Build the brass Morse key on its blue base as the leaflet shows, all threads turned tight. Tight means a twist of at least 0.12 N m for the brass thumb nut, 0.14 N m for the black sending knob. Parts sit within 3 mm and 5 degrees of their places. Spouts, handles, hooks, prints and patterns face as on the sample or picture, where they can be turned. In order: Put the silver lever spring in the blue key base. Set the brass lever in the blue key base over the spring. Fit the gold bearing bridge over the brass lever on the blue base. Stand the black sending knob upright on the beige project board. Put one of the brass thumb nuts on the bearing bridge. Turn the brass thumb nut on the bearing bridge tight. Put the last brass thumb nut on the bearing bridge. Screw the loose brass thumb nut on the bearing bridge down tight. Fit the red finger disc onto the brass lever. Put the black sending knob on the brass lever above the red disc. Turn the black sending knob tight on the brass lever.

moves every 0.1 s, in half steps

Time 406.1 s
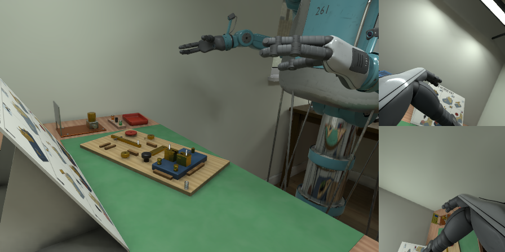C518 R503496493434503425431538562096t515488623i521606624m504606625e623493524 L541501362416513552553530579096t515512623i521394624m504394625e665511363

hold
B500497504
B499491516
B497482531
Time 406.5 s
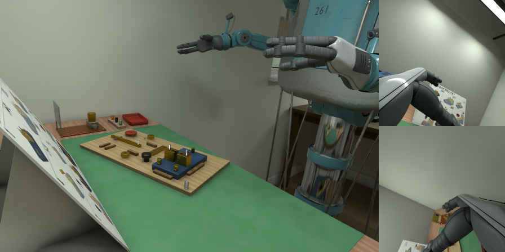C518 R500496491437503423429538560096t515488623i521606624m504606625e621493526 L542501361414513549551530581096t515512623i521394624m504394625e666511365

B496473545
B496466556
B496462564
B496459569
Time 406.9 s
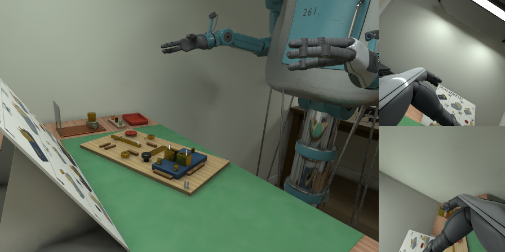C518 R486496485451503413420538546096t515488623i521606624m504606625e600493538 L551501364406513533535530589096t515512623i521394624m504394625e671510388

B496459570
B496461567
B496465560
B496471550
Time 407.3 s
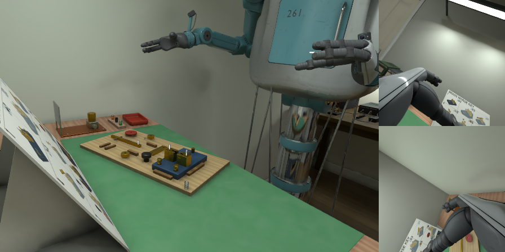C518 R471496474470503405412538529096t515488623i521606624m504606625e572493549 L559501369402513514517530594096t515512623i521394624m504394625e673510416

B497478537
B498487523
hold
hold
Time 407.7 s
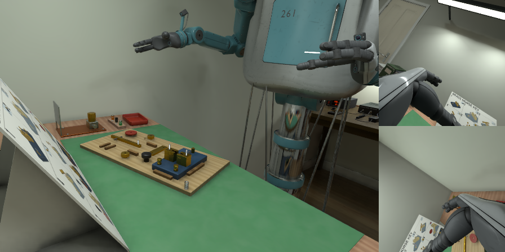C518 R468496470476503403411538524096t515488623i521606624m504606625e561493552 L561501370401513508511530595096t515512623i521394624m504394625e671511428

hold
hold
hold
hold
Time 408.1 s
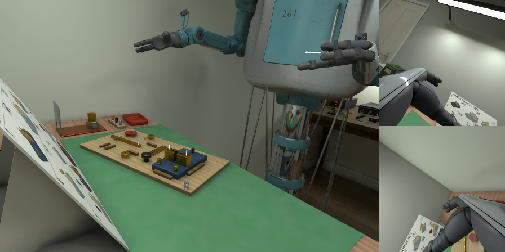C518 R468496470475503403411538524096t515488623i521606624m504606625e561493552 L561501370401513508512530595096t515512623i521394624m504394625e672511427

hold
hold
R500506500e504510495 L500506500
R500518500e509532484 L500518500e499518502
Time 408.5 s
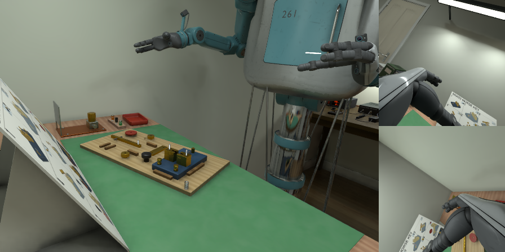C518 R468497470475503403411538524096t515488623i521606624m504606625e561493551 L561502370401513508512530595096t515512623i521394624m504394625e672511427

R500534500e512552477 L500534500e499534502
R500548500e513560475 L500548500e500542500
R498554499e512560477 L500556500e501542498
R500552500e510554481 L500554500e501540498
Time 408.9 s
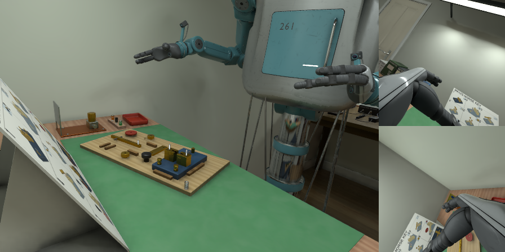C518 R468507470475503403411538524096t515488623i521606624m504606625e564505546 L561513370401513508512530595096t515512623i521394624m504394625e672519427

R500544500e509550484 L500544500e501540498
R500542500e506548485 L500540500e500540500
R500536500e506548485 L500536500e499540502
R499524502e507546483 L500524500e496538505
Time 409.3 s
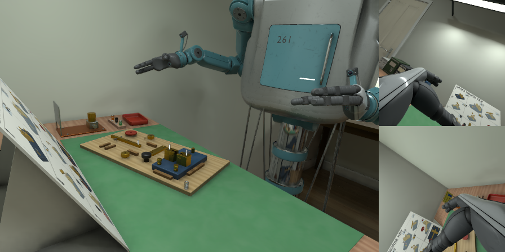C518 R468516470475503403411538524096t515488623i521606624m504606625e566516543 L561521370401513508512530595096t515512623i521394624m504394625e672527427

Re504530485
hold
hold
hold
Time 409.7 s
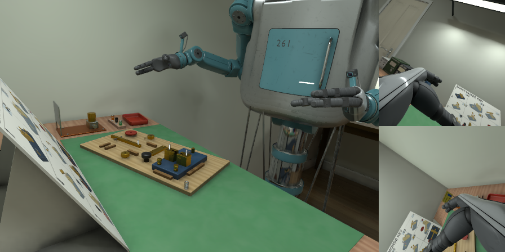C518 R468516470475503403411538524096t515488623i521606624m504606625e567519541 L561521370401513508512530595096t515512623i521394624m504394625e671530428

hold
R502504490502498501500t500504501i500497501m500496500
R505508478503494503500t500509501i500491501m500491500e489498506
R509516458508488508500t500511501i500489501m500488500e479502504
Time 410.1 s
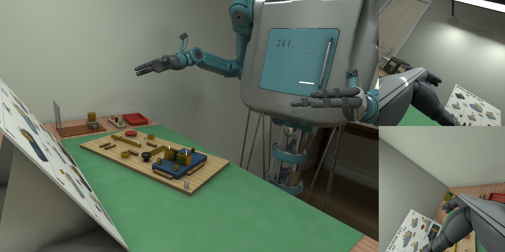C518 R469517467478505403409536522091t515494624i521599626m504601625e566519541 L561521370401513508512530595096t515512623i521394624m504394625e671530428

R513522440511482509500t500513500i500488500m500488500e474512495
R519524421516478513500t500512500i500489500m500488500e465520485
R525528411518474519500t500512500i500489500m500488500e460522481
R529528406521472522500t500514500i500488500m500488500e457522479
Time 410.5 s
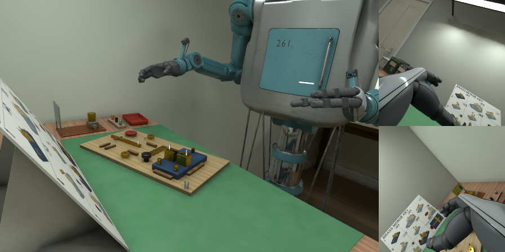C518 R474523450494515401403523510062t515508624i521585626m504586625e559523539 L561521370401513508512530595096t515512623i521394624m504394625e671530428

R532526405522470525500t500513500i500489500m500488500e454522476
R536522405522468529500t500511500i500488500m500488500e450520474
R538522405523468532500t500509500i500488500m500488500e451520472
R541520409524470536500t500509500i500488500m500489500e451518468
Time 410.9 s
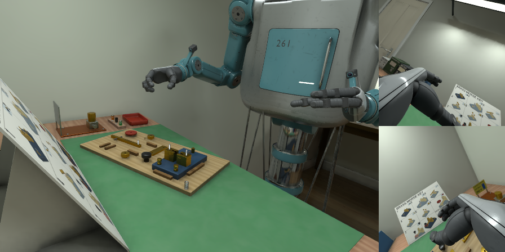C518 R482529429511532406401501489035t515521624i521571626m504571625e549528533 L561521370401513508512530595096t515512623i521394624m504394625e671530428

R543520410524470541500t500508500i500494500m500495500e451516466
R545520415525470543500t500503500i500496500m500496500e455514463
R543520420524470545500m500499500e457512462
R542520427522472546500t500505499i500495499m500497499e459510463
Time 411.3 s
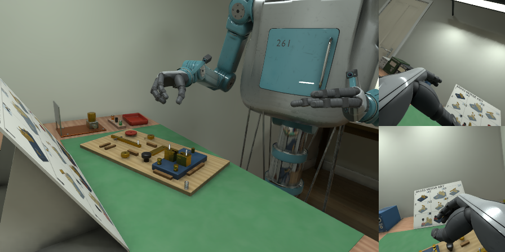C518 R492534412516552416410474466025t515526624i521565626m504566625e539531525 L561521370401513508512530595096t515512623i521394624m504394625e671530428

R542520433522472546500t500502500i500499500m500499500e462510462
R541518439521474548500t500505499i500497499m500498499e466508464
R538518442518476549500t500499500i500502500m500500501
R536520446518476549500t500499500
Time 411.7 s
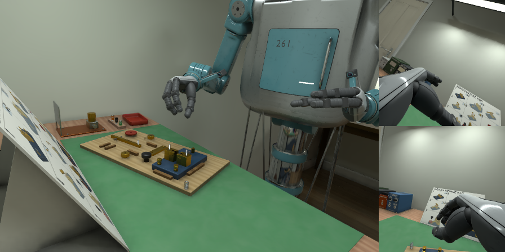C518 R500539399508569428432451445020t515530624i521563625m504565625e533533517 L561521370401513508512530595096t515512623i521394624m504394625e671530428

R535520450517478551500m500501500
R533522453516478550500
R532522457516478550500
R528522460515480552500
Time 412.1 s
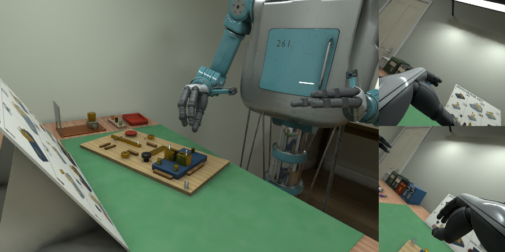C518 R506544389491577437464439430022t515529624i521565625m504566625e528534509 L561521370401513508512530595096t515512623i521394624m504394625e671530428

R527522463513480551500
R522520468511482546500
R517516475509486539500
R512512483506490527500
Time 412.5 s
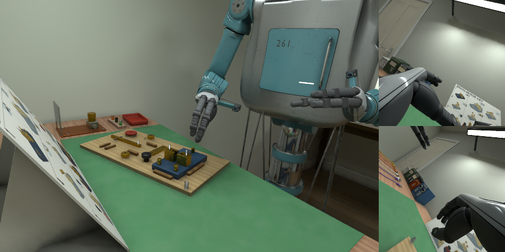C518 R510548383473576441493437422022t515528624i521565625m504566625e525534503 L561521370401513508512530595096t515512623i521394624m504394625e671530428

R507506490504492517500
R502504494
hold
hold
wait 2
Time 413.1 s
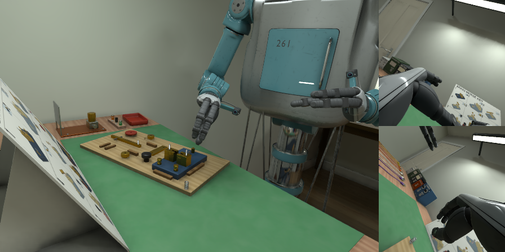C518 R510548382471575441498438422022t515528624i521565625m504566625e524534502 L561521370401513508512530595096t515512623i521394624m504394625e671530428

R498502499503500499500
R497504497506498496500
R495504491513494495500
R491506485518490493500
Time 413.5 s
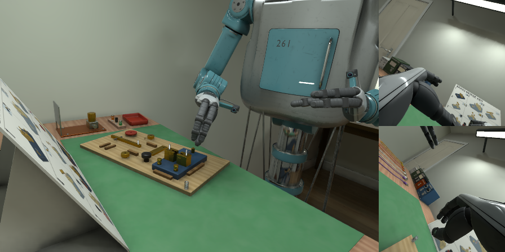C518 R510549381475580445498443418022t515528624i521565625m504566625e520532500 L561521370401513508512530595096t515512623i521394624m504394625e671530428

R488508482526488489500
R487510479531488489500
R487510479532486487500
R487512479532486487500 L500500500
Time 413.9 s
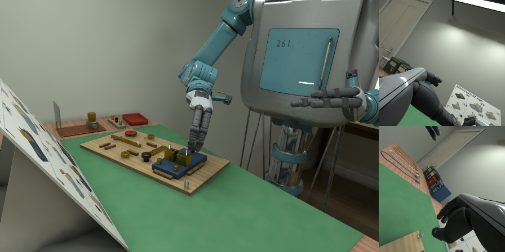C518 R508552377486592462503462407022t515528624i521565625m504566625e505524491 L561521370401513508512530595096t515512623i521394624m504394625e671530428

R485512478533486490500
R489514476533486490500
R489520476533486490500
R489524476533486490500
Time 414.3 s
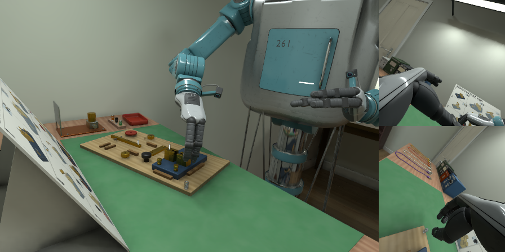C518 R505556373495599485511485402022t515528624i521565625m504566625e497515478 L561521370401513508512530595096t515512623i521394624m504394625e671530428

R488530477530488491500
R492534479523490492500
R495530487514494497500
R497524492507496499500
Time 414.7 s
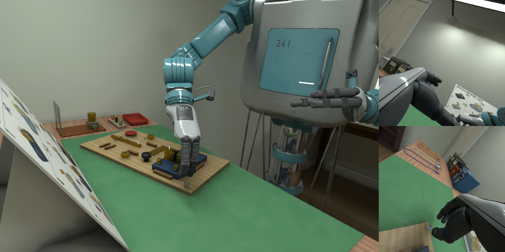C518 R503563370500600500517500401022t515528624i521565625m504566625e498510466 L561521370401513508512530595096t515512623i521394624m504394625e671530428

R499514497
hold
hold
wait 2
R500502500
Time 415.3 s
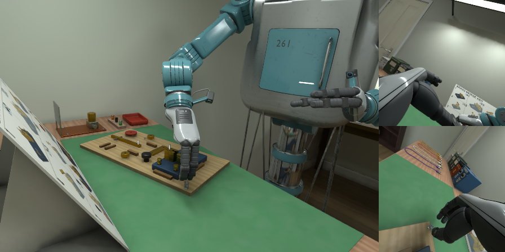C518 R503564370500600500517500402022t515528624i521565625m504566625e498510465 L561521370401513508512530595096t515512623i521394624m504394625e671530428

R504504502
R507508503
R507510503
R504510502
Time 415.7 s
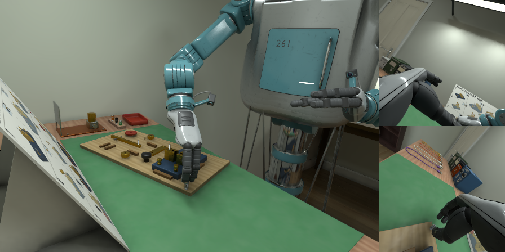C518 R505566371500600500517500402022t515528624i521565625m504566625e499511465 L561521370401513508512530595096t515512623i521394624m504394625e671530428

R503510499
R501512498
R500512500
R500512500
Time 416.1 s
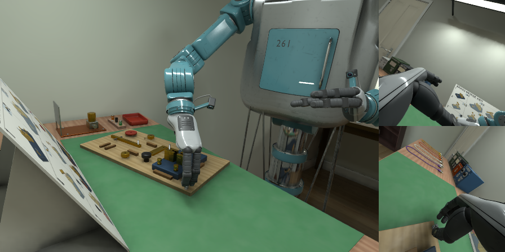C518 R505568370500600500517500401022t515528624i521565625m504566625e500512465 L561521370401513508512530595096t515512623i521394624m504394625e671530428

R500512500
R500512500
R500512500
R500512500
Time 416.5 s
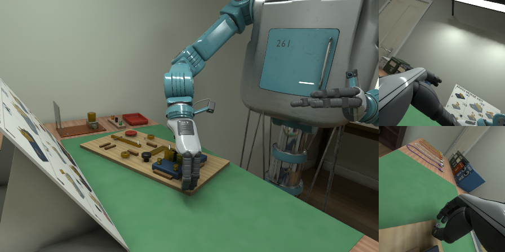C518 R505571370500600500517500401022t515528624i521565625m504566625e500513465 L561521370401513508512530595096t515512623i521394624m504394625e671530428

R500510500
hold
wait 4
Rt500504500i500496500m500496500
hold
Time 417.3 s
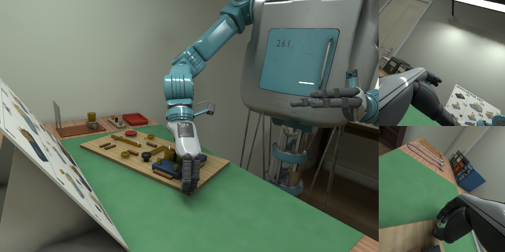C518 R505572370500600500517500401021t515529624i521565625m504565625e501513465 L561521370401513508512530595096t515512623i521394624m504394625e671530428

Rt500504500i500496500m500496500
Rt500504500i500495500m500496500
Rm500496500
Rt500503500i500495500m500496500
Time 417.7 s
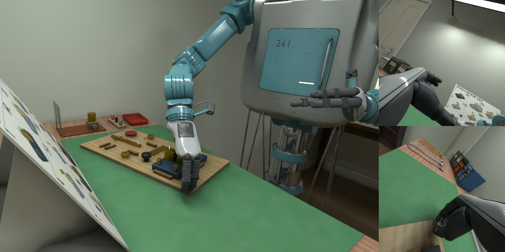C518 R505572370500600500517500401010t515534624i521559625m504560625e501513465 L561521370401513508512530595096t515512623i521394624m504394625e671530428

Rt500504500i500495500m500496500
Ri500495500m500496500
Rt500504500i500495500m500495500
Rt500499500m499500500
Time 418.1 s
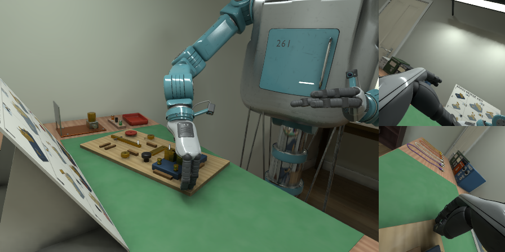C518 R505572370500600500517500401003t516537624i521554626m504556625e501513465 L561521370401513508512530595096t515512623i521394624m504394625e671530428

Rt500504499i500498499m500500499
Rt500507497i500497498m500499498
Rt500506498i500499499m501499499
Rm500497500
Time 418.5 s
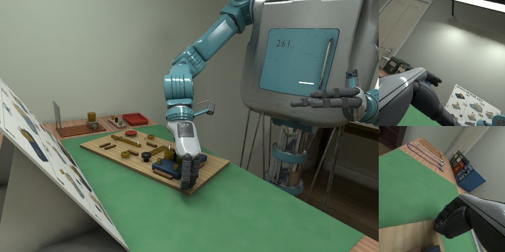C518 R505572370500600500517500401000t516539623i521552625m504557625e501513465 L561521370401513508512530595096t515512623i521394624m504394625e671530428

Rm500496499
hold
Ri500498499
R500496500
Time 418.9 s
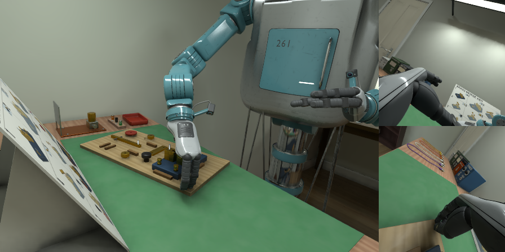C518 R505572370500600500517500401000t516539624i521552625m504556625e501513465 L561521370401513508512530595096t515512623i521394624m504394625e671530428

R500488500
R499474502
R501454509e479484513
R501440522498498499500e468482528
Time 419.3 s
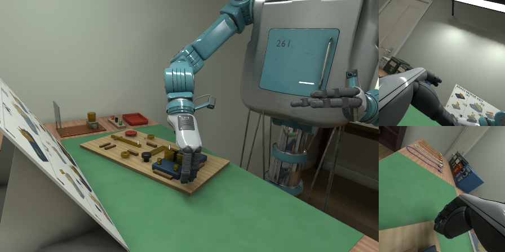C518 R505566371500600500517500402000t516539624i521551624m504556625e499511466 L561521370401513508512530595096t515512623i521394624m504394625e671530428

R501436548497494501500t499504499m501496498
R502446572496490500500t499505499
R503464590496488500500
R504484597496488498500
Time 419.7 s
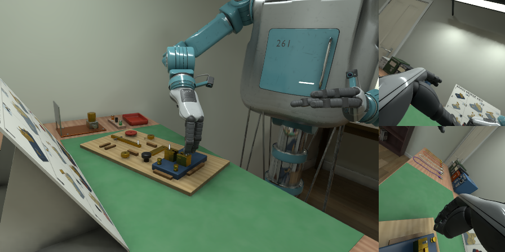C518 R505555385499600496523497403000t516539624i521551624m504556625e491509481 L561521370401513508512530595096t515512623i521394624m504394625e671530427

R503506599496488498500
R503522590494488498500
R502534572496492498500
R502538551498496499500
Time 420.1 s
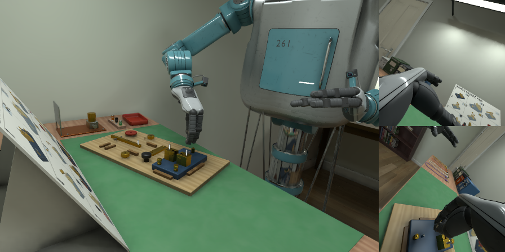C518 R506558404500600493531493405000t516539624i521551624m504556625e489508500 L561521370401513508512530595096t515512623i521394624m504394625e671530427

R501532529
R501522513500498500500
R500510504
hold
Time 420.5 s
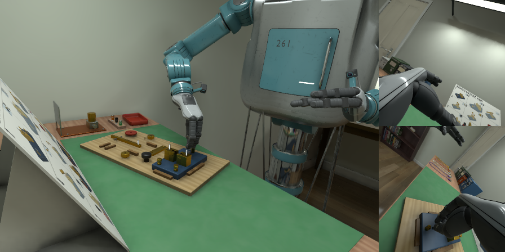C518 R506563408500600492532493405000t516539624i521551624m504556625e489508504 L561521370401513508512530595096t515512623i521394624m504394625e671530428

hold
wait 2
R500502500
R500504500
R500508500
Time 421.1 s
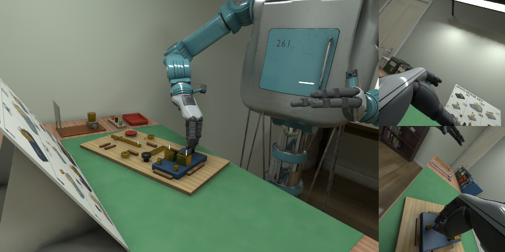C518 R506564408500600492532493405000t516539624i521551624m504556625e490508504 L561521370401513508512530595096t515512623i521394624m504394625e671530428

R500510500
R500510500
R500510500
R500512500
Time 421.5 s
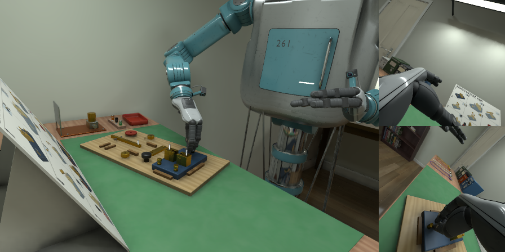C518 R506566408500600493532493405000t516539624i521551624m504556625e490509504 L561521370401513508512530595096t515512623i521394624m504394625e671530428

R500512500
R500510500i499499500m500495497
hold
Rm500495498
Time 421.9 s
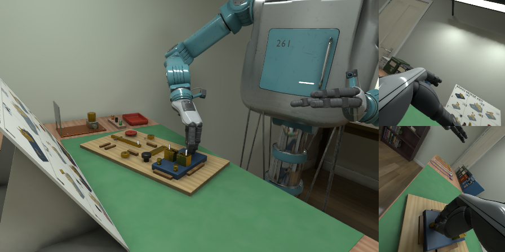C518 R506567408500600492532493405000t515539624i521552625m504556625e491510504 L561521370401513508512530595096t515512623i521394624m504394625e671530428

Rt500503499i500499500m500496499
hold
hold
Rt500502499i500500499m500498499
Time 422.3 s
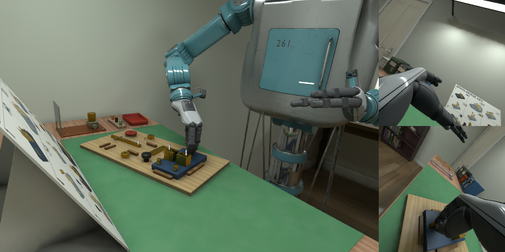C518 R506567408500600492532493405000t515539624i521551625m504556625e491510504 L561521370401513508512530595096t515512623i521394624m504394625e671530428

Rt500501500i499500500m500500499
Rt500499500i500501500m500501500
Rt500498500i500502500m500502500
Rt500498500i500503500m500502500
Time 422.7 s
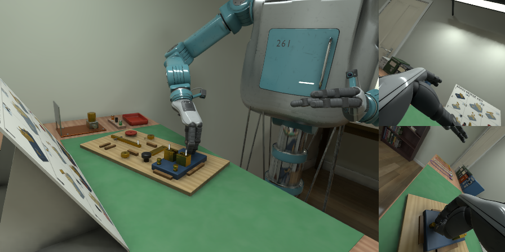C518 R506567408500600493532493405003t514537624i521553625m503558625e491510504 L561521370401513508512530595096t515512623i521394624m504394625e671530428

Rt501497500i500504500m500503500
Rt501492500i500511500m500507500
Rt501491500i500511500m500506500
Rt501491500i500508501
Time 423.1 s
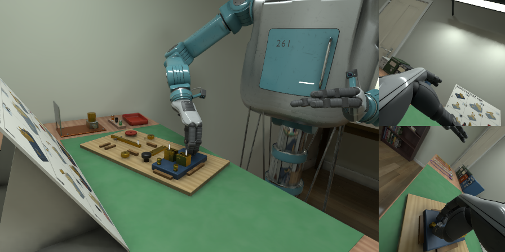C518 R506567408500600493532493405019t515530624i521563625m503564625e491510504 L561521370401513508512530595096t515512623i521394624m504394625e671530428

Rt500497500i500503501m501501500
Rt500501500
hold
R500496500
R500486500
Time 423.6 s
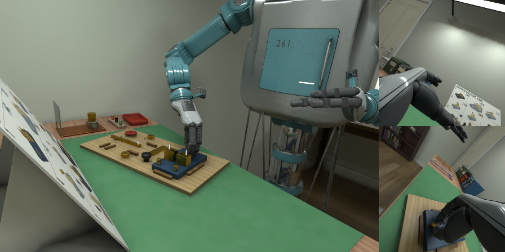C518 R506567408500600492532493405020t515529624i521564626m504564625e491509504 L561521370401513508512530595096t515512623i521394624m504394625e671530428

R492476503500504500500
R474472511503514499500
R455474520503524499500
R440482529502532501500
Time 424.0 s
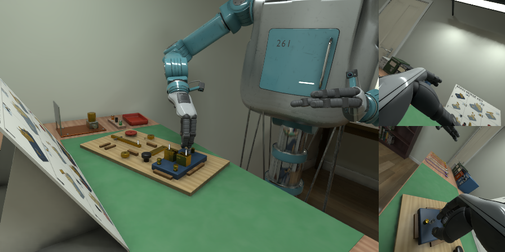C518 R501562410500600494523494403020t515529624i521564626m504564625e489507507 L561521370401513508512530595096t515512623i521394624m504394625e671530428

R435490531503538499500
R434496533503538499500
R431498534504538500500
R429502533504538500500
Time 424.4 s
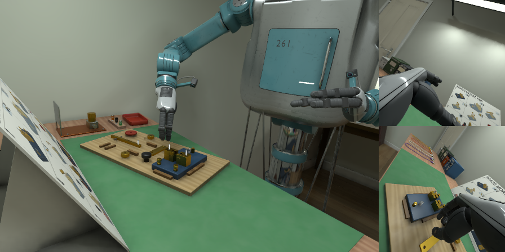C518 R487560417499600496495496400020t515529624i521564626m504564625e489503514 L561521370401513508512530595096t515512623i521394624m504394625e671530428

R428504532503538499500
R427506534503538499500
R426508536503538499500
R424514535503538499500
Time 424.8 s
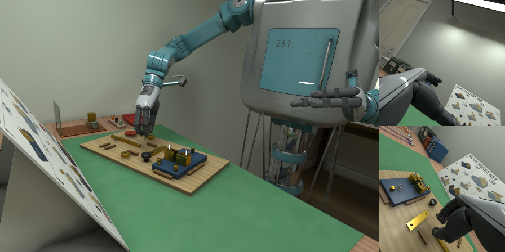C518 R471562424500600498467498406020t515529624i521564626m504564625e489501519 L561521370401513508512530595096t515512623i521394624m504394625e671530428

R427518534503534499500
R432524532502530501500
R445524527502522501500
R464522517502512501500
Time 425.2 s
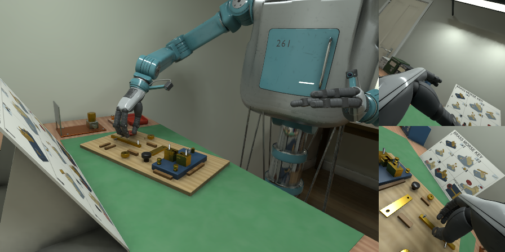C518 R457566431500600500447500415020t515529624i521564626m504564625e490502520 L561521370401513508512530595096t515512623i521394624m504394625e671530428

R481516509
R492508503500502500500
hold
hold
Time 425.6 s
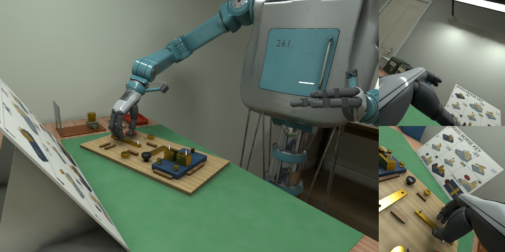C518 R454568432500600500445500416020t515529624i521564626m504564625e490502519 L561521370401513508512530595096t515512623i521394624m504394625e671530428

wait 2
R503502499i500498500
R503508499t500504499i500496499m500498499
R501512498t499500500i500499500m500499500
R498512499t500504499i500497499m500498499
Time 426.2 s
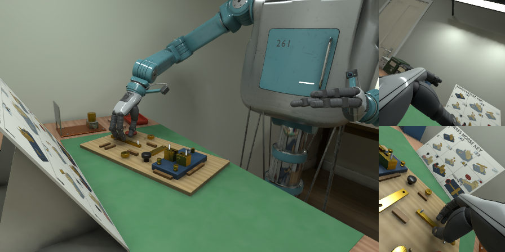C518 R454570432500600500445500416016t515531624i521562625m504563625e490503519 L561521370401513508512530595096t515512623i521394624m504394625e671530428

R498510499t500505499i500497499
R500510500i500496499m500498500
R502512501t500498501i500502501m500500501
R500512500i500504501m500501501
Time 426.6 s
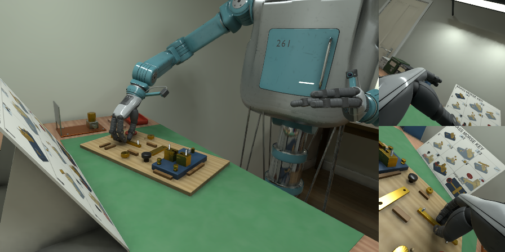C518 R454572432500600500445500416011t515535623i521559625m504562625e491504518 L561521370401513508512530595096t515512623i521394624m504394625e671530428

R500508500i500503501
R500500500i500503501
hold
Rt500498501i501503500
hold
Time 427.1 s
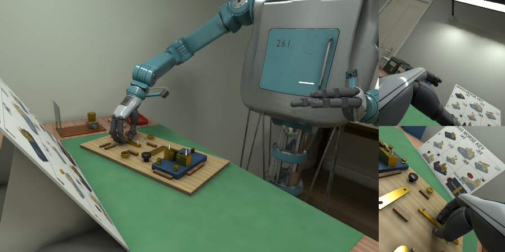C518 R454572432500600500445500416016t515531624i521562625m504563625e491504518 L561521370401513508512530595096t515512623i521394624m504394625e671530428

hold
Ri500500501
Rt500502500i499499500m500498500
Rt500506500i499495500m500495500
Ri500493500
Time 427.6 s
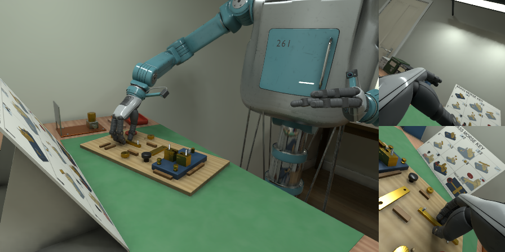C518 R454572432500600500445500416015t515532625i521563625m504561625e491504518 L561521370401513508512530595096t515512623i521394624m504394625e671530428

Rt500506500m500495500
Rt500508499i500494500m500495500
Rt500508499i500493500m500495500
Ri500493500m500499500
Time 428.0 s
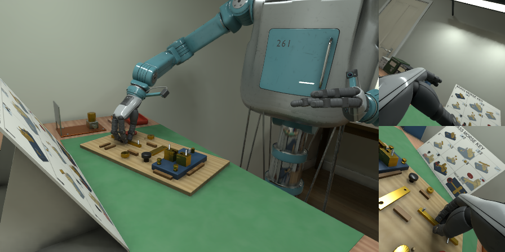C518 R454572432500600500445500416007t515534626i521556626m504556626e491504518 L561521370401513508512530595096t515512623i521394624m504394625e671530428

Rt501510497i500495498m500498499
Rt501516495i499493496m500497498
Rt502521492i499491495m500495497
hold
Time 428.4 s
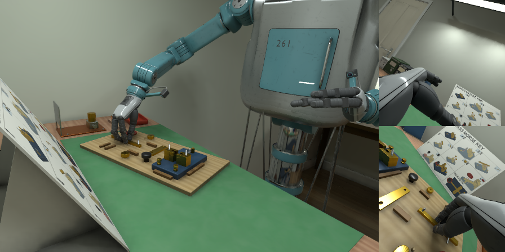C518 R454572432500600500445500416005t515535625i521555626m504555625e491504518 L561521370401513508512530595096t515512623i521394624m504394625e671530428

Rt502522493i499487495m500493498
R498492499t502520493m500492497
R501480498
R507458494500492500500
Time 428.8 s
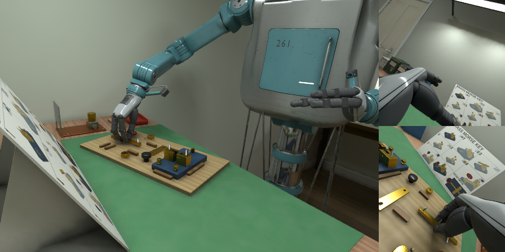C518 R454570432500600500445500416004t515536625i522555626m504556626e490504519 L561521370401513508512530595096t515512623i521394624m504394625e671530428

R517440490500482500500
R534436482497466501500
R549444471497450501500
R555458467498442499500
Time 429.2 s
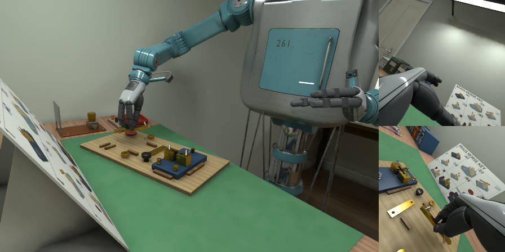C518 R461558428499600499467499406003t515537625i522555626m504554625e487497520 L561521370401513508512530595096t515512623i521394624m504394625e671530428

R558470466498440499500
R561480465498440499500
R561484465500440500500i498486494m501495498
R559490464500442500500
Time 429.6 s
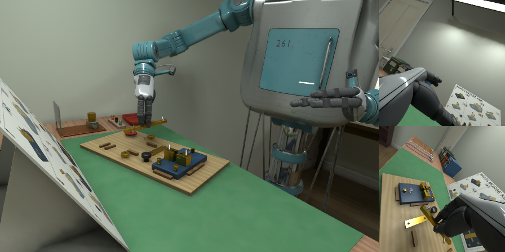C518 R474553421500600498510498401003t515537625i522555626m504554625e485497514 L561521370401513508512530595096t515512623i521394624m504394625e671530428

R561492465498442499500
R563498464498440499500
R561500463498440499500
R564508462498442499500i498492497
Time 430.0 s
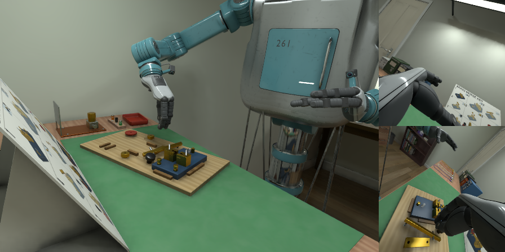C518 R487552413501600498551497414000t514544623i522550625m505552625e485501503 L561521370401513508512530595096t515512623i521394624m504394625e671530428

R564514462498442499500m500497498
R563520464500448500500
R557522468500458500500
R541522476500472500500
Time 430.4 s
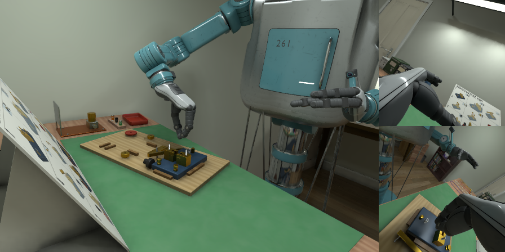C518 R500556405503600498579496439000t514544623i521551625m504551624e487505489 L561521370401513508512530595096t515512623i521394624m504394625e671530428

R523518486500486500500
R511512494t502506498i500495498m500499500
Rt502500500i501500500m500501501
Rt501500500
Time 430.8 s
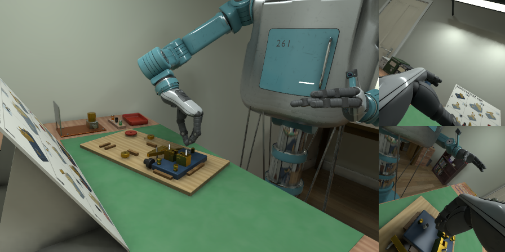C518 R504559404503600498583496445000t514543623i522552625m504552625e488507485 L561521370401513508512530595096t515512623i521394624m504394625e671530428

hold
hold
R494496504499502497500t501500500
R486492507498504495500t501496500i500503500m500504500
R475492513494510493500t501491500i500508500m500507500
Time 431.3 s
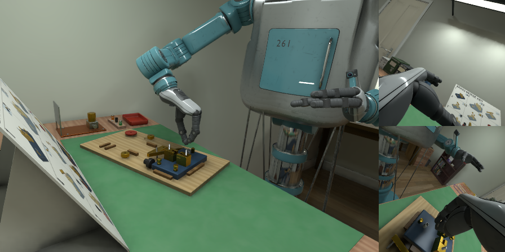C518 R502558404505600497582495443000t514542623i522552625m504553625e488506486 L561521370401513508512530595096t515512623i521394624m504394625e671530428

R464496519491516490500t501490500i500510500m500508500
R451506527488520486500t501493501i499507500
R443518532487522484500
R446532529488518486500t500499501
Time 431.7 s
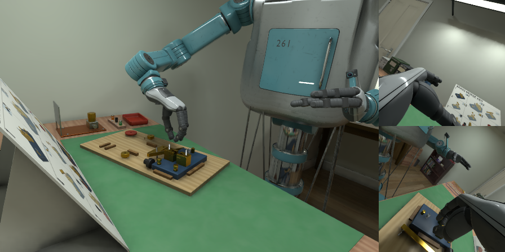C518 R493559409513598488573482433013t515533624i521561625m504561625e488507495 L561521370401513508512530595096t515512623i521394624m504394625e671530428

R457540523491514490500
R474534515495508496500
R489524506498504499500
R497512501
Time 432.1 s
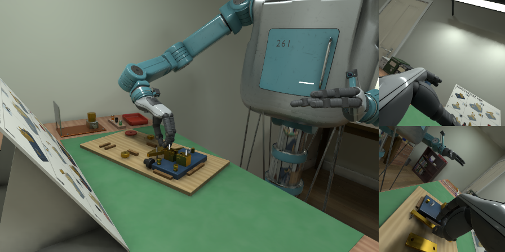C518 R487566412517597483567476430014t515532625i521561625m504561625e490510497 L561521370401513508512530595096t515512623i521394624m504394625e671530428

R500506500500500500500
hold
hold
hold
R502502501
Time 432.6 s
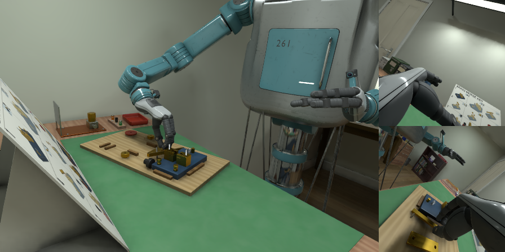C518 R487567412517597483567476430014t515532625i521561625m504561625e490510497 L561521370401513508512530595096t515512623i521394624m504394625e671530428

R503506499
R503508499
R501510498
R501512498
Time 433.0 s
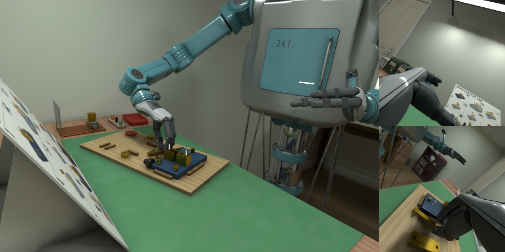C518 R487568412517597483567476430014t515532625i521561625m504561625e491511496 L561521370401513508512530595096t515512623i521394624m504394625e671530428

R503512499
R503512499
R502510496
R502508496
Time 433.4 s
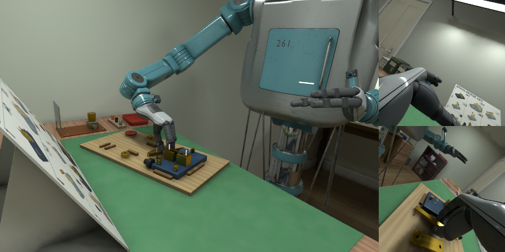C518 R488571412517597483567476430014t515532625i521561625m504560625e491512495 L561521370401513508512530595096t515512623i521394624m504394625e671530428

R501504498
Rm499501501
Rm499502501
hold
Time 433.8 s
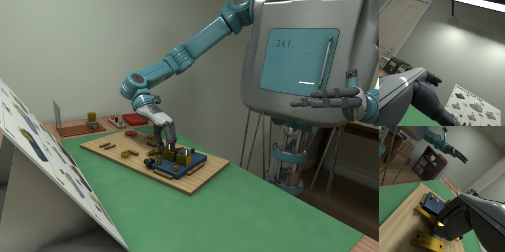C518 R488571412517597482567476430014t515532625i521561625m504560625e492512495 L561521370401513508512530595096t515512623i521394624m504394625e671530428

hold
hold
Rm500502500
Rm500503500
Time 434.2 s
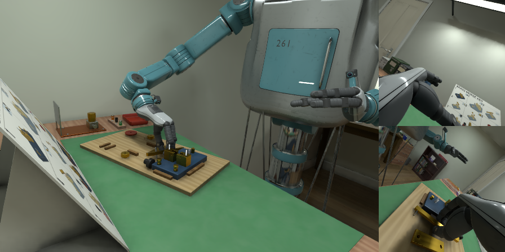C518 R488571412517597482567476430014t515532625i521561625m504560625e492512495 L561521370401513508512530595096t515512623i521394624m504394625e671530428

hold
Rm500503501
Rt500505500i500496500m500497501
Rt500506500i500495500
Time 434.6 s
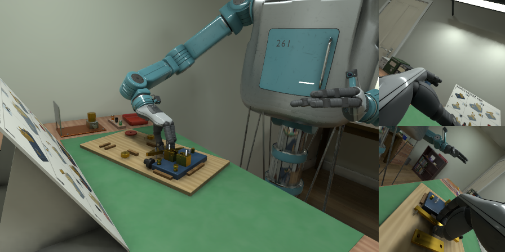C518 R488571412517597482567476430011t515534625i521560625m504560626e492512495 L561521370401513508512530595096t515512623i521394624m504394625e671530428

Rt500506500m500495500
Ri500495500m500494500
Rt500506498i500497499m500498499
Rt501512496i500493498m500497498
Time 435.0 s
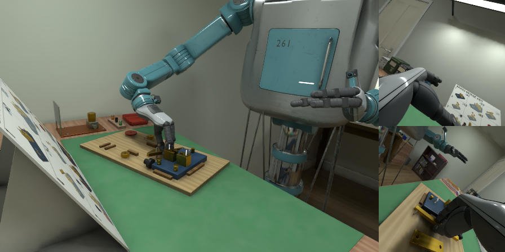C518 R488571411517597483567476430006t515536625i521557626m504557626e492512495 L561521370401513508512530595096t515512623i521394624m504394625e671530428

Rt502519493i499490496m500495497
Rt502518493i499490496m500494497
Rt502518493i499488495m500493497
hold
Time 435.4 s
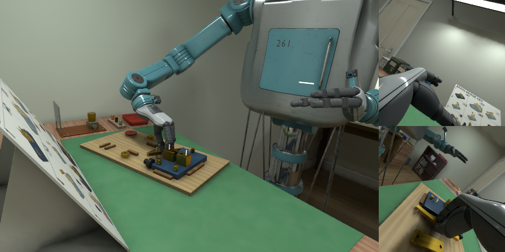C518 R488571412517597483567476430004t515538624i521557625m504557625e492512495 L561521370401513508512530595096t515512623i521394624m504394625e671530428

hold
R500494500
R499488502
R497478501
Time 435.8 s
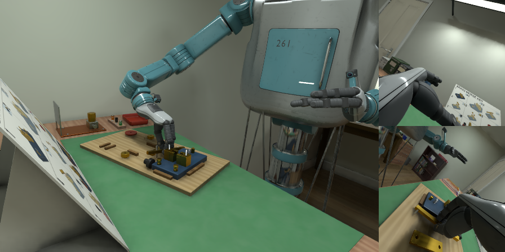C518 R488570412517597483567476430004t515538624i521557625m503557625e491511496 L561521370401513508512530595096t515512623i521394624m504394625e671530428

R497474501e488484508
R497476501
R498484504
hold
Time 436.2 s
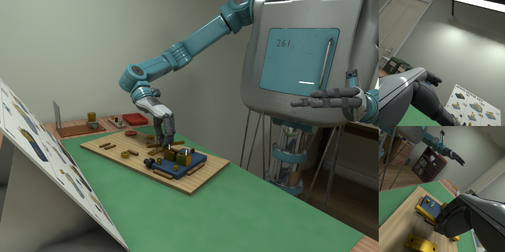C518 R487565412516597483567476430004t515538624i521557625m503557625e490509497 L561521370401513508512530595096t515512623i521394624m504394625e671530428

R500496500
hold
hold
R500500500
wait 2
R495496502504502502500
R489492504507504503500
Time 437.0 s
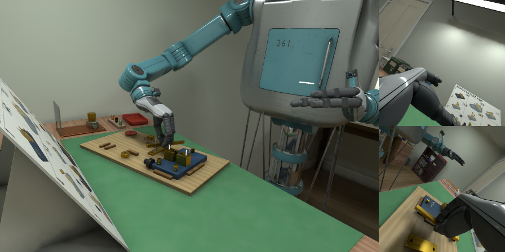C518 R487565412516597483567477429004t515538624i521557625m503557625e489509497 L561521370401513508512530595096t515512623i521394624m504394625e671530428

R480490507512508507500
R474492511519512510500
R464494513526516511500
R459496515529518513500t501517493
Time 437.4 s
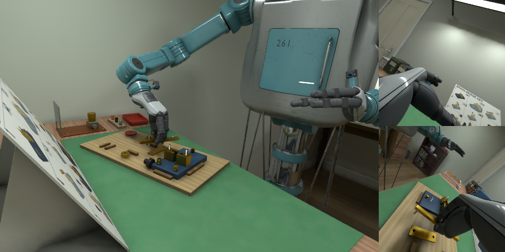C518 R481564415509600496561491422004t515538624i521557625m503557625e487505497 L561521370401513508512530595096t515512623i521394624m504394625e671530428

R457498514531518513500
R454502515532518512500
R452506514531520509500
R452510516531520509500
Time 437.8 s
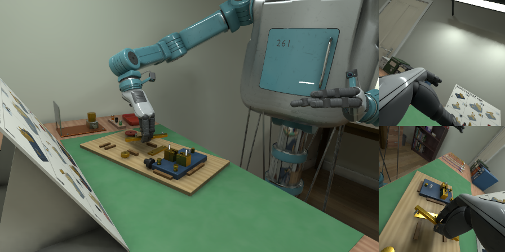C518 R471564419502598518550515414004t515537624i521556625m503557625e484501493 L561521370401513508512530595096t515512623i521394624m504394625e671530428

R454514515529516508500
R460518513525514507500
R469518511517510505500
R481516509510504502500
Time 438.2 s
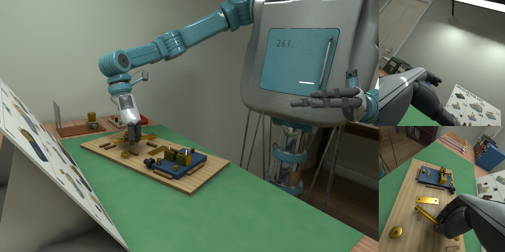C518 R462567423500593536539533414004t515537624i521556625m503557625e484499485 L561521370401513508512530595096t515512623i521394624m504394625e671530428

R491510505
hold
R500500500499500502500
hold
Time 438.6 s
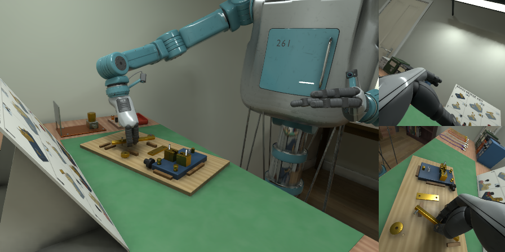C518 R461569423500593537539534414004t515537624i521556625m503557625e484499484 L561521370401513508512530595096t515512623i521394624m504394625e671530428

hold
hold
R501500498504500502500
R501502498510500502500
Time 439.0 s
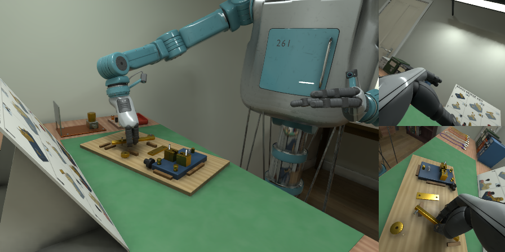C518 R461569423499592539538536415004t515537624i521556625m503557625e484499484 L561521370401513508512530595096t515512623i521394624m504394625e671530428

R500504496512502503500
R500504496514502504500
R501504498511500505500
R501508498
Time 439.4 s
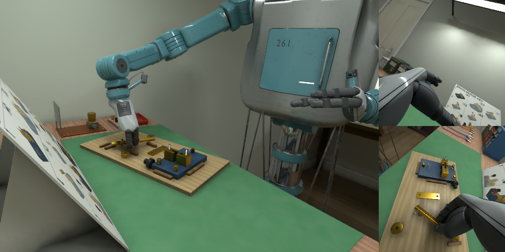C518 R461570423497589546537544418004t515537624i521556625m503557625e485499479 L561521370401513508512530595096t515512623i521394624m504394625e671530428

R500508500
hold
R500500500
hold
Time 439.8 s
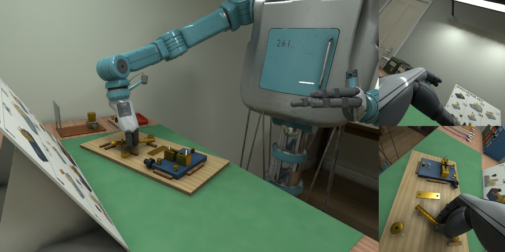C518 R461570423497589546537544418004t515537624i521556625m504556625e485499479 L561521370401513508512530595096t515512623i521394624m504394625e671530428

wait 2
Rt500518494
hold
R500500500496500498500t500509497i500494498m501498499
R502500501490498498500t500500499i500501500m500499500
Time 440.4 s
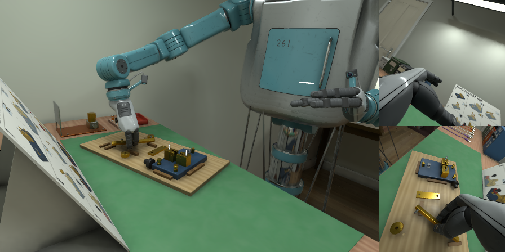C518 R461570423497589545537543418004t515537625i521556625m504556625e485499479 L561521370401513508512530595096t515512623i521394624m504394625e671530428

R504498502483498499500t500499500m500501500
R506498502475496498500t500499500i500502500m500502500
R507496505468496497500t500499500i500502500m500503500
R507496505467496497500t500498500i500503500m500503500
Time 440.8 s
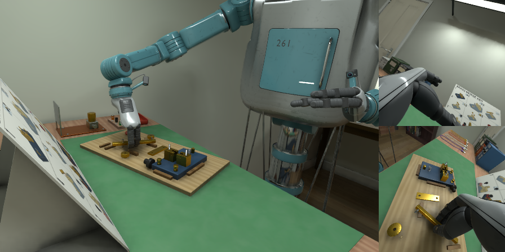C518 R462570423497596529540528413009t515534625i521559625m504558625e484501489 L561521370401513508512530595096t515512623i521394624m504394625e671530427

R507498505467496497500t500492500i500508500m500509500
R507500505467496495500i500508500
R505500504471496496500
R503500503479498498500m500503500
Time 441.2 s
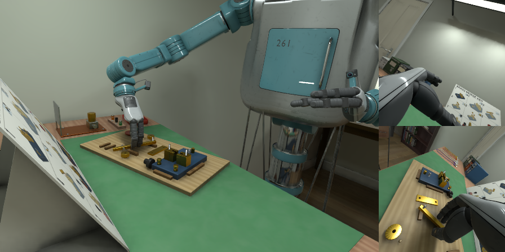C518 R464570423499600506543506410024t515527625i521567625m504566625e486503499 L561521370401513508512530595096t515512623i521394624m504394625e671530427

R502498501487498499500
R502500501494498499500
R502502501498500499500
R500500500
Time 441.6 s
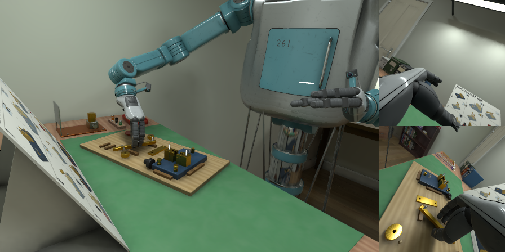C518 R464570423500600500544500410026t515527625i521567625m504568625e486504502 L561521370401513508512530595096t515512623i521394624m504394625e671530427

hold
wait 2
R501502498t500502500i500498500m500498500
R504504495500502500500t501506498i500497499
R504508495t500504500i500498500
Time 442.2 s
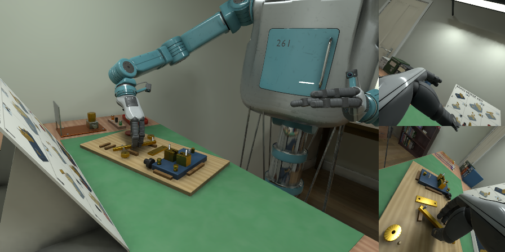C518 R464570422500600500543500410023t515528624i521566625m504566625e486504501 L561521370401513508512530595096t515512623i521394624m504394625e671530428

R503510497t500503500i500498500
R502510501t500507498i500495499m500498499
Rt500499500i500499500m500498500
R500502500t500502500i500499500
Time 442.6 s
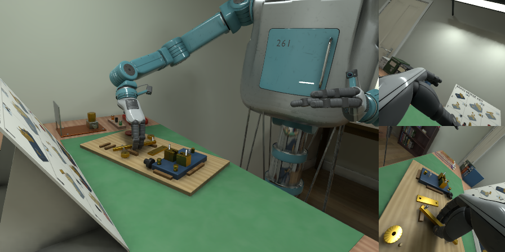C518 R465572422500600500543500410014t515534623i521562625m504565625e487505501 L561521370401513508512530595096t515512623i521394624m504394625e671530428

Rt501506499i500497499m500498499
Rt500499500i500501500m500499500
Rt500497500i500500501
Rt499495501i500502501
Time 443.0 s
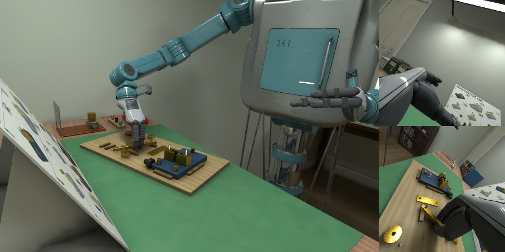C518 R465572422500600500543500410014t515534623i521563625m504563625e487505501 L561521370401513508512530595096t515512623i521394624m504394625e671530428

hold
hold
Rt500503500i500495500m500495500
Rt500504500
Rt500504500i500495500m500495500
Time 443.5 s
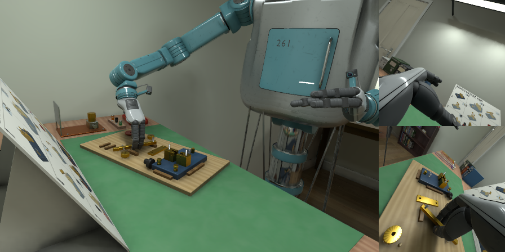C518 R465572422500600500543500410010t515534624i521559626m504559625e487505501 L561521370401513508512530595096t515512623i521394624m504394625e671530428

Rt500504500i500494500m500495500
Rt500503500i500495500m500495500
Rt500499500i500499500m500497500
Rt501505498i500497498m500499499
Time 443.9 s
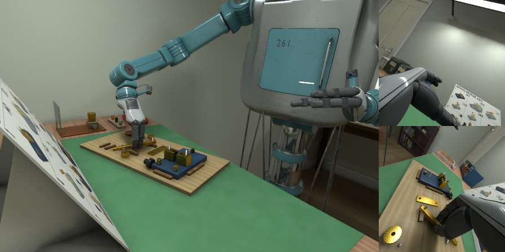C518 R465572422500600500543500410007t515534625i521556626m504556626e487505501 L561521370401513508512530595096t515512623i521394624m504394625e671530428

Rt501513496i500493497m501498498
Rt502518494i499490496m501496498
Rm501496497
Ri499489496m500494498
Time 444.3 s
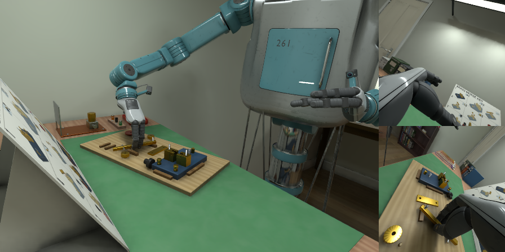C518 R465572422500600500543500410004t515537624i521556625m505556625e487505501 L561521370401513508512530595096t515512623i521394624m504394625e671530428

hold
hold
R500488500
R501474498
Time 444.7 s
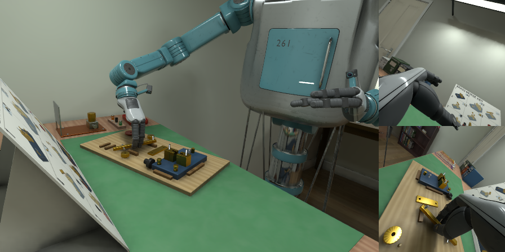C518 R465570422500600500543500410004t515536624i521556625m504556626e487505501 L561521370401513508512530595096t515512623i521394624m504394625e671530428

R509452495499496502500
R522434490499490502500
R546432478497478501500
R568444468497468503500
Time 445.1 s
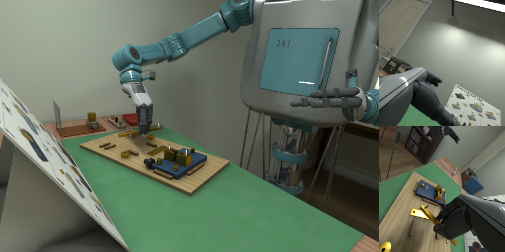C518 R472558419499600498553499415004t515536624i521556625m504556626e485501503 L561521370401513508512530595096t515512623i521394624m504394625e671530427

R582462461497464503500e494494478
R586478461497462503500
R587492459497462503500
R587504459495464502500
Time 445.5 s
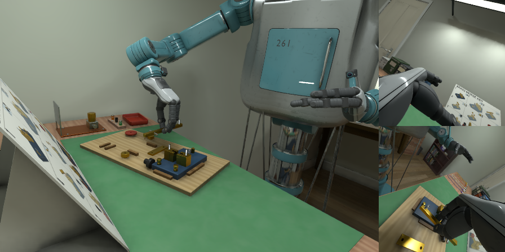C518 R490554410497600495574499433004t515536624i521556625m504556626e484502497 L561521370401513508512530595096t515512623i521394624m504394625e671530428

R581518463495468502500
R568526468497474501500
R546526478498484499500
R524522489
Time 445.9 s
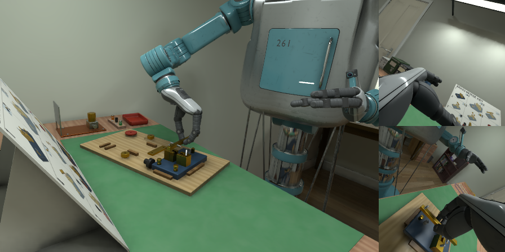C518 R503559404497600493584498446004t515536624i521556625m504556626e488506488 L561521370401513508512530595096t515512623i521394624m504394625e671530428

R508512497
R503504499
hold
hold
R500498500499500502500
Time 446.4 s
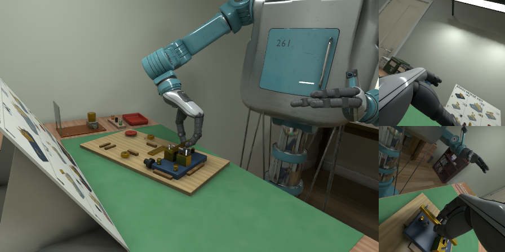C518 R503560404497600492584498445004t515536624i521556625m504556626e488507488 L561521370401513508512530595096t515512623i521394624m504394625e671530428

hold
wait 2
R500502500
R500506500498498504500
R500510500498498506500
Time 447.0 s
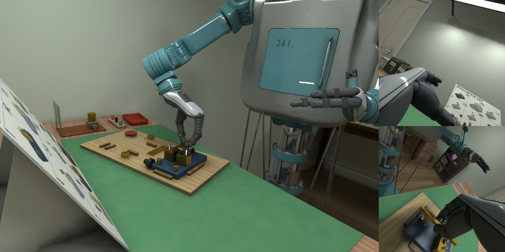C518 R503560404496600492584499446004t515536624i521556625m504556626e488507488 L561521370401513508512530595096t515512623i521394624m504394625e671530428

R501512498
R500512500
R500512500
R500512500
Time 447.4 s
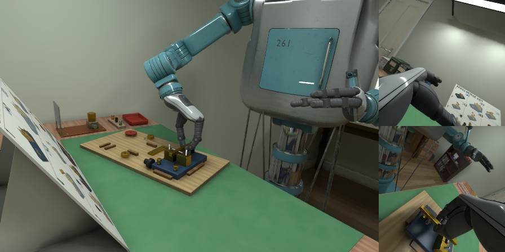C518 R503563403494599491584500446004t515536624i521556625m504556626e489508488 L561521370401513508512530595096t515512623i521394624m504394625e671530428

R500510500
R500508500
hold
hold
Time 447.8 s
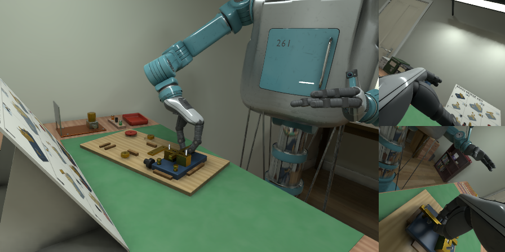C518 R503565403494599491584500446004t515536624i521556625m504556626e490509488 L561521370401513508512530595096t515512623i521394624m504394625e671530428

hold
hold
Rt501511496i499493497m500496497
Rt500503499i500498499m500499499
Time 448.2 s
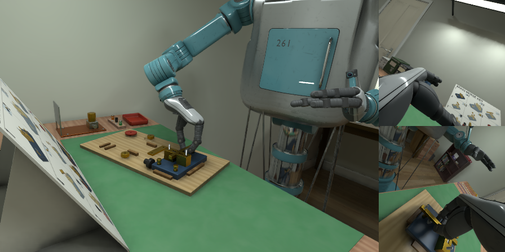C518 R503565403494599491584500446004t515536624i521556625m504556625e490509488 L561521370401513508512530595096t515512623i521394624m504394625e671530428

Rt500499500i500501500m500501500
Rt500499500i500502500m500502500
Rt500498500i500502500m500502500
Rt500498500i500502500m500503500
Rt500496500i500504500m500504500
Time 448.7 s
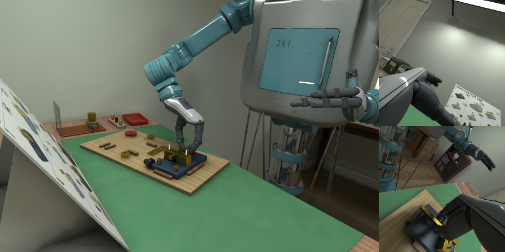C518 R503565403494599491584500446010t515533624i521558625m504558625e490509488 L561521370401513508512530595096t515512623i521394624m504394625e671530428

Rt500497500i500505500m500505500
Rt500499500
Ri500502500m500502500
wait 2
R500498500t500499500
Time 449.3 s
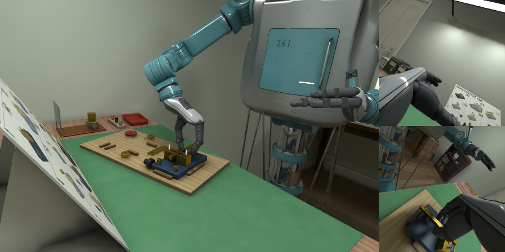C518 R503565403494599491584500446017t515531624i521563625m504563625e490509488 L561521370401513508512530595096t515512623i521394624m504394625e671530428

R500492500
R497484501
R491474507
R484470513503500499500
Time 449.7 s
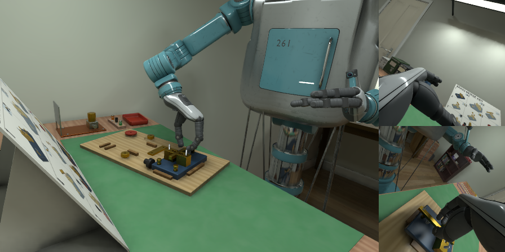C518 R502562404494599491584500446017t515531624i521563625m504563625e489507489 L561521370401513508512530595096t515512623i521394624m504394625e671530428

R472476519
R465488520503498497500
R471498518
R482504512
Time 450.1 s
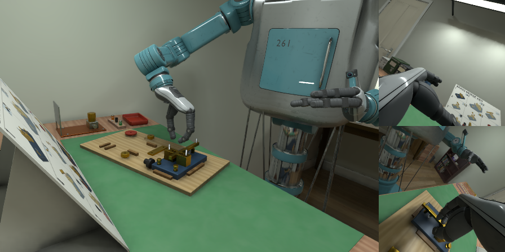C518 R496558408496600493585500447017t515531624i521563625m504563625e487505491 L561521370401513508512530595096t515512623i521394624m504394625e671530428

hold
hold
hold
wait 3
Rt500495502i500507502m500495497
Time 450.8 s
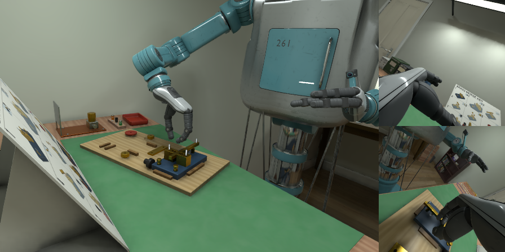C518 R495559409496600493585500447018t515530624i521563625m504563625e487505491 L561521370401513508512530595096t515512623i521394624m504394625e671530428

Rt500481503i498522503m501484484
Rt500467501i496535500m502480466
Rt500464497i495535496m502488459
Rt500473496m501495468
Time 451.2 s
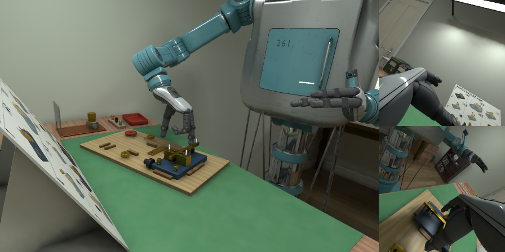C518 R495559409496600493585500447059t515497625i517599626m506544587e487505491 L561521370401513508512530595096t515512623i521394624m504394625e671530428

Ri497511497
Rm500498493
Rm500500496
hold
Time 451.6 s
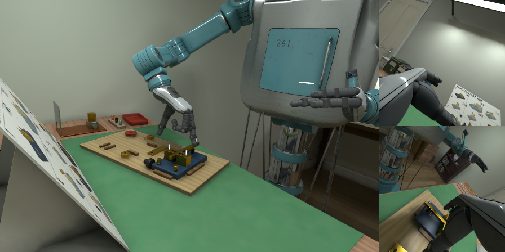C518 R495559409496600493585500447072t515488623i515606624m506543575e487505491 L561521370401513508512530595096t515512623i521394624m504394625e671530428

Rt500503501i500497501
R499498502t500508501i500491502
R497494503t500511501i500489501
R491492505503500499500t500512501i500488501
R488494508t500510498i500488493
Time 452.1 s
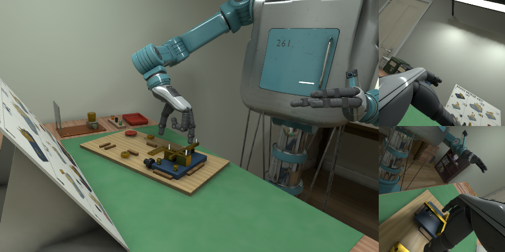C518 R495558409496600494585500447055t515499624i515594625m506543575e486504491 L561521370401513508512530595096t515512623i521394624m504394625e671530428

R482498512503500499500t500510492i500488487
R476502516503500497500t500512485i501488483
R471508518504500495500t501510484i501490488
R467516521505500498500t501509488i501490494
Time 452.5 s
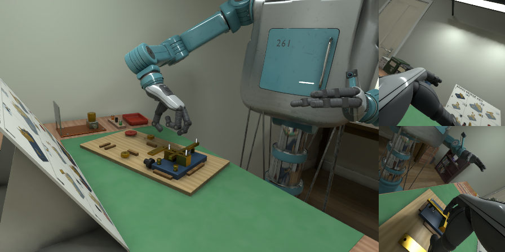C518 R490558412498600496585500447033t515513612i516578609m506543575e486503492 L561521370401513508512530595096t515512623i521394624m504394625e671530428

R467524521505498498500t502511494i501494498
R470532520505498498500t500504498i500499499m500500499
R476538516t500503500i500498500
R482538512503500499500t500502500i500497500
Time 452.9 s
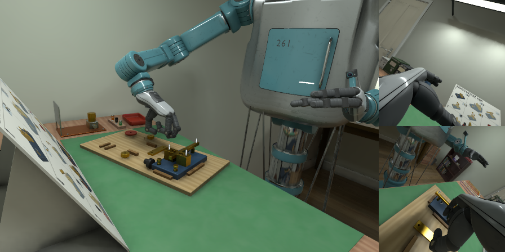C518 R484565417499600499585500448023t516520606i517573607m506543574e486504491 L561521370401513508512530595096t515512623i521394624m504394625e671530428

R488534508
R491530505t500502500
R494526504i500498500
R497520503t500504498i501495498m500500498
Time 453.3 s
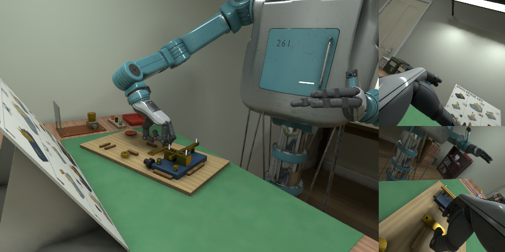C518 R481571418500600500585500448018t517523607i517569607m506543574e487506489 L561521370401513508512530595096t515512623i521394624m504394625e671530428

R499512502t500500499i500499500m500500501
R500506500t501500500i500502500m500500501
Rt500499501
R500502500
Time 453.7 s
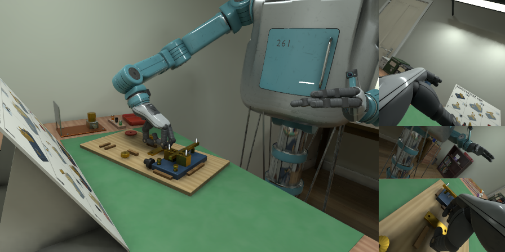C518 R481573418500600500585500448017t517524606i517569607m506543574e488507489 L561521370401513508512530595096t515512623i521394624m504394625e671530428

hold
hold
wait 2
R500504500
R500510500
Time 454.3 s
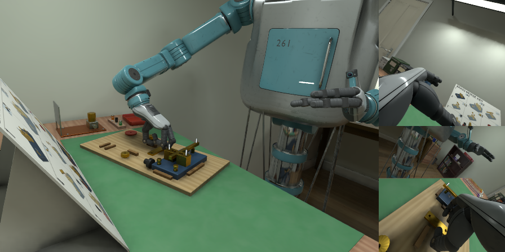C518 R481574418500600500585500448018t517524606i517570607m506543574e488507489 L561521370401513508512530595096t515512623i521394624m504394625e671530428

R500512500
R500512500
R500512500
R502512501
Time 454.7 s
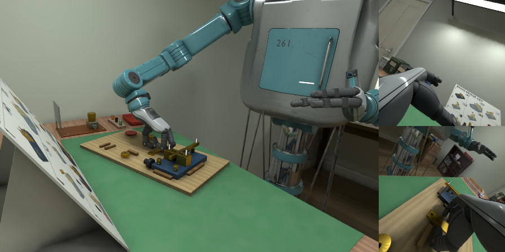C518 R481576418500600500585500448018t517524606i517570607m506543574e489508488 L561521370401513508512530595096t515512623i521394624m504394625e671530428

R500510500
R499506502
R500500500
hold
Ri499499501
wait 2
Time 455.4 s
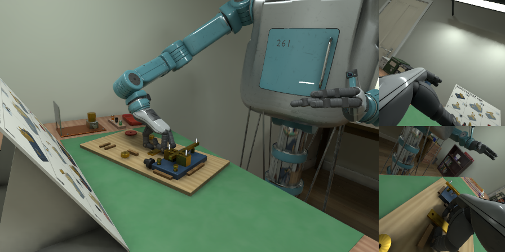C518 R482577418500600500585500448017t517524606i517569607m506543574e489508488 L561521370401513508512530595096t515512623i521394624m504394625e671530428

hold
Rt500502500i500498501
Rt501505500i501495500
hold
Ri501495500
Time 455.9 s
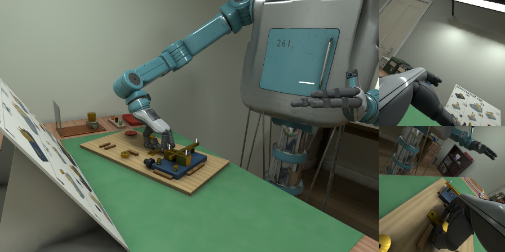C518 R482577418500600500585500448011t517528606i518566608m506543574e489508488 L561521370401513508512530595096t515512623i521394624m504394625e671530428

Rt500502500i500495500
Ri500495500
Rt500502500i500495500
Rt500499500i500499500
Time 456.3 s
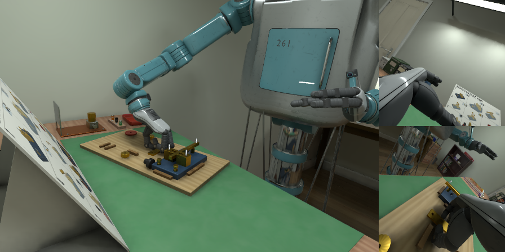C518 R482577418500600500585500448008t517530607i518562608m506543574e489508488 L561521370401513508512530595096t515512623i521394624m504394625e671530428

Rt501502498i501497498m500500498
Rt500506497i501494497m500500497
Rt501508496i502492496m500500497
Rt500508497i501491496m500500497
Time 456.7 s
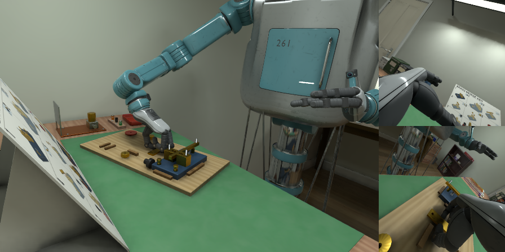C518 R481577418500600500585500448007t518530606i518562608m506543571e489508488 L561521370401513508512530595096t515512623i521394624m504394625e671530428

Rm500500497
R500502500t500508497m500500497
Rm500500497
R500500500
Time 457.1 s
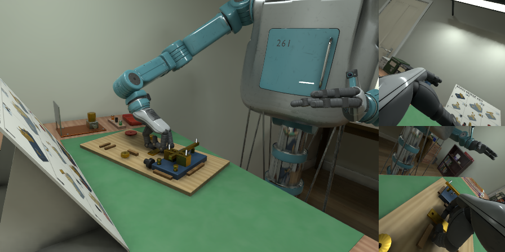C518 R481577418500600500585500448007t518531606i518562608m506543568e489508488 L561521370401513508512530595096t515512623i521394624m504394625e671530428

R500492500m500500497
R500482500
R502462494500508500500m500500497
R507444490500520500500
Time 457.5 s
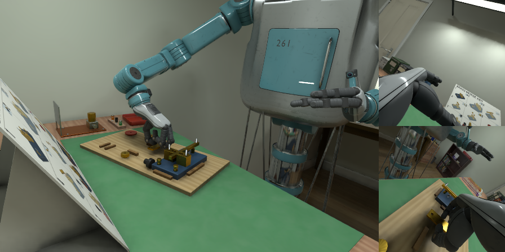C518 R482571418499600500583501444007t518530607i518562608m506543565e488507490 L561521370401513508512530595096t515512623i521394624m504394625e671530428

R511442485500536500500
R516450478500550500500m500501499
R518464473500556500500
R518472473500558500500
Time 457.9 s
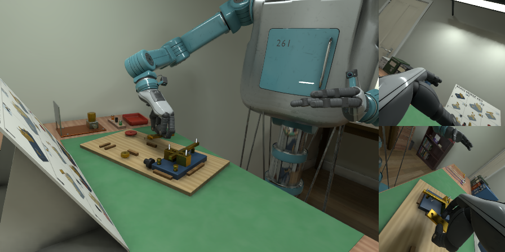C518 R485562413499600501558502418008t518530607i518562608m506544563e487505498 L561521370401513508512530595096t515512623i521394624m504394625e671530427

R518480473500560500500
R518484473498560499500
R520488474499558497500
R520490474501558498500
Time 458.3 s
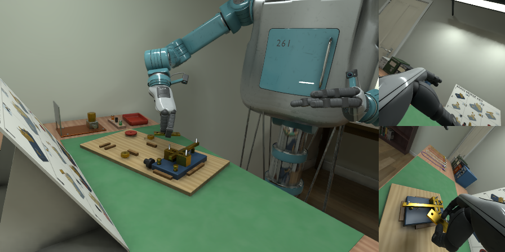C518 R489559407500600501518501402008t518530607i518562608m506544563e488506501 L561521370401513508512530595096t515512623i521394624m504394625e671530427

R519494471500560500500
R519496471500560500500
R520498469500560500500
R520500469500558500500
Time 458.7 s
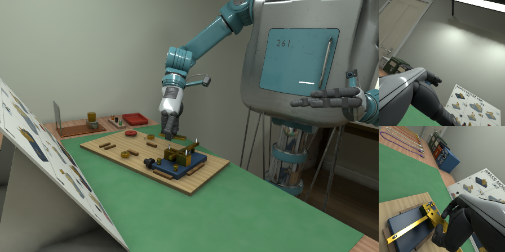C518 R493558401500600501475502403008t518530607i518562608m506544563e493513497 L561521370401513508512530595096t515512623i521394624m504394625e671530428

R519502471500554500500
R517506475502546501500
R513508480502532501500
R511510485500520500500
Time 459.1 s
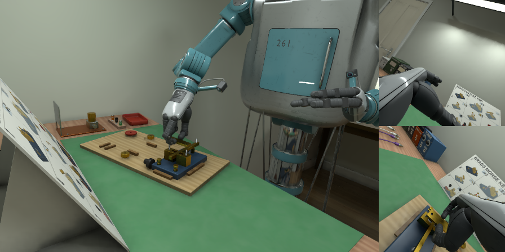C518 R496559396501600502448502415008t518530607i518562608m506544563e500520489 L561521370401513508512530595096t515512623i521394624m504394625e671530428

R506506492500510500500
hold
hold
R500500500
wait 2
R500502500
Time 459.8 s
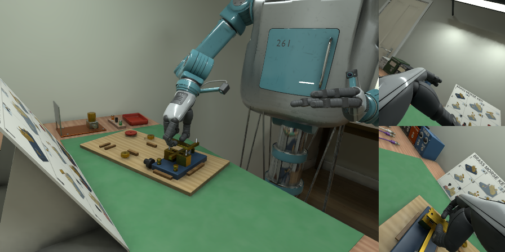C518 R497560395501600502445502416008t518530607i518562608m506544563e501521487 L561521370401513508512530595096t515512623i521394624m504394625e671530428

R497506501501502498500
R497510501502504494500
R498512499
R500512500
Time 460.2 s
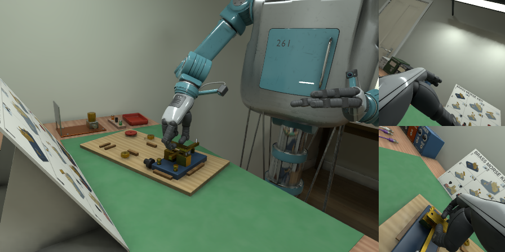C518 R497562395504600503444504417008t518530607i518562608m506544563e502521487 L561521370401513508512530595096t515512623i521394624m504394625e671530428

R500512500
R500512500
R500512500
R500510500
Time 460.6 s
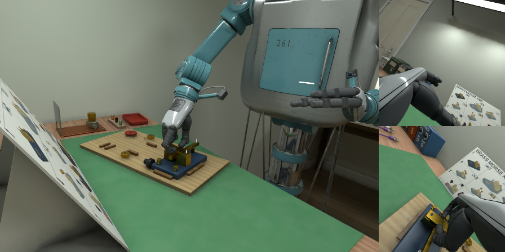C518 R497565395503600503444504417008t518530607i518562608m506544563e502522487 L561521370401513508512530595096t515512623i521394624m504394625e671530428

R500510500
R500508500
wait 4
Rt500506497i501494498
Rt500501499i500498499
Rt500499500i500501500
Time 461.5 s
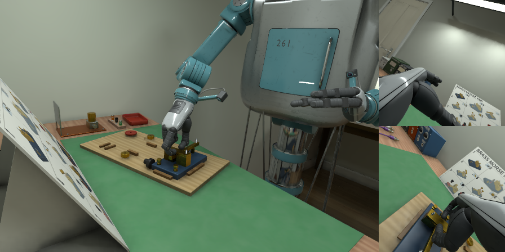C518 R497566395503600503444504417008t518530607i518562608m506544563e503522487 L561521370401513508512530595096t515512623i521394624m504394625e671530428

Rt500498500i500502500
Rt500497500i500503500
Rt500496501i500503500
Rt499494500i499506500m500499503
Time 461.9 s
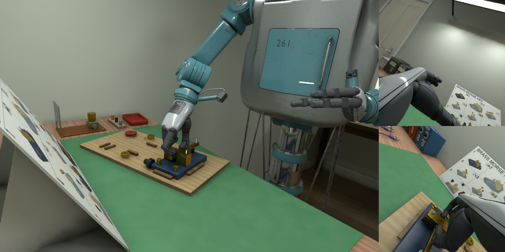C518 R497566395503600503444504417012t518528607i518565608m506544563e503522487 L561521370401513508512530595096t515512623i521394624m504394625e671530428

R500500500t499496500m500500506
Rm500500506
Rm500500506
Ri500501500m500500505
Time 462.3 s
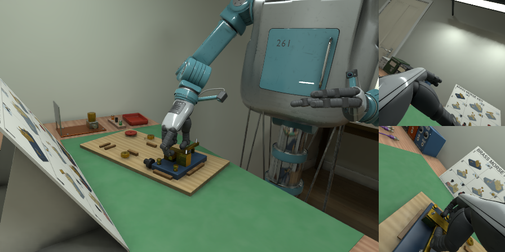C518 R497566395503600503444504417018t517524607i517569608m506544570e503522487 L561521370401513508512530595096t515512623i521394624m504394625e671530428

Ri500501500m500500504
R500498500
R500490500i500501500
R498480499m500500501
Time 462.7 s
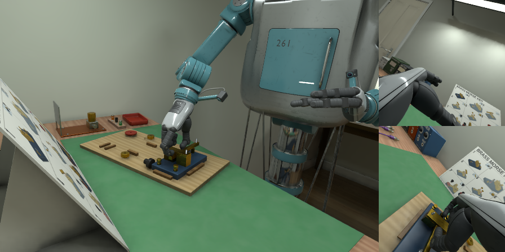C518 R497565395503600503444504417018t517524607i517570608m506544573e503522487 L561521370401513508512530595096t515512623i521394624m504394625e671530428

R496464500
R488452497501498503500i500499500
R475456493502496505500
R466468492501496507500
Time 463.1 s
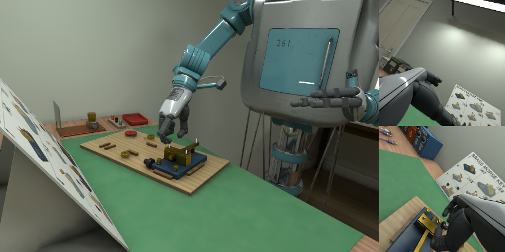C518 R494557395501600504445504416018t517524607i517570608m506544574e500519486 L561521370401513508512530595096t515512623i521394624m504394625e671530428

R470486494499496506500
R480498496e487488499
hold
R496500500502500501500
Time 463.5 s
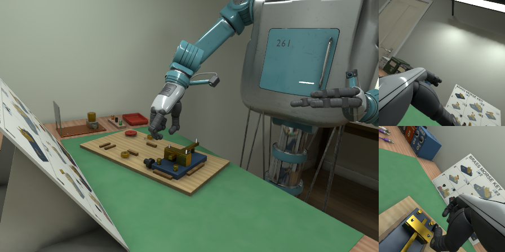C518 R489555394499600503447502415018t517524607i517569608m506544574e497517485 L561521370401513508512530595096t515512623i521394624m504394625e671530428

hold
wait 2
Ri500501501
Rt501497505i499505508
Rt501487515i497518516
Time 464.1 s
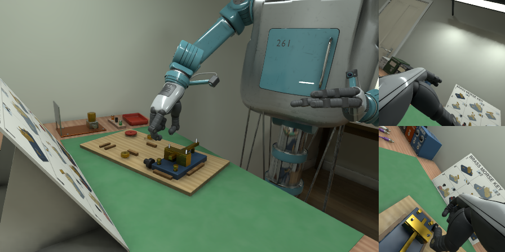C518 R489555394498600504447503415021t517522609i516573613m506544574e497517485 L561521370401513508512530595096t515512623i521394624m504394625e671530428

Rt502474517i498529515
Rt499469511i500529508
Rt498476503
Rt497488499i501507499
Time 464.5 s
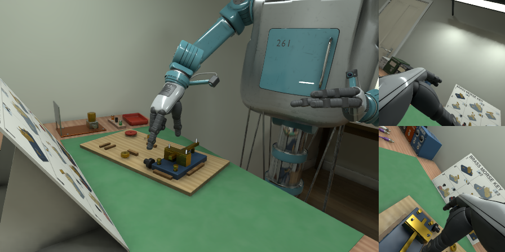C518 R489555394498600504447503415070t516489623i515605624m506544574e497517485 L561521370401513508512530595096t515512623i521394624m504394625e671530428

Rt498495499
Ri500501500
hold
Rt500503501i500491502
Rt500509502i500488502
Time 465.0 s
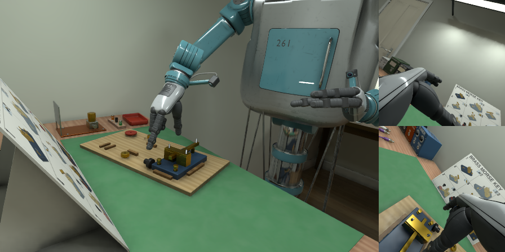C518 R489555394498600504447503415071t515488623i515603625m506544574e497517485 L561521370401513508512530595096t515512623i521394624m504394625e671530428

R500496500t500514501i500488501
R498494499t500514501i500494499
R492492499499498502500t500510500
R488494497500498504500t500510500i500495499
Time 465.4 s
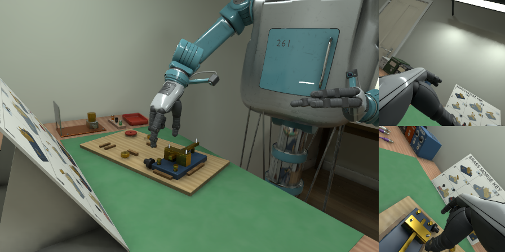C518 R488554394498600504447502415049t515503625i516590626m506544574e497516485 L561521370401513508512530595096t515512623i521394624m504394625e671530428

R484498497500496504500t500511500i500490500
R480504496502496505500t500510500i500489500
R478510495502496505500t500509500i500490500
R481518494500496504500t500509500i500489500
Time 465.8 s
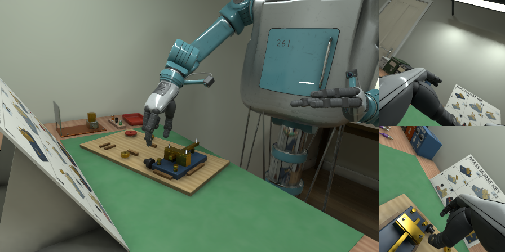C518 R484554393494600505449501414032t515514625i516579626m506544574e496515484 L561521370401513508512530595096t515512623i521394624m504394625e671530428

R482524497500498504500t500508500i500495500
R486526498500498504500t500502500i500495500
R490524498t500503500
R492520499t500503499i500494499m500500499
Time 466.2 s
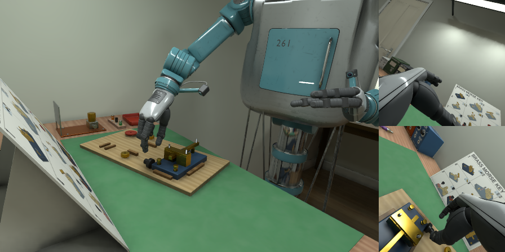C518 R481560392491599505451500413023t515520625i516572626m506544574e496516484 L561521370401513508512530595096t515512623i521394624m504394625e671530428

R496518498t500501500i500499500m500499500
R498516499t500501500
R498512499m500500501
R498506499
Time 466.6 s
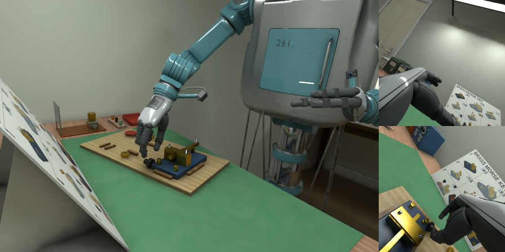C518 R480563392491599505451500413020t515522625i516571626m506543574e497517484 L561521370401513508512530595096t515512623i521394624m504394625e671530428

R500504500
hold
hold
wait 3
R500502500
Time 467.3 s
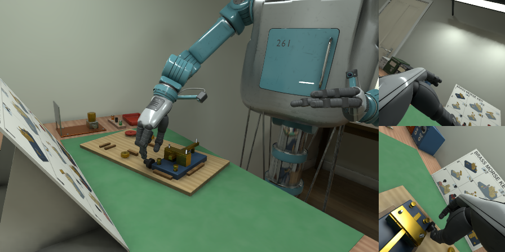C518 R480563392491599505451500413020t515522625i516571626m506543575e497517484 L561521370401513508512530595096t515512623i521394624m504394625e671530428

R500506500500504500500
R500510500498506499500
R500512500498506499500
R500512500499504497500
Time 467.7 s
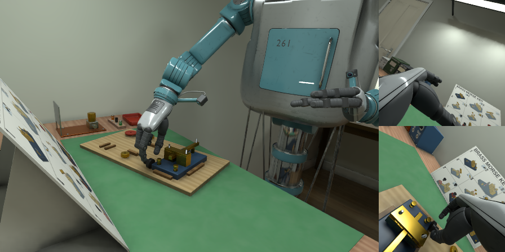C518 R480566392492600505448500415020t515522625i516571626m506543575e498518484 L561521370401513508512530595096t515512623i521394624m504394625e671530428

R500510500
R498510499
R499512502
R499512502
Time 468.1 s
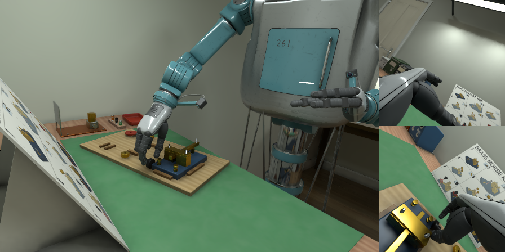C518 R480568392493600505447500415020t515522625i516571626m506543575e499518484 L561521370401513508512530595096t515512623i521394624m504394625e671530428

R500512500
R501512498
R500512500
R499508502
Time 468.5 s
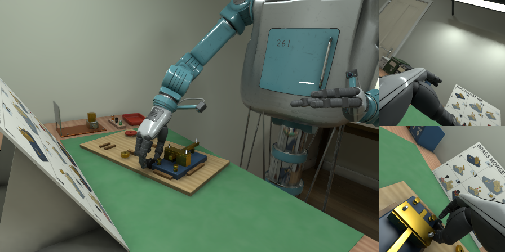C518 R480570392493600505447500415020t515522625i516571626m506543575e500519484 L561521370401513508512530595096t515512623i521394624m504394625e671530428

R500504500
hold
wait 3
Rt500506500i500494500
hold
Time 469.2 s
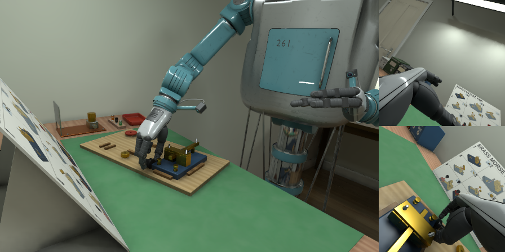C518 R480571392493600505447500415019t515523625i516570626m506543575e500519484 L561521370401513508512530595096t515512623i521394624m504394625e671530428

Rt500506500i500493500
Rt500506500i500493500
Rt500504499i500495499m500500499
Rt500507498i500492497m500500497
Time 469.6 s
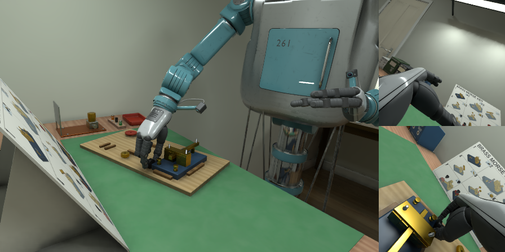C518 R480571392493600504447500415012t515527625i515565627m506544574e500519484 L561521370401513508512530595096t515512623i521394624m504394625e671530428

Rt501511497i502488496
Rt501512497i502489497m500500497
Rt501513497i502489497m500500497
Rm500500497
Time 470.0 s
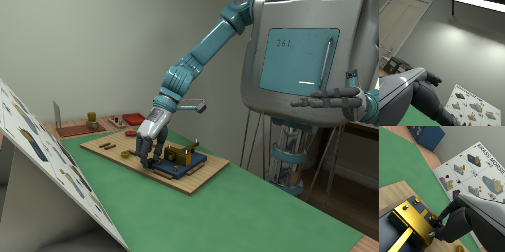C518 R480571392493600505447500415011t515528625i516564626m506544570e500519484 L561521370401513508512530595096t515512623i521394624m504394625e671530428

Rm500500497
hold
Rt501512497m500500497
R497496503
R492490508498500499500
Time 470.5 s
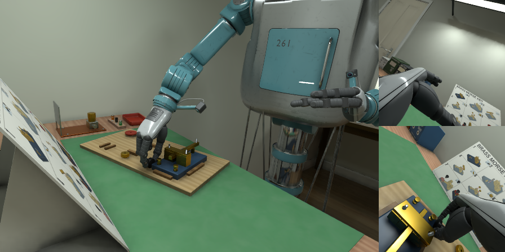C518 R480570392493600504447500415011t515528625i516564626m506544566e500519484 L561521370401513508512530595096t515512623i521394624m504394625e671530428

R488482517496496494500m500500497
R485480530493492486500
R485482539490488478500
R489490545486486472500m500501498
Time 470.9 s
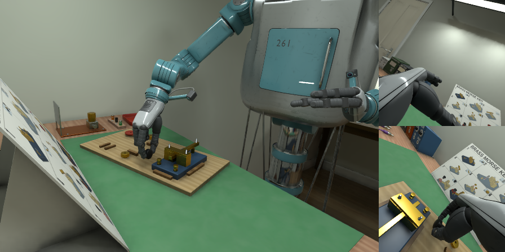C518 R477566399504600498453500412011t515528625i516564626m506544564e496516492 L561521370401513508512530595096t515512623i521394624m504394625e671530427

R493496547485484470500
R495502548485484470500
R496506544487484470500
R498510540490486472500
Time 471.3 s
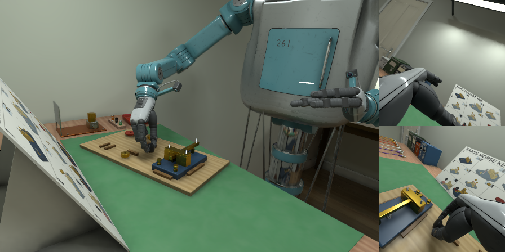C518 R477567408526596490464500407012t515528625i516564626m506545563e492511504 L561521370401513508512530595096t515512623i521394624m504394625e671530427

R498510534492490477500
R501512524493494486500
R500510515497496492500
R499504506
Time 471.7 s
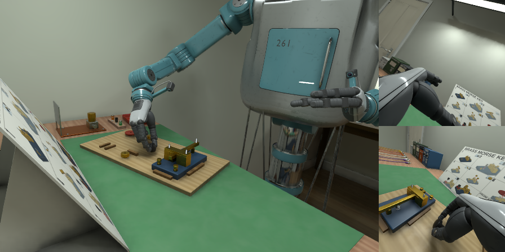C518 R477569413536593488468500405012t515528625i516564626m506545563e492510508 L561521370401513508512530595096t515512623i521394624m504394625e671530427

hold
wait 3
R502502501
R502504501499500497500
R502508501498500495500
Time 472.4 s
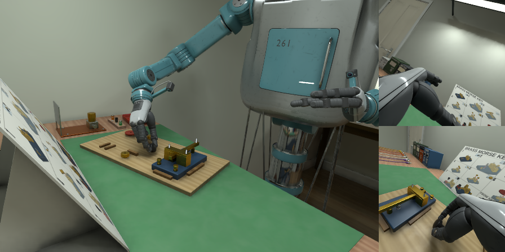C518 R477569413536592488468500405012t515528625i516564626m506545563e492511508 L561521370401513508512530595096t515512623i521394624m504394625e671530428

R500510500
R500512500
hold
hold
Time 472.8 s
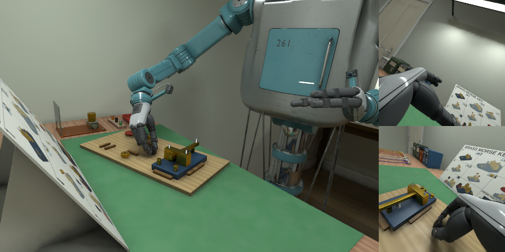C518 R478571413538592487468500405012t515528625i516564626m506545563e493511507 L561521370401513508512530595096t515512623i521394624m504394625e671530428

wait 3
Rt501507498i501494498
Rt500501500i500499500
Rt500499500i500501500
Rt500498500i500501500
R500502500t500498500i500502500
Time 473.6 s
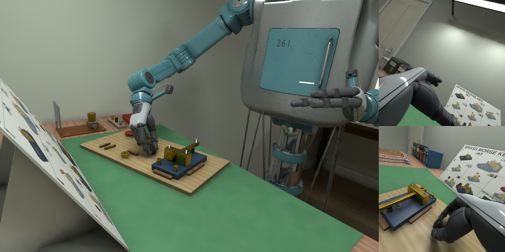C518 R478571413538592487468500405015t515526625i516566626m506545563e493511507 L561521370401513508512530595096t515512623i521394624m504394625e671530428

Rt500497500i500502500
Rt500494500i500507500m500499504
Rm500498507
Rt500497500i500504500m500499509
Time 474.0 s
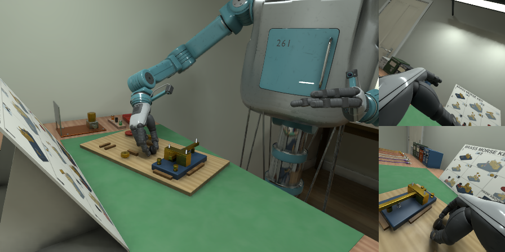C518 R478571413538592487468500405022t515521625i516573626m506543567e493512507 L561521370401513508512530595096t515512623i521394624m504394625e671530428

hold
Ri499500500m500501505
Rm500500503
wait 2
R500500500501500503500
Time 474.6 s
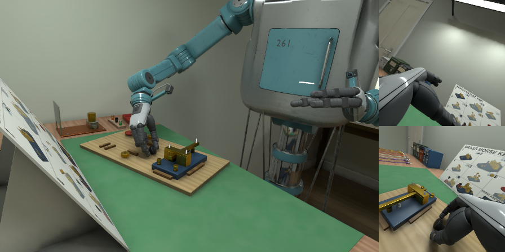C518 R478571413538592487468500405022t515521625i515573626m506543574e493512507 L561521370401513508512530595096t515512623i521394624m504394625e671530428

R502500501503500508500
R504500500506500518500
R507498499510500528500
R508498497513500540500
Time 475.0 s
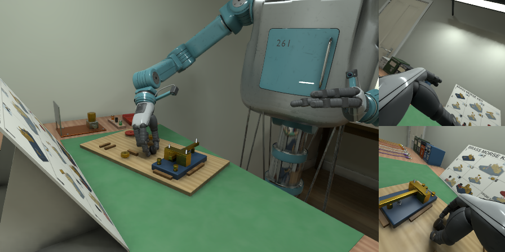C518 R478571413526596491468500405022t515521625i515573626m506543574e493511508 L561521370401513508512530595096t515512623i521394624m504394625e671530428

R511498496517500551500
R512500497519500556500
R511500496519500556500
R508500497518500554500
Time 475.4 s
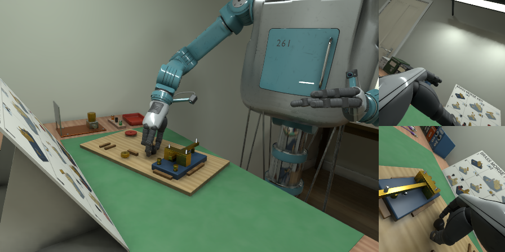C518 R479571413488599504468500405022t515521625i515573626m506543574e495514506 L561521370401513508512530595096t515512623i521394624m504394625e671530428

R506500496516500548500
R505500498511500540500
R503500497508500527500
R503502499504500515500
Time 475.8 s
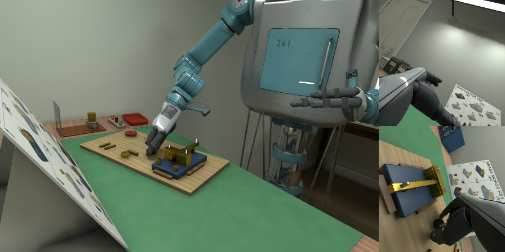C518 R479571413461591513468500405022t515521625i515573626m506543574e500519502 L561521370401513508512530595096t515512623i521394624m504394625e671530428

hold
hold
hold
hold
R498500499502500501500
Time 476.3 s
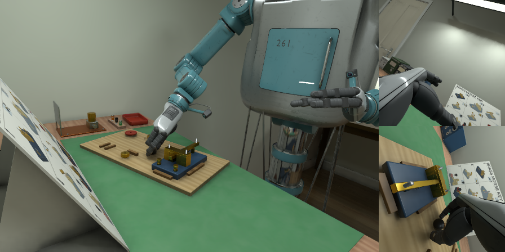C518 R479571413459590514468500405022t515521625i515573626m506543574e500520501 L561521370401513508512530595096t515512623i521394624m504394625e671530428

hold
R500500500500500500500
hold
Rt500506500i500493500
hold
R498498499t500506500i500493500
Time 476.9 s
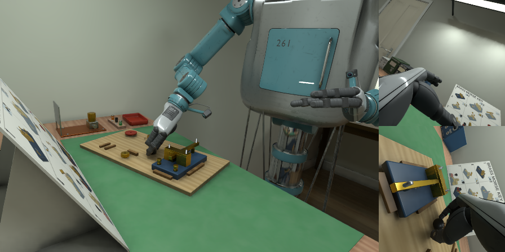C518 R479571413458590514468500405016t515524625i515569626m506543574e500520501 L561521370401513508512530595096t515512623i521394624m504394625e671530428

Rt500506500i500493500
Rt500505500i501493500
Rt500502499i501496499
Rt500506498i501493498m500500499
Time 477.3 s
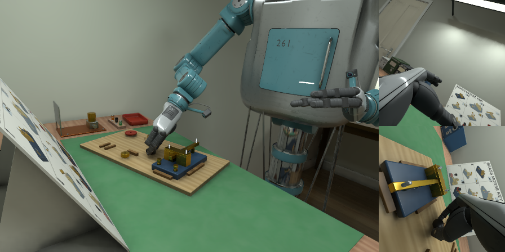C518 R479571413458590514468500405012t515527625i515565627m506543574e500520501 L561521370401513508512530595096t515512623i521394624m504394625e671530428

Rt501511496i501490496m500500497
Rt501512497i501489497
Rt501513497i502489497m500500497
Rm500500497
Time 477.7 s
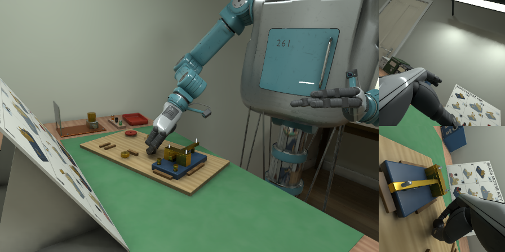C518 R479571413458590514468500405011t515528624i515564626m507543571e500520501 L561521370401513508512530595096t515512623i521394624m504394625e671530428

Ri502488497m500500497
Rt501511497m500500497
R499500502499500497500
R499498502497500492500m500500497
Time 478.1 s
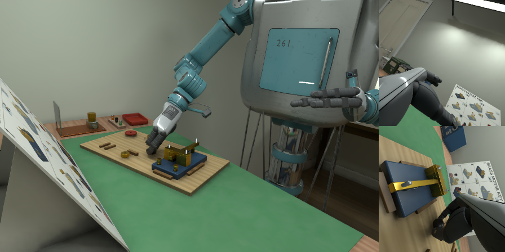C518 R479571413459590514468500405011t515528624i516564626m507543568e500520501 L561521370401513508512530595096t515512623i521394624m504394625e671530428

R497496501494500482500
R495492502489500469500
R490490502486500457500m500500497e470468524
R489492504483500447500
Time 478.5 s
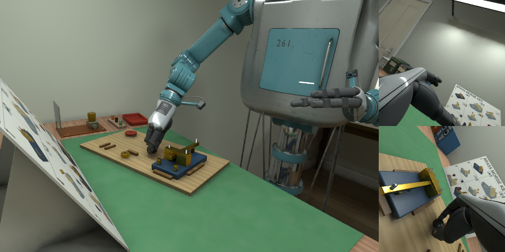C518 R479570413479597507468500405011t515528624i516564626m507543565e496516505 L561521370401513508512530595096t515512623i521394624m504394625e671530427

R489494504481500444500
R489496504480500441500m500501499
R491498505480500441500
R490500502480500441500
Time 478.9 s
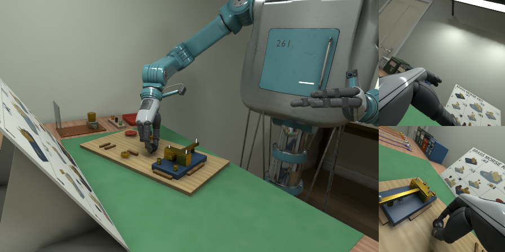C518 R478569413520598494468500405011t515528624i516564626m507544563e491509509 L561521370401513508512530595096t515512623i521394624m504394625e671530428

R490502502481500444500
R493504501483500449500
R496504500487500460500
R500502500490500472500
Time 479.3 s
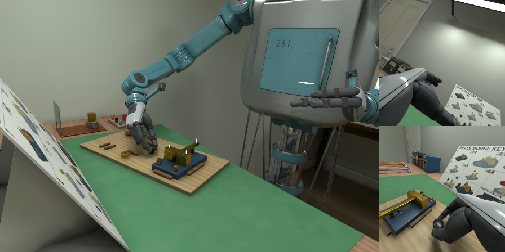C518 R477569413553583482468500405012t515528624i516564626m507544563e492511505 L561521370401513508512530595096t515512623i521394624m504394625e671530428

R500500500494500484500
R502500501
hold
hold
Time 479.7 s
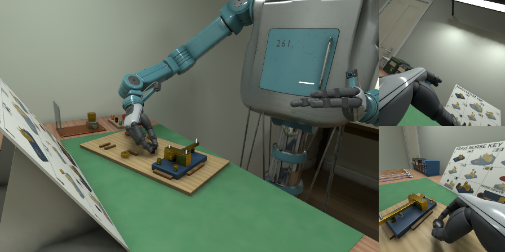C518 R478569413559578480468500405012t515528624i516564626m507544563e493513503 L561521370401513508512530595096t515512623i521394624m504394625e671530428

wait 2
R500502500
R498504499499500497500
R499506497
R500506500
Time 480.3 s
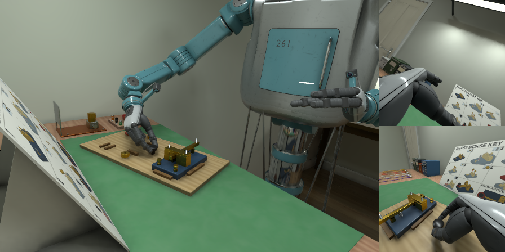C518 R477570413560578480468500405012t515528624i516564626m507544563e493513502 L561521370401513508512530595096t515512623i521394624m504394625e671530428

R500506500
hold
hold
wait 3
Rt501506499i501494498
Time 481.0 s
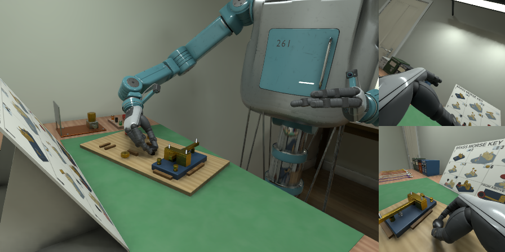C518 R477570413560578480468500405012t516527624i516564626m507544563e494513502 L561521370401513508512530595096t515512623i521394624m504394625e671530428

Rt500501500i500499500
Rt500499500i500501500
Rt500499500i500502500
Rt500498500i500502500
Rt500497500i500503500
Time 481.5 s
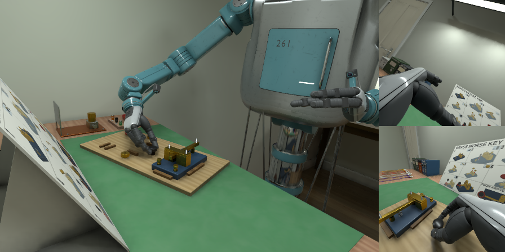C518 R477571413560578480468500405015t516525625i516567626m507544563e494513502 L561521370401513508512530595096t515512623i521394624m504394625e671530428

Rt500492500i500509500m500499504
Rm500499506
Rt500495500
Rm500500506
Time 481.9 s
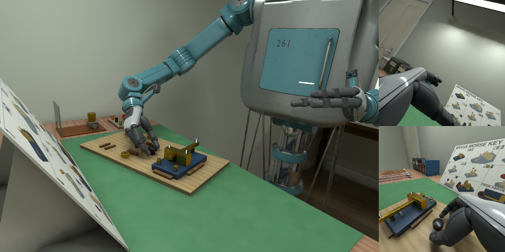C518 R477571413560578480468500405026t516518625i516575626m507543568e494513502 L561521370401513508512530595096t515512623i521394624m504394625e671530428

Rm500500506
hold
hold
hold
R500494500
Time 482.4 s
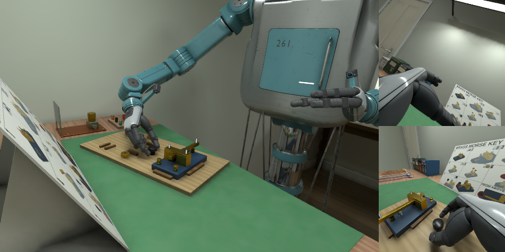C518 R477571413560578480468500405026t516518625i516575626m507543574e494513502 L561521370401513508512530595096t515512623i521394624m504394625e671530428

R500486500
R499476506501498503500
R498470521504492511500
R497472533506488516500
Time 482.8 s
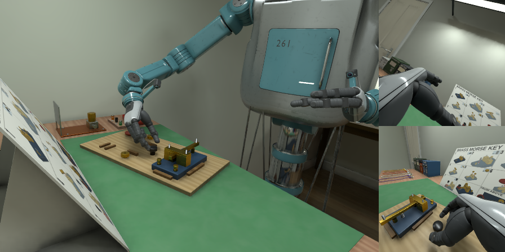C518 R477566415558580482470500404026t516518625i516575626m507543574e492511505 L561521370401513508512530595096t515512623i521394624m504394625e671530428

R493482541506486518500
R495494537504486517500
R496500529502490512500
R497502518501494507500
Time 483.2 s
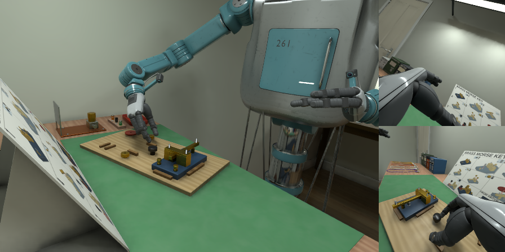C518 R476564423549586489479500402026t516518625i516575626m507543574e490507512 L561521370401513508512530595096t515512623i521394624m504394625e671530428

hold
hold
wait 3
Ri500501500m499500501
Rt499494501i500508501m499501509
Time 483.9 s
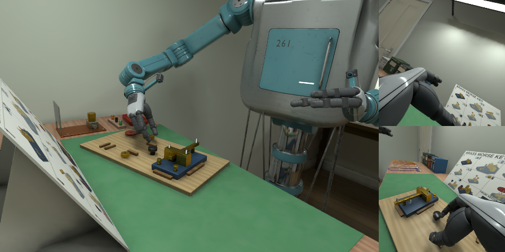C518 R476564424548587490480500402027t516518625i516576626m506543574e490507512 L561521370401513508512530595096t515512623i521394624m504394625e671530428

Rt499484501i502519501m498509530
Rt500475500i503523500m498536547
Rt500475497i504519498m498558541
Ri504513497m499554522
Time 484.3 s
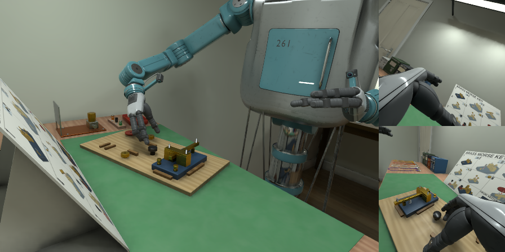C518 R476564424548587490480500402085t515492624i519600626m504584624e490507512 L561521370401513508512530595096t515512623i521394624m504394625e671530428

Rt500493498m500530504
Ri502504499m500513500
hold
hold
hold
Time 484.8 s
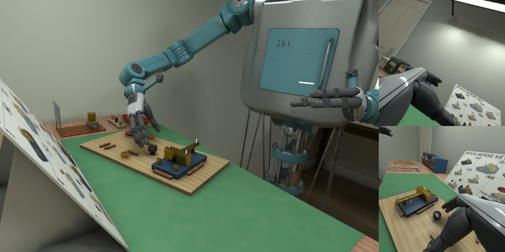C518 R476564424548587490480500402096t515488623i521606624m504606626e490507512 L561521370401513508512530595096t515512623i521394624m504394625e671530428

R501496503t500505501i500495501m501495499
R500494504501498503500t500510501i500490501m501489499
R499492508501494507500t500512501i500488501m500489500
R499492513502492512500t500513500i500488500m500487500
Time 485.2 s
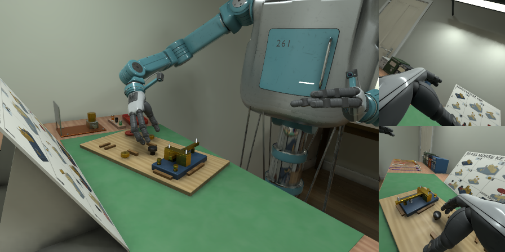C518 R476563425546588492482500402085t515497624i521596626m504597625e490506513 L561521370401513508512530595096t515512623i521394624m504394625e671530428

R499494517502490516500t500512500i500489500m500487500
R499496522503486519500t500513500i500489500m500488500
R499496523502484520500t500514500i500489500m500488500
R498496525501484522500t500513500i500489500m500488500
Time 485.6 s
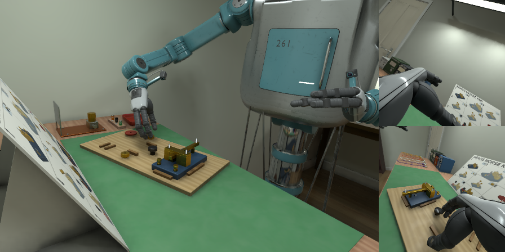C518 R475563429534594497491500400056t515511624i521583626m504582625e489503517 L561521370401513508512530595096t515512623i521394624m504394625e671530428

R499498528501484522500t500511500i500488500m500488500
R498502530501484522500t501500500i500498500m500499500
R498504530499484522500t500504499i500496499m500499499
R499504528499484522500t500501500i500497500m500498500
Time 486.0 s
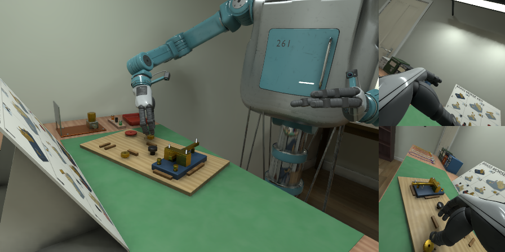C518 R474563435518598500503500400041t515519624i521575625m504575625e489499523 L561521370401513508512530595096t515512623i521394624m504394625e671530428

R499506528499484522500t500503500
R499508528498484519500t500499500i500501500m500500501
R498510525497488516500t500504500i500498500m500499500
R498512521499490513500t500501500i500499500m500499500
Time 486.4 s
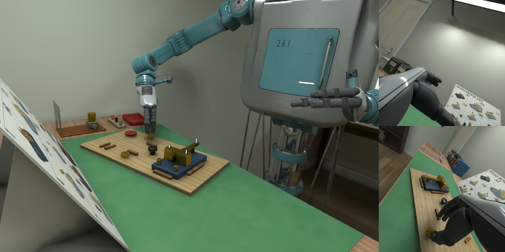C518 R473565441504600500514500401036t515521624i521572625m504573625e490495528 L561521370401513508512530595096t515512623i521394624m504394625e671530428

R497514516499494508500t500502500i500497500
R498512510t500505499i500495499m500497499
Rt500501500i500501500m500499500
Ri500502500
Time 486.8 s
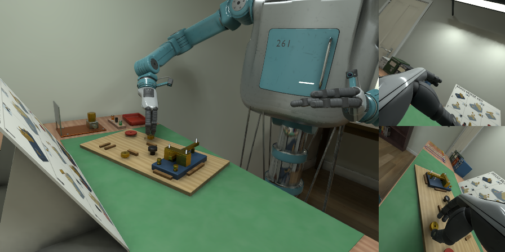C518 R472567444500600500517500401028t515525624i521568625m504570625e490495529 L561521370401513508512530595096t515512623i521394624m504394625e671530428

R500500500t500498501
Ri500501500
hold
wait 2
R500506500
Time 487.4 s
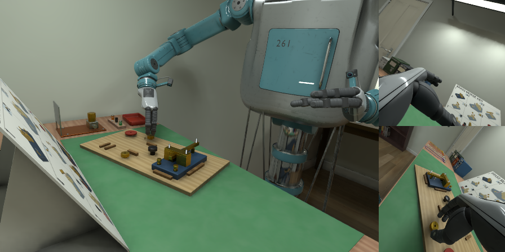C518 R472567444500600500517500401032t515523625i521571625m504570625e490495529 L561521370401513508512530595096t515512623i521394624m504394625e671530428

R500510500
R501512498500498500500
R500512500
R500512500
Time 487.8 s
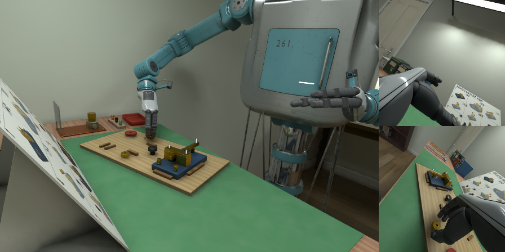C518 R472570444500600500518500402032t515523625i521571625m504570625e491496529 L561521370401513508512530595096t515512623i521394624m504394625e671530428

R500512500
R500512500
R500510500
hold
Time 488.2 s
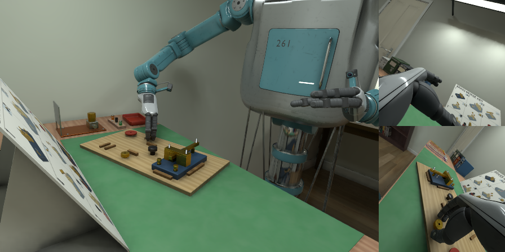C518 R473572444500600500517500402032t515523625i521571625m504570625e491498528 L561521370401513508512530595096t515512623i521394624m504394625e671530428

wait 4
Rt500505500i500496500m500496500
Rt500506500m500495500
Rt500506500i500496500
Rt500505500i500495500m500495500
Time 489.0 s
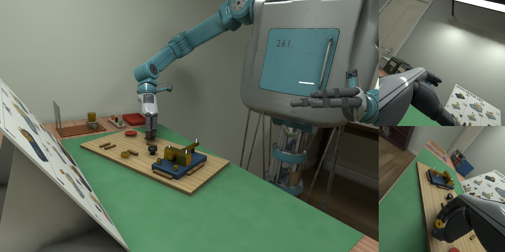C518 R473572444500600500517500402023t515528625i521567625m504566625e491498528 L561521370401513508512530595096t515512623i521394624m504394625e671530428

Rt500505500m500495500
Rt500505500i500495500m500495500
Rt500501499i500499500m499500500
Rt500505498i500498499m500500499
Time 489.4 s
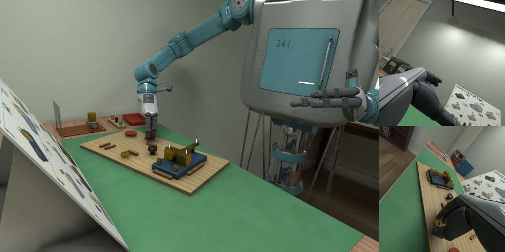C518 R473572444500600500517500402018t515530625i521564626m504563626e491498528 L561521370401513508512530595096t515512623i521394624m504394625e671530428

Rt500509497i500495498m500498499
Rt501511497i499494498m501497499
Rt501508498
Rt501508498
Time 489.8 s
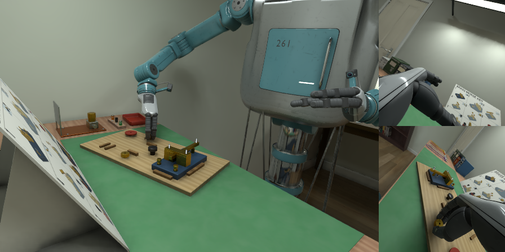C518 R472572444500600500517500402016t515532624i521564625m504563625e491498528 L561521370401513508512530595096t515512623i521394624m504394625e671530428

Ri500495499
hold
hold
R500490500
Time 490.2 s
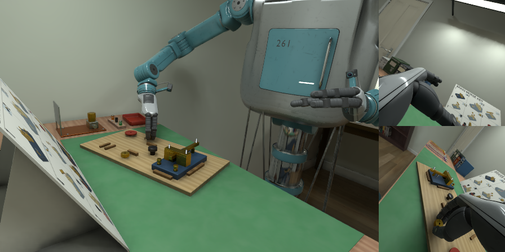C518 R473572444500600500517500402017t515532624i521564625m505563625e491498528 L561521370401513508512530595096t515512623i521394624m504394625e671530428

R501476498
R506458487500496500500
R513444469500490500500
R524446443500482500500t501509497i499494498
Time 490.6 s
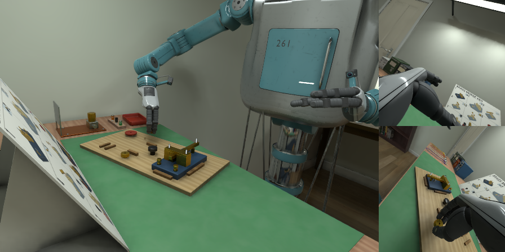C518 R474564441500600500521500402017t515532624i521564625m505563625e490495528 L561521370401513508512530595096t515512623i521394624m504394625e671530428

R535456419500474500500m500496498
R542468407498472499500
R543478405498470499500
R544486403498470499500
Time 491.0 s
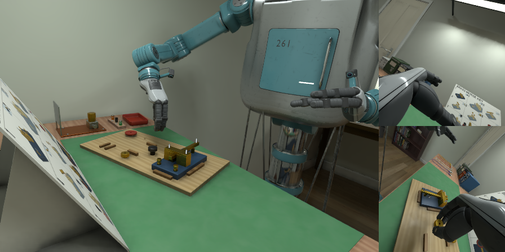C518 R482556422501600499540499408016t515532624i521563625m504563625e487503512 L561521370401513508512530595096t515512623i521394624m504394625e671530428

R542490403498472499500
R538496412498476499500
R533500427500482500500
R524500449500488500500
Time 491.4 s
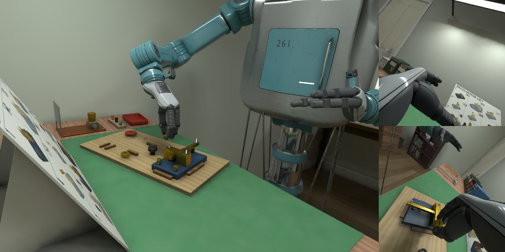C518 R490555404501600499556498417016t515532624i521563625m504563625e488507492 L561521370401513508512530595096t515512623i521394624m504394625e671530428

R513500471
R506502487
hold
R500500500
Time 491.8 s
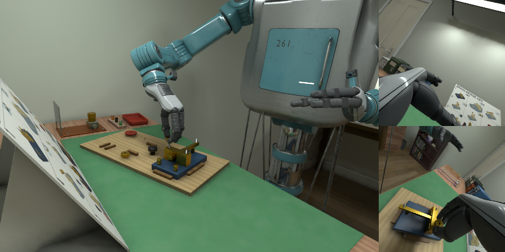C518 R492555399501600499558498418016t515532624i521563625m504563625e489508487 L561521370401513508512530595096t515512623i521394624m504394625e671530428

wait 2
R500502500
R500504500
R498508499
R498510499
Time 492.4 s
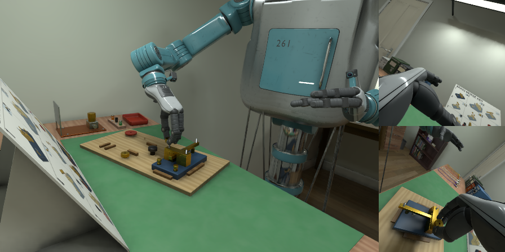C518 R492557399501600499558498418016t515532624i521563625m504563625e489508487 L561521370401513508512530595096t515512623i521394624m504394625e671530428

R500510500
R502510501
R502510501
R501504498500498500500
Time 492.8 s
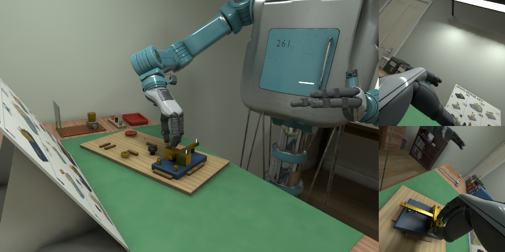C518 R492559399501600499558498418016t515532624i521563625m504563625e490509487 L561521370401513508512530595096t515512623i521394624m504394625e671530428

R500500500
R500500500
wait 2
R500500500500522500500
R500500500500548500500
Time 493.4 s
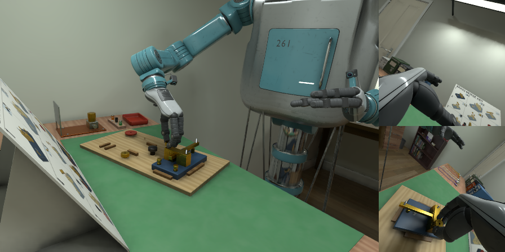C518 R492559399501600499553498415016t515531624i521563625m504562625e490509488 L561521370401513508512530595096t515512623i521394624m504394625e671530428

R500500500500572500500
R500500500501584498500
R500500500501576498500
R498500499501560498500
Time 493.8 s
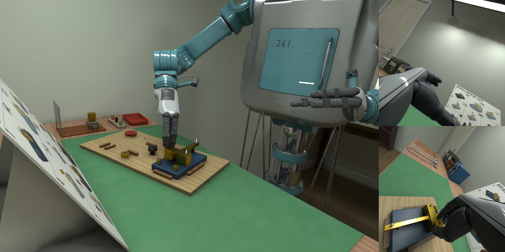C518 R492559399501600499502499400016t515532624i521563625m504563625e493513496 L561521370401513508512530595096t515512623i521394624m504394625e671530428

R497498501500534500500
hold
R498500499500502500500
hold
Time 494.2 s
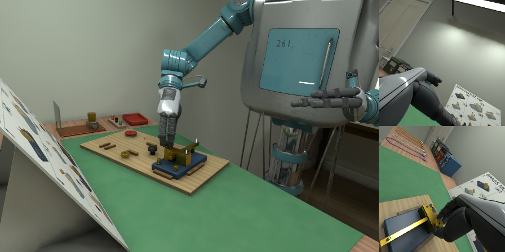C518 R492559399502600499487499401016t516532624i521563625m504562625e495515496 L561521370401513508512530595096t515512623i521394624m504394625e671530428

Rt500507499i500495499m500498500
Rt500502500i500498500m500499500
Rt500499500i500501500m500501500
R499500502i500502500m500502500
Rt500498500i500502500m500502500
Rt500498500i500502500m500503500
Rt500494500i500506500m500506500
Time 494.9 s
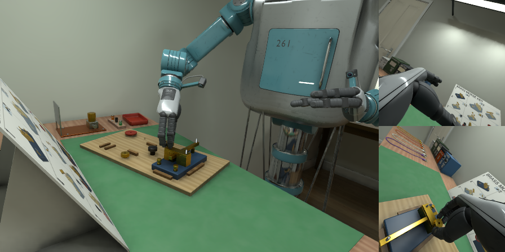C518 R492559399501600499487499401021t516529624i521566625m504565625e494515496 L561521370401513508512530595096t515512623i521394624m504394625e671530428

Rt500493500i500507500m500507500
Ri500505500
Rt499496500
hold
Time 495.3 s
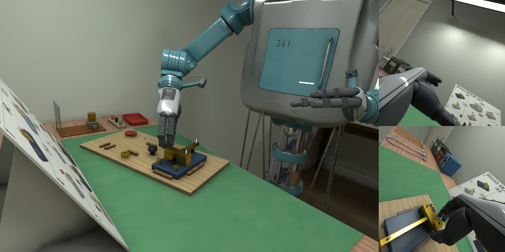C518 R492559399501600499487499401035t515522624i521572625m504572625e494515496 L561521370401513508512530595096t515512623i521394624m504394625e671530428

hold
Rt500499500
hold
R502500496
R509500480501500503500
R513500464503500503500
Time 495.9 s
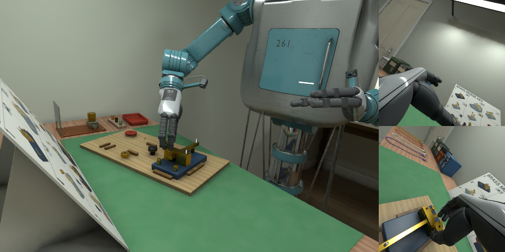C518 R493559397501600499487499401036t515521624i521572625m504572625e495515494 L561521370401513508512530595096t515512623i521394624m504394625e671530428

R514498462
R507498468
R497500472t499505500
R487500475
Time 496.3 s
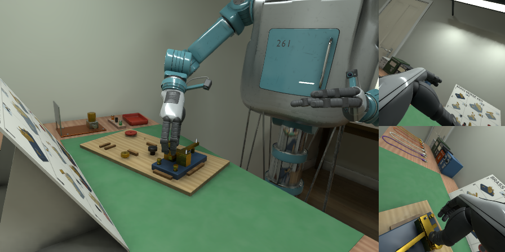C518 R494559390500600500487500401038t518519625i521572625m504572625e496516487 L561521370401513508512530595096t515512623i521394624m504394625e671530428

R477500482t497505499
R471500492t496504499
R468500504t495502499
R472500514t495500500
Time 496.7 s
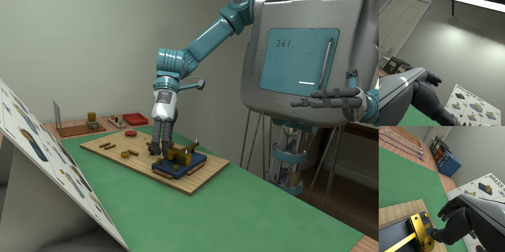C518 R489558389500600500487500401031t516526623i521572625m504572625e495515484 L561521370401513508512530595096t515512623i521394624m504394625e671530428

R480502522t496498500
R491502527t497496501
R502502527t499496501
R511500524t501495501
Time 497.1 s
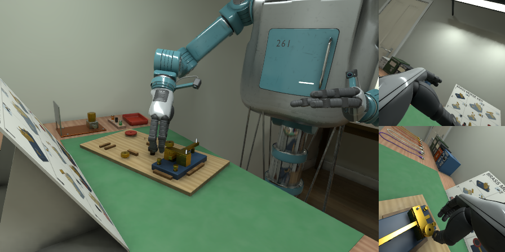C518 R488559394500600500487500401033t511524624i521572625m504572625e494514489 L561521370401513508512530595096t515512623i521394624m504394625e671530428

R521500518
R525500508t504497500
R528500497
R525500487t506501500e503502488
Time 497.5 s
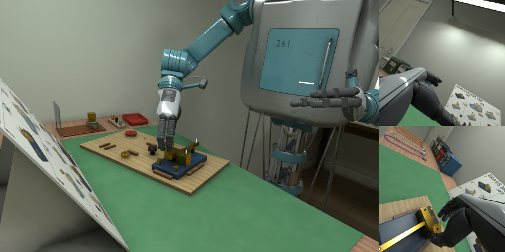C518 R493559395500600500487500401040t512517624i521572625m504572625e495516492 L561521370401513508512530595096t515512623i521394624m504394625e671530428

R518500477
R510498472t504505500
R499498471t502506500
R487500475t500507500
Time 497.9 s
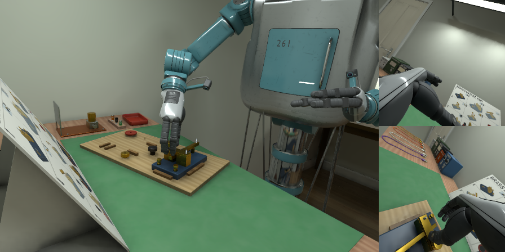C518 R494559390500600500487500401037t519520625i521572625m504572625e496516487 L561521370401513508512530595096t515512623i521394624m504394625e671530428

R478502484
R473500493t497503499
R472500503t495501499
R475502513t494499500
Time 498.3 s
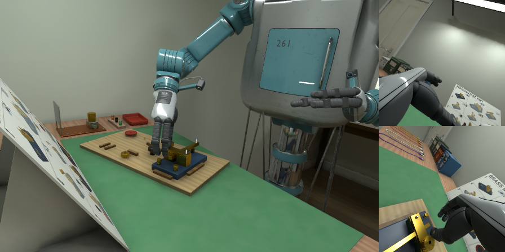C518 R489559389500600500487500401030t518527624i521572625m504572625e495515485 L561521370401513508512530595096t515512623i521394624m504394625e671530428

R481502520t495497500
R491502527t496495501
R503502528t498493501
R513502525t499492501
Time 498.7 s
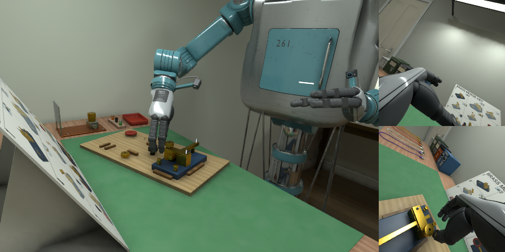C518 R488559394500600500487500401033t511524624i521572625m504572625e494514489 L561521370401513508512530595096t515512623i521394624m504394625e671530428

R521500518t501493501
R527500509t503495501
R528500497t505498500
R525500487t505500500
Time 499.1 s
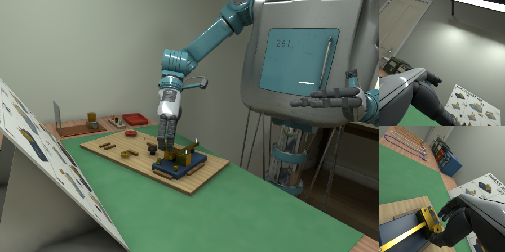C518 R493559395500600500487500401041t513516625i521572625m504572625e495515492 L561521370401513508512530595096t515512623i521394624m504394625e671530428

R516500478t504502500
R507500475t503504500
R496500474t501505500
R488500477t499506499
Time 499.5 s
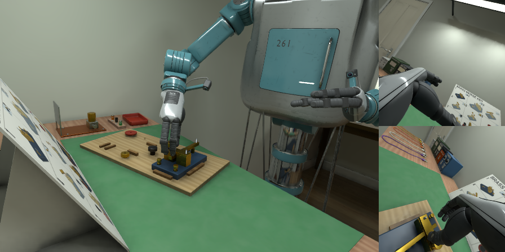C518 R494559390500600500487500401039t519518625i521572625m504572625e496516487 L561521370401513508512530595096t515512623i521394624m504394625e671530428

R478500484t497506499
R473500491t496505499
R468500499t494503500
R469502506t494500500
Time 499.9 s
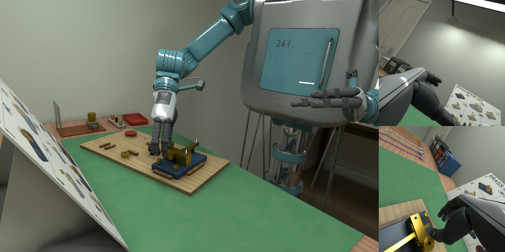C518 R489559389500600500487500401032t516525624i521572625m504572625e495515484 L561521370401513508512530595096t515512623i521394624m504394625e671530428

R479502508t495498500
R492500503t498497500
Rt501497500
hold
hold
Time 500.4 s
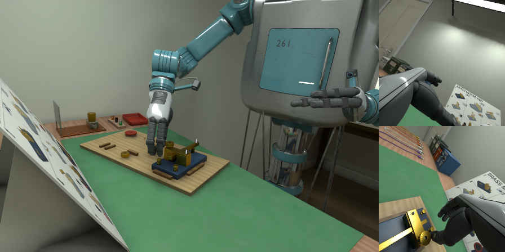C518 R487559389500600500487500401035t514522624i521572625m504572625e494514485 L561521370401513508512530595096t515512623i521394624m504394625e671530428

R500500504
R501500509
R501500513
R501500513t501499501
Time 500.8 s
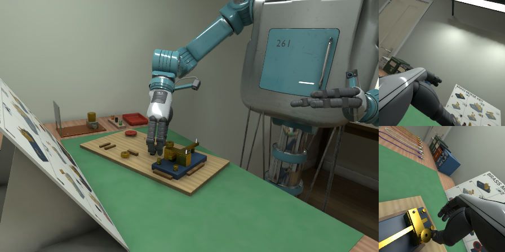C518 R487559391500600500487500401034t514523624i521572625m504572625e494514487 L561521370401513508512530595096t515512623i521394624m504394625e671530428

R503500514t501498501
R503500512t501498501
R506500511t502497501
R506500511
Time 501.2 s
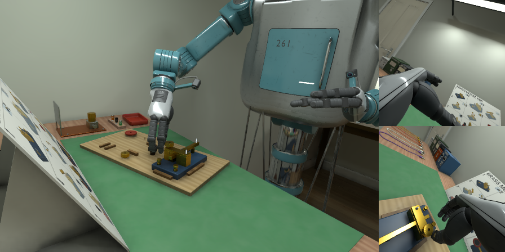C518 R487559393500600500487500401035t513522624i521572625m504572625e494514489 L561521370401513508512530595096t515512623i521394624m504394625e671530428

R507500509t503497500
R509500508
R512500507t504498500
R513500506
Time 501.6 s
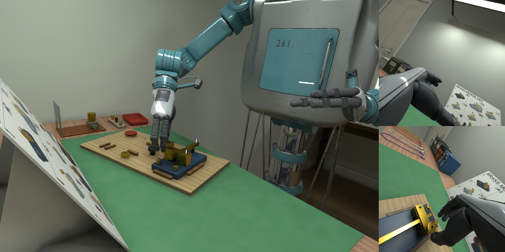C518 R488559395500600500487500401038t513519624i521572625m504572625e494514491 L561521370401513508512530595096t515512623i521394624m504394625e671530428

R512500503t504501500
R513500501t504502500
R513500499t504503500
R512500497t503504500
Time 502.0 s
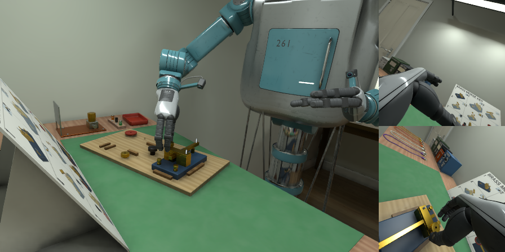C518 R491559396500600500487500401039t516518625i521572625m504572625e495515492 L561521370401513508512530595096t515512623i521394624m504394625e671530428

R513500495t502505499
R511500494
R508500491t501506499
R507500490t500506499
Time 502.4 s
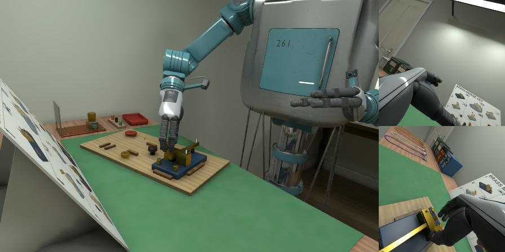C518 R493559395500600500487500401038t518519624i521572625m504572625e495516491 L561521370401513508512530595096t515512623i521394624m504394625e671530428

R505500489
R503500488t498506499
R501498487t498505500
R498498488t497505500
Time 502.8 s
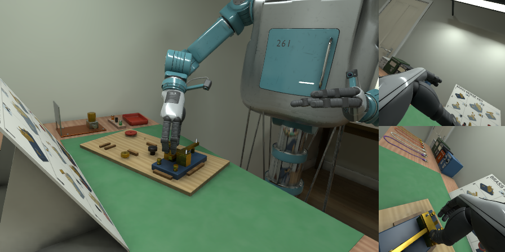C518 R495559393500600500487500401035t518522624i521572625m504572625e496516489 L561521370401513508512530595096t515512623i521394624m504394625e671530428

R497500488
R497500488t496502500
R493500491t496501500
R491502492t496499500
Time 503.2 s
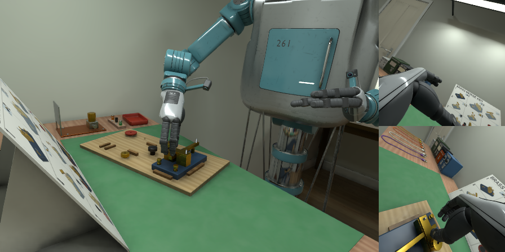C518 R494559390500600500487500401032t517525624i521572625m504572625e496516486 L561521370401513508512530595096t515512623i521394624m504394625e671530428

R490502493t495499500
R490500493t495497500
R489500495t495497500
R487500499t496496500
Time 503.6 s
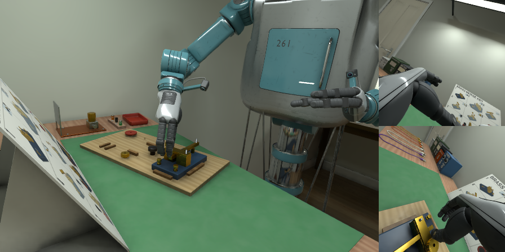C518 R492559388500600500487500401032t515525624i521572625m504572625e496516485 L561521370401513508512530595096t515512623i521394624m504394625e671530428

R487502501t496495500
R487502501
R488502503t498494500
R489502506t499494500
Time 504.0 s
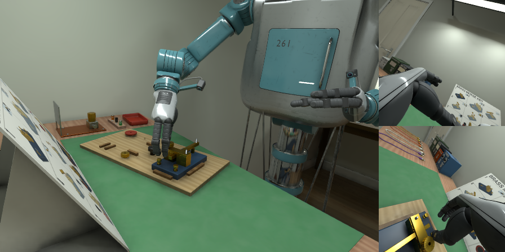C518 R490559388500600500487500401033t513524624i521572625m504572625e495515484 L561521370401513508512530595096t515512623i521394624m504394625e671530428

R490502509
R492502509t500494500
R493502512
R494502513t502495501
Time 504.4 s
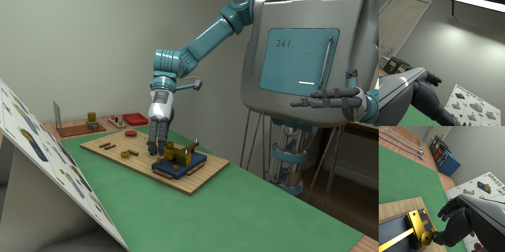C518 R487559390500600500487500401036t512521624i521572625m504572625e495514486 L561521370401513508512530595096t515512623i521394624m504394625e671530428

R499502513t502495501
R499502513t503496501
R502500512t503497501
R504500511t504498501
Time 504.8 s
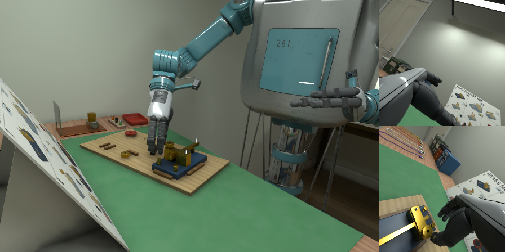C518 R487559392500600500487500401039t513518624i521572625m504572625e494514488 L561521370401513508512530595096t515512623i521394624m504394625e671530428

R504500511t504499500
R506500511t504501500
R507500509t503502500
R510500507t503503500
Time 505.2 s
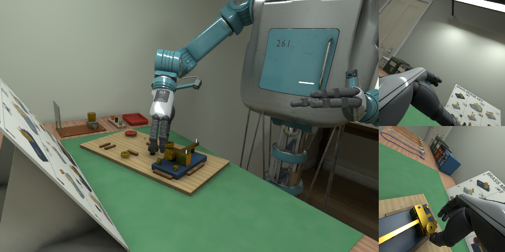C518 R488559395500600500487500401039t514518625i521572625m504572625e494514491 L561521370401513508512530595096t515512623i521394624m504394625e671530428

R511498505
R511498505t504504500
R512500503
R513500499t504505500
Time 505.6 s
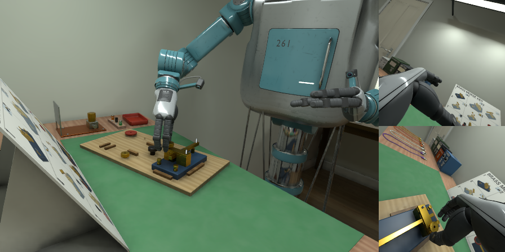C518 R490559396500600500487500401039t515519625i521572625m504572625e494515492 L561521370401513508512530595096t515512623i521394624m504394625e671530428

R514500497
R513500495t503506499
R512498492t502506499
R508498491t501506499
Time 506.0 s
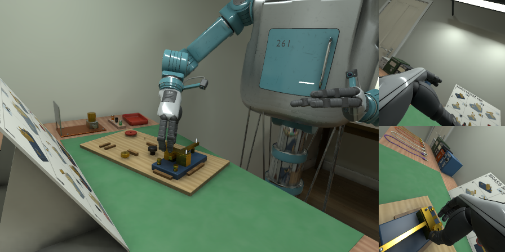C518 R493559396500600500487500401038t518519625i521572625m504572625e495516492 L561521370401513508512530595096t515512623i521394624m504394625e671530428

R507498488t500506499
R506500487t499506499
R506500487t498506499
R501498487t497506499
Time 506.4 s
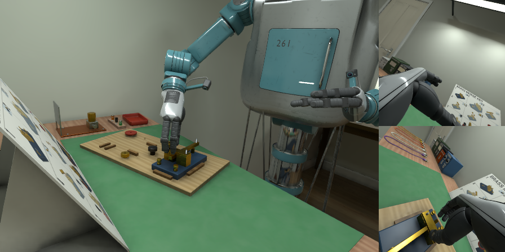C518 R494559394500600500487500401035t518522624i521572625m504572625e496516490 L561521370401513508512530595096t515512623i521394624m504394625e671530428

R497498488
R497500488t496503499
R497500488
R494500489t495501500
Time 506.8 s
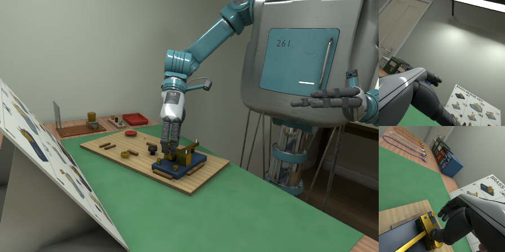C518 R495559391500600500487500401032t517525624i521572625m504572625e496516487 L561521370401513508512530595096t515512623i521394624m504394625e671530428

R491498490t495500500
R489500491t495499500
R488500493t495498500
R487500494t495497500
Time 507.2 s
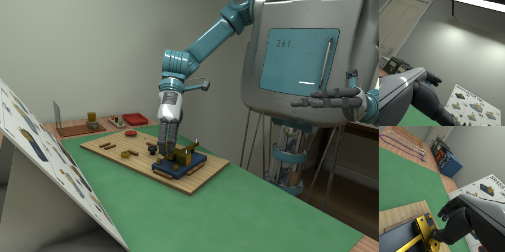C518 R493559389500600500487500401031t515526624i521572625m504572625e496516485 L561521370401513508512530595096t515512623i521394624m504394625e671530428

R488500497t496495501
R487500499t497495501
R487502501t498494501
R486502503
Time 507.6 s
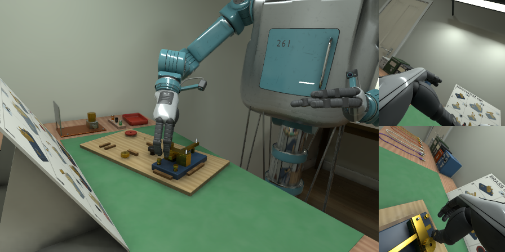C518 R490559388500600500487500401033t513524624i521572625m504572625e496515484 L561521370401513508512530595096t515512623i521394624m504394625e671530428

R488502503t499494500
R488502503
R489502506t500494500
R489500506
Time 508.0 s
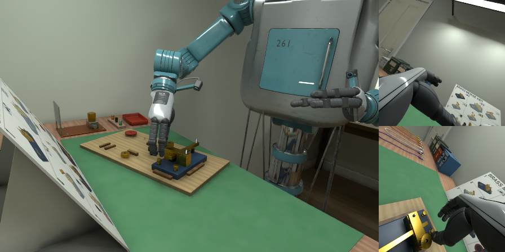C518 R488559389500600500487500401036t513521624i521572625m504572625e495515485 L561521370401513508512530595096t515512623i521394624m504394625e671530428

R492500503
Rt501498501
Rt502502500
Rt502503500
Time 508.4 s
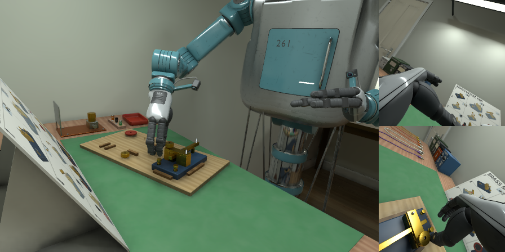C518 R487559389500600500487500401039t514518625i521572625m504572625e495514485 L561521370401513508512530595096t515512623i521394624m504394625e671530428

Ri500499500
R501500498500498500500
R501500498500492500500t501505500i500497500m500499500
R499500497500484500500t500503500m500498500
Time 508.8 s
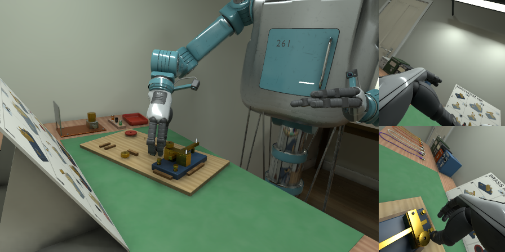C518 R487559389500600500491500400034t515522624i521570625m504571625e494514485 L561521370401513508512530595096t515512623i521394624m504394625e671530428

R497498497500476500500m500499500
R497498501500470500500t500506499i500496499m500498500
R498498510500466500500t500502500i500499500m499500500
R500498520500464500500t500505499i500497499m500498500
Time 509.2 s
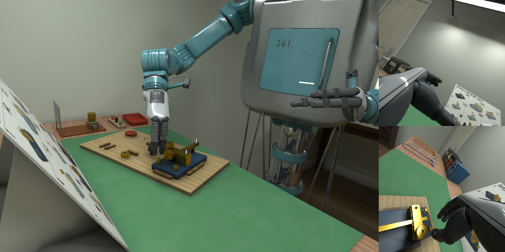C518 R486559390500600500514500401028t515526624i521568625m504570625e492511484 L561521370401513508512530595096t515512623i521394624m504394625e671530428

R504500526500464500500t500498500i500502500m500499500
R508500527500464500500
R512500527500464500500i500502501
R516500524500464500500
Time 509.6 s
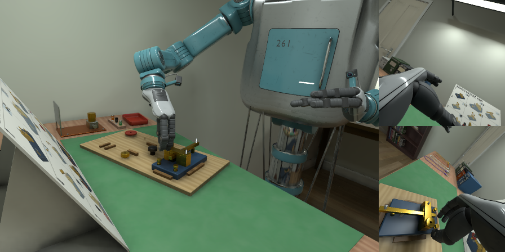C518 R488559396499600500540500408030t515524624i521569625m504569625e490509487 L561521370401513508512530595096t515512623i521394624m504394625e671530428

R517502522501464498500
R517502516501466498500
R513502510500468500500
R508502506500474500500
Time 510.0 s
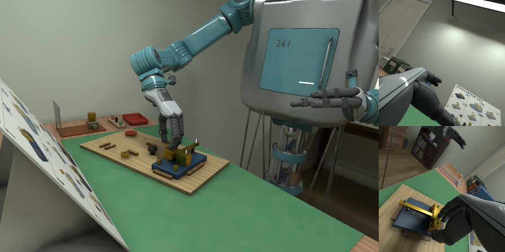C518 R491559399500600499561500421030t515524624i521569626m504569625e489508486 L561521370401513508512530595096t515512623i521394624m504394625e671530428

R503502503502482501500
R502500501502490501500
hold
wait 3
Rt500503500i500496499m500497500
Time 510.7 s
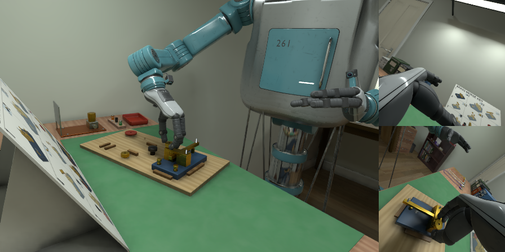C518 R492559399500600500566500425030t515524624i521569626m504569625e489508484 L561521370401513508512530595096t515512623i521394624m504394625e671530428

Rt500504500i500494499m500496500
Ri500495500m500496500
Rt500503500i500497500m500496500
Rt500503500i500497500m500496500
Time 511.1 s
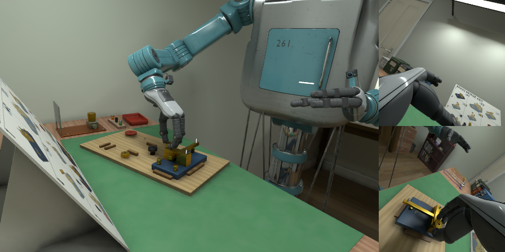C518 R492559399500600500566500425021t515528624i521564625m504564625e489508484 L561521370401513508512530595096t515512623i521394624m504394625e671530428

Rt500503500i500495500m500496500
Rt500503500i500501500m500495500
Rt500498500i500501500m500498500
Rt500507498i500495498m500498499
Rt501515496i499490497m500497498
Rt501512497i500492498
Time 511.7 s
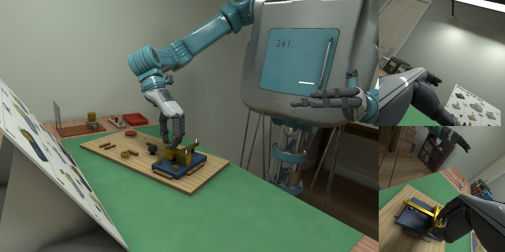C518 R492559399500600500566500425016t515531624i521562625m504561625e489508484 L561521370401513508512530595096t515512623i521394624m504394625e671530428

R498502499t501512497i499492498
R496502498500506500500t501512496i500491497m501496498
R496502498500526500500t501514496i499490497m501495498
R498502499500548500500t501516495i499489496e499504537
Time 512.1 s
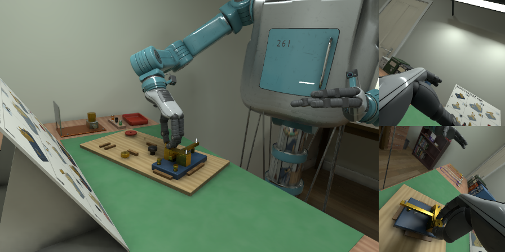C518 R492559399500600500556500417016t516531624i521562625m505561625e490508486 L561521370401513508512530595096t515512623i521394624m504394625e671530428

R498502499500558500500t501518494i499488496m500494498
R498502499500560500500t501519494i499487496
R498502499498560499500
R497502501499560502500
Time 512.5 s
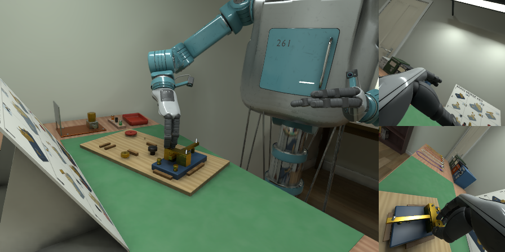C518 R492559399500600500515500401015t515531624i521561625m504560625e491510493 L561521370401513508512530595096t515512623i521394624m504394625e671530427

R497502501499560502500
R498502499500560500500
R497502501500560500500
R497502501500554500500
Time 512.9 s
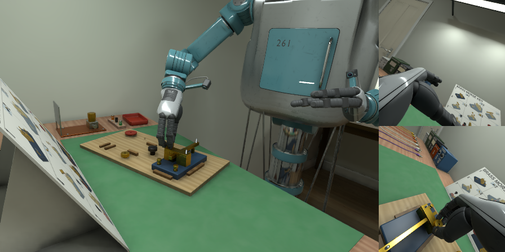C518 R492559399500600500472500404015t515531624i521562625m504560625e495516495 L561521370401513508512530595096t515512623i521394624m504394625e671530427

R497502501500534500500
hold
hold
R498502499502504501500
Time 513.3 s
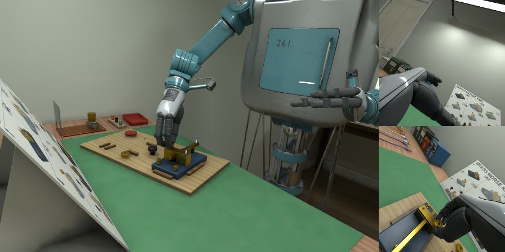C518 R492559399500600499462500407015t515531624i521562625m504560625e498518494 L561521370401513508512530595096t515512623i521394624m504394625e671530427

R498502499502524501500
R498502499500546500500
R497502501500556500500
R497502501500558500500
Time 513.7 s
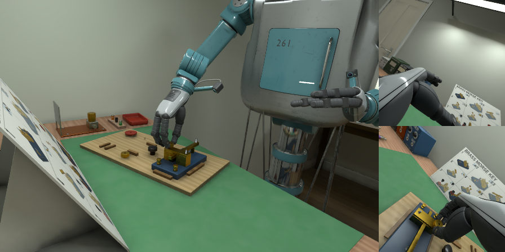C518 R492559399500600499434500425015t515531624i521561625m504560625e503522491 L561521370401513508512530595096t515512623i521394624m504394625e671530428

R500502500502560501500
R500502500502560501500
R499502502500560500500
R499502502500560500500
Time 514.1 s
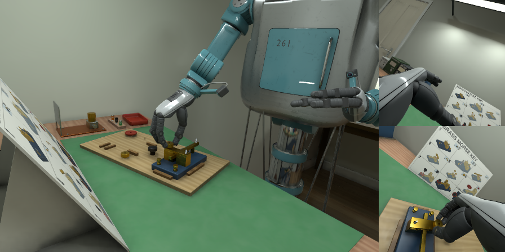C518 R492559399500600499408500461015t515531624i521562625m504560625e512527482 L561521370401513508512530595096t515512623i521394624m504394625e671530428

R500502500502558501500
R500502500502554501500e528502451
R500502500500534500500
R499502502500512500500
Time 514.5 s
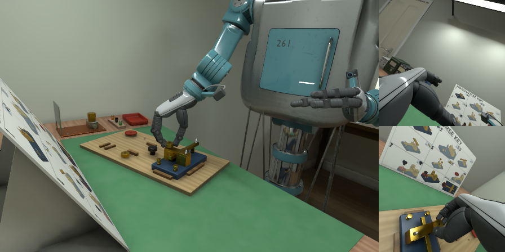C518 R492559399500600499400500491015t515531624i521561625m504561625e518528473 L561521370401513508512530595096t515512623i521394624m504394625e671530428

hold
hold
R500500500500500500500
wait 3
R500500500500500500500t503519493i499487495
hold
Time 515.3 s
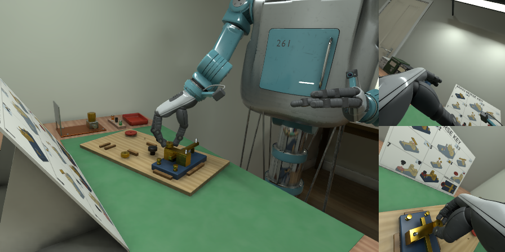C518 R492559399500600499400500492015t515531624i521561625m504561625e518528472 L561521370401513508512530595096t515512623i521394624m504394625e671530428

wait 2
Rt503518495i499488496
Rt502509498i500494498m500497499
Rt500499500i500501500m500501500
hold
Rt500499500i500502500m500502500
Rt500498500i500502500m500502500
Rt500497500i500503500m500503500
Rt500494500i500505500m500506500
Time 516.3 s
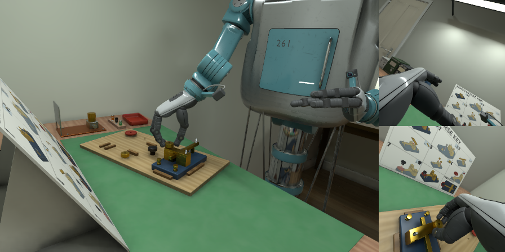C518 R492559399500600499400500492021t514528624i521565625m504564625e518528472 L561521370401513508512530595096t515512623i521394624m504394625e671530428

Rt501496500
Rt501498500
hold
Rm500501500
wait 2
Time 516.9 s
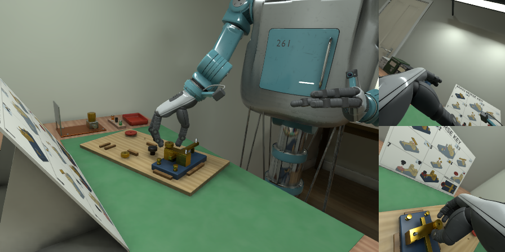C518 R492559399500600499400500492030t515524624i522569625m504569625e518528472 L561521370401513508512530595096t515512623i521394624m504394625e671530428

R500500500500494500500
R499502502502486501500
R501502503502476501500
R500500500501470498500
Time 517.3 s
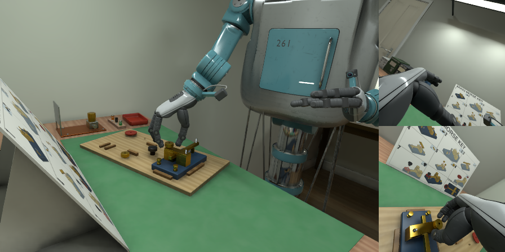C518 R492559399499600500402500480030t515524624i522569625m504569625e517528475 L561521370401513508512530595096t515512623i521394624m504394625e671530428

R500498500501466498500
R500500500500462500500
R500500500498460499500
R500500500498462499500
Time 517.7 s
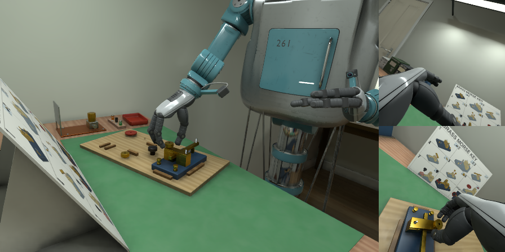C518 R492559399500600500412500453030t515524624i522569625m504569625e512527481 L561521370401513508512530595096t515512623i521394624m504394625e671530427

R500498500500462500500
R500498500500462500500
R500498500500462500500e470484529
R500500500500462500500
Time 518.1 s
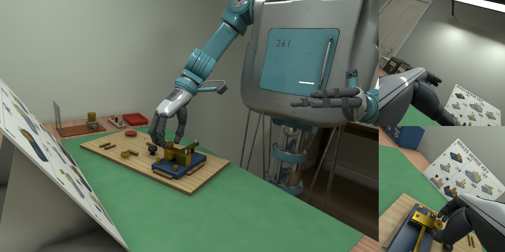C518 R492559399500600500428500430030t515524624i522569625m504569625e507525487 L561521370401513508512530595096t515512623i521394624m504394625e671530428

R500500500500462500500
R500500500498462499500
R500500500498462499500
R499500502501462498500
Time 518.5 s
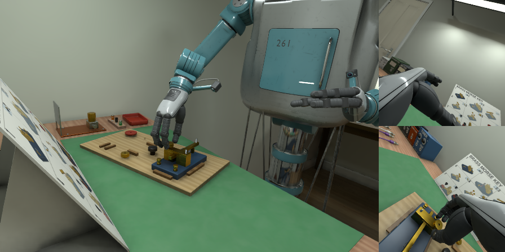C518 R492559399500600500451500413030t515524624i522569625m504569625e502521492 L561521370401513508512530595096t515512623i521394624m504394625e671530428

R499500502501462498500
R500500500500462500500
R500500500500462500500
R500500500500462500500
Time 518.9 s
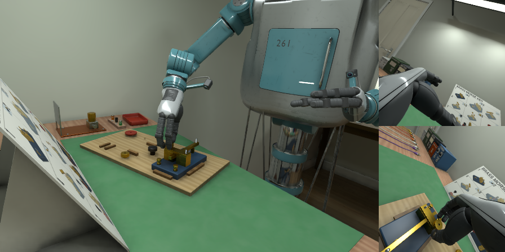C518 R492559399500600500477500403030t515524624i522569625m504569625e497517495 L561521370401513508512530595096t515512623i521394624m504394625e671530428

R500500500500464500500
R500500500500462500500
R499500502500462500500
R500500500500462500500
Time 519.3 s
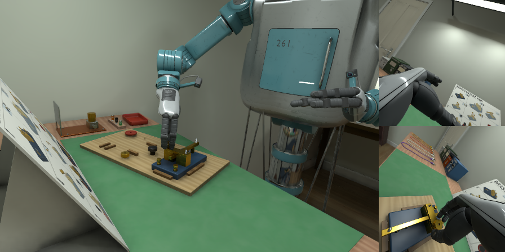C518 R492559399499600500505500400030t515524624i522569625m504569625e492513495 L561521370401513508512530595096t515512623i521394624m504394625e671530428

R500500500501462498500
R500502500501462498500
R500500500500462500500
R502500501500462500500
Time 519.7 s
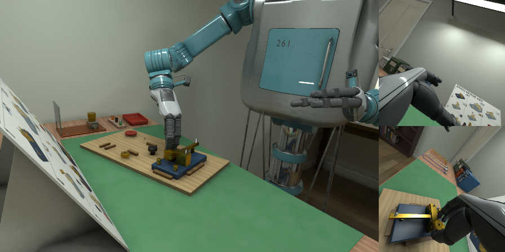C518 R492559399500600500532500405030t515524624i522569625m504569625e490510492 L561521370401513508512530595096t515512623i521394624m504394625e671530428

R499500502500462500500
R499502502500462500500
R500502500500462500500
R500500500500466500500
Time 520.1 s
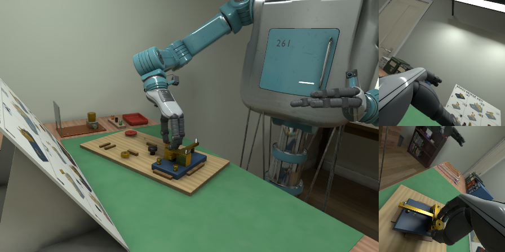C518 R492559399500600500557500418030t515524624i522569625m504569625e489508487 L561521370401513508512530595096t515512623i521394624m504394625e671530428

R500500500500474500500
R500500500500484500500
R500500500500492500500
hold
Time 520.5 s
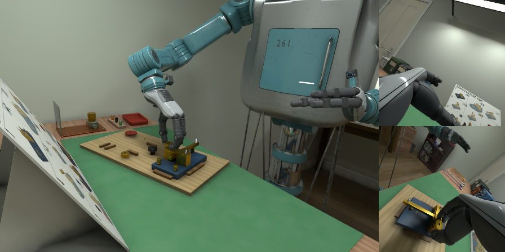C518 R492559399500600500566500425030t515524624i522569625m504569625e489507484 L561521370401513508512530595096t515512623i521394624m504394625e671530428

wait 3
Rt500504500i500495500m500495500
hold
Rm500495500
Rt500503500i500495500m500495500
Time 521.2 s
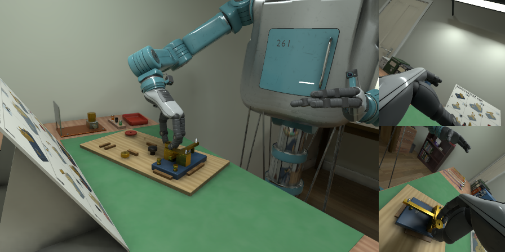C518 R492559399500600500566500424022t515528624i522564625m504565625e489507484 L561521370401513508512530595096t515512623i521394624m504394625e671530428

Rt500503500i500495500m500495500
Ri500495500m500495500
Rt500499500i499499500m500499500
Rt500507498i499494498m500498499
R499502502t501516495i499490496m501496497
Rt502520494i499487495m501494497
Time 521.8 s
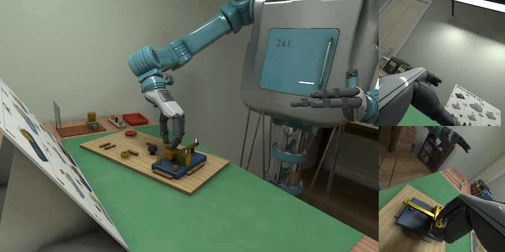C518 R492559399500600500566500424016t515530624i521561625m504561625e489507484 L561521370401513508512530595096t515512623i521394624m504394625e671530428

hold
R498500499t501519494i499486495m500493497
R496500498500512500500
R496500498500534500500
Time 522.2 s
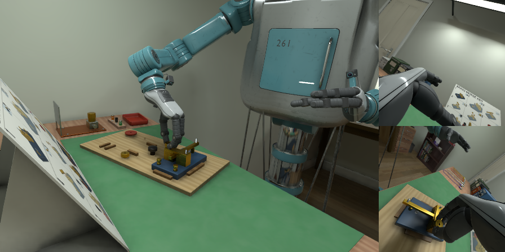C518 R492559399500600500563500422015t515531624i521561625m504561625e489507485 L561521370401513508512530595096t515512623i521394624m504394625e671530428

R498500499500550500500
R498500499500556500500
R496500498500558500500
R496500498499558502500
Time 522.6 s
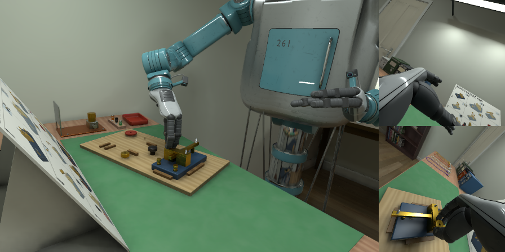C518 R492559399500600501530500404015t514531624i521560625m504561625e490509492 L561521370401513508512530595096t515512623i521394624m504394625e671530428

R496500500499556502500
R496502500500556500500
R496502500500558500500t505519494
R496500500499558502500
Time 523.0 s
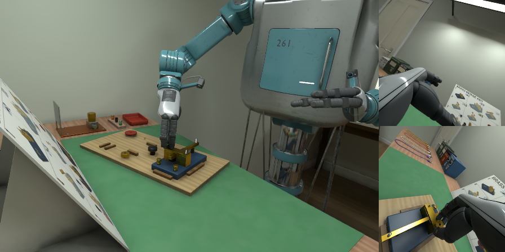C518 R492559399501600500489500401015t513531624i521560625m504561625e493514495 L561521370401513508512530595096t515512623i521394624m504394625e671530428

R496500500499546502500
R495500502500524500500
R495500502500508500500
hold
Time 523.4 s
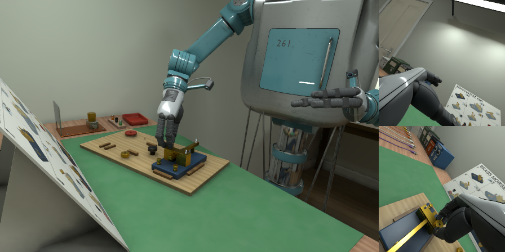C518 R492559399501600500469500405015t513531624i521560625m504561625e496517495 L561521370401513508512530595096t515512623i521394624m504394625e671530428

hold
R497500503500524500500t507519494
R497500503502546501500
R497500503502556501500
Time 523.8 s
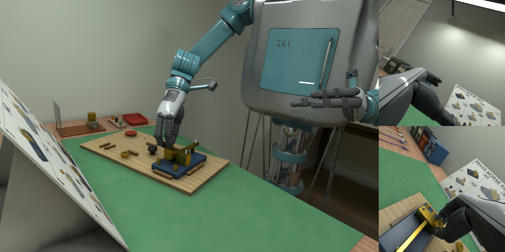C518 R492559399501600500455500411015t513531624i521560625m504562625e499519493 L561521370401513508512530595096t515512623i521394624m504394625e671530428

R497500503501554503500
R497500503499536502500
hold
hold
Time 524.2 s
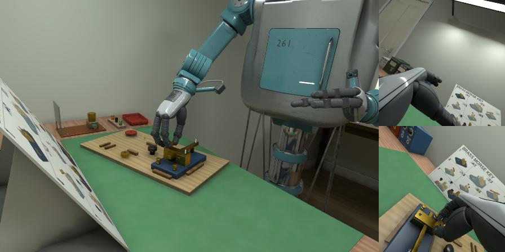C518 R492559399500600499434499425013t517532624i521558625m504562625e504523490 L561521370401513508512530595096t515512623i521394624m504394625e671530428

hold
R497500503502524501500t502518494i499490496m500491497e508504486
R497500503502546501500
R497502503502556501500
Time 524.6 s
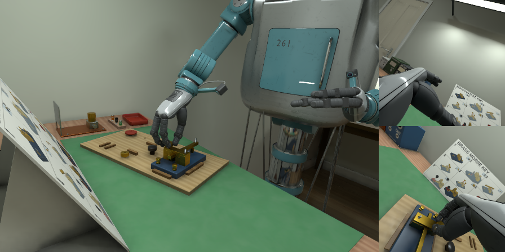C518 R492559398500600500423500436009t520535623i521556624m503562625e506524487 L561521370401513508512530595096t515512623i521394624m504394625e671530428

R498500504500552500500t497515495i500492497m501489496
R500500504500534500500i500493498m501491497
R502502505
Rt496507497i499494498m501490496
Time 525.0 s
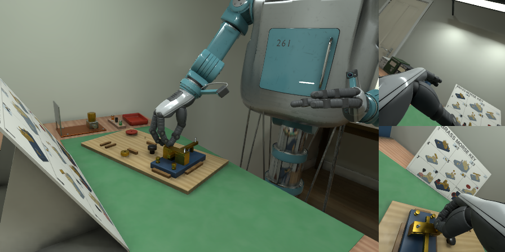C518 R491559398499600499409499458000t521544621i521551623m503562626e511526482 L561521369401513508512530595096t515512623i521394624m504394625e671530427

R502504505503500499500t496508497i499493498m501489496
hold
R499500502500500500500i500493497
Rt496508497i500492497m501488496
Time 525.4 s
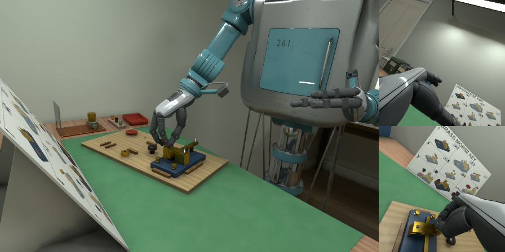C518 R491559398499600499409499458000t521545620i520551624m504561626e511526481 L561521370401513508512530595096t515512623i521394624m504394625e671530427

hold
R503502503
R500500500500500500500t496509497i499490496
Rm500489495
Rt496510496
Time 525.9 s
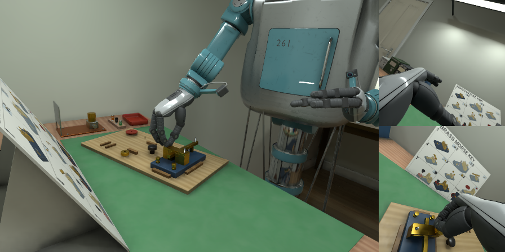C518 R491558398499600498409498458000t521544621i521553625m504558626e511526481 L561521370401513508512530595096t515512623i521394624m504394625e671530427

Rm500490496
R503502503
Rt496505497i500492497m501492497
Rt496493500i500503499m501501498
Rt495480502i501514501m500510499
Rt495477503i500517501m500511499
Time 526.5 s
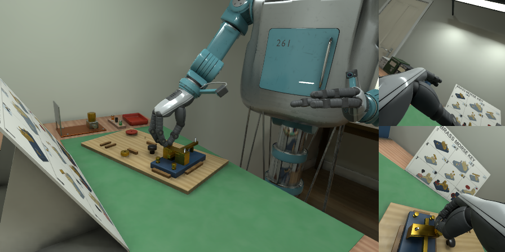C518 R491558398499600498409498458001t520542620i521557625m504560625e511526481 L561521370401513508512530595096t515512623i521394624m504394625e671530427

Rt494477504m500511500
Rt495485502i500506500m500505500
Rt498496501
Rt500502500
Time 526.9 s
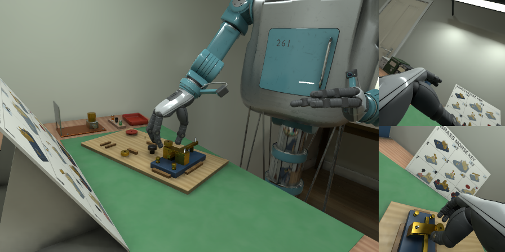C518 R491559398499600498409499458036t514520624i521571626m504570625e511526481 L561521370401513508512530595096t515512623i521394624m504394625e671530428

Rt501504500
Ri500499500
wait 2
R503502503503496499500
R506506507503488499500
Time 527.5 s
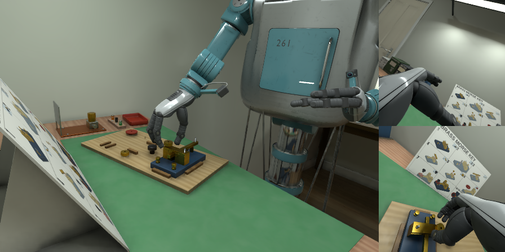C518 R491559398499600499410499457031t515523624i521570626m504570625e511526481 L561521370401513508512530595096t515512623i521394624m504394625e671530427

R503506508503476499500
R502502505501466498500
R500500504500456500500
R500500504500450500500
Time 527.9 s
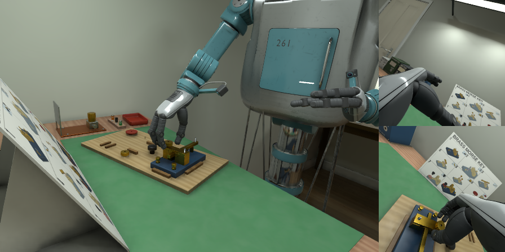C518 R492560400500600500423500437031t515523624i521570626m504570625e507525487 L561521370401513508512530595096t515512623i521394624m504394625e671530427

R500502504500446500500
R499500502498444499500
R499500502498444499500
R500500504500446500500
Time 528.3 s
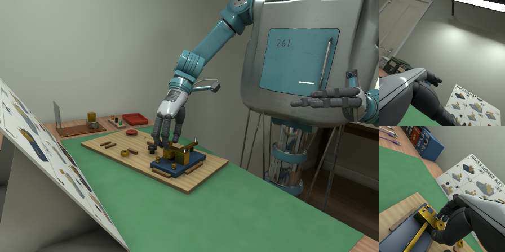C518 R492560400500600500454500411031t515523624i521570626m504570625e500520495 L561521370401513508512530595096t515512623i521394624m504394625e671530427

R498500504500454500500
R499500502501462498500
R500500500501472498500
R500500500500482500500
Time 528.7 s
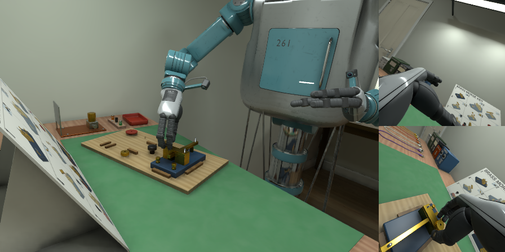C518 R492560401500600500482500402031t515523624i521570626m504570625e495515497 L561521370401513508512530595096t515512623i521394624m504394625e671530427

R500500500
hold
hold
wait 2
Rt501509500m500490500
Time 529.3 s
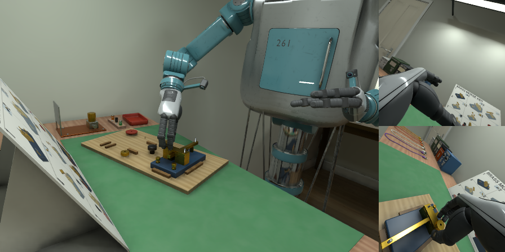C518 R492560401500600500485500401031t515524624i521570626m504569625e494514497 L561521370401513508512530595096t515512623i521394624m504394625e671530428

hold
Rt501508501
Rm501494500
Rt500505500m501492498
Rt500507499m501489497
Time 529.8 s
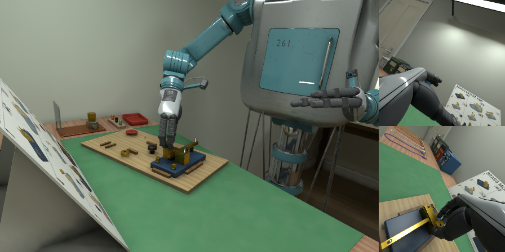C518 R492560401500600500485500401020t516530625i521570626m504562627e494514497 L561521370401513508512530595096t515512623i521394624m504394625e671530428

Rt501510498m501487495
Rt501511498m501486494
Rt500513496m501485492
Rt500514495m500484491
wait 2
R502500501500514500500
R500500500500530500500e510512498
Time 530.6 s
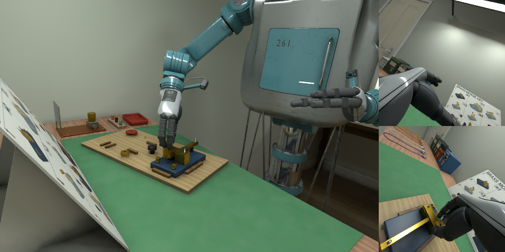C518 R492560401500600500481500402019t516531625i521570626m504561626e495515497 L561521370401513508512530595096t515512623i521394624m504394625e671530427

R500500500500538500500
R500500500500536500500
R503500499498522499500
hold
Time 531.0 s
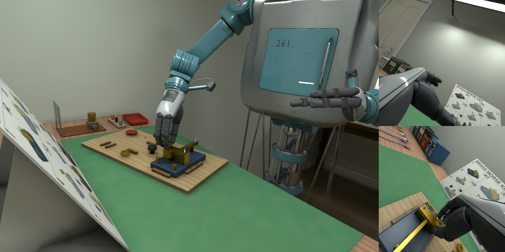C518 R491560401500600500460500408019t516531624i521570626m504560625e497518496 L561521370401513508512530595096t515512623i521394624m504394625e671530428

R504500500500502500500
Rt499503500m501499501
Rt499505500m501498501
Rt499509499m501494500
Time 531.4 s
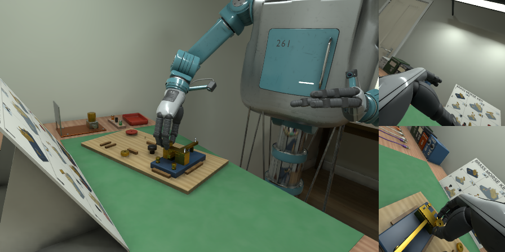C518 R491560401499600500459500409020t515530625i521570626m504562627e498518496 L561521370401513508512530595096t515512623i521394624m504394625e671530428

R503500499t500515498m501489498
Rt501520496m501486496
Rt501524494
Rt502528491
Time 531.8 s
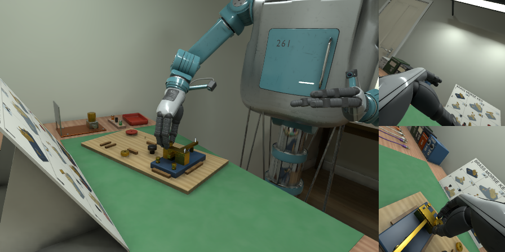C518 R491559401499600500459500409018t515533626i521570626m505562629e497518496 L561521370401513508512530595096t515512623i521394624m504394625e671530428

Rt500525492
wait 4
Rt508482499m500507500
Rt514483498m500510500
Rt517484497m500513500
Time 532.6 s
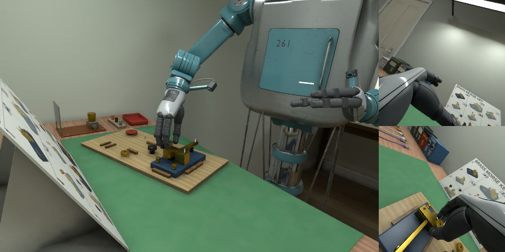C518 R492560401500600500459500409033t524521625i521570626m505569629e498518496 L561521370401513508512530595096t515512623i521394624m504394625e671530428

Rt506485498m500508500
R500500500t495497500m500500499
Rt490503501m499496498
Rt492507501m499496498
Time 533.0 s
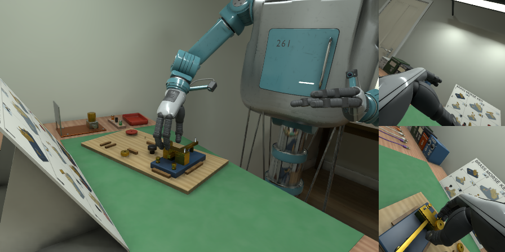C518 R492560401500600500459500409039t522517625i521570626m504571627e498518496 L561521370401513508512530595096t515512623i521394624m504394625e671530428

Rt496506500m499498498
Rt498504500
Rm500500499
hold
hold
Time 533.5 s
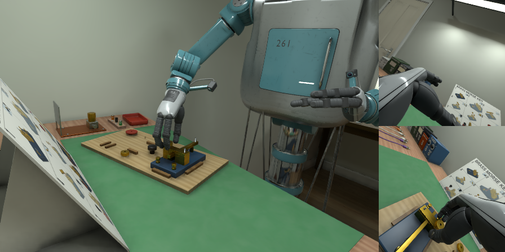C518 R492560400500600500459500409033t519522625i521570626m504570625e498518496 L561521370401513508512530595096t515512623i521394624m504394625e671530428

R500500500500494500500
R497500501500488500500
R495498502500478500500
R495498502500472500500
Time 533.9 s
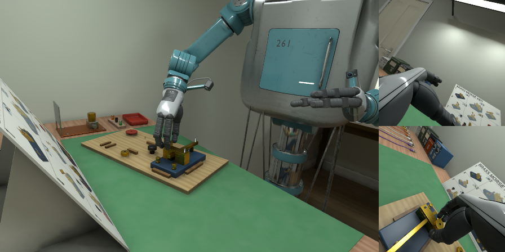C518 R491559401500600500470500405033t519522625i521570626m504570625e496516496 L561521370401513508512530595096t515512623i521394624m504394625e671530428

R496498500500476500500
R497500501501484498500
hold
R500500500500498500500
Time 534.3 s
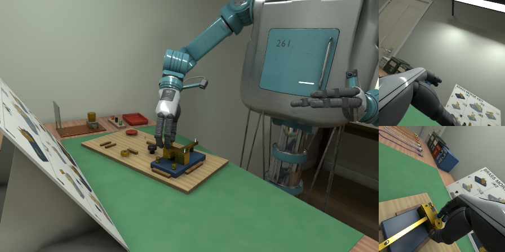C518 R491560401500600500480500402033t519522625i521570626m504570625e494514497 L561521370401513508512530595096t515512623i521394624m504394625e671530428

hold
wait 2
Rt497517500i500491501m500490501
Rt498520498i500483495m500484494
Rt499521497i500482494m500484493
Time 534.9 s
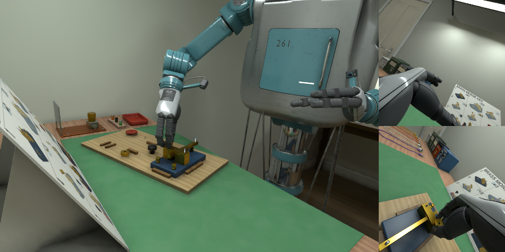C518 R491560401500600500480500402015t517531626i522563626m504560624e494514497 L561521370401513508512530595096t515512623i521394624m504394625e671530428

Rt500521495i499482493m501483491
Rt500529491i499482493m501484490
Rt499529491
Rt498529490m502484490
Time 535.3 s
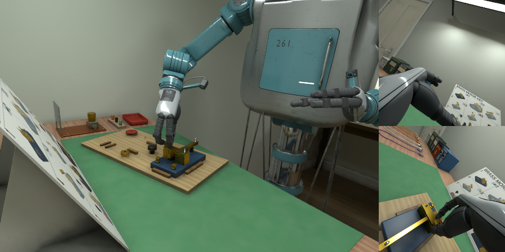C518 R491560401500600501480501402011t518532626i524561625m501555620e494514497 L561521370401513508512530595096t515512623i521394624m504394625e671530428

Rt497528490m504488493
hold
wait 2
R503500499498498499500t506526491
Rt509526491
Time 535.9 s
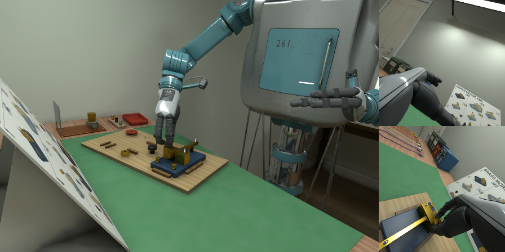C518 R490560401500600500480500402012t521531626i524562625m503555620e494514497 L561521370401513508512530595096t515512623i521394624m504394625e671530428

Rt510526491
Rt508525491
Rt503524491m502491494
Rt494517494i497485494m501492495
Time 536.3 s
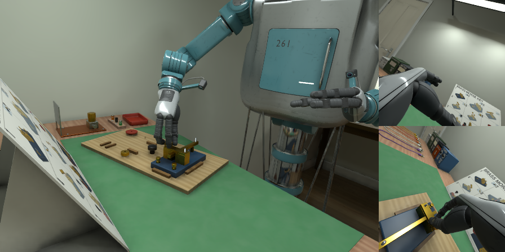C518 R490560401500600500480500402000t535546621i523558624m504551619e494514497 L561521370401513508512530595096t515512623i521394624m504394625e671530428

hold
Rt487506498i498489495
Rt485506499m501495497
Rt485505499
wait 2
Rt498480503i500509499m498511502
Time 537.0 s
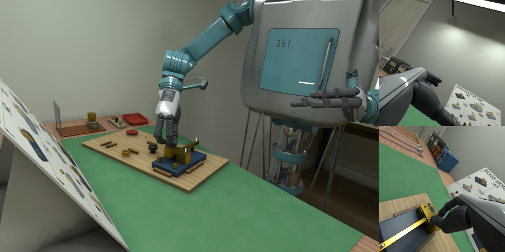C518 R491560401500600500480500402000t533547621i523557624m503550619e494514497 L561521370401513508512530595096t515512623i521394624m504394625e671530428

Rt504480502i499509499m499510500
Rt510477501i498509499m499509499
Rt516472499i500509499m498511501
Rt503480500i500509501m499514504
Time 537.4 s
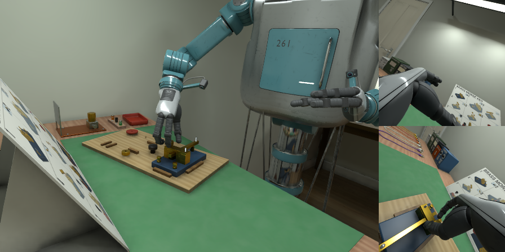C518 R491559401500600500480500402025t542524622i522567622m501561618e494514497 L561521370401513508512530595096t515512623i521394624m504394625e671530428

Rt493492501i500506502m501512505
Rt488502502i499502502m503507504
Rt491506502i499500502m503502503
Rt495504501
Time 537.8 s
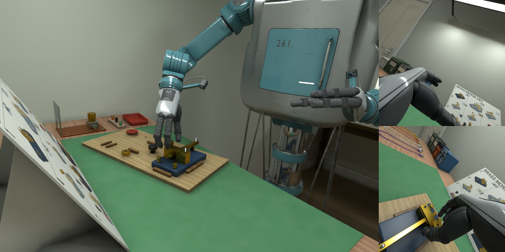C518 R491560401500600500480500402041t534517624i522573624m503573624e494514497 L561521370401513508512530595096t515512623i521394624m504394625e671530428

hold
Rt499501500
hold
Rm501500500
hold
Le506498492
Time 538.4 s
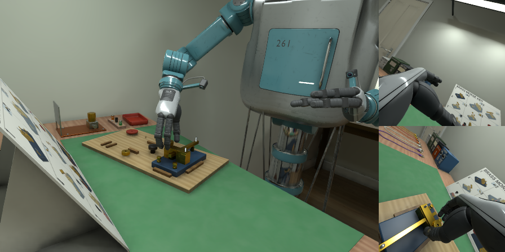C518 R491560401500600500480500402039t532519624i521573625m504573625e494514497 L561521370401513508512530595096t515512623i521394624m504394625e671530428

hold
hold
Le507498490
hold
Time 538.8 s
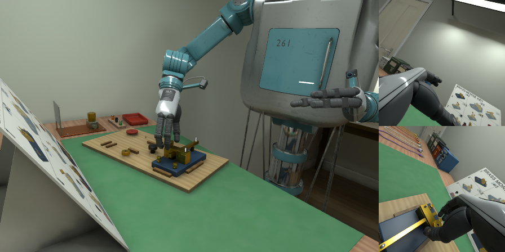C518 R491560401500600500480500402039t532519624i521573625m504573625e494514497 L561521370401513508512530595096t515512623i521394624m504394625e673529426

hold
Le506500492
hold
Le507498488
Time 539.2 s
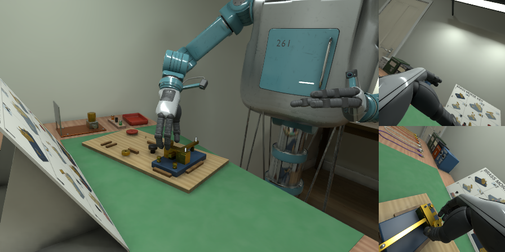C518 R491560401500600500480500402039t532519624i521573625m504573625e494514497 L561521370401513508512530595096t515512623i521394624m504394625e673529424

hold
Rt490501500i500499500m500499500 Lt500499500i500501500m500502500e507498488
Rt483503500 L499506502t500493501i500507501m500507500
Rt486510498i500495499m500497499 L497512503499500497500t500489501i500512501m500512500
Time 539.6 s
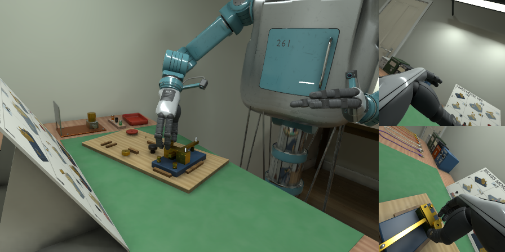C518 R491560401500600500480500402037t520521625i521572625m504572625e494514497 L561522370401513508512530595095t515508624i521399625m504398625e674529422

Rt491504500i500498500m500498500 L488520508498504495500t500486501i500514501m500512500
Rt498506499i500496500m500498500 L477526514498506490500t500487500i500512500m500512500
R500500500500498500500t500513497i499492498m500496499 L464534524496510485500t500488500i500511500m500512500
R500500500500496500500t501520494i499488497m500494498 L454540532493512480500t500487500i500511500m500512500
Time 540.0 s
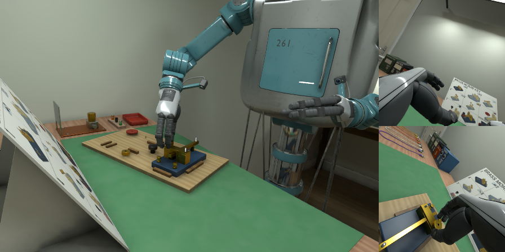C518 R491560401500600500481500402025t516527624i521565624m504568624e494514497 L555529374403522513520532593064t515493624i521415625m504413625e673530418

R500498500500492500500t499498501i500502501m500500501 L446542535492514477500t500486500i500512500m500512500e484506426
R500498496500488500500t499495501 L442540538493516475500t500488500i500512500m500512500e476506414
R500498496500482500500t499493502i501508502 L442540538493516475500t500490500i500512500m500512500e466506418
R500500500500478500500i500504500m500502500 L441542540493516475500t500491500i500511500m500512500
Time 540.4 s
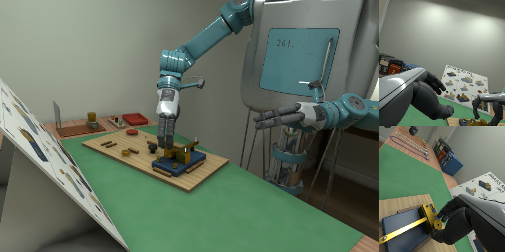C518 R491559401500600500492500400031t515523625i521570626m504569626e492512497 L543538383411539521535532588035t515479624i521429626m504428625e668532403

R501500503500478500500i500501500 L441540542491516475500t500492500i500506500m500505500
R501500503500476500500t500501500 L441540542491516475500t500497500i500504500m500505500
R501500503500476500500 L441540542493516475500t500497500
R502500501498476499500 L439540541493516475500t500496499i500505499m500503499
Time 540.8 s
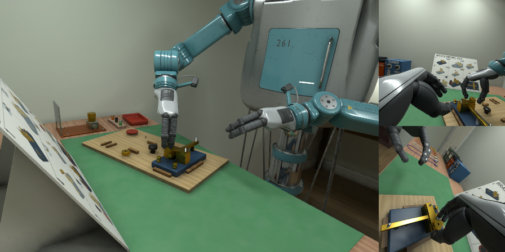C518 R491560402500600500509500400032t515523625i521570626m504570625e490510497 L531548392422556528550529582024t515473625i521434626m504434625e655533392

R502500501500476500500 L439542541493514475500t500499500i500501500m500501500e423500467
R501500503500476500500 L441542540492514477500t500499500e421498475
R501500503500480500500 L444544539493514480500i500498500e425498487
R502500501500484500500 L447544538494512482500e429498498
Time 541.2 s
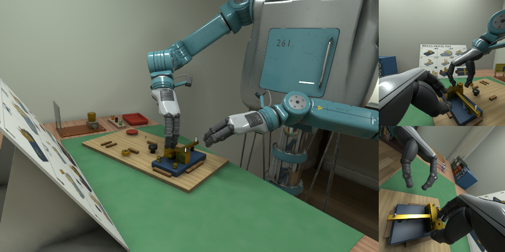C518 R491559402500600500525500403032t515523625i521570626m504570625e489508496 L519558401435569532562524575022t515472624i521435625m504434625e638533388

R500500500500488500500 L456540531497508486500
R500500500501492498500 L466534524498506490500e454496502
L478528517498504495500e470496500
R500500500500498500500 L488518508
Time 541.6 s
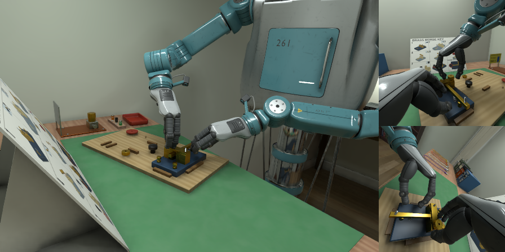C518 R491559402500600500530500405032t515523625i521570626m504570625e489508495 L512565405441574533566521572022t515472624i521435625m504434625e628533388

L494508504
L497502501
L500500500
hold
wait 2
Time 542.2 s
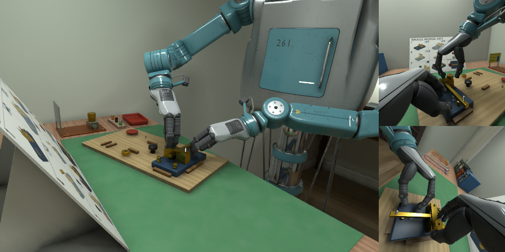C518 R491559402500600500530500405032t515523625i521570626m504570625e489508495 L512566406441573533566521572022t515472624i521435625m504434625e627533389

L500504500
L500508500
L500512500
L500512500
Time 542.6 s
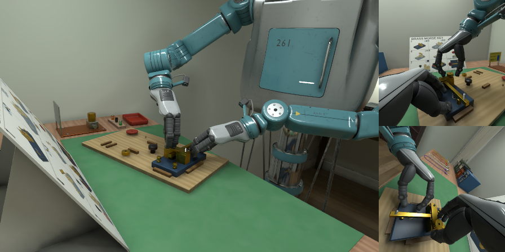C518 R491559402500600500530500405032t515523625i521570626m504570625e489508495 L512567406441573533566521572022t516471624i521435625m504434625e627533390

L500512500
L500514500
L500518500t498501500
L502518501t497502500
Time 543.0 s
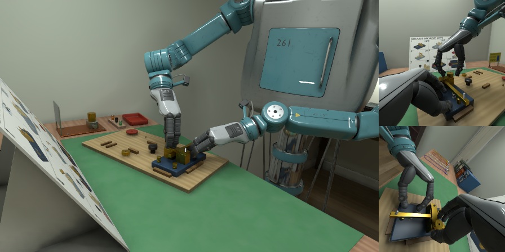C518 R492559402500600500530500405032t515523625i521570626m504570625e489508495 L512568406440573533566522572020t518470624i521435625m505435625e627533390

L502518501
Lt496503500
Lt495503501
Rt500503500i500499500
Rt500507500i500494500m500495500 Lt496502501m499499501
Lt498497499i500503499m500501500
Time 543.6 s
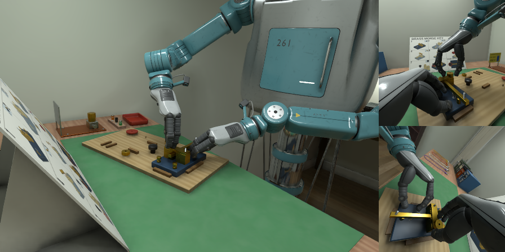C518 R492559402500600500530500405026t515527625i521567626m504568625e489508495 L512568406440573533566522572020t518470624i521435625m504435625e628533390

Rt500507500i500494500m500495500 Lt498493498i500506499m500503500
Rt500501499i500494500m500495500 Lt498495498i500505499
Ri500494500m500495500 Lt498497499m499502500
Ri500499500m500495500 Lt499501500i500499500
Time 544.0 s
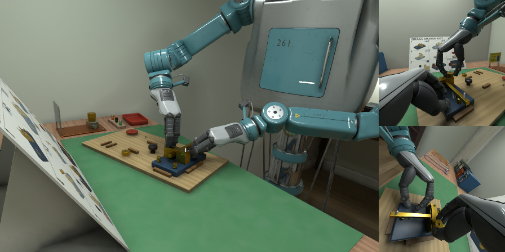C518 R492559402500600500530500405019t515528625i521562626m504562625e489508495 L511568405440573533566523572012t516465622i521440624m505436624e627533391

R500500500m500495500 Lt499507502i500495501m499499501
Rt500502500i500496499m500500499 Lm499499502
Rt501512497i499489497m500498498 Lt499508502m499498502
Rt502519494i499485495m500495497 Lt499508502
Lt498509501m499498502
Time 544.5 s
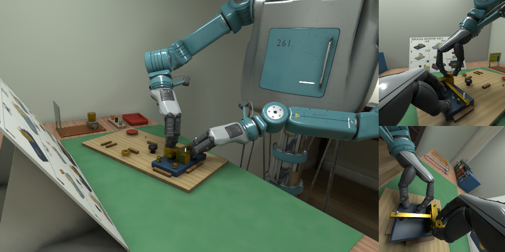C518 R492559402500600500530500405016t515529624i521561626m504561625e489508495 L511568406440573533566523572017t517467623i521435625m504435624e627533391

Rt501517495 Lt498509501
Lt497509502m499498503
Lt496508502
R496500498500510500500 Lt496508502m499497503
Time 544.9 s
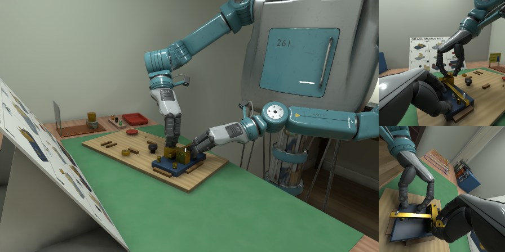C518 R492559402500600500530500405016t515530624i521561626m504561625e489508495 L511568405440572533566523572020t517471624i521435625m504436625e627533391

R496500498500526500500 Lt495508501
R496498500500534500500 Lm499496502
R494498499500538500500
R492500499500528500500 Lt494508501m499496502
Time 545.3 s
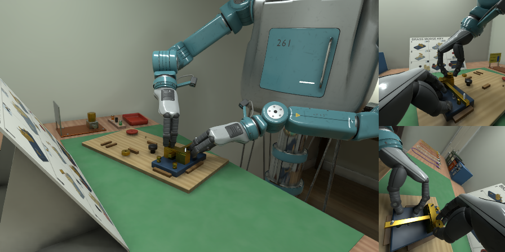C518 R492559402500600500508500400015t513530624i521560626m504561625e490509497 L511567405439572533566522572021t517471624i521435625m504436625e627533391

R494498499500514500500t504519494i499485495m500494498 Lm499495502
Rt505521493i499484494m500493497
R494500499t506523492i498483493m500492497 Lt493508501
R494500499499500502500i498483493
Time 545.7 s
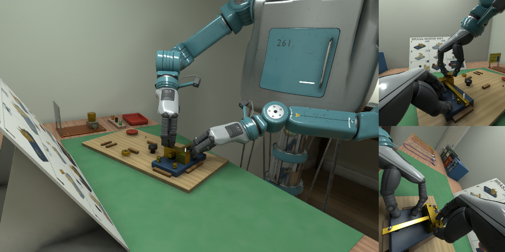C518 R492559402501600500502500400014t513530624i522560626m504560625e491510498 L512567406440572533566522572021t517471624i521435625m504435626e627533390

R494500499499510502500 Lm500495501
R491500501500524500500m501493497
R491500501502534501500 Lt492509500
R493502501502538501500
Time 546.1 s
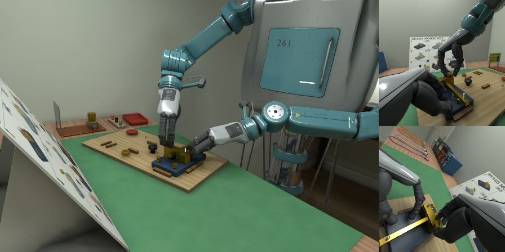C518 R492559402500600500485500401014t511531624i523559625m504560625e492512498 L512568406440572534566522572022t517471624i521435625m504432626e627533390

R491500501500530500500t508523492 Lm500499500
Lt491509501
Rt511523492 Lt491509501m500500501
R493500501501502503500
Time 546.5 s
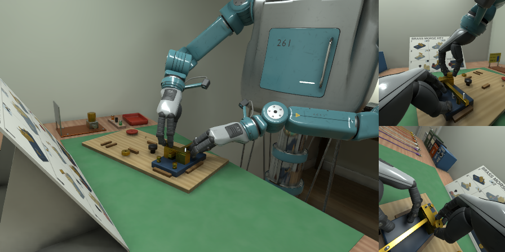C518 R491559402501600500476500403014t511531624i523559625m504560625e494514498 L512568406440572534566522572022t517471624i521435625m504432626e627533390

Lt490510501m500501500
Lm500501500
Rt511524492i497483493 Lm500502500
R490500502500510500500 Lt489510501
R490500502500522500500t512524491
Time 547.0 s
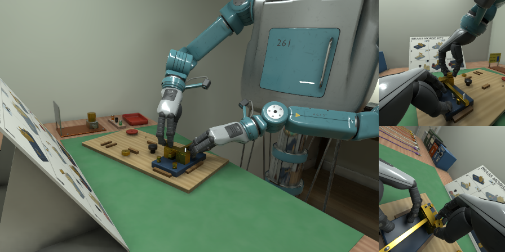C518 R491559402501600499473500404014t512531624i523559626m504560625e494514498 L511567406440572534566522572022t516471624i521435625m504433626e627533390

R492500503502522501500 Lm500502499
R492500503502514501500 Lt489510501
Lm500502499
Lt488510501
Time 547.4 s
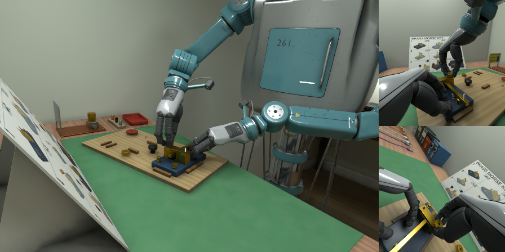C518 R491559402501600499464500407014t513531624i523560626m504560625e496516498 L512567406440572534566521572021t516471625i521435625m504435625e627533390

R497502501500500500500 Lm500499500
Rt512524492i497481493 Lt488511500m500499500
R497500501
hold
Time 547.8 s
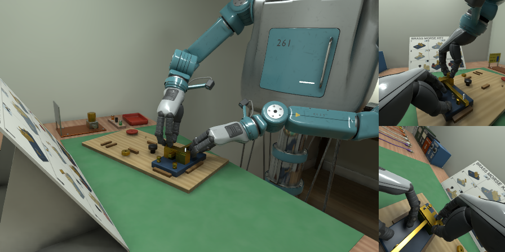C518 R492559402501600499464499407011t522534624i521558626m504561625e496516498 L511567406440572534566521572021t516471624i521435625m504434625e627533390

Rt505522491i498482492m501491496
Rt493515493i499485493m500492496 Lt488511500
Rt491504498m500494497
Rt492505499i500486495m500493498 Lt487510500
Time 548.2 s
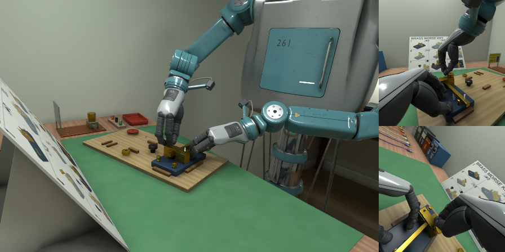C518 R492559401501600499464499407000t525549618i520553624m504558624e496516497 L511567406440572534566521572023t516472624i521435625m504434625e627533390

Rt495504498i500488495
Rt494498500i500494498m501497499 Lt486510500
Rt492485503i500508501m500506500
Rt490473505i500519503m500512501
Rt490470505i500521503m500513501 Lt486509499
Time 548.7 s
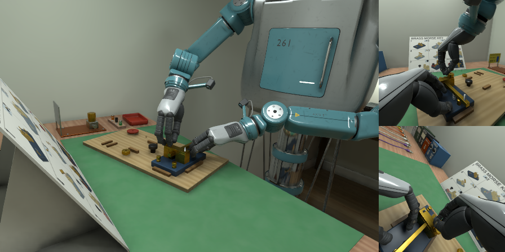C518 R492559401501600498463499407009t524540619i521564626m504565625e496516497 L511567406440572534566521572022t516472624i521435625m504434625e627533390

Rt488469505m500510501
Rt488477503i500506500
Rt495493501i500500499 Lt486509500
Rt500503500
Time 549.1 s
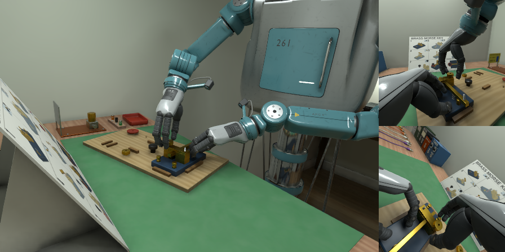C518 R491559402501600499463500407043t512514624i521573626m504572625e496516498 L511567406440572534566521572022t516472624i521435625m504434625e627533390

Rt503507500 Lt486509500
Rt503506500
Ri500499500
Lt485509500
Rt500502501i500499499
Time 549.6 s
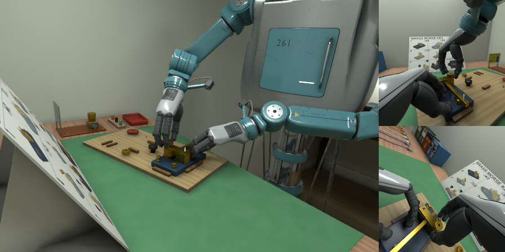C518 R491559402501600499464500407035t515521624i521571626m504572625e496516498 L511567406440572534566521572022t515472624i521435625m504434625e627533390

hold
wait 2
R499502497 Lt486508500
R499502497502500501500
hold
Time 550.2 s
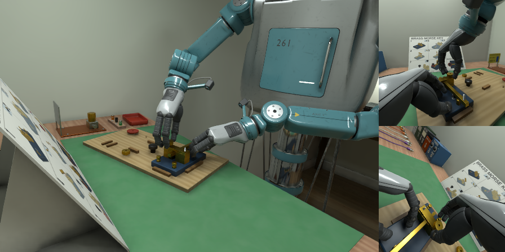C518 R491559402500600500464500407034t515522625i521571625m504572625e496516497 L511567406440572534566521572022t515472624i521435625m504434625e627533390

hold
R496490500t500501500i500499500m500499500 L506516496
R490480502500498500500 L506510496
R476478505500482500500 L509502495
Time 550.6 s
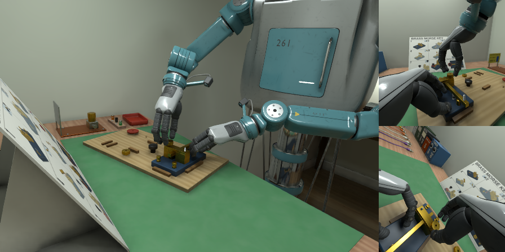C518 R490557402500600500466500406033t515523625i521571625m504571625e495515497 L511567406440573534566521572023t513472624i521435625m504434625e627533390

R464484508500466500500 L512494492
R451492514500452500500 L517492492500502500500
R443500517500442500500 L521492492501502503500t495504499
R436504518500440500500 L526496489500502504500t506497500
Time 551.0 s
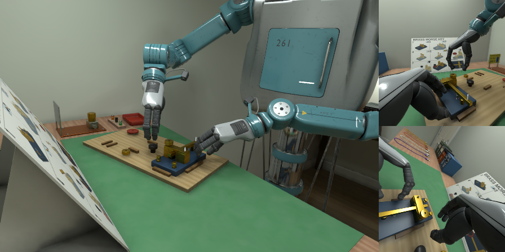C518 R479556405500600501502501400033t515523625i521570625m504571625e488507500 L515565404440572535567521571029t503479624i521435625m504434625e631533388

R436510518500440500500 L529502488502502505500t511494500
R436518518500440500500 L529512488503502503500t511494500
R436524516500440500500 L526520489501502503500t507496500
R440534513498446499500 L519524491501502503500
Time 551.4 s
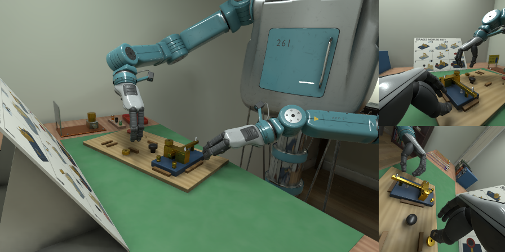C518 R465560409500600500543500410032t515523625i521570625m504571625e485502493 L521568402439570536567522571023t514473624i521435625m504434625e637533387

R449544513498456499500 L514524493
R465540511499474502500 L510520498
R482530507501488503500 L505514498
hold
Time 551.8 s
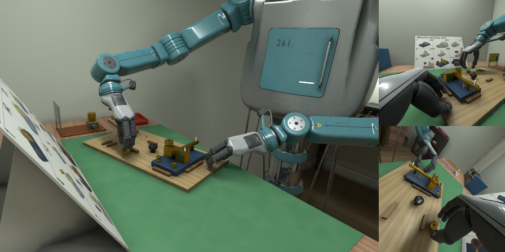C518 R459567411500600500558500419032t515523625i521570625m504571625e486502481 L523571401438570537567522570022t515472624i521435625m504434625e640534388

R497506501 L500502500
hold
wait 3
R502502501
R504506500
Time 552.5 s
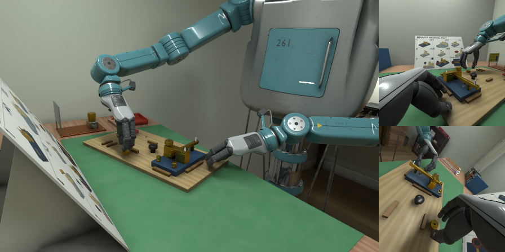C518 R459567411500600500558500419032t515523625i521570625m504571625e486502480 L523571401438570537567522571022t515472624i521435625m504434625e640534388

R505508498
R505510498
R503512499
R500512500
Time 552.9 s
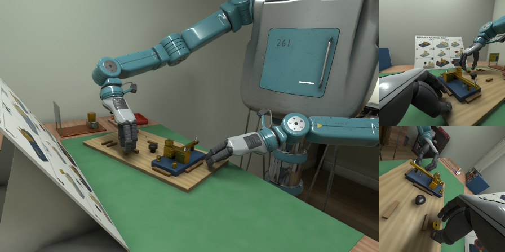C518 R460569410500600500558500419032t515523625i521570625m504571625e487503480 L523571401438570537567522571022t515472624i521435625m504434625e640534388

R500512500
R500512500
R500510500
R500506500
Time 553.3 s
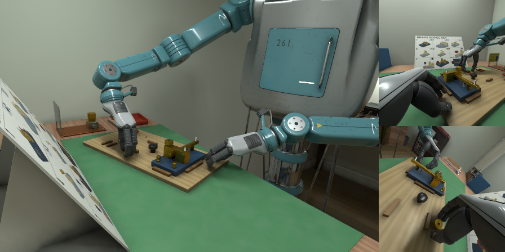C518 R460572411500600500558500419032t515523625i521570625m504571625e488503479 L523571401438570537567522571022t515472624i521435625m504434625e640534388

hold
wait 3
Rt500505500i501497500m500496500
Rt500506500i501496500m500495500
Ri500496500m500495500
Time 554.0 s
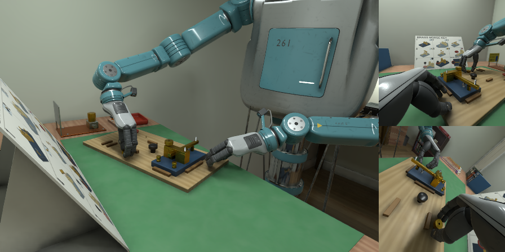C518 R460572410500600500558500419027t516526625i521568625m504568625e488503478 L523571401438570537567522571022t515472624i521435625m504434625e640534388

Rt500505500i500496500m500495500
Rt499505500i500496500m500495500
Rt499505500i500496500m500495500
Rt500500499i500501500m500498500
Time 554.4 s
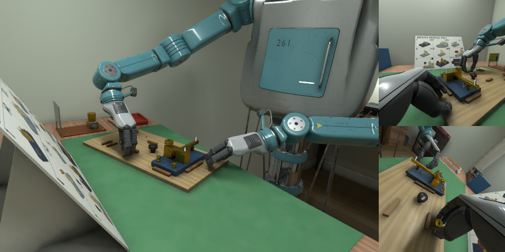C518 R460572411500600500558500419019t515530625i521565625m504563626e488503478 L523571401438570537567522571022t515472624i521435625m504434625e640534388

Rt501505498i500499499m500499499
Rt501509497i500496499m500498499
hold
hold
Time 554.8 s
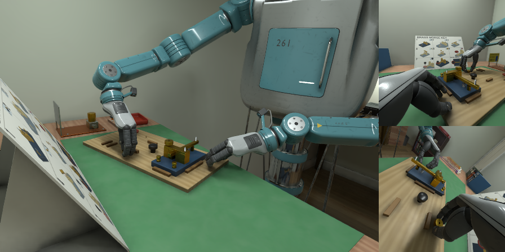C518 R460572411500600500558500419017t516532624i522565625m504563626e488503478 L523571401438570537567522571022t515472624i521435625m504434625e640534388

Rm500497499
hold
hold
R500490500
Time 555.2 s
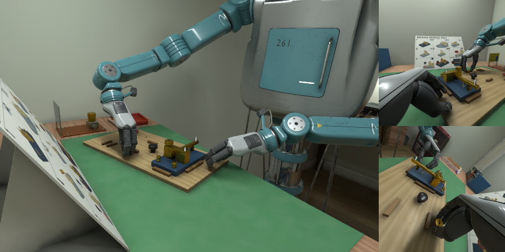C518 R460572411500600500558500419017t516532624i522565625m504563626e488503478 L523571401438570537567522571022t515472624i521435625m504434625e640534388

R502476501i499495498 L500502500
R510456498
R523442492t500508498 L500504500
R547438481m500497498 L499506502
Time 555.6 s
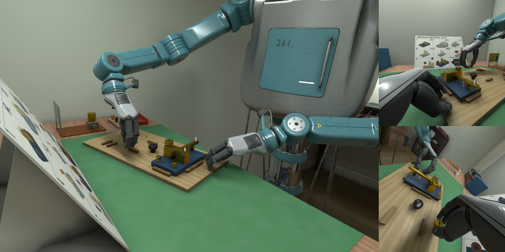C518 R462563410499600500558500419017t516532624i521565625m504563626e486502484 L523572401438570537567522570022t515472624i521435625m504434625e640534388

R572446474499502497500i500495499 L499506502
R588460468t500509498i500494499 L500508500
R595474467498502499500t500510498m501497499 L500508500
R597484466498502499500 L499510502500500500500
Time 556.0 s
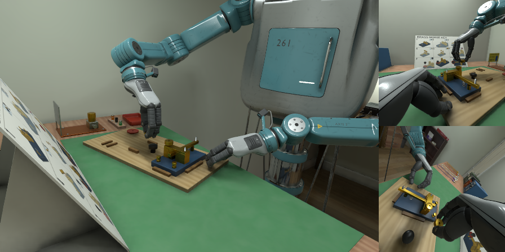C518 R480554403500600499557500418017t516532624i521564625m504563625e486503489 L523572401438570537567522570021t517471624i521435625m504434625e640534389

R596494465e509512495 L497512501
R586502467499502497500m500496499 Lt499497499i500502499m500502499
R570508473 L497512501t499492498i500505499m500503499
R549510482 L497514501t499488497i500508498m500504499
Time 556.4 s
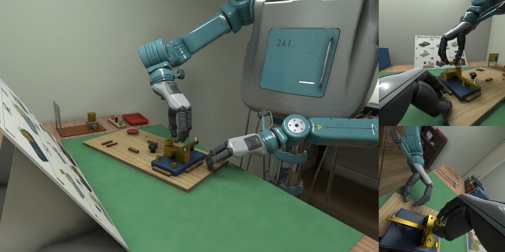C518 R498554397500600499556499417017t516532625i521565625m504563625e488507486 L523572401438569537567523570018t517469623i521437624m505435624e640534389

R530510491 Lt500488497i500507498m500504499
R515506496 Lt499507502i500495501m499499502
Lm499498502
Lm499498503
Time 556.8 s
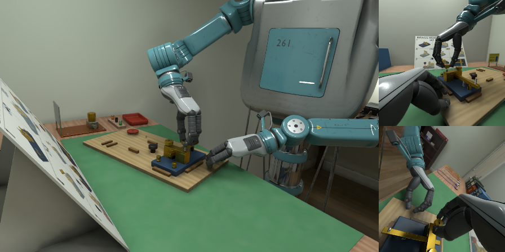C518 R502555395501600499556499417016t516532625i521565625m504563625e489508485 L522572401438569537567523570014t516466623i521437624m505436624e640534389

Lm499498503
Lt498507502m499497503
Lt498507502
Lt498507501
Lt498508501m499496502
Lt498509501m499496503
R497504501500502500500 Lt497509501m499495503
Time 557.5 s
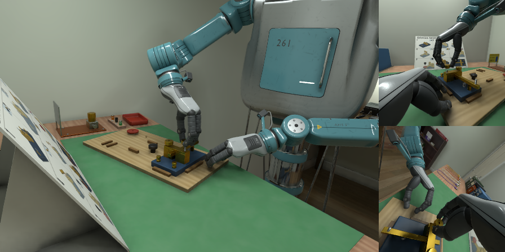C518 R502555395501600499556499417016t516532625i521565625m504563625e489508485 L522572401438569537567523570019t516469624i521435625m504436625e640534389

R496508500 Lt497509501
R496510498 Lt497509501
R498510499 Lm500494502
R500512500 Lt496509502m500494503
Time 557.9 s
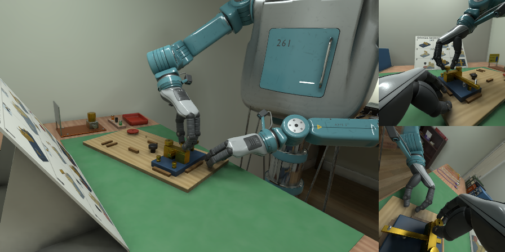C518 R502557395501600499555499417016t516532625i521565625m504563625e490508485 L522572401438569537567523570020t516470624i521435625m504436625e640534389

R500512500 Lm500493503
hold
Lt495510501
Lt495511501m499493502
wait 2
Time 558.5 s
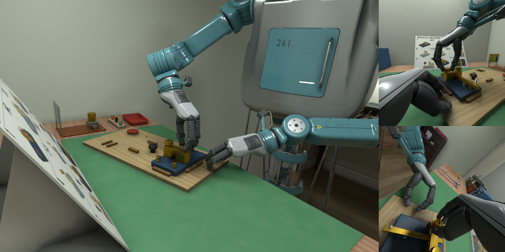C518 R502559395501600499555499417016t516532625i521564625m504563625e490509485 L522572401438569537567523570020t516470624i521435625m504434625e640534389

Lt494512501m499493502
hold
Lt494513501
R498500499500504500500 Lm500496502
R498500499500522500500 Lt494513502m500497502
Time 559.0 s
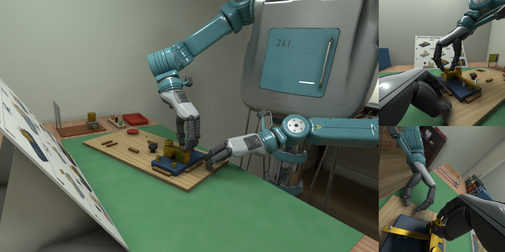C518 R502559395501600499553499415017t516532625i521565625m504563625e490509486 L522572401438569537567523570022t516471624i521435625m504432626e639534389

R498500499500544500500
R497502501500568500500 Lm500498501
R497502501500584500500 Lt494513502m500499501
R498500499499578497500 Lm500499500
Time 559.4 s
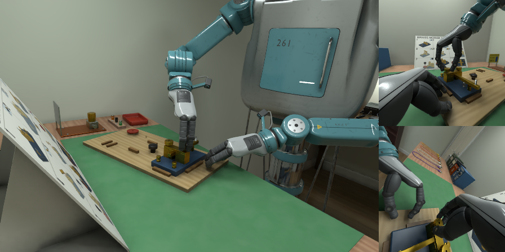C518 R502559396500600499505499400016t515532625i522565625m504562625e493513491 L522572401438569537567523570022t516471624i521435625m504432627e639534389

R498500499499560497500t500509497i499493498 Lt493514501m499500500
R496500498500534500500t500508498i499494498m500498499 Lt493514501m500500499
Rt500506498i499495498 Lm500501499
Rt500507498 Lt493514501m500502499
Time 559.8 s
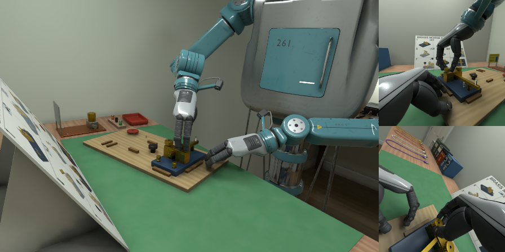C518 R502559395501600499483499401017t515531625i521565625m504562625e497517492 L522572401438569537567523570022t516471624i521435625m504433626e639534389

Rt501508497i499494498 Lt492514501
R497500501500500500500t500507498i500495499 Lt492515501
Rt500502500i500498500m500499500
Rt500499500i500501500m500501500
Rt500498500i500501500m500502500 Lt491515501
Rt500498500i500502500m500503500
Rt500497500i500502500m500503500
Rt500493500i500506500m500506500
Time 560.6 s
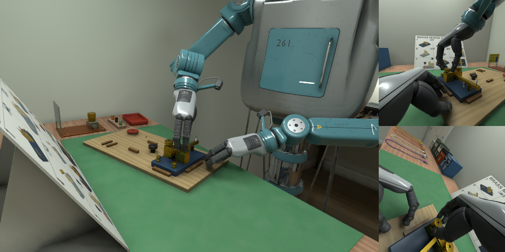C518 R502559396500600498483499401023t515528625i521568625m504565625e497517492 L522572401438569537567523570022t516471624i521435625m504434626e639534389

Rt500492500i500507500m500508500 Lt491515501
Ri500505500
Ri500501500
Lt490515501
hold
Lm500501500
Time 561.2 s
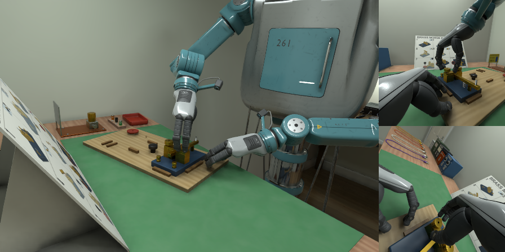C518 R502559396500600499483499401036t515521625i521572625m504572625e497517492 L522572401438569537567523570022t516471624i521435625m504434626e639534389

hold
R500502496
R509500480502500501500
R515500465
R514500462502500501500
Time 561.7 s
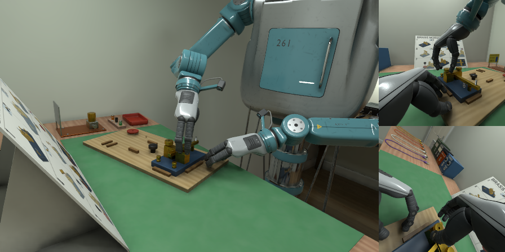C518 R504559392500600500484500401037t515520625i521572625m504572625e498518488 L522572401438569537567523571022t515471624i521435625m504435626e639534389

R507500468
R495500472t500505499
R485500474t499506499
R477500483t497506499
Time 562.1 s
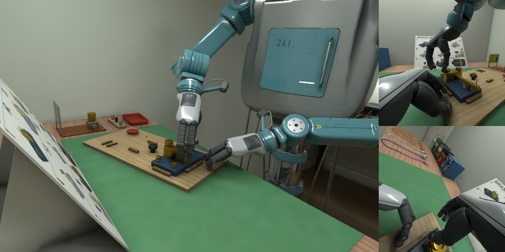C518 R504559386500600500484500401038t519519625i521572625m504572625e499518482 L522572401438569537567523571022t515471624i521435625m504435626e639534389

R471500492t496505499
R467500501t494503499
R471502512t494500500
R480502522t496498500
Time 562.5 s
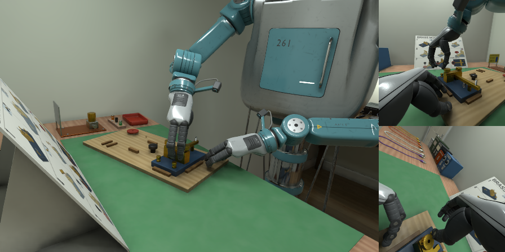C518 R499559385500600500483500401031t515526623i521572625m504572625e497516482 L522572401438569537567523571022t515472624i521435625m504435626e639534389

R489502526t497496501
R500502526t499496501
R509500524t501495501 Lt490514501
R519500517
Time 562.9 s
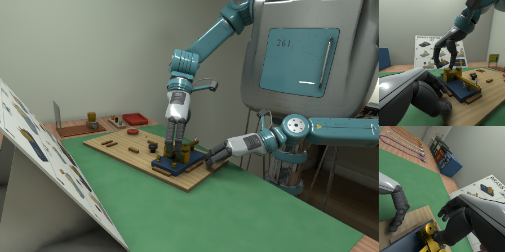C518 R498559391500600500484500401035t511522624i521572625m504572625e497516487 L522572401438569537567523570022t515471624i521435625m504435626e639534389

R525500508t503497500
R525500498t504499500
R524500489t505501500
R518500479t505503500
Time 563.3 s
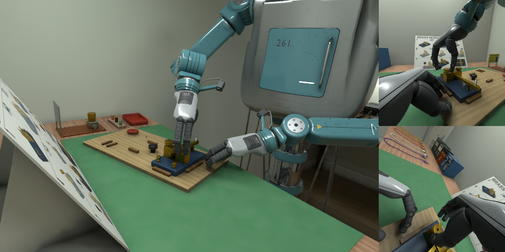C518 R503559391500600500484500401041t513516624i521572625m504572625e498518487 L522571401438569537567523570022t515471624i521435625m504435626e639534389

R510500472t504505500
R497500471t503506500 Lt491514501
R488500473t501507500 Lt491514500
R477500482t499507499
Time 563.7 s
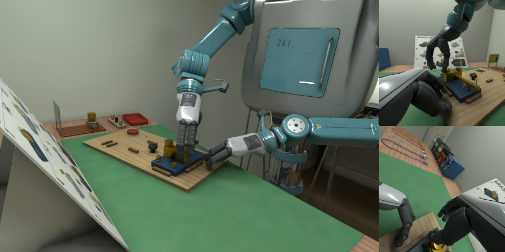C518 R504559386500600500484500401038t520520625i521572625m504572625e499518482 L522572401438569537567523571021t515471624i521435625m504435626e639534389

R472500490t496505499
R469500502
R473502512t494500500 Lt491514501
R481502520t495498500
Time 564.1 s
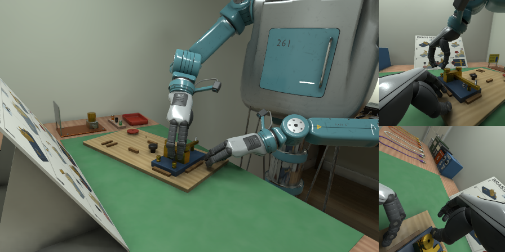C518 R499559385500600500483500401030t517527623i521572625m504572625e498516482 L522572401438569537567523571022t515472624i521435625m504435626e639534389

R489504526t496496501
R502502527t498494501
R512500523t500494501
R520500515
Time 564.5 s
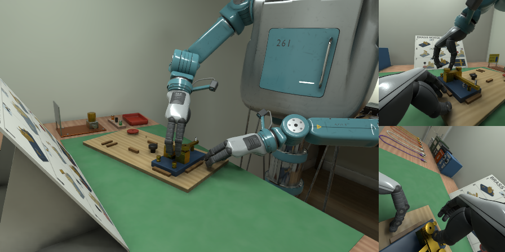C518 R498559391500600500483500401035t512523624i521572625m504572625e497517487 L522572401438569537567523570022t515472624i521435625m504435626e639534389

R525502508t502497500 Lt491513502
R527502498t504498500
R524500489
R518500479t505502500
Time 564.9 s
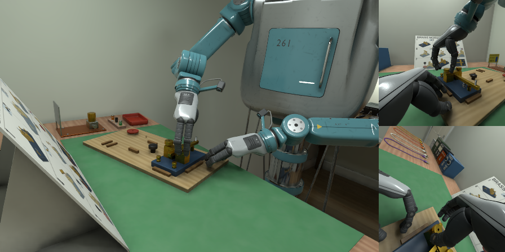C518 R503559391500600500484500401041t513516624i521572625m504572625e498518487 L522572401438569537567523570021t515471624i521435625m504435626e639534389

R507500473t504504500
R497500472t502506500 Lt492513501
R488500473t500507500
R478500480t498507499
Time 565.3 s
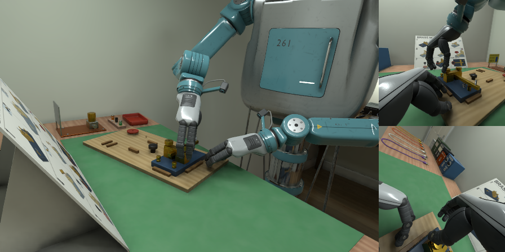C518 R504559386500600500484500401038t519519625i521572625m504572625e500518482 L522572401438569537567523570021t515471624i521435625m504435626e639534389

R472500490 Lt491514501
R469500502t495503499 Lt491514500
R470502513t494500500
R475504522
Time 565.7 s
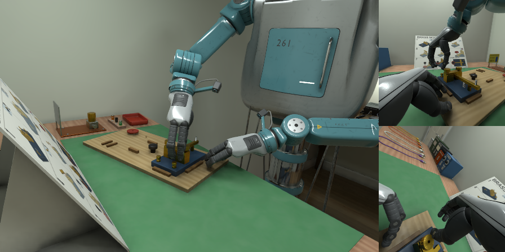C518 R498559385500600500483500401031t516526623i521572625m504572625e498517482 L522572401438569537567522570022t515471624i521435625m504435626e639534389

R483504525t496496501
R490502518t498496501
Rt501497500
Rt502498500
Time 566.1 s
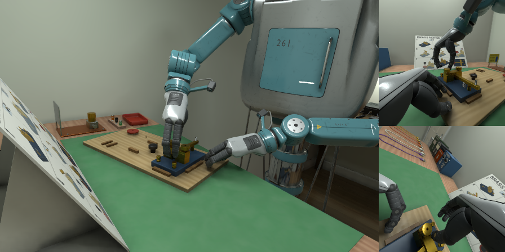C518 R496559389500600500484500401035t513522624i521572625m504572625e497516485 L522572401438569537567523570022t515472624i521435625m504435626e639534389

R498500499 Lt491513501
hold
R503500503 Lm501500499
R506500507
R508500508 Lt491512501
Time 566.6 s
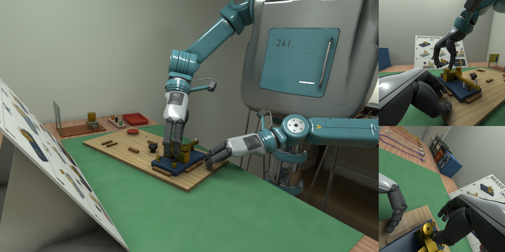C518 R497559390500600500484500401036t515522624i521572625m504572625e497516486 L522572401438569537567523571022t515471624i521435625m504435625e639534389

R508498508
R509498508
R510500507t502499500
R511500505 Lm499500501
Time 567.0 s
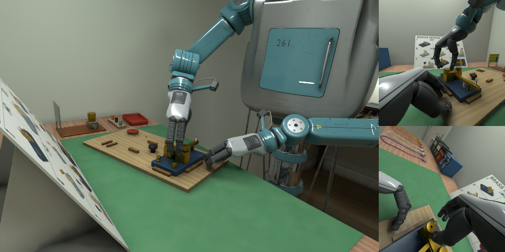C518 R498559391500600500484500401036t513521624i521572625m504572625e497517488 L522572401438569537567523570022t515471624i521435625m505435625e639534389

R511500505t503500500
R512502503t504501500
R513502501
R512500497t504502500
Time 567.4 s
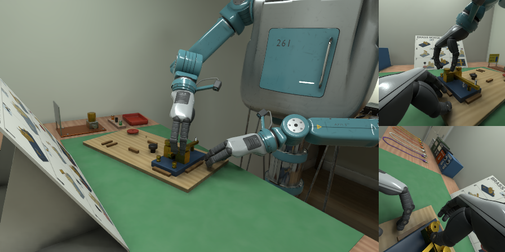C518 R501559392500600500484500401038t514519624i521572625m504572625e498517488 L522572401438569537567523570022t515471624i521435625m504435626e639534389

R511500494t504503500 Lt491511502
R511500494t504504500
R512500492t503506500
R508500491 Lt491512501
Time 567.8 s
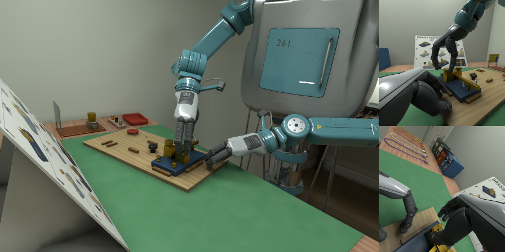C518 R503559392500600500484500401039t517519625i521572625m504572625e499518487 L522572401438569537567523570021t515470625i521435625m504435626e639534389

R505500489t501506500
R503500488t499506499 Lt491513501
R501502487
R499502487t498505499
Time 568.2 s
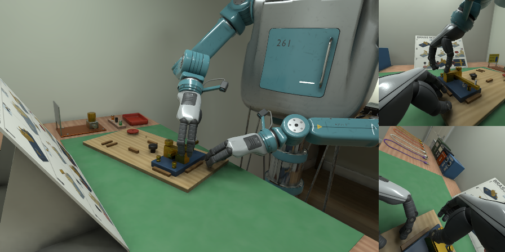C518 R505559389500600500484500401035t519522625i521572625m504572625e499519485 L522572401438569537567523570021t515470625i521435625m504435626e639534389

R497500488t497504499 Lt492514501
R495500487t496503499
R494500489
R491500490t495501500
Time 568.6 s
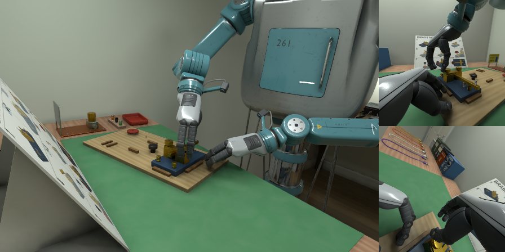C518 R504559387500600500483500401033t518525624i521572625m504572625e500519483 L522572401438569537567523570021t516471625i521435625m504435626e639534389

R491500492t495500500 Lt492514500
R488502493t494499500
R485502494t494498500 Lt492515500
R485502496t495497500
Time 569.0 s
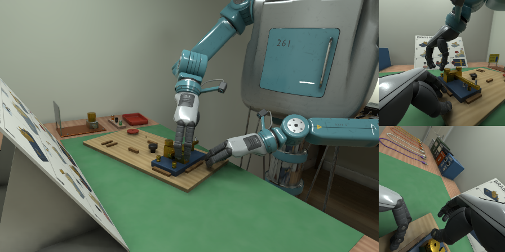C518 R503559385500600500483500401032t515526624i521572625m504572625e500518481 L522572401438569537567523571022t516471624i521435625m504435625e639534389

R485502500t496496500
R487502501t497495501
R486502503t498494501 Lt492513501
R487502505t498494501 Lm501499500
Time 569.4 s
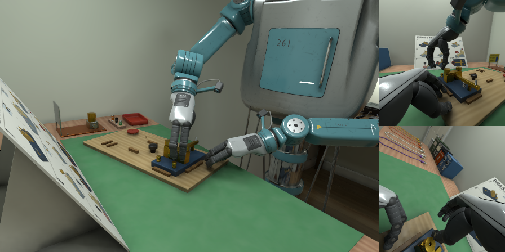C518 R500559384500600499483499401033t513524624i521572625m504572625e499517481 L522572401438569537567523571022t516472623i521435625m504435625e639534389

R488502508t499494500 Lt492513502
R490502509
R492502509t500494500 Lt492513502
R493502510t501494501 Lt492513501m499500500
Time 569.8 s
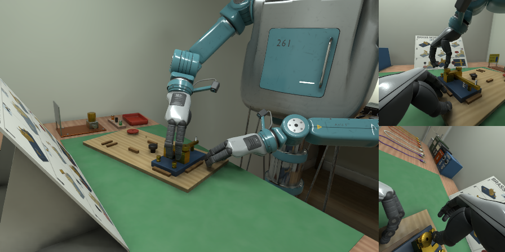C518 R498559386500600500483500401035t512522624i521572625m504572625e498517482 L522572401438569537567523571022t516471624i521435625m505434625e639534389

R494502513t502495501 Lt492513501
R496502514t503495501
R499502513
R502500512t503498500
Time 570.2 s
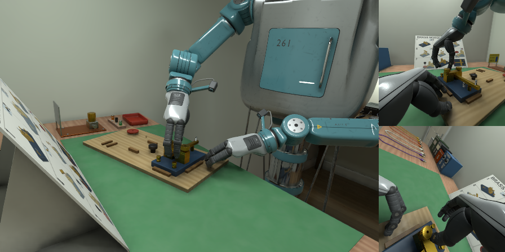C518 R497559388500600500484500401039t513518625i521572625m504572625e497517485 L522572401438569537567523570022t516471624i521435625m504434625e639534389

R502500510t503500500
R504500511t504501500
R506500511t504501500
R508500508t504502500e497496507
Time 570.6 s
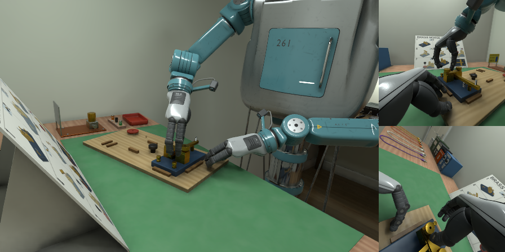C518 R498559391500600500484500401039t515518625i521572625m504572625e497517487 L522572401438569537567522570022t516471624i521435625m504434625e639534389

R508500506t503503500
R509500504t503503500
R512502503t503504500
R513502501 Lt493513501
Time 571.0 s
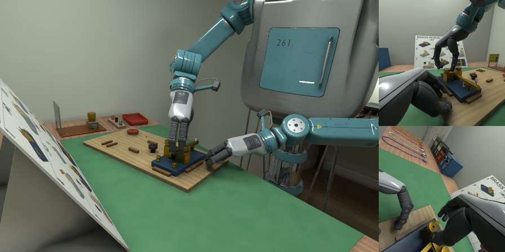C518 R500559392500600500484500401039t515518625i521572625m504572625e497517488 L522572401438569537567523570022t516471624i521435625m504434625e639534389

R512500498t503505500
R512500497
R513500495t503506499
R511500494t502507499
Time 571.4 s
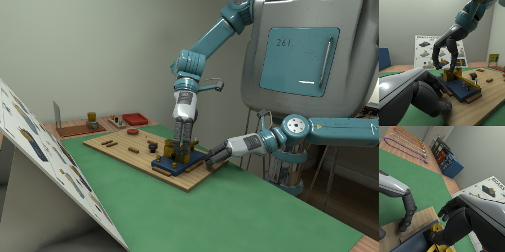C518 R502559392500600500484500401039t516518625i521572625m504572625e498517488 L522572401438569537567523570021t516471624i521435625m504434625e639534389

R508500491
R506500487t500507499
R504500486
R503500488t499507499
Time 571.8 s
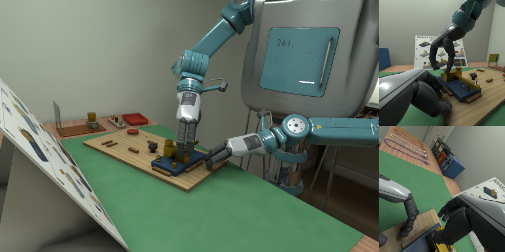C518 R504559390500600500484500401036t518521625i521572625m504572625e499518486 L522572401438569537567523570021t516471624i521435625m504434625e639534389

R499500487t498506499
R497500488
R495500487t497503499
R495500487t496502499
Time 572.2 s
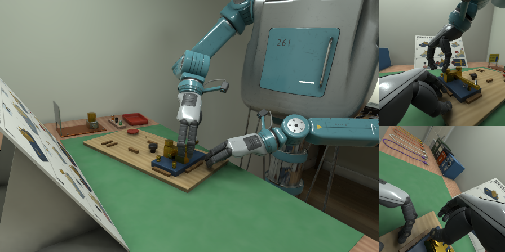C518 R505559388500600500483500401033t518525624i521572625m504572625e499518483 L522572401438569537567523570022t516471624i521435625m504434625e639534389

R494500489
R491502492t495499500 Lm501501500
R488502493
R488502493t495497500
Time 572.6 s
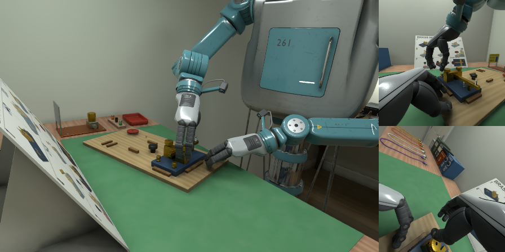C518 R504559385500600500483500401031t517526623i521572625m504572625e499518481 L522572401438569537567523570021t516471624i521435625m504435625e639534389

R487502494t495496501
R486500498t496495501 Lm499499500
R487500501t496495501
R486502503t497495500
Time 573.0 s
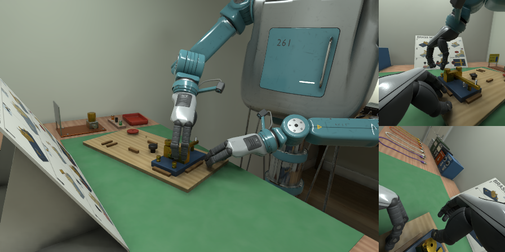C518 R501559384500600499484499401033t514524624i521572625m504572625e499517481 L522572401438569537567523570021t516471624i521435625m504435625e639534389

R485504504t497494500
R486504507 Lt492513501
R490502509t499494501
R492502509t500494501
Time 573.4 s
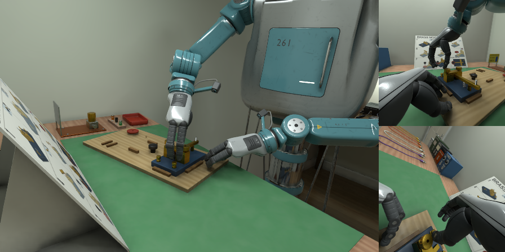C518 R499559385500600500483500401034t512523624i521572625m504572625e498516481 L522572401438569537567523570022t516471624i521435625m504435625e639534389

R492502509t501494501 Lm501500500
R495502511t502495501
R497502512
R499502513t503496500
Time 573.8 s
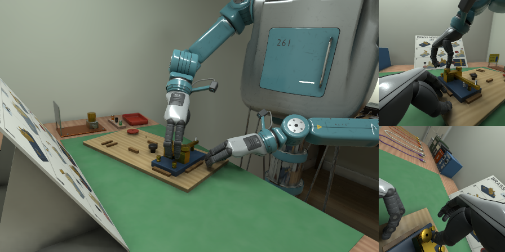C518 R497559387500600500484500401037t512520625i521572625m504572625e497516483 L522572401438569537567522570022t516471624i521435625m505435625e639534389

R499502513t504497500 Lm499500500
R502500512t504498500
R504500511
R506500511t504500500
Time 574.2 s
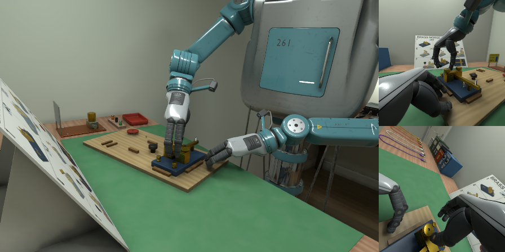C518 R497559390500600500484500401039t514518625i521572625m504572625e497516486 L522572401438569537567522570022t516471624i521435625m504435625e639534389

R507500509t504501500
R508500508t504502500
R508500506t504503500
R509500504 Lm501500500
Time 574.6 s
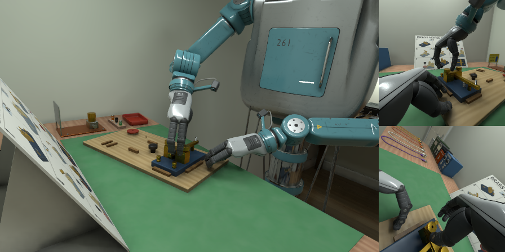C518 R499559392500600500484500401039t515518625i521572625m504572625e497517488 L522572401438569537567523570022t516471624i521435625m504435625e639534389

R512502503t503504500
R513502501t503504500
R512500497t503505500
R511500494 Lm499500500
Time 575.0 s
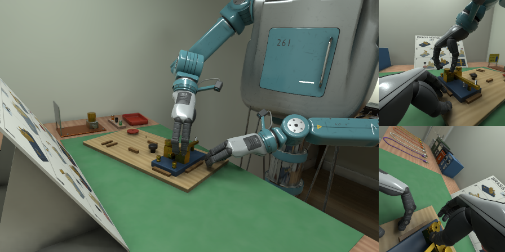C518 R501559392500600500484500401039t516518625i521572625m504572625e498517488 L522572401438569537567523570021t516471624i521435625m505435625e639534389

R511500494t503506499
R509500493t502507499
R507500490 Lt491513501
R504500486t500506499
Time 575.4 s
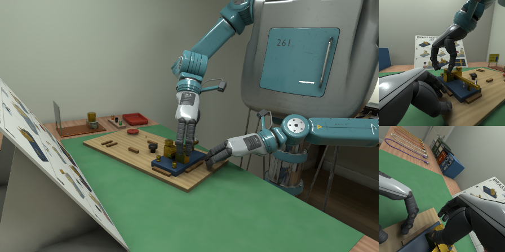C518 R504559391500600500484500401037t518520625i521572625m504572625e499518487 L522572401438569537567523570021t516471624i521435625m504435625e639534389

R504498486t499506499
R503498488t498505499 Lt491513502
R501500487t497504499
R499502487t496503500
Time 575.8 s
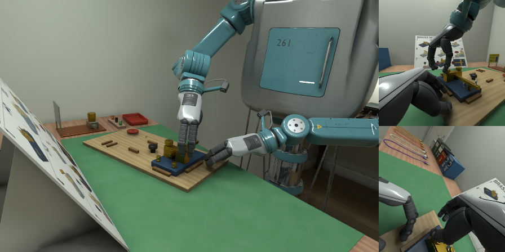C518 R505559389500600500484500401033t518525624i521572625m504572625e500518484 L522572401438569537567523571021t516471625i521435625m504435625e639534389

R498502488t496501500
R498500488t497500500
R499500491t497499500 Lt492514500
Rt498498500
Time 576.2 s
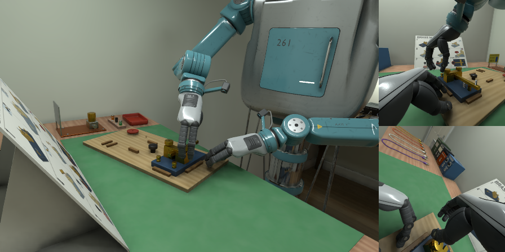C518 R505559386500600500483500401032t515525624i521572625m504572625e500518482 L522572401438569537567522570021t516471625i521435625m504435625e639534389

Rt500497500
Rt501496500 Lt492514501
hold
Rt500496501
hold
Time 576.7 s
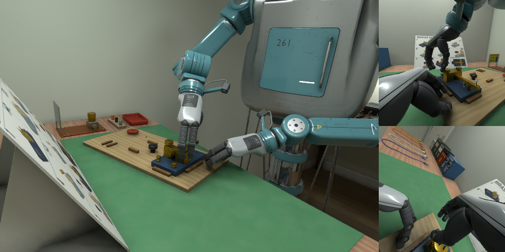C518 R505559386500600500484500401036t515522624i521572625m504572625e500518482 L522572401438569537567523570022t516471624i521435625m504435625e639534389

hold
R497502501
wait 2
R502500501500496500500t499500500
R506500502500490500500t500505499i500498500m500499500
R511500505500480500500t500509498i500495499m500498500 Le501502503
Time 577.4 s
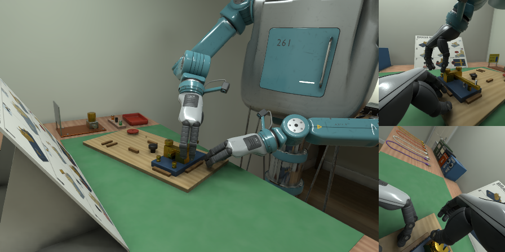C518 R506559387500600500488500401033t516523624i521571625m504572625e500518482 L522572401438569537567522571022t516471624i521435625m504435625e639534389

R516500509500472500500t500511498i499494499m500497500
R514498517500466500500t500509498i500494499
R509498525500464500500t499496501i500502501m500501500
R501498529500464500500i500503501m500500501
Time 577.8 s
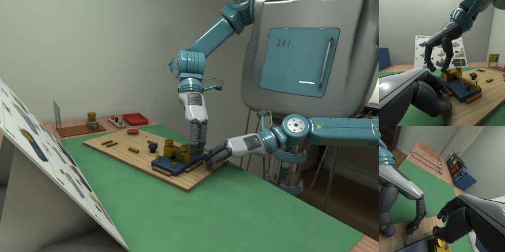C518 R509559391499600500513500401024t515530623i521567625m504570625e496516485 L522572401438569537567522571022t516471624i521435625m504435625e639533388

R494500528501464498500i500503501
R485502524501464498500m500499500
R479502519500464500500
R476502511500464500500
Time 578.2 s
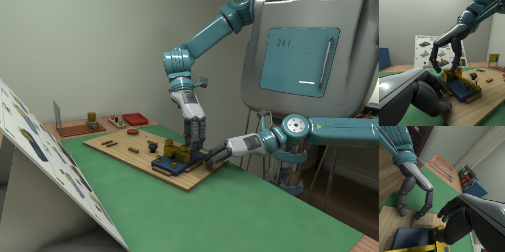C518 R506559395499600500539500408029t515525624i521569625m504569625e492511488 L522572401438569537567522571021t516471624i521435625m504435625e639533388

R478502506500464500500
R483502499500466500500
R488502497500468500500
R494502499500476500500
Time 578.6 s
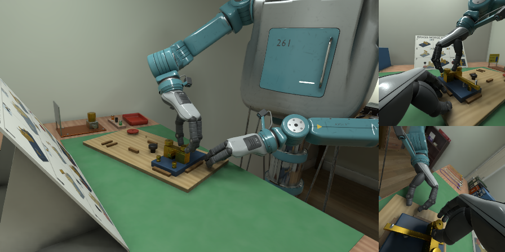C518 R502559396500600499560500420029t515525624i521569625m504569625e490508485 L522572401438569537567522571022t516471624i521435625m504435625e639533388

R496500498500486500500
hold
R500502500500498500500
hold
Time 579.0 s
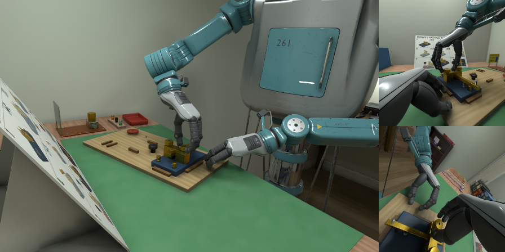C518 R502559396500600499564500423029t515525624i521569625m504569625e490508483 L522572401438569537567522571021t516471624i521435625m504435625e639533388

hold
R498500499
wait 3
Rt501504500i500495500m500495500
hold
Rt500504500i500495500
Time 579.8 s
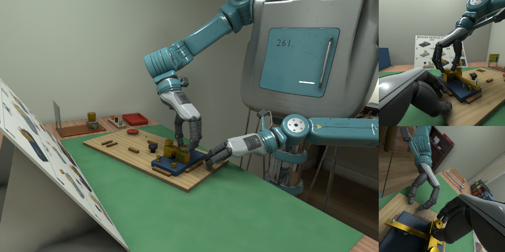C518 R502559395500600499564500423022t515528624i521565626m504565625e490508483 L522572401438569537567522571021t516471624i521435625m504435625e639533388

Rt500503500i500494500m500495500
Rt500503500i500497500m500495500
Rt500503500i500500499
Rt500503499i500495498m500499499
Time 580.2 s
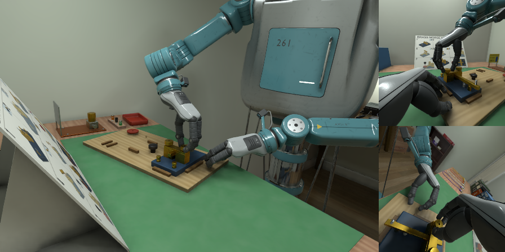C518 R502559395500600499564500423019t515529624i521564625m504562626e490508483 L522572401438569537567522571022t516471624i521435625m504435625e639533388

R497502501t501513496i499489497m501497498
Rt502517494i499486496m501495497
Rt501515495
Rt501516495i499487496m500494498
R496500498t501515496
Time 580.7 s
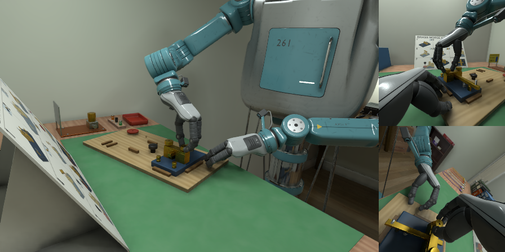C518 R502559395500600499564500423016t516531624i521562625m504562625e490508483 L522572401438569537567522571021t516471624i521435625m504435625e639533388

R496500498500510500500t501517495i499486496
R496500498500530500500t501520493i499485494m501493497
R496500500500544500500t501522492i499483494m501493497
R496500500500550500500t502522492
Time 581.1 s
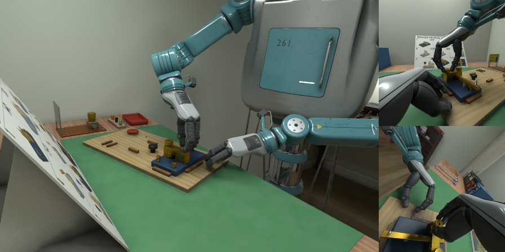C518 R502559395500600500545500411015t515532624i521562625m504562625e490509486 L522572401438569537567522571021t516471624i521435625m504435625e639533388

R494500499500550500500m500493497
R494500499500550500500
R494500499500550500500 Lt492515501
R494500499500550500500
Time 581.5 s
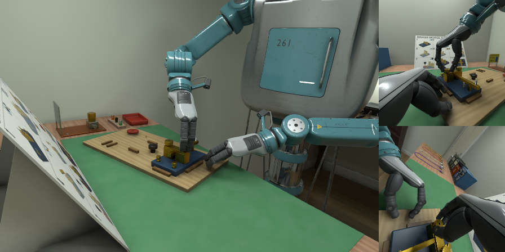C518 R502559395500600500510500401015t515532624i521562626m504561625e492512490 L522572401438569537567523571021t516471624i521435625m504435625e639534388

R494500499500550500500
R495500502499550502500
R495500502499540502500e515516500
R493500501500522500500
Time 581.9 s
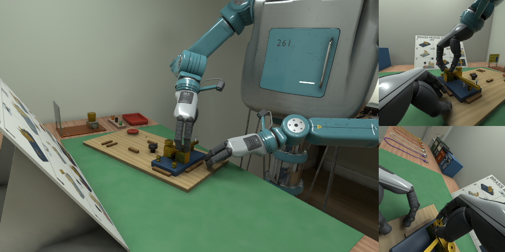C518 R502559395500600499480499402015t515532624i521562626m504561625e497517491 L522572401438569537567522571022t516471624i521435625m504435625e639534388

hold
hold
R495500502502522501500
R495500502502544501500
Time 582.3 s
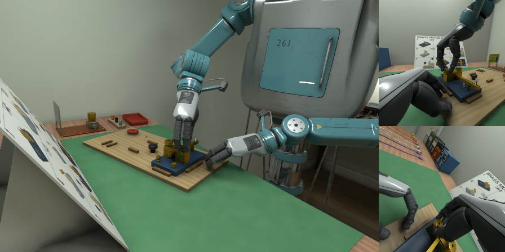C518 R502559395501600500469500405015t515532624i521562626m504561625e498518491 L522572401438569537567522571022t516471624i521435625m504435625e639534388

R495502502502554501500
R495500502499556502500
R495500502499556502500
R495500502502556501500 Lm501500500
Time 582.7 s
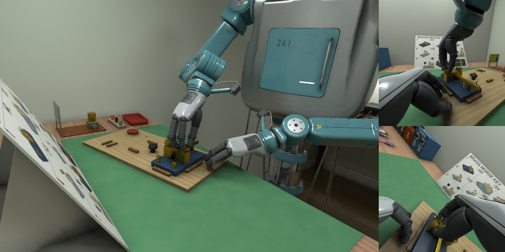C518 R502559395500600499435500424015t515532624i521562626m504561624e506524487 L522572401438569537567522571022t516471624i521435625m504435625e639534388

R497500503502556501500
R497500503502554501500
R497500503500534500500 Lt491514501
hold
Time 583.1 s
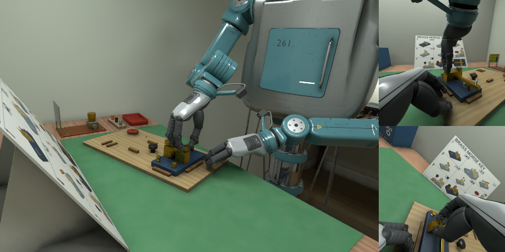C518 R502559395500600499416500446015t515532624i521562626m504561624e513527480 L522572401438569537567522571022t516471624i521435625m505435625e639534388

hold
R497502503502522501500 Lm499500500
R497502503502542501500
R497500503502550501500e527504462
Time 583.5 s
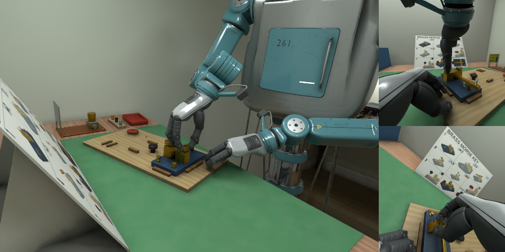C518 R502559395500600499407500463015t514532624i521562626m504561624e516528477 L522572401438569537567522571022t516471624i521435625m504435625e639534388

R497500503500552500500
R498500504500552500500
R498500504502548501500
R498500504502532501500
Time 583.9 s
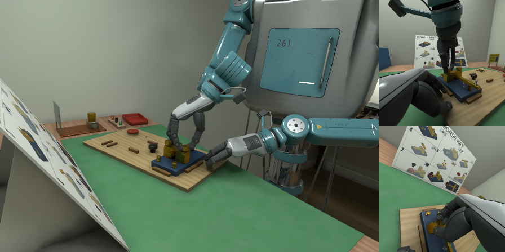C518 R502559395500600500400500496015t513532624i521561626m504561625e522528468 L522572401438569537567522571022t516471624i521435625m504435625e639534388

Lt491513501
Rt506522492 Lm501500500
hold
R499500502500500500500
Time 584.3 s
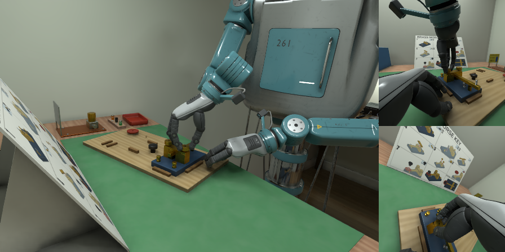C518 R502559395499600499400499498015t513532624i521561626m504562625e523528467 L522572401438569537567522571022t516471624i521435625m505435625e639534388

hold
R499500502
Lm499500500
R500500500500500500500
hold
Rt507522492
hold
Rt507521492i499485494m500494498
Rt502510497i499493498m500497499
Rt499500500i500501500m501500500
Rt499499500m500501500
Rt499498500i500502500m500502500
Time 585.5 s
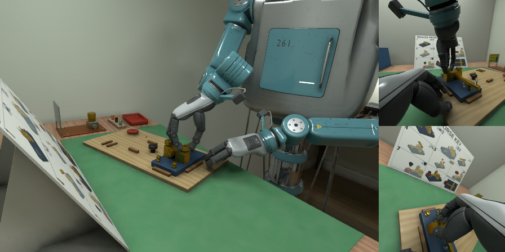C518 R502559394499600499400499498018t514530624i522563626m504563625e523528467 L522572401438569537567522571022t516471624i521435625m504435625e639534388

Rt499498500i500502500m500502500
Rt499497500i500503500m500503500
Rt500493500i500508499m500507500
Rt501494500m500506500
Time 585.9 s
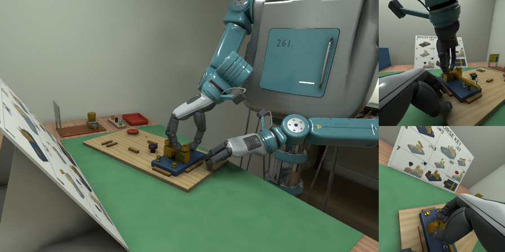C518 R503559395499600499400499498028t513525624i522568625m504568625e523528467 L522572401438569537567522571022t516471624i521435625m504435625e639534388

Ri500505500
hold
Rt501500500
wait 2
R497500503500496500500i500499500
R496500505501490498500t501505499i499495499m500498499
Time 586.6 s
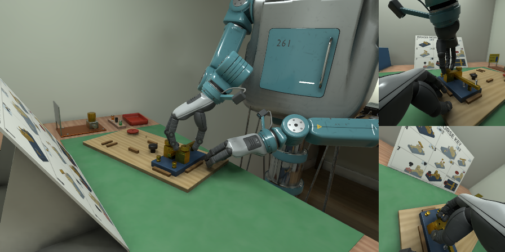C518 R502559395499600499400499497033t515523624i522571626m504571625e523528467 L522572401438569537567522571022t516471624i521435625m504435625e639534388

R498500504501480498500t500501500i500498500m500499500
R499500502500470500500t501506499i500496499m500498500
R499500502500464500500t501511498i500492498m500496499 Lt491512501
R500500500501462498500t500501500i500499500m500499500
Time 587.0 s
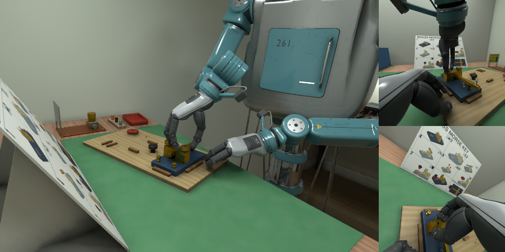C518 R502559395500600500403500477024t516528623i521566625m504569625e520529472 L522572401438569537567522571022t516471624i521435625m504435625e639534388

R500500500501462498500t499496502i500503501m500501501
R498500499500462500500t499493502i500505501m500502501
R500500500500462500500t500496501
R500500500500462500500t500499500i500501500
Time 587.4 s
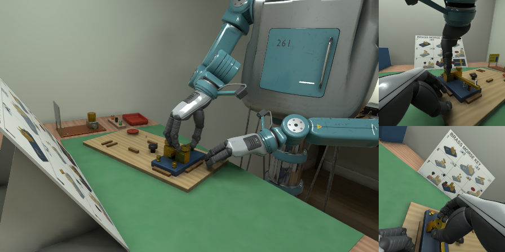C518 R502559395500600500413500451030t515524625i521569625m504569625e515528478 L522572401438569537567522571021t516471624i521435625m504435625e639534388

R499500502500462500500e468488530
R499500502501462498500
R497500501501462498500
R498500499498462499500
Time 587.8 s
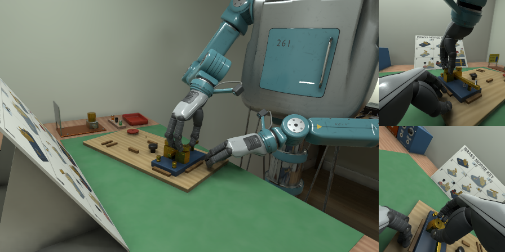C518 R502559396500600501430501428030t515524625i521569625m504569625e508525484 L522572401438569537567522571021t516471624i521435625m504435625e639534388

R498500499498462499500
R500502500500462500500 Lt491513501
R500502500500462500500
R500502500501462498500
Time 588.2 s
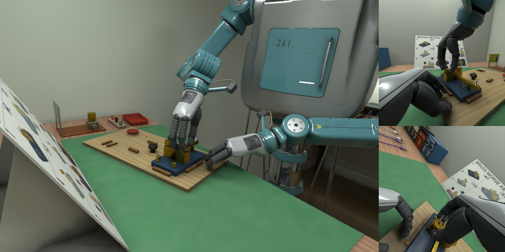C518 R503559395500600500453500412030t515524625i521569625m504569625e503522489 L522572401438569537567522571021t516471624i521435625m504435625e639534388

R497502501501462498500
R497500501498462499500
R499500502498462499500
R500502500501464498500
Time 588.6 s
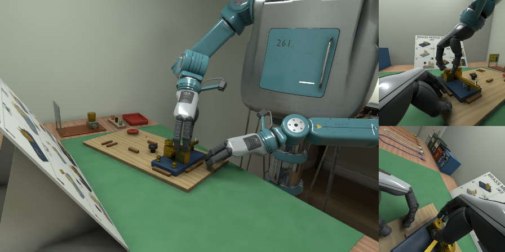C518 R503559396500600500480500402030t515524625i521569625m504569625e498518491 L522572401438569537567522571021t516471624i521435625m504435625e639534388

R498502499501464498500
R498502499500466500500
R497500501500476500500
R499500502500484500500
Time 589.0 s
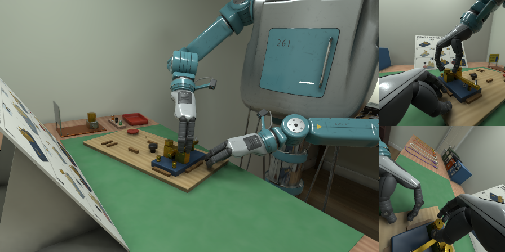C518 R502559396500600500503500400030t515524625i521569625m504569625e494514491 L522572401438569537567522571021t516471624i521435625m504435625e639534388

R500502500
hold
hold
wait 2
Rt500506500i500495500m500495500
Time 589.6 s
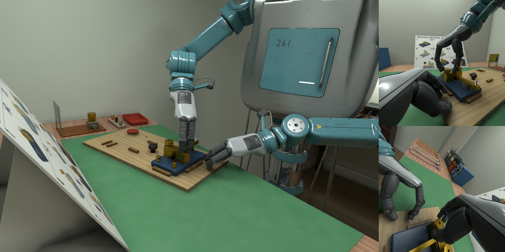C518 R502559396500600500507500400030t515524625i521569625m504569625e494514491 L522572401438569537567522571021t516471624i521435625m504435625e639534388

hold
Rt500506500i500495500m500495500
Rt500505500i500495500m500495500
R498502499t500505500i499500500m500495500
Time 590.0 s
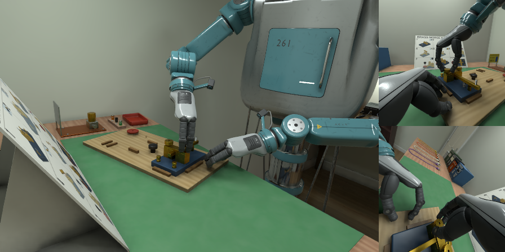C518 R502559396500600500507500400018t515531625i521565626m504564626e494514491 L522572401438569537567522571021t516471624i521435625m504435625e639534388

Rt500505500m500499500
Rt501509497i500493498m500497498
Rt501517494i500486496m500495497
Rt502524490i500481494m501491496
Ri499483494 Lt492514501
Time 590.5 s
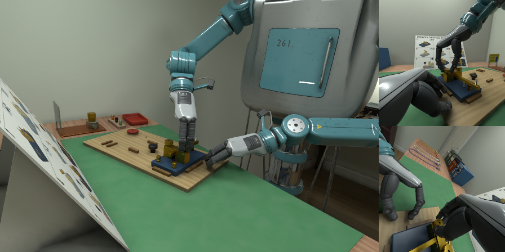C518 R502560396500600500507500400014t516533624i522563625m504562625e494514491 L522572401438569537567522571021t516471624i521435625m504435625e639534388

R498500499t502524491m501491497
hold
R498500499500506500500
R497500497500518500500
R496500498500526500500
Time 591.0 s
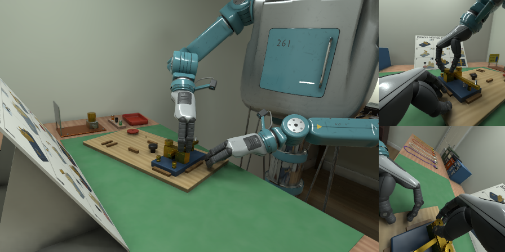C518 R502560395500600500498500400014t515533624i522562625m504562625e494515491 L522572401438569537567522571021t516471624i521435625m504435625e639534388

R496500498500530500500
R496500498500532500500
R496500500500532500500e512512497
R494500499500532500500t506525490 Lm501500500
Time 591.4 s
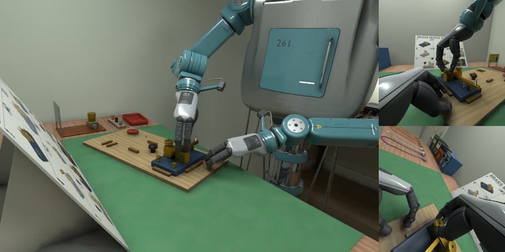C518 R503559395501600500476500403014t512533624i522562625m504563626e498518491 L522572401438569537567522571021t516471624i521435625m504435625e639534388

R494500499501532503500
R493500501501526503500
hold
R493500501500504500500t508525490
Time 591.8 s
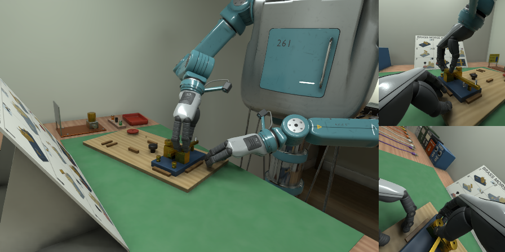C518 R503559395500600500463501407014t512533624i523562625m504563626e500520490 L522572401438569537567522571021t516471624i521435625m505435625e639534388

Lm499500500
hold
R494500499500506500500
R493500501500514500500
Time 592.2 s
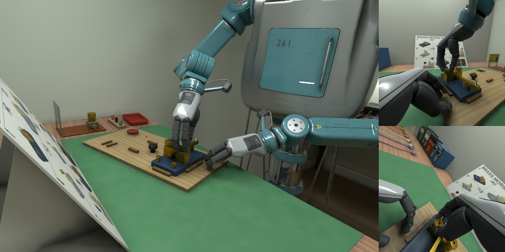C518 R502559395501600500461500408014t513533624i523562625m504562625e500520490 L522572401438569537567522571021t516471624i521435625m504435625e639534388

R493500501502520501500
R493500501502524501500t508525490
R493500501499520502500
hold
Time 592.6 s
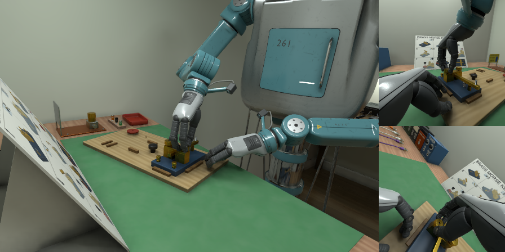C518 R503559395501600500450500414014t513533624i523562625m504562625e503522488 L522572401438569537567523571021t516471624i521435625m504435625e639534388

Lm501500500
R493500501502502501500t509525490i497484494m500491496
hold
hold
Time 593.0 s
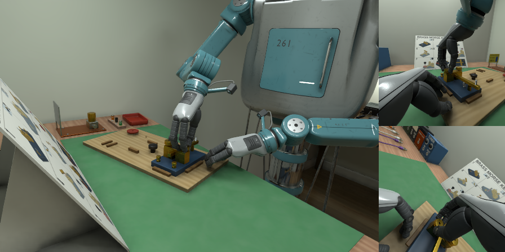C518 R503560395501600500449501414014t514533624i522562625m504562625e503522488 L522572401438569537567522571021t516471624i521435625m505435625e639534388

R497500501500500500500 Lm499500500
hold
R497500501
Rt510525490
R500500500500500500500
hold
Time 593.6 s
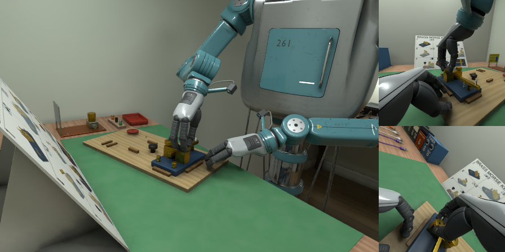C518 R503559395501600500450500413013t518534624i521562625m503562625e503522488 L522572401438569537567522571022t516471624i521435625m504435625e639534388

hold
Rt501522491
Rt493514494m501489495 Lm501500500
Rt491507497m501493497
hold
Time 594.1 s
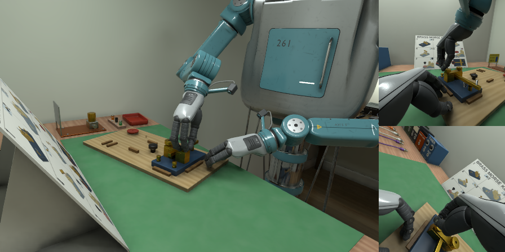C518 R503560394501600500450500413000t526549619i520557624m504560624e504523488 L522572401438569538567522571022t517472624i521435625m504435625e639534388

R495500507t494505498i500489496 Lt490513501
Rt493497501i500497499m500498499 Lm499500500
Rt491482504i500508501m500506500 Lt489512501
Rt490473505i500515502m500510501
Rt489470505i500516502m500511501 Lt489511501
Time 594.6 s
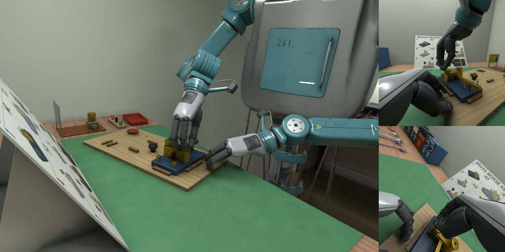C518 R503559394501600499450500413012t524540620i521566625m504567625e503522488 L522572401438569538567522571023t517472625i521435625m504435625e639534388

Rt487470505i500510502m500507501
Rt488478502i500503500m500502500
Rt497496501
Rt502504500 L504516502t490511501
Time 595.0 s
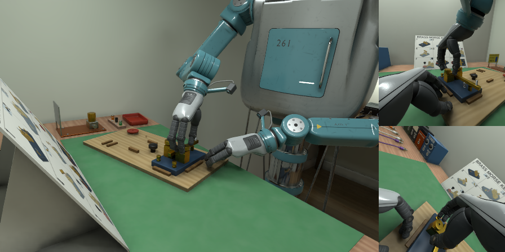C518 R502560395501600500450500414041t512515624i521571625m504571625e503522488 L522572401438569538567522571022t516472625i521435625m504435625e639534388

Rt503509500i501499500
hold
hold
hold
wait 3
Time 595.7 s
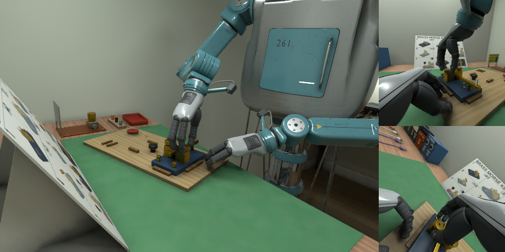C518 R503559395501600500450500414033t515523624i522571626m504571625e503522488 L522572401438569538567522571022t516471625i521435625m504435625e639534388

R501500498500502500500
Lt490512500
R500500500502502501500
hold
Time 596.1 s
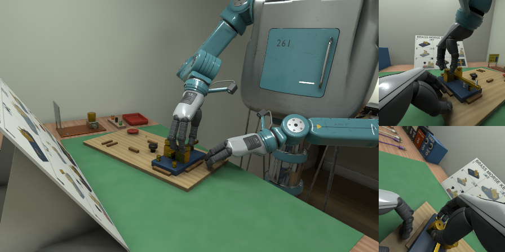C518 R503559395500600501449501414033t515523624i522571626m504571625e504523488 L522572401438569538567522571022t516472624i521435625m504435625e639534388

hold
R496490500t500496500i500504500m500504500
R491478505t500492500i500509500m500508500
R474472526500494500500m500508500
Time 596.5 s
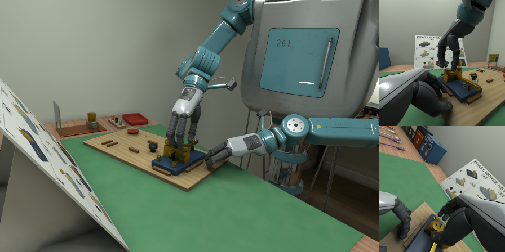C518 R501556396500600501449501414043t515518624i522576626m504576625e503522488 L522572401438569538567522571022t516472624i521435625m504435625e639534388

R457474549500488500500
R443482571498484499500
R436490584498482499500
R430498587500482500500 Lt489512500
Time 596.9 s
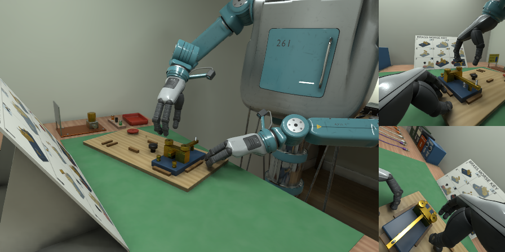C518 R489553412500600500460500408049t515515624i522579626m504579625e495515504 L522572401438569538567522571022t516472624i521435625m504435625e639534388

R430504587500482500500
R430508587501482498500
R430512587501482498500
R431516586500482500500 Lt490511501
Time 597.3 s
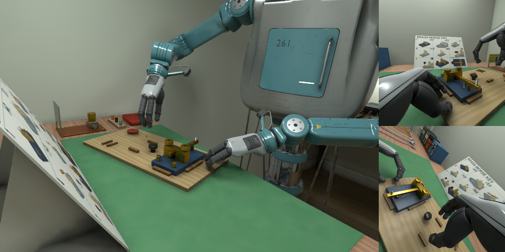C518 R474555431500600500473500404049t515515624i522580626m504579625e490500523 L522572401438569537567522571022t516472624i521435625m504435625e639534388

R433520586500482500500
R433526585500484500500 Lm501499501
R435532581500486500500
R443540571500488500500 Lt489510501
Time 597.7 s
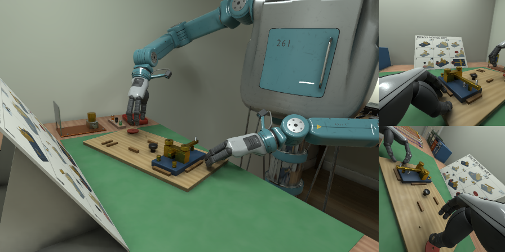C518 R460560448500600500484500401049t515515624i522580626m504579625e489487533 L522572401438569538567522571022t516472624i521435625m505434626e639534388

R453542558500490500500
R469536537
R485528520 Lm499501499
R495516507
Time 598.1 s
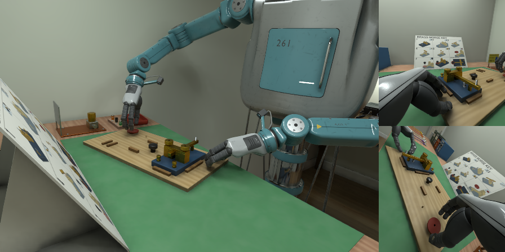C518 R454567456500600499487499401049t515515624i522580626m504579625e490488534 L522572402438569538567522571022t516471624i521435625m504434625e639534388

hold
hold
R500500500
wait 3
R501502498 Lt490511500
R502506494
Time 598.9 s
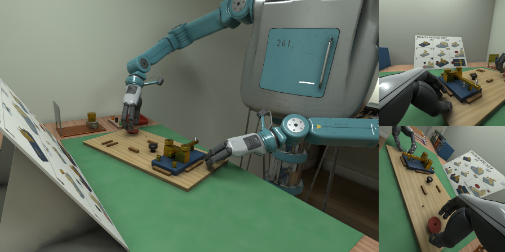C518 R455568456500600500487500401049t515515624i522580626m504579625e490489534 L522572402438569538567522571021t516471624i521435625m504435625e639534388

R503510493502498501500
R501510494
R499510497
R498512499
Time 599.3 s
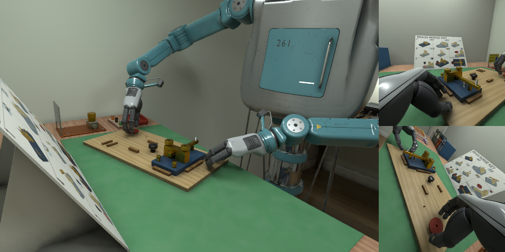C518 R455570454500600500488500401049t515515624i522580626m504579625e490491532 L522572402438569538567522571022t516472624i521435625m504435625e639534388

R500512500 Lm501499501
R500510500
hold
hold
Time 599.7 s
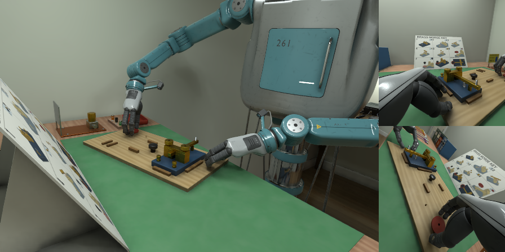C518 R455572455500600500488500401049t515515624i522580626m504579625e491492532 L522572402438569538567522571022t516472624i521435625m505434626e639534388

hold
Lm499501500
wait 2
Rt501506500i500495500m500496500 Lt490510501
Rm500495500 Lm500500499
Rt500506500i500495500m500495500
Rt500504500i500494500m500495500
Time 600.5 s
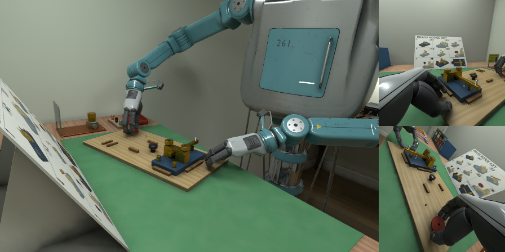C518 R455571455500600500488500401039t515521624i522575626m504574625e491492532 L522572402438569538567522571022t516471624i521435625m504435625e639534388

Rt500504500i500494500m500495500 Lt490510501
Ri500494500m500495500
Rt500499500i499500500m500495500 Lt490510501
Rt500504499i499497499m500500499
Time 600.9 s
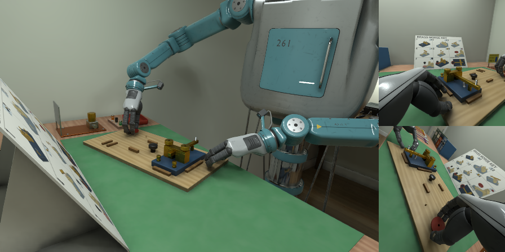C518 R455571455500600500488500401036t515520625i521571626m504570626e491492532 L522572402438569538567522571022t516471624i521435625m504434625e639534388

Rt501508498i499495498m500500499
Rt501513497i500493498m500499499
Rt501511498m500497499
hold
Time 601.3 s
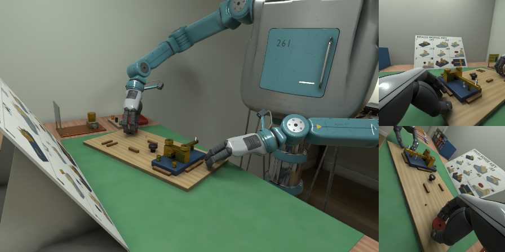C518 R455571455500600500488500401031t516524624i521569625m504572625e491492532 L522572402438569538567522571022t516471624i521435625m504434625e639534388

Rt500508499m500495499
hold
hold
R500492500
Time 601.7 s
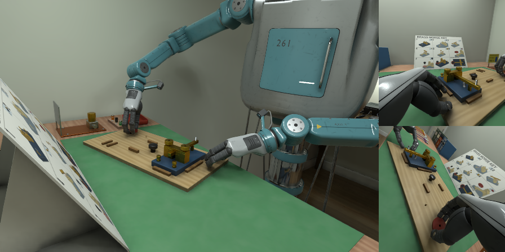C518 R455571455500600500488500401031t516524624i521569625m503571625e491492532 L522572402438569538567522571022t516471624i521435625m504434625e639534388

R501480498
R510464491500498500500t500509498i500494499
R525452482500494500500m501497500
R546452470501488498500
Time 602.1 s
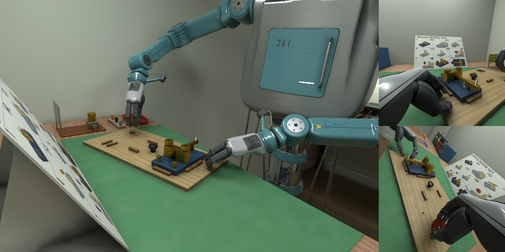C518 R459563452499600501491501400025t515527624i521565624m504569625e490487534 L522572402438569538567522571022t516471624i521435625m504434625e639534388

R566460457501484498500t501508498m501496499 Lt490511500
R579470449500482500500i499496500
R582478446498480499500m500495499
R585486445499480497500
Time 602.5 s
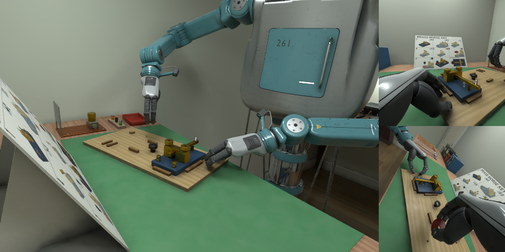C518 R475557441500600500504500400025t515527624i521565625m504569625e489488532 L522572402438569538567522571022t516471624i521435625m504434625e639534388

R585490445501480498500
R585492445500482500500
R585496445500482500500 Lt490510501
R585500445498482499500
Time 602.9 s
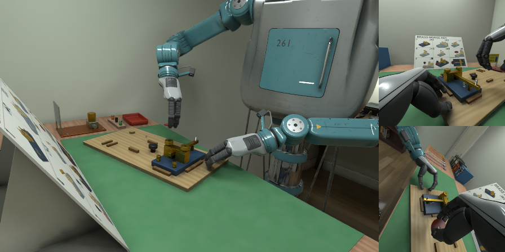C518 R494556430500600501518501402025t515527624i521565625m504568625e489497525 L522572402438569538567522571022t516471624i521435625m504434625e639534388

R584504447498482499500
R572506453500486500500
R560508461500490500500
R541510474501494498500 Lt490510501
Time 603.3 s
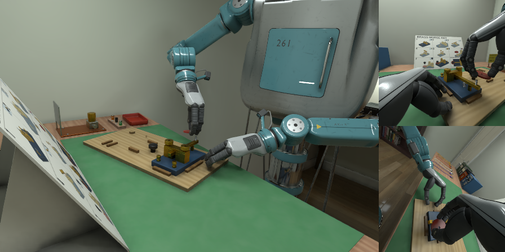C518 R508557420500600500527500404025t515527624i521565625m504568625e492507515 L522572402438569538567522571022t516471624i521435625m504434625e639534388

R524508484501496498500
R509506493500498500500
hold
R500500500
hold
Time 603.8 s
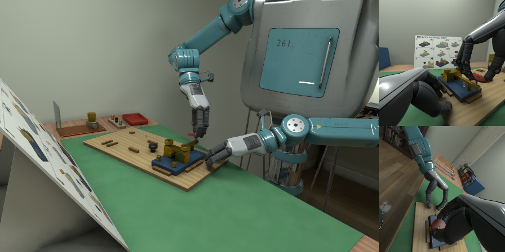C518 R511558419500600501528501404025t515527624i521565625m504568625e493509512 L522572402438569538567522571022t516471624i521435625m504434625e639534388

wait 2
R500502500
R502506501
R503508499
R501510498
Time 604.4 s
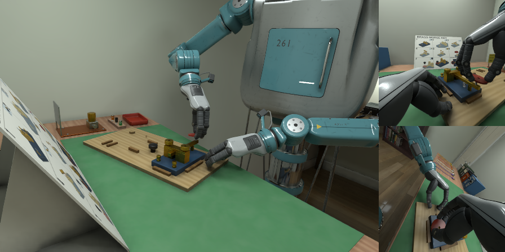C518 R511559419500600500528500404025t515527624i521565625m504568625e493510512 L522572402438569538567522571022t516471624i521435625m504434625e639534388

R500512500
R499514502
R498498499t501510498i500496499 L498500499500500500500
Rt500505499i500497499m500498499
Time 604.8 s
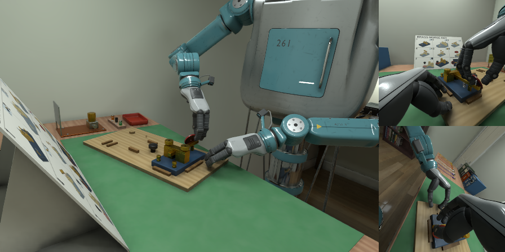C518 R511560419500600501528500404014t516534622i521561624m504565624e493510512 L522571402438568538567522571023t515472624i521435625m504434625e639534388

Ri500497499m500498500
hold
Rt500501500i500498500 L504508500t494507500
Rt500502500i500498500m500498500 Lt495506501
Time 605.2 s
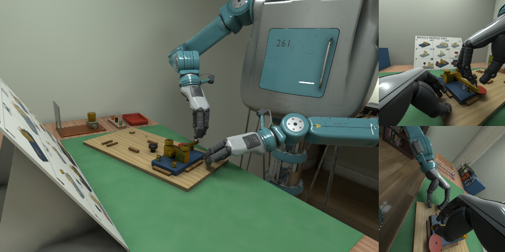C518 R511559419500600501528500404008t516537622i521558624m504563624e493510512 L522571402437568538567522571024t513474625i521435625m504434625e639534388

hold
Rt499493503i501505502m500501501 Lt496506501
Rt499496503i501501502m500497501 Lt496506500
Rt499498503i500500502 Lt496505500
Rt499503501i500496500m500495500 Lt497505500
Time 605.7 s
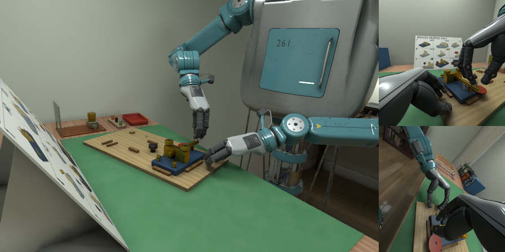C518 R511559419500600501528500404011t515533624i521560626m504560625e493510512 L522571402437568538567522571024t514473625i521435625m504434625e639534388

Rt500506500i500494500m500495500
Rt500507500i500494500m500495500
Ri500494500m500495500 Lt497504500
Rt500505500m500495500
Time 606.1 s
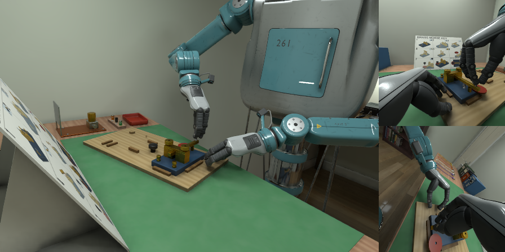C518 R511559419500600501528500404000t515540625i521553626m504554625e493510512 L522571402437568538567522571023t514473625i521435625m504434625e639534388

R500498500t500504499i500496499m500499500 Lt497504500
R500496500t500509497i499494498m500498499 Lt498504500
R500494500i499493498m500498499
Rt500505498i499496498m500499499
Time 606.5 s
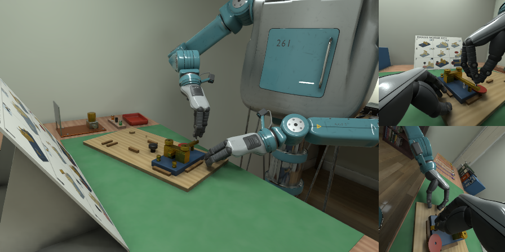C518 R511558419500600501528501404000t515543624i521552626m504552625e493510512 L522571402438568538567522571023t515473624i521435625m504434625e639534388

Rt501504499 Lt498503501
R500500500t501504499
Ri500498499
Rt501505498 Lt498503500
Lt498503500
Ri501500499 Lt498502500
hold
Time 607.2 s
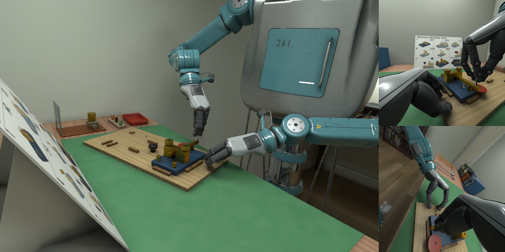C518 R511558419500600501528501404000t514541625i522549625m504551624e493510512 L522571402438568538567522571023t515472624i521435625m504434625e639534388

hold
Rt501505499i500501500
hold
Rt501504499
hold
Rt501504498 Lt498501500
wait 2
Rt501505498
R500502500
R499506502498500499500
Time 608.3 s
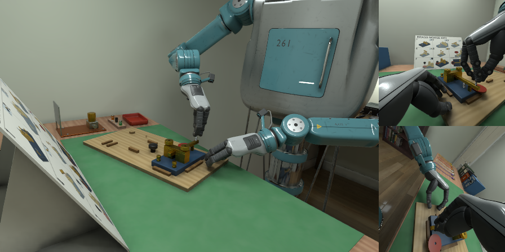C518 R511558419500600500528500404000t514540624i521549625m504551624e493510512 L522571402438568538567522571022t515472624i521435625m504434625e639534388

R501506503 Lt498501501
R500504504i501501500
hold
R499504502t500504499 Lt498501500
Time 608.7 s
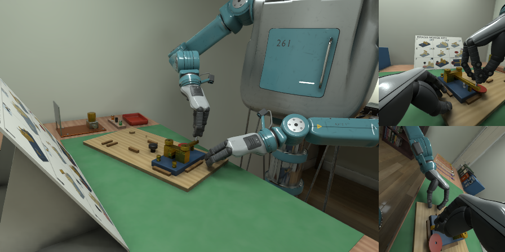C518 R511559419500600499528499404000t514540624i522549625m504552624e493510513 L522571402438568538567522571022t515472625i521435625m504434625e639534388

R497504501
hold
R499500497i500502500
Ri500502500
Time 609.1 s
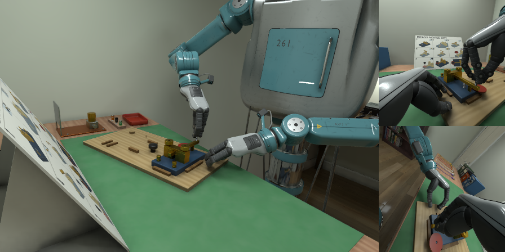C518 R511559420500600500528500404000t513540624i522549625m504552624e493510513 L522571402438568538567522571022t515472625i521435625m504434625e639534388

Ri500502500
R501500498
R503500499
hold
R500502500
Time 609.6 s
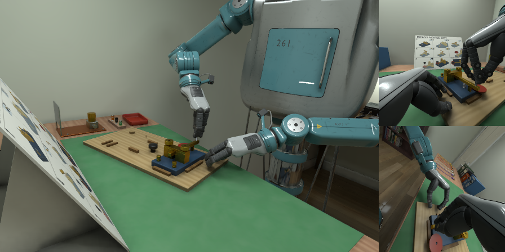C518 R511559419500600500528500404000t513540624i522549625m504552624e493510513 L522571402438568538567522571022t515472625i521435625m504434625e639534388

R499504502
R499506502
R499510502
R500514500
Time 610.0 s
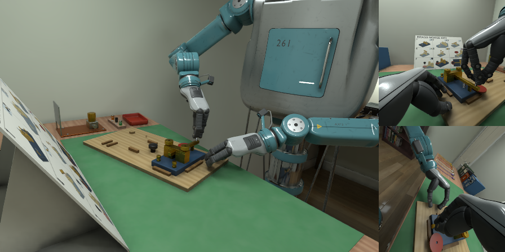C518 R511560419500600500528500404000t513540624i522549625m504551624e493510513 L522571402438568538567522571022t515472625i521435625m504434625e639534388

R500514500
R500512500
hold
Rm500500501 Lt498502499
Rt501508497i500499499m500499501
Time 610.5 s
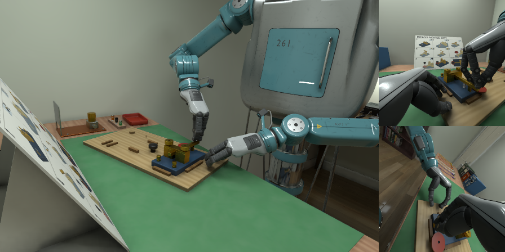C518 R511562419500600499528499404000t513540624i522549625m504550624e494511513 L522571402438568538567522571022t515472624i521435625m504434625e639534388

Rt502512496i499496498m500498500
R500500500 L500500500500500500500t498501500
Ri499496498
Rt503511497
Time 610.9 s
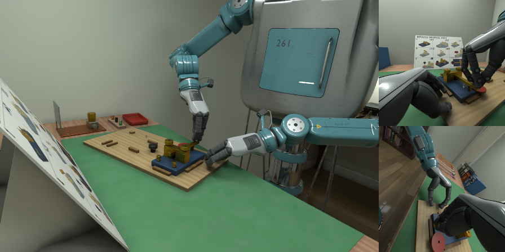C518 R511562419500600500528500404000t513542624i521548625m504549624e494511513 L522572402438568538567522571023t515472624i521435625m504434625e639534388

Ri499495498 Lt499501501
hold
Rt503512497
Rt503510497
R500504500t503509498i499496499m500501501 Lt499501500
hold
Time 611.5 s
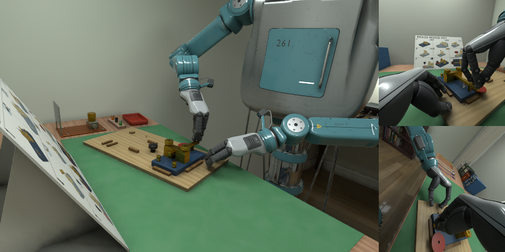C518 R511562419500600500528499404000t513542624i521549625m504549624e494511513 L522571402438569538567522571022t515472624i521435625m504434625e639534388

R500504500t503510497i499495498
Rt503511497m500499500
Ri499492497
Rt502511496
hold
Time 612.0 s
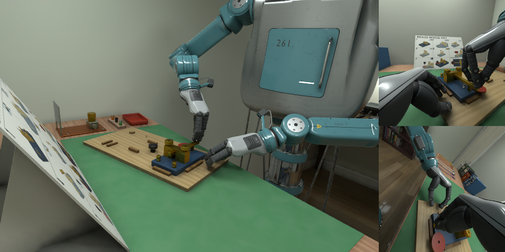C518 R511562419500600500528499404000t513544624i521550625m504548624e494511513 L522571402438569538567522571022t515472624i521435625m504434625e639534388

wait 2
R500500500
Lt499501501
hold
Rm500499499
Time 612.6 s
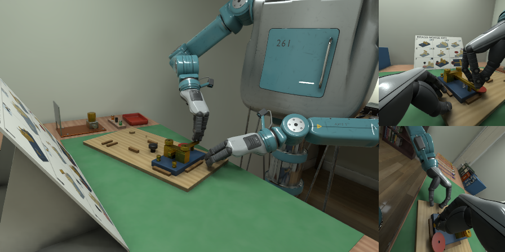C518 R511562420500600500528500404000t512544624i521550625m504548624e494511513 L522571402438568538567522571022t515472625i521435625m504434625e639534388

Rt503509497i499494497
R499502497t501503499i500498499m500499500
R499504497t500499500i500501500m500501501
R498506499t501498500m499503501 Lt500501500
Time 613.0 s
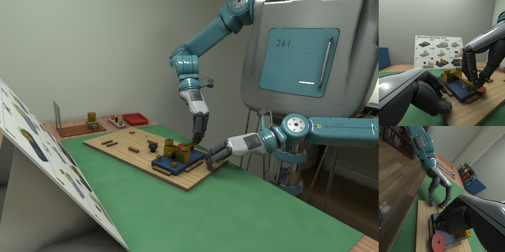C518 R511562419500600500528499404000t512542624i521550625m504548624e494511513 L522571402438569538567522571022t515471625i521435625m504434625e639534388

Rt501497500i500502501m499505501
Rt501496499i500503501m499506501
Rt501493499i500508500m499509501
R500504500t502488500i500516500m499516502
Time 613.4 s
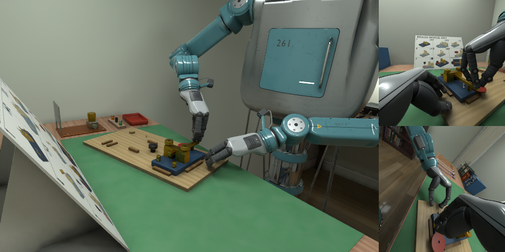C518 R511562419500600500528499404000t513537624i521551625m503552623e494511513 L522571402438569538567522571022t515471625i521435625m504434625e639534388

Rt502485500i500523498m499523502 Lt500502499
Rt502483500i500526497m500527501
Rt501484500i500517499m502529500
Ri500508501m503526499
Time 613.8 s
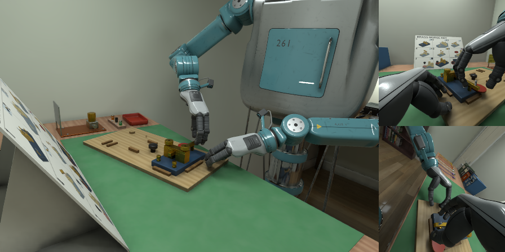C518 R511563419500600500528500404047t515519624i521579624m504582624e494511513 L522572402438569538567522571023t515472624i521435625m504434625e639534388

Rm501506501
Rt500499500m500494501 Lt499501501
Rm499489502 Lt499500501
hold
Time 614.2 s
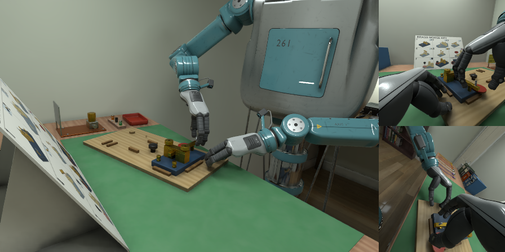C518 R511563419500600500528500404049t515516624i521579625m504580625e494511513 L522571402438568538567522571023t515472624i521435625m504434625e639534388

hold
R500492500
R498480499
R483466499500498500500 Lt499500500
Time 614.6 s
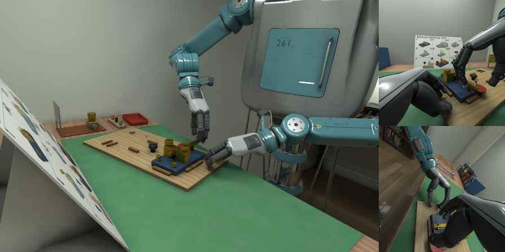C518 R510560419500600500529500404048t515516624i521579625m504579625e494510513 L522571402438568538567522571022t515472625i521435625m504434625e639534388

R463458499500494500500
R436464497500488500500
R413482495500484500500
R400502494500482500500
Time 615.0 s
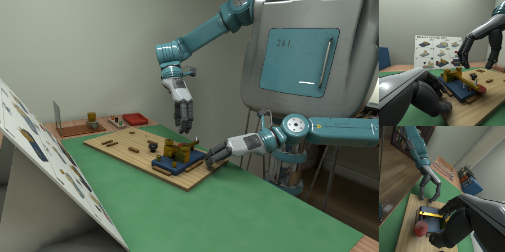C518 R496554419500600500537500407048t515516624i521579625m504578625e489504512 L522571402438568538567522571022t515472625i521435625m504434625e639534388

R400518494500484500500
R417532495499488502500
R439542496499490502500
R464538498
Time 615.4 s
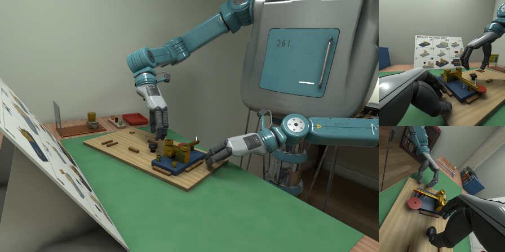C518 R480561418500600499545499411048t515516624i521579625m504578625e487504506 L522571402438569538567522571022t515472625i521435625m504434625e639534388

R481528498
R491516501
hold
R500500500
hold
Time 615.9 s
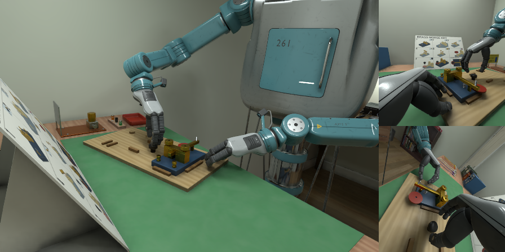C518 R478564418500600499545499411048t515516624i521579625m504578625e488506504 L522571402438569538567522571022t515472625i521435625m504434625e639534388

hold
R500490500 Lt499499500
R502478501
R506462501500508500500
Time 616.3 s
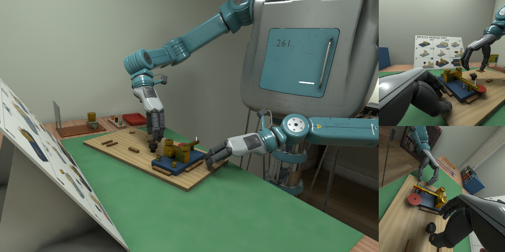C518 R478561418500600499545500411048t515516624i521579625m504578625e487505505 L522571402438569538567522571022t515472625i521435625m504434625e639534388

R513456501500518500500
R518464503502526501500
R524476504500532500500
R527488503498532499500
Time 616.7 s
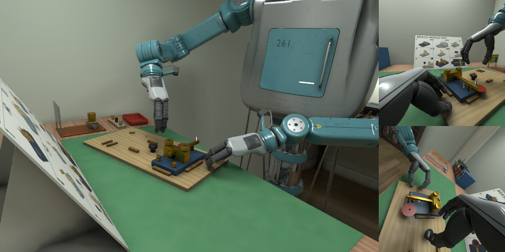C518 R483554418499600500526500403048t515516624i521579625m504578625e487502510 L522571402438568538567522571022t515472625i521435625m504434625e639534388

R524496504498528499500
R518500503501520498500
R510502502501512498500 Lt499500499
R504504500500506500500
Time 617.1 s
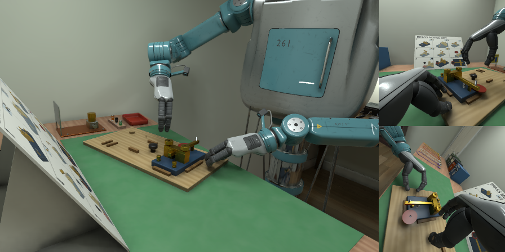C518 R486554419500600500513500401048t515516624i521579625m504578625e488502514 L522571402438569538567522571022t515472624i521435625m504434625e639534388

hold
hold
R500500500
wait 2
Rt500499501i500501501m500499500 Lt499500501
Rt500493502i499508502m500490497
Rt500483501i497517501m500474480
Rt500477499i495523498m501468461
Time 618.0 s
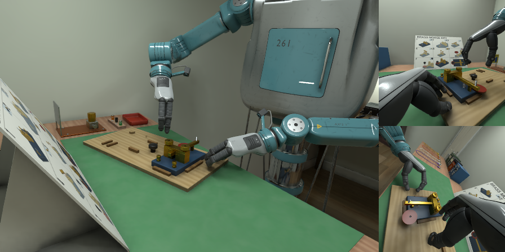C518 R486554419499600499513500401053t515509626i520587627m504567620e488503514 L522571402438568538567522571022t515471625i521435625m504434625e639534388

Rt500479498i495519497m502476455
hold
Rm501499487
Rm500500495 Lt500501500
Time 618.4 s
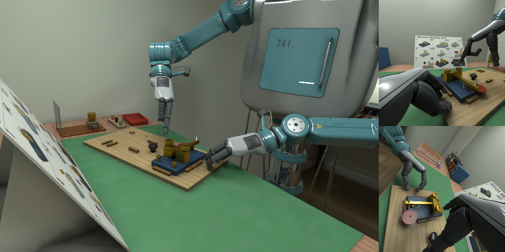C518 R486554419499600499513500401071t515489623i515606624m506544576e488503514 L522571402438569538567522571022t515471625i521435625m504434625e639534388

Rt500499500m500500498
R502498501500502500500t500509501i500495501
R504494502500506500500t500515501i500489501
R506494501500514500500t500512501i500489501 Lt499501500
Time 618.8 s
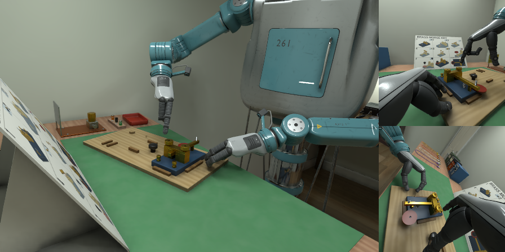C518 R486553419499600499511500401063t515494624i515600625m506544575e488502514 L522571402438569538567522571022t515471624i521435625m504434625e639534388

R513494501501526498500t501509501i500488497
R518498503501536498500i500486488
R520500504500544500500t500501498i501486483 Lt499502500
R523504503500550500500t500504494i501492487
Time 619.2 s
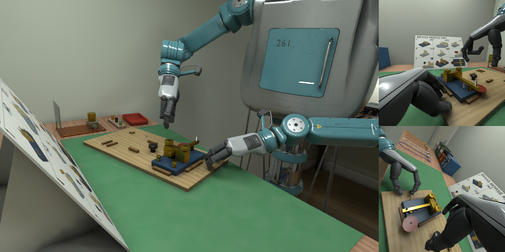C518 R490553420500600500486500401044t515503625i515581615m506544574e491505516 L522571402438569538567522571022t515471624i521435625m504434625e639534388

R525508502500554500500t500508488i501497493
R524514504500554500500t501511483i500499498
R524518504500554500500t501508493i500498498m500500499
R526526505500554500500t499502503i500496498m500500497
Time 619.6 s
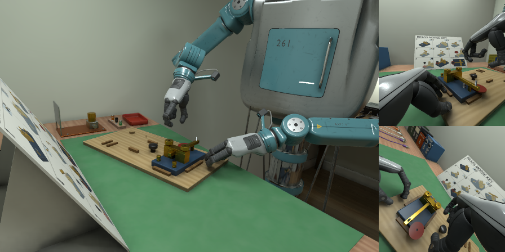C518 R495555420500600500449500414031t516514611i516578608m506544574e498515514 L522571402438569538567522571022t515472624i521435625m504434625e639534388

R527538503500552500500t499499501i500501500m501500500
R524548504502546501500i500501500m500500501
R521556502501534503500t500502495i500499500m500500501
R514550502499520502500t500502493i500501500m500500501
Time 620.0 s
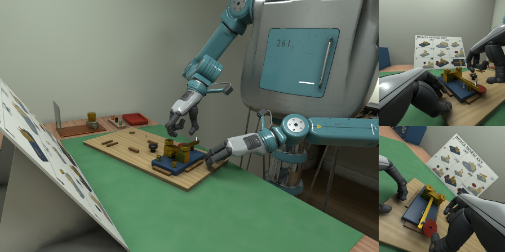C518 R500565421500600500424500435031t516514612i516577607m506544574e510525510 L522571402438569538567522571022t515472624i521435625m504434625e639534388

R508534501500508500500t500500499i500499500m500499500
R502520501t500500498i500502501m500500501
R500508500500500500500t500500498
R500502500
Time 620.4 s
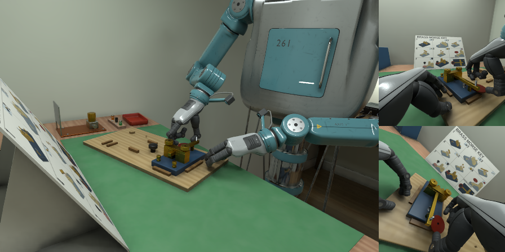C518 R501570421500600500421500438030t516515609i516578608m506544575e512527510 L522571402438568538567522571022t515472624i521435625m504434625e639534388

hold
Rm500500499
Lt500502501
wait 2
R495494502
R489488504
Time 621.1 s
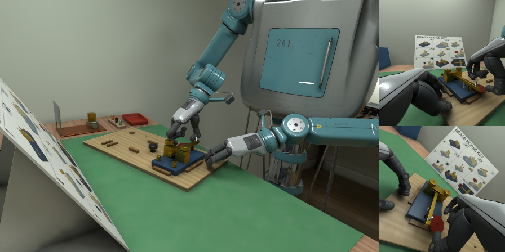C518 R501569421500600500421500438030t516516607i516578608m506544574e512527510 L522571402438569538567522571022t515471625i521435625m504434625e639534388

R476490511
R465496516
R468506514e480484515
R481512509 Lt499502500
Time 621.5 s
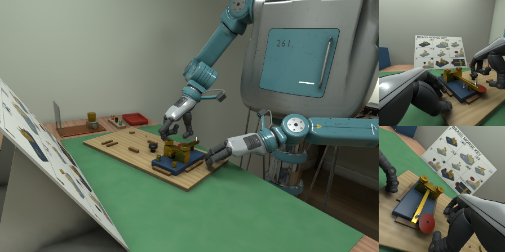C518 R495569424500600500421500438030t516516607i516578608m506544574e509524513 L522571402438569538567522571022t515472625i521435625m504434625e639534388

R492508503
hold
hold
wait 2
Re487490499 Lt499502500
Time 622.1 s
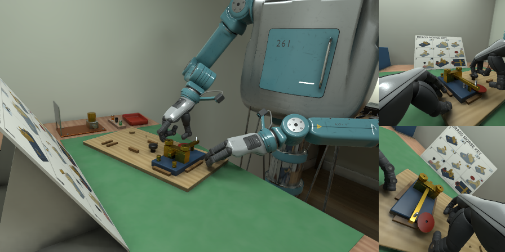C518 R494570424500600500421500438030t516516607i516578608m506544574e508523513 L522571402438568538567522571022t515472624i521435625m504434625e639534388

Re465474496
Re449462493
Re447458491
R500500500e451458488
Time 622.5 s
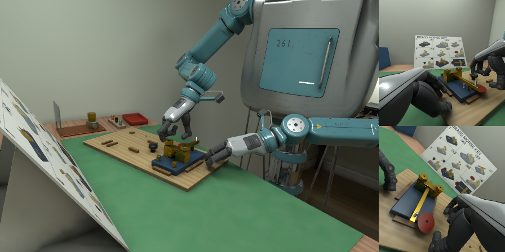C518 R494570424500600500421500438030t516516607i516578608m506544574e499517512 L522571402438568538567522571022t515472624i521435625m504434625e639534388

Re454458485
Re458458482
Re462458482
Re465460481
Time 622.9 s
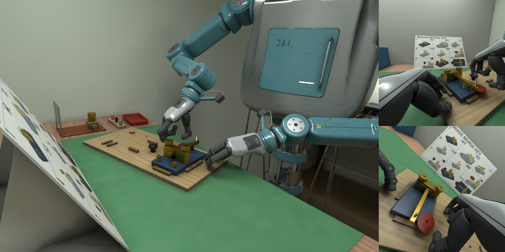C518 R494570424500600500421500438030t516516607i516578608m506544574e490508508 L522571402438569538567522571022t515472624i521435625m504434625e639534388

Re474470485
hold
hold
R494496508
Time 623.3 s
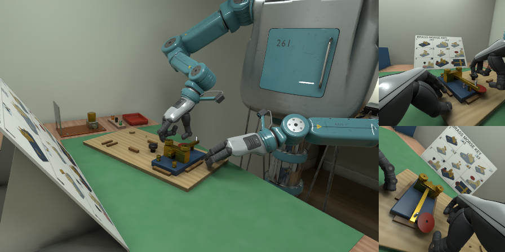C518 R494570424500600500421500438030t516516607i516578608m506544574e487504506 L522571402438568538567522571022t515472624i521435625m504434625e639534388

R485494520
R472492536
R459492554
R448494571
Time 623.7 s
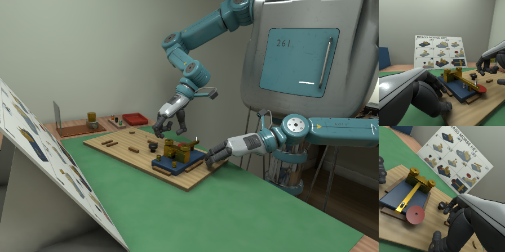C518 R489568432500600500421500438030t516516607i516578608m506544574e486499514 L522571402438568538567522571023t515472624i521435625m504434625e639534388

R439496581
R435496585
R436498588
R437500586 Lt498501500
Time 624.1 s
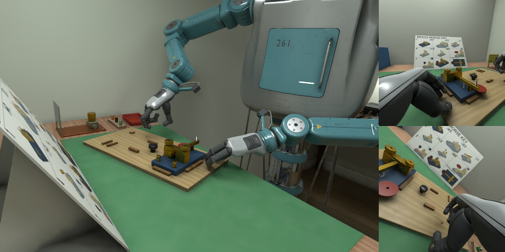C518 R475567450500600500421500438030t516516607i516578608m506544574e486485530 L522571402438568538567522571022t515472624i521435625m504434625e639534388

R435500585
R435502585
R434502587
R435504585 Lt499501501
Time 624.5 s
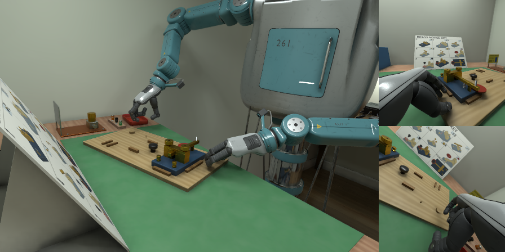C518 R462568468500600500421500438030t516516607i516578608m506544574e489472539 L522571402438568538567522571022t515472624i521435625m504434625e639534388

R438504584
R444506576
R453508565
R468508545
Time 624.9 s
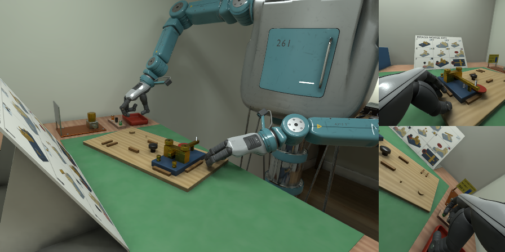C518 R450569484500600500421500438030t516516607i516578608m506544574e490466542 L522571402438568538567522571022t515472625i521435625m504434625e639534388

R480506526
R491502511 Lt499501500
hold
R500500500
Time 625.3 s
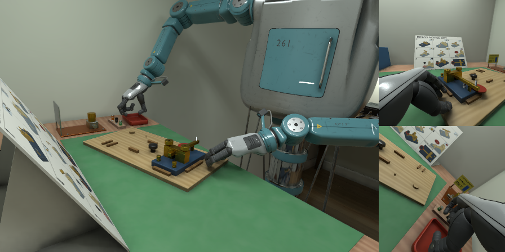C518 R447570488500600500421500438030t516516607i516578608m506544574e491466542 L522571402438569538567522571022t515471625i521435625m504434625e639534388

hold
Lt499502499
hold
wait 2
R501490498
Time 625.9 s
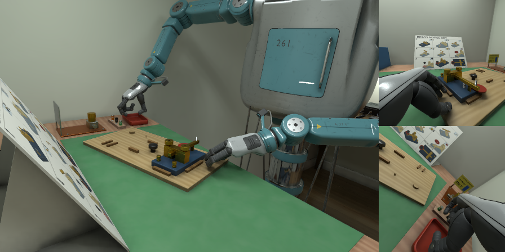C518 R447569488500600500421500438030t516516607i516578608m506544574e491466542 L522572402438569538567522571023t515472624i521435625m504434625e639534388

R502478494 Lt498501501
R516466478
R535462458
R553468438
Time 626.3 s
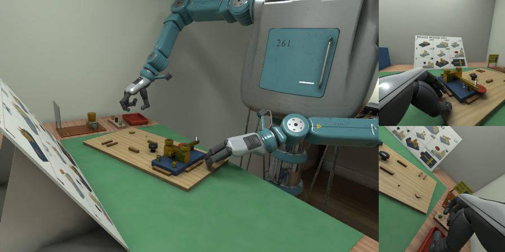C518 R452562482500600500421500438030t516516607i516578608m506544574e491462543 L522571402438568538567522571022t515472624i521435625m504434625e639534388

R563476425 Lt499501500
R567484415
R569490414
R569494416
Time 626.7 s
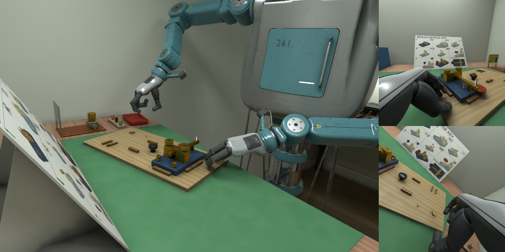C518 R466559464500600500421500438030t516516607i516578608m506544574e489468540 L522571402438569538567522571022t515472624i521435625m504434625e639534388

R569498416e482562462
R569502416
R567504414
R569510416
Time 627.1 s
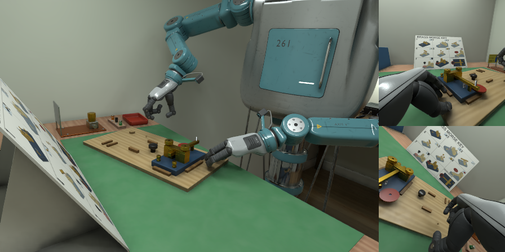C518 R481560446500600500421500438030t516516607i516578608m506544574e486483530 L522571402438569538567522571022t515472624i521435625m504434625e639534388

R569514416
R568518418e503580416
R564524421e508572414
R559530429 Lt499500500
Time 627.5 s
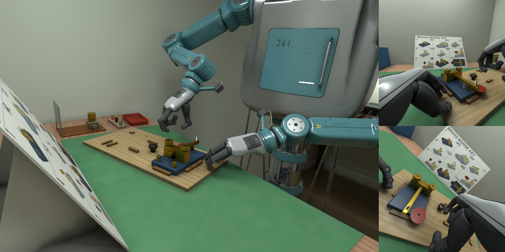C518 R495564429500600500421500438030t516516607i516578608m506544574e486500513 L522571402438569538567522571022t515472624i521435625m504434625e639534388

R549532442
R532528461
R518520479
R508512492
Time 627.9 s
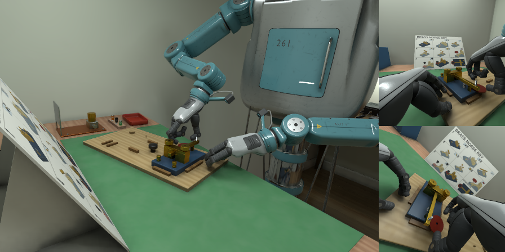C518 R501569421500600500421500438030t516516607i516578608m506544574e490509503 L522571402438569538567522571022t515472624i521435625m504434625e639534388

hold
hold
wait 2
R498500499500498500500
R498504499500492500500
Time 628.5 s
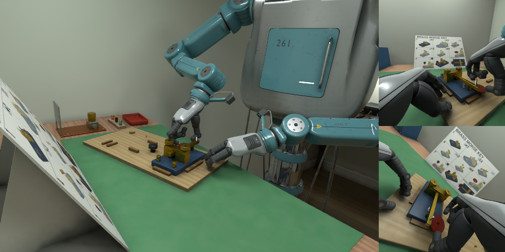C518 R501570421500600500422500438030t516516607i516578608m506544574e490509503 L522571402438568538567522571022t515472624i521435625m504434625e639534388

R498506499500488500500
R500506500500488500500
R500506500500492500500
R500510500500496500500
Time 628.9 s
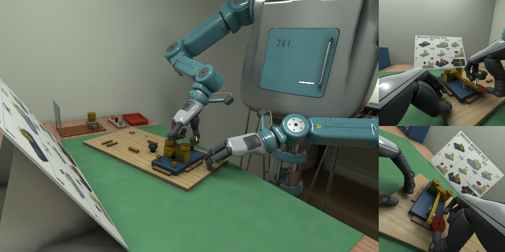C518 R501571421500600500427500432030t516516607i516578608m506544574e490508504 L522571402438569538567522571022t515472624i521435625m504434625e639534388

R500512500
R500512500
hold
R500504500
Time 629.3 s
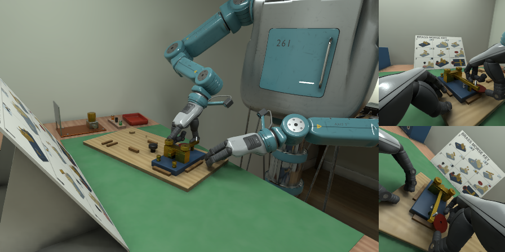C518 R501573421500600500427499432030t516516607i516578607m506544574e490509504 L522571402438569538567522571022t515472624i521435625m504434625e639534388

hold
Ri499500500
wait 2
R502504501499500502500t500505500i500495501
R502504501496500505500
Rt501505500
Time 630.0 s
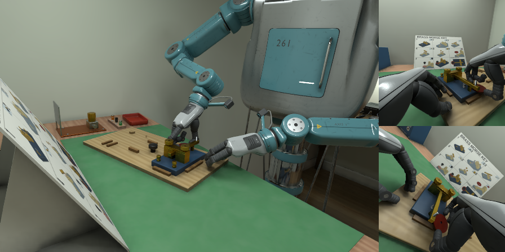C518 R501573421497600498427496432024t516520607i516574607m506544574e491509505 L522571402438568538567522571022t515472624i521435625m504434625e639534388

Rt501504499i501495500
Ri501495500
Rt500502500
Rt500498500i500499500 Lt498500501
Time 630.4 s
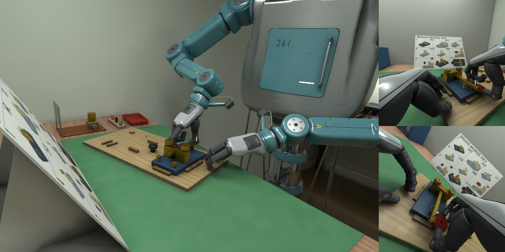C518 R501573421497600497427496432021t517522607i517571607m506544574e491509505 L522571402438568538567522571022t515472624i521435625m504434625e639534388

Rt500501499i500498499m500500498
R499502502500500500500t500501499m500500497
R499500502t500504499i500496499m500500497
R500496500m500500497
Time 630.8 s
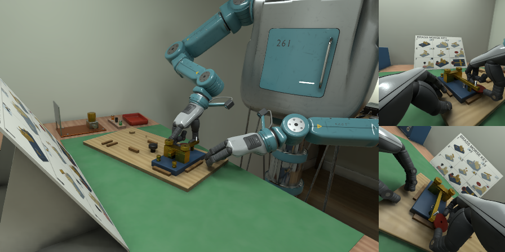C518 R501573421497600497427496432020t517522606i517571607m506544571e491509505 L522571402438568538567522571022t515471625i521435625m504434625e639534388

R500494500m500500497 Lt499500499
R498492499m500500497
Rt500504499i501494499m500500497
hold
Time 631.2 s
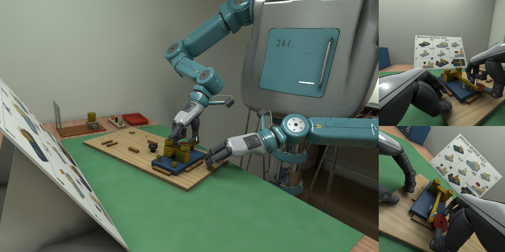C518 R501572421497600497427496432020t517522607i517571608m506544567e490509505 L522571402438569538567522571022t515471624i521435625m504434625e639534388

Rt500505498i501493498m500500497 Lt499500500
hold
hold
R500488500m500501498
R502476501500498500500 Lt499501500
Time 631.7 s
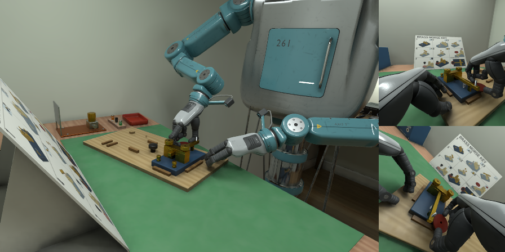C518 R501571421497600497427496432020t517522607i517571608m506544565e490509505 L522571402438568538567522571022t515472624i521435625m504434625e639534388

R504460500500490500500e484476502
R508452497501480498500
R511458494501470498500
R516472494501464498500 Lt499500500
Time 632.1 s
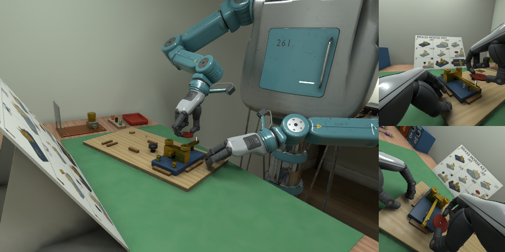C518 R503562421498600497437497422021t517522607i517571608m506545564e487503506 L522571402438568538567522571022t515472624i521435625m504434625e639534388

R516484494499462497500
R516490494499462497500
R515494496501462498500
R516498494501462498500
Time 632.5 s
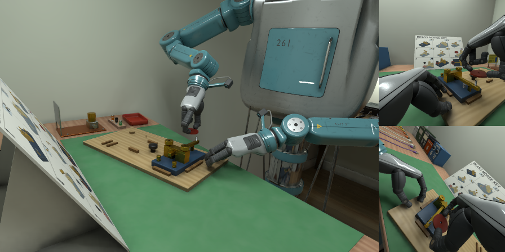C518 R506559419500600497461497408021t517522607i517571608m506545564e484498509 L522571402438568538567522571022t515472624i521435625m504434625e639534388

R516504494501466498500
R513508495501470498500
R511510496501478498500
R508510497501488498500
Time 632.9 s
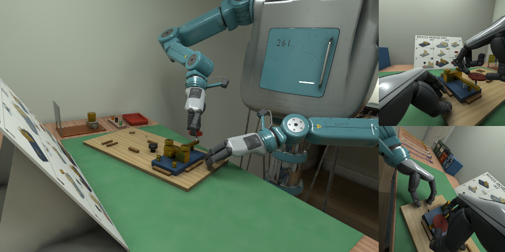C518 R509561418501600498482498402021t517522607i517571608m506545564e483496508 L522571402438569538567522571022t515472624i521435625m504434625e639534388

R504508500
hold
R500502500
hold
hold
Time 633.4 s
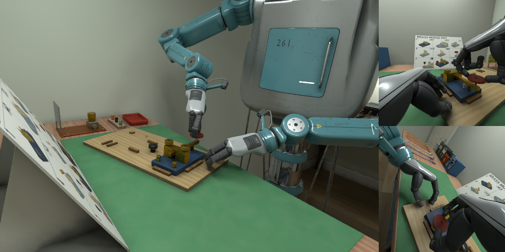C518 R510562418502600498484498401021t517522607i517571608m506545564e483496508 L522571402438568538567522571022t515472624i521435625m504434625e639534388

hold
R500500500498500499500
R500502500497500497500
R498506499497500497500
R498508499
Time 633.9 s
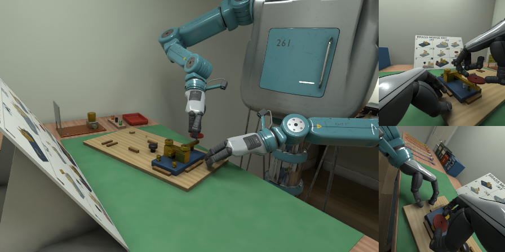C518 R510562418504600497484497401021t517522607i517571608m506545564e483496509 L522571402438569538567522571022t515472624i521435625m504434625e639534388

R500510500
R502512501 Lt499501500
R500500500
hold
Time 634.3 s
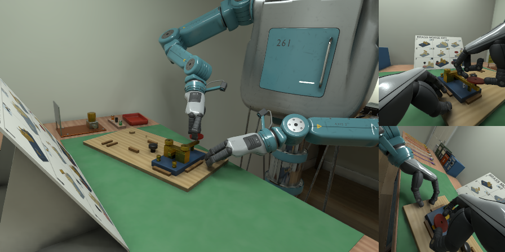C518 R510563418504600496484497401020t517523606i517571608m506545564e483497509 L522571402438568538567522571022t515472624i521435625m504434625e639534388

L500500500
hold
hold
hold
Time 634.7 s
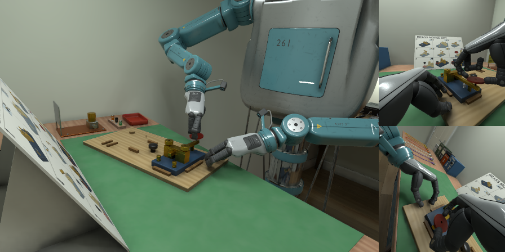C518 R510563418504600496484497401020t517523606i517571608m506545564e483497509 L522571402438569538567522571022t515472624i521435625m504434625e639534388

R500496500t500504500m500500499
R500494500
R500494500
R500494500
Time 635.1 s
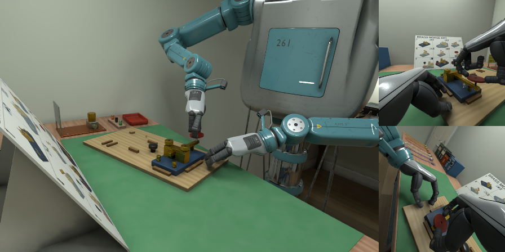C518 R510562418504600496484497401020t517522607i517570608m506545563e483496509 L522571402438568538567522571022t515472624i521435625m504434625e639534388

hold
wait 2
Lt499500500
hold
hold
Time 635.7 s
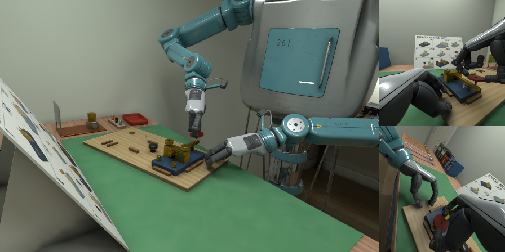C518 R510561418504600496484497401020t517522607i517570608m506545563e483496509 L522571402438568538567522571022t515472624i521435625m504434625e639534388

R500504500498500504500
R502508501496500514500
R504508500495500517500
R504504502495500511500
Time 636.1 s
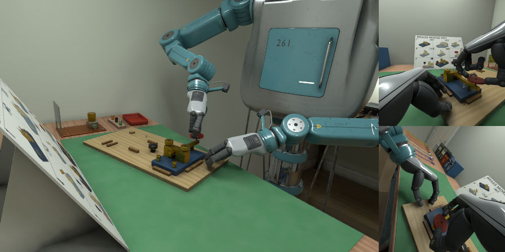C518 R510563418496600494484494401020t517522607i517570608m506545563e484498509 L522571402438568538567522571022t515472624i521435625m504434625e639534388

hold
R497502501
hold
hold
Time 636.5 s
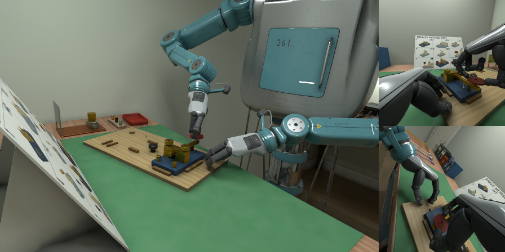C518 R510563418495600493485492401020t517522607i517570608m506545563e485499509 L522571402438568538567522571022t515472624i521435625m504434625e639534388

R499500497
hold
R501500498
hold
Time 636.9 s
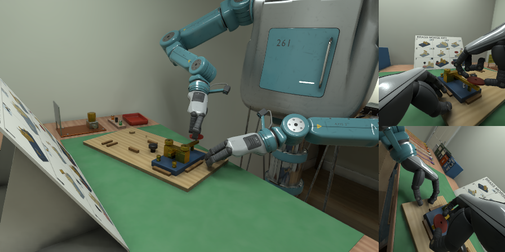C518 R510563418495600493485492401020t517522607i517570608m506545563e485499509 L522571402438569538567522571022t515472624i521435625m504434625e639534388

R503500499
hold
R502502501
R500504500
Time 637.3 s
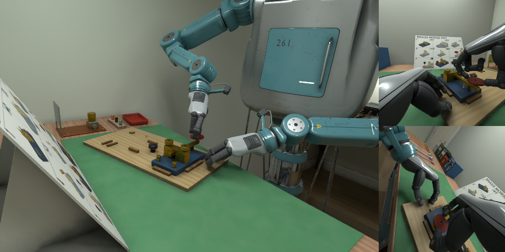C518 R510563418495600493485492401020t517522607i517570608m506545563e485499509 L522571402438568538567522571022t515472624i521435625m504434625e639534388

R498506499
R497508501
R499510502
R500512500
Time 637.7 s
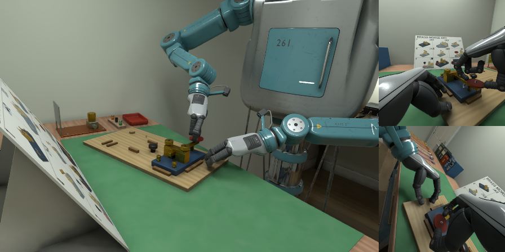C518 R510565418495600493485492401020t517522607i517570608m506545563e485500509 L522571402438568538567522571022t515472624i521435625m504434625e639534388

R500512500
hold
Lt500500501
hold
hold
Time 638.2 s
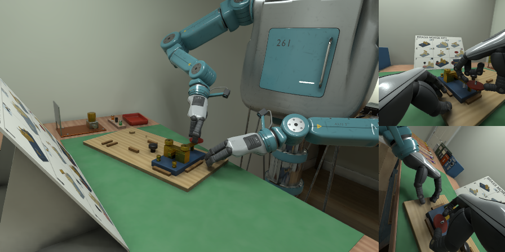C518 R510566418495600493485492401021t517522607i517570608m506545563e485500509 L522571402438568538567522571022t515471625i521435625m504434625e639534388

hold
Lt500501500
Rt500502500i500497499
Rt500499500i500500501
Ri500501500 Lt500501499
Rt500498500i500502500
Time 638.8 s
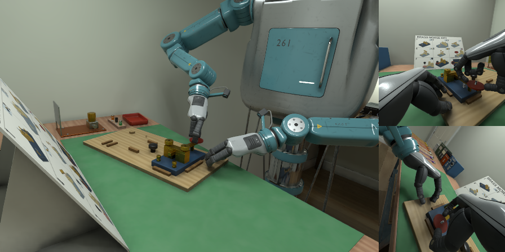C518 R510566418495600493485492401021t517521607i517570608m506545563e485500509 L522571402438569538567522571022t515471625i521435625m504434625e639534388

Rt500497500i500503500
Rt499496500i499504500
Rt498492504i498509503m500499505
Rt499494503m500498507
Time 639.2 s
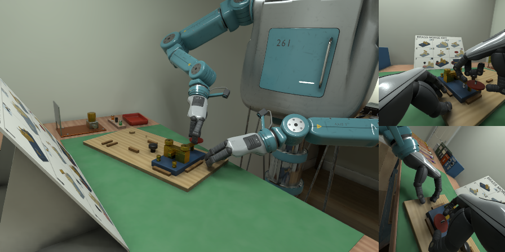C518 R510566418495600493485492401028t516517608i516575609m506545563e485500509 L522571402438569538567522571023t515472624i521435625m504434625e639534388

Rm500498508
Rm500500506
Rm500501505
hold
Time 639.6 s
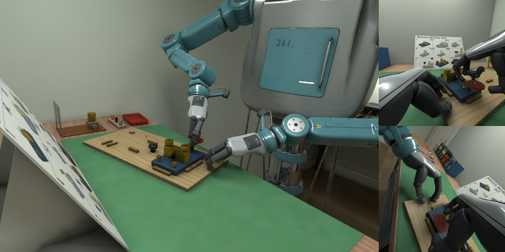C518 R510566418495600493485492401034t516513610i515581611m506543572e485500509 L522571402438569538567522571023t515472624i521435625m504434625e639534388

R500494500
R500486500
R494470499500498500500
R486452498502496501500
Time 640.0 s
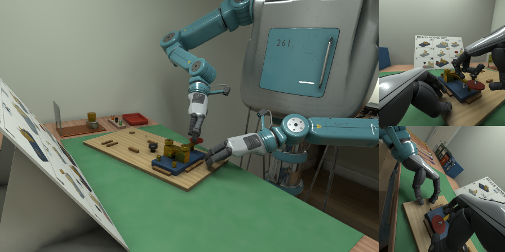C518 R509563418495600493485492401035t516513610i515581611m506544574e485499509 L522571402438568538567522571023t515472624i521435625m504434625e639534388

R470450498503494499500
R452464499503490497500
R452480499501490498500
R463494499501492498500
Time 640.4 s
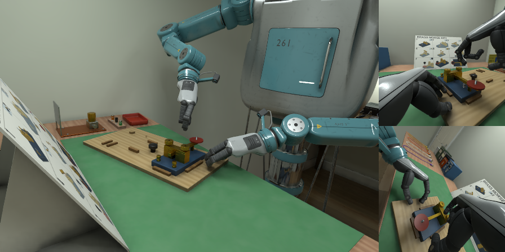C518 R501555418496600494491494401035t516513610i515581611m506544574e481491511 L522571402438568538567522571023t515472624i521435625m504434625e639534388

R480502500
hold
hold
R500500500
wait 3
Rt500498504i500504505m500500505
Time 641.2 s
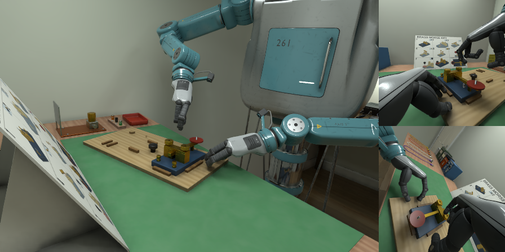C518 R499555418497600495493495400035t516513610i515581611m506544574e481489512 L522571402438569538567522571023t515472624i521435625m504434625e639534388

Rt503491511i502512512m499504523
Rt500483513i503520513m498526544
Rt498480510i506519508m498551546
Rt499485503m499558528
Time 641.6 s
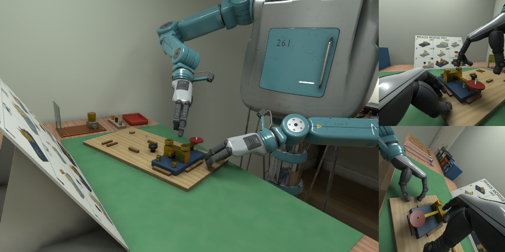C518 R499555418497600495493495400080t515494624i519604625m504576623e481489512 L522571402438569538567522571023t515472624i521435625m504434625e639534388

Rt500491500i503504500m500536509
Rt500495499m500520499
hold
Rm500505500
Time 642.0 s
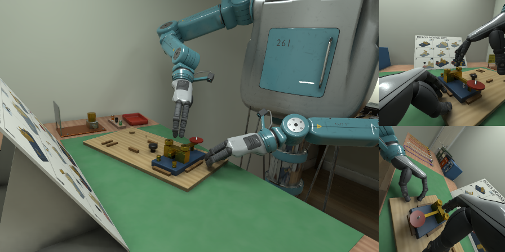C518 R499555418497600495493495400096t515488623i521604625m504606625e481489512 L522571402438569538567522571023t515472624i521435625m504434625e639534388

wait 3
R500498500t500509502i501496501m500496500
R497494501t500515502i501490501m500490500
R494488499500498500500t500516501i500490500m500489500
R489486500500496500500t500512500m500489500
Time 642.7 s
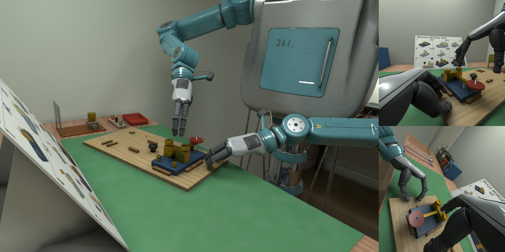C518 R498554418497600495493495400081t516500625i521594627m504598626e480488512 L522571402438568538567522571023t515472624i521435625m504434625e639534388

R480486500503492499500t500509500i500493499m500488500
R471490501503488499500t499512500i500490500m500488500
R465496500503486499500t500513500i500488500m500488500
R459502500503486497500t500511500i500489500m500488500
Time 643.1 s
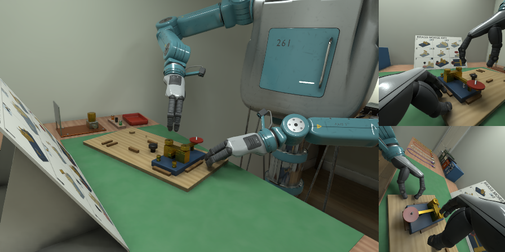C518 R493552418498600496501496400056t515513625i521584626m504584626e479485512 L522571402438569538567522571023t515472624i521435625m504434625e639534388

R454510500505484498500t500508500i500489500m500488500
R452518499505482498500t500501500i500498500m500498500
R457526499503484499500i500498500m500498500e493492480
R464530498500488500500t500499500i500498500m500499500
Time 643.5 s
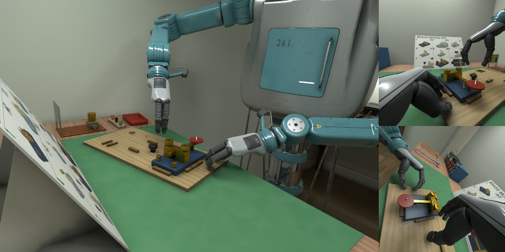C518 R483555418500600499513499401043t515519625i521576626m504576626e478482509 L522571402438569538567522571023t515472624i521435625m504434625e639534388

R474532500502492501500t500505499i500494499m500496499
R482532501t500502500i500497500
R489526500501498498500t500504500i500498500
R494520499500498500500t500506499i500497500m500498500
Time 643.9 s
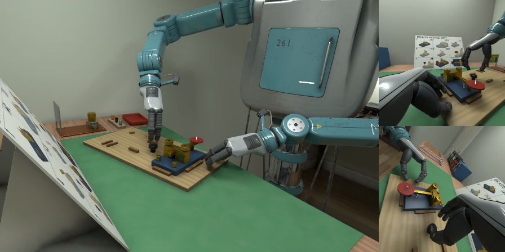C518 R479562418500600500517500401036t515521624i521572625m504573625e478484506 L522571402438569538567522571023t515472624i521435625m504434625e639534388

R496514500t499500500i501500500m500500501
R497510501t500498500i500501500
hold
Rt500498500
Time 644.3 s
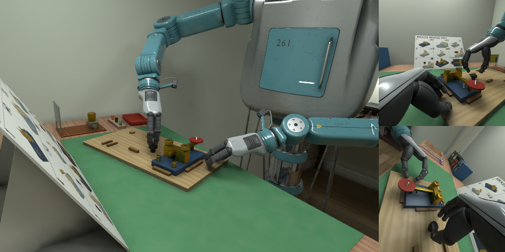C518 R478564418500600500517500402036t515521624i521572625m504573626e478485506 L522571402438569538567522571023t515472624i521435625m504434625e639534388

hold
hold
R500500500
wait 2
R500502500
R500508500
R500512500
R500512500
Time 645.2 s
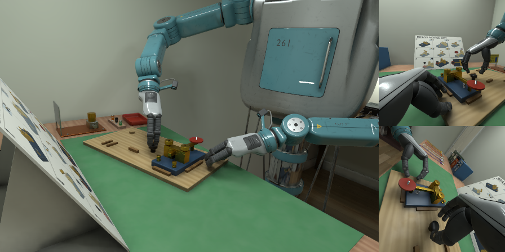C518 R478565418500600500517500402037t515521624i521572625m504573626e478486505 L522571402438569538567522571023t515472624i521435625m504434625e639534388

R500512500
R500512500
R500512500
R500512500
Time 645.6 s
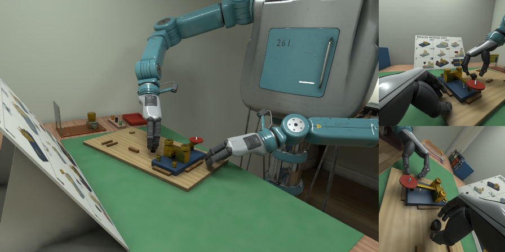C518 R478568418500600500517500402037t515521624i521572625m504573626e478487504 L522571402438569538567522571023t515472624i521435625m504434625e639534388

R500512500
R500510500
R500506500
hold
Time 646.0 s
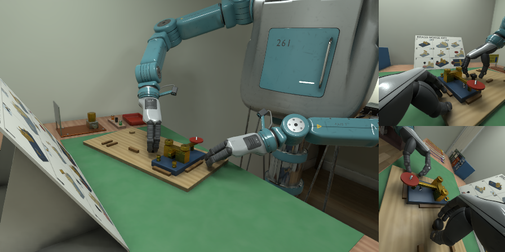C518 R478570418500600500517500402037t515521624i521572625m504573626e479488504 L522571402438569538567522571023t515472624i521435625m504434625e639534388

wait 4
Rt500505500i500495500m500494500
hold
Rt500505500i500495500m500494500
Rt500504500i500495500m500494499
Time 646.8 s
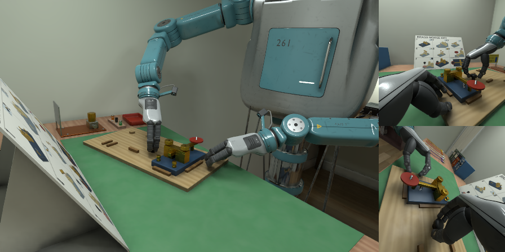C518 R478570418500600500517500402027t515525624i521568625m504567626e479488504 L522571402438569538567522571023t515472624i521435625m504434625e639534388

Rt500504500i500495500m500494500
Rt500504500i500495500m500494500
Rt500500499i500499500m500499500
Rt500505499i500497499m500500499
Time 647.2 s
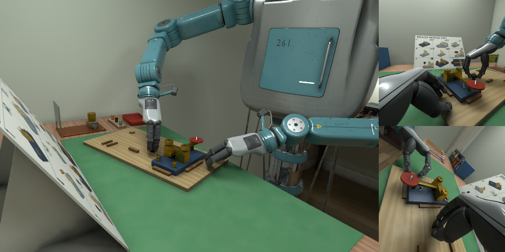C518 R478570418500600500517500402022t515526625i521564626m504562626e479488504 L522571402438568538567522571023t515472624i521435625m504434625e639534388

Rt501509497i500495498m500499498
Rt501510498m500498498
Rt501508498m500497499
Rt500506499i500496499
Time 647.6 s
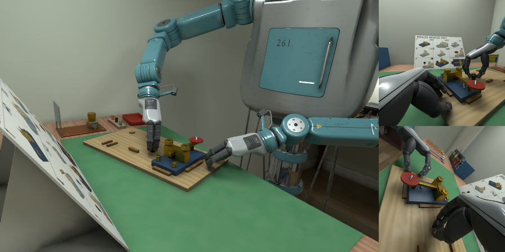C518 R478570418500600500517500402021t515528624i521564625m504563625e479488504 L522571402438569538567522571023t515472624i521435625m504434625e639534388

hold
hold
Rm500498499
R500496500
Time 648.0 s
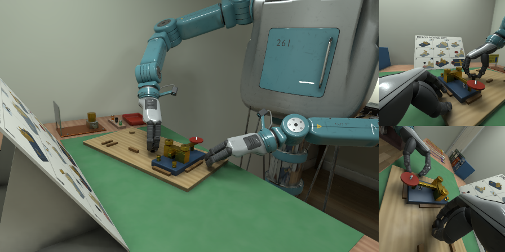C518 R478570418500600500517500402021t515528624i521564625m504563625e479488504 L522571402438569538567522571023t515472624i521435625m504434625e639534388

R500486500
R504470500500498500500
R515452500500494500500 L500502500
R537444501500486500500
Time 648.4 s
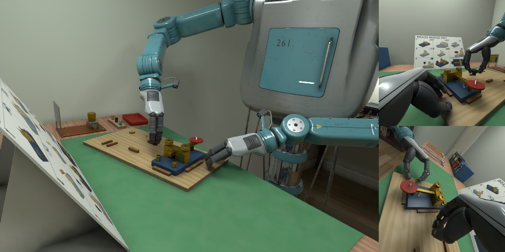C518 R481562418499600500521500402021t515528624i521564625m504563625e478485506 L522572402438568538567522571023t516472624i521435625m504434625e639534388

R562448503500474500500 L500502500t500499500
R580460502500466500500
R589472501501464498500e496490489 L500504500
R589484501501466498500 Lt499500501
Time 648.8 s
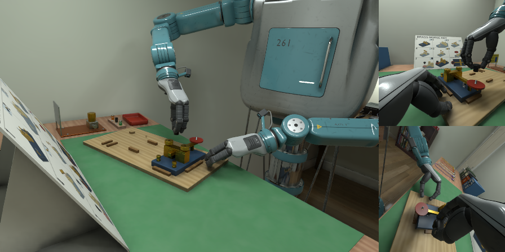C518 R498554418500600500543500410021t515528624i521564625m504563625e477482506 L522572402438568538567522571022t516471624i521435625m504434625e639534388

R580494502500470500500
R564500503500478500500
R543502501500486500500 Lt498501500
R524502499
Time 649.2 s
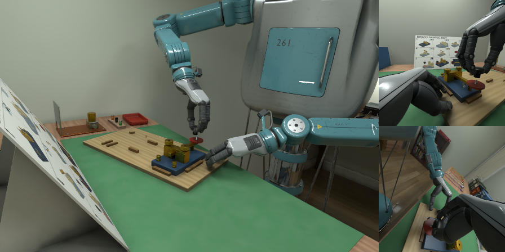C518 R510554419499600499556500417021t515528624i521564625m504563625e477483503 L522572402438568538567522571022t516471625i521435625m504434625e639533388

R511502500501498498500 Lt497501500
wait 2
Lt497501500
L498506499
Lt497501500
Lt496501500
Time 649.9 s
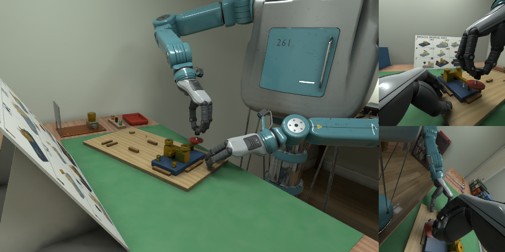C518 R511554419500600500556500417021t515528624i521564625m504563625e477484503 L522572402438568538567522571022t516471624i521435625m504434625e639533388

hold
Lt496502500
R496504498
R496508498
R498510499
R500512500 Lt495502500
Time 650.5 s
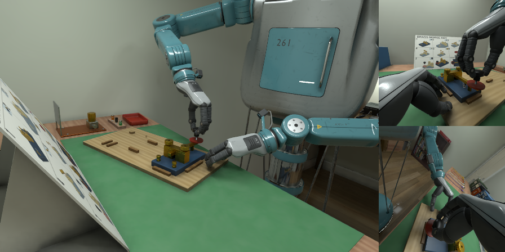C518 R510556418500600500556500417021t515528624i521564625m504563625e477484502 L522572402438568538567522571022t516472624i521435625m504434625e639533388

R500512500
R500510500
Rt501507499i499495499
hold
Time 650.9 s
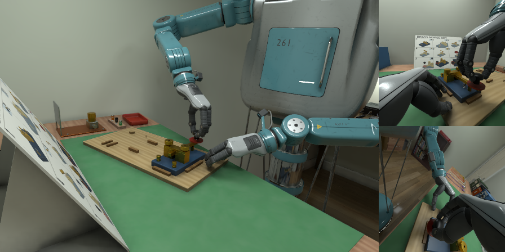C518 R510558419500600500556500417021t515528624i521564625m504563625e478485502 L522572402438568538567522571022t516472624i521435625m504434625e639533388

L500506500
hold
hold
R498500499502522501500 L500508500
R500502500502546501500 L500510500
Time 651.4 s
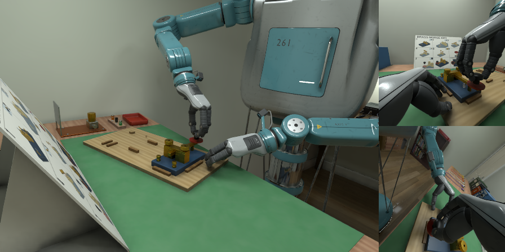C518 R510558419500600501551501414021t515528624i521564625m504563625e478485503 L522572402438568538567522571022t515472624i521435625m504434625e639533388

R502502501500566500500e518538534
R500502500498578499500e532564538 Lt495502500
R498500499497576501500t502508498 Lt494502500
R498500499499564502500t502509498i500494498m501497499
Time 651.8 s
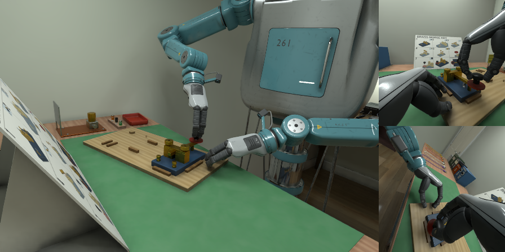C518 R510558419499600500502500400021t515528624i521564625m504563625e483495509 L522572402438568538567522571021t516471624i521435625m504434625e639534388

R498500499500540500500
hold
R500500500500504500500t502506499i499496499 Lt494503501
hold
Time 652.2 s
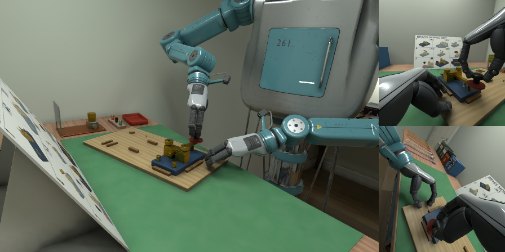C518 R510558419499600500484500401021t515528624i521564625m505563625e484499509 L522572402438568538567522571022t516471624i521435625m504434625e639534388

hold
Rm500498500
hold
Rt501505499i500496499
Rt500502499i500498499m500499499 Lt493504500
Rt500499500i500501500m500500499
Rt500499500i500501500m500501500
Rt500498500i500502500m500502500
Rt500497500i500502500m500503500
Rt500495500i500505500m500506500
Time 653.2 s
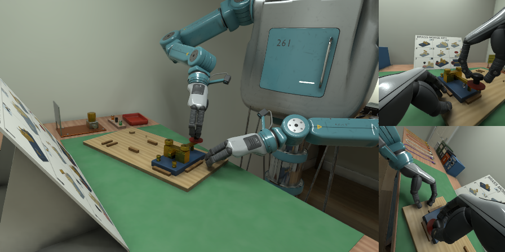C518 R510557419499600500484500401026t515526624i521567625m504566625e484499509 L522572402438568538567522571022t515471625i521435625m504434625e639534388

Rt500493500i500508500m500509500
Rm500507500
hold
Rt500499500 Lt493504499
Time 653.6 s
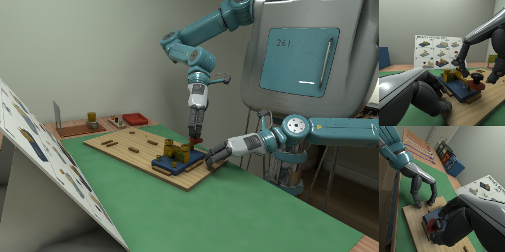C518 R510557419499600500484500401040t515519624i521574625m504574625e484499509 L522572402438568538567522571022t515471625i521435625m504434625e639534388

hold
hold
R500500496
R502500490
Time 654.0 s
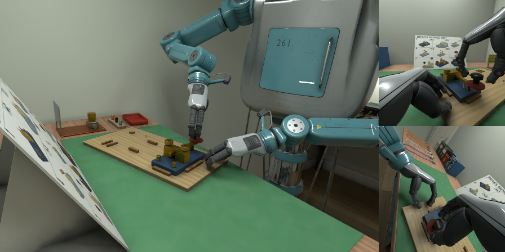C518 R510557418499600500484500401040t515519624i521575625m504574625e484499508 L522572402438568538567522571022t515472623i521435625m504434625e639534388

R503500488 Lt494504501
R503498488
R503498488
R503500488
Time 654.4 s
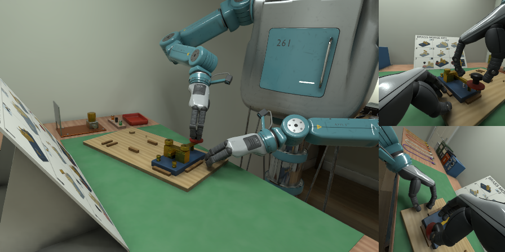C518 R511557416499600500484500401041t515519625i521575625m504574625e485500506 L522572402438568538567522571022t515472624i521435625m504434625e639534388

R503500488 Lt493504501
R503500488
R502500486
R502500486t501504500
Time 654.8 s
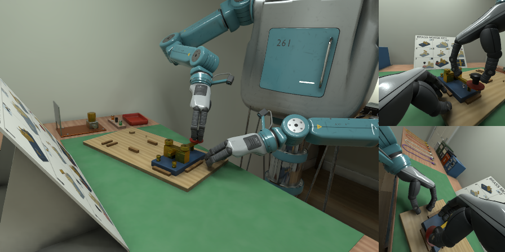C518 R512557414499600501484501401045t515514625i521575625m504574625e485501504 L522571402438568538567522571022t515471625i521435625m504434625e639534388

R500500485498500499500t500506499
R499500487t500508499
R496500485t499509499 Lt494505500
R493500486t498508499
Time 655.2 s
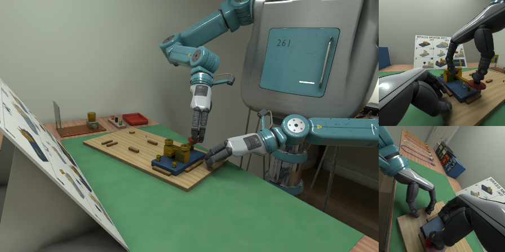C518 R512557411500600500484500401039t517520624i521575625m504574625e485502501 L522571402438568538567522571022t515471624i521435625m504434625e639534388

R492502488
R491500490
R491500490t497501500
R489500491t496500500
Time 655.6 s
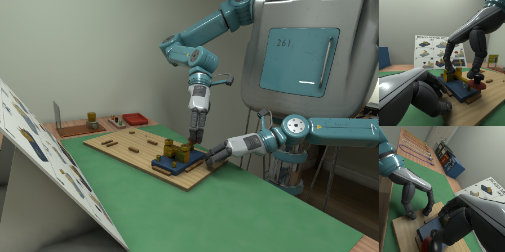C518 R511557409500600500484500401036t516524624i521575625m504574625e485502500 L522572402437568538567522571022t515472624i521435625m504434625e639534388

R487502494t497498500
R489502495t497497500
R488502497t498496501
R487502499t498495501
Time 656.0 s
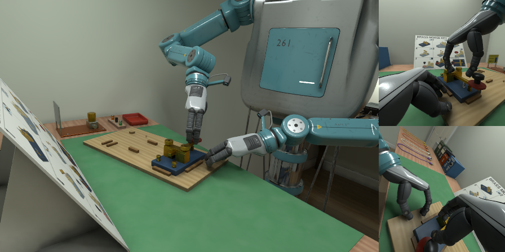C518 R509557408500600500484500401036t515523624i521575625m504574625e485502499 L522572402438568538567522571022t515472624i521435625m504434625e639534388

R487502501
R488502503t499495500
R487502505t499494500
R488502508
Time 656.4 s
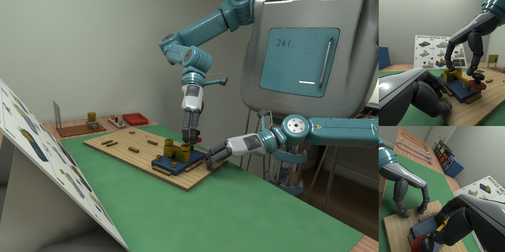C518 R506557408500600500484500401037t515522624i521575625m504574625e484501500 L522572402438568538567522571022t515472624i521435625m504434625e639534388

R491502511t499493501
R494502513
R496502514t500492501
R499502513
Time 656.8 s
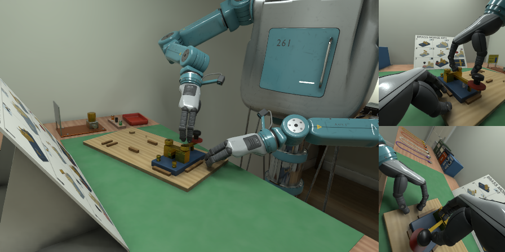C518 R504557410499600500484500401040t513519625i521575625m504574625e484500502 L522572402438568538567522571022t515472624i521435625m504434625e639534388

R503502514
R505502513t502495500
R503502512t502498500
R502502510t503500500
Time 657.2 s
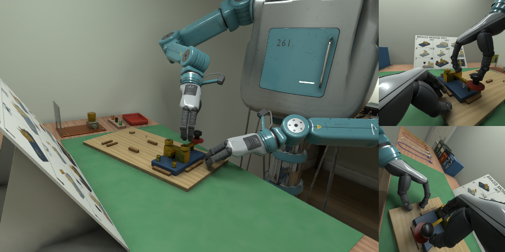C518 R505557413500600500484500401045t514514625i521575625m504574625e484499505 L522572402438568538567522571022t515472624i521435625m504434625e639534388

R505500509t503501500
R508500508t502502500
R508500508t502503500
R508500508t502504500
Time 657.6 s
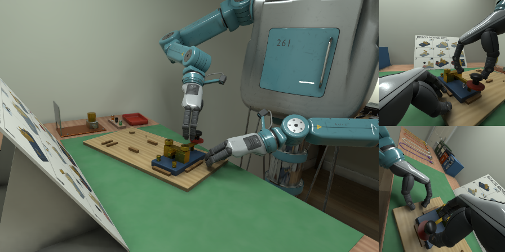C518 R507557415500600500484500401044t515516625i521575625m504574625e484499506 L522572402438568538567522571022t515472624i521435625m504434625e639534388

R508500506t502504500
R510502502t502504500
R511502500t502504499
R513500501
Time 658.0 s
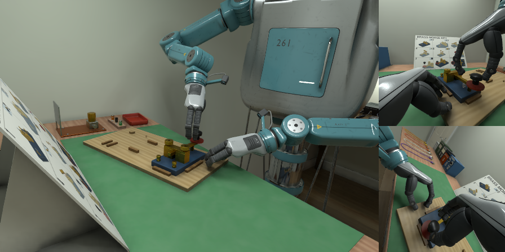C518 R509557416500600500484500401042t515518624i521575625m504574625e485499507 L522572402438568538567522571022t515472624i521435625m504434625e639534388

R512500498t502504499
R511500494
R510500491t502504500
R508500491
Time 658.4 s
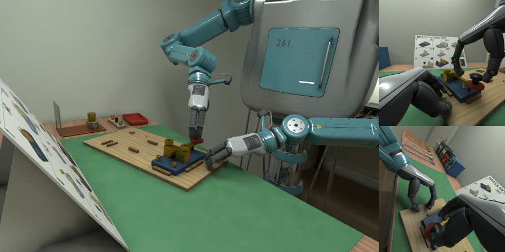C518 R511557415500600500484500401042t516517624i521575625m504574625e485501506 L522572402438568538567522571022t515472624i521435625m504434625e639534388

R507500490t501505500
R504500486t501506500
R502500486t500507500
R500500485500500500500t500508499
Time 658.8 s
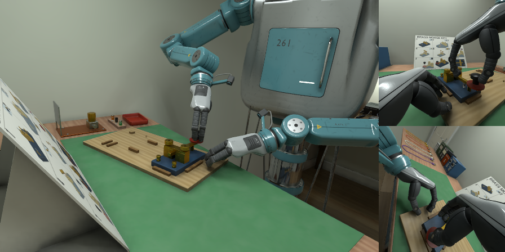C518 R513557413500600500484500401041t517518625i521575625m504574625e485502504 L522572402437568538567522571022t515472624i521435625m504434625e639534388

R498500484t499508499
R494500484t498506499
R492500488t498502500
R493500491t498499500e495494491
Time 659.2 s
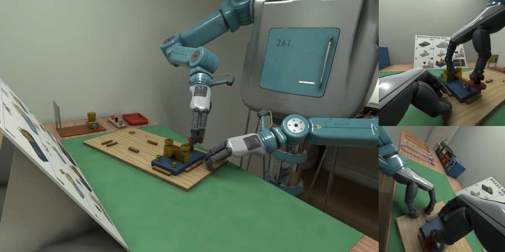C518 R512557410500600500484500401036t517523624i521575625m504574625e486503501 L522572402438568538567522571022t515472624i521435625m504434625e639534388

R491500490t497498500
R489500489t497498500
R489502491t496498500
R487502494t496498500
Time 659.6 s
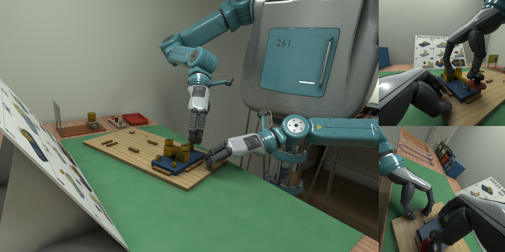C518 R511557408500600500484500401038t517522624i521575625m504574625e485502499 L522572402437568538567522571022t515472624i521435625m504434625e639534388

R485500496t495497500
R485500496
R485502500t495496500
R486502503
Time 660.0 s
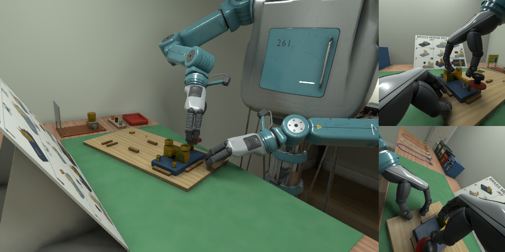C518 R508557407500600500484500401037t515522624i521575625m504574625e485501499 L522572402437568538567522571022t515472624i521435625m504434625e639534388

R485502504t496495500
R484502506t497494500
R487502510t498493500 Lt493504501
R491504511
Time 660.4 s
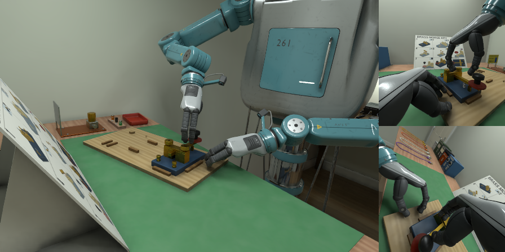C518 R506557408500600500484500401038t512522624i521575625m504574625e484500500 L522571402438568538567522571022t515472625i521435625m504434625e639534388

R493504512t500493501
R494502513t501493501
R498502514t502493501
R501502513t503496501
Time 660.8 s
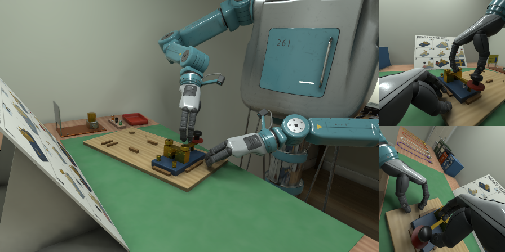C518 R505557411500600500484500401044t512516624i521575625m504574625e484499503 L522571402438568538567522571022t515471625i521435625m504434625e639534388

R502502512t503499500 Lt494504500
R502500512
R502500510t503502500
R505500509t503502500
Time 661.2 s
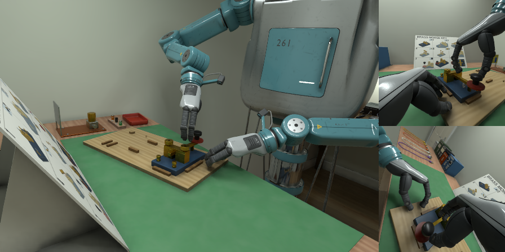C518 R505557413500600500484500401044t514516624i521575625m504574625e484499505 L522571402438568538567522571022t515471625i521435625m504434625e639534388

R507502509t503503500
R508502508
R508500508t503503500 Lt494505500
R511500505
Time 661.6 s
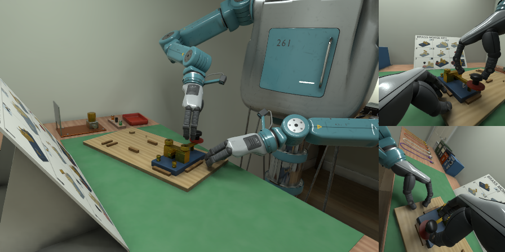C518 R507557415500600500484500401042t515518624i521575625m504574625e484499507 L522571402438568538567522571022t515471625i521435625m504434625e639534388

R510500502t502503500
R511502500t502503500
R511500500
R512500498
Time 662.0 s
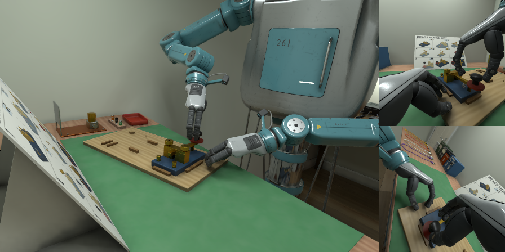C518 R509557416500600500484500401041t515518625i521575625m504574625e484499507 L522572402438568538567522571022t515472624i521435625m504434625e639534388

R511500494t502504500
R510502491
R508500491 Lt495505500
R507500490t501505499
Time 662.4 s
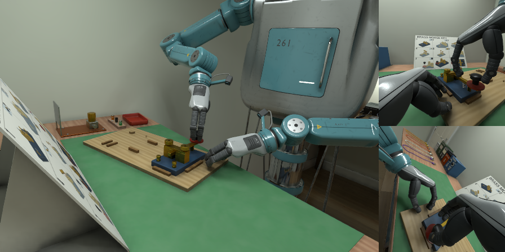C518 R512558415500600500484500401042t516517625i521575625m504574625e485501505 L522572402438568538567522571022t515472624i521435625m504434625e639534388

R504500486t501506499
R500500485t500506499
R497500486
R497500486t498505499 Lt495504501
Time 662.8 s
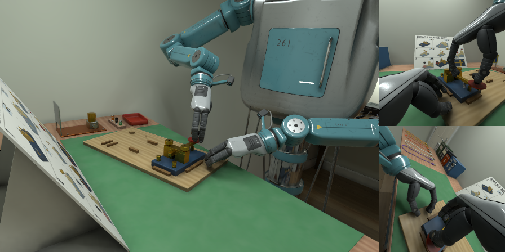C518 R513558412500600500484500401038t518521624i521575625m504574625e485502503 L522572402438568538567522571022t516472624i521435625m504434625e639534388

R495500487 L500510500
R494500489t497501500
R493502491t498499500
R491502490t497498500
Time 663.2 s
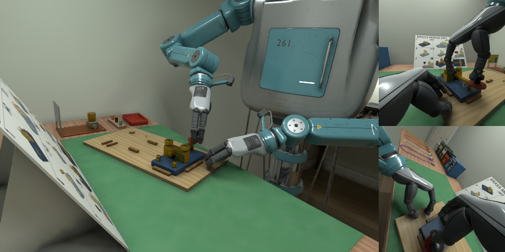C518 R512558410500600500484500401037t517522624i521575625m504574625e485503501 L522572402438568538567522571022t516472624i521435625m504434625e639534388

R489502491t497498500
R488500493
R485500494t496498501
R485502496
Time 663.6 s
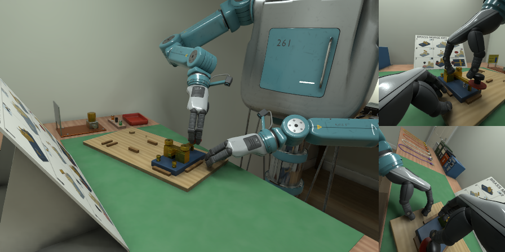C518 R510557408500600500484500401038t517522624i521575625m504574625e485502499 L522572402438568538567522571022t516472624i521435625m504434625e639534388

R485502496t495497501
R486502498t495496500
R487502501
R486502503t497496500
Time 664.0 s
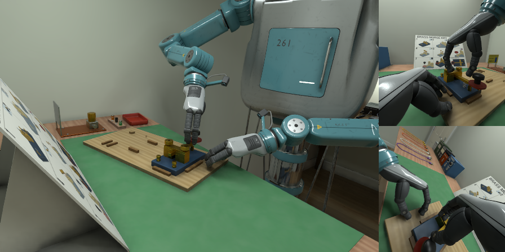C518 R508557407500600500484500401038t514521625i521575625m504574625e485502499 L522572402438568538567522571022t516472624i521435625m504434625e639534388

R484502502t498495500
R487502501
Rt500496500
hold
Rt501498500
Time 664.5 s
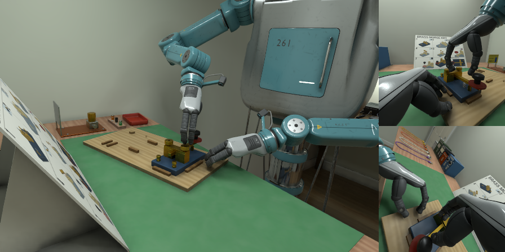C518 R505557407500600500484500401041t512518624i521575625m504574625e484501500 L522572402438568538567522571022t516472624i521435625m504434625e639534388

Rt502498500
hold
Rt502499500
Rt502499500
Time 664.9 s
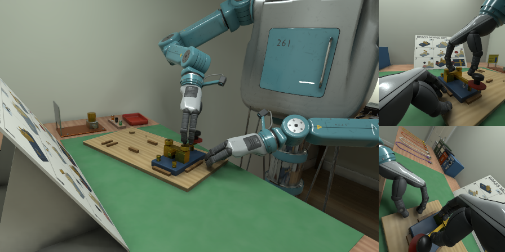C518 R506557407500600500484500401041t514518624i521575625m504574625e484501500 L522572402438568538567522571022t516472624i521435625m504434625e639534388

hold
Rt502499500 Lt494503500
hold
Rt502499500
hold
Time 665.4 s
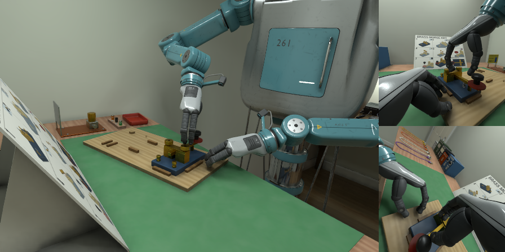C518 R506557407500600500484500401040t515519624i521575625m504574625e484501500 L522572402438568538567522571022t516472624i521435625m504434625e639534388

R497502501
R498502506
R498502510
R497502512
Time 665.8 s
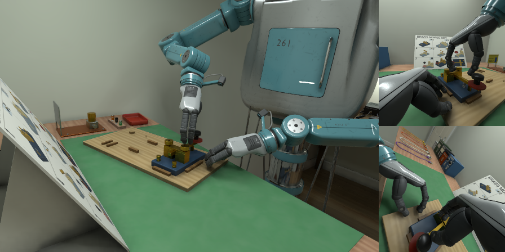C518 R505558408500600500484500401038t516521624i521575625m504574625e484501501 L522572402438568538567522571022t516472624i521435625m504434625e639534388

R496502514
R498502514t500495501
R500502515t500493501 Lt494503501
R503502514t501492501
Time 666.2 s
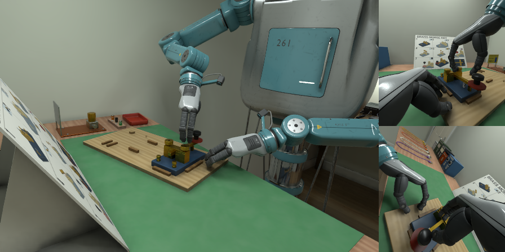C518 R505557410500600500484500401036t514523624i521575625m504574625e484500503 L522572402438568539567522571022t516472624i521435625m504434625e639534388

R504502515t502492501
R503502514t502494501
R504502511
R505502509t503498500
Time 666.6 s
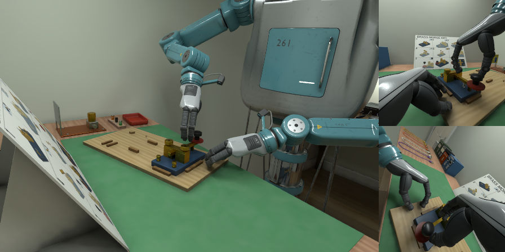C518 R506558413500600500484500401044t514515625i521575625m504574625e484499505 L522572402438568538567522570022t516471625i521435625m504434625e639534388

R505500509t503500500e498494506
R507500509t503501500 Lt494504500
R508500508t502502500
R509502504t501503500
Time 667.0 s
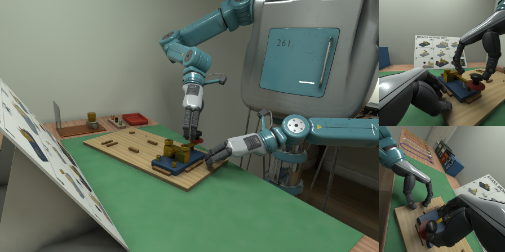C518 R507558415500600500484500401044t516515625i521575625m504574625e484499507 L522572402438568538567522570022t516471625i521435625m504434625e639534388

R508500501t500504500
R511500500t500504499
R511500500t500504499
R512502498
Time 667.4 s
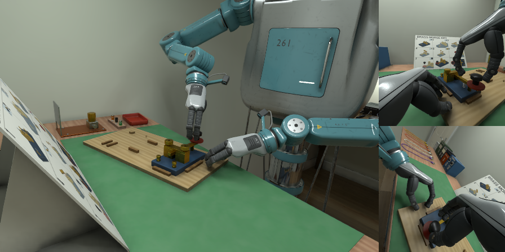C518 R509558416500600500484500401042t516517624i521575625m504574625e484500507 L522572402438568538567522571022t516471624i521435625m504434625e639534388

R509500495t501504500
R508500492t501504500
R508500491
R507500490 Lt495504500
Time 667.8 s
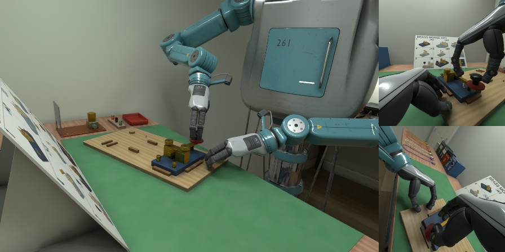C518 R512558415500600500484500401043t515517625i521575625m504574625e485501505 L522572402438568538567522571022t516471624i521435625m504434625e639534388

R503500488t501506499
R500500485
R500500485t500507499
R497500486
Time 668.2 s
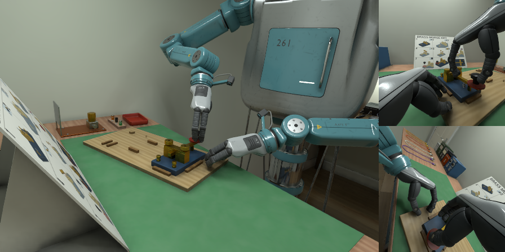C518 R513558413500600500484500401041t517518624i521575625m504574625e485502503 L522572402438568538567522571022t516471624i521435625m504434625e639534388

R493500486t498506500
R492502488t498503500
R493502491t498501500
R491500490t497499500
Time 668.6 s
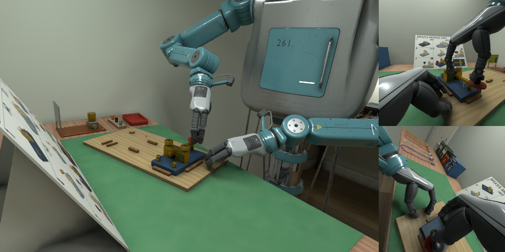C518 R512558410500600500484500401036t517523624i521575625m504574625e485502501 L522572402438568538567522571022t516472624i521435625m504434625e639534388

R489500489 Lt494504501
R489500491t496498500
R487500494
R486502496t496497500
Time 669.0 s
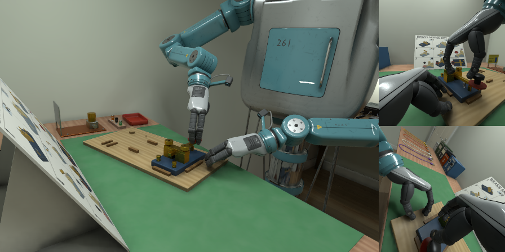C518 R510557408500600500484500401037t516523624i521575625m504574625e485502499 L522572402438568538567522571022t516472624i521435625m504434625e639534388

R484502497t496496500
R485502500 Lt494504500
R488502503t497495500
R487504505
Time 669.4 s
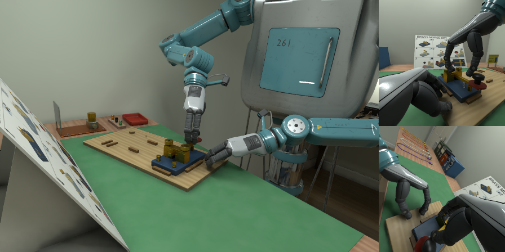C518 R508557408500600500484500401037t515523624i521575625m504574625e485501500 L522572402438568538567522571022t516472624i521435625m504434625e639534388

R487504505t497494501
R490504509t498493501
R493504512
R494504515t500493500
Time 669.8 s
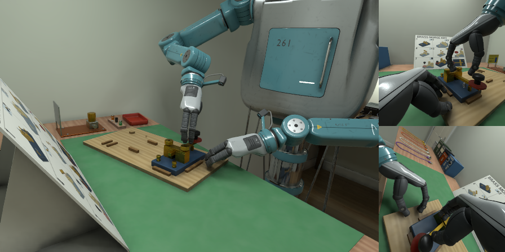C518 R505557409500600500484500401038t513522624i521575625m504574625e484500501 L522572402438568539567522571022t516472624i521435625m504434625e639534388

R496502515t501492500
R499502513
R503502512t503495501
R503502512
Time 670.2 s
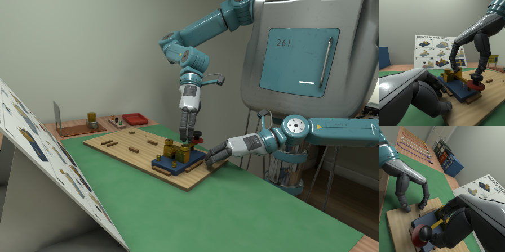C518 R505558411500600500484500401044t513515624i521575625m504574625e484500504 L522572402438568538567522571022t516472624i521435625m504434625e639534388

R502502512t503500501
R502502510t503501500
R505500509t503502500
R507500509t503503500
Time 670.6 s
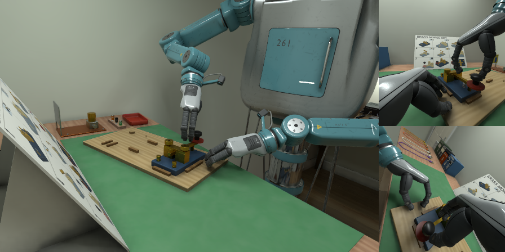C518 R506558414500600500484500401044t514515625i521575625m504574625e484499506 L522572402438568538567522571022t516472624i521435625m504434625e639534388

R507500509t503503500
R508500508
R509500504t502503499
R510502502t502503499
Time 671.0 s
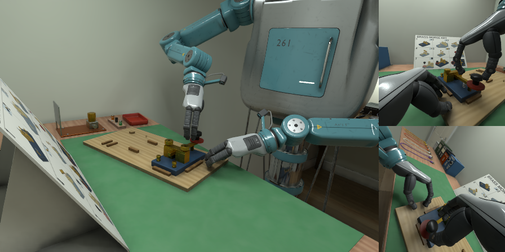C518 R507558415500600500484500401042t516517625i521575625m504574625e484499507 L522572402438568538567522571022t516472624i521435625m504434625e639534388

R511502500t501503499
R513500501t501503500
R512500498 Lt494503501
R511500494t502504500
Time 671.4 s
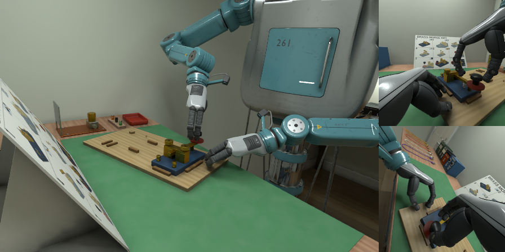C518 R510558416500600500484500401042t515518624i521575625m504574625e485500507 L522572402438568538567522571022t516472624i521435625m504434625e639534388

R509500493
R508500492
R507502490t501505500 Lt494504500
R504502486
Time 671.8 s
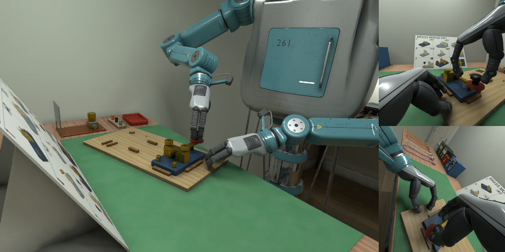C518 R512558414500600500484500401042t516517625i521575625m504574625e486502505 L522572402438568538567522571021t516471625i521435625m504434625e639534388

R499500487t500506499e497498486
R497500486t499506499
R497500486t498506499
R497502488
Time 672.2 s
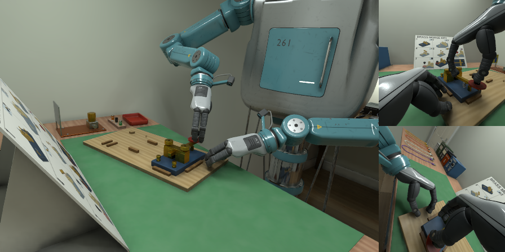C518 R513558412500600500484500401038t517522624i521575625m504574625e485502502 L522572402438568538567522571022t516472624i521435625m504434625e639533388

R493502491t498502500 Lt494504500
R491500490t498499500
R492500488
R489500489t497498500
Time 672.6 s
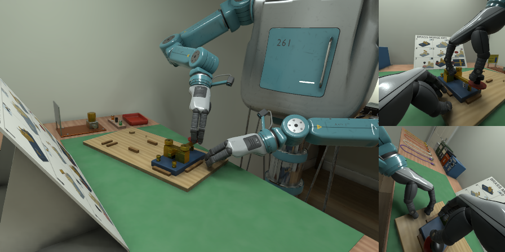C518 R512558410500600500484500401038t517522624i521575625m504574625e485502500 L522572402438568538567522571022t516471624i521435625m504434625e639534388

R486500492t496499500
R485500494t496498500
R485500496t495498500
R484502497t495497500 Lt495504500
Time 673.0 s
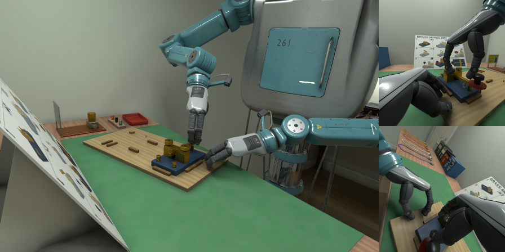C518 R510558408500600500484500401037t516522624i521575625m504574625e485502499 L522572402438568538567522571022t515472624i521435625m504434625e639534388

R485502500t495496500
R486502503t496495500
R487502505
R488504508t497494501 Lt494504501
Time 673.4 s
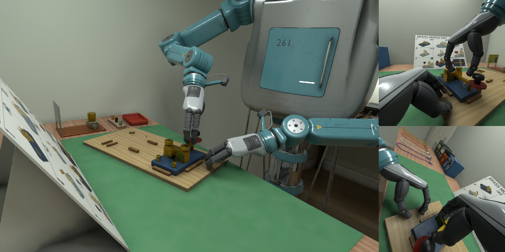C518 R507557408500600500484500401037t514522624i521575625m504574625e485501500 L522572402438568538567522571022t516472624i521435625m504434625e639534389

R489504511t498494501
R491504511t499493501
R492504514t500492501 Lt494503501
R496504514
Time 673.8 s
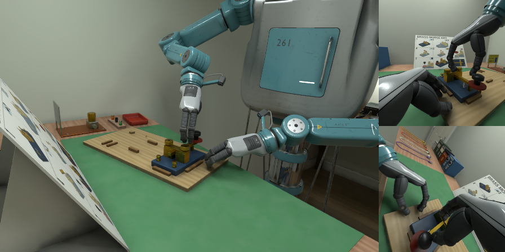C518 R505558409500600500484500401040t512520624i521575625m504574625e484500502 L522572402438568538567522571022t516472624i521435625m504434625e639533388

R499502513t502494500
R501502513t503495500
R501502513t504497500 Lt494504500
R502502512t504500500
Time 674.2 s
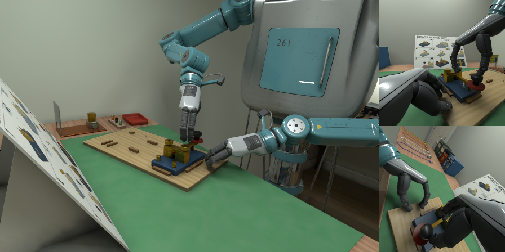C518 R505558412500600500484500401045t513514625i521575625m504574625e484499504 L522572402438568538567522571022t516471625i521435625m504434625e639533388

R502500510t503501500
R504500511t503502500
R504500511t502503500
R504502511t502504500
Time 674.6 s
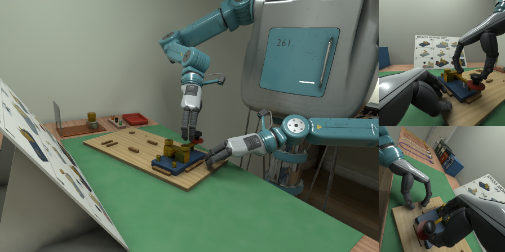C518 R506558414500600500484500401044t516516625i521575625m504574625e484499506 L522572402438568538567522571022t516472624i521435625m504434625e639533388

R504502511
R505500509t500503500 Lt494504500
Rt499502500
Rt499501500
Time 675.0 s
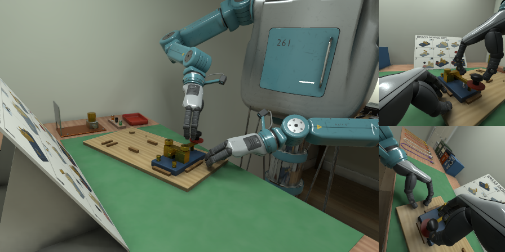C518 R507558416500600500484500401040t516519625i521575625m504574625e484499508 L522572402438568538567522571022t516472624i521435625m504434625e639533388

hold
hold
R511500496
R523500492
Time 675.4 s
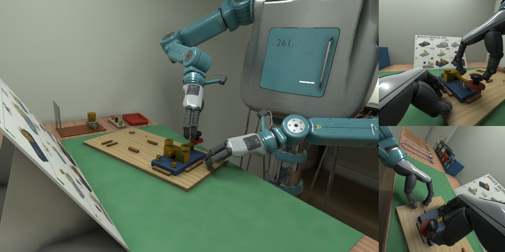C518 R508558416500600500484500401040t515519625i521575625m504574625e484499507 L522572402438568538567522571022t516472624i521435625m504434625e639533388

R524500489
R522500485
R513500480
R507500475t502506499
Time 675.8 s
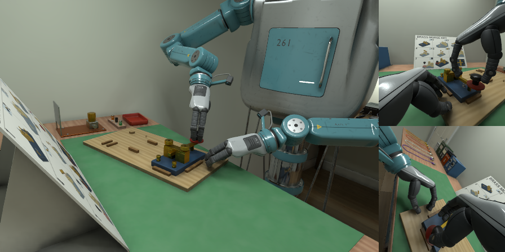C518 R512558414500600500484500401045t515514625i521575625m504574625e486502504 L522572402438568538567522571022t516471624i521435625m504434625e639533388

R495500472
R484500471t499509499
R479500478t498507499
R475502487t497505499
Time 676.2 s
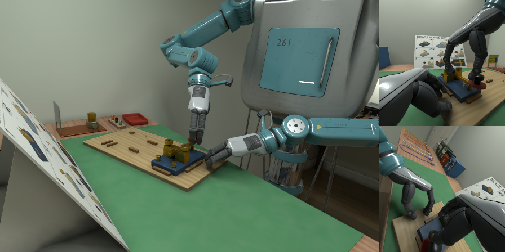C518 R511558408500600500484500401038t518521624i521575625m504574625e486503500 L522572402438568538567522571022t516472624i521435625m504434625e639534389

R471502496t496503500
R474500504t497500500
R481500514t497498501
R488502519t498497500
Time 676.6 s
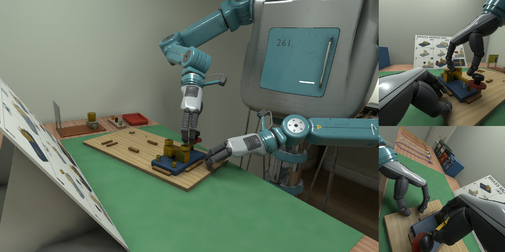C518 R506557409500600500484500401034t514525624i521575625m504574625e485501501 L522572402438568538567522571022t516472624i521435625m504434625e639534388

R494502524t499495501e494486519
R504502526t500493501
R512502523t501492501
R518502519t502494500
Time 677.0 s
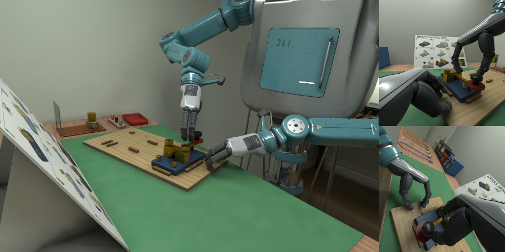C518 R506558414500600500484500401039t512520624i521575625m504574625e484499506 L522572402438568538567522571022t516472624i521435625m504434625e639534388

R521500511t503496500
R523500503 Lt494503501
R524500495t503500500
R523500492
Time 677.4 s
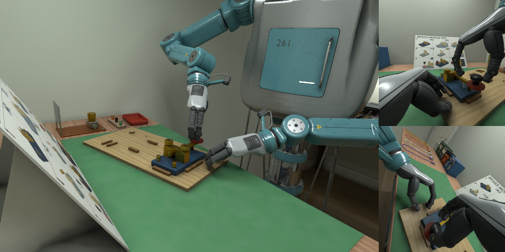C518 R511558415500600500484500401044t515516624i521575625m504574625e485501506 L522572402438568538567522571022t516471625i521435625m504434625e639534388

R516500494t502502500
Rt501503500
R498502499t499503500
Lt494504500
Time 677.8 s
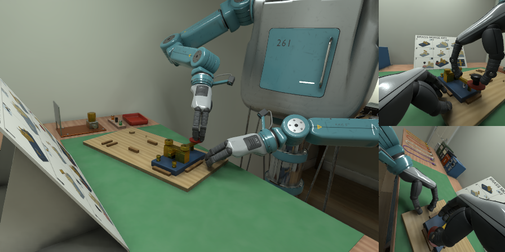C518 R513558414500600500484500401041t516518624i521575625m504574625e485502504 L522572402438568538567522571022t516471625i521435625m504434625e639534388

hold
hold
R499500502500496500500i500499500
R501500503500490500500t500505500i500497500m500498500
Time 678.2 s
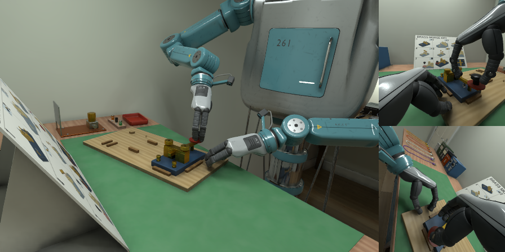C518 R513558415500600500485500401041t515519624i521575625m504574625e485502505 L522572402438568538567522571022t516471624i521435625m504434625e639534388

R504500506500480500500t500509499i500494499m500497499 Lt495504500
R505500509500472500500t500509499i500494499m500496499
R503500512500466500500t500508498i500494499m500496499
R498500514501464498500t499497501i500502501m500500501 Lt495505500
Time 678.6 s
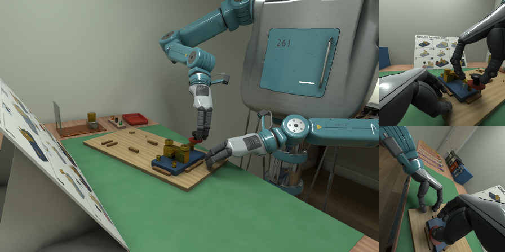C518 R514558416499600500504500400027t516527623i521568624m504571624e484498506 L522572402438568538567522571022t516472624i521435625m504434625e639534388

R494500513501464498500
R491500511500464500500
R490502509500464500500 Lt494504501
R487502505500464500500
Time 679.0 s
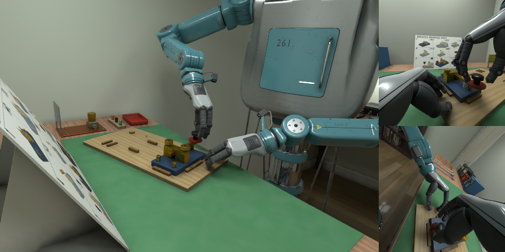C518 R513558419500600500530500405034t515523625i521571626m504571626e481492507 L522572402438568538567522571022t516472624i521435625m504434625e639534388

R488502502500464500500
R489502500500464500500
R492504499500466500500 Lt494504501
R494504498500468500500
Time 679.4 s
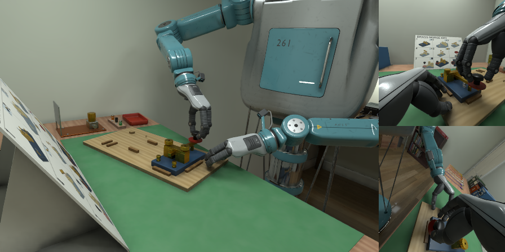C518 R510558419500600500554500416034t515523625i521571626m504571626e479489505 L522572402438568538567522571022t516472624i521435625m504434625e639534388

R496502498501476498500e494492482
R498502499501486498500 Lt494504500
R498500499500494500500
hold
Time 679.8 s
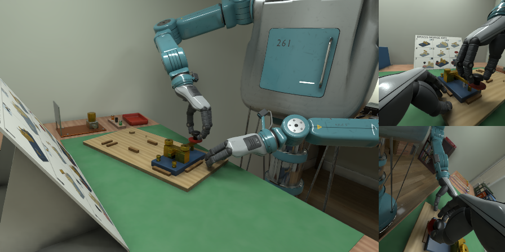C518 R510558419500600500564500423034t515523625i521571626m504571626e479488502 L522572402438568538567522571022t516472624i521435625m504434625e639534388

hold
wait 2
Rt500507500i500494500m500494500
Rm500489500
Ri500494500m500494500
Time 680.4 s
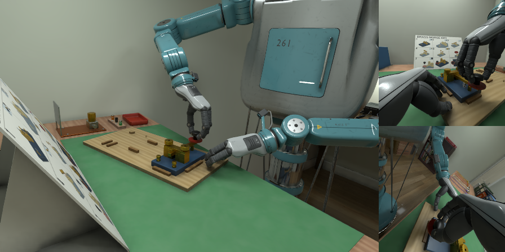C518 R510558419500600500564500423025t515527625i521567626m504567626e479488502 L522572402438568538567522571022t516472624i521435625m504434625e639534388

Rt500506500i500493500m500494500
Rt501507498i500496499m500498499
R498502499t502517495i500490497m500494498
Rt502520493i500489496m500494497
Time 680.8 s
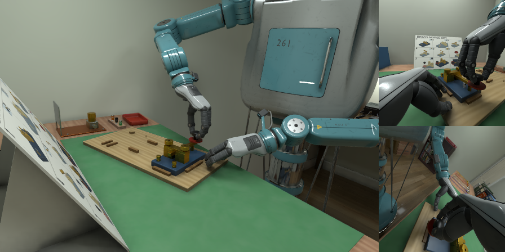C518 R510558419500600500564500423020t515529625i521564626m504564626e479488502 L522572402438568538567522571022t516472624i521435625m504434625e639534388

Rt502518494
Rt501518494i499489496m500493497
hold
R499500497500510500500
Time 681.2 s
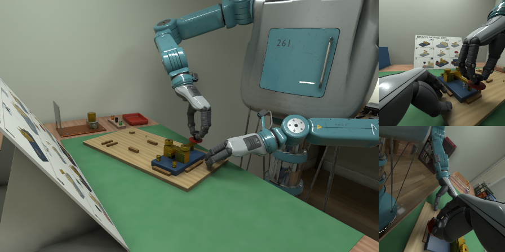C518 R510558419500600500564500423019t515530624i521564625m504564626e479488502 L522572402438568538567522571022t516472624i521435625m504434625e639534388

R499500497500530500500
R498500499500544500500
R498500499500548500500
R498500499500548500500
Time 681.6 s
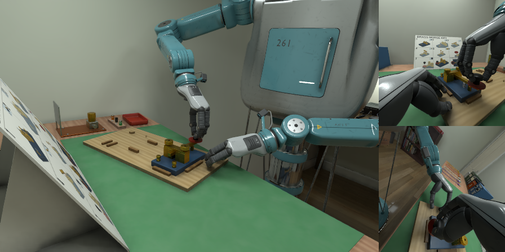C518 R510558419500600500541500409019t515530624i521563625m504564625e479489506 L522572402438568538567522571022t516472624i521435625m504434625e639534388

R499502497500548500500
R498502499500550500500
R498500499500550500500
R497500497500550500500
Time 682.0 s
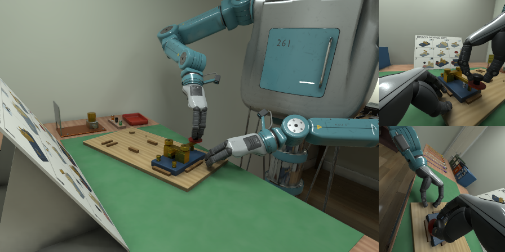C518 R510558419500600500506500400019t515529624i521563625m504564625e482494509 L522572402438568538567522571022t516472624i521435625m504434625e639534388

R497500497500550500500
R496500498500538500500
R496500498500518500500
hold
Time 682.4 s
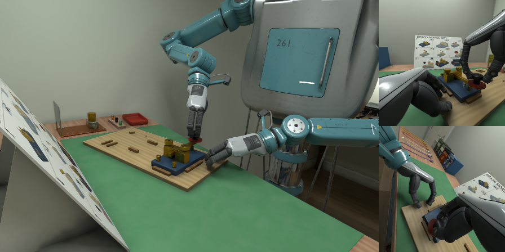C518 R510558419500600500480500402019t515529624i521563625m504564625e485499509 L522572402438568538567522571022t516472624i521435625m504434625e639534388

Rt502522493i499488496m501492497
R498502499500500500500t503524491i499486495
Rt503527490i499485495m501491496
hold
R498500499500512500500
R496502498500532500500
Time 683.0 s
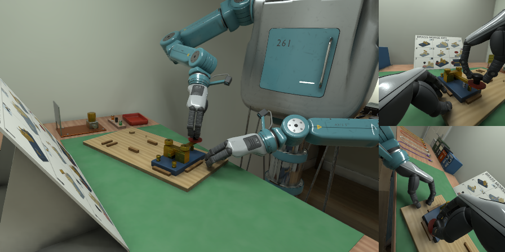C518 R510558419500600500476500403019t515530624i521563625m504564625e485500508 L522572402438568538567522571022t516472624i521435625m504434625e639534388

R496502498500548500500t503523491i500486495
R496500498500554500500t502520493i500489496m500493497
R498500499500554500500t503523492i499487496m500492497e520536469
R498502499502554501500t503521493i499489496
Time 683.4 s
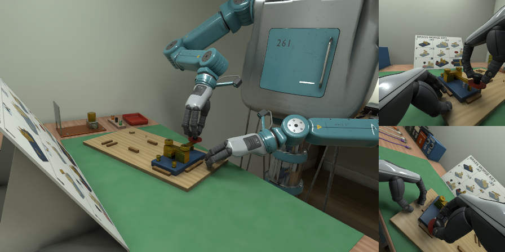C518 R510558419500600500442500418019t514529624i522563625m504564625e489507504 L522572402438568538567522571022t516471624i521435625m504434625e639534388

R498502499502554501500t504519494i499491497m500493497
R497502501500554500500t504521493i499489496m500492497
R497500501500542500500t505524491i499487495m500491496
R499500502502522501500t506527490i499485495m501490496
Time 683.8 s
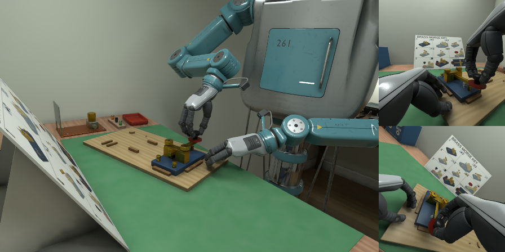C518 R510558418501600499417500444019t513530624i521563625m504564625e495515497 L522572402438568538567522571022t516472624i521435625m504434625e639534388

hold
hold
R497502501500510500500
R497502501500522500500
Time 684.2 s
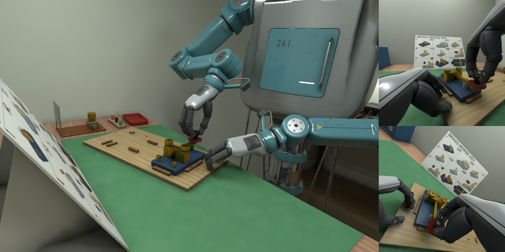C518 R510558419500600500414500449019t513530624i522562625m505565625e496516496 L522572402438568538567522571022t516472624i521435625m504434625e639534388

R499500502500528500500
R498500504500528500500
R498502504502526501500t508526490m500489495e513510480
R498502506502526501500
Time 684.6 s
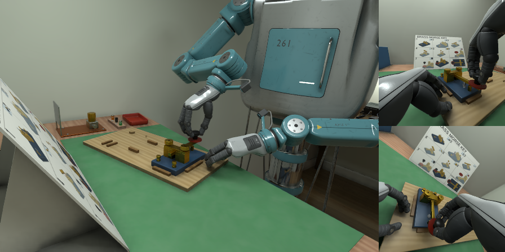C518 R509558419500600500406500467018t513530624i522563625m505565626e499519492 L522572402438568538567522571022t516472624i521435625m504434625e639534388

R498500506500518500500
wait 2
R499500502500500500500
hold
Rt508526491i497484494
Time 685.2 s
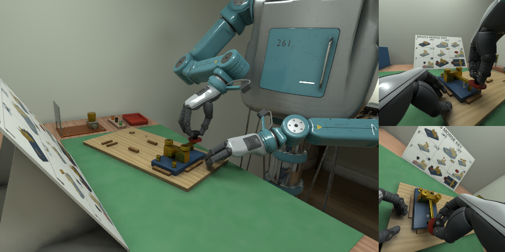C518 R509558419500600499404500474018t514530624i523563625m505564625e500520491 L522572402438568538567522571022t516472624i521435625m504434625e639534388

hold
Rt507522492i498486495m500491496
Rt503510497i500494498m500496498
Rt500500499i501500500m500501500
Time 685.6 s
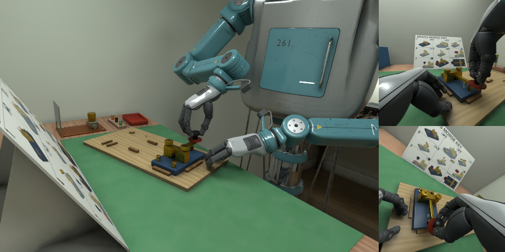C518 R509558419500600499404500474019t514530624i522563625m504565625e500520491 L522572402438568538567522571022t516472624i521435625m504434625e639534388

Rt500499500i500501500
Rt500498500i500501500m500502500
Rt500498500i500502500m500502500
Rt500496500i500504500m500504500
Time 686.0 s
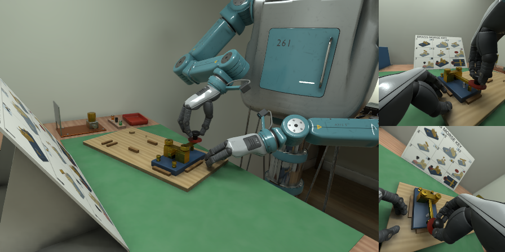C518 R509558419500600499403500474024t514528624i523566626m504567625e500520491 L522572402438568538567522571022t516472624i521435625m504434625e639534388

Rt501493500i499508500m500506500
Ri498507500
Ri498504500
hold
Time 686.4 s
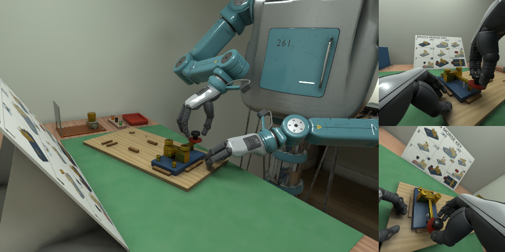C518 R509558419500600499403500474037t515521624i521573626m504573625e500520491 L522572402438568538567522571022t516472624i521435625m504434625e639534388

hold
Lt493503500
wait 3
R499502497503500499500t501504501i500495500m500495500 L500504500
R500502496504500500500i500494500 L503496499t494503501
Rt500504500i500494500m500495500 L507488494
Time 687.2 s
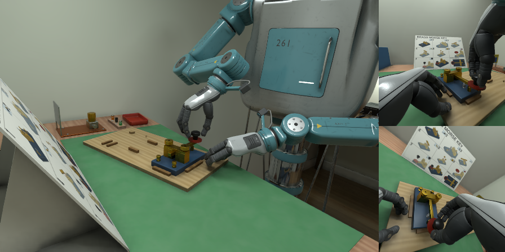C518 R509559419500600501403500474030t515524625i521569626m504569625e501520490 L522571402438568538567522571023t512473625i521435625m504434625e639534388

Rt500505500i500495500m500495500 L510484491
Rt500504499i500497499m500499499 L509486493t500501500
R500500500t501508498i500495498m500498499 L509492493t504498499
R501500498t500500499i500499500 Lt505497499
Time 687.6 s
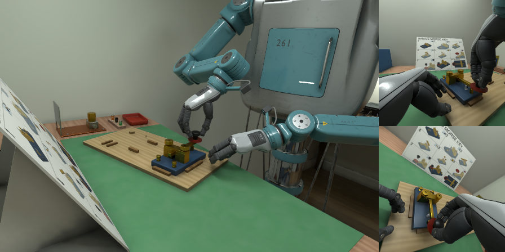C518 R509559419500600501403500474023t515528624i521565625m504566625e501520489 L525568400438569538567522571024t512473625i521435625m504434625e642533386

Rt500503499i500497499m500498500
Rt500507499i500494499m500497500 Lt502499500
R501500498t501510498i500493498 L500500500
hold
Rt501510498i500493499m500497499
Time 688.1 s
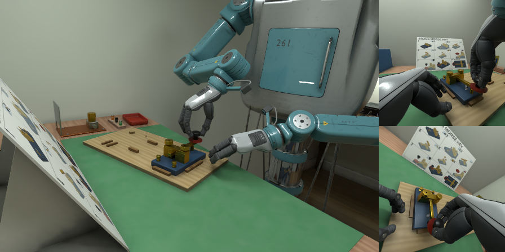C518 R510558418500600501403500474021t515528624i521564625m504564625e501520489 L525568400438568538567522571022t515472624i521435625m504434625e642533386

R500500500
hold
Rt501507498i499495498m500498499 Lt500504500i500497500m500497500
Rt500502500i500498500m500499500 L500498500t500509500i500491500m500491500
Rt500499500i500501500m500501500 L500496500t500514500i500486500m500486500
Rt500499500i500502500m500502500 L500492500t500516500i500484500m500484500
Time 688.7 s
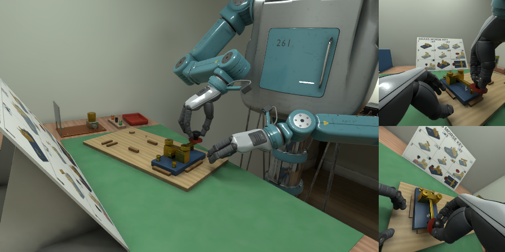C518 R510558418500600501403500474023t515527624i522565626m504565625e501520489 L525568400438569538567522571042t515481624i521424625m504424625e642533386

Rt500498500i500502500m500503500 L501488498
R500498500500496500500t500498500i500503500m500503500 L503482499
R500494500500492500500t500494500i500506500m500506500 L503480497
R500484500500484500500t500489500i500512500m500511500 L505478498
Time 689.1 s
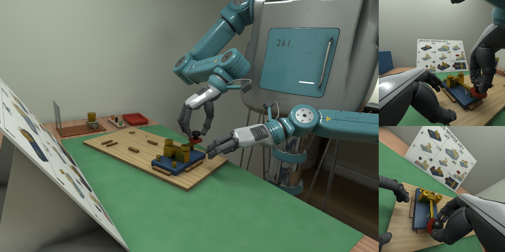C518 R510557418500600501405500470031t515523624i521570626m504569625e500520489 L525564400438568538567522571060t515490624i521416625m504416625e643532384

R500478500500476500500t500484500i500516500m500516500 L507478494
R497470501500470500500t500488500 L509480493
R495464502497466501500 L512480492
R488462503493464506500 L515480489
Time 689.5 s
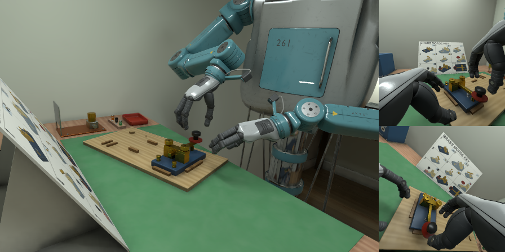C518 R509551418499600499414499449058t515510624i522584626m504584625e495515493 L528560398438569538567522571060t515491624i521416625m504416625e645530381

R480464507487466510500 L517478486
R473470508484470513500 L519480486e517484475
R467476510480476515500 L519484486
R465482511476480520500 L522488485
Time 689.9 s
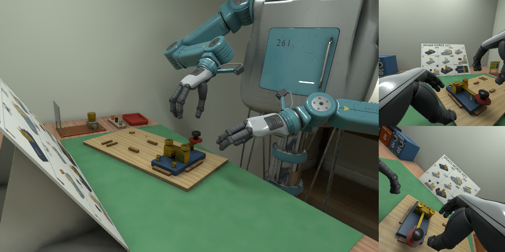C518 R502544420489598486427482433059t515510624i522584626m504584625e489507505 L532556395438568538567522571060t515491624i521416625m504416625e648527377

R461486514475484522500 L524488484
R459490515473486523500 L524490484
R457494514473488523500e497460562 L522494483
R452498514476492520500 L522496485
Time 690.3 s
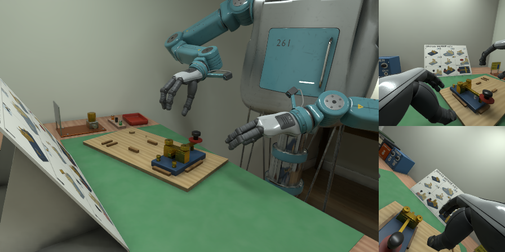C518 R493542422475591466439458432059t515510624i522584626m504584625e488499520 L537554392438569538567522571060t515491624i521416625m504416625e653525374

R451500514480496516500 L518498488
R459502511487498510500 L512498492
R471502507493498506500 L506498496
R485502504 L502500496
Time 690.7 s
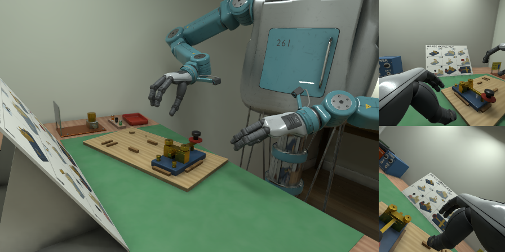C518 R485542424470586458444449435059t515510624i522584626m504584625e489494526 L539553390438568538567522571060t515491624i521416625m504416625e656523373

R495502502
hold
R500500500
hold
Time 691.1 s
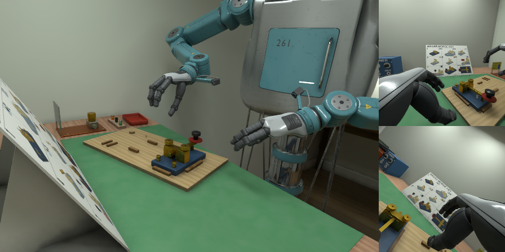C518 R485542424470586458444449435059t515510624i522584626m504584625e489494527 L539553390438568538567522571060t515491624i521416625m504416625e656523373

hold
hold
hold
hold
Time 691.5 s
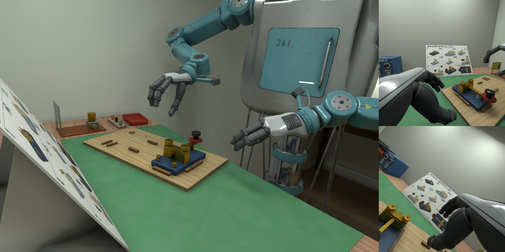C518 R485542424470586458444449435059t515510624i522584626m504584625e489494527 L539553390438569538567522571060t515491624i521416625m504416625e656523373

done
